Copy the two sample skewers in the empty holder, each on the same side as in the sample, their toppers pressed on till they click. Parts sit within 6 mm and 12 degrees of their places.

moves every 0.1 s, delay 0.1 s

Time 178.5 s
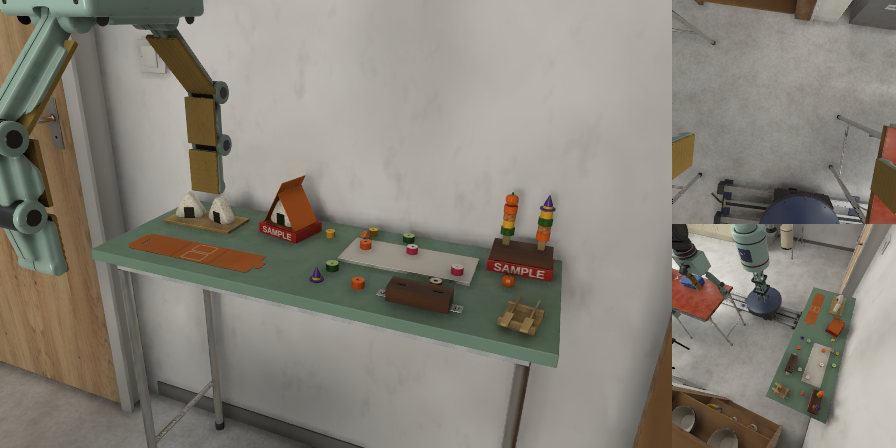C522 R463542350500600500463500407176e381373360

hold
B500503500
B500510500
B500521500
B500532500
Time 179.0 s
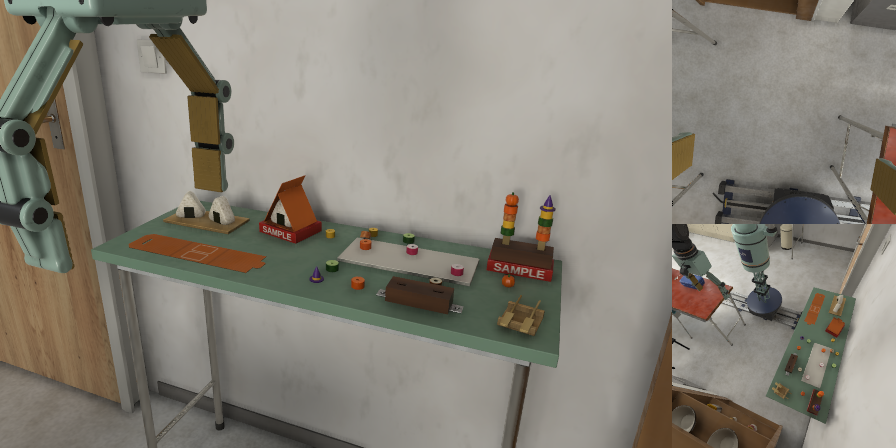C522 R464542352500600500462501407176e382373361

B500542500
B500550500
B500557499
B500561499
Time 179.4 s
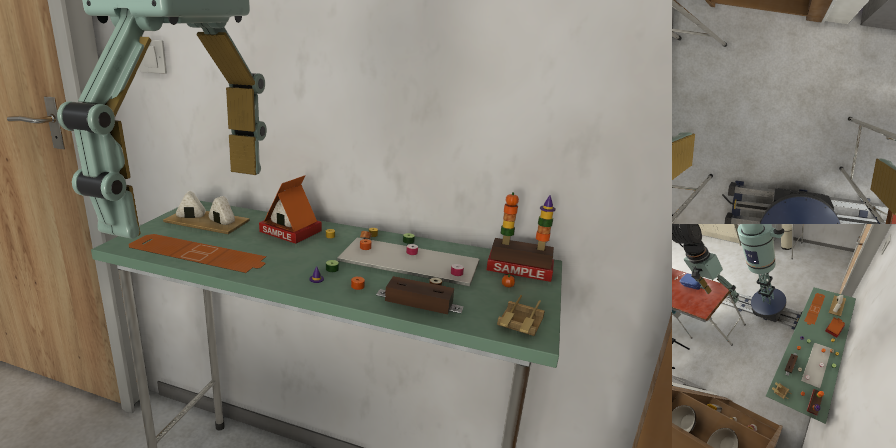C522 R471542369500600500463501407176e388373376

B500565500
B500566500
B500566500
B500563500
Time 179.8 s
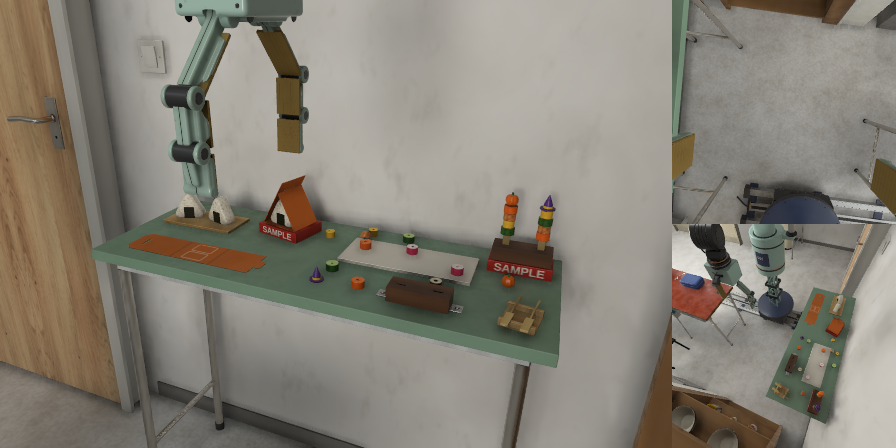C522 R481542394500600500462500407176e398373400

B500559499
B499554499
B499547500
B500538500
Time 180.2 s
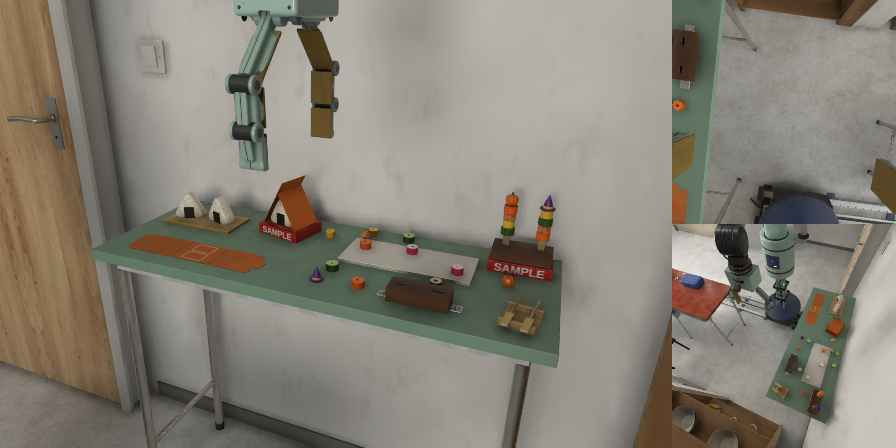C522 R490542416500600500462500407176e407373424

B501528500
B500515500
hold
hold
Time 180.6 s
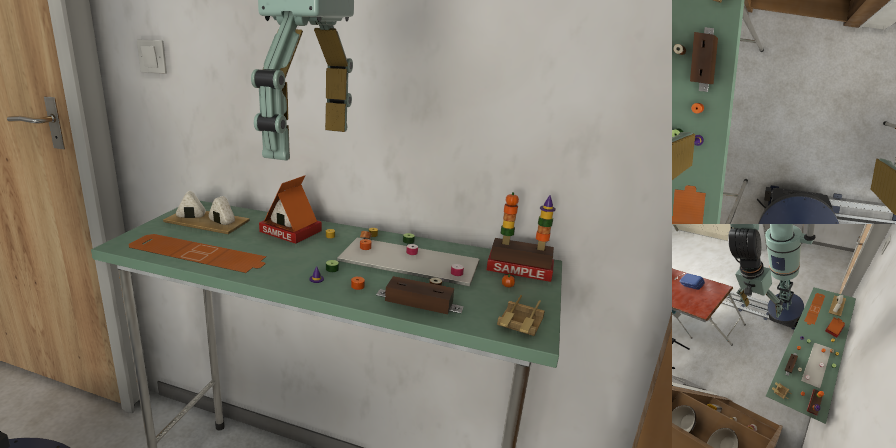C522 R494542426500600499462499407176e412373435

hold
hold
hold
hold
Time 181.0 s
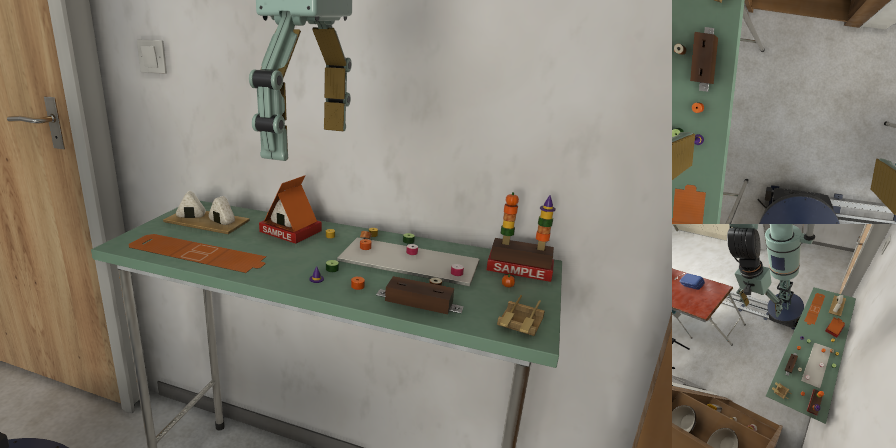C522 R493542425500600500462500407176e412373435

R506503506500503500500
R512507514500506500500
R522514524500510500500
R528518531500514500500
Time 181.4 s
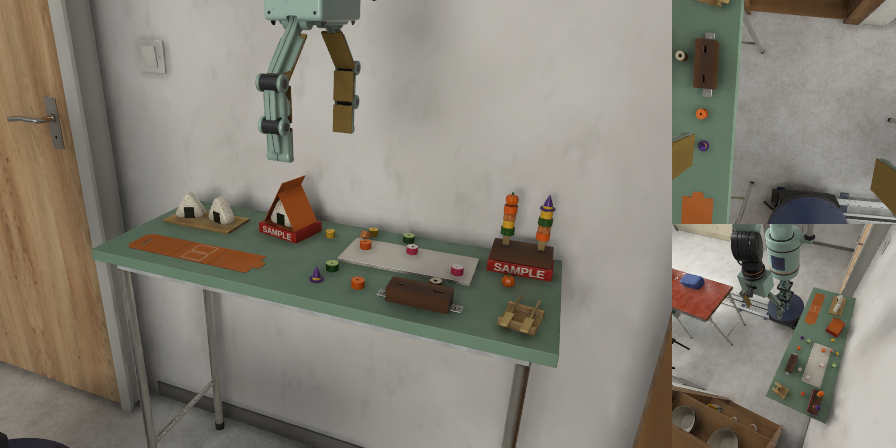C522 R496544428500600500458500409176e414374436

R532520535500516500500
R533520537500516499500
R533520537500516499500
R532520536501516499500
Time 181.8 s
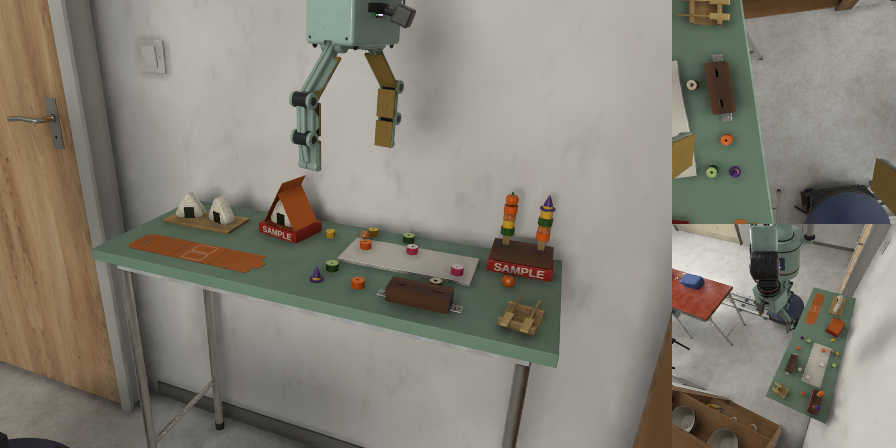C522 R510552444499600499437499422176e425384444

R533521536501516498500
R533520536501516498500
R533520537501516498500
R533520536501516498500
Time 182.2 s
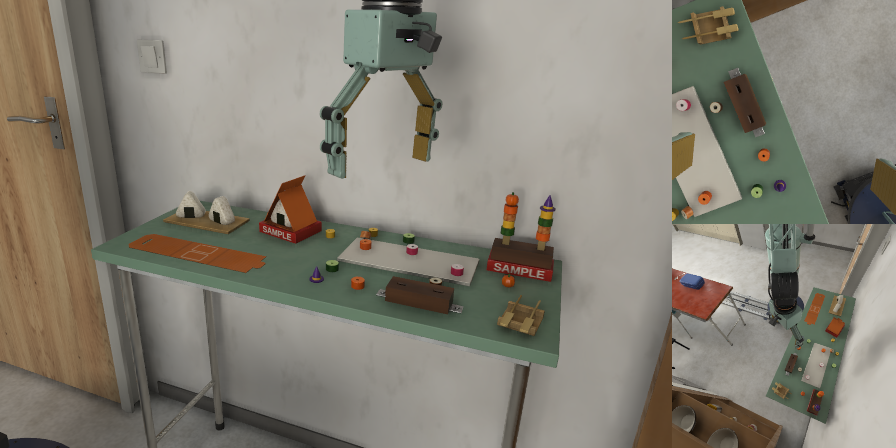C522 R522560457498600499422498437176e436396453

R532520536500516498500
R531519535500516497500
R528517530501513497500
R522513524501510498500
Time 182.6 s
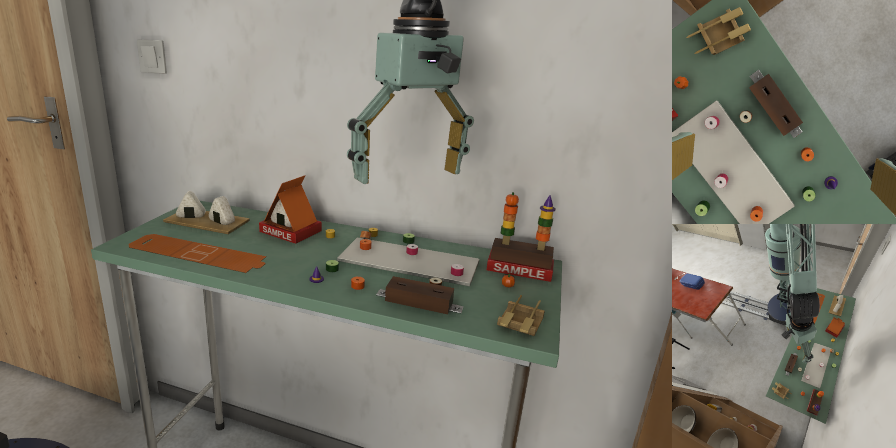C522 R536569474498600499408498460176e445410463

R516508516501507498500
R510506510501505498500
hold
R501500501
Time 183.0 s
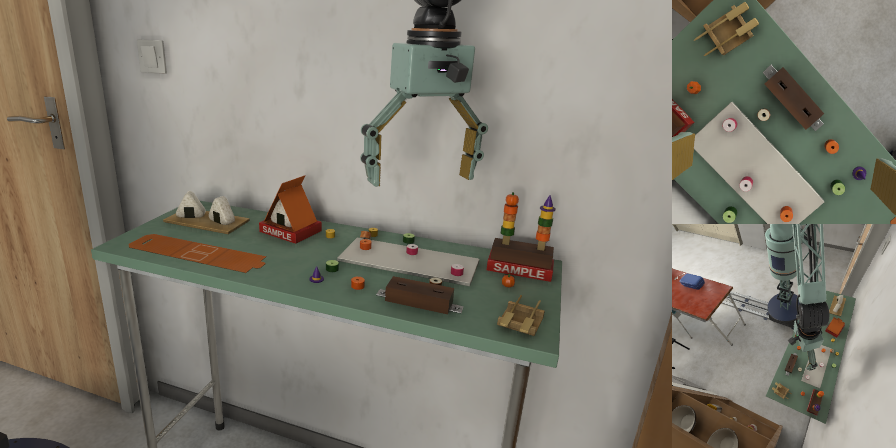C522 R542572480499600499405499469176e449417467

hold
hold
R505505496500503500460
R512510492500507500460
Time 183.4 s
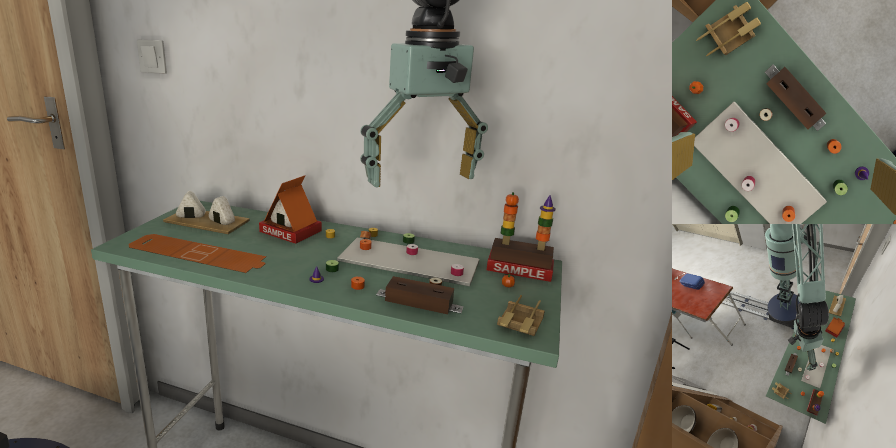C522 R542572480500600500405500469176e449417467

R522519486500513500460
R528525482500517500500
R532528479500518499460
R532529479500518498460
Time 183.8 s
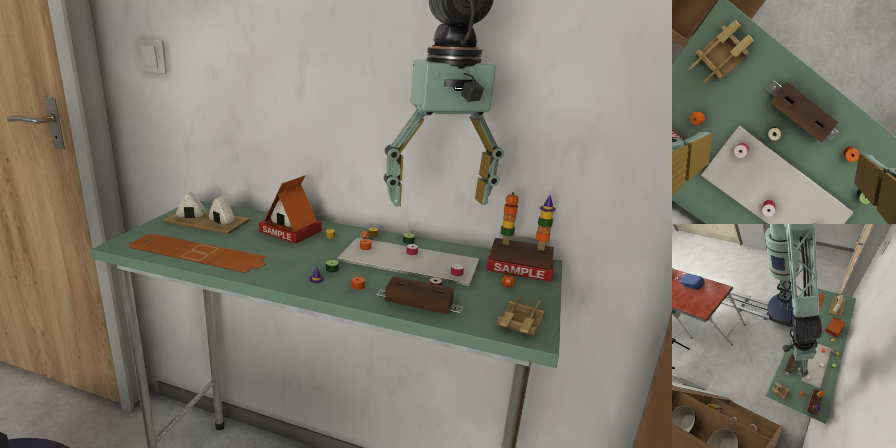C522 R552580474498600500401498489143e455427464

R531527479500519497460
R532528479500519497460
R532529479500519498460
R533529479500519498460
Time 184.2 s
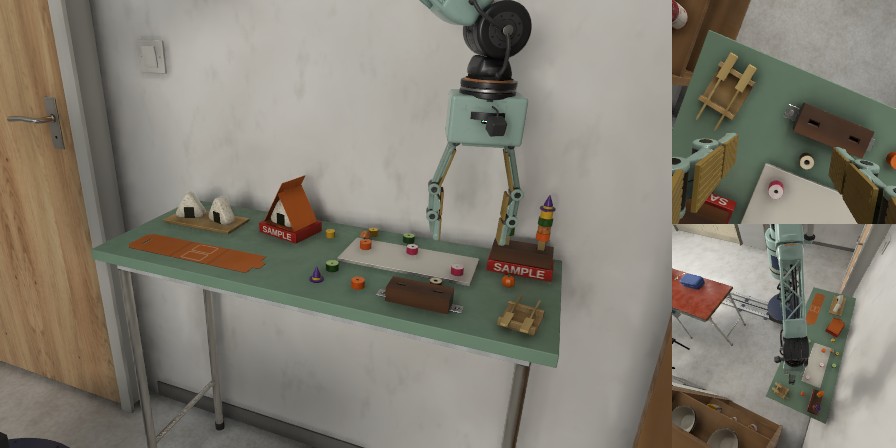C522 R565592465498600500401498516094e463446459

R533529479500519498460
R531527479500518497460
R527524483499516497460
R523520485499513497472
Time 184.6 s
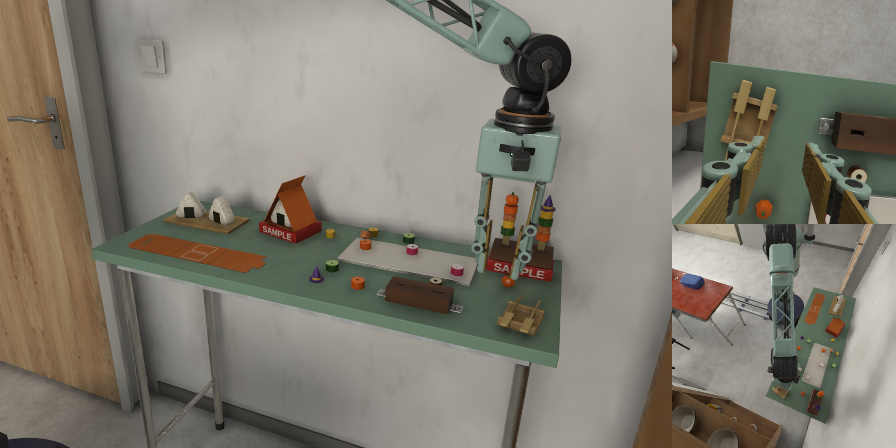C522 R576602458498600501408498539044e469470453

R517514490499509498500
R511509493500505498500
R506504498500502498500
hold
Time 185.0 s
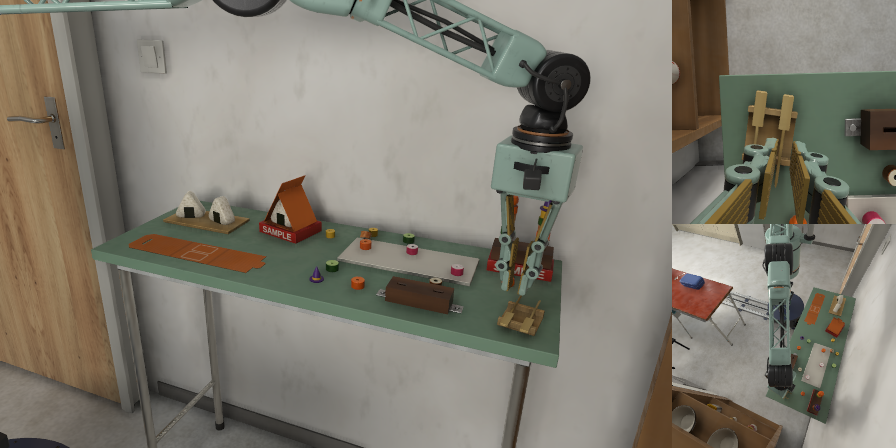C522 R583608453499600500415499552016e472487451

hold
hold
R500507499
R500515499
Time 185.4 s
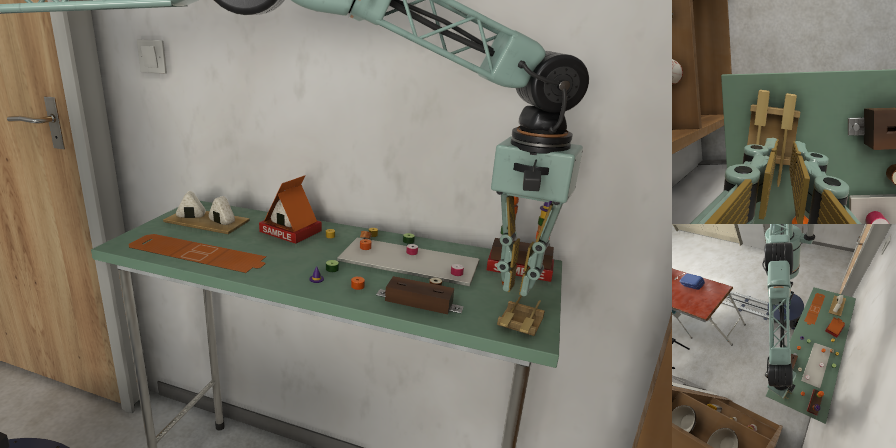C522 R584608453500600500415500552016e472487451

R500523499
R501523500
R500518500
R500513500
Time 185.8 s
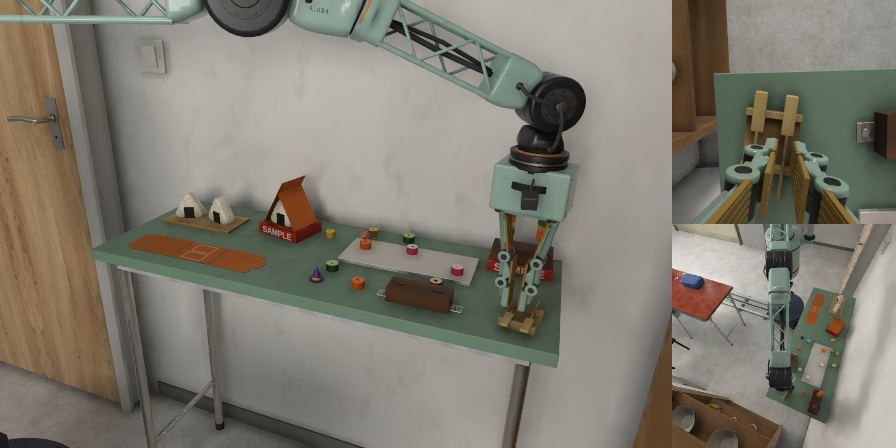C522 R584617453500600500415500552016e472494450

R501505500
R501502500
hold
R499500500500500500484
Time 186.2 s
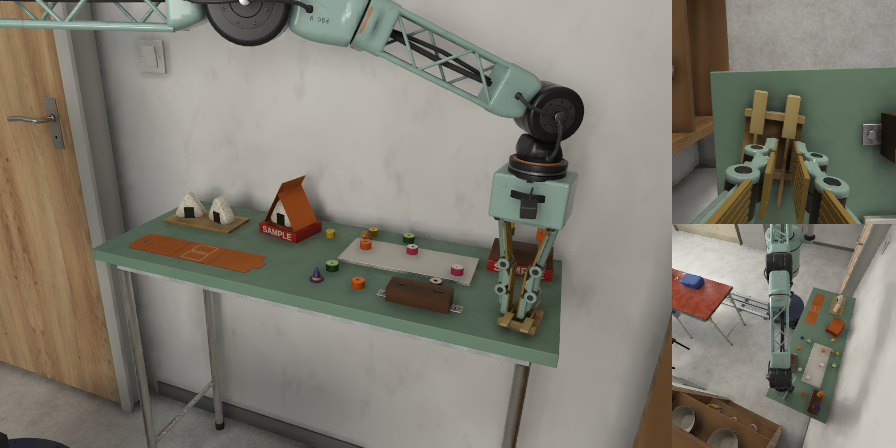C522 R584619453500600500415500552016e472497451

R500500500
hold
hold
hold
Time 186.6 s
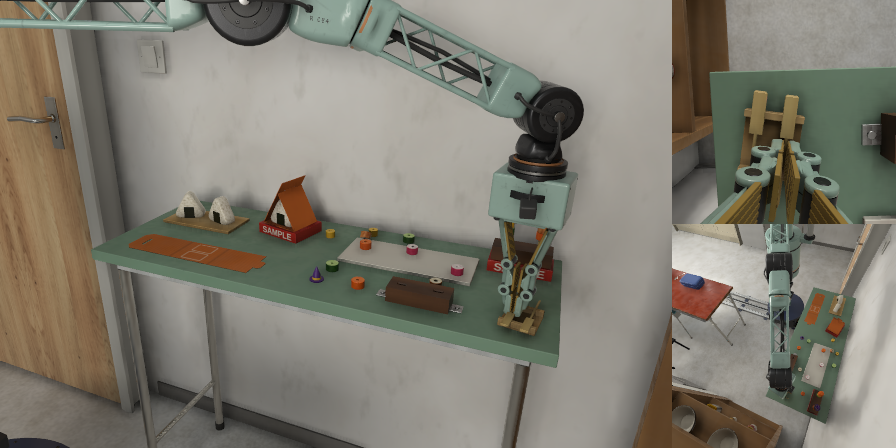C522 R584619453500600500415500552002e472497451

hold
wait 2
R499490500
R498480501501500499500
R494477502505499497500
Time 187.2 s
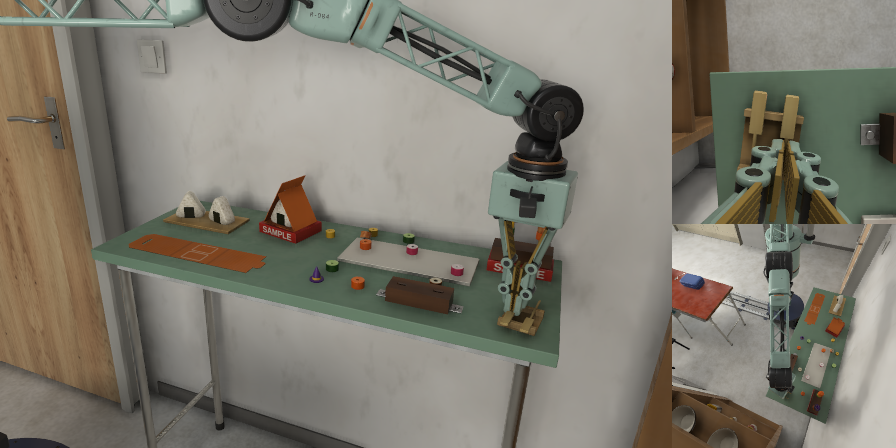C522 R584618453500600500415500552002e472495451

R489485503509499495500
R485491503512499495500
R482489504515499494500
R479489504518498493500
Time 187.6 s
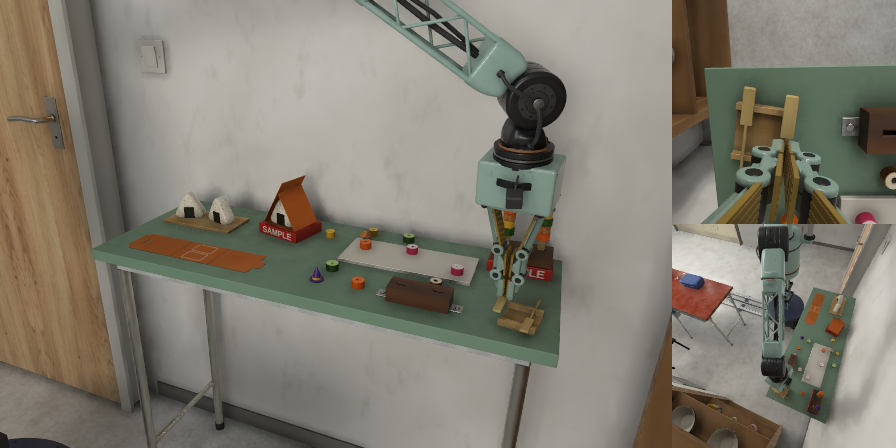C522 R579611455508599512414501551002e470473447

R477489504520498492500
R477489504520498492500
R478490504520498492500
R479491505519498492500
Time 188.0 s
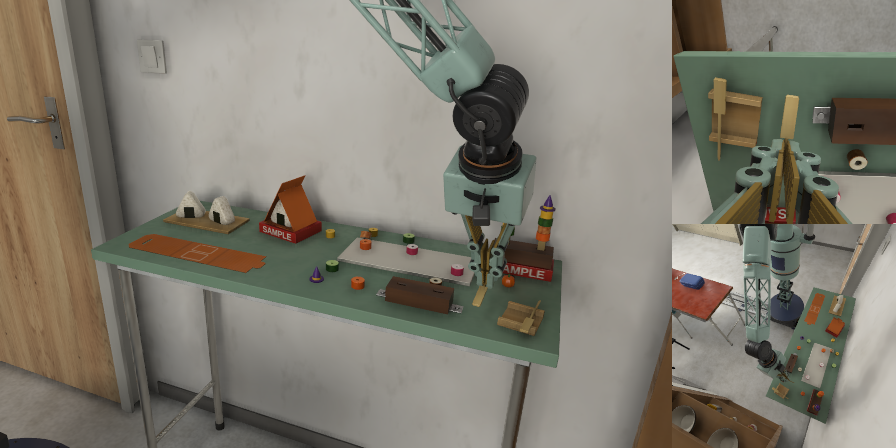C522 R571607456518593533413499549002e465453435

R478491504519498492500
R479490505520497492500
R478490505520497492500
R479490505520497492500
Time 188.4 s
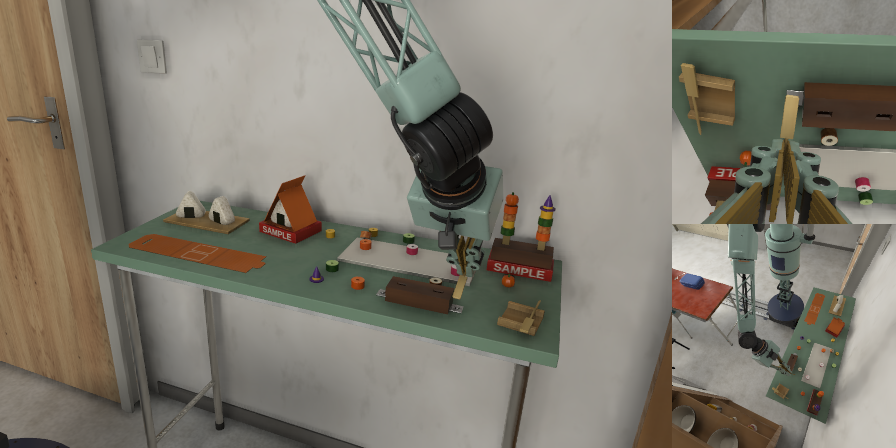C522 R561603458528579554412498547002e462447424

R478490505521497491500
R478490504521497491500
R478490505521497490500
R478490505520497490500
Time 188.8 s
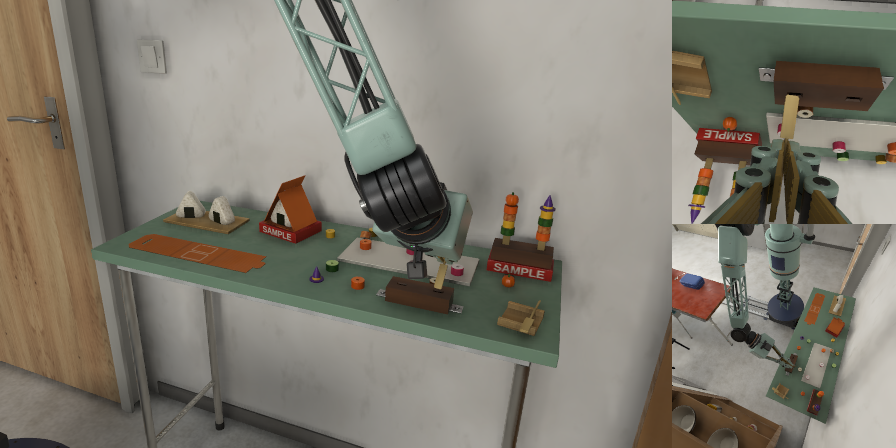C522 R551599461535556575410497544002e461450413

R478494505520497490500
R479498505521497491500
R479503504521497490500
R480508504521497490500
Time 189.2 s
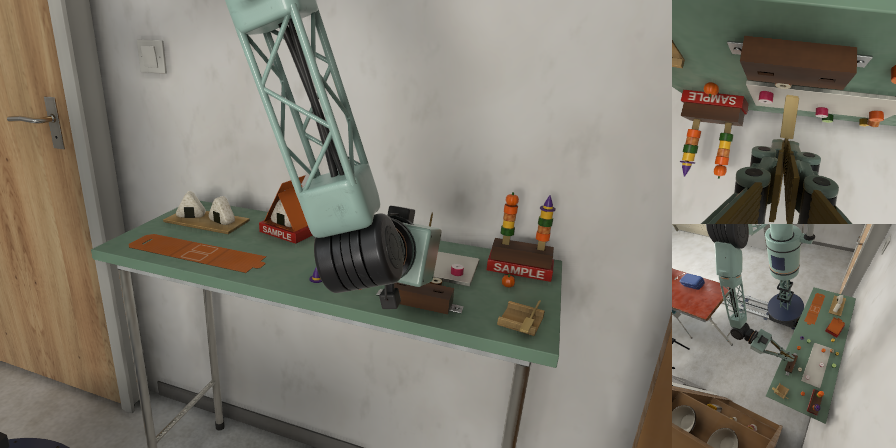C522 R542596463538531587409498541002e462461404

R482510503519498491500
R484510503516499492500
R488507502512499494500
R493505501508499496500
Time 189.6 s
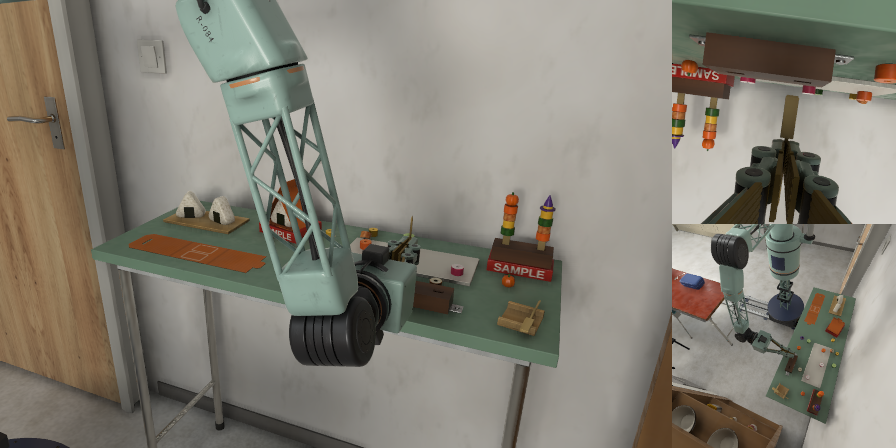C522 R535600464538506592408500538002e464482399

R497503501
hold
hold
hold
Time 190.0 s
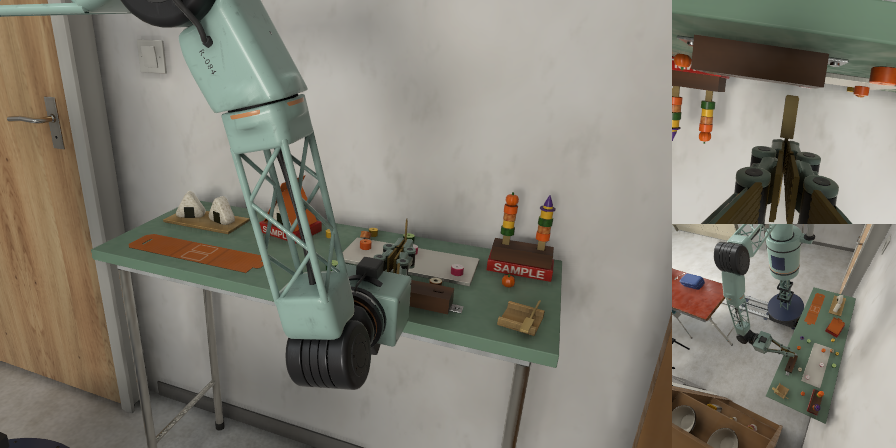C522 R533601465537500593407500537002e464489398

R500502500
R500504500
R500506500
R500506500
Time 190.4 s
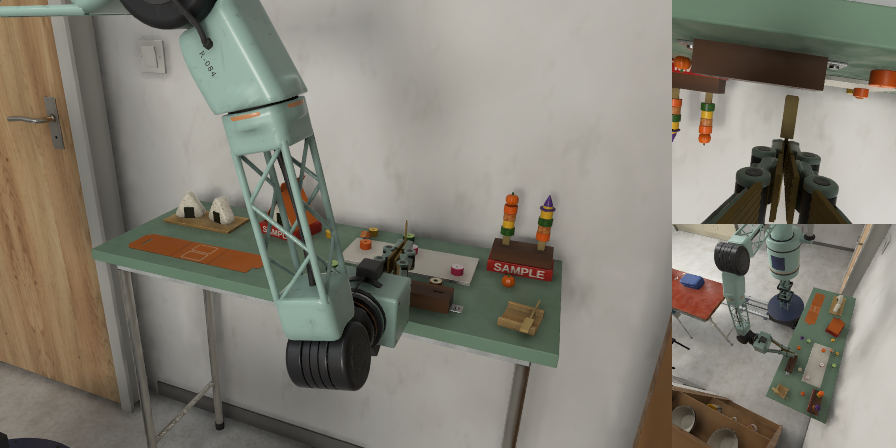C522 R533602465537500593407500537002e464490398

R500506500
R500507500
R500507500
R500506500
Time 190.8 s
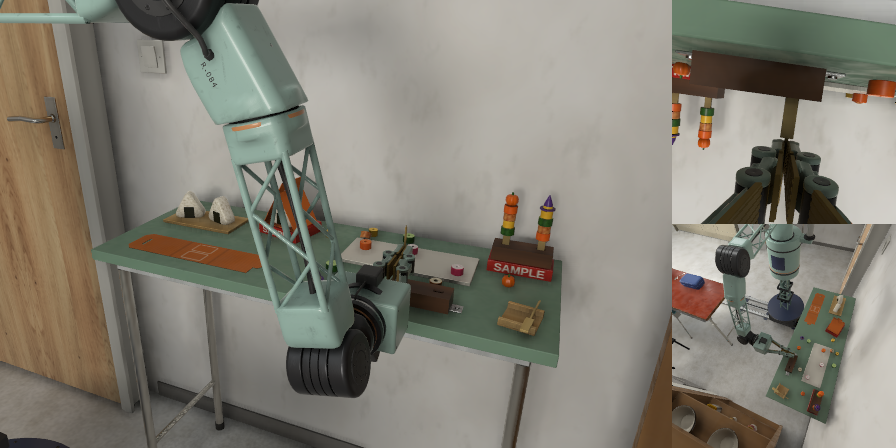C522 R533605465537500593407500537002e464493398

R500506500
R500506500
R500506500
R500506500
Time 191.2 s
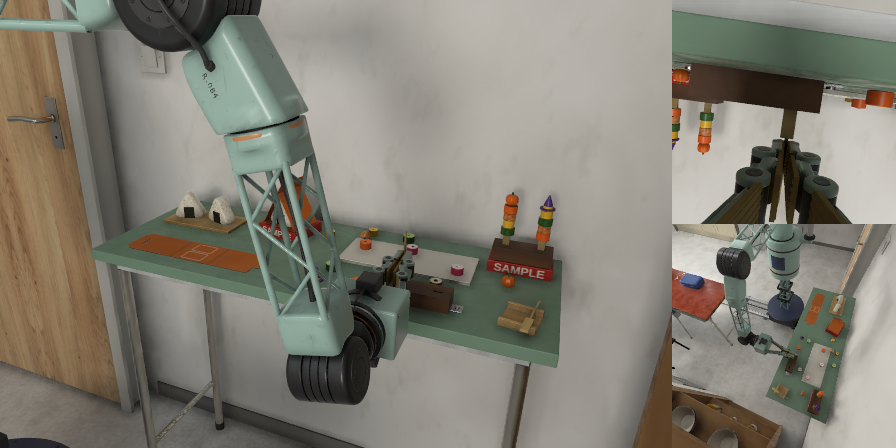C522 R533607465537500593407500537002e464495398

R500506500
R500505500
hold
hold
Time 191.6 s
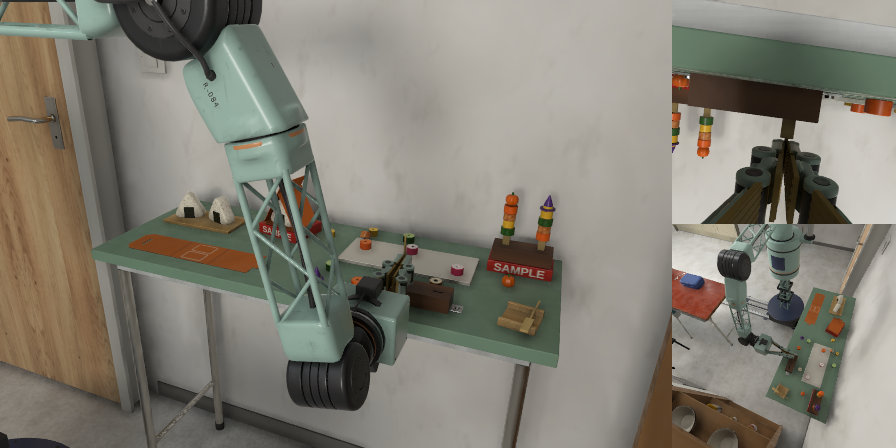C522 R533609465537500593407500537002e464497398

R500500500500500500513
hold
hold
hold
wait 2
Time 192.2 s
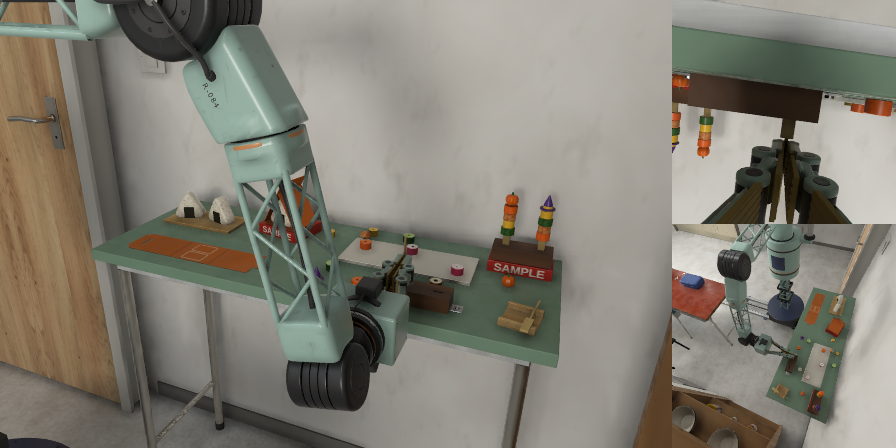C522 R533609465537500593407500537002e464498398

hold
hold
R499500498
R497499491
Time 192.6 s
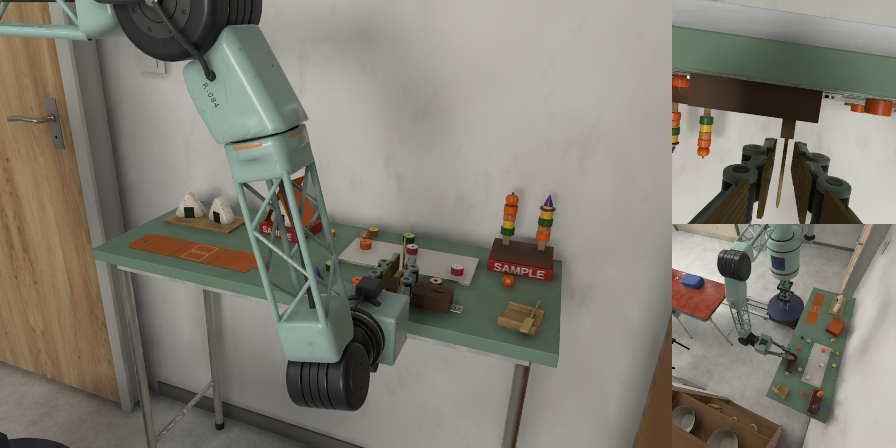C522 R533609465537500593407500537019e464498398

R495497484499500500497
R502496481494501503500
R511497483488502506500
R519498489484502507500
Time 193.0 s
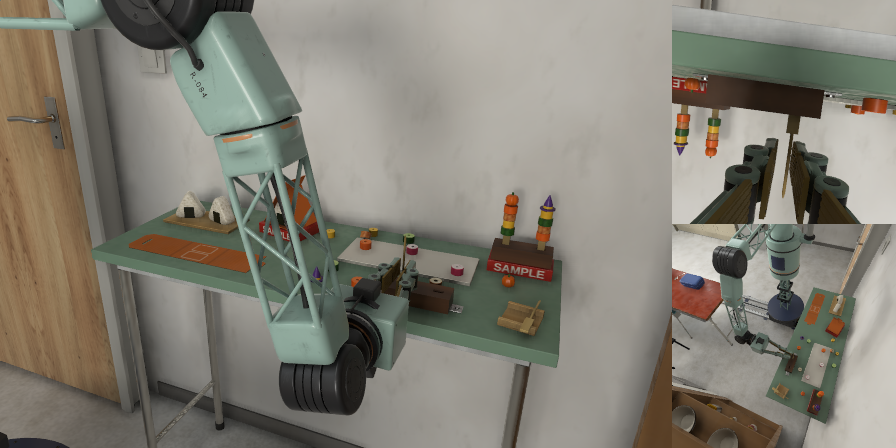C522 R533609459538503592408500538016e463494394

R522500494482502508500
R524500497481502508500
R524499498481503508500
R524500497481503508500
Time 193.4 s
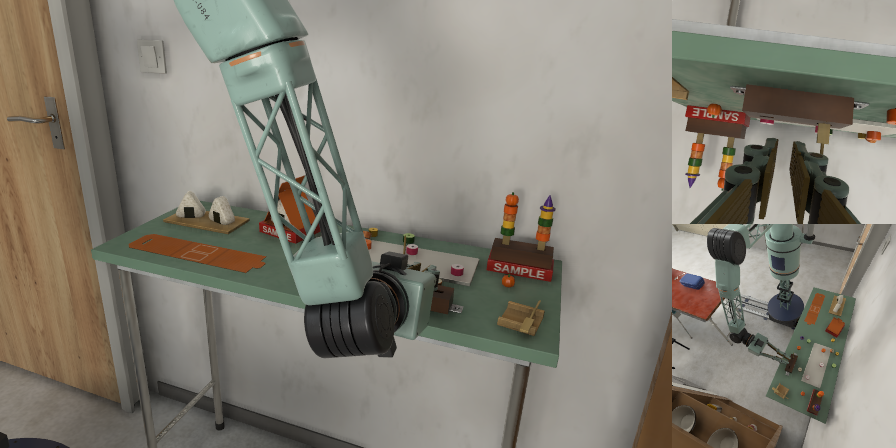C522 R541608456539527588409500541016e462477397

R524500497481503508500
R524500497481503508500
R524500497481504508500
R524500497481504508500
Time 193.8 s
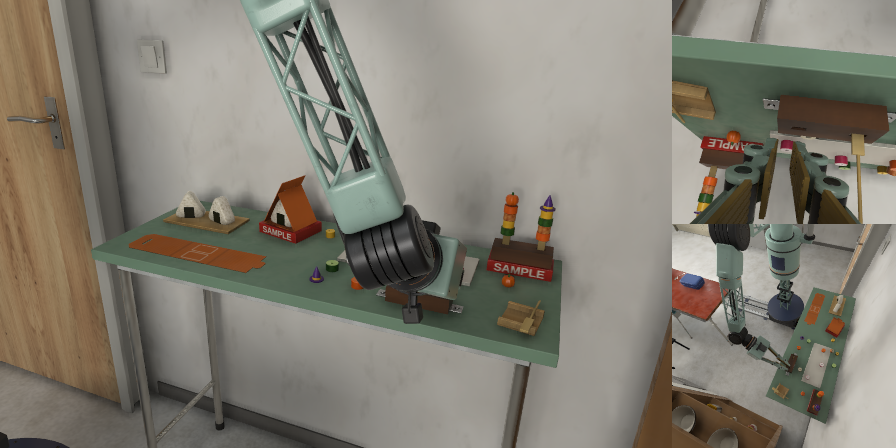C522 R553609454537554575410501544016e462463405

R524500497481504508500
R525500497481504508500
R524500498480504508500
R524499498481503507500
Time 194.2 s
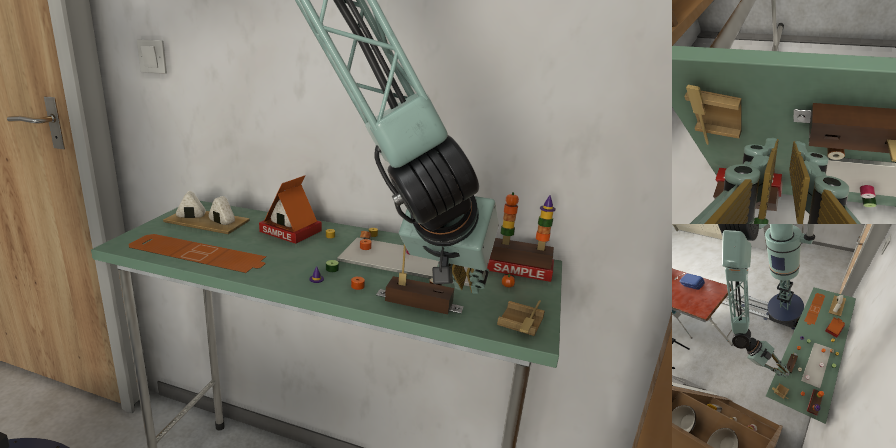C522 R561609453534572560412501547016e463454416

R523499498481503507500
R522501497482503507500
R522501498483503506500
R521501498483503506500
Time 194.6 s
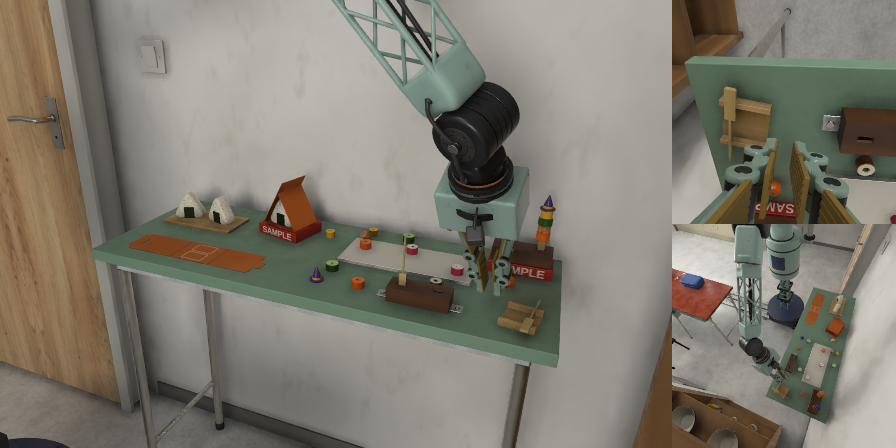C522 R572608452526589537413505549016e464452429

R521502498483503506500
R522501498482504506500
R522502497482504506500
R521502497483503506500
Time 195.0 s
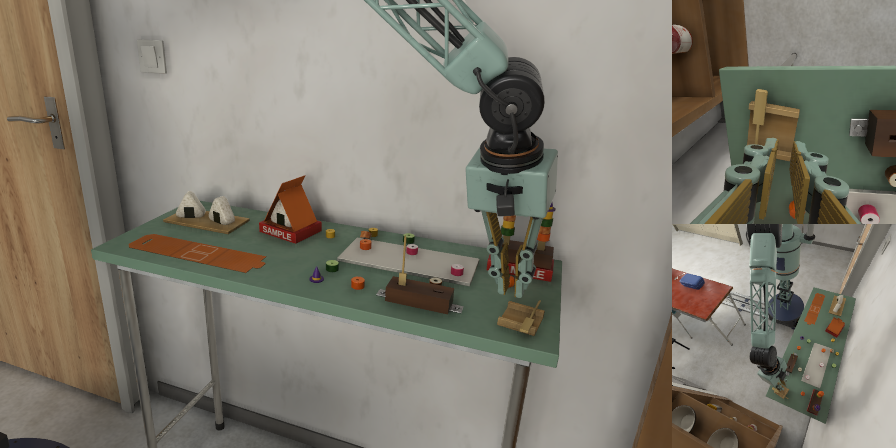C522 R581608451518597516415508551016e467459440

R518502497484503505500
R514502497487502504500
R508502498491502502500
R504502498494501501500
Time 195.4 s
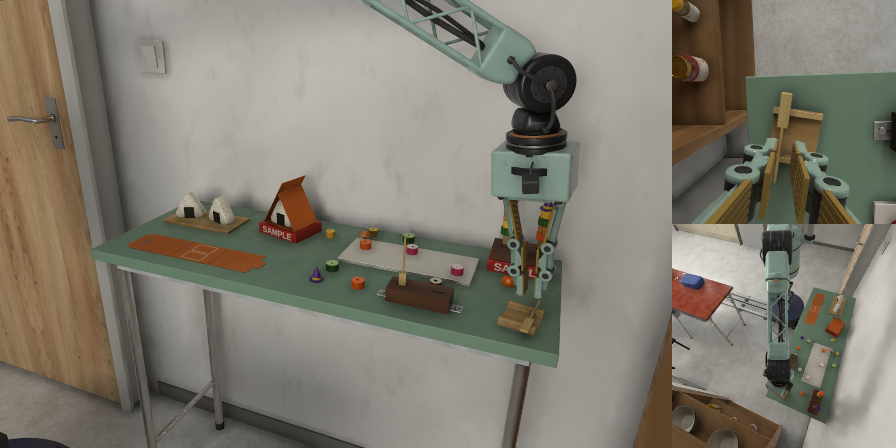C522 R589608450511599497415511552016e470476450

hold
hold
hold
hold
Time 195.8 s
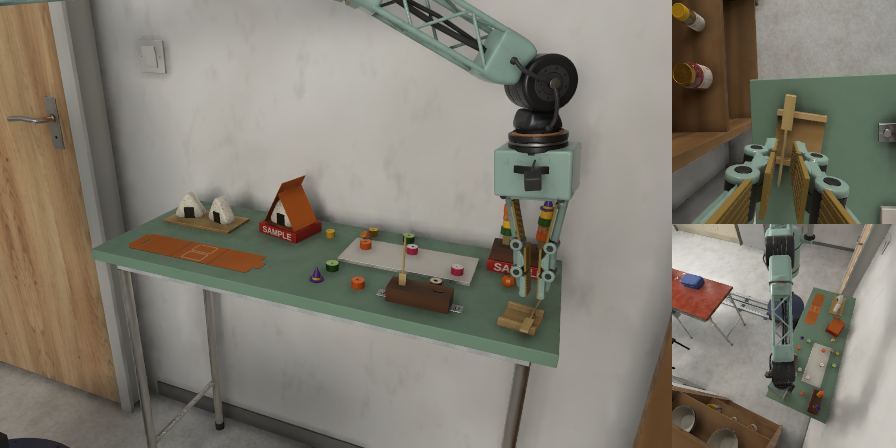C522 R589608449510599493416512552016e471480452

R500501500
hold
R500501500
R500501500
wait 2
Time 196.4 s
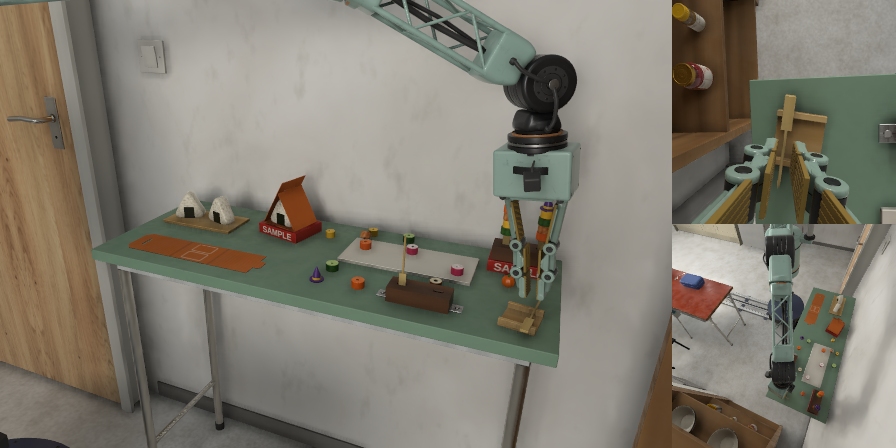C522 R589609450511599493416513552016e471480452

R501507499
R502515498
R502523498
R503524498
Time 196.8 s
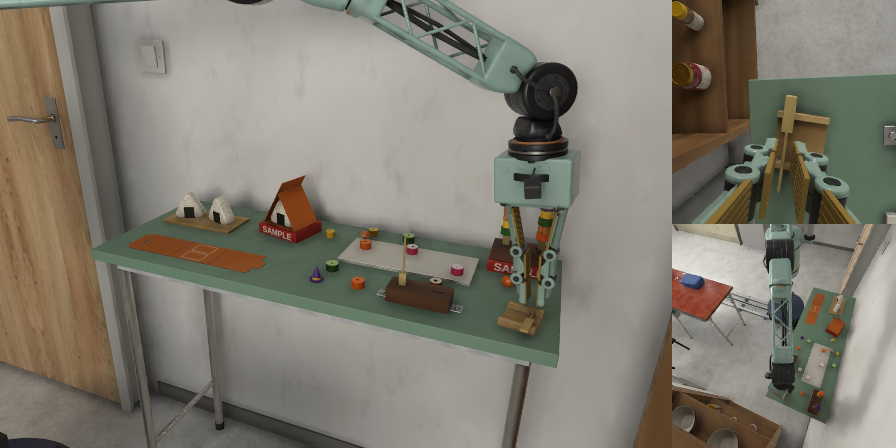C522 R590611449510599493416512552016e471483452

R502518499
R501513499
R501505499
hold
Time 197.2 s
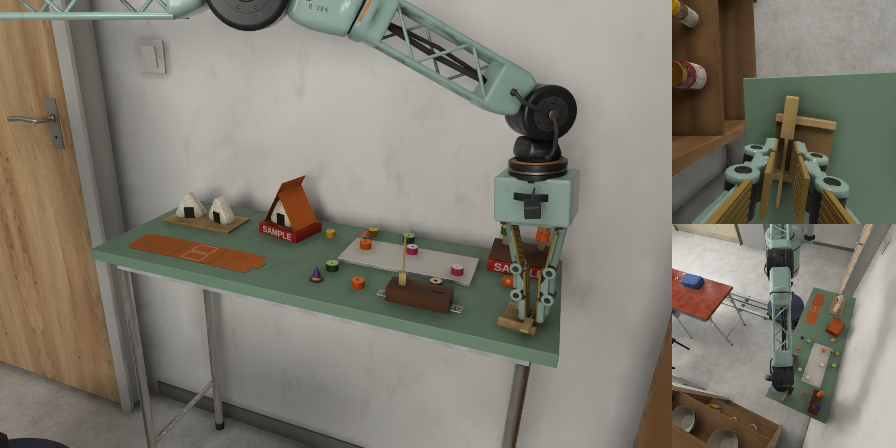C522 R590619449510599493416512552016e472492452

hold
R500500501500500500484
hold
hold
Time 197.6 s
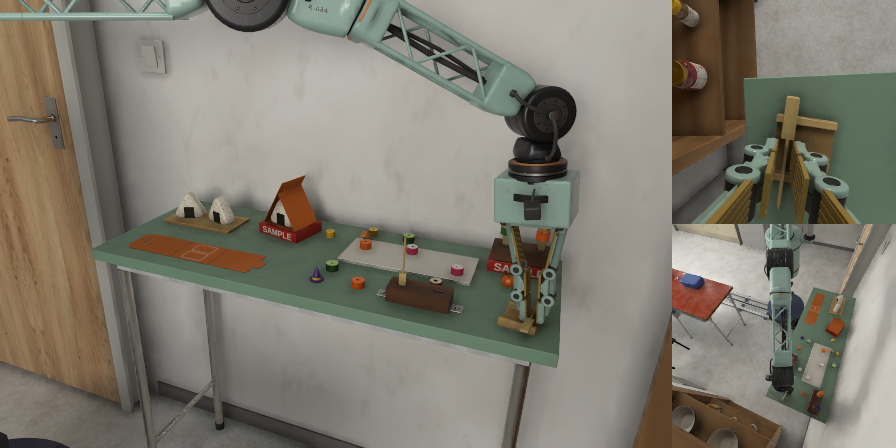C522 R591620449510599493416512552011e472492451

hold
hold
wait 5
R500499499
hold
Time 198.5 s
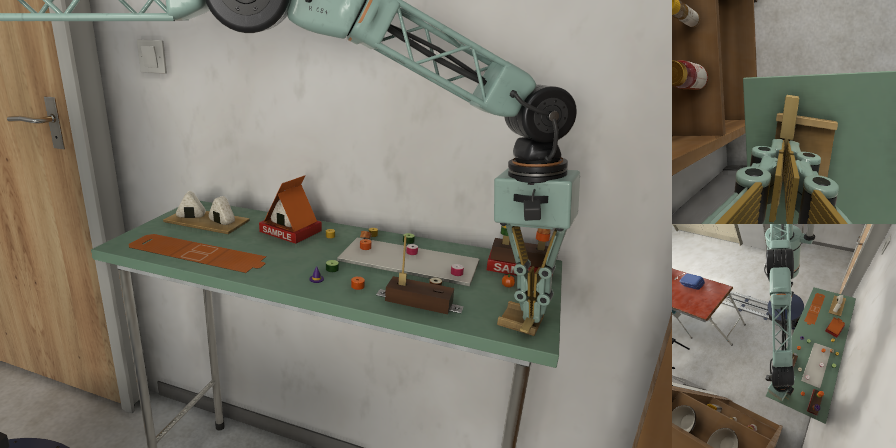C522 R591620449510599493416512552002e472492452

hold
hold
R498490501501500500500
R496480502502499499500
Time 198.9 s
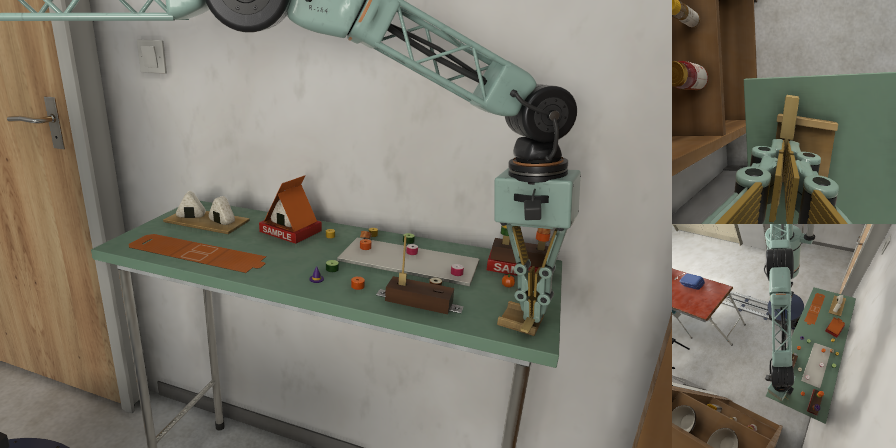C522 R590619448510599493416512552002e472492451

R492477503507499497500
R487484504512499495500
R484489504515498493500
R482488504517498492500
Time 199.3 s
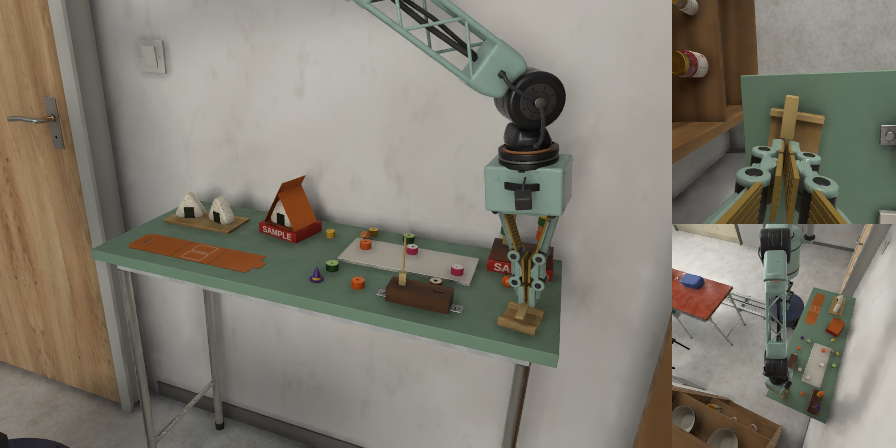C522 R587612450517599503416512552002e470474448

R483489503518498493500
R484492503518498494500
R485491503517498494500
R486492503517498494500
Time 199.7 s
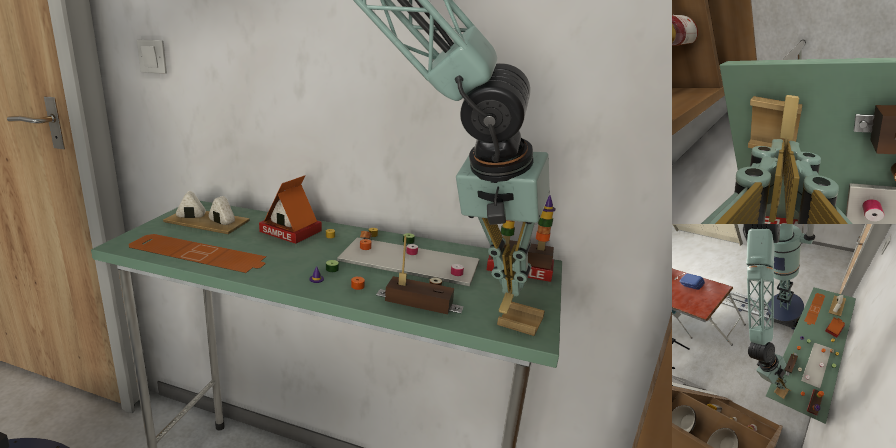C522 R580608452527593525416510553002e466455438

R486492503516498494500
R486492503517498493500
R484491504518498492500
R484490503519497491500
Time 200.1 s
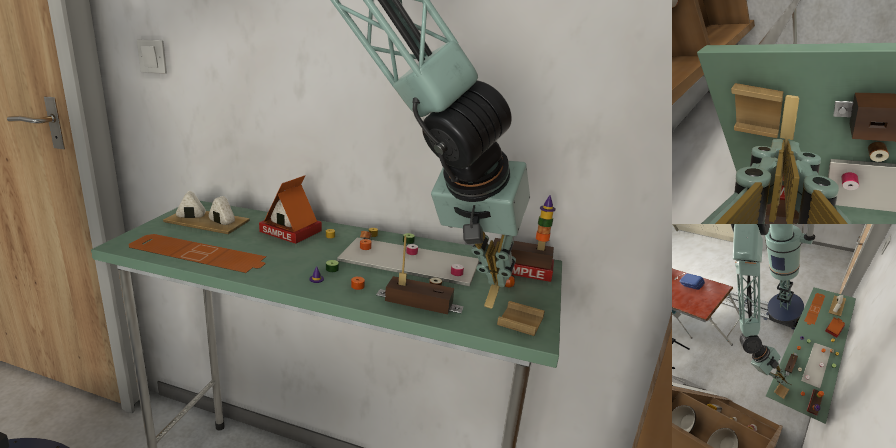C522 R573604453536583544416508554002e463449428

R483490504520497491500
R484490504520497491500
R483490504520497491500
R483489504520497490500
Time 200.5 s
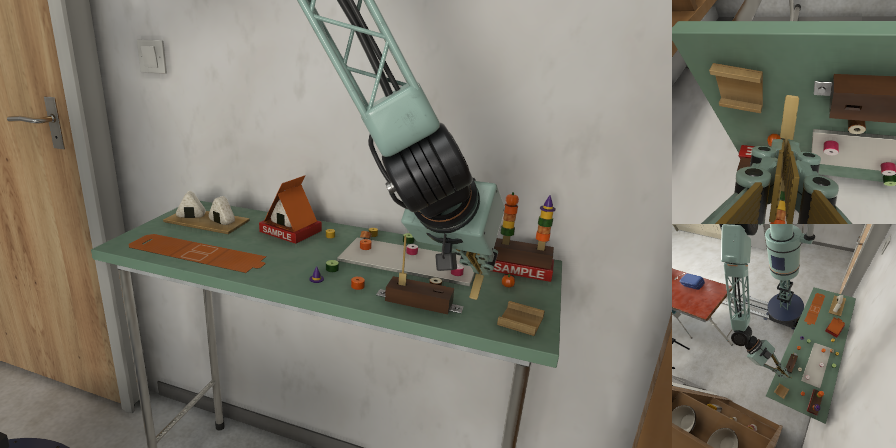C522 R566600455543564563415505553002e461450417

R483490504521497490500
R483492504521497490500
R483496504521497490500
R483500503520497489500
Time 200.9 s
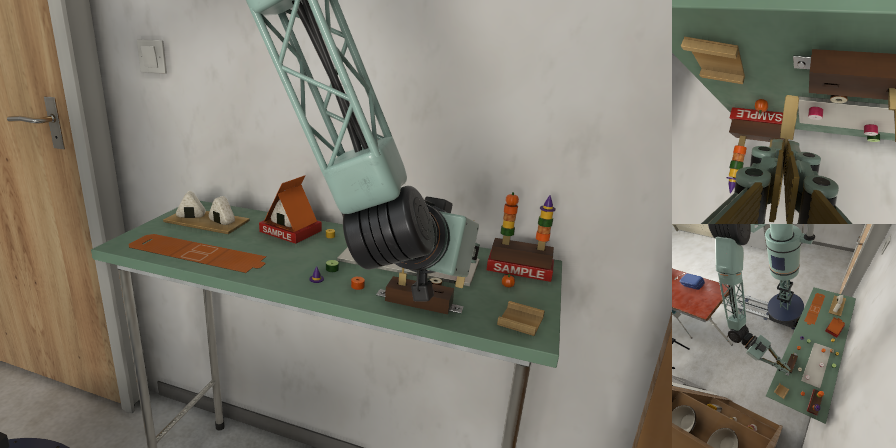C522 R559597456548544576415502552002e462458407

R484506503520497489500
R485510502520498490500
R486511502518498491500
R489509502514499492500
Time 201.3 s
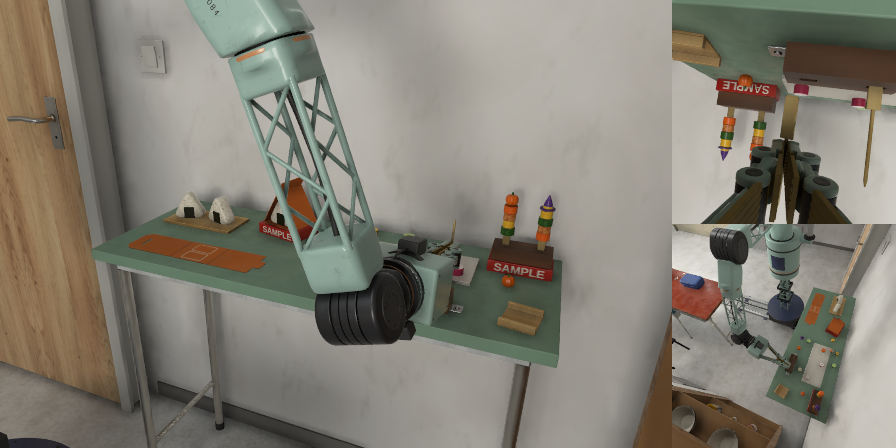C522 R552599457549514586413500549002e463477400

R493506502510499495500
R496503501506500497500
hold
hold
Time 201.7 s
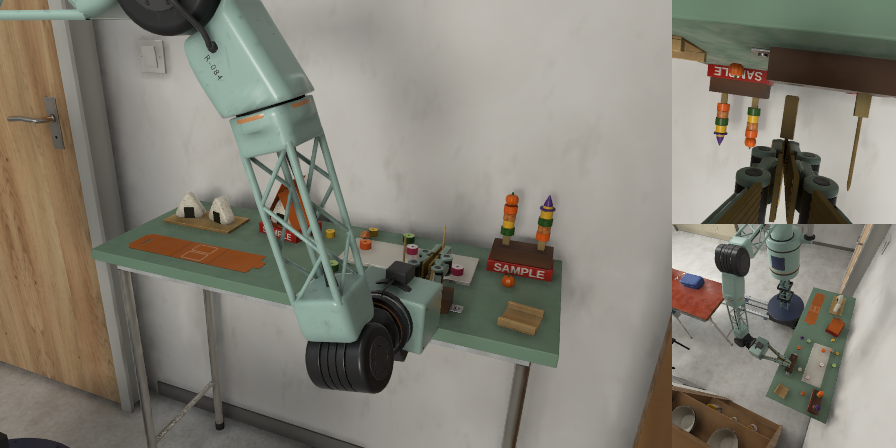C522 R549601458548500588412500548002e464491398

hold
R500501500
R500502500
R500505500
R500506500
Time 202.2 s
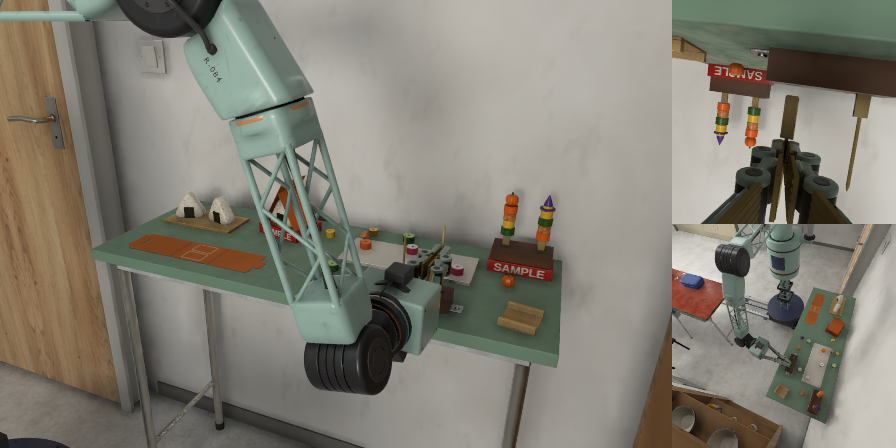C522 R549601458549500587413500549002e464492398

R500506500
R500506500
R500506500
R500506500
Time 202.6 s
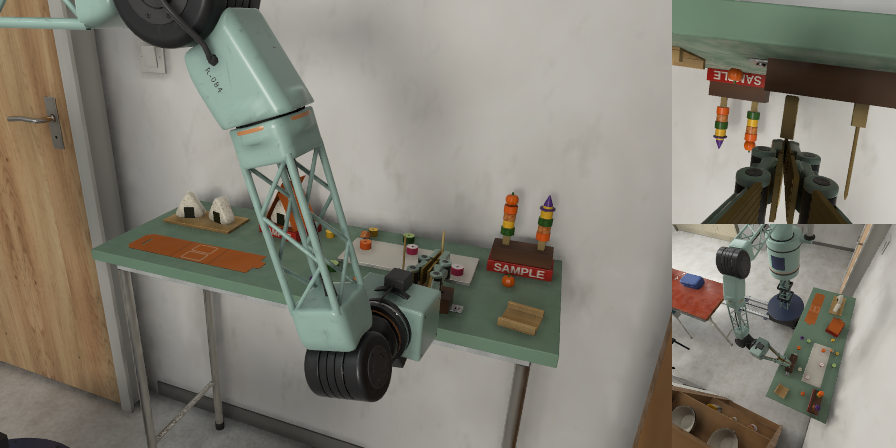C522 R549603458548500588412500548002e464495398

R500507500
R500507500
R500506500500500500500
R500506500
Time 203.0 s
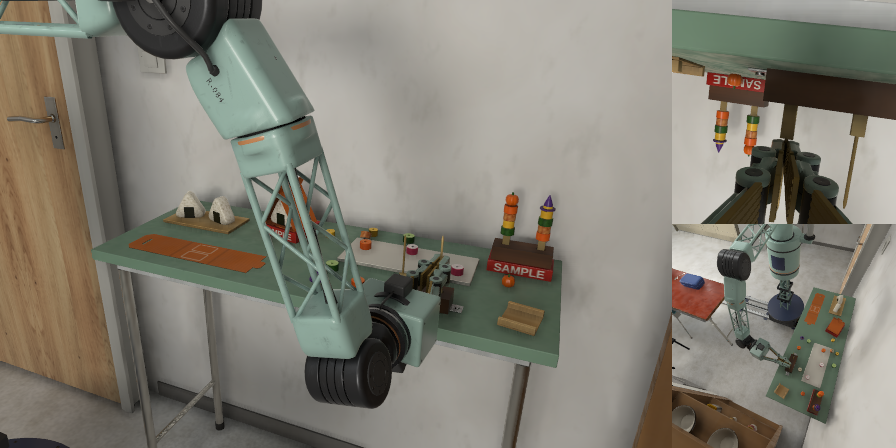C522 R549606458548500587413500548002e464497398

R500506500
R500506500
R500505500
hold
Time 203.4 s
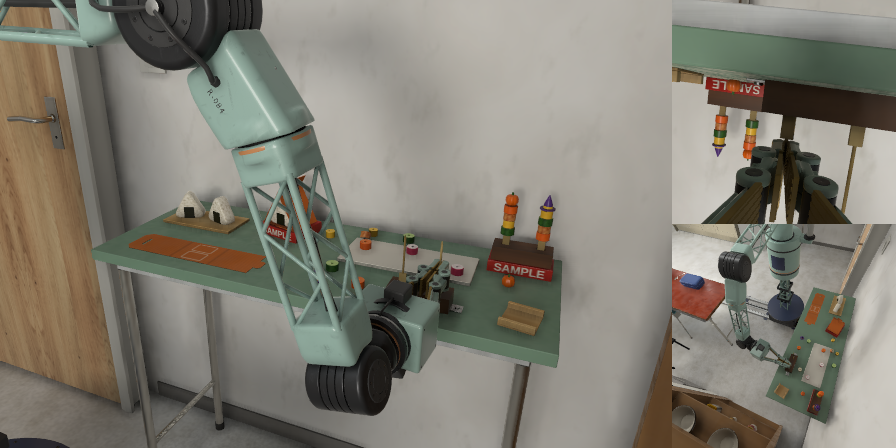C522 R549609458548500588412500548002e464500398

hold
R500500500500500500513
hold
hold
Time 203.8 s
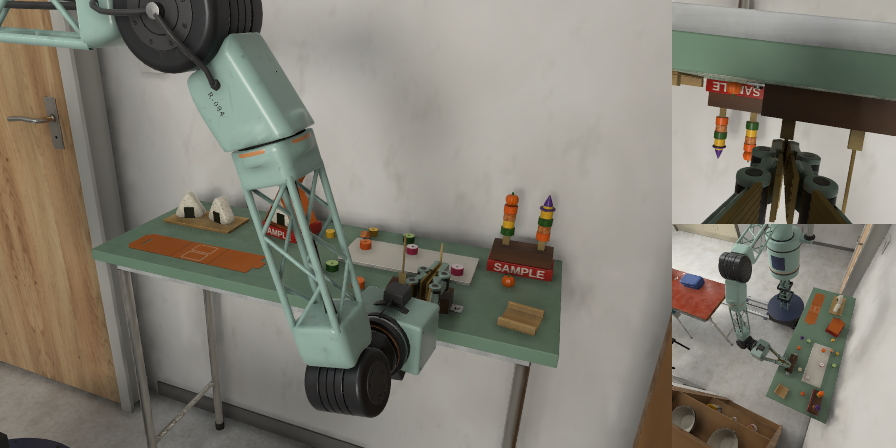C522 R549609458548500587413500548002e464501398

hold
R499500499
R496499492
R490497485499499501522
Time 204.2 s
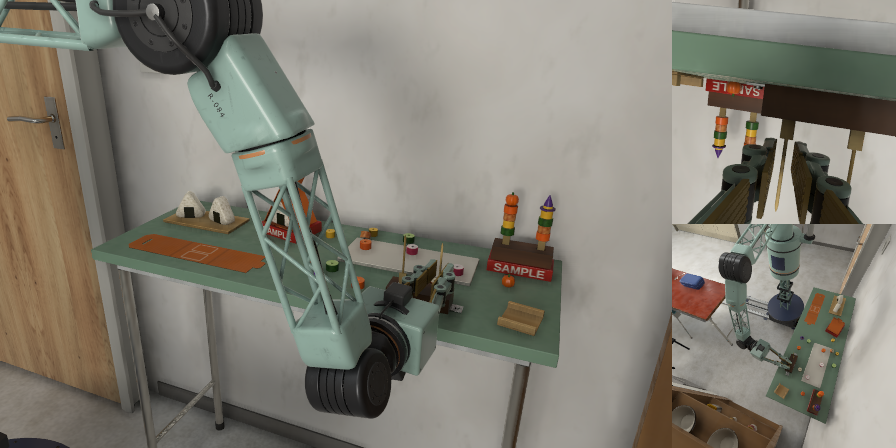C522 R549609458548500588412500548019e464501398

R483496483497496505500
R477496489495493511500
R474498496493491514500
R475499501491490515500
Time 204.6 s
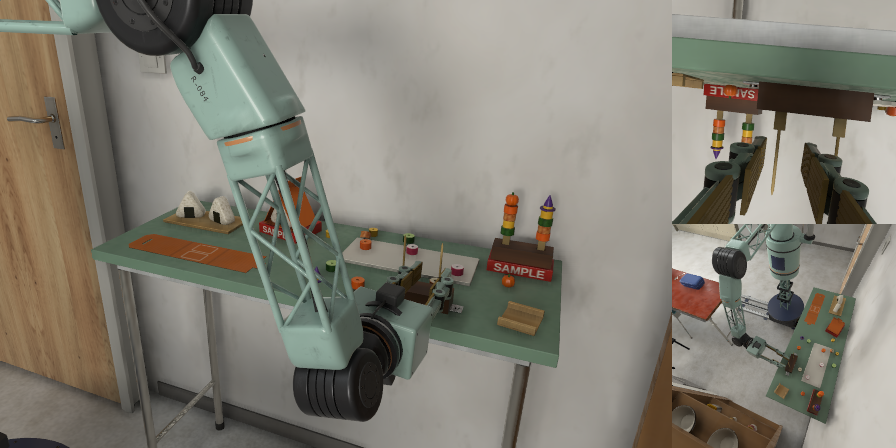C522 R543608452545506589411495545041e462494392

R476500504490489515500
R477500505489489515500
R476500504488489514500
R476500504487490514500
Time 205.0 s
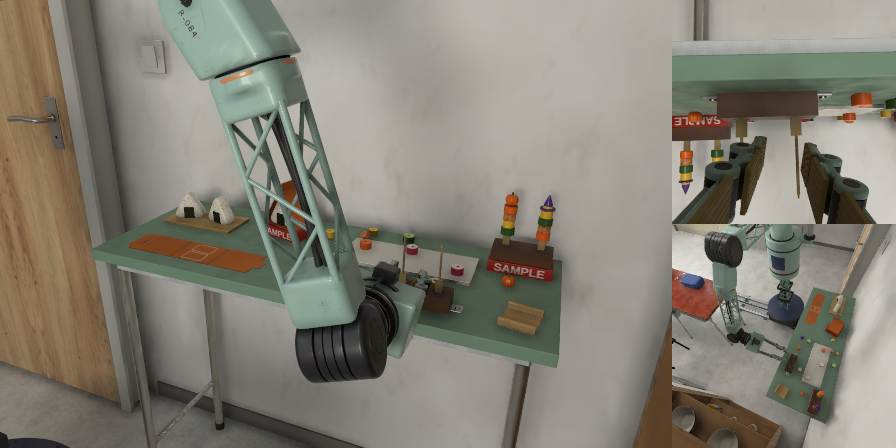C522 R532608453531525592408482536041e461479392

R476500504485490514500
R476500505485490513500
R476499506484490512500
R475500507483491511500
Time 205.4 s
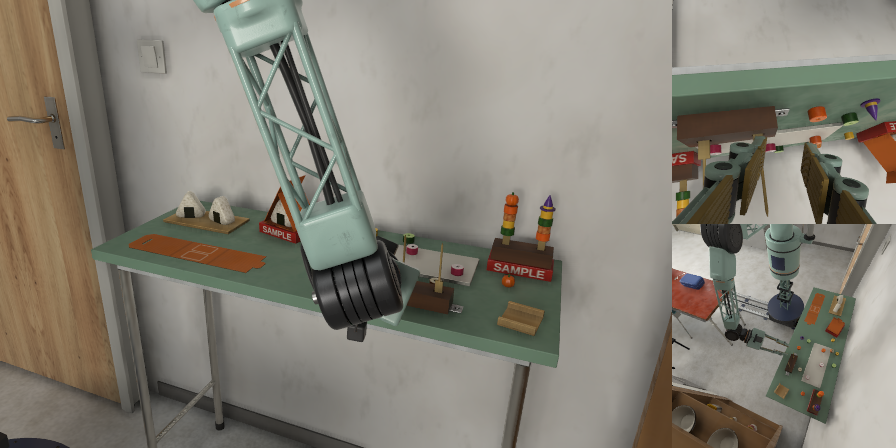C522 R523608454514545588409471529041e460464397

R476499508482491510500
R478500510482491509500
R480501513482490508500
R481500516482490507500
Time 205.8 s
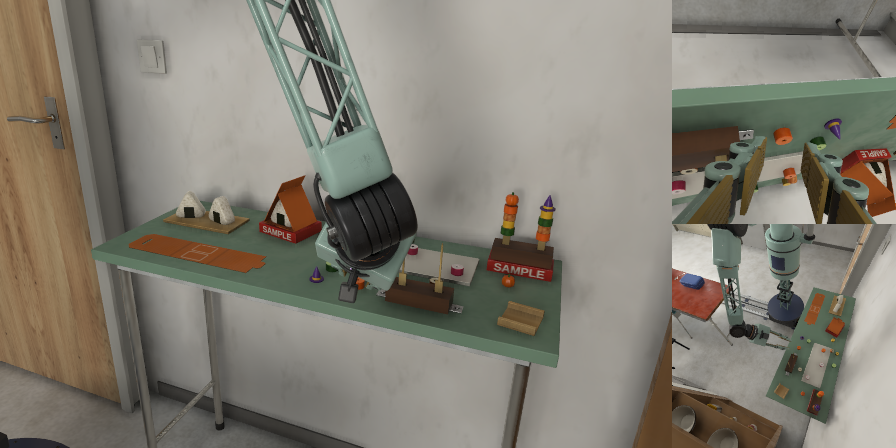C522 R514608457500562578410466527041e459450407

R483500519481490505500
R486500521480490504500
R489500524480490502500
R493499525481490500500
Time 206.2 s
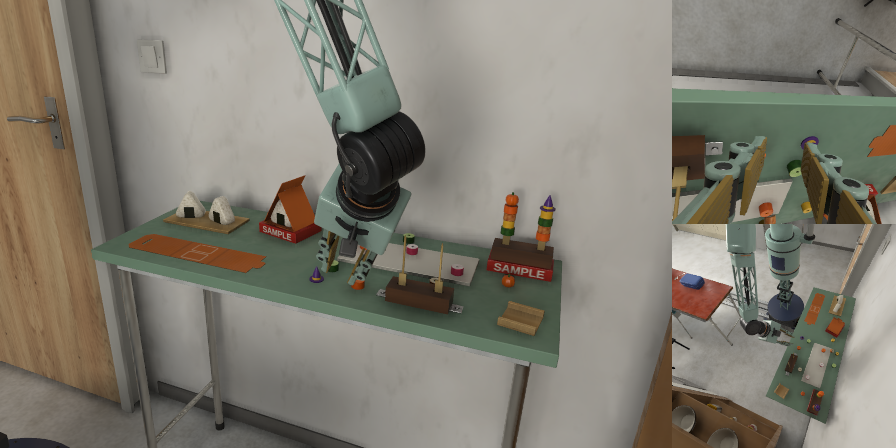C522 R505608464485580557409466525041e459438425

R495500527481490498500
R497500528481490497500
R497501530482490495500
R498499531483490493500
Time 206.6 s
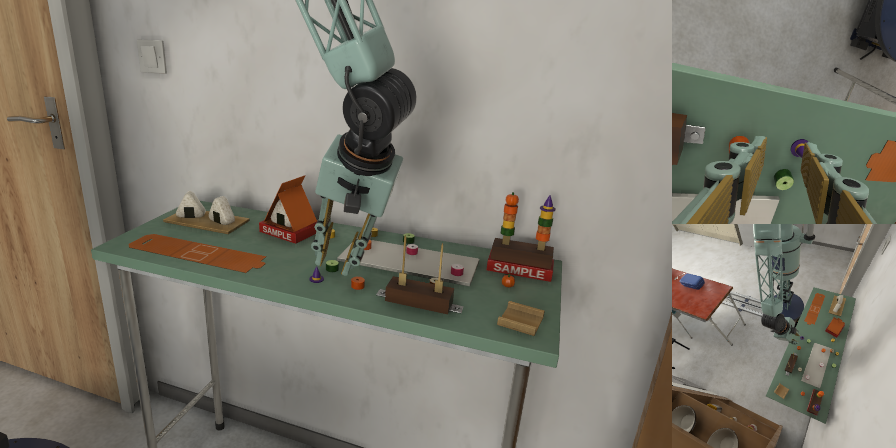C522 R503608473481591537406472521041e457430447

R498499532484490491500
R498500533485491490500
R498500531487491490500
R498500528490492491500
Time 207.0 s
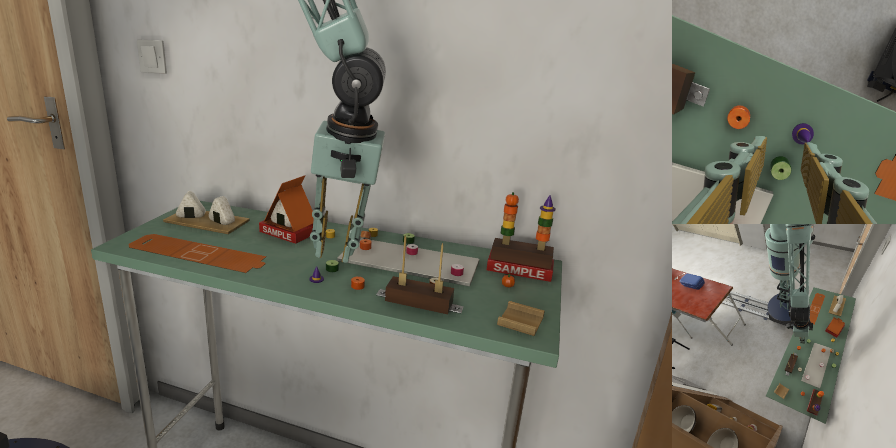C522 R502608485488598513402486513041e452423469

R499499521494494493500
R500499514497497495500
R500500507
hold
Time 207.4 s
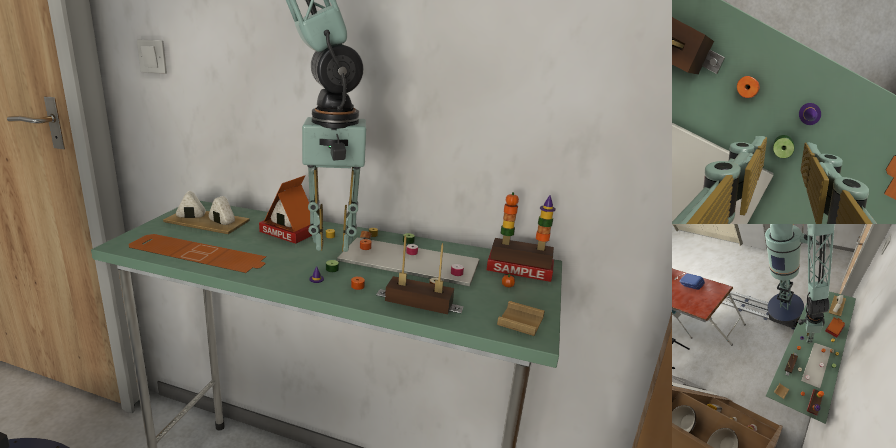C522 R501608496500600501400500504041e447420482

hold
hold
R500500500500499500500
R500501500
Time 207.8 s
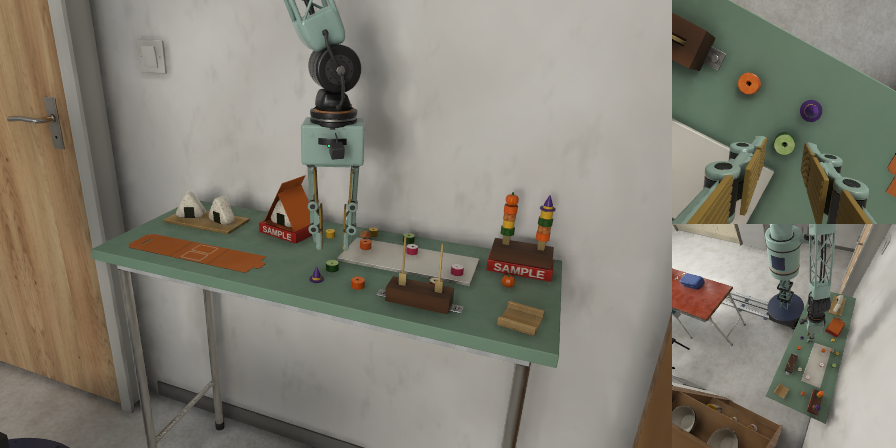C522 R501608497500600500400500504041e447419483

R500508500
R500516500
R500524500
R500525500
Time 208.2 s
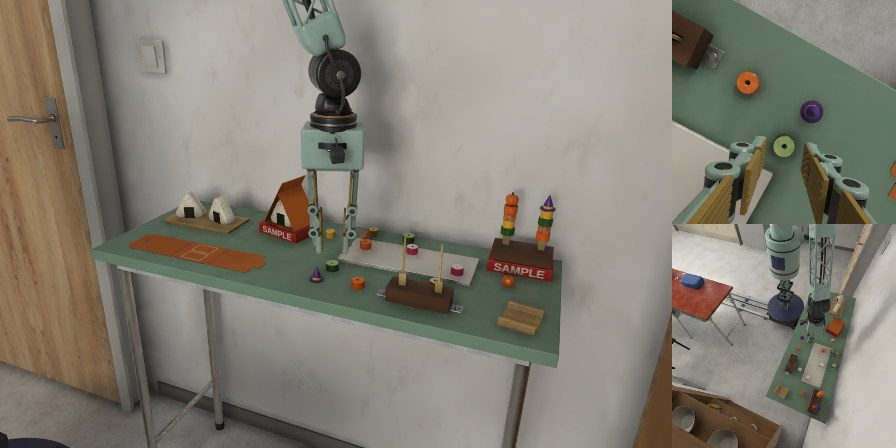C522 R501612497500600500400500503041e448422483

R500521500
R500515500
hold
R500503500
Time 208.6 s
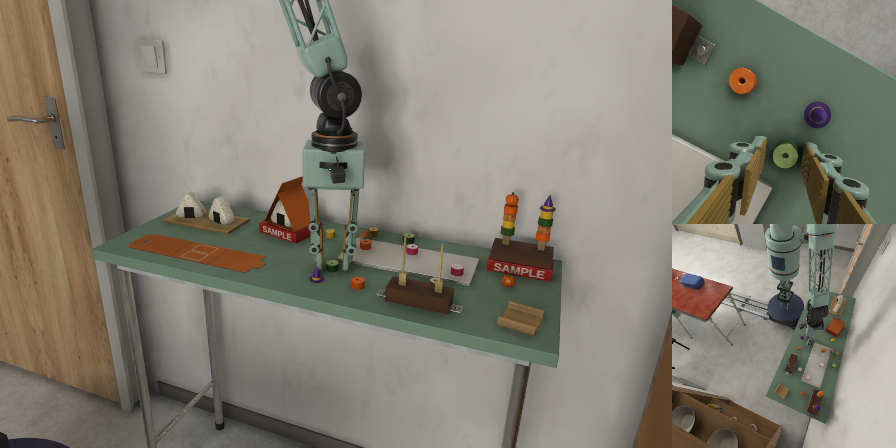C522 R501620497500600500400500503041e452429484

hold
R500500500500500500484
hold
hold
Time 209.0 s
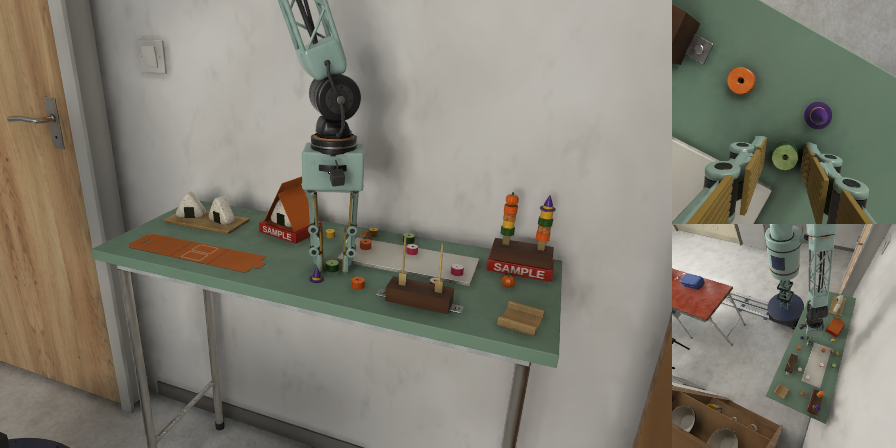C522 R501621497500600500400500503041e452430484

hold
hold
hold
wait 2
R500490499
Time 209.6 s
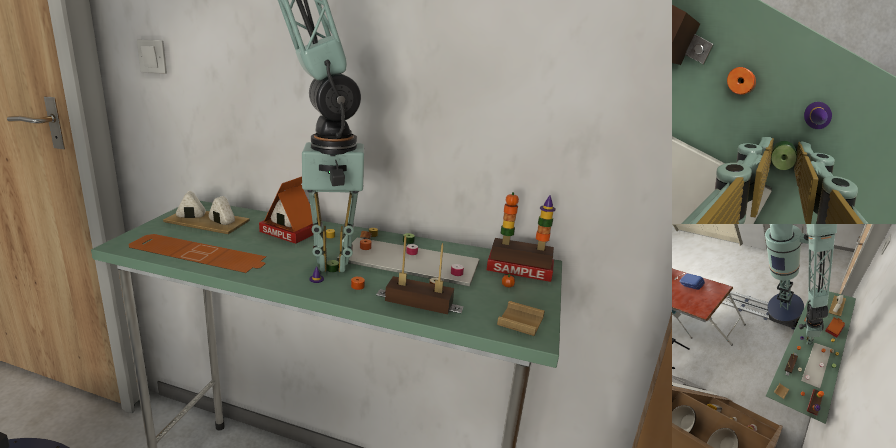C522 R501621497500600500400500503027e452430484

R503480497500499500500
R512469489500494500500
R523466481500490500500
R530464475500487501500
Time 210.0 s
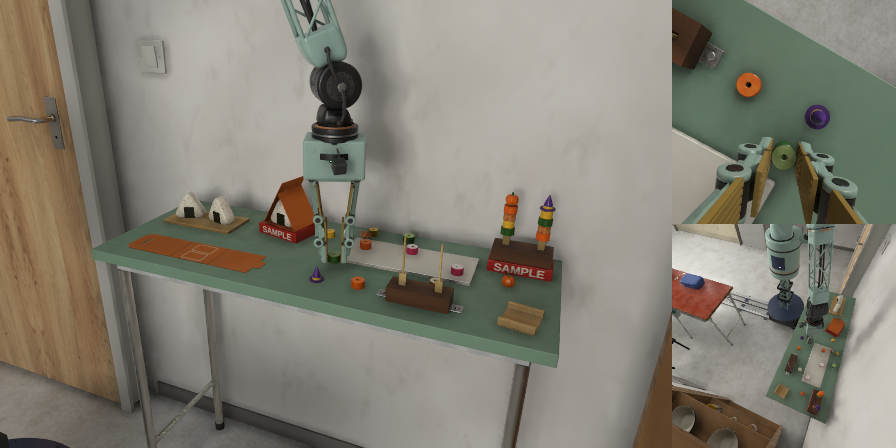C522 R503614495501600500400501499027e450424482

R531464473500485501500
R532465472500485500500
R532466472499485500500
R532467472499485500500
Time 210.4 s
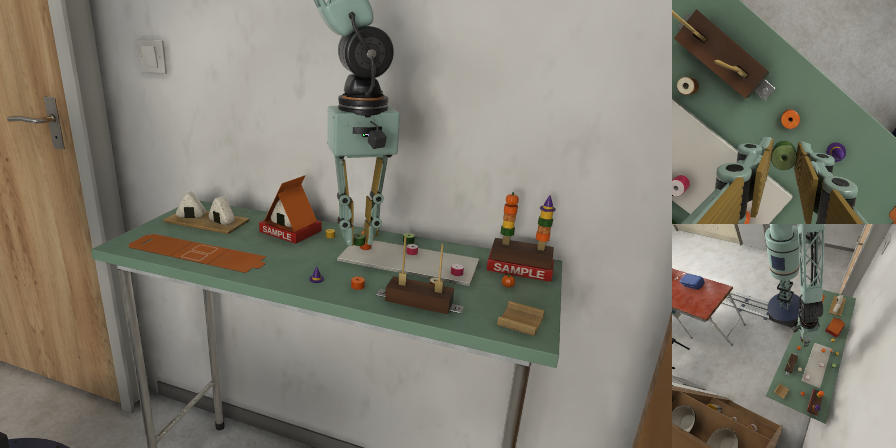C522 R516599484500600501402500479027e448418472

R533470472499486500500
R530478474500488499500
R526488478500489499500
R519497484499492499500
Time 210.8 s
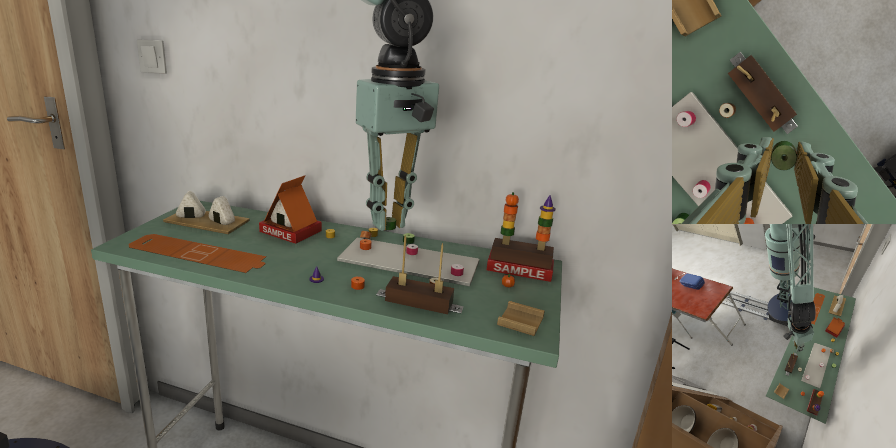C522 R529586473499600501408499460027e449416463

R512500490499496499500
R506501495
hold
hold
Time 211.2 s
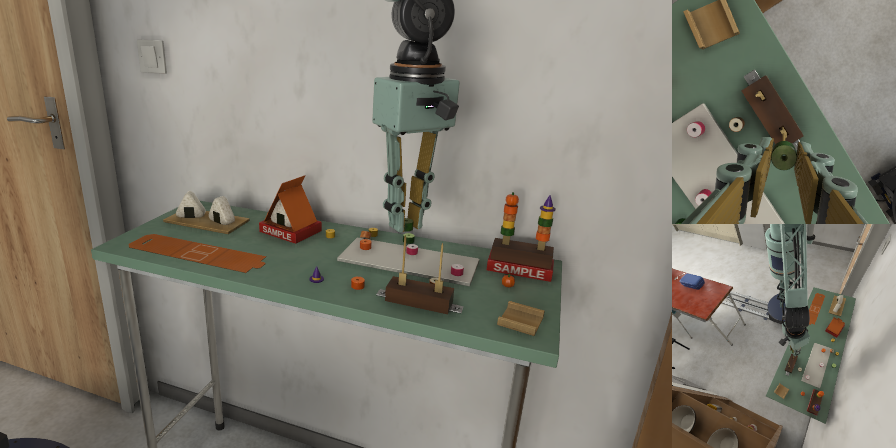C522 R535585468499600500412499453027e451419460

R499500501499500499500
hold
hold
R500505500
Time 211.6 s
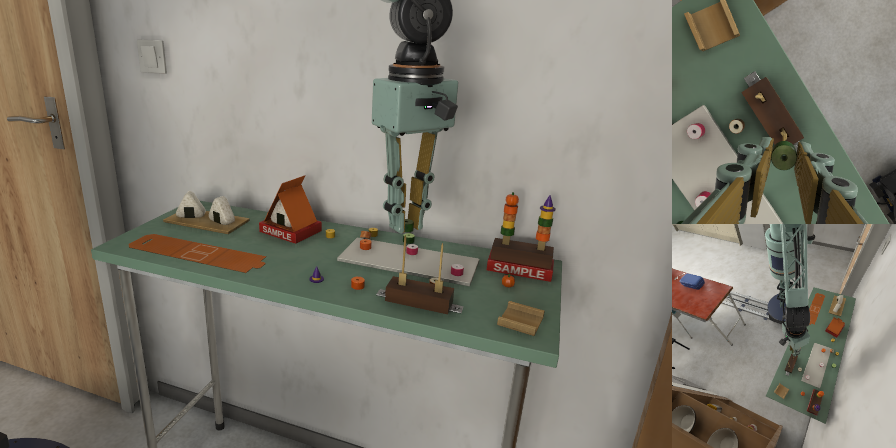C522 R535585468500600500412500453027e450418461

R500510500
R500515500
R500518500
R500525500
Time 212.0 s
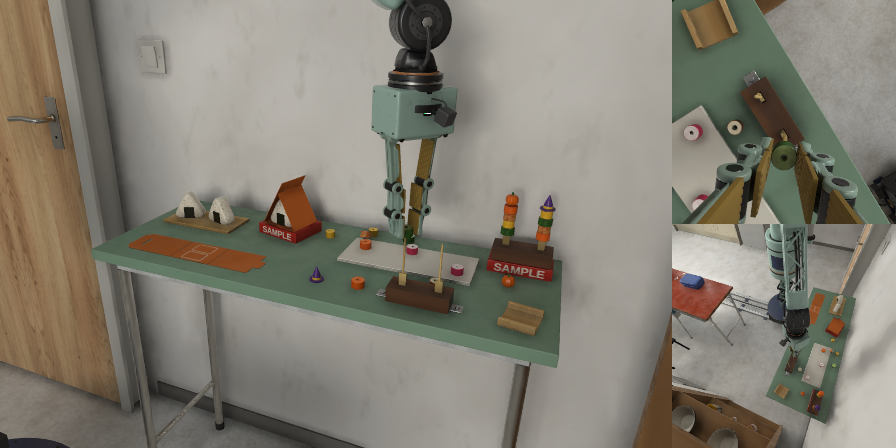C522 R535589468500600500412500453027e452421461

R500532500
R500535500
R500530500
R500521500
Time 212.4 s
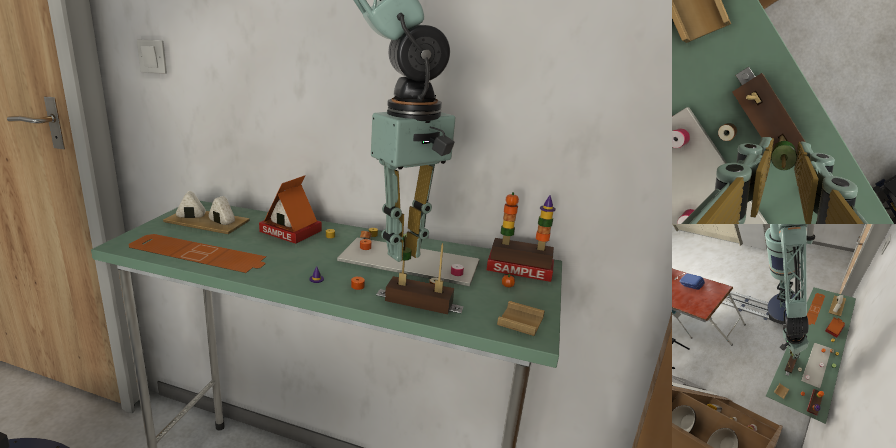C522 R535599468499600500412499453027e456429461

R500512500
R500505500
R500502500
hold
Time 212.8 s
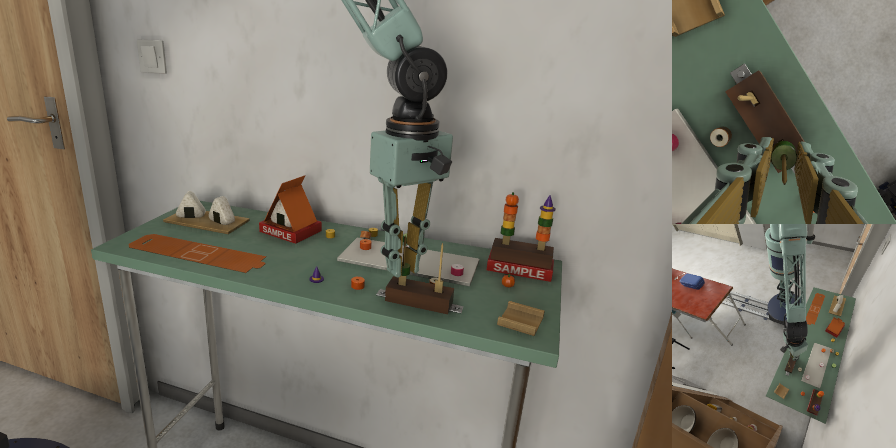C522 R535608468500600500412500453027e458434461

hold
R500500500501500500511
hold
hold
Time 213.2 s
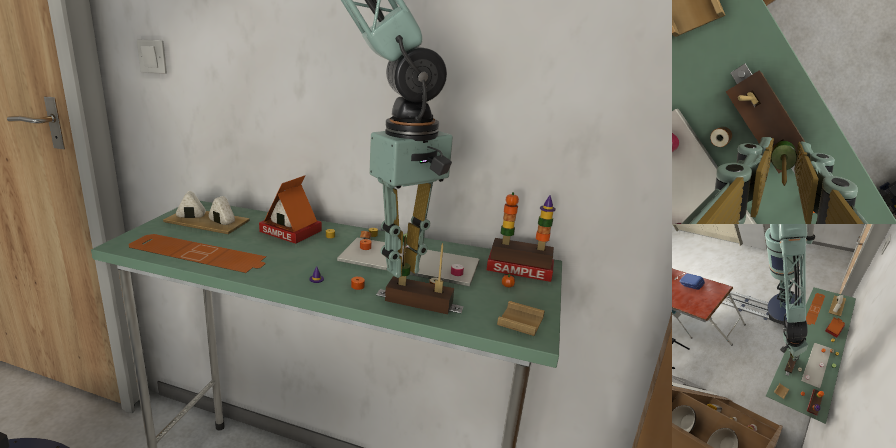C522 R535608468500600500412500453027e458434461

hold
hold
hold
R500495500
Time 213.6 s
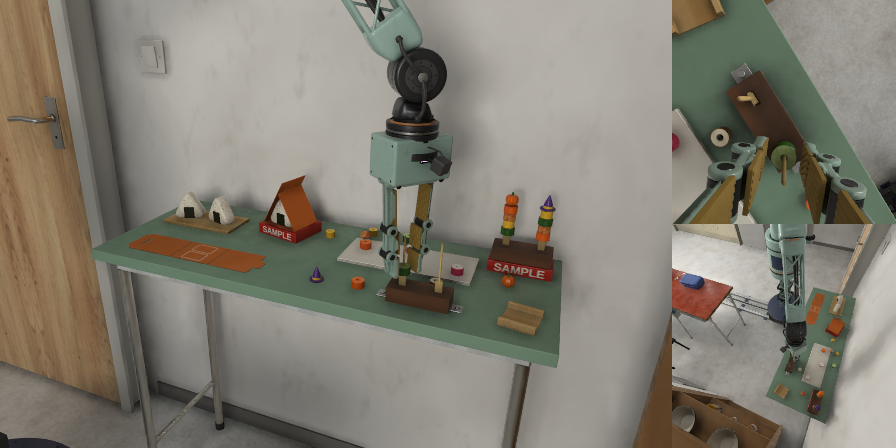C522 R535608468500600500412500453038e458434461

R500486500
R500472500
R500458500
R497455506500499501497
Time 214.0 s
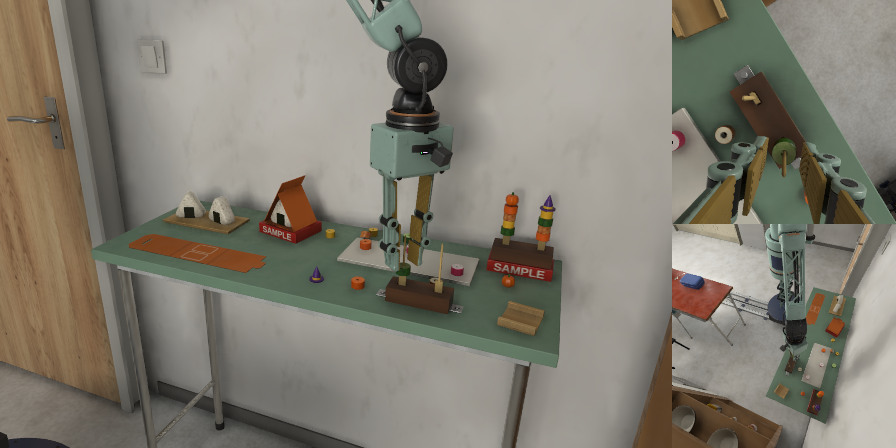C522 R535602468500600500412501453038e456429461

R491464518499497501500
R485483531499496501500
R480501542499494501500
R477513546500494501500
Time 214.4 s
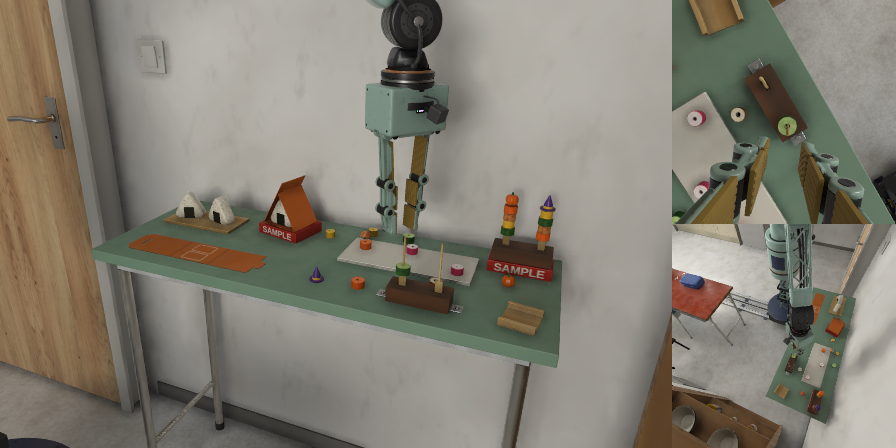C522 R532587475501600500413501450035e449418465

R478517548500494501500
R478515546500493501500
R477515546501493501500
R477515547501494500500
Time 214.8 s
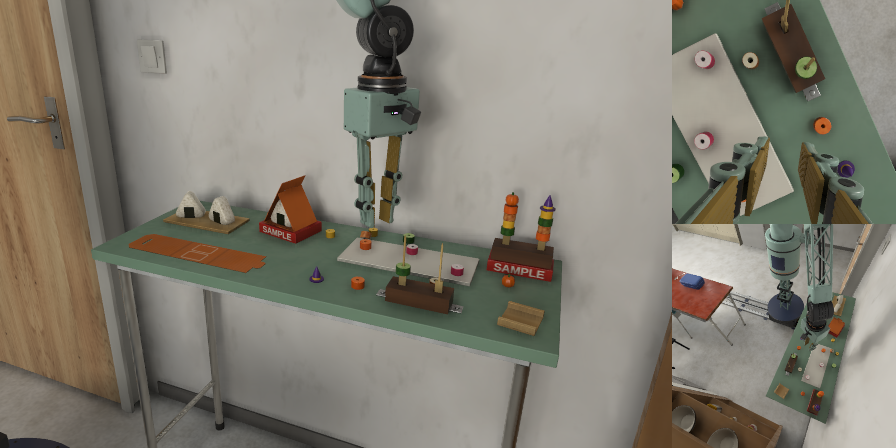C522 R522593494500600499418500442035e447418478

R477515547501494500500
R477515547501493501500
R478516546501493501500
R478515546501494500500
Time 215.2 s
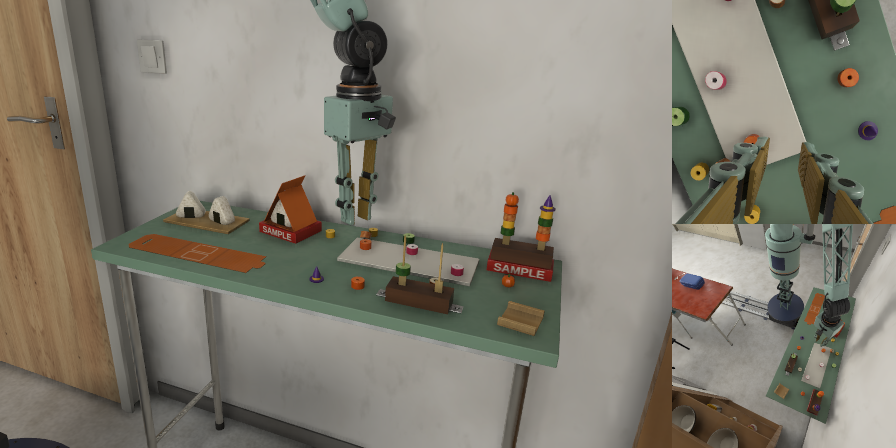C522 R513599511500600499423500436035e445420492

R478514546501494500500
R480513542501494500500
R483512535501495501500
R487509526501497501500
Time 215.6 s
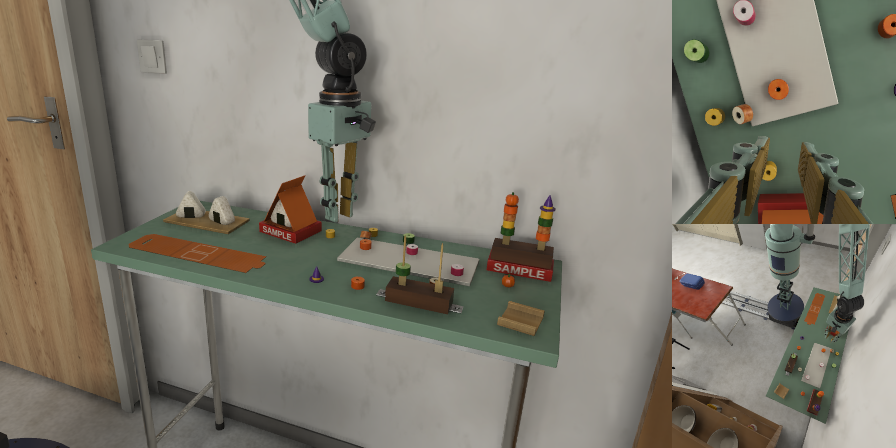C522 R503605532501600499431500428035e441424506

R492505517501498500500
R496502509
R498501503
hold
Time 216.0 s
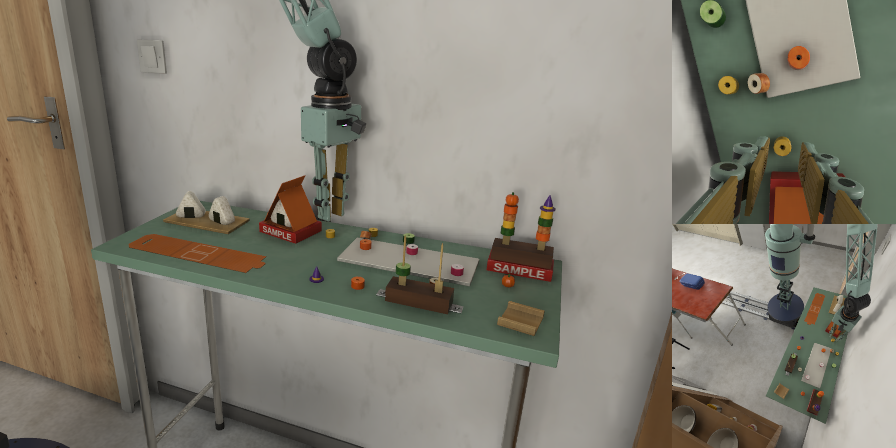C522 R499608540501600499433500426035e440426512

hold
hold
R500508501501499501500
R500517501
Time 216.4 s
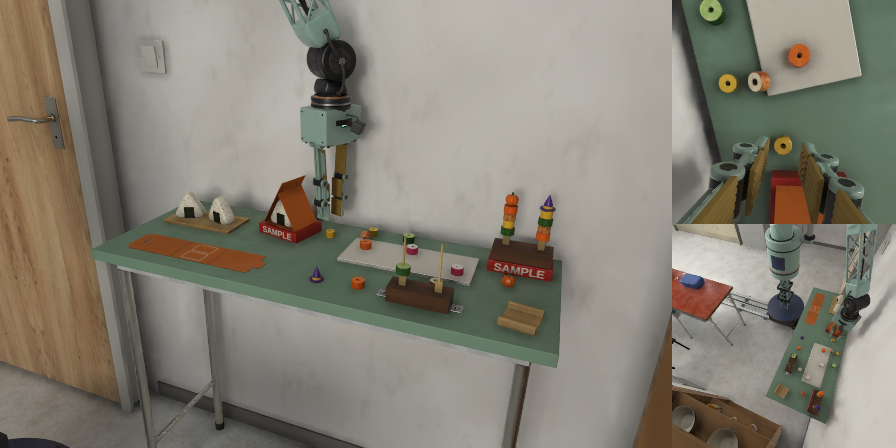C522 R499608540500600499433500426035e440426512

R500525501
R500526501
R500521501
R500514500
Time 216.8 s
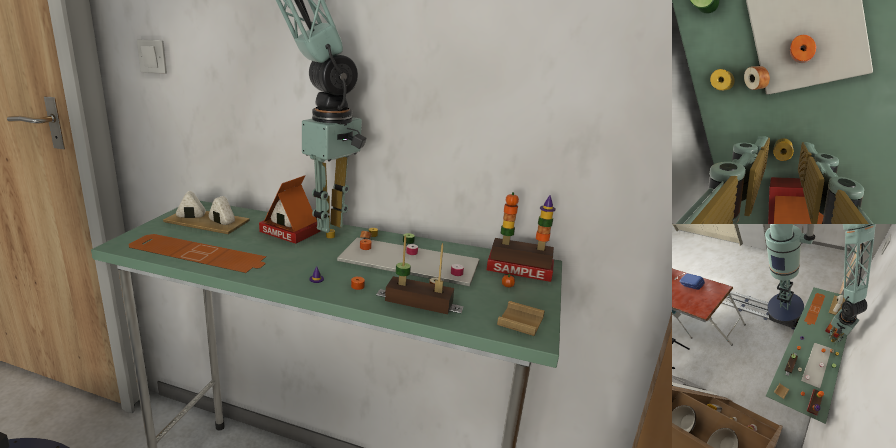C522 R499617541499600500434499425035e443433513

R500506500
hold
hold
R500500500500500499485
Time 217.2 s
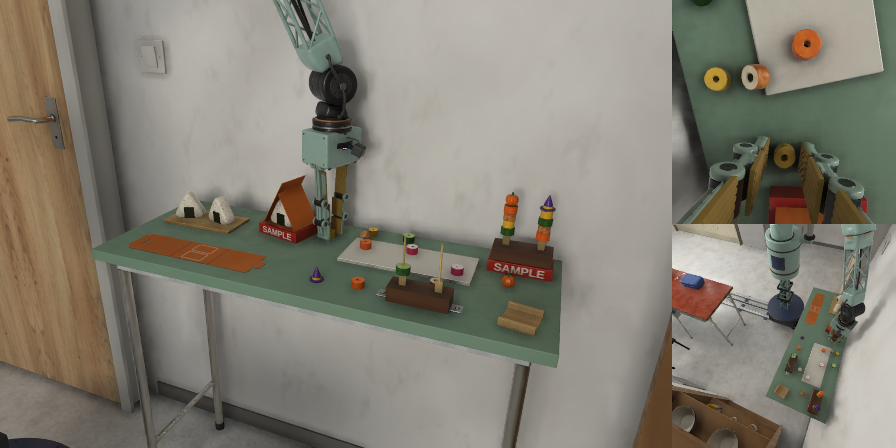C522 R499621541499600500434500425035e444436513

R500500500
hold
hold
hold
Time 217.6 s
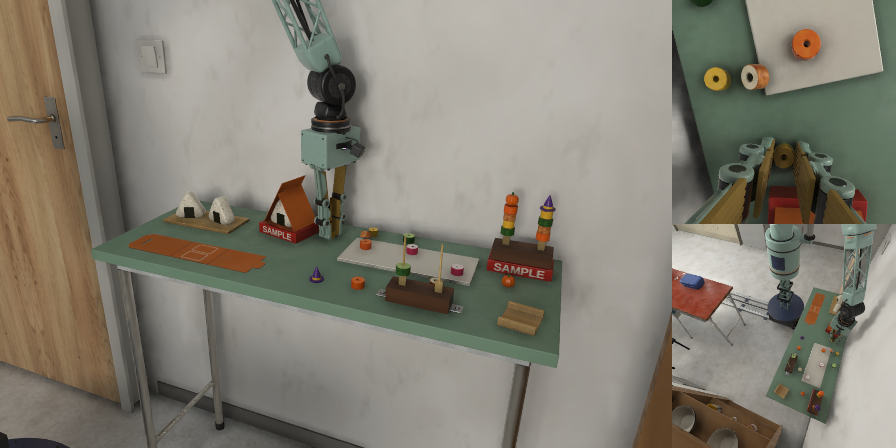C522 R499621541500600500434500425022e444435514

hold
R500491499
R502481496
R509474483
R515474468
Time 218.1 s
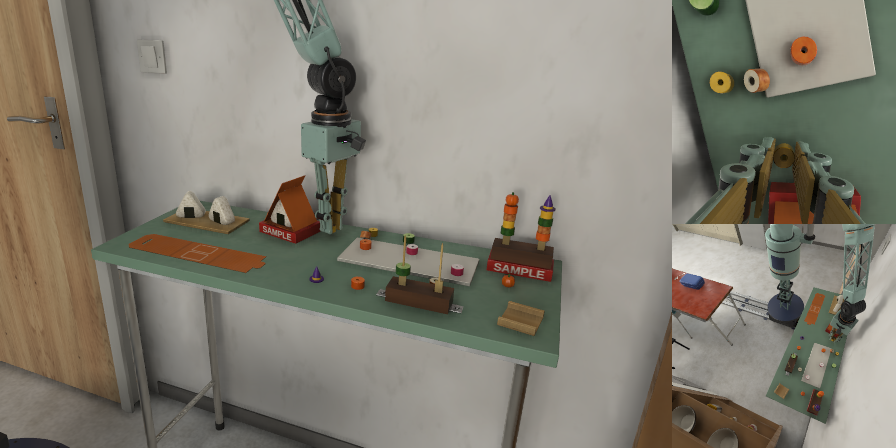C522 R500615540501600500434501425022e443432513

R520476458
R520476456
R521478456
R521478455
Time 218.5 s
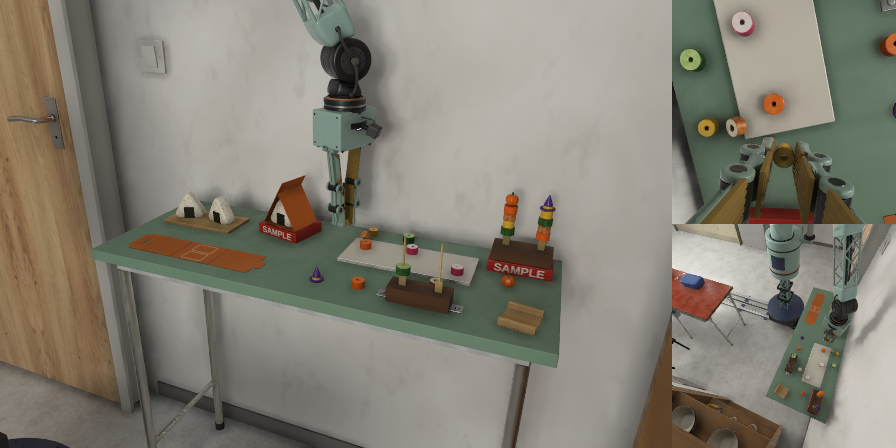C522 R508605523500600501434501425022e444425500

R521478455
R522479456
R522478456
R521478456
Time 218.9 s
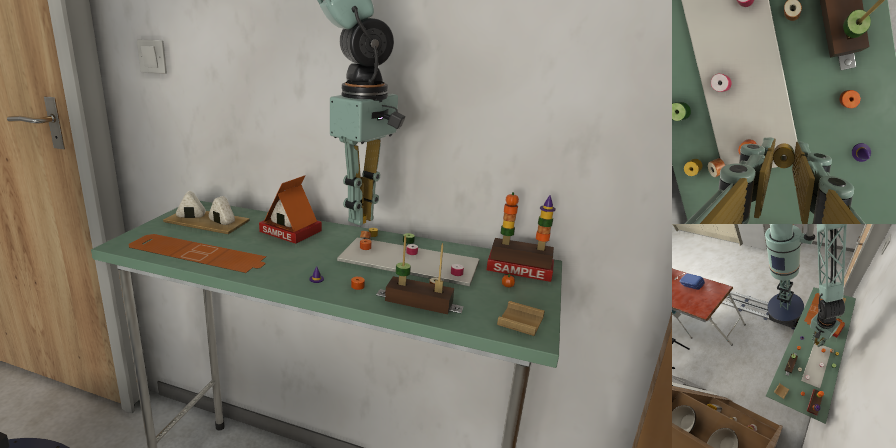C522 R517596504500600501434501425022e446419486

R521479455
R521480455
R522484455
R522489456
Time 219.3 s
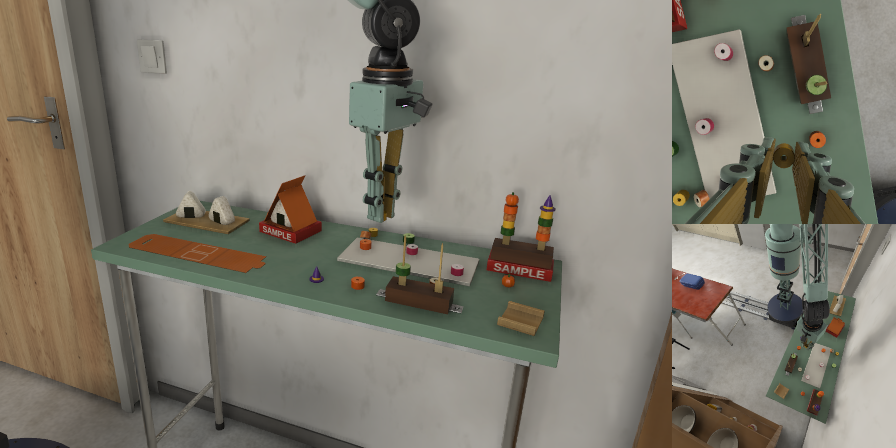C522 R525588488500600501434501425022e447416473

R520495461
R516498468
R510500477
R507500486
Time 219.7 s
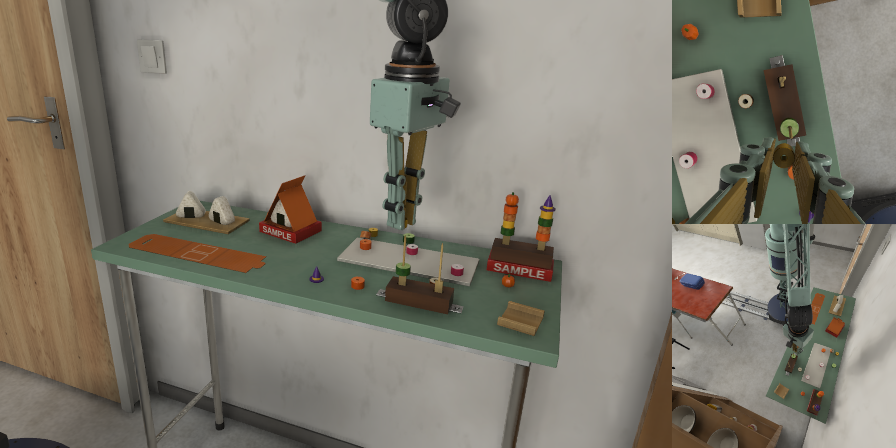C522 R534585470499600501434501425022e450418462

hold
hold
hold
R500500500
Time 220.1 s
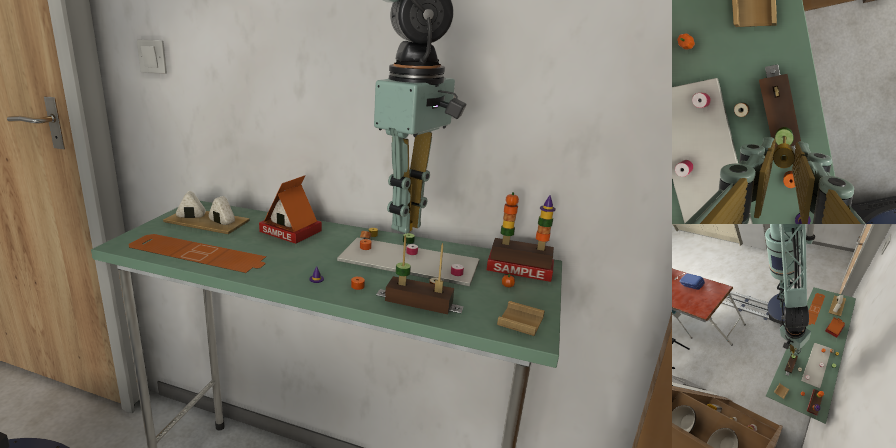C522 R535585468500600501434500425022e450419460

R500501500
R500506500
R500512500
R500519500
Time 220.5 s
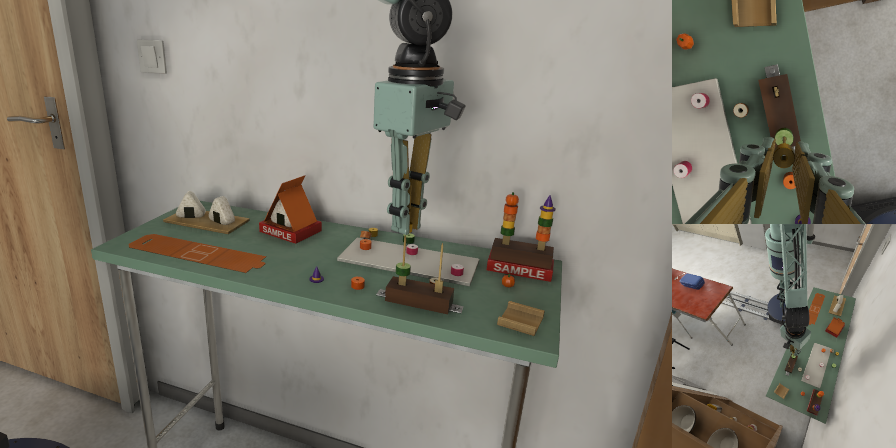C522 R535587468500600500434500425022e451419460

R499523500
R499529500
R500532500
R501527500
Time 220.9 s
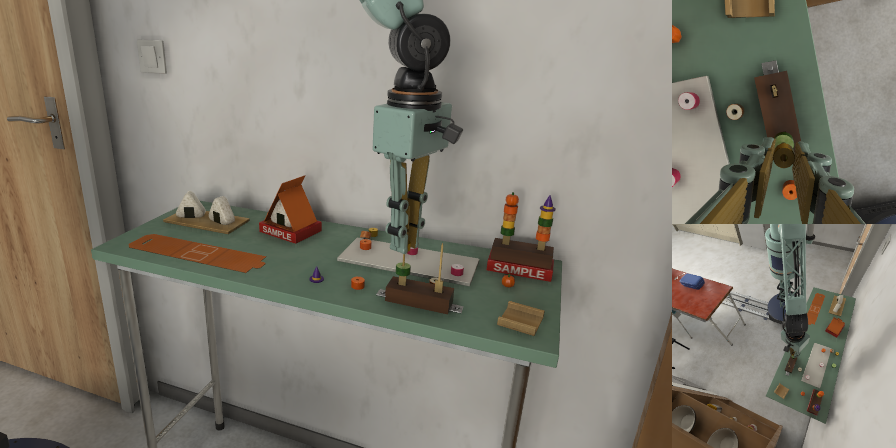C522 R535595468500600500434500425022e454425461

R500516500
R500506500
hold
R500500500500500500500
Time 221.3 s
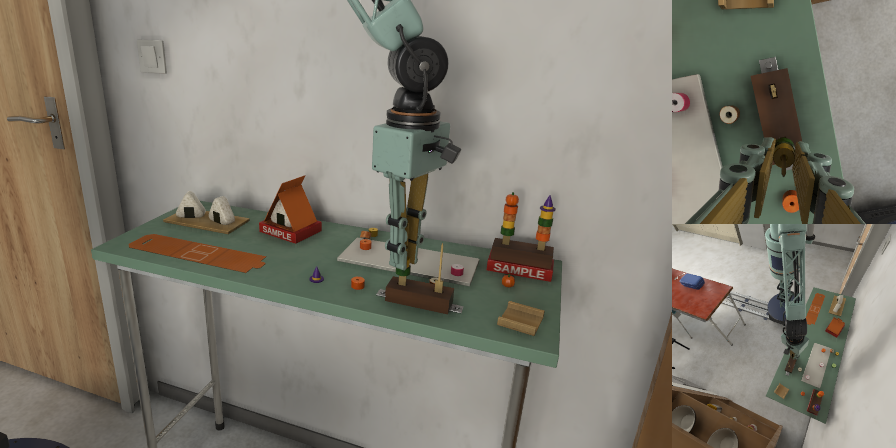C522 R535604468500600500434500425022e457431461

hold
R500500500500500500511
hold
hold
hold
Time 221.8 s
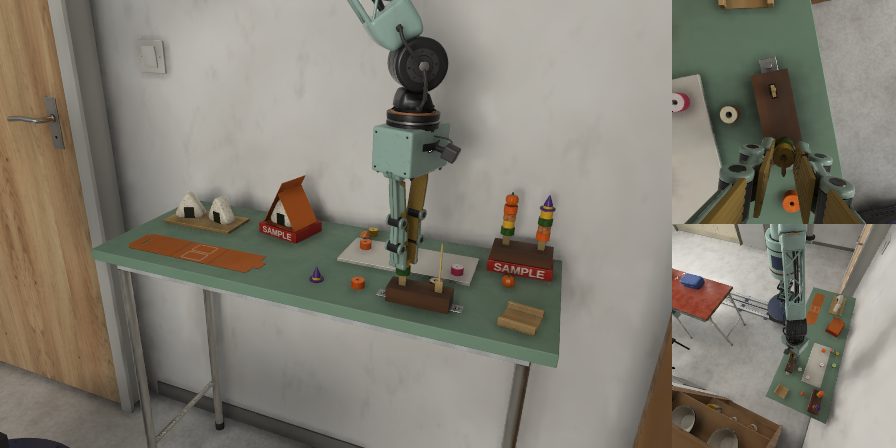C522 R535604468500600500434500425029e457431461

R500499500
R500491500
R500480500
R501464500
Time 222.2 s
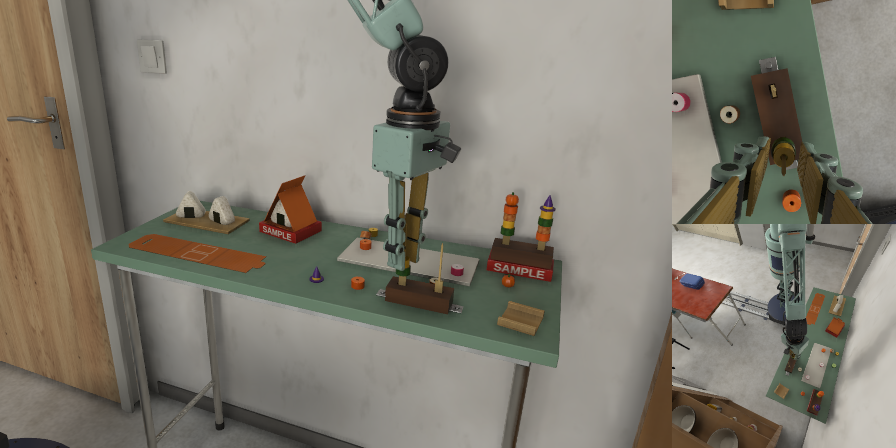C522 R535603468500600500434500425033e456430461

R502456501500502500505
R508463505500508501500
R516478509500514501500
R522493512500517501500
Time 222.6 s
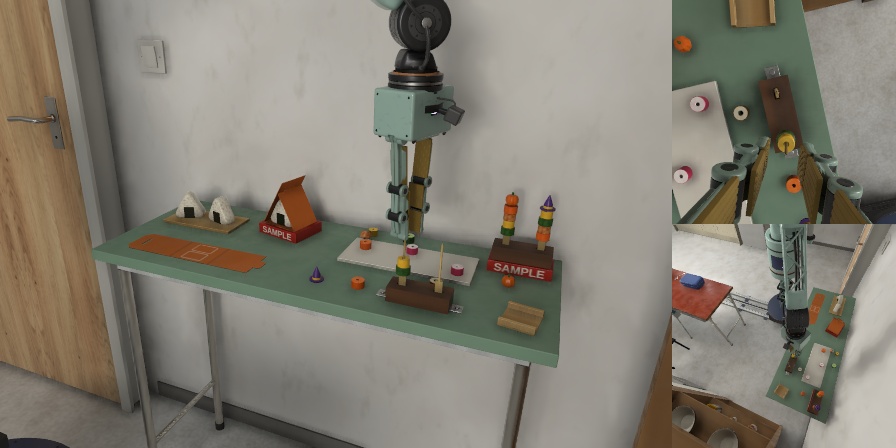C522 R536586469501600500430501428033e451420461

R522499513500518501500
R520502512500519500500
R519506511500519500500
R516509510500518499500
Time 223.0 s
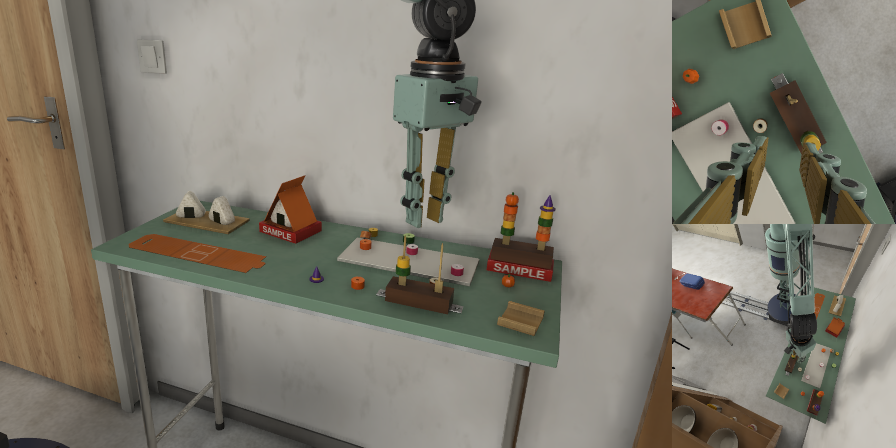C522 R545585474499600500414499449038e454426464

R513514508500518499500
R508520505500518499500
R505523503500518499500
R504525502500518498500
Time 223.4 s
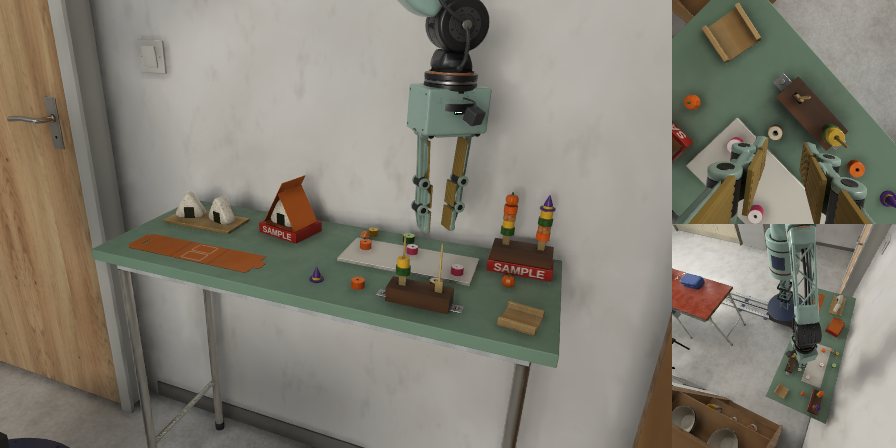C522 R550589477499600500404499470038e458434466

R504525502500518498500
R504525502501518499500
R504523502501517499500
R503520501500515499500
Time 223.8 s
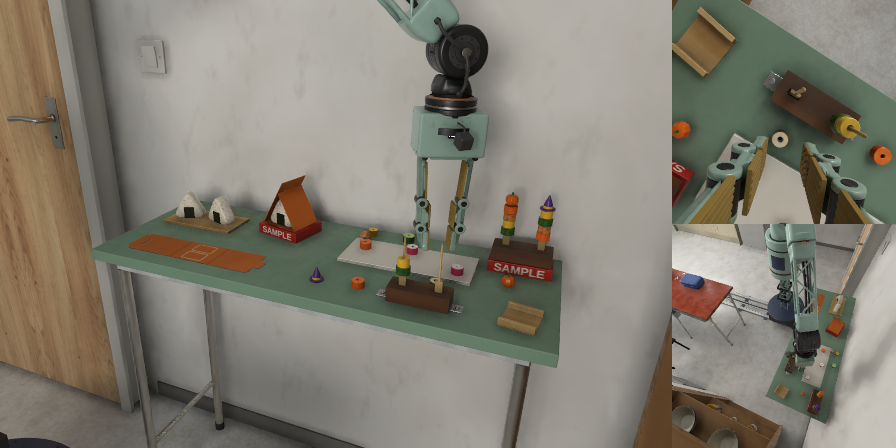C522 R552599478499600500400499497038e461442467

R502516501500512499500
R502511501500509499500
R501508501500505499500
R501503501500502500500
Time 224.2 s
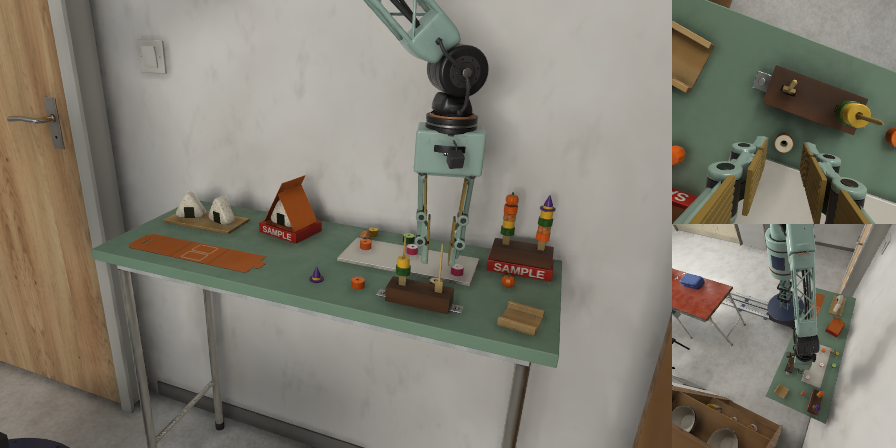C522 R553607479500600500402500519038e463448467

R500500500
hold
hold
R500508500
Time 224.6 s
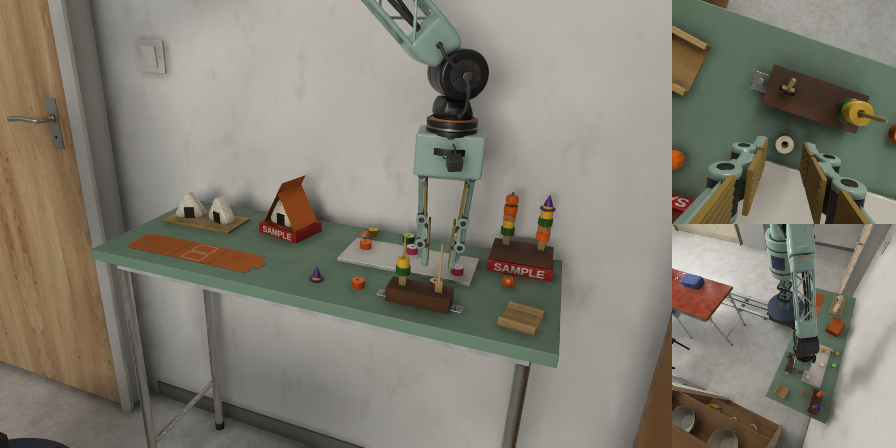C522 R553608479499600500402499520038e463449467

R500518500
R500526500
R500525500500500499500
R500520500
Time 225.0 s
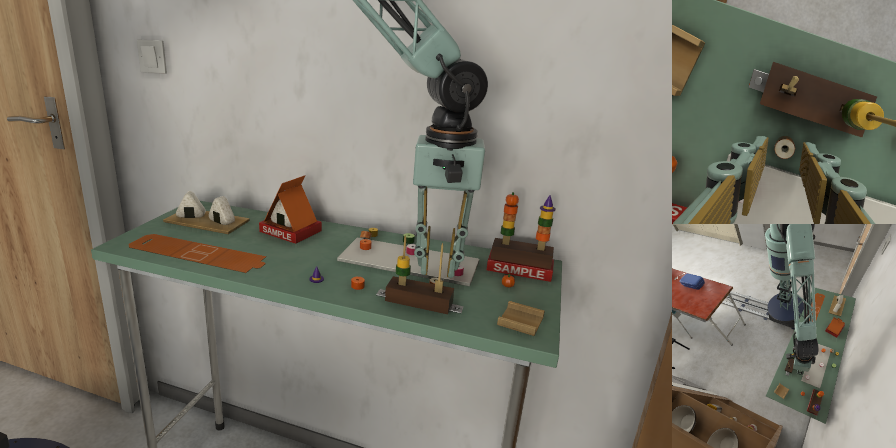C522 R553614479499600500402499520038e464453467

R500513500
R500507500
hold
hold
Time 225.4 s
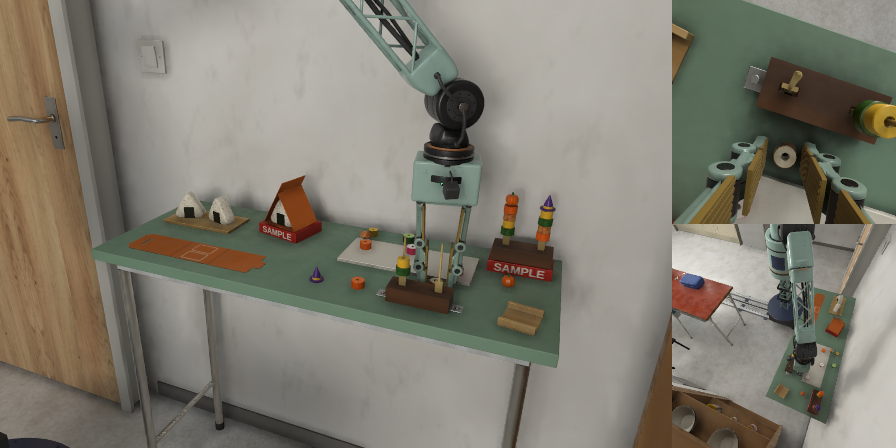C522 R553620479500600500402500520038e466458467

R500499500500500500484
hold
hold
hold
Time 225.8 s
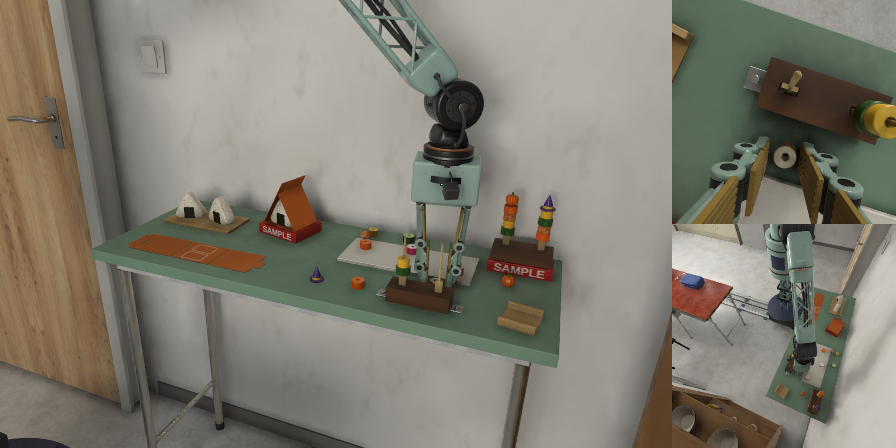C522 R553621479500600500402500520028e466458467

hold
hold
R500492500
R499482499500499500500
R497472498500493500500
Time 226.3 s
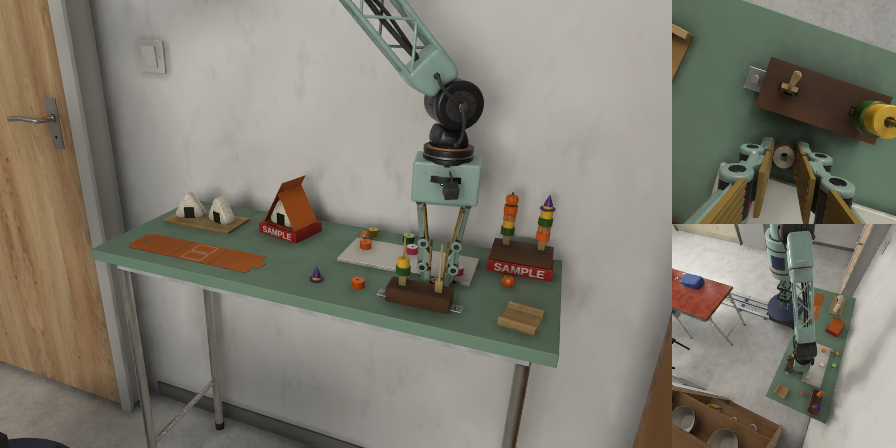C522 R553621479500600500402500520023e465457467

R494468496500487500500
R492469495500484501500
R491470495500483501500
R491472495500482501500
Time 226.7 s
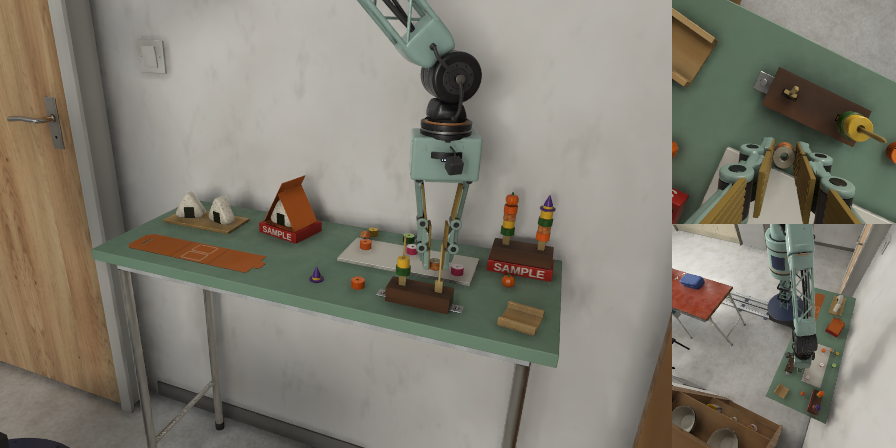C522 R551607477501600500400501505023e462445466

R491472495500482501500
R491471495500482501500
R491473495499482502500
R490473495499482502500
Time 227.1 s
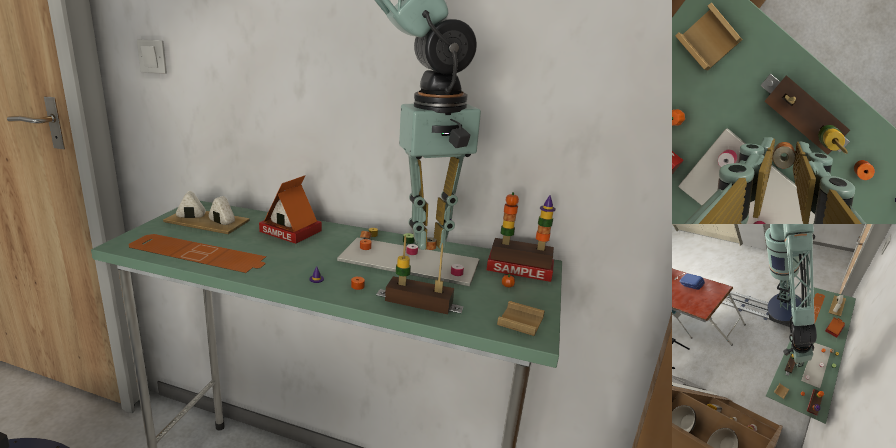C522 R548597475501600501402501482023e458434464

R489476494500483501500
R485483492500483501500
R481491490500484501500
R481497490500486501500
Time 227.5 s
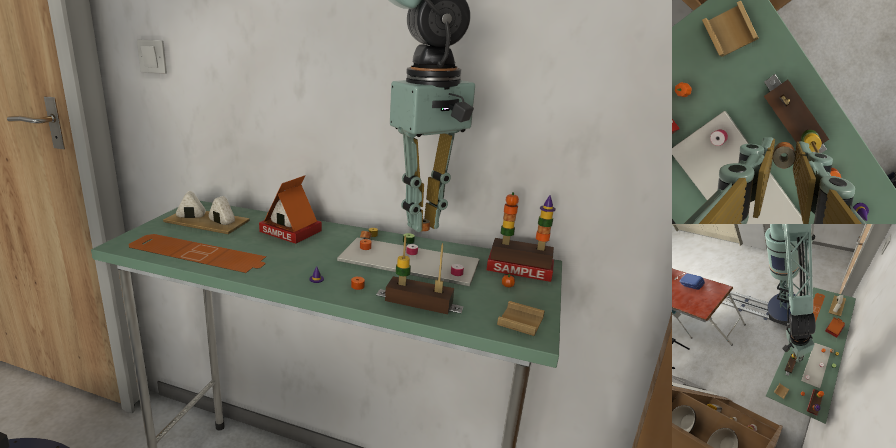C522 R542586472501600500411501454023e453424463

R484499490500489501500
R489499493500492501500
R493500496500495501500
R496501498
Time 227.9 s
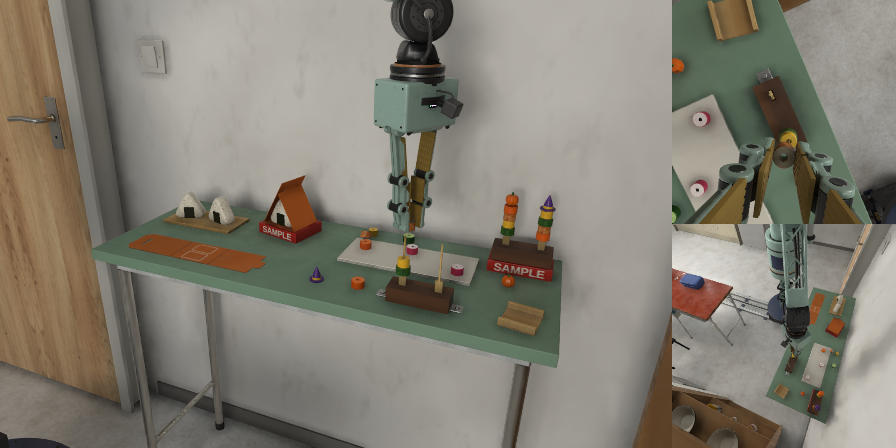C522 R536585469501600501420501440023e450418460

hold
R500500500499500501500
R501500500
hold
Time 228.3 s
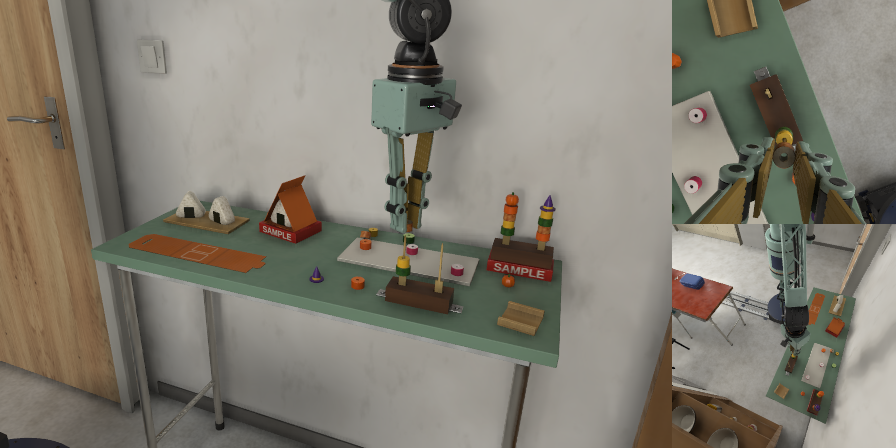C522 R535585468500600501421501438023e450418460

R500501500
R500505500
R500510500
R500515500
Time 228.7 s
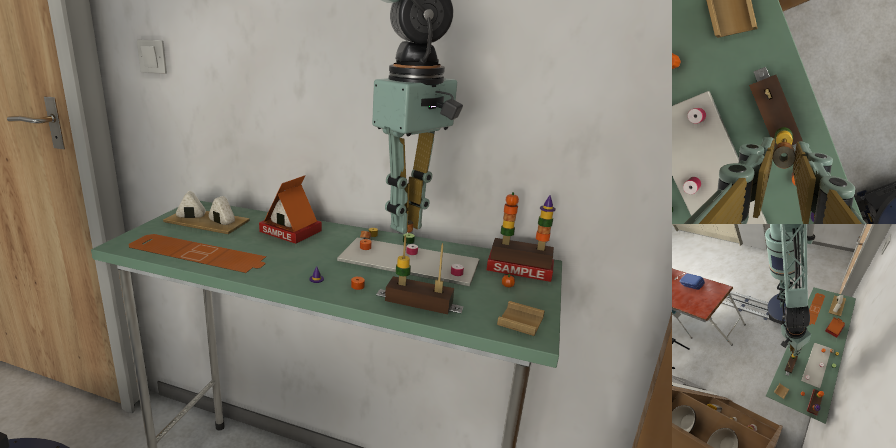C522 R535586468500600500421500438023e451419460

R500518500
R500522500
R500525500
R499521500
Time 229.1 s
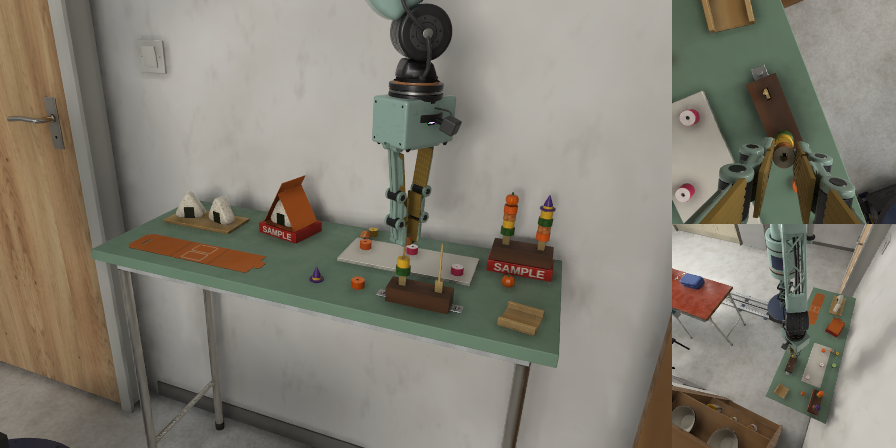C522 R535593468499600500421500438023e453424461

R500513500
R500505500
hold
hold
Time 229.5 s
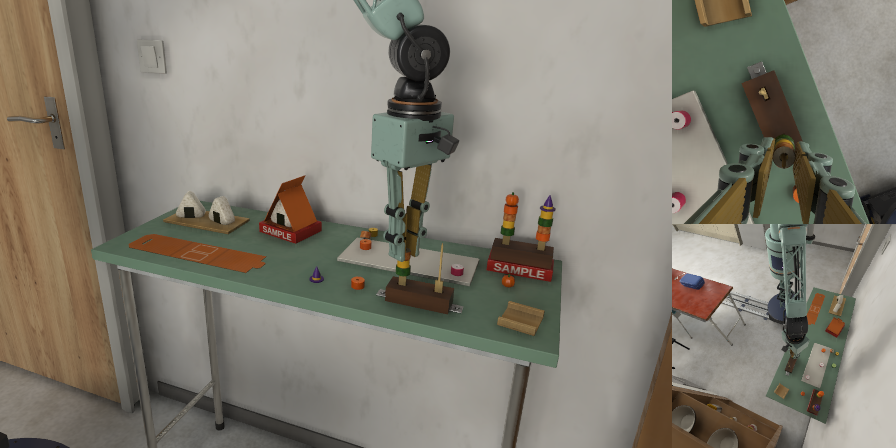C522 R535600468500600500421500438023e455428461

hold
R500500500500500500511
hold
hold
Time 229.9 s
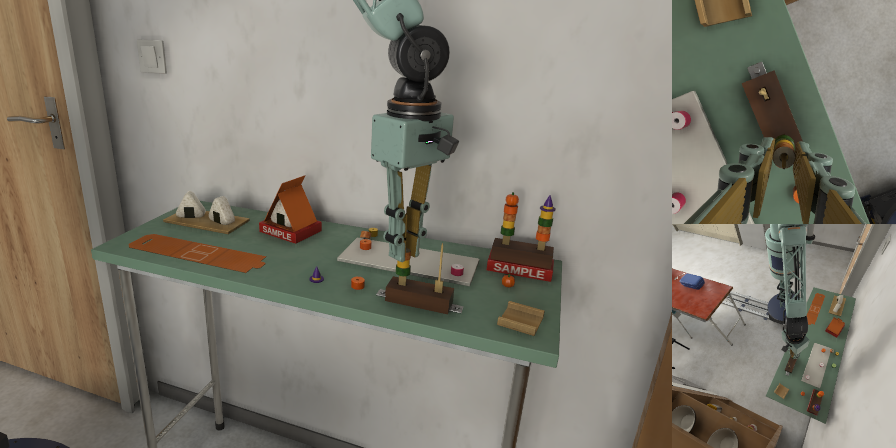C522 R535600468500600500421500438023e455428461

hold
R500499500
R500492500
R499483500500500500505
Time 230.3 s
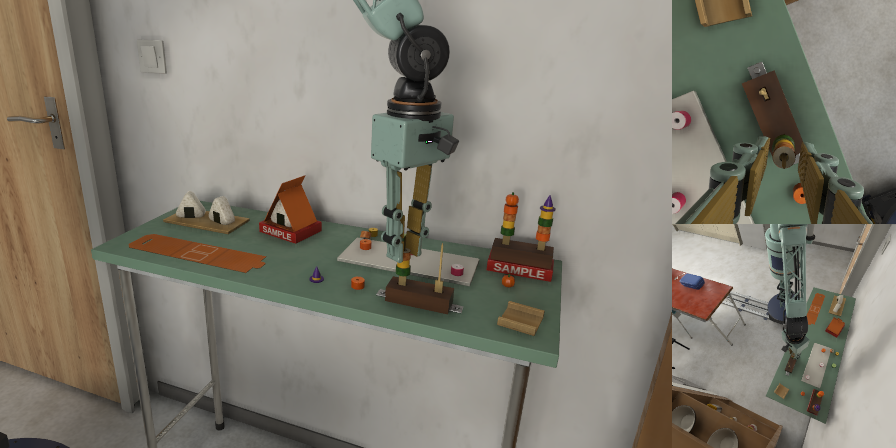C522 R535599468500600500421500438035e455428461

R496472502500498500500
R490471505500495500500
R481492510500490500500
R473519514500487500500
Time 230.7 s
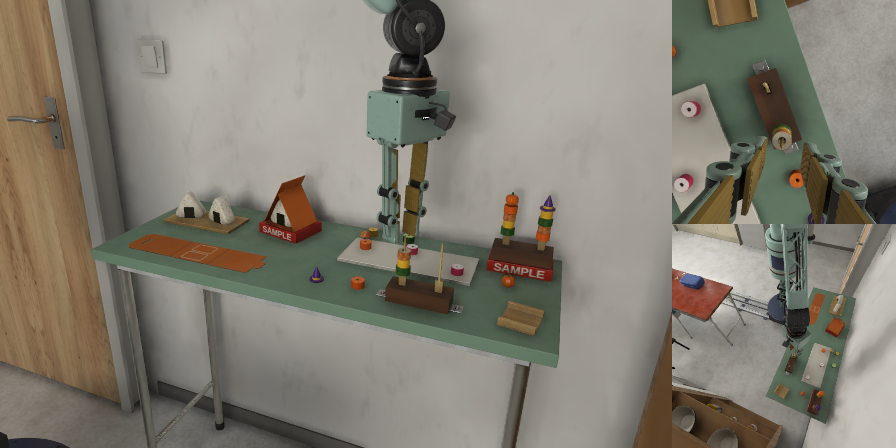C522 R533590469500600500423500436040e451420461

R470537516500485501500
R471536516500485501500
R475528513500487501500
R480523510500490501500
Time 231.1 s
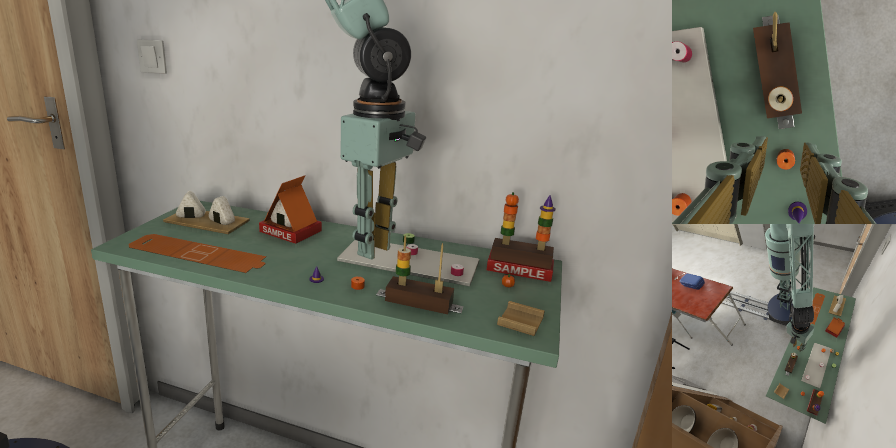C522 R520602476500600500440500420040e451421466

R486515507500494500500
R491510505500496500500
hold
hold
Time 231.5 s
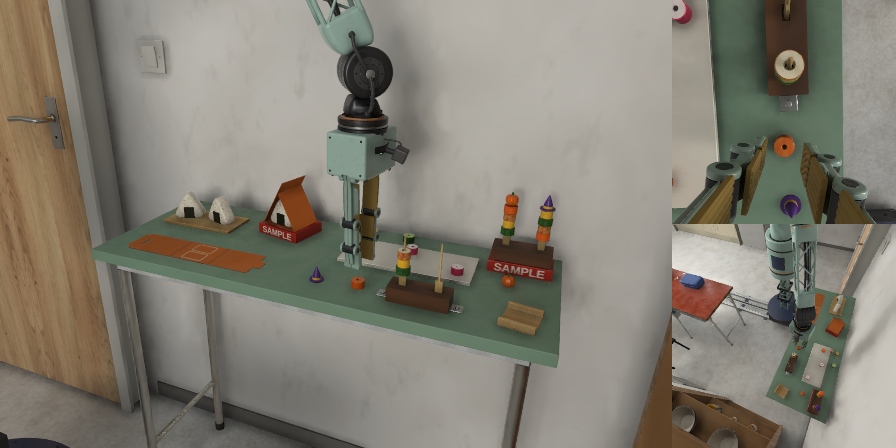C522 R514608478501600500447500415040e452423469

hold
hold
R499509500
R499518500
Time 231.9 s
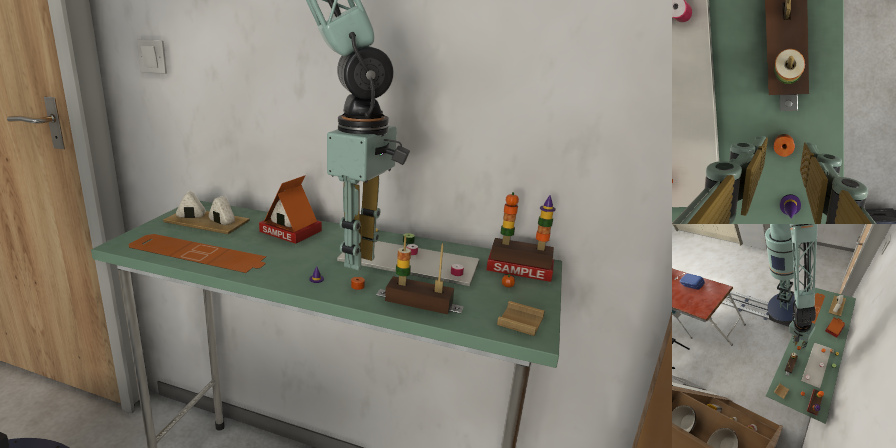C522 R515608478500600500447500415040e452424469

R499525501
R500525501501500500500
R499520500
R500515499
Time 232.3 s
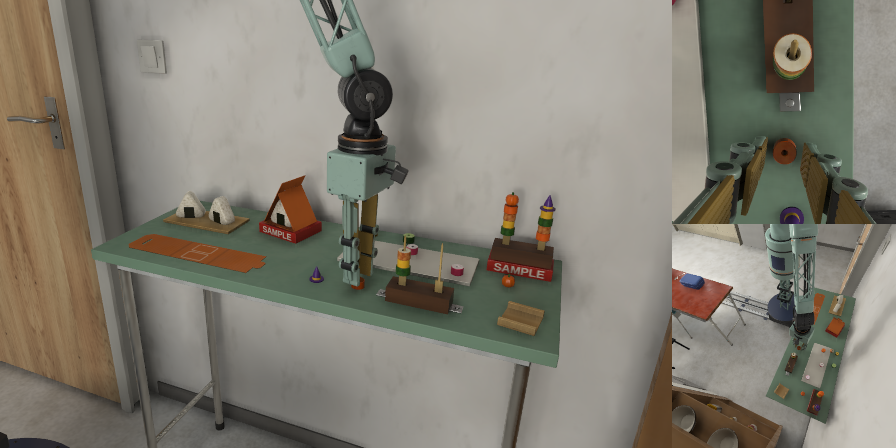C522 R514617479500600500447500415040e455431470

hold
R500502501
hold
R500500500500500500485
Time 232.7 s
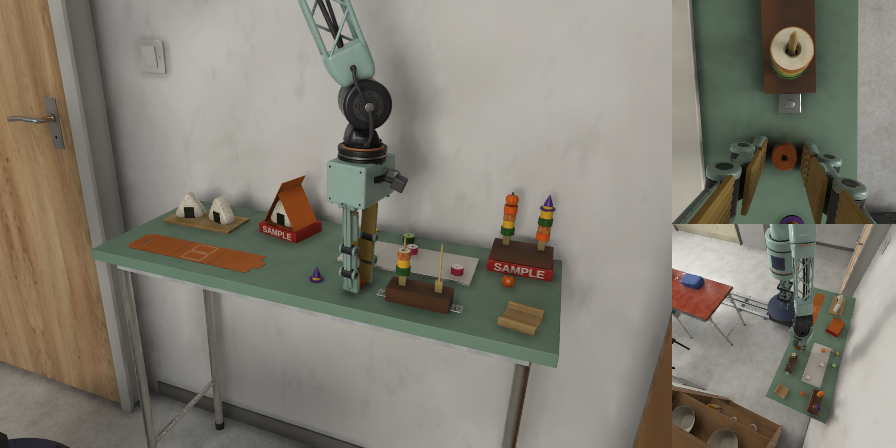C522 R514621479500600501447500415040e457433469

hold
hold
hold
R500500500500500500497
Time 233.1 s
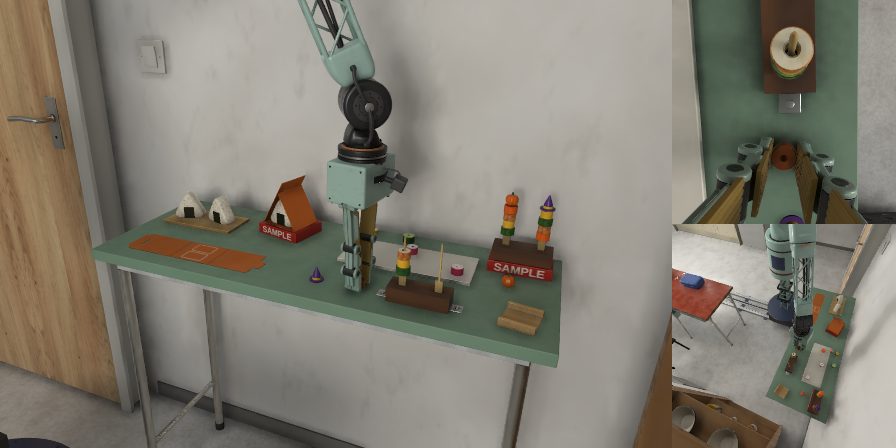C522 R514621478500600501447500415026e457434469

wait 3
R500491500
R501480499
R506464497
R512455494
R516450492
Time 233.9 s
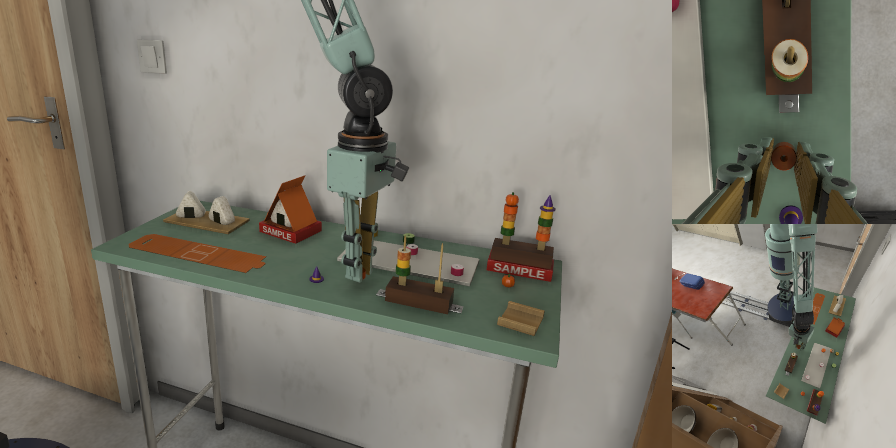C522 R515613478500600501447501415026e454428469

R517451491
R521454489
R525459487
R529473485
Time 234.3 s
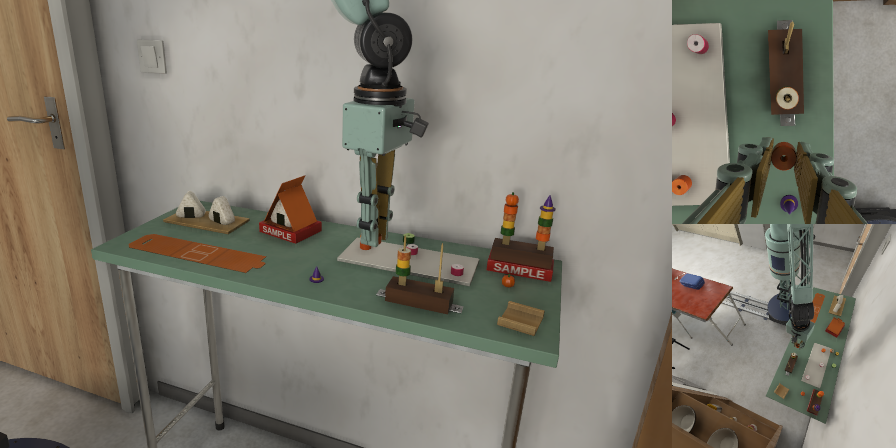C522 R522593474500600501447501415026e449416465

R528488486
R522499489
R514500493
R507500496
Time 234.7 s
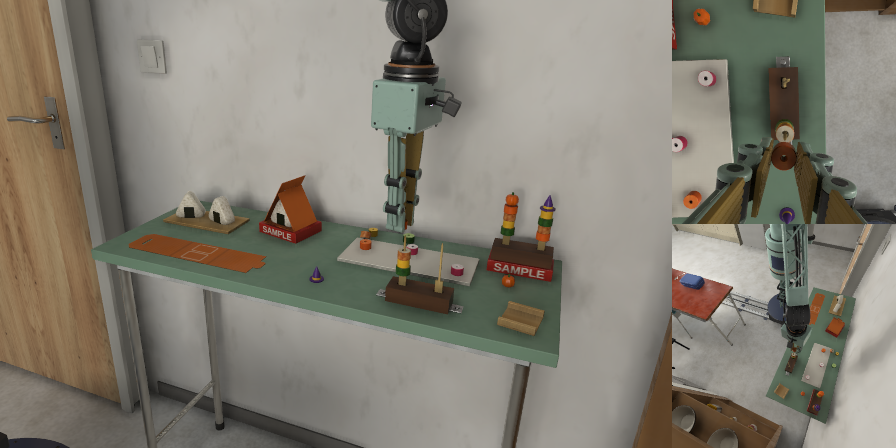C522 R533585469499600501447500415026e450418461

hold
hold
hold
R500506500
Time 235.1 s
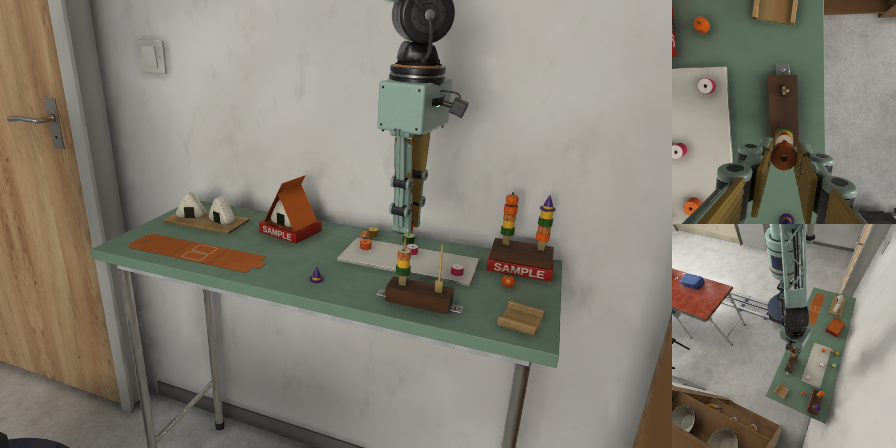C522 R535585468499600501447500415026e451419460

R500513500
R500519500
R500519500
R500517500
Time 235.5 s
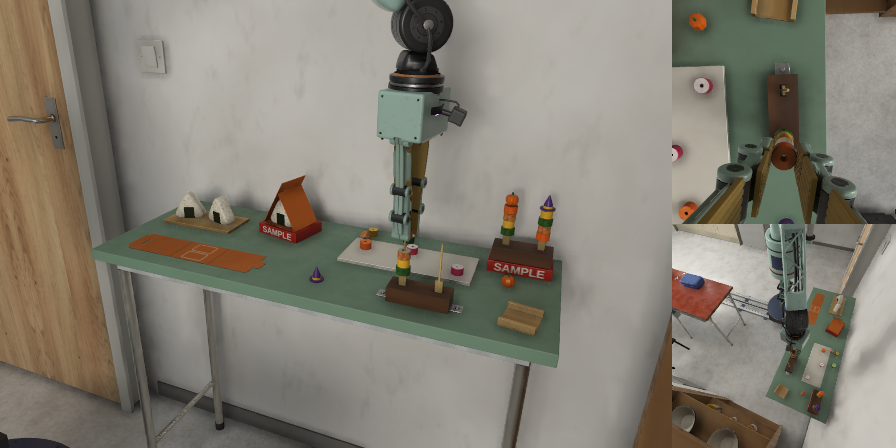C522 R535589468499600501447500415026e452422460

R500514500
R500508500
R500502500
hold
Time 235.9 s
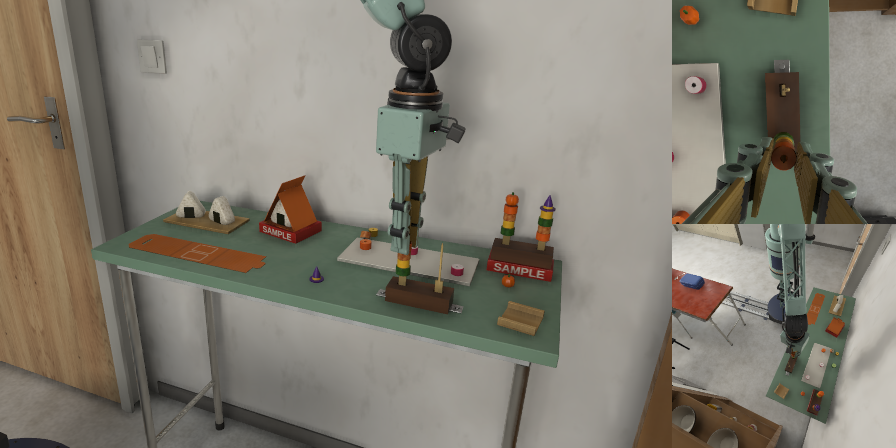C522 R535596468499600501447500415026e454426460

hold
R500500500500500500511
hold
hold
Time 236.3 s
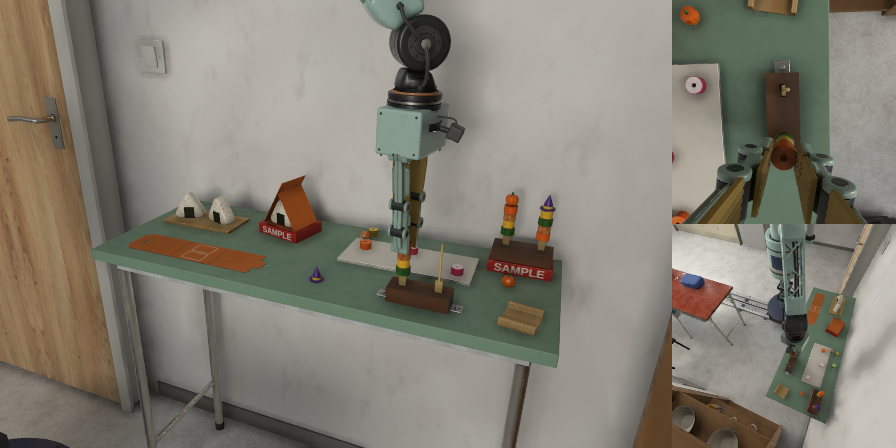C522 R535596468500600501447500415026e454425460

hold
hold
hold
R500498500
R500490500
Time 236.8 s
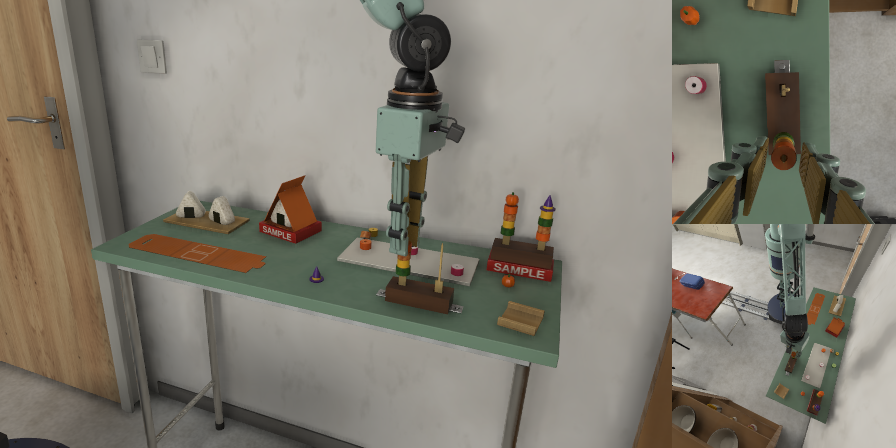C522 R535596468500600501447500415037e454425460

R503481501
R515474504499499499500
R529475507499498498500
R543486510498497498500
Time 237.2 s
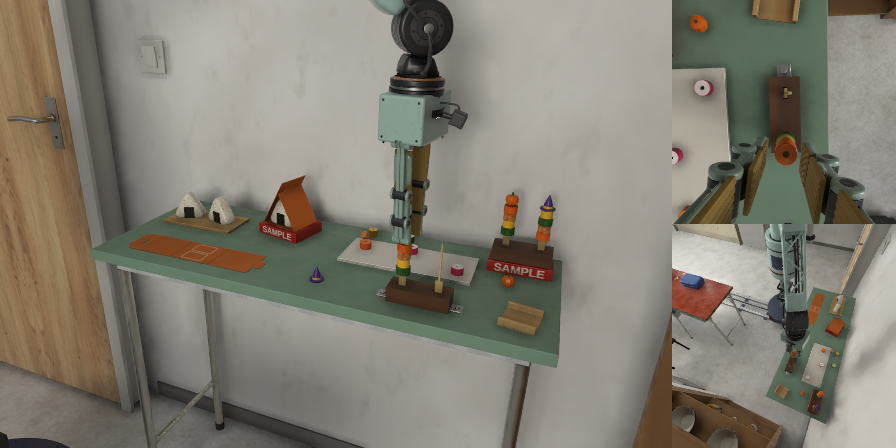C522 R537589469501600500448501415037e452422461

R550499511498496498500
R554512513498495497500
R553517513499495495500
R550521513499496494500
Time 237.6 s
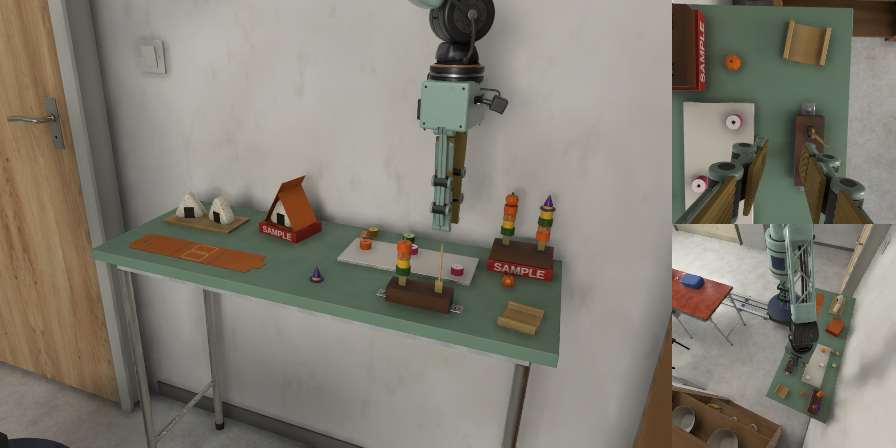C522 R556586473502600498453499412037e458434464

R549527512498496494500
R547532511498496494500
R544534510499495494500
R537532508499496494500
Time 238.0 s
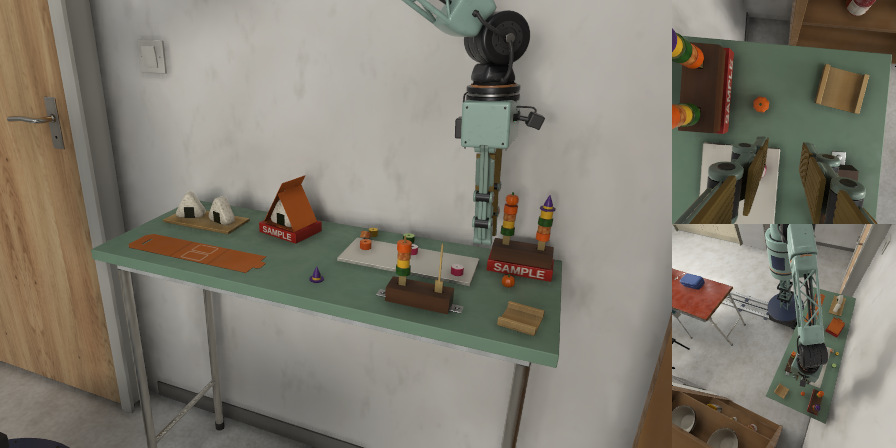C522 R576596479506600496458499409037e466459468

R531527507499497494500
R522519505
R514512503500499496500
R507506501500499497500
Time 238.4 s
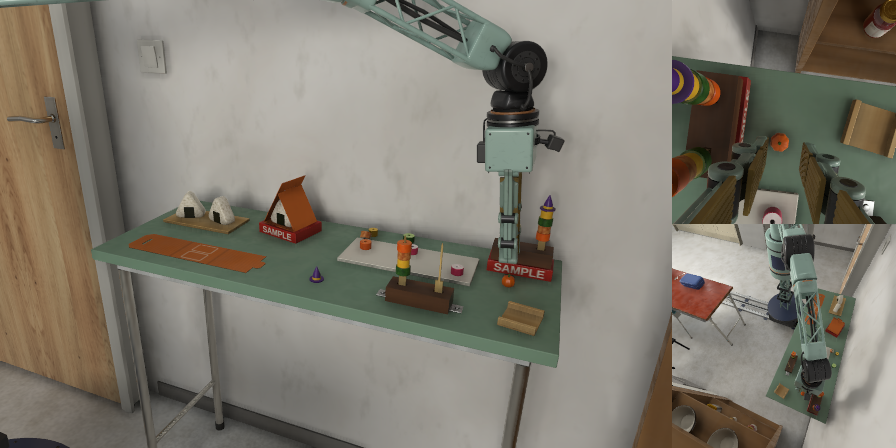C522 R589606481510599495462499408037e470483470

R503502501
hold
hold
R500508500
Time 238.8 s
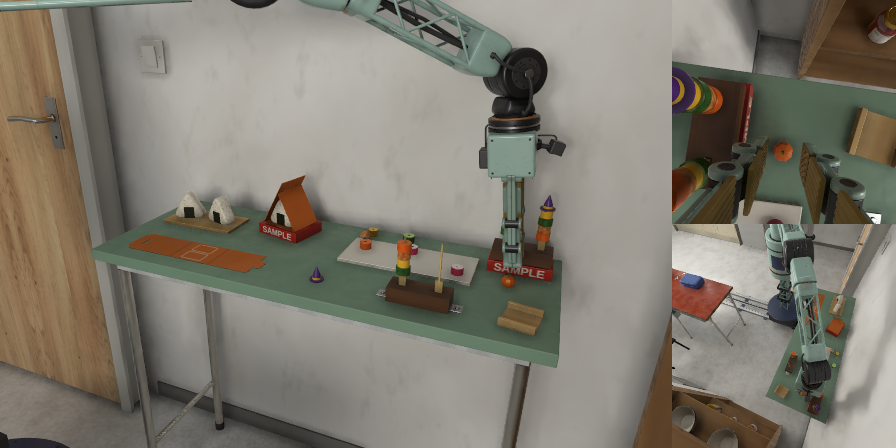C522 R590608482512599495463500407037e470484470

R500517500
R500526500
R500526500500500499500
R500522500
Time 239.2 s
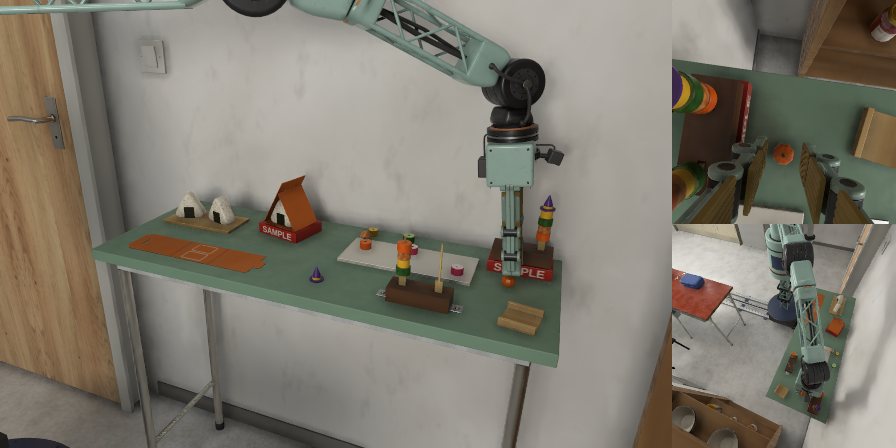C522 R590612482512599495463500407037e470489470

R500514500
R500506501
R500502501
R500500500
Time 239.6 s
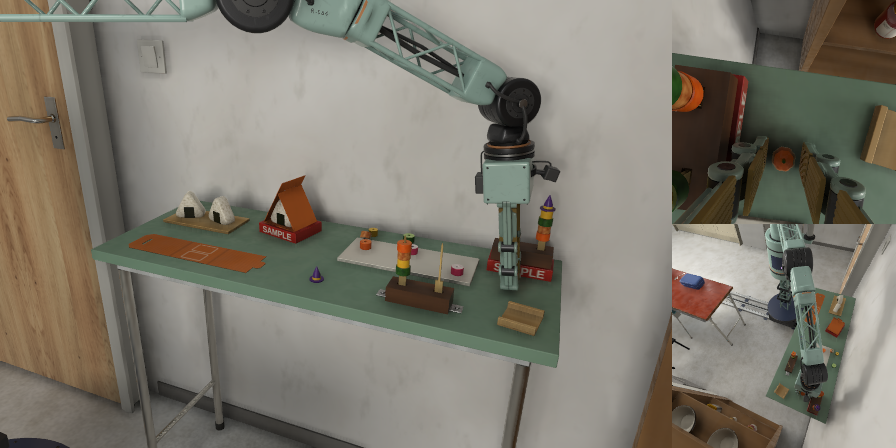C522 R590620482513599495463500407037e470493470

R500500500500500500463
hold
R500500500
hold
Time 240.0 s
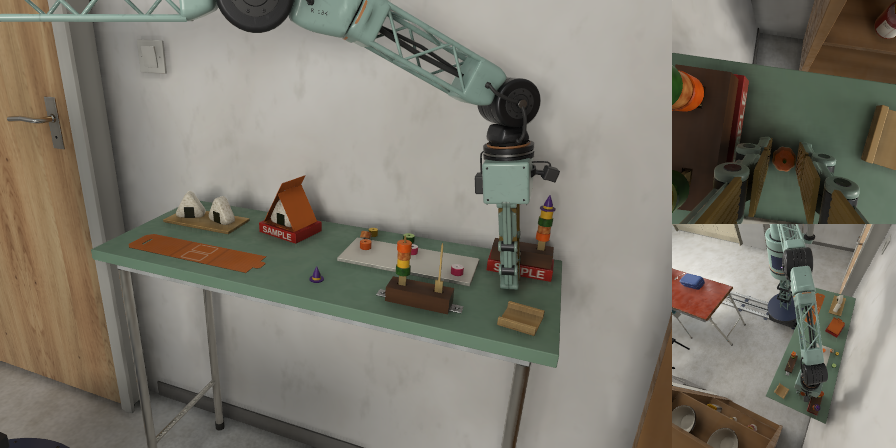C522 R590620482513599495463500407029e470493470

hold
hold
R499490500
R497480499
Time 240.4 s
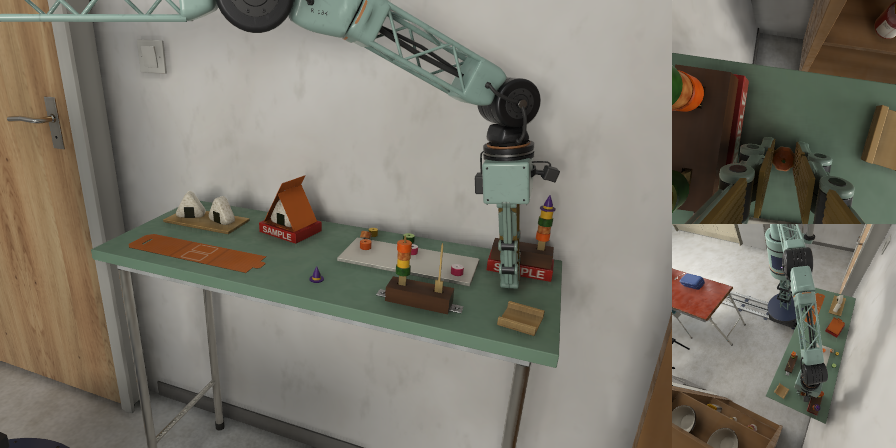C522 R590620482513599495463500407022e470493470

R489470497
R481469495
R473467494
R469464493
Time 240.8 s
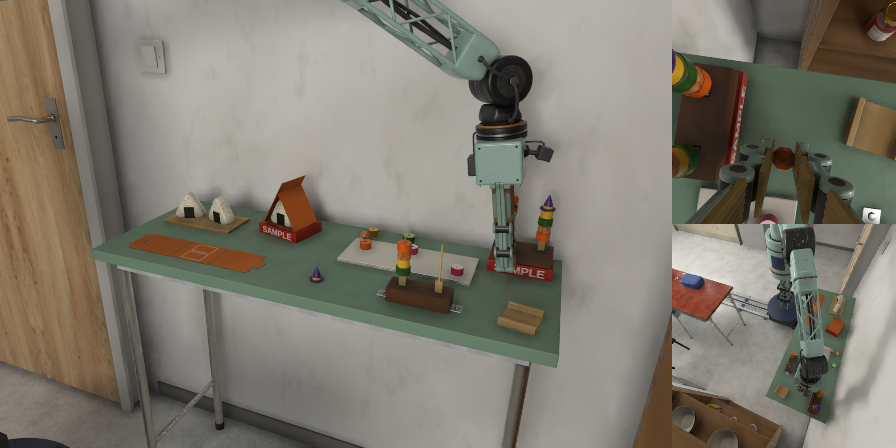C522 R585609480515599495463501407022e469475470

R466464492
R462464491
R458466490
R454471489
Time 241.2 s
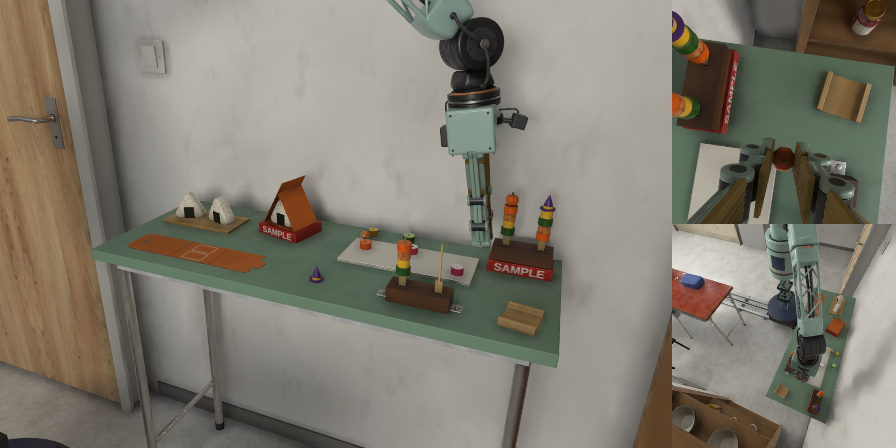C522 R570594477516599495463502407022e462446468

R452477488
R450485487
R450491487
R456496488
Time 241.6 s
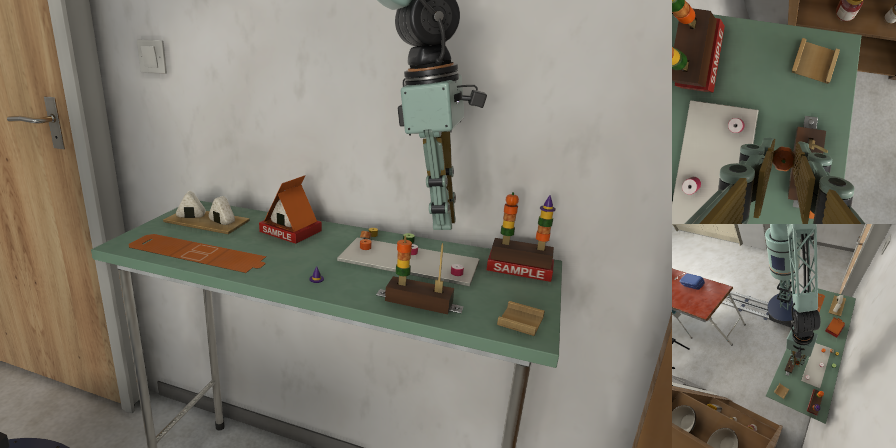C522 R550585472516599495463502407022e452423466

R464499490
R476501493
R485501496
hold
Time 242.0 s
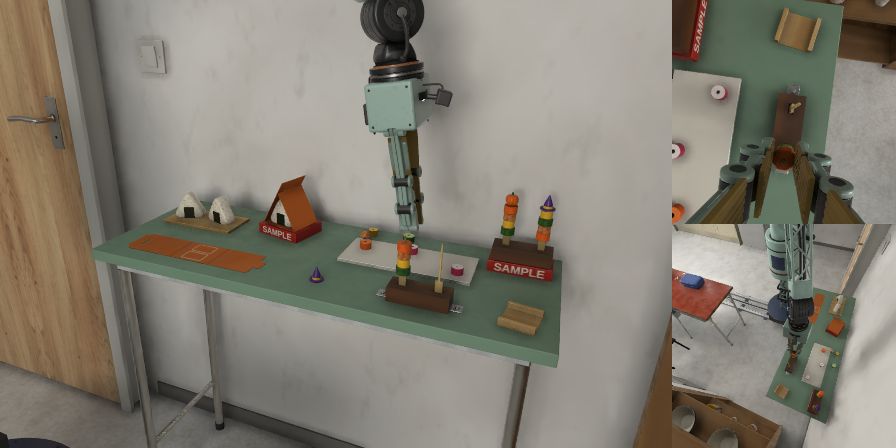C522 R536585468515599495463501407022e446413463

R499500500
hold
R500501500
R500501500
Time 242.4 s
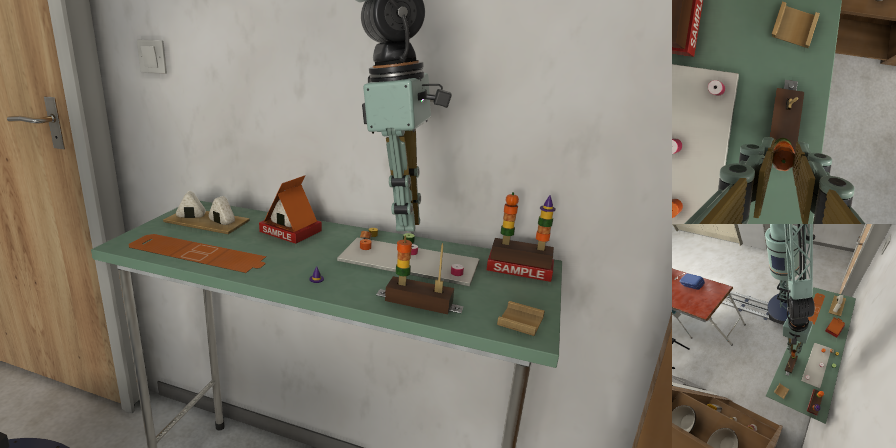C522 R535585468513599495463500407022e446412463

R499504500
R498508500
R499510500
R500510500
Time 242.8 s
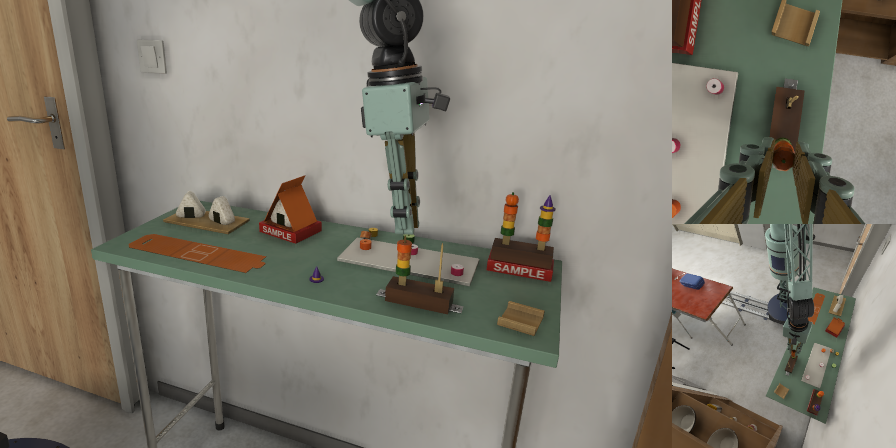C522 R535586468513599495463500407022e447413463

R500509500
R500509500
R500507500
R500505500
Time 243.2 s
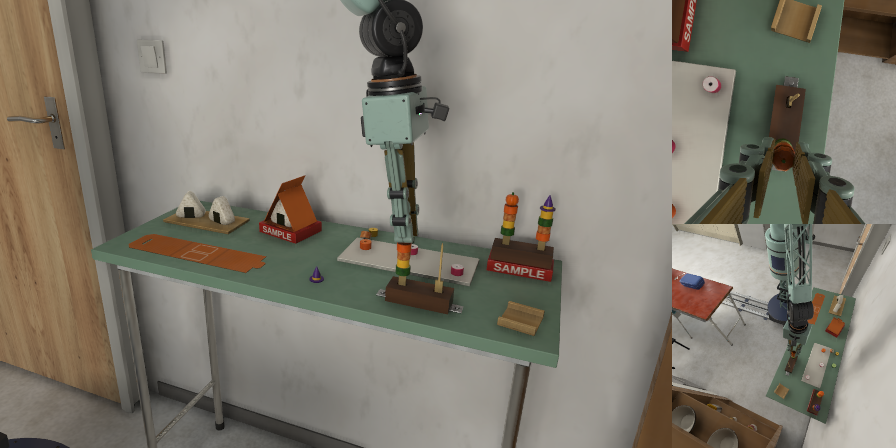C522 R535590468513599495463500407023e448416464

hold
hold
R499502500
R499500500500500500512
hold
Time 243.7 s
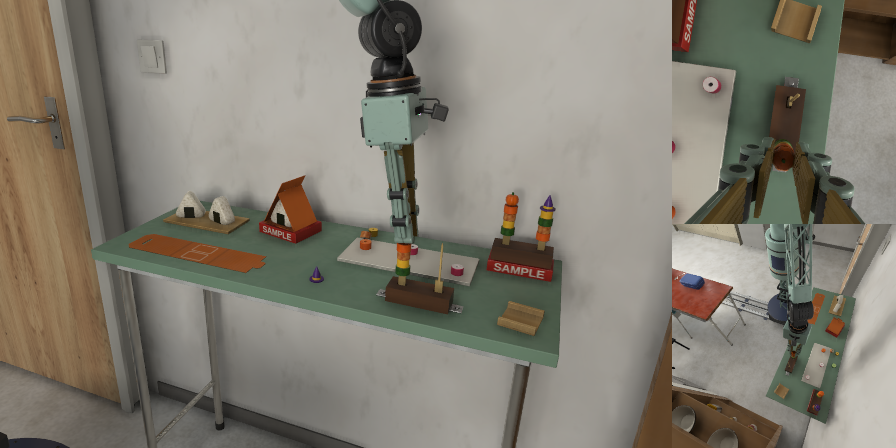C522 R535590468513599495463500407022e449416464

R500500500
hold
R500498500
R500491500
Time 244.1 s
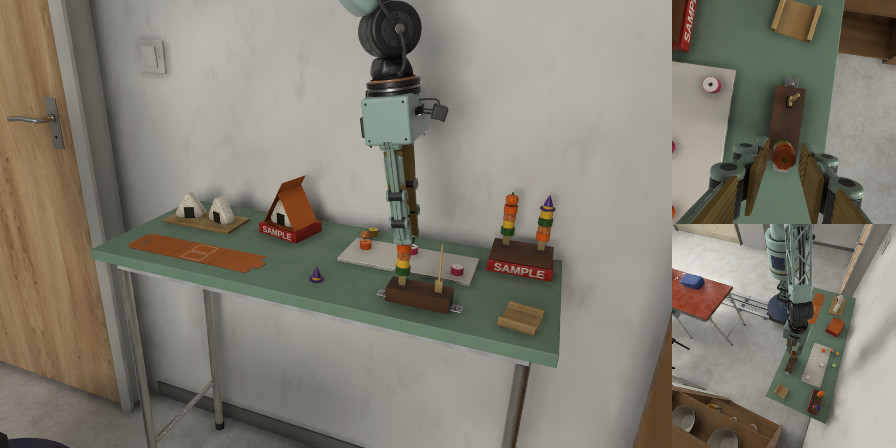C522 R535591468513599495463500407035e448416464

R500483502500500501505
R497474511500498501500
R494472523500497501500
R490480536500495502500
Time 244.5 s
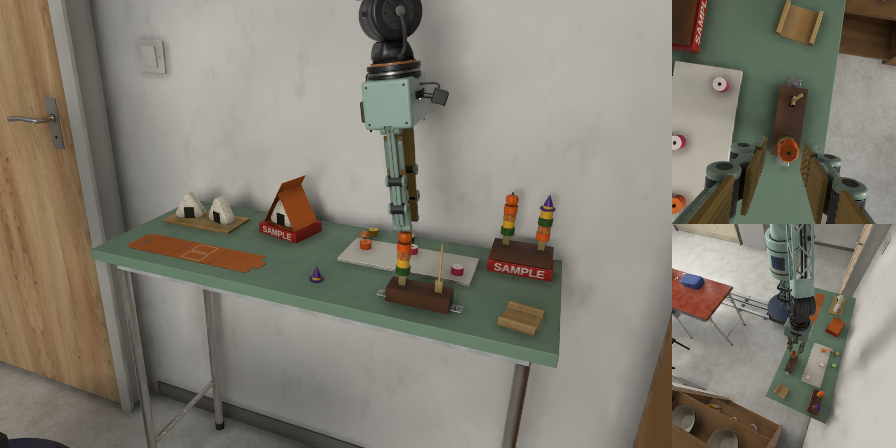C522 R534583471513599495464500407040e446412464

R488492546500494503500
R487501550501493504500
R486502551501492504500
R486506549501492504500
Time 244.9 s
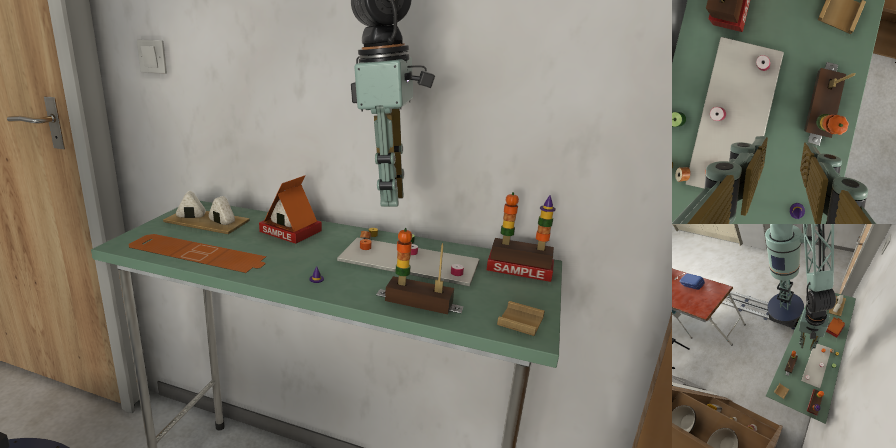C522 R529579490510599496473499404040e442408474

R487514548501492504500
R488522545502492504500
R489530540502492503500
R491537532502492503500
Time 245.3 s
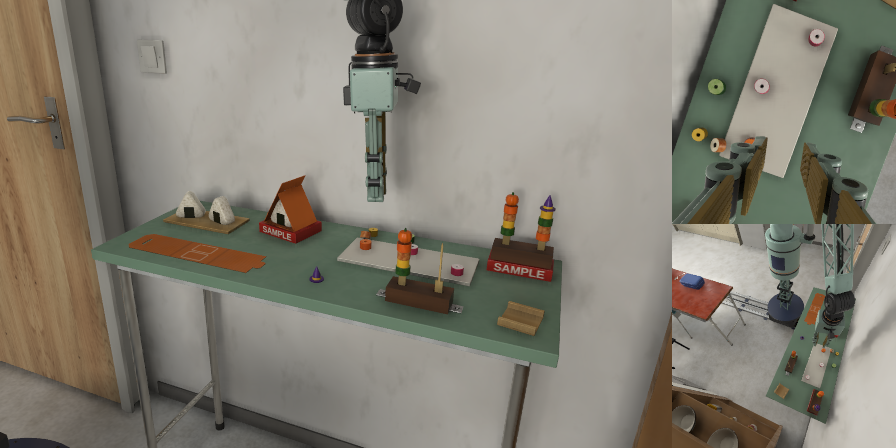C522 R523586509505600497484498401040e442413487

R493541526502492503500
R496538518502494502500
R496532513502495501500
R497521508502497501500
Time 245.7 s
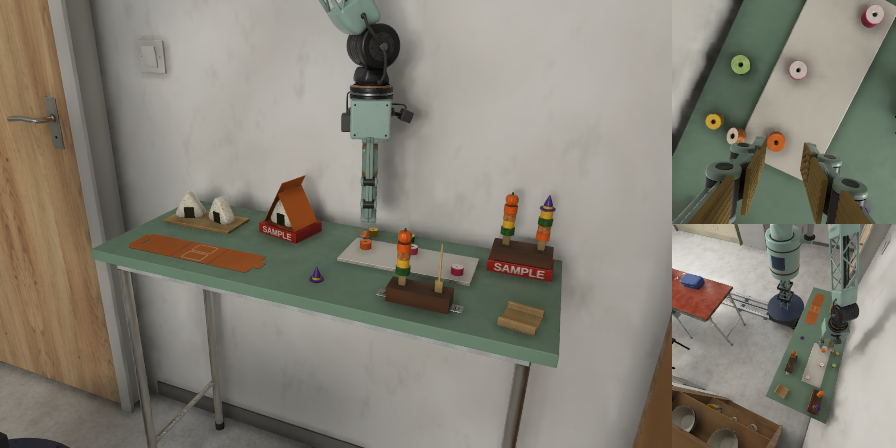C522 R520601519501600498494498400040e447426495

R499513505
R500506502501499500500
hold
hold
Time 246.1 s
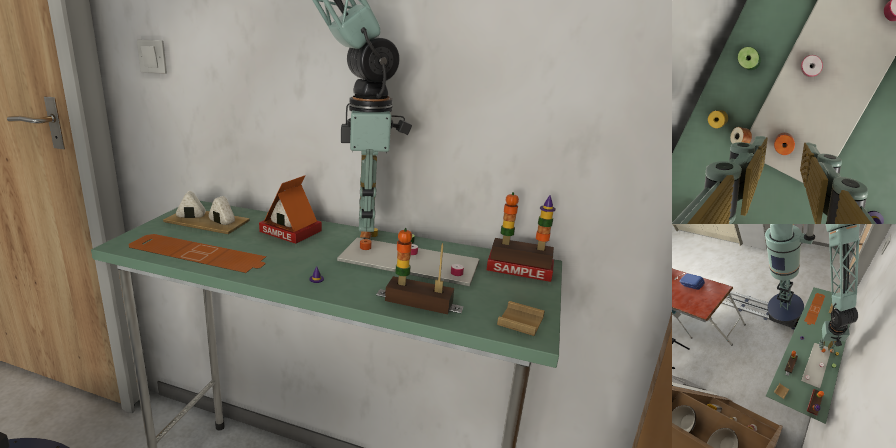C522 R520606521500600500497500400040e449431496

hold
R499509499
R499518499
R500525500
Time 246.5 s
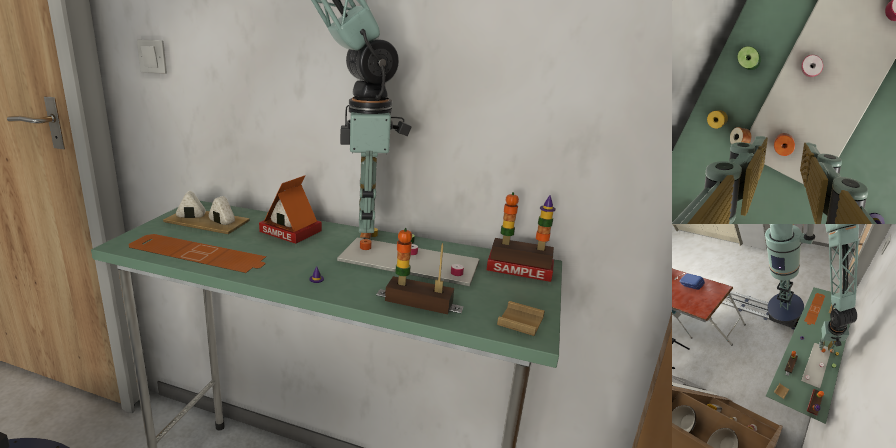C522 R520607521500600500497500400040e449431496

R500525500
R500520500
R500514500
R500506500
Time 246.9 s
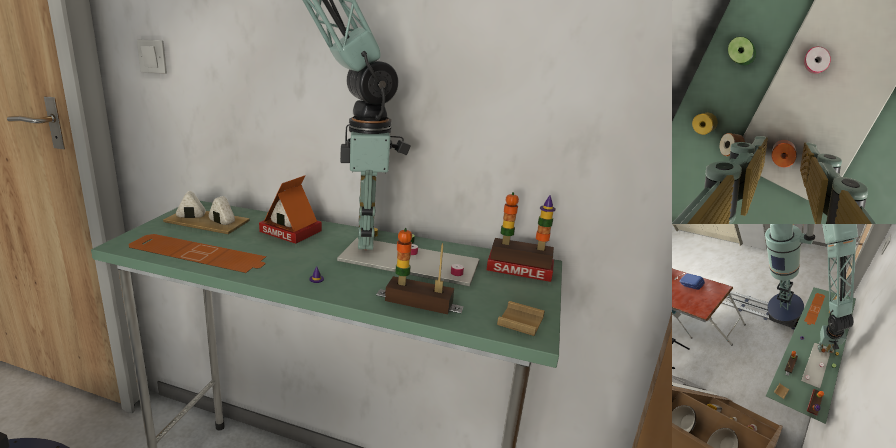C522 R520617521499600500497500400040e452439497

hold
hold
R500500500500500500484
hold
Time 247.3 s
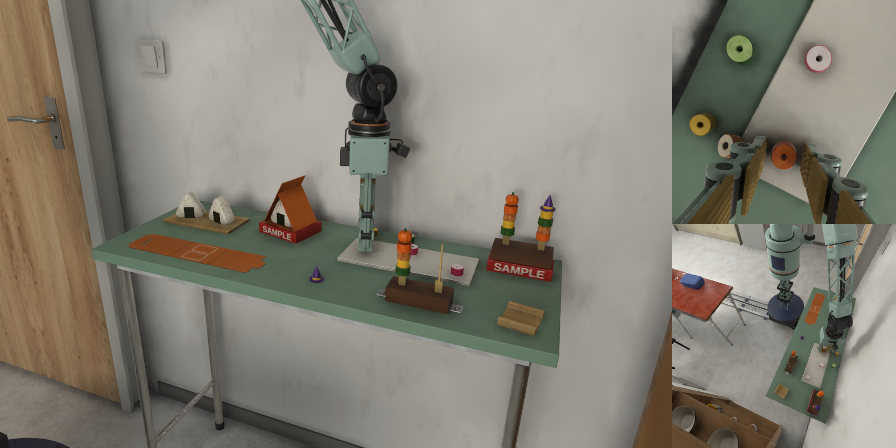C522 R519619521500600500497500400040e453440497

hold
hold
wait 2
R501491500
R503481497
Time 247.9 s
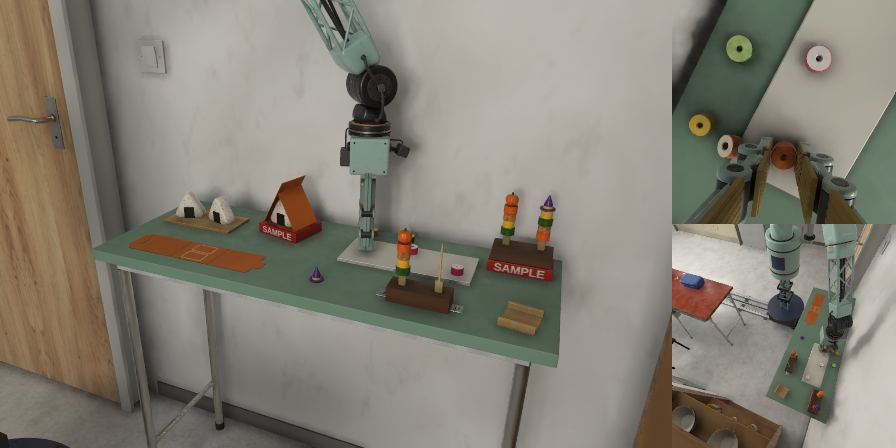C522 R519619521500600500497500400026e453440497

R513472488
R524471478
R532471471
R533472468
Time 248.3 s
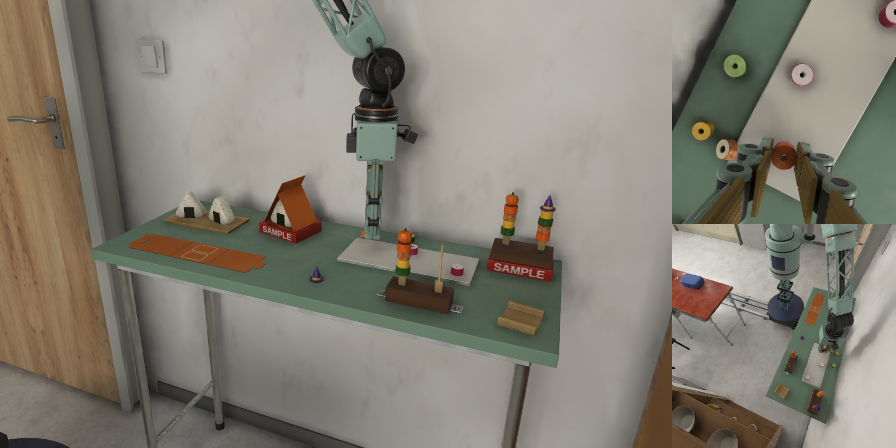C522 R525609516500600500497500400026e452434493

R532474466
R530477463
R527478459
R524480457
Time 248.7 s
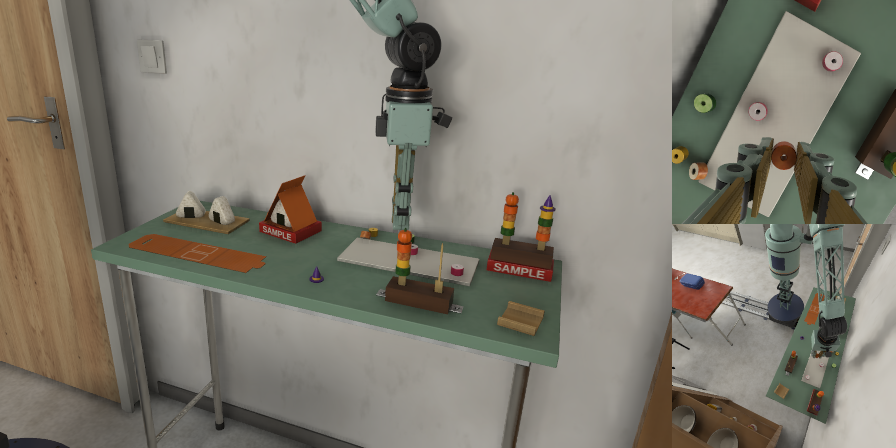C522 R537599504499600500497500400026e454433482

R520482454
R516484452
R514486451
R510489451
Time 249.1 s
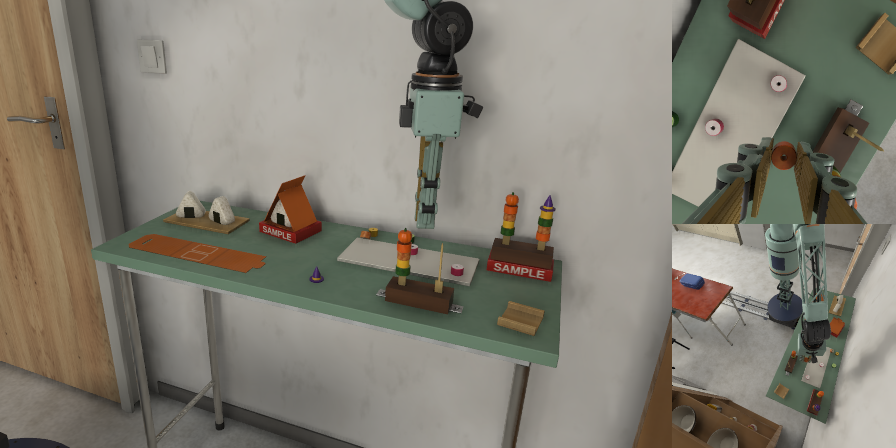C522 R547590484499600501497500400026e456432469

R507492457
R505493465
R503496476
R502497485
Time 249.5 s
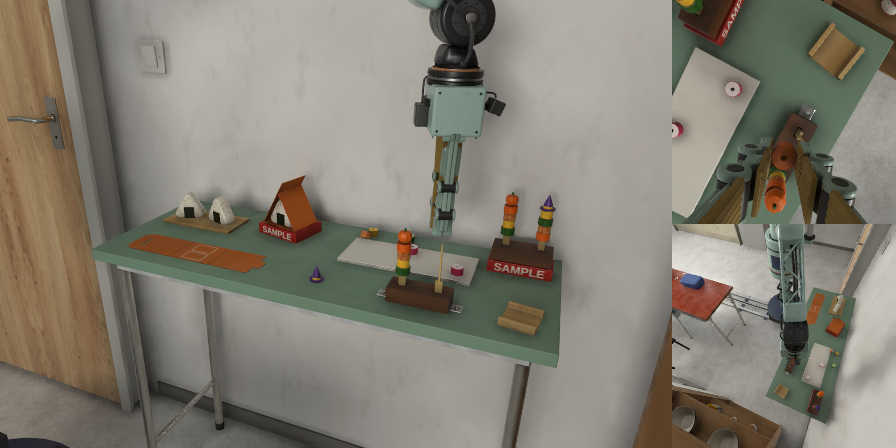C522 R550586465500600501497501400026e457430458

R501499493
hold
hold
hold
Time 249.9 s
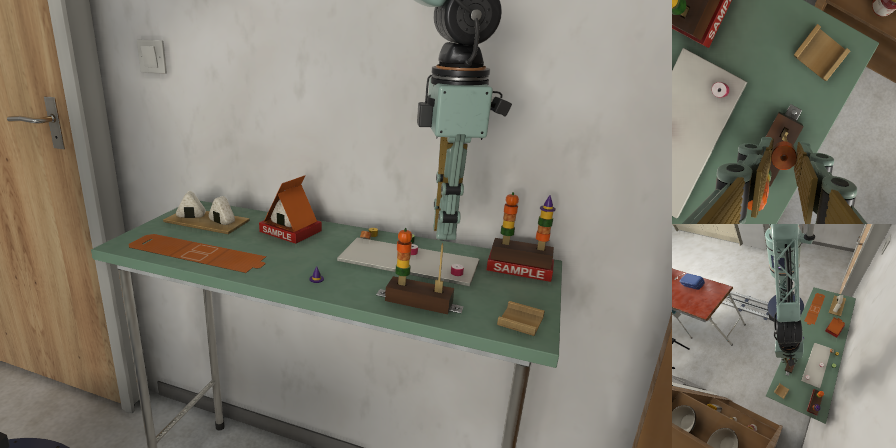C522 R551585461500600500497500400026e457430456

R499504498
R498508495
R498514497
R500517500
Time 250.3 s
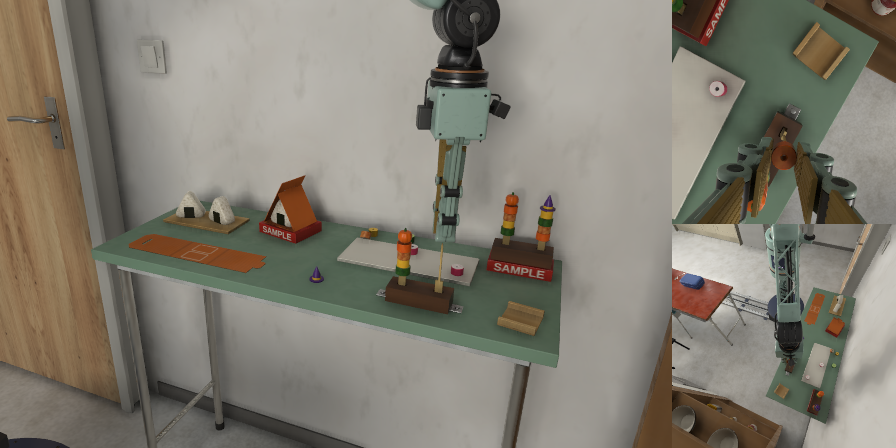C522 R551587461500600500497500400026e457431456

R501524504
R502529504
R501533503500500499500
R500532501
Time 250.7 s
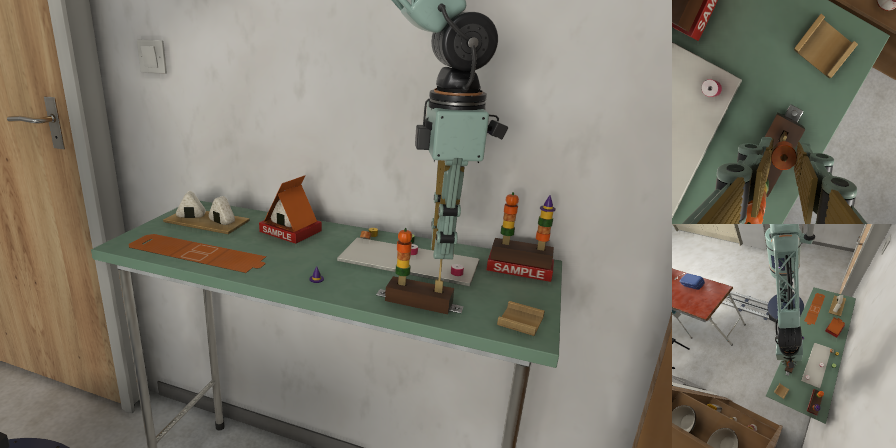C522 R551596461499600500497500400026e460437456

R499526499
R500516499
R500507500
hold
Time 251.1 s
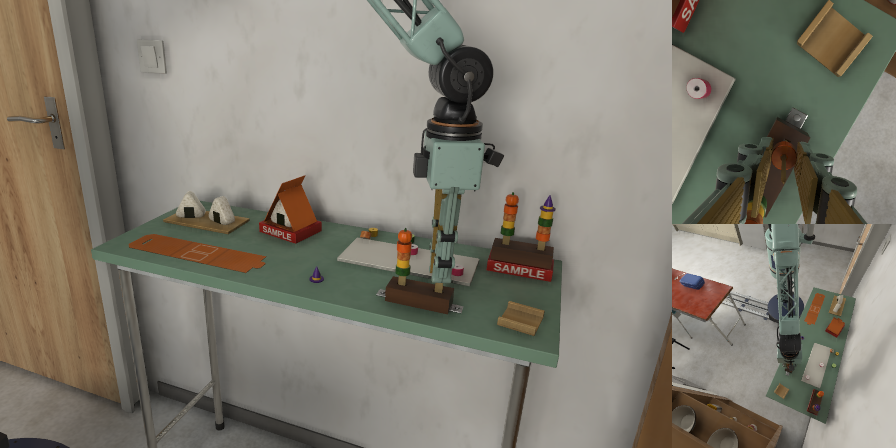C522 R551607461500600500497500400026e462444456

hold
hold
R500500500500500500511
hold
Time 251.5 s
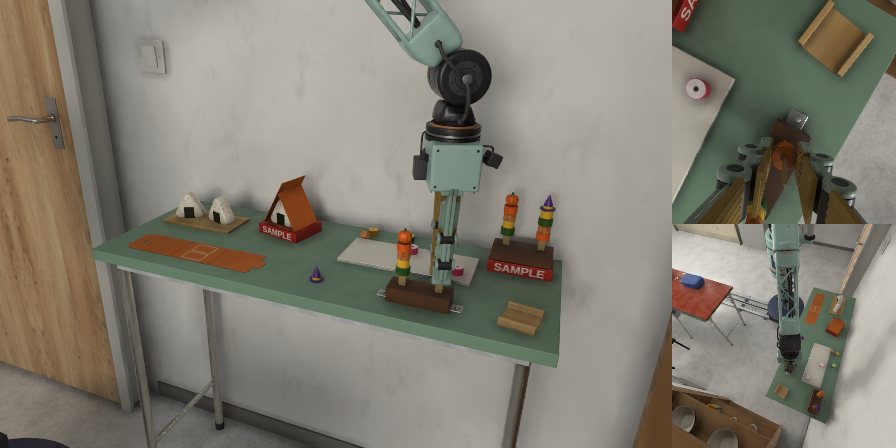C522 R551608462500600500497500400026e462444456

hold
hold
R500499500
R500490500
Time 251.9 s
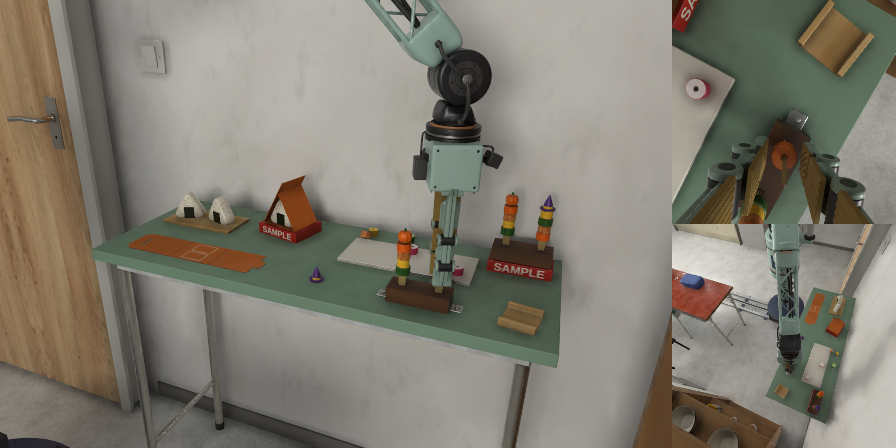C522 R551608462500600500497500400037e463444456

R500479500
R500462500
R500451500
R500445501500496501500
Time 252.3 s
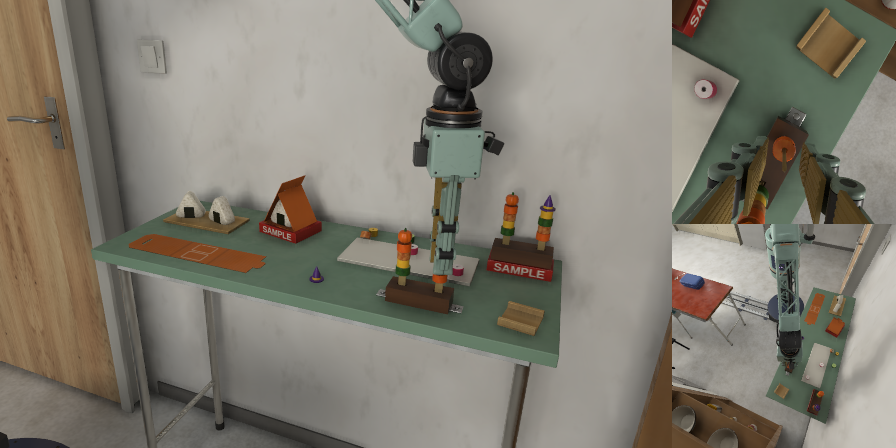C522 R551599462501600500497500400037e460438456

R498449504500491501500
R493472517500486501500
R487496533500482501500
R484513544500481501500
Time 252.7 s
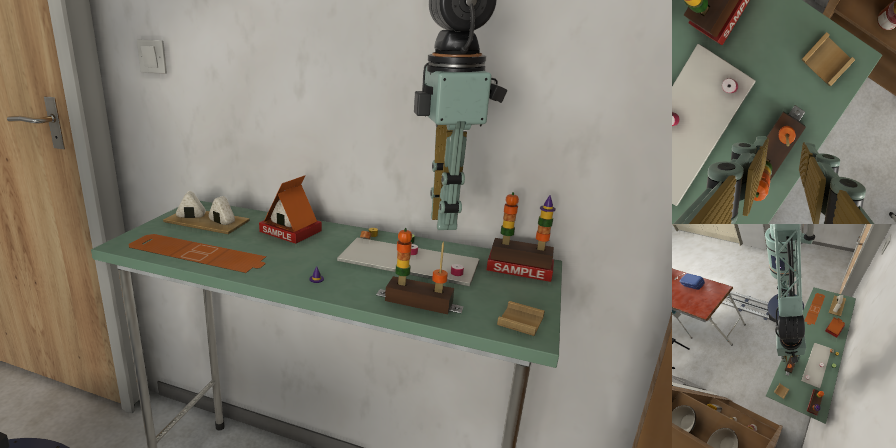C522 R550580464501600500508500400037e454425457

R483517547500480501500
R482516546500480501500
R482517546500480501500
R482517546501481500500
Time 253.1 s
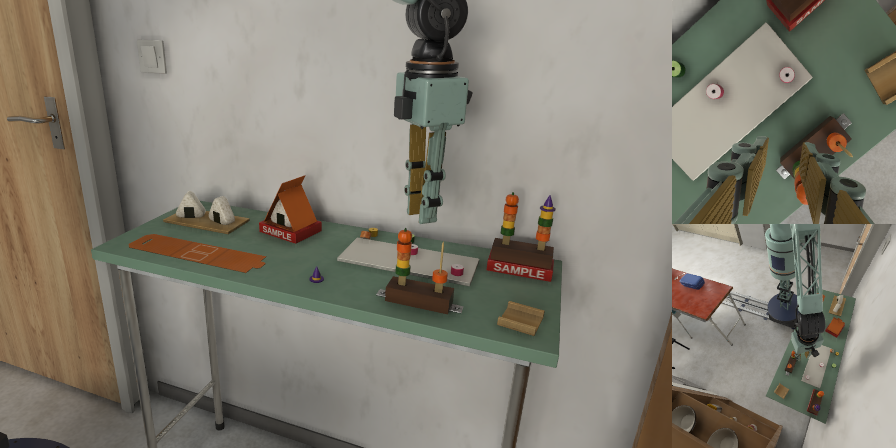C522 R543585480501600500533500406037e453425469

R483516546501481500500
R483516546501480500500
R483517547501480501500
R482516546501481501500
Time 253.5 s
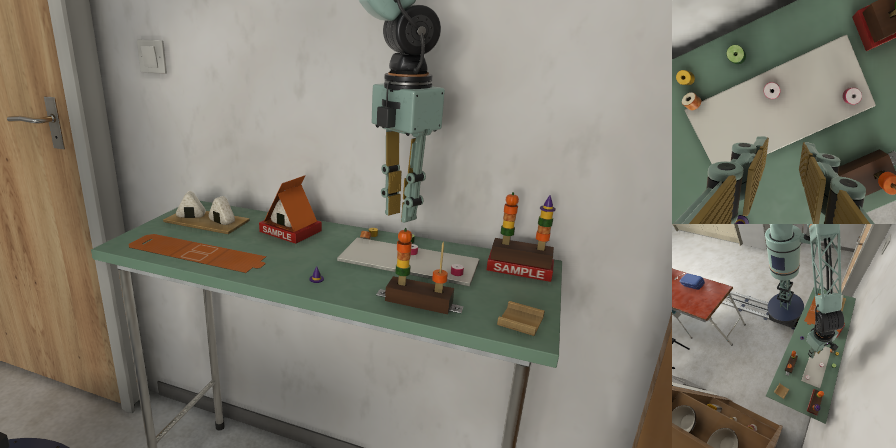C522 R535593502500600500561500421037e451427482

R482516545501481500500
R482517546501481500500
R482516545501481500500
R485514540502483500500
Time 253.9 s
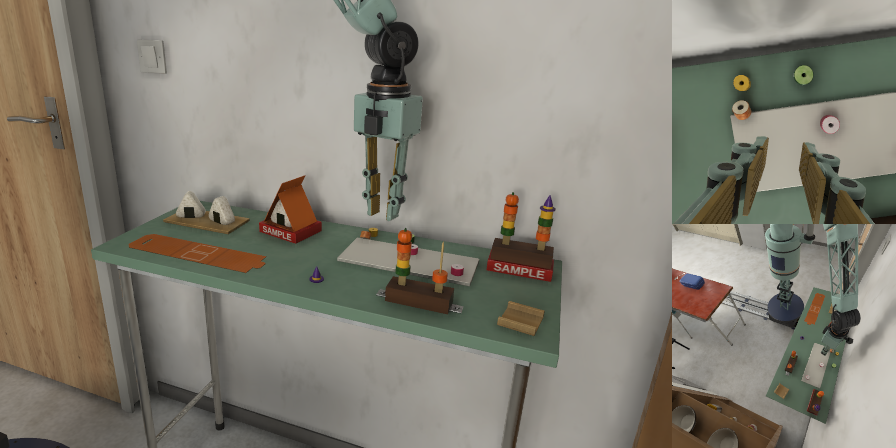C522 R527600521500600500581500441037e449431495

R487512533502485500500
R491508523501490500500
R495506515501494500500
R498502507
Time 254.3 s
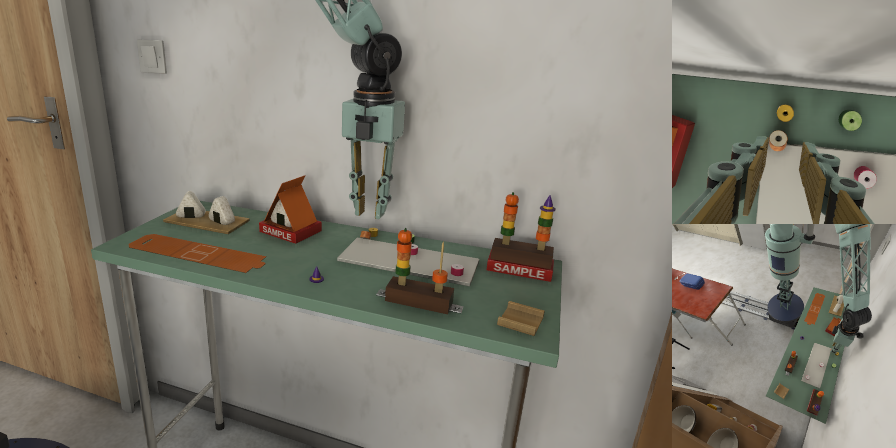C522 R522605535500600500592500460037e447434504

R499500502501499501500
hold
hold
R499509499
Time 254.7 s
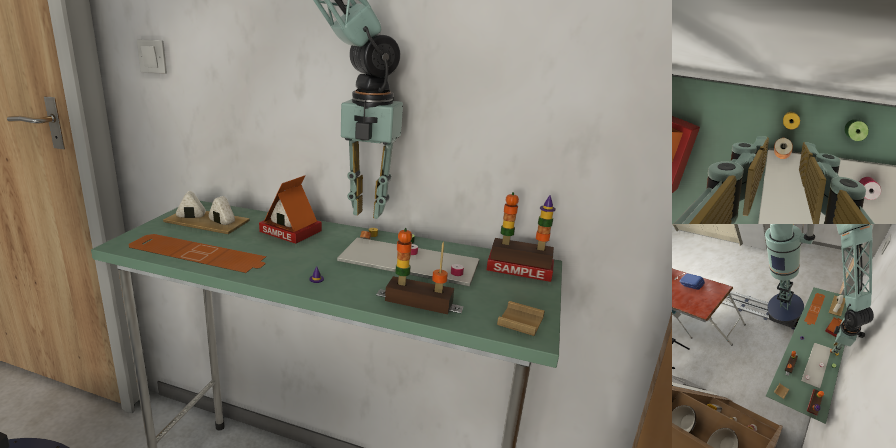C522 R521605537499600501593501463037e447435505

R499518498500500499500
R499527498
R499527499
R499522500
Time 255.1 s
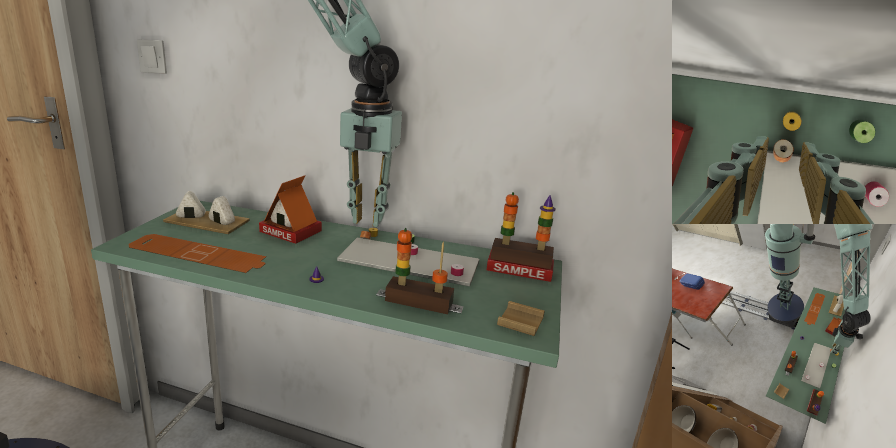C522 R521612537500600501593501462037e449439506

R500514500
R500506500
hold
hold
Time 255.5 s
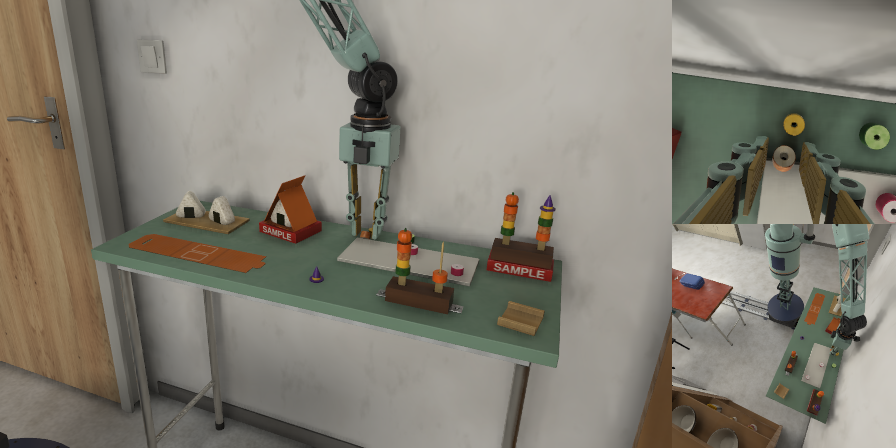C522 R521618536500600501593501462037e451444506

R500499500499500500485
hold
hold
R500500500
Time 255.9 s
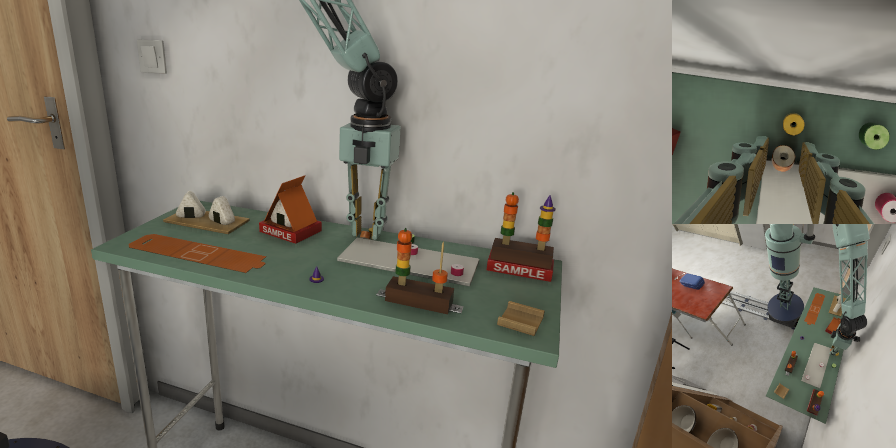C522 R521618536500600500593500463032e451444507

hold
hold
R501490499
R503480496502499500500
R512473484505495500500
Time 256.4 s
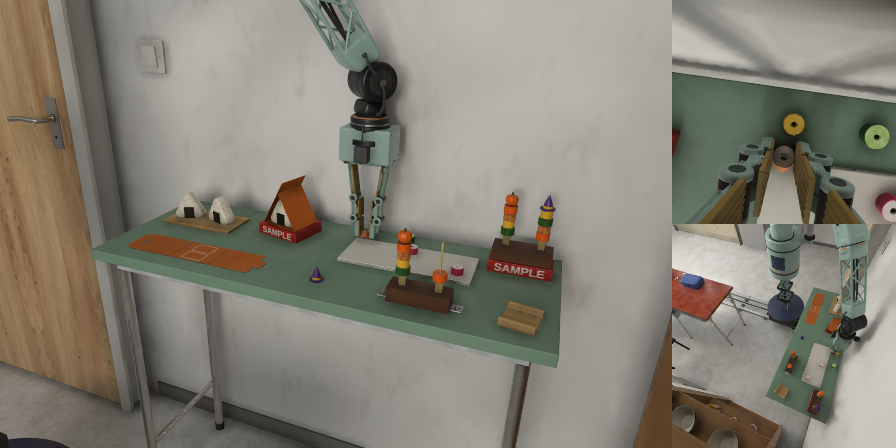C522 R521618536500600500593500462023e450443507

R522473471508491500500
R530474462511490500500
R531474460513489500500
R530477459513488500500
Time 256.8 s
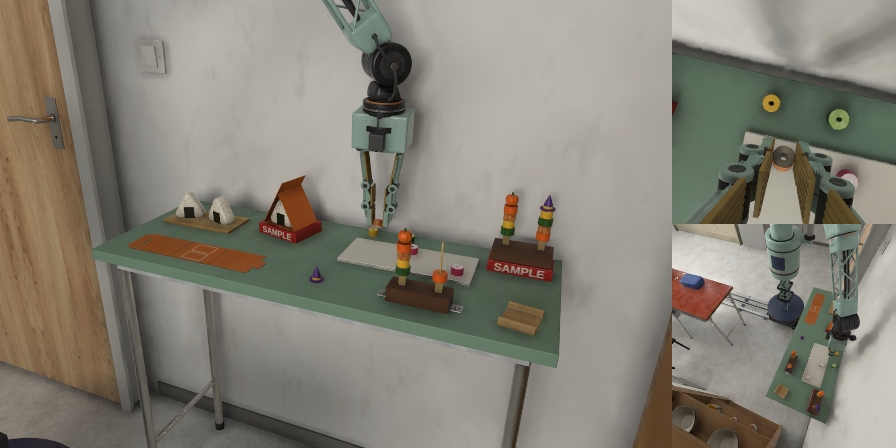C522 R527608529500600507596502471023e452435494

R529478458513488500500
R526479456513488500500
R524480453513488499500
R521482451513488499500
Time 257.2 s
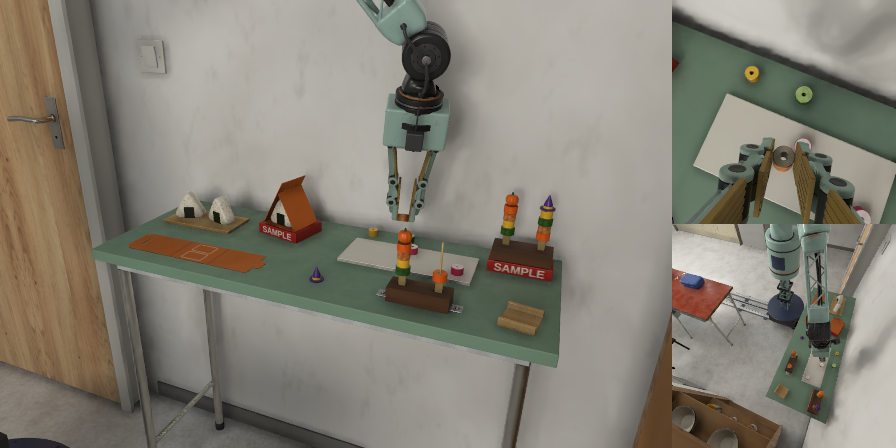C522 R541597509497596526599506491023e457436472

R517484449513489499500
R514488448513489500500
R510489447513488500500
R508491446512488500500
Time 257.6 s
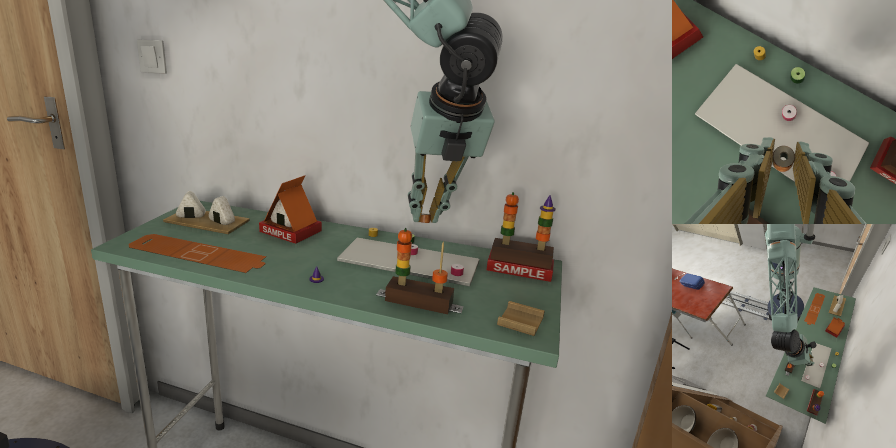C522 R548589489492590542599505509023e462441451

R505493447512489500500
R503495453511491500500
R502496461509492500500
R501498474506495500500
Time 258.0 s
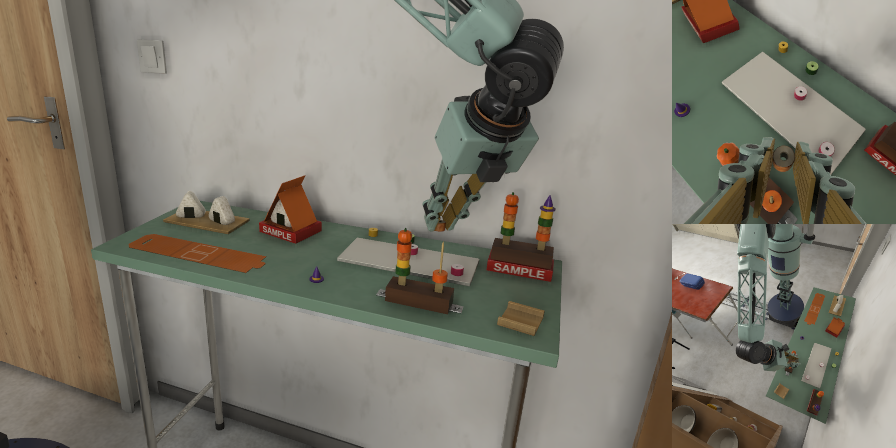C522 R551585467484583554597502525023e465453432

R501499485504497500500
R499501493
R500501498
hold
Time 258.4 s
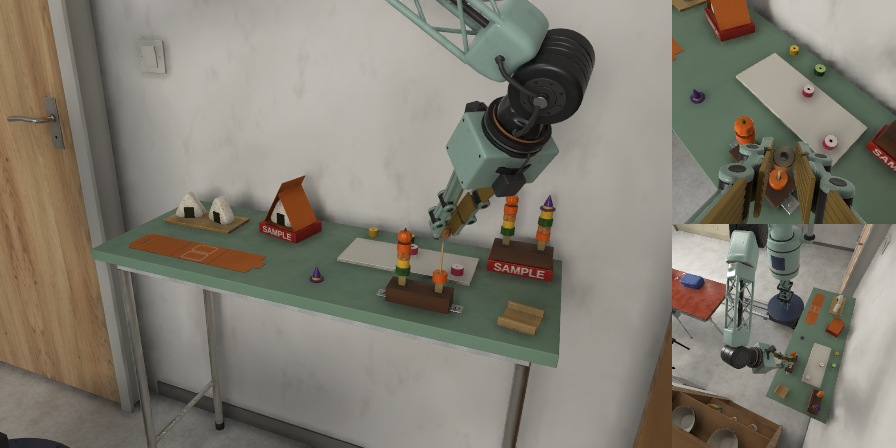C522 R552585459481579558595500531023e466459425

hold
R500506500
R501512499
R501519499
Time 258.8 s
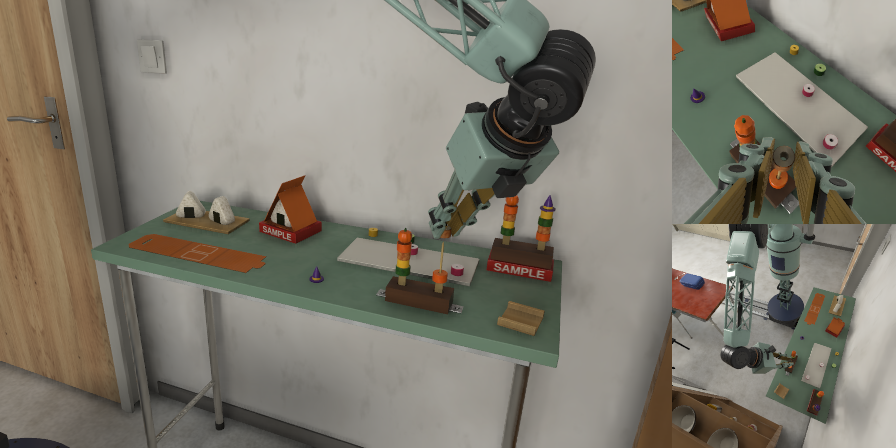C522 R552585459481579558595500531023e466460425

R501524500
R500530501
R501533501
R500527500
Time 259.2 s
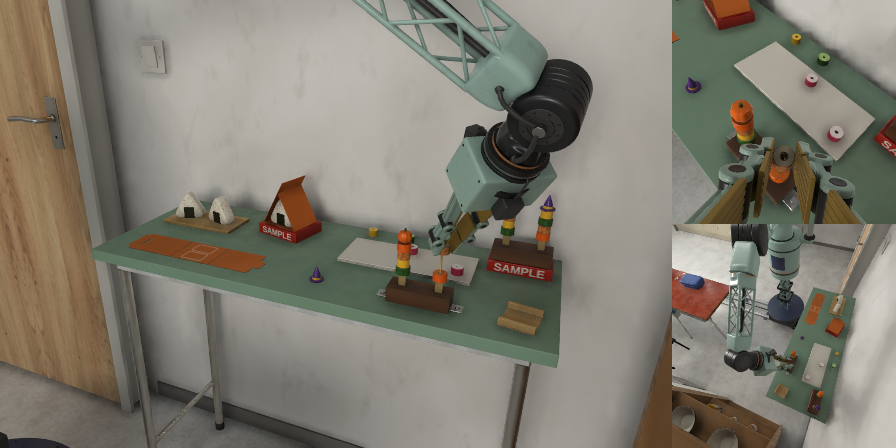C522 R552595459481579558595500531023e468468425

R500517500
hold
R500502500
hold
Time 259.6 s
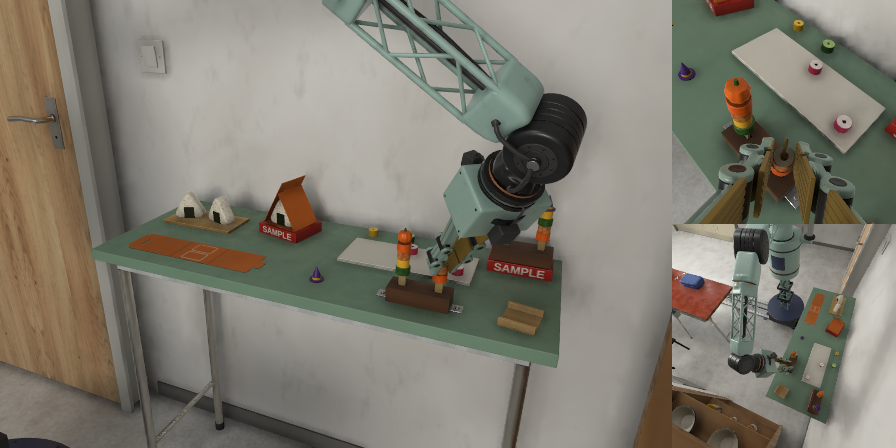C522 R552603459481579558595500531023e469474424

hold
R500500500499500500511
hold
R500500500500500500500
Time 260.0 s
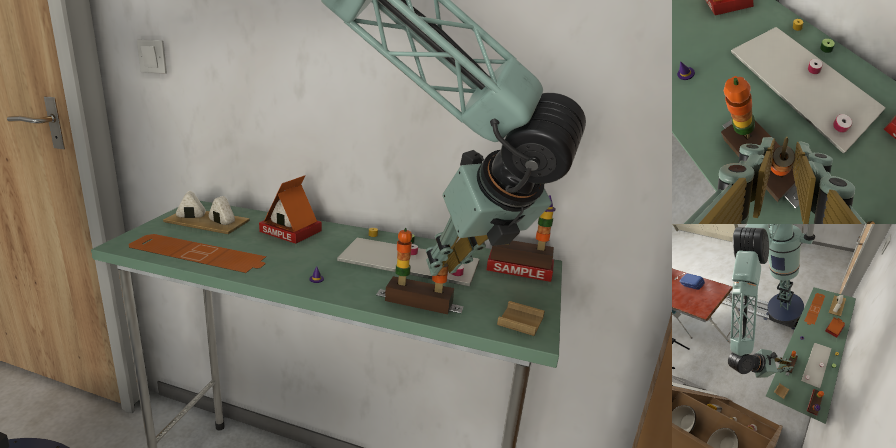C522 R552603459481579558595500531023e469474424

hold
R500499500
R500492500
R500482500
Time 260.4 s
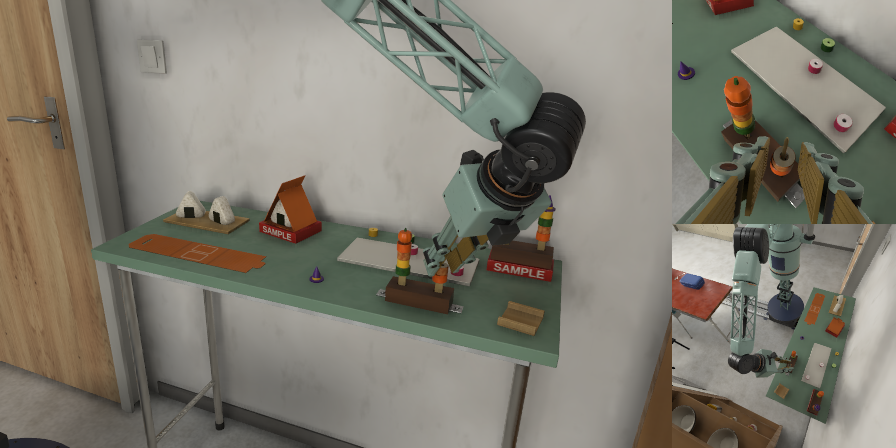C522 R552603459481579558595500531035e469474424

R500466501
R500454504499500500506
R499461519497502500500
R497480538494504500500
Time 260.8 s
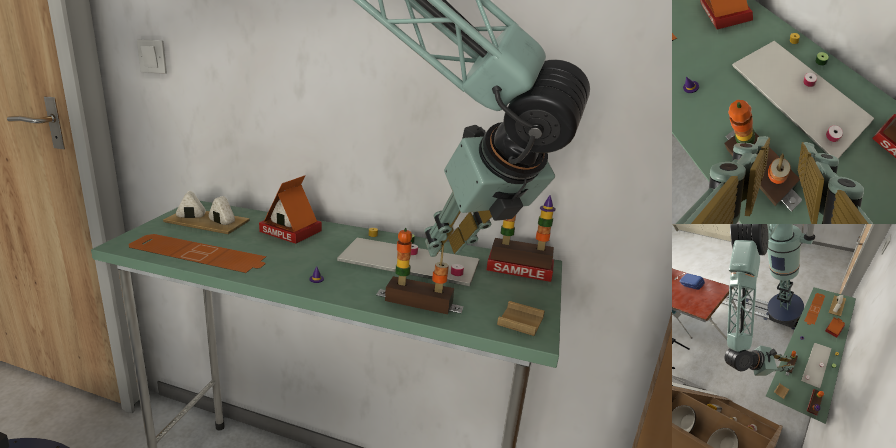C522 R552591460482579558595500530035e467463425

R496500553492505500500
R496507555491506500500
R496511554491507499500
R497513554492507499500
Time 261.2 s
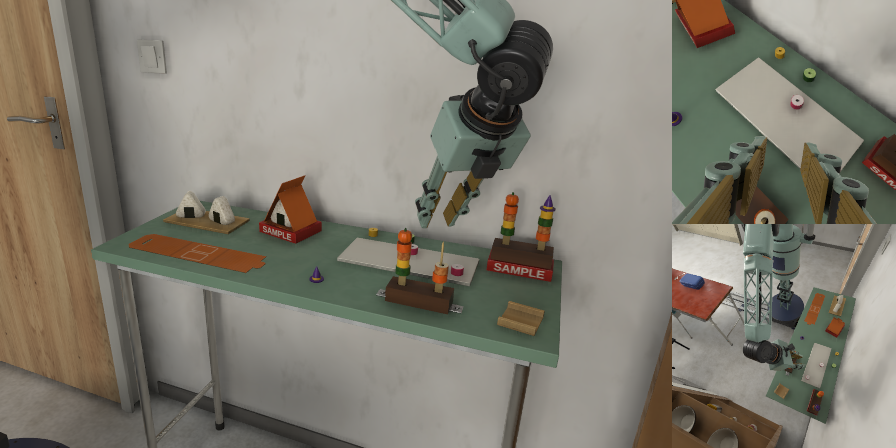C522 R551586476486584552597501524041e464449440

R496514554492506498500
R496516553491507498500
R496518552491507498500
R497519552491507498500
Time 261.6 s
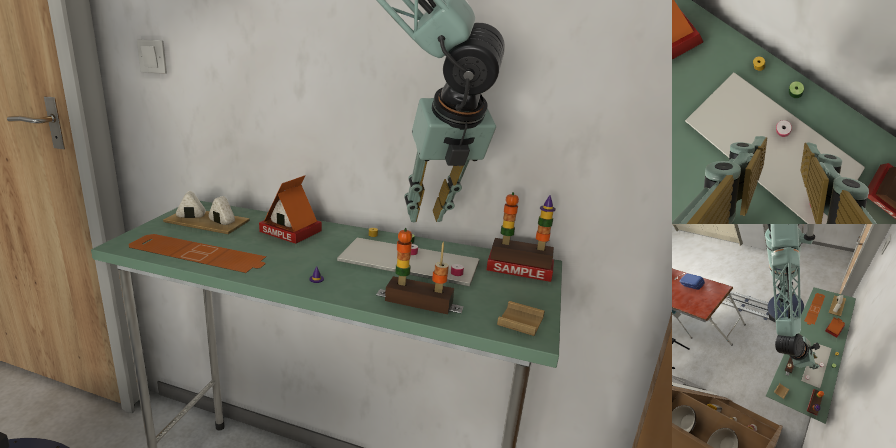C522 R549593501492590542599502513041e462444459

R497521551491507499500
R496521550492507499500
R497519544493506498500
R497517537494505498500
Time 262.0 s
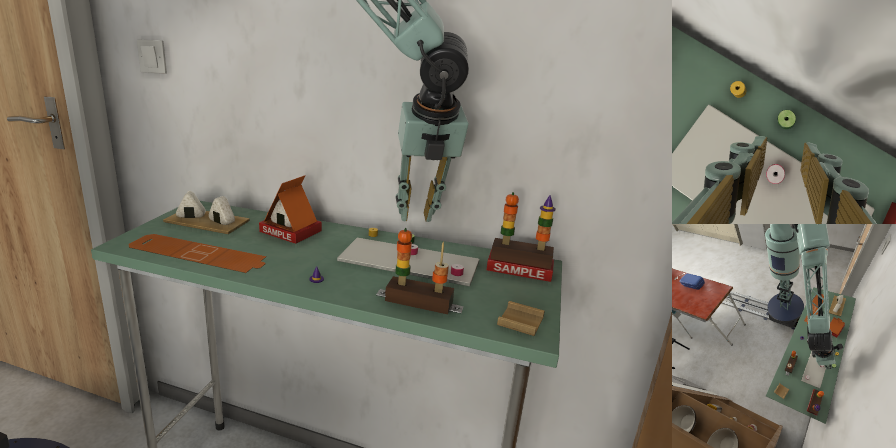C522 R547601520496595532600503504041e460446478

R498512526496503498500
R499508517497502499500
R500503507
R499501503
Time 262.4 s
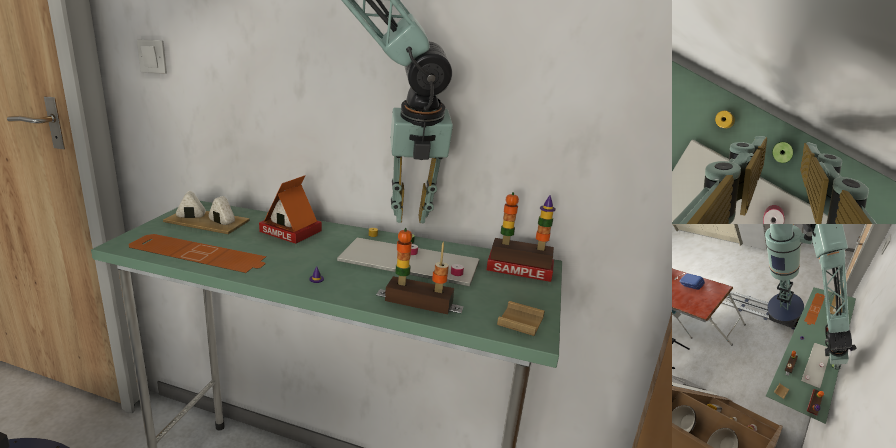C522 R546607534500597524600501497041e459450489

hold
hold
R501508499
R501517499
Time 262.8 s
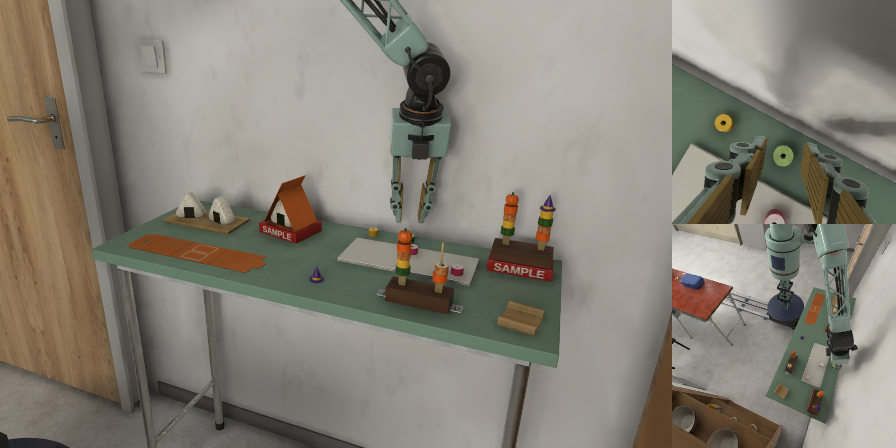C522 R546608535500597524600501497041e459450490

R500525499
R500526499500500499500
R500520499
R500514500
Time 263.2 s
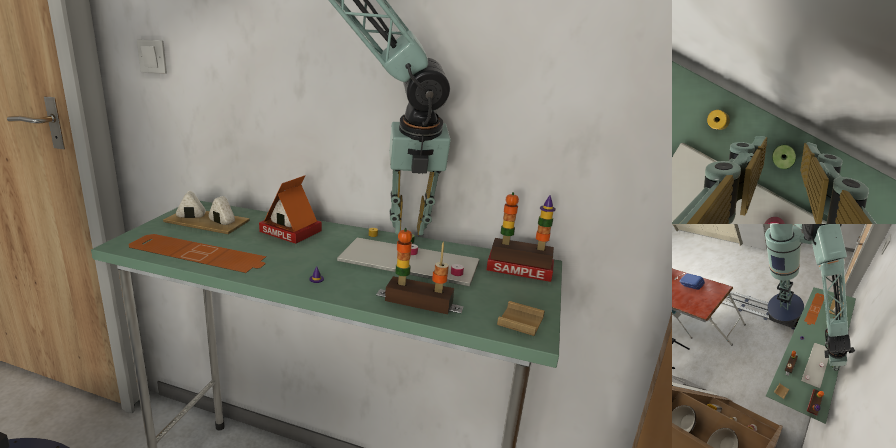C522 R546616535500597524600501497041e461456490

R500506500
hold
R500500500
R500500500500500500485
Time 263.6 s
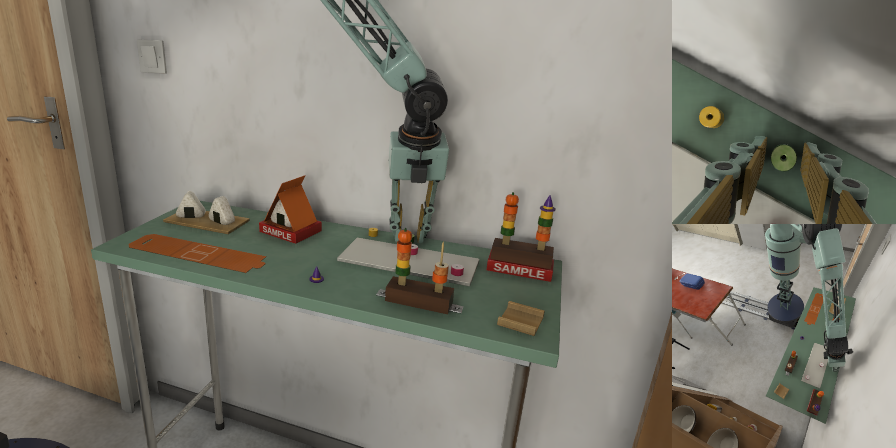C522 R546620534500597524600500497041e461459490

hold
hold
hold
R500500500500500500497
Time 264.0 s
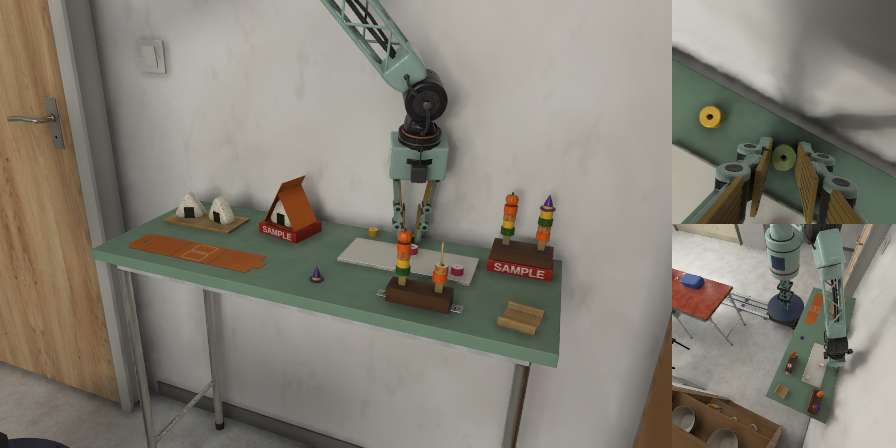C522 R546620534500597524600500497027e461459490

hold
hold
R500490499
R500480495
R502471480500496500500
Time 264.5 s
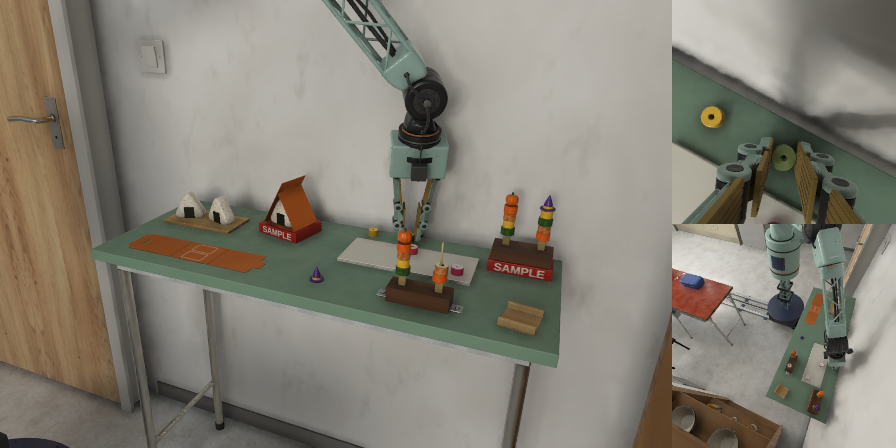C522 R546618534501597524600500497026e461458490

R502472463500492500500
R503473452500490501500
R502474450500490501500
R503475450500489501500
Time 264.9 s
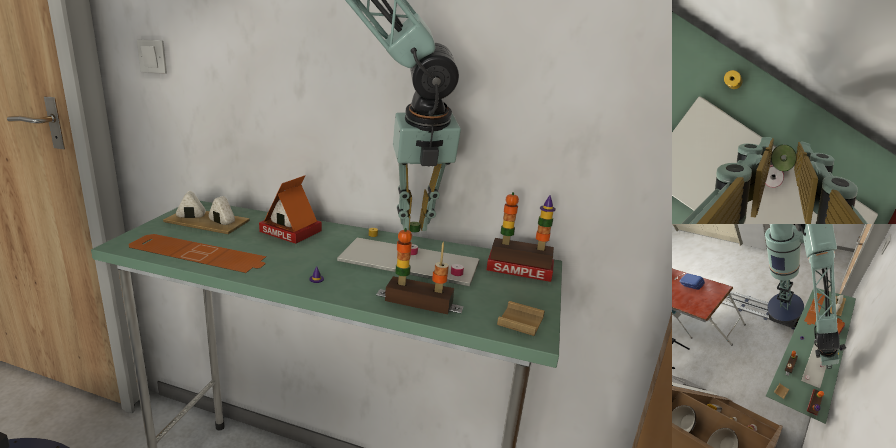C522 R547607521499597524600499506026e460448481

R503476450500489501500
R503475449500489501500
R503476450499490501500
R503476450499490501500
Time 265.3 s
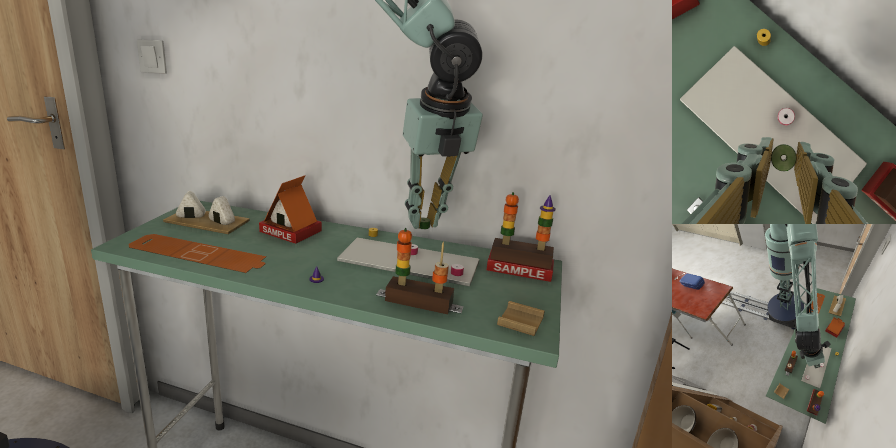C522 R549595498495597525597499523026e460441468

R503476450499489501500
R504479449499489501500
R503485449499490501500
R503492454499491501500
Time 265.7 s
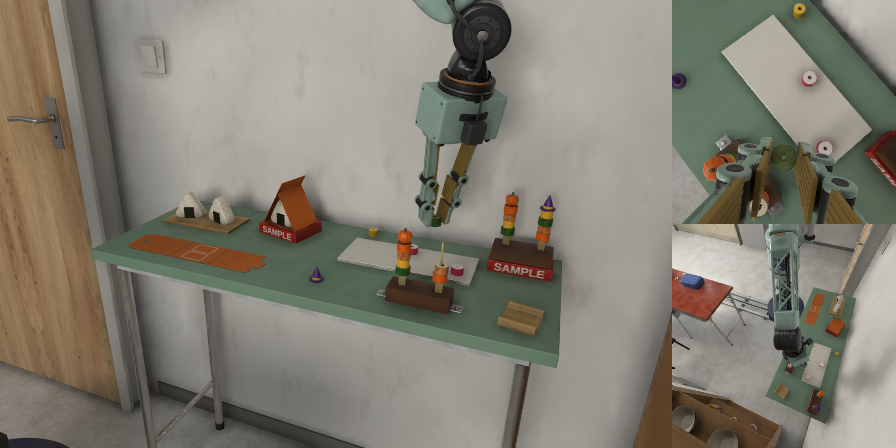C522 R550586477492597523593499538026e460437455

R503497461499492501500
R501500474499495501500
R501501484499497500500
R500500493
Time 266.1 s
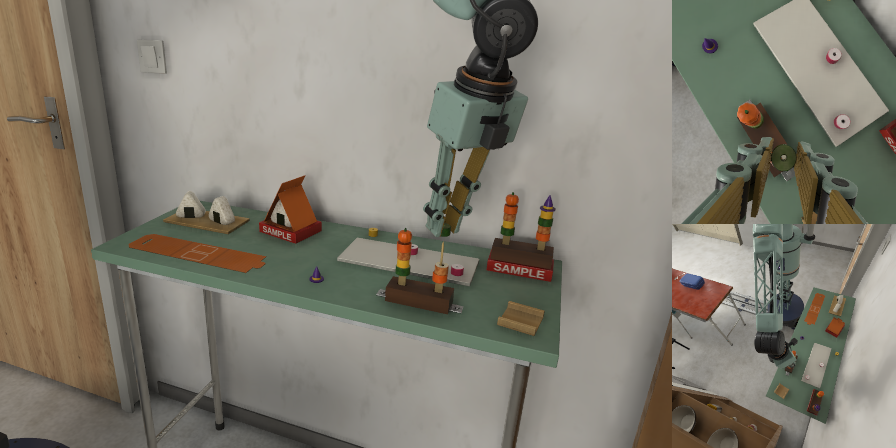C522 R551585462488597522589500546026e461439446

hold
hold
hold
R501504499
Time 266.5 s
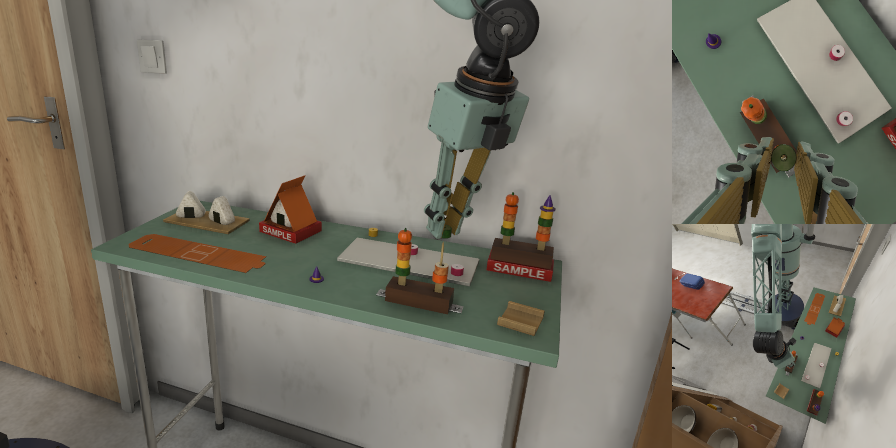C522 R551585461489597521588500547026e461439445

R501509498
R501515499
R501518500
R500523500
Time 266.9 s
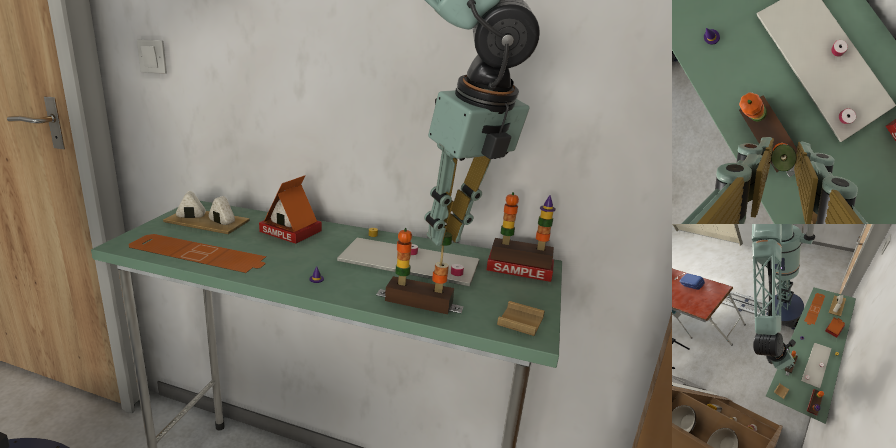C522 R551588461489597521588500547026e462442445

R500525500
R500520500
R501513500
R500506500
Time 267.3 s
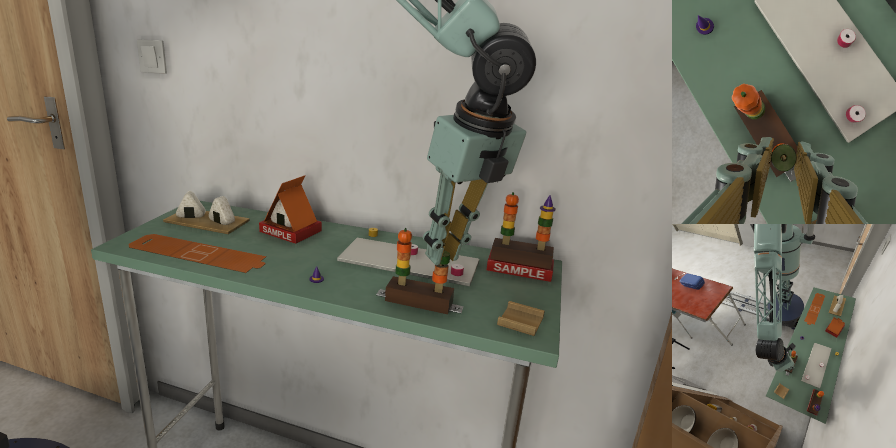C522 R552598461488597521588500547026e464448445

hold
hold
hold
R500500500500500500511
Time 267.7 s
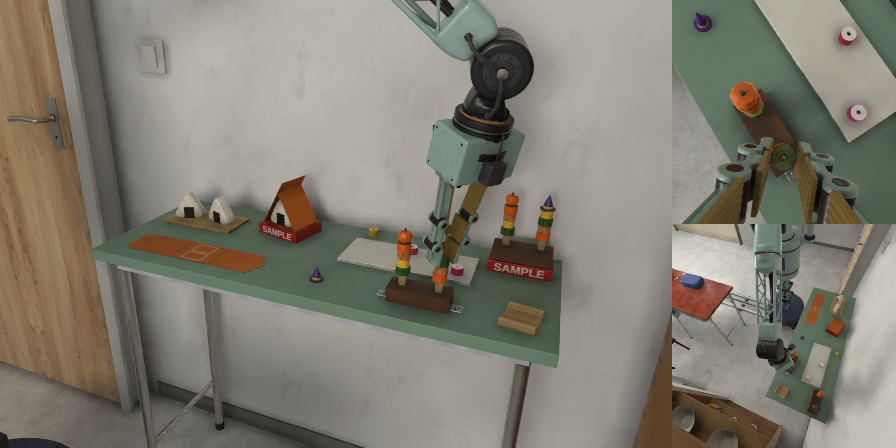C522 R551599461489597521588500547026e464449445

hold
hold
hold
R500499500
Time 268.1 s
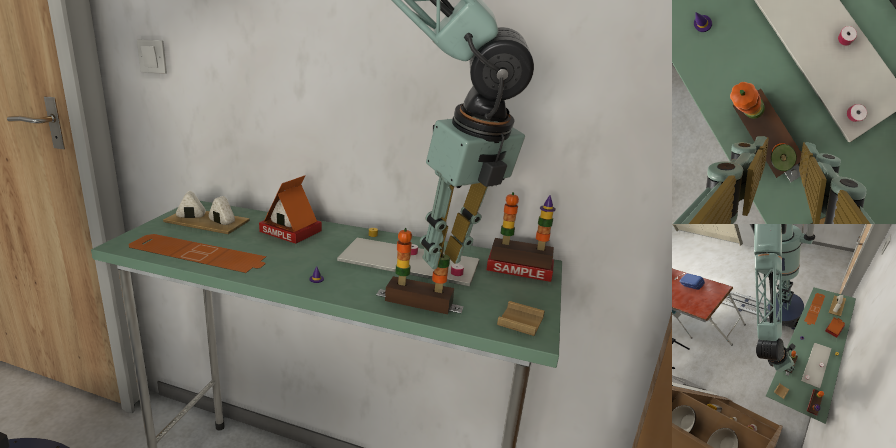C522 R551599461489597521588500547038e464449445

R500491500
R500481501
R499467506500502500500
R496462513500505501500
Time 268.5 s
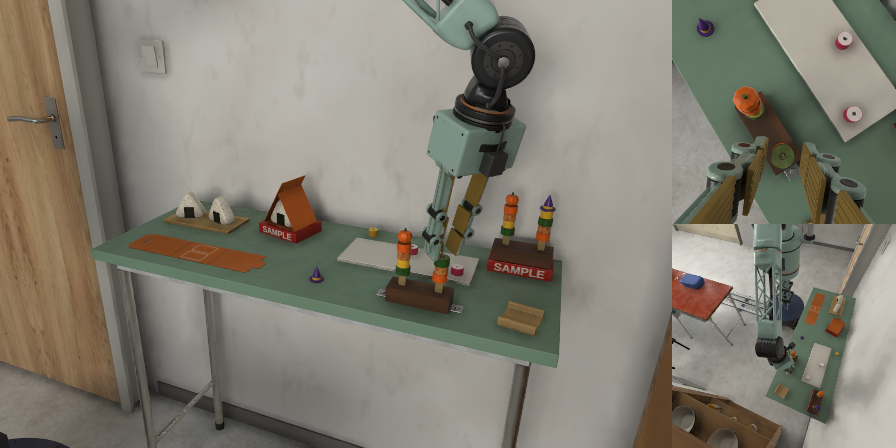C522 R552595461489597521588500547038e463446445

R492471526500511501500
R488489538500515501500
R486504544500518501500
R486507545500518500500
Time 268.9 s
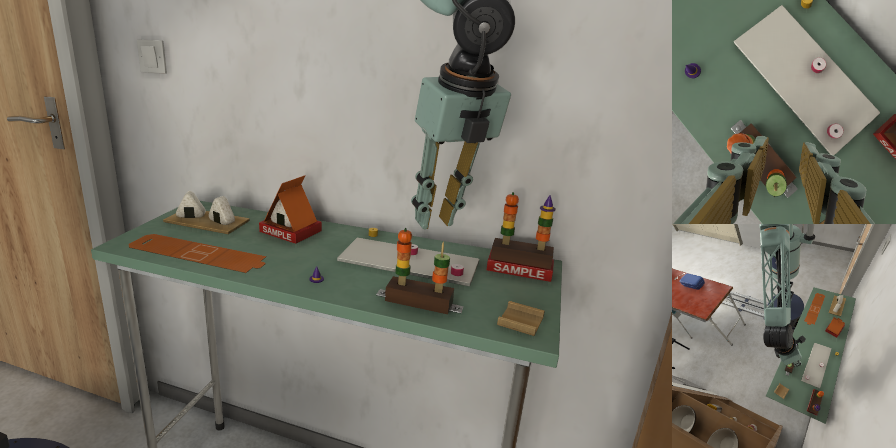C522 R548584471492597523594500534038e459434450

R486510544500518500500
R487513544501518500500
R487515542501518500500
R486514542501518500500
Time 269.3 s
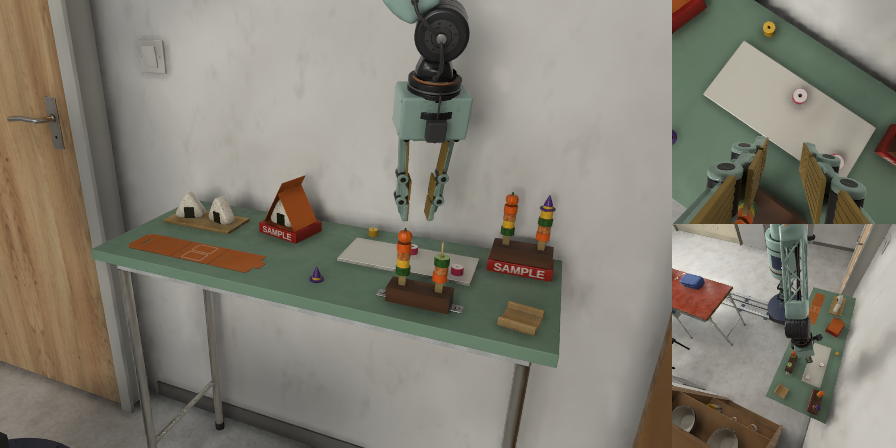C522 R542589492499597524600500504038e455428461

R486515543500518500500
R486515543500518500500
R486515543500518500500
R487514542501518500500
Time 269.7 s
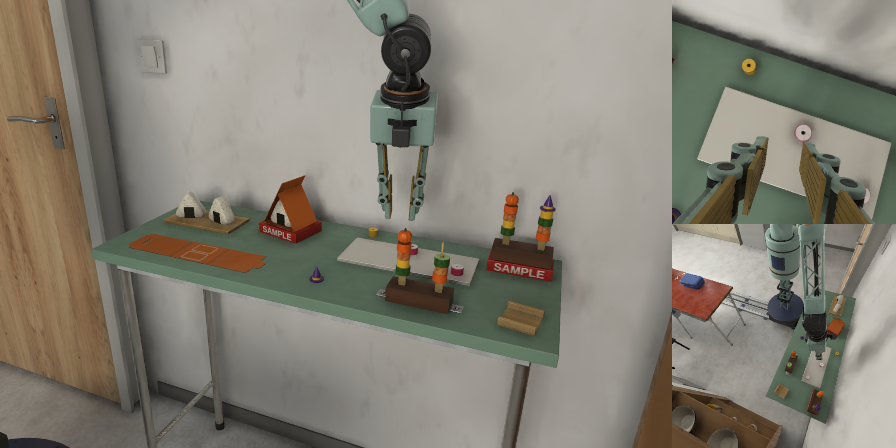C522 R536596510506597523597500478038e453427473

R487515543501518500500
R487515543500518500500
R486515542500518500500
R487515541500517500500
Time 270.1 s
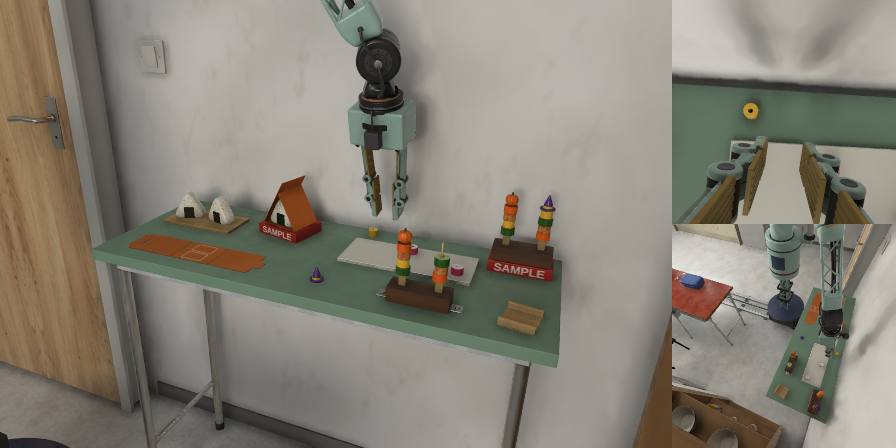C522 R531601525511597521590500456038e450427487

R488513535501515500500
R491510529501512500500
R494506520501508500500
R497504512500505500500
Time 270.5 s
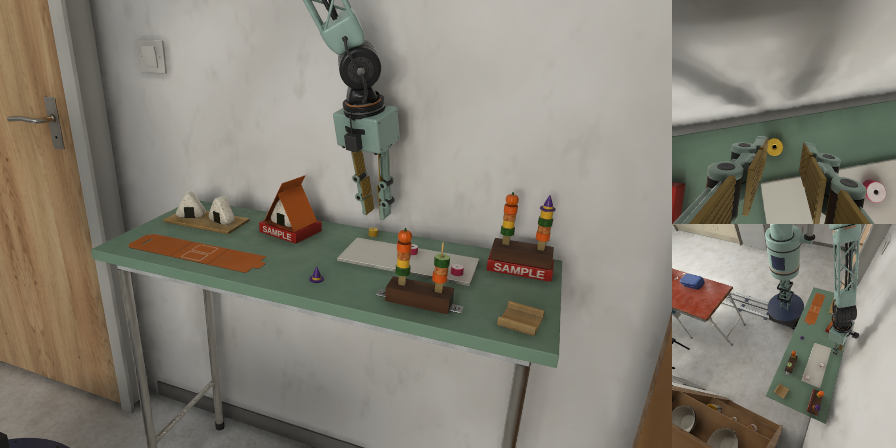C522 R526606540515597519577500437038e447430499

R498502505
hold
hold
hold
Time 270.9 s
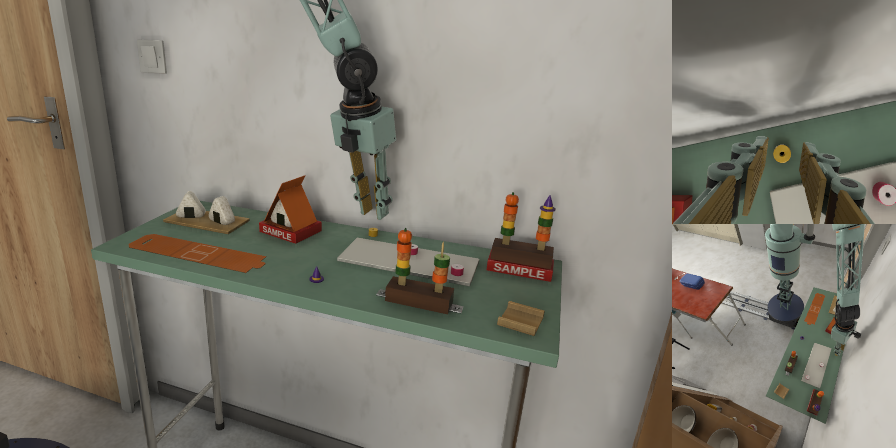C522 R525608543516597518574500433038e446430502

R500508501
R500517501
R500525501
R500526500
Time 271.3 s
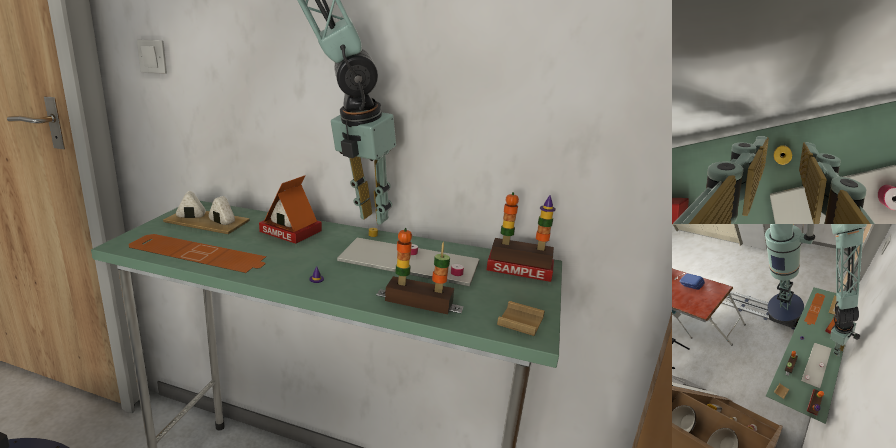C522 R525612543515597518575500433038e448433503

R500520500
R500514500
R500506500
hold
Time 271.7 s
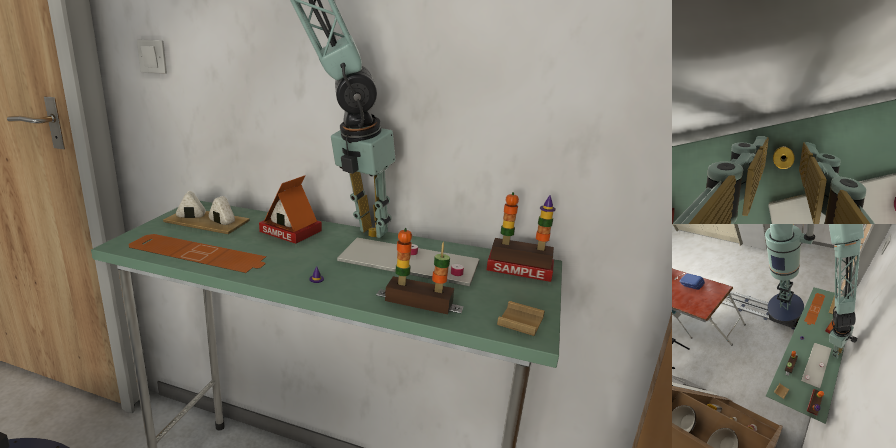C522 R525619543516597518575500433038e450440504

hold
R500500500500500499483
hold
R500500500500500500500
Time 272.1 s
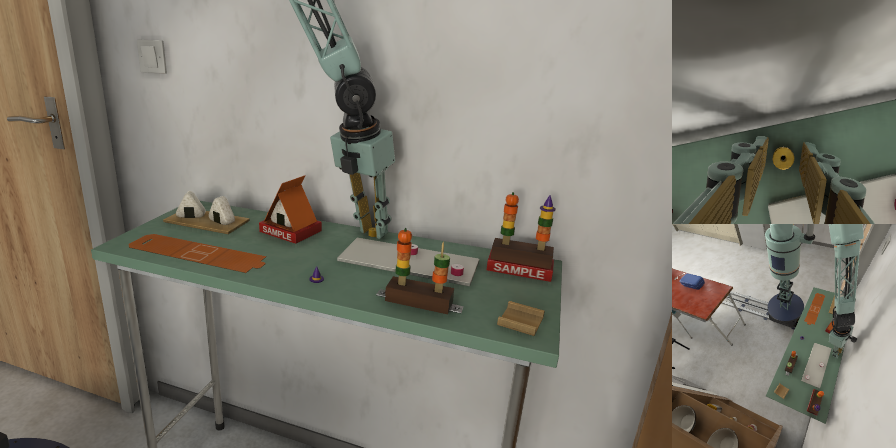C522 R525620543516597518575500433036e450440504

hold
R500500500500500500497
hold
hold
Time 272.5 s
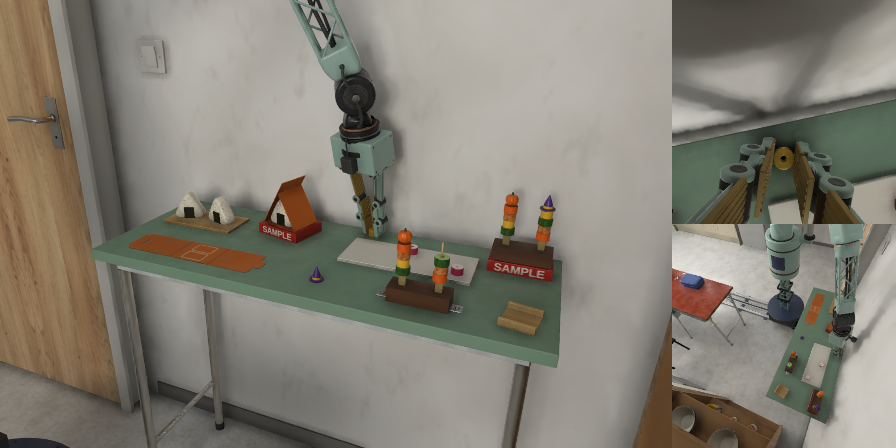C522 R525620543516597518575500433022e450440504

hold
R500490499
R502480495500501500500
R507473480500504500500
R511475463500507501500
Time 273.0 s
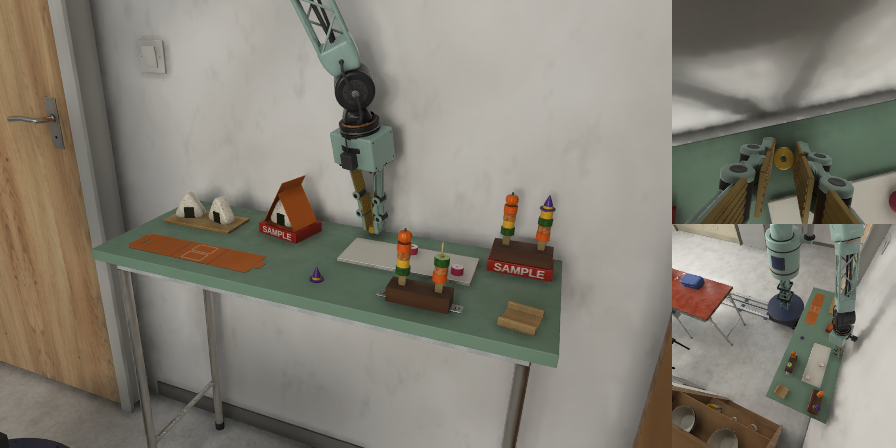C522 R525616543517597518574500433022e449436503

R514476453500509501500
R514477451500509501500
R515478452500509500500
R516479450500509500500
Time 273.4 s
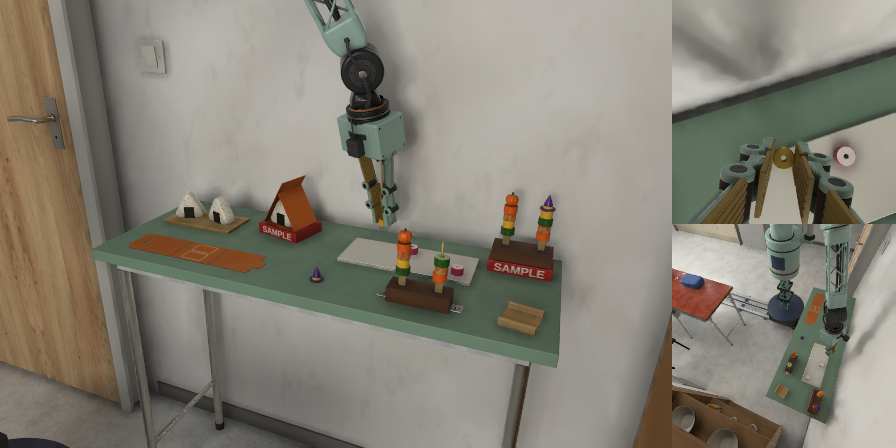C522 R531606526519597516566500425022e449428491

R515478450499509500500
R515478451499509501500
R515478451499509501500
R515478450499509500500
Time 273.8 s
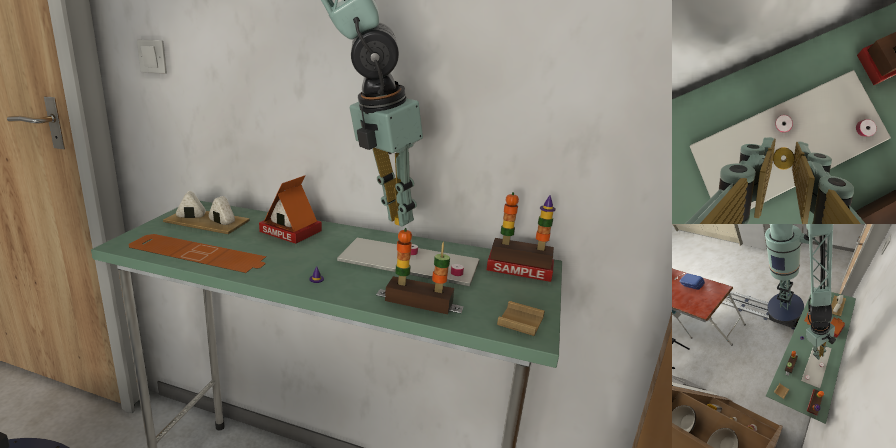C522 R537597505520597515556501417022e449421478

R515479450499510500500
R515481451499510500500
R516485450499509500500
R515488450499509500500
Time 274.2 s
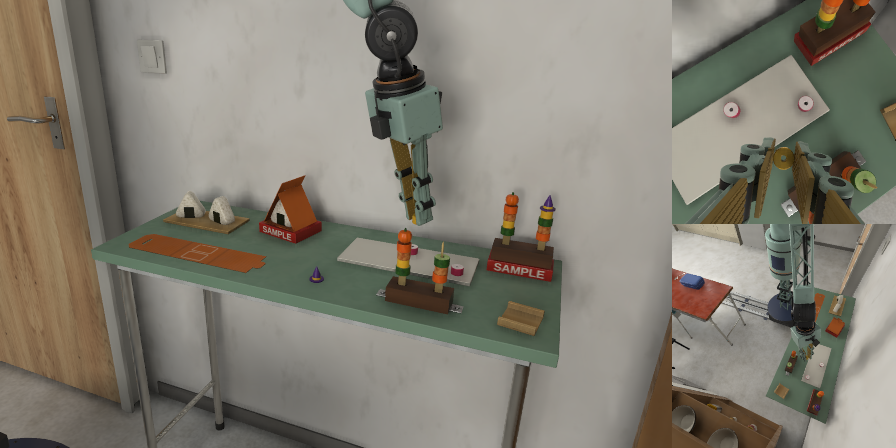C522 R544588484522597512544501410022e449416465

R513494455499508500500
R512498463499507500500
R508500474
R505500484498503499500
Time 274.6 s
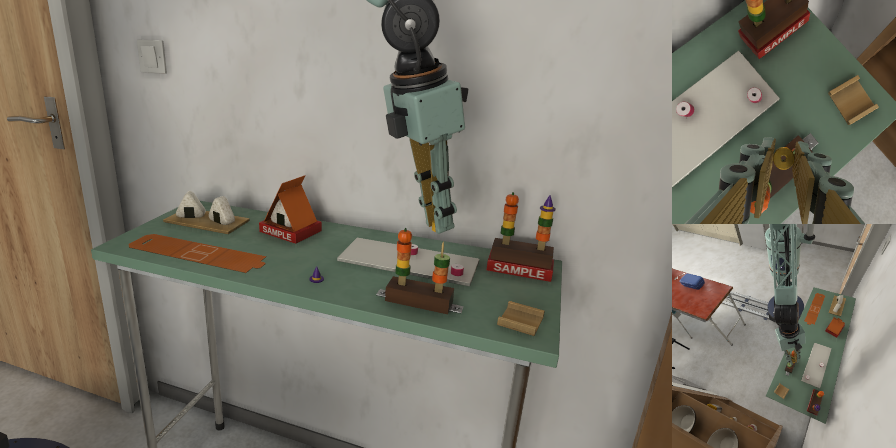C522 R549584467522597510535501406022e450417454

R502499493
hold
hold
R499505500
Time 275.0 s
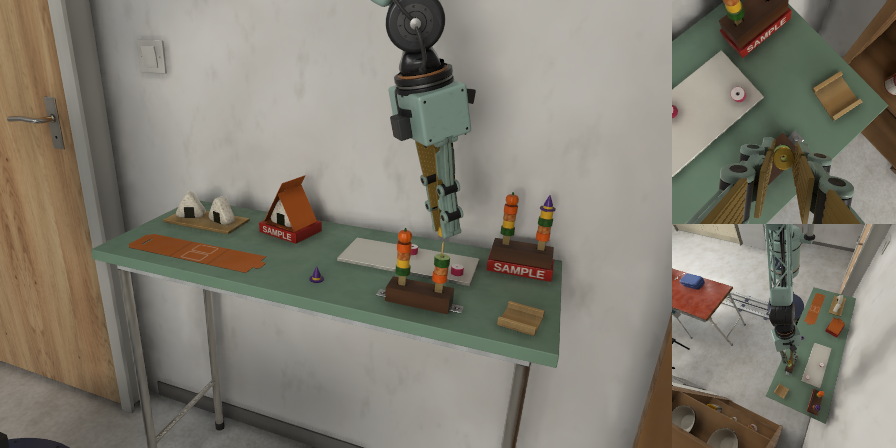C522 R551584461523597508531500405022e450417452

R499509500
R499512499
R500513500
R500515500
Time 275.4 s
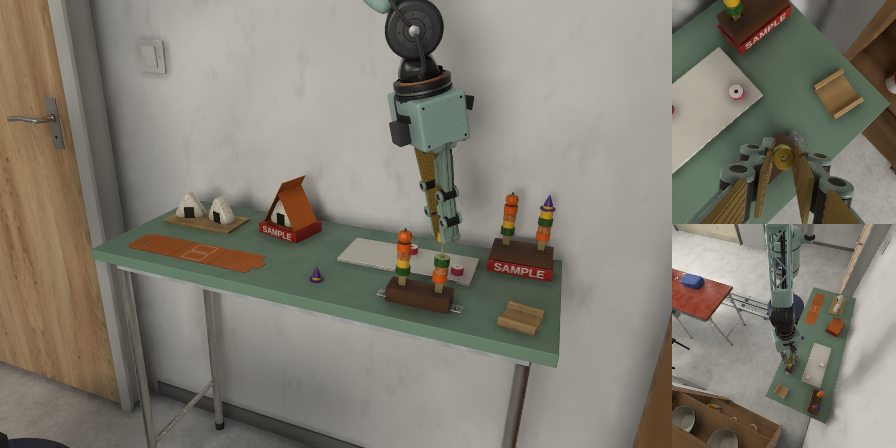C522 R551587461523597507531500405022e451418452

R500518500
R500514500
R500509500
hold
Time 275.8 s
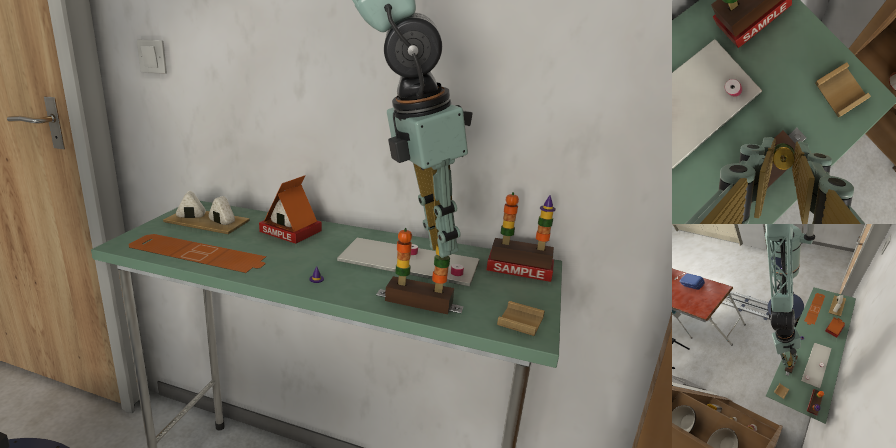C522 R551594461523597507531500405022e453423452

hold
hold
R500500500500500500511
hold
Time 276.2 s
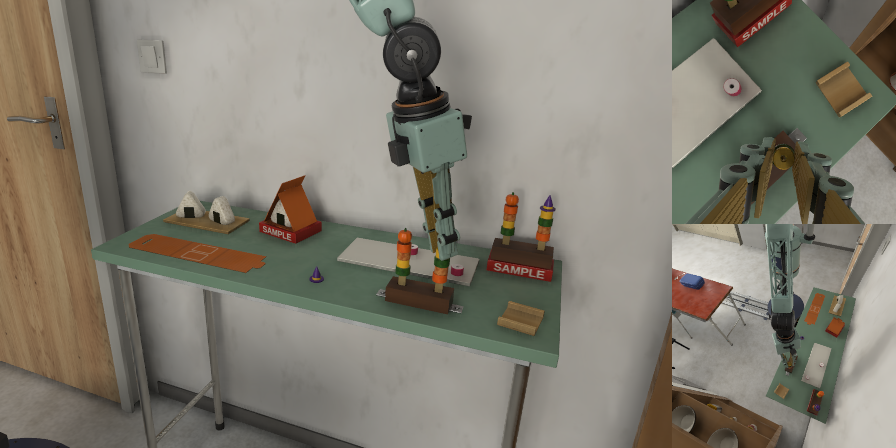C522 R551595461524597507531500405022e454423452

hold
hold
R500498499
R499490499
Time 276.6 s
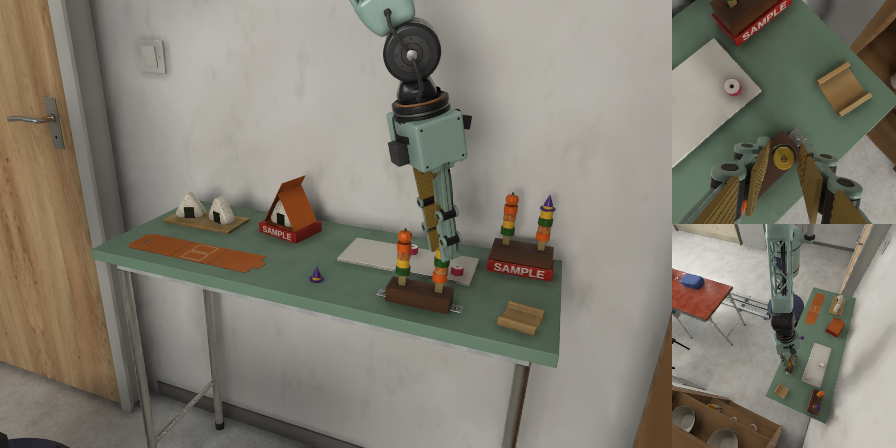C522 R551595461523597507531500405033e454424452

R498481501500500501497
R490472510500501502500
R481469520500502503500
R470476530499502504500
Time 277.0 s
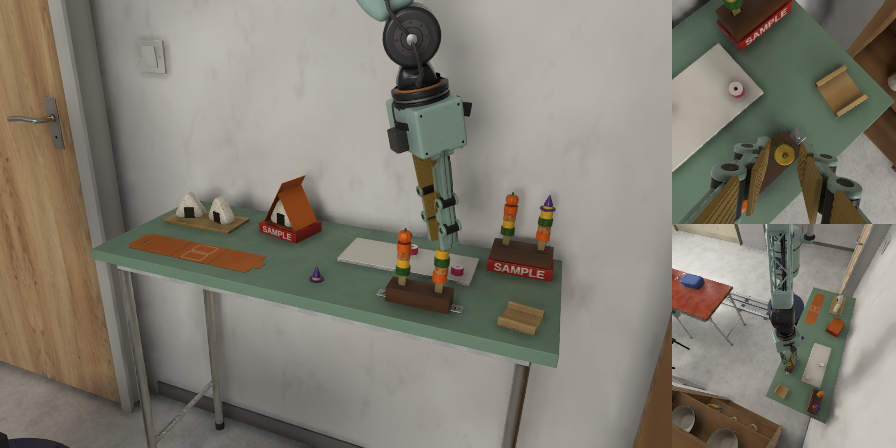C522 R549588462523597507530500405030e451418453

R464487535499503505500
R459499535498504506500
R455505532498504507500
R454512527499504507500
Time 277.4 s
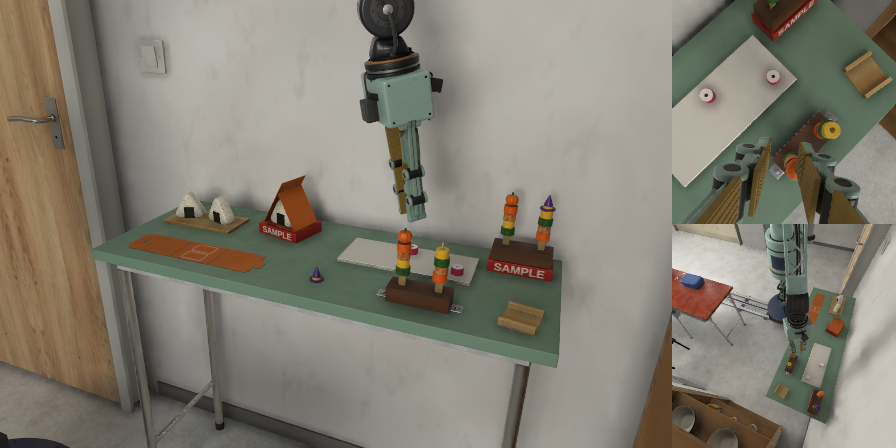C522 R535581475518598505526500403030e444408463

R454520520499504508500
R454527514499503508500
R455532509499503507500
R457536504500504507500
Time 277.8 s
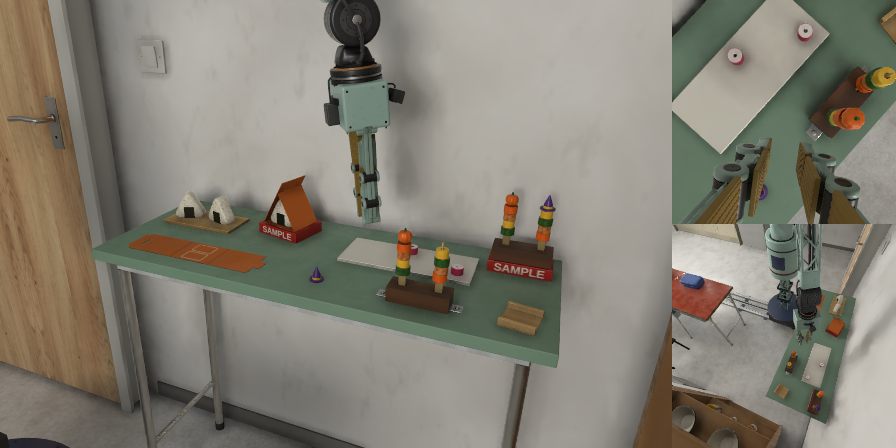C522 R518587483512599502521500402030e441407471

R460535502500504506500
R466531501499503505500
R472525501499502505500
R481517500
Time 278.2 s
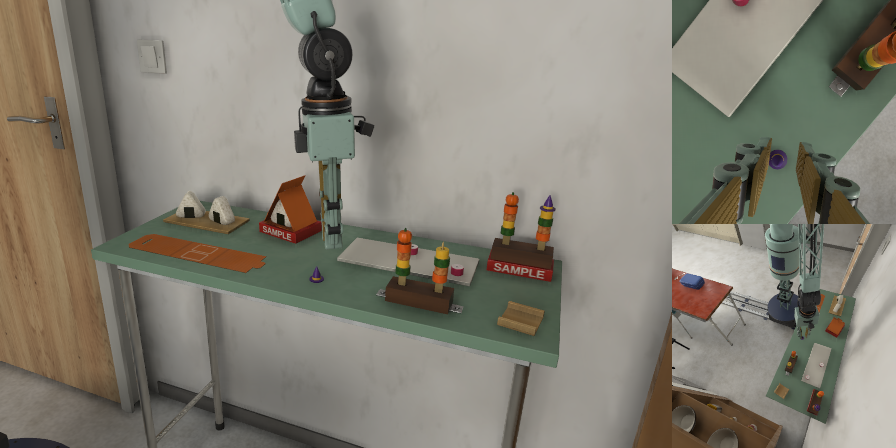C522 R499603485504600500516500401030e445412475

R489510500500501503500
R494505500
hold
hold
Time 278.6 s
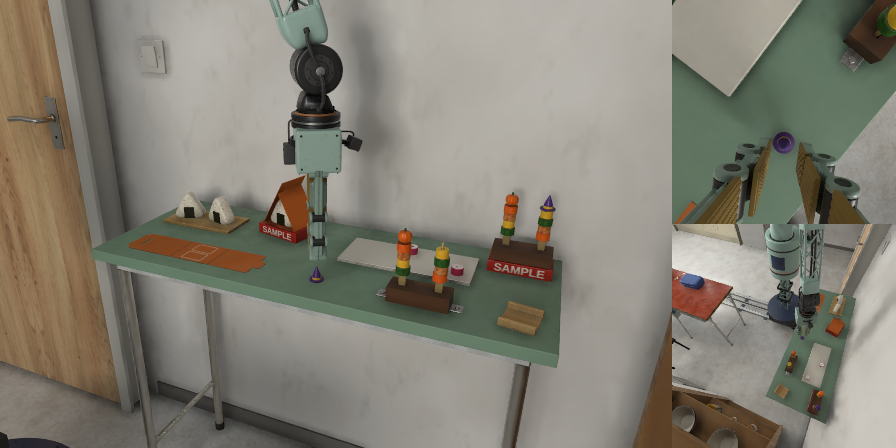C522 R493608485500600500514500401030e446415476

hold
R500508501
R499517501
R499525500
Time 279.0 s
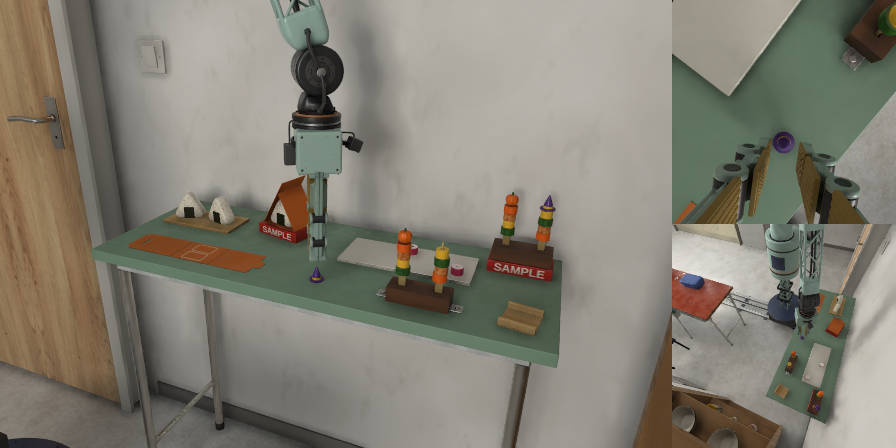C522 R493609485500600500514500401030e447416476

R500525500
R500521500
R501514500
R500506500
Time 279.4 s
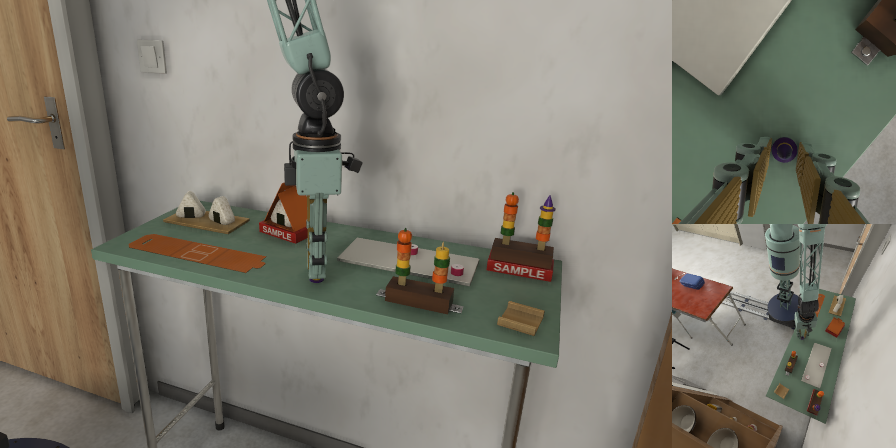C522 R493619485499600500514500401030e451424477

hold
hold
R499500500500500500470
hold
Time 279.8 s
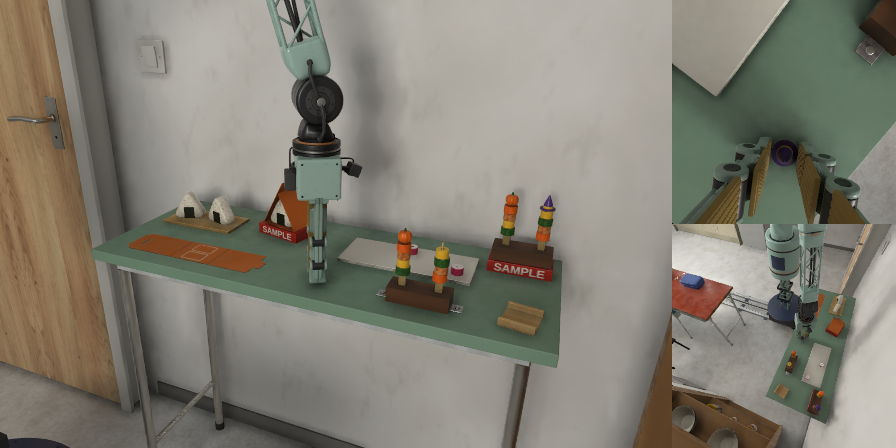C522 R493620485500600500514500401030e452426477

R500500500
hold
hold
hold
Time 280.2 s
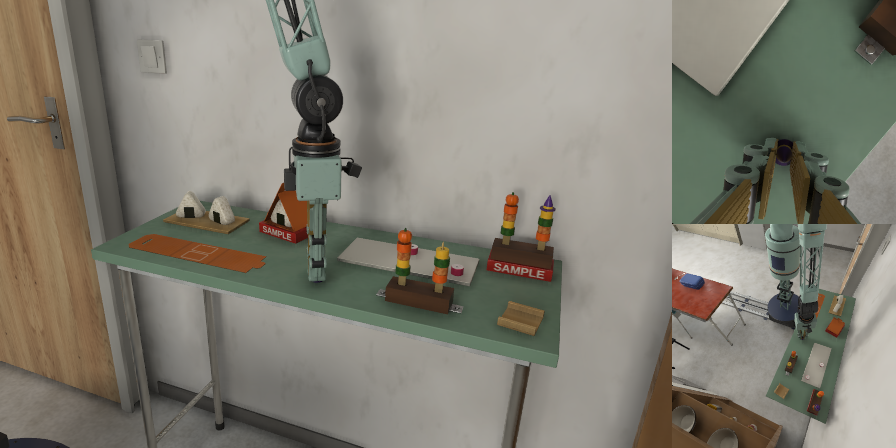C522 R493620485500600500514500401016e452426477

R500490500
R503478499
R512464495
R522458490
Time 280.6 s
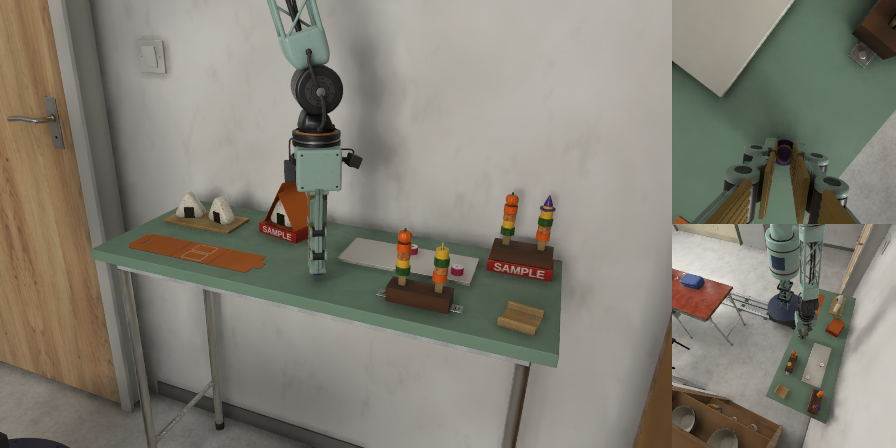C522 R494614485500600500514500401016e450422476

R529454487
R531454486
R532455487
R533456486
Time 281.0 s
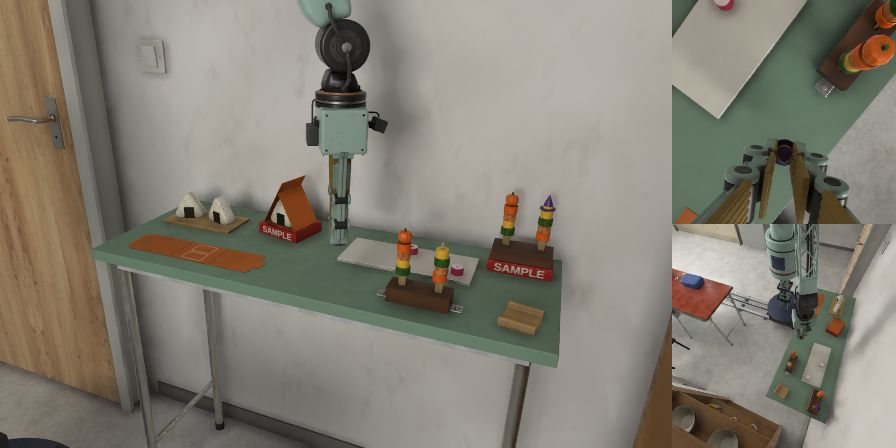C522 R506595480499600500514500401016e445412470

R536460484
R541467482
R546478481
R550489479
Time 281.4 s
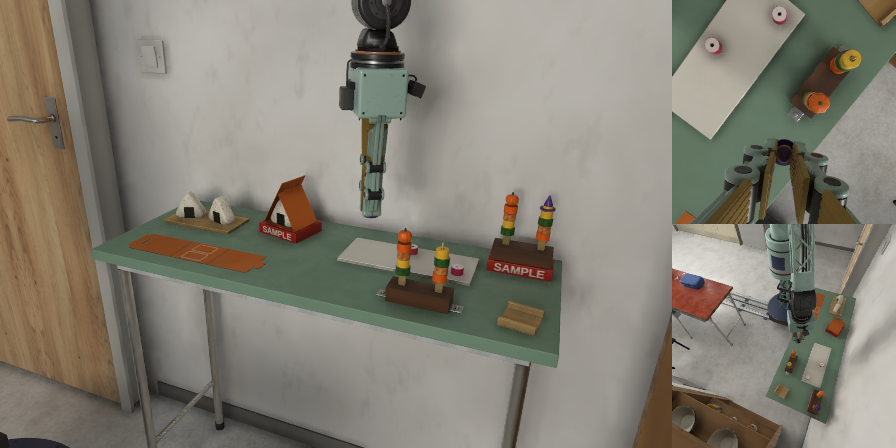C522 R521579474499600500514500401016e443407465

R552502478
R550512478500500498500
R544517481
R535517485
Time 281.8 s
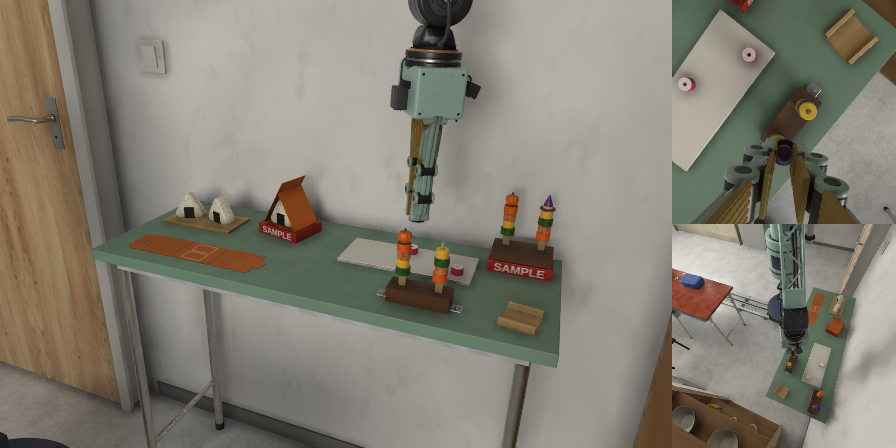C522 R542580465497600500514501401016e451419459

R524513490
R516509493
R507504496
hold
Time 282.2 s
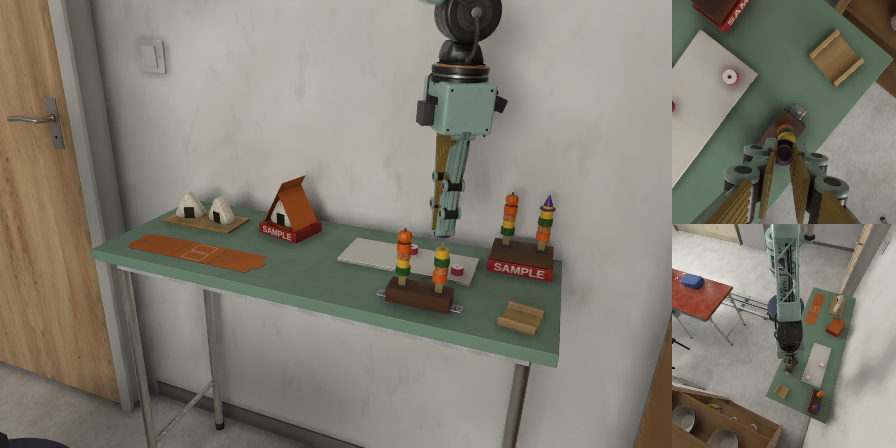C522 R551585462499600500514501401016e457430456

R500500500
hold
hold
hold
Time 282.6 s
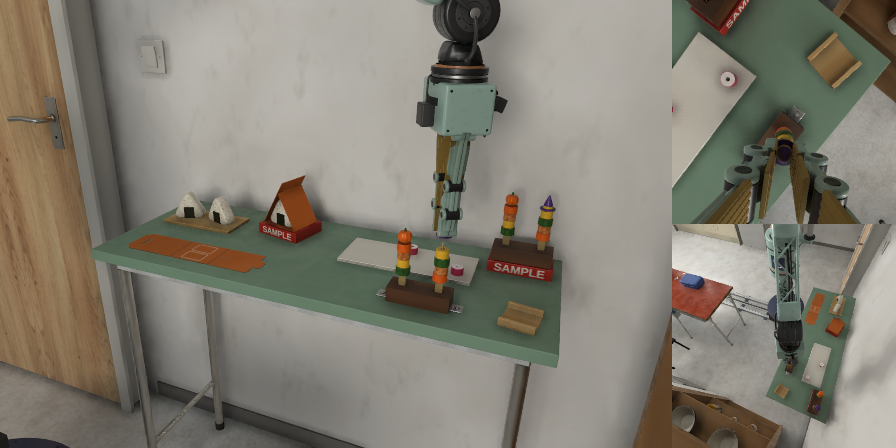C522 R551585461500600500514500401016e456429456

R500504500
R500508500
R500511500
R500510500
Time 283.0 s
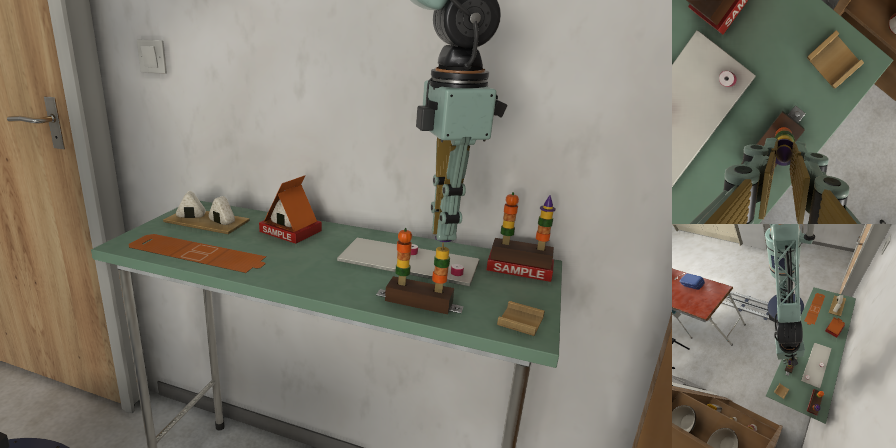C522 R551587462500600500514500401016e457431456

R500510500
R500509499
R500507499
R499505500
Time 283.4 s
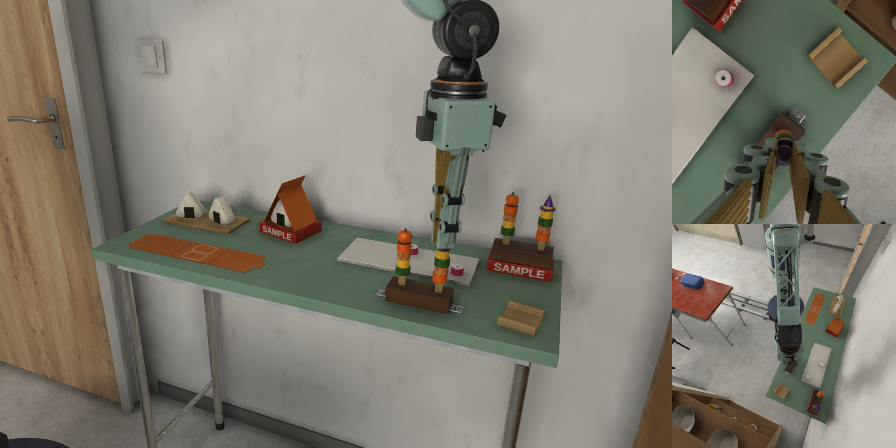C522 R551591461500600500514500401016e458433456

hold
hold
R500504500
hold
hold
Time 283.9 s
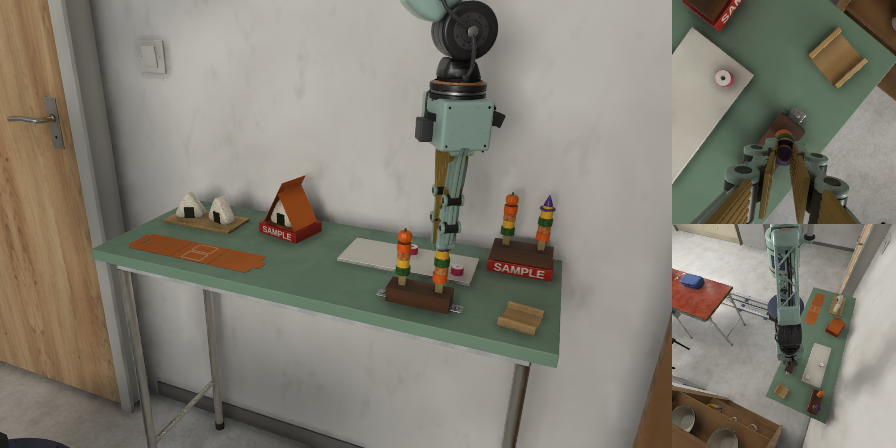C522 R551591461500600500514500401016e458433456

R499502500
R499501500500500500511
R500500500
R500500500
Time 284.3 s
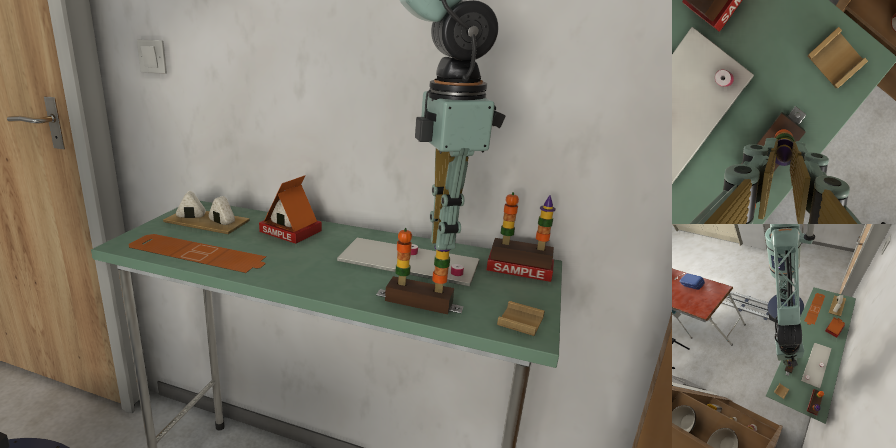C522 R551591461500600500514500401021e458433456

hold
R500499500
R500492500
R499483500500500500533
R496469501
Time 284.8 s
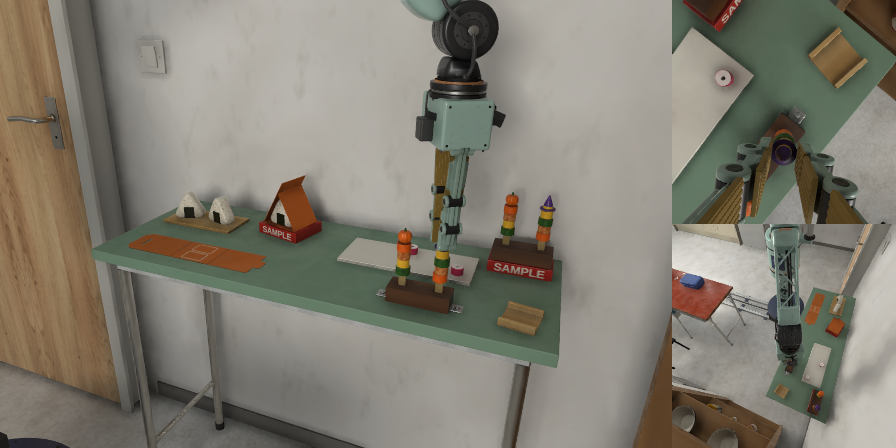C522 R551590461500600500514500401027e458433456

R492460502
R481459505
R469467507
R467476508
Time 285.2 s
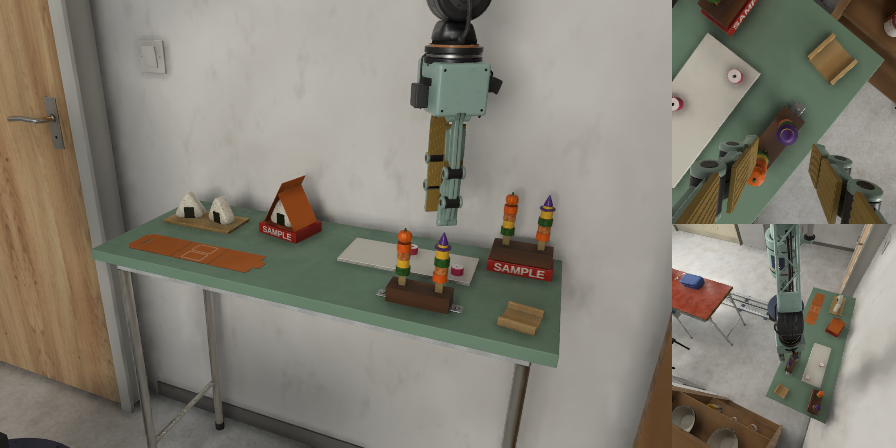C522 R547575462501600500514500401060e452420456

R471481506
R480487504
R488493503
R495497502
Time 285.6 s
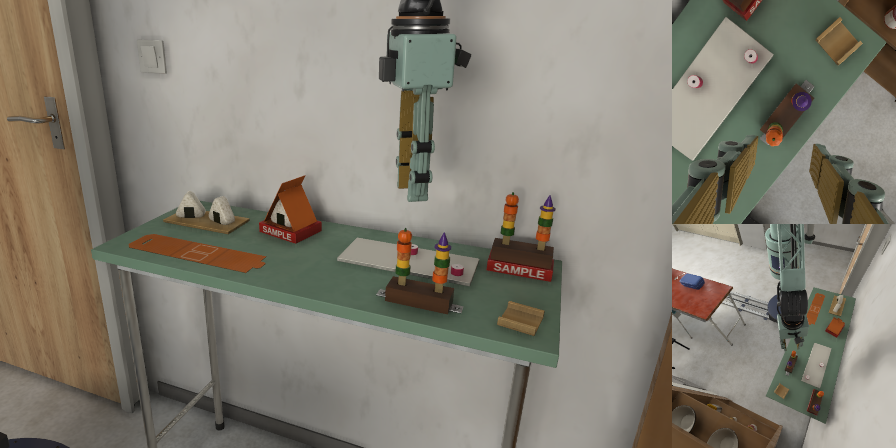C522 R535567465502600500514500401060e443407458

hold
hold
hold
hold
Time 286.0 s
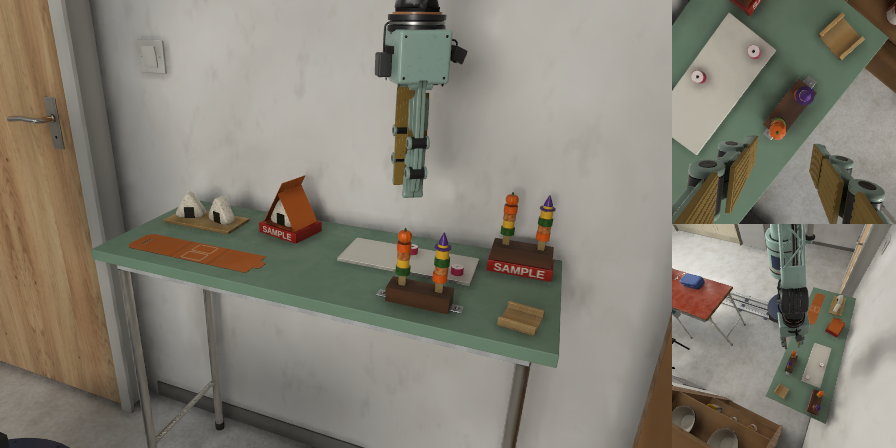C522 R534566465500600500514500401060e443406458

hold
hold
hold
hold
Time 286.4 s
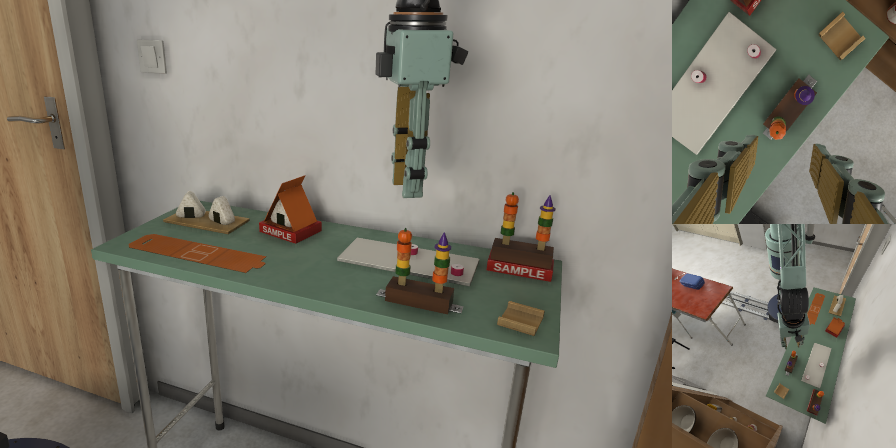C522 R534566465500600500514500401060e443406458

hold
hold
hold
hold
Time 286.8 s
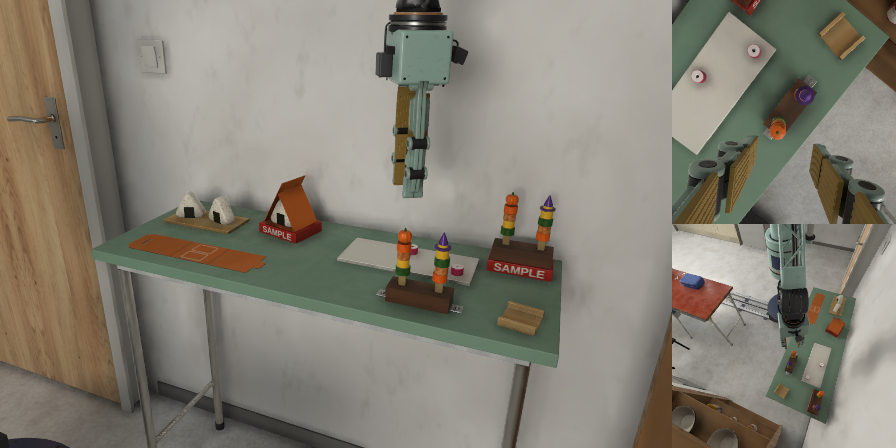C522 R534566465500600500514500401060e443406458

done
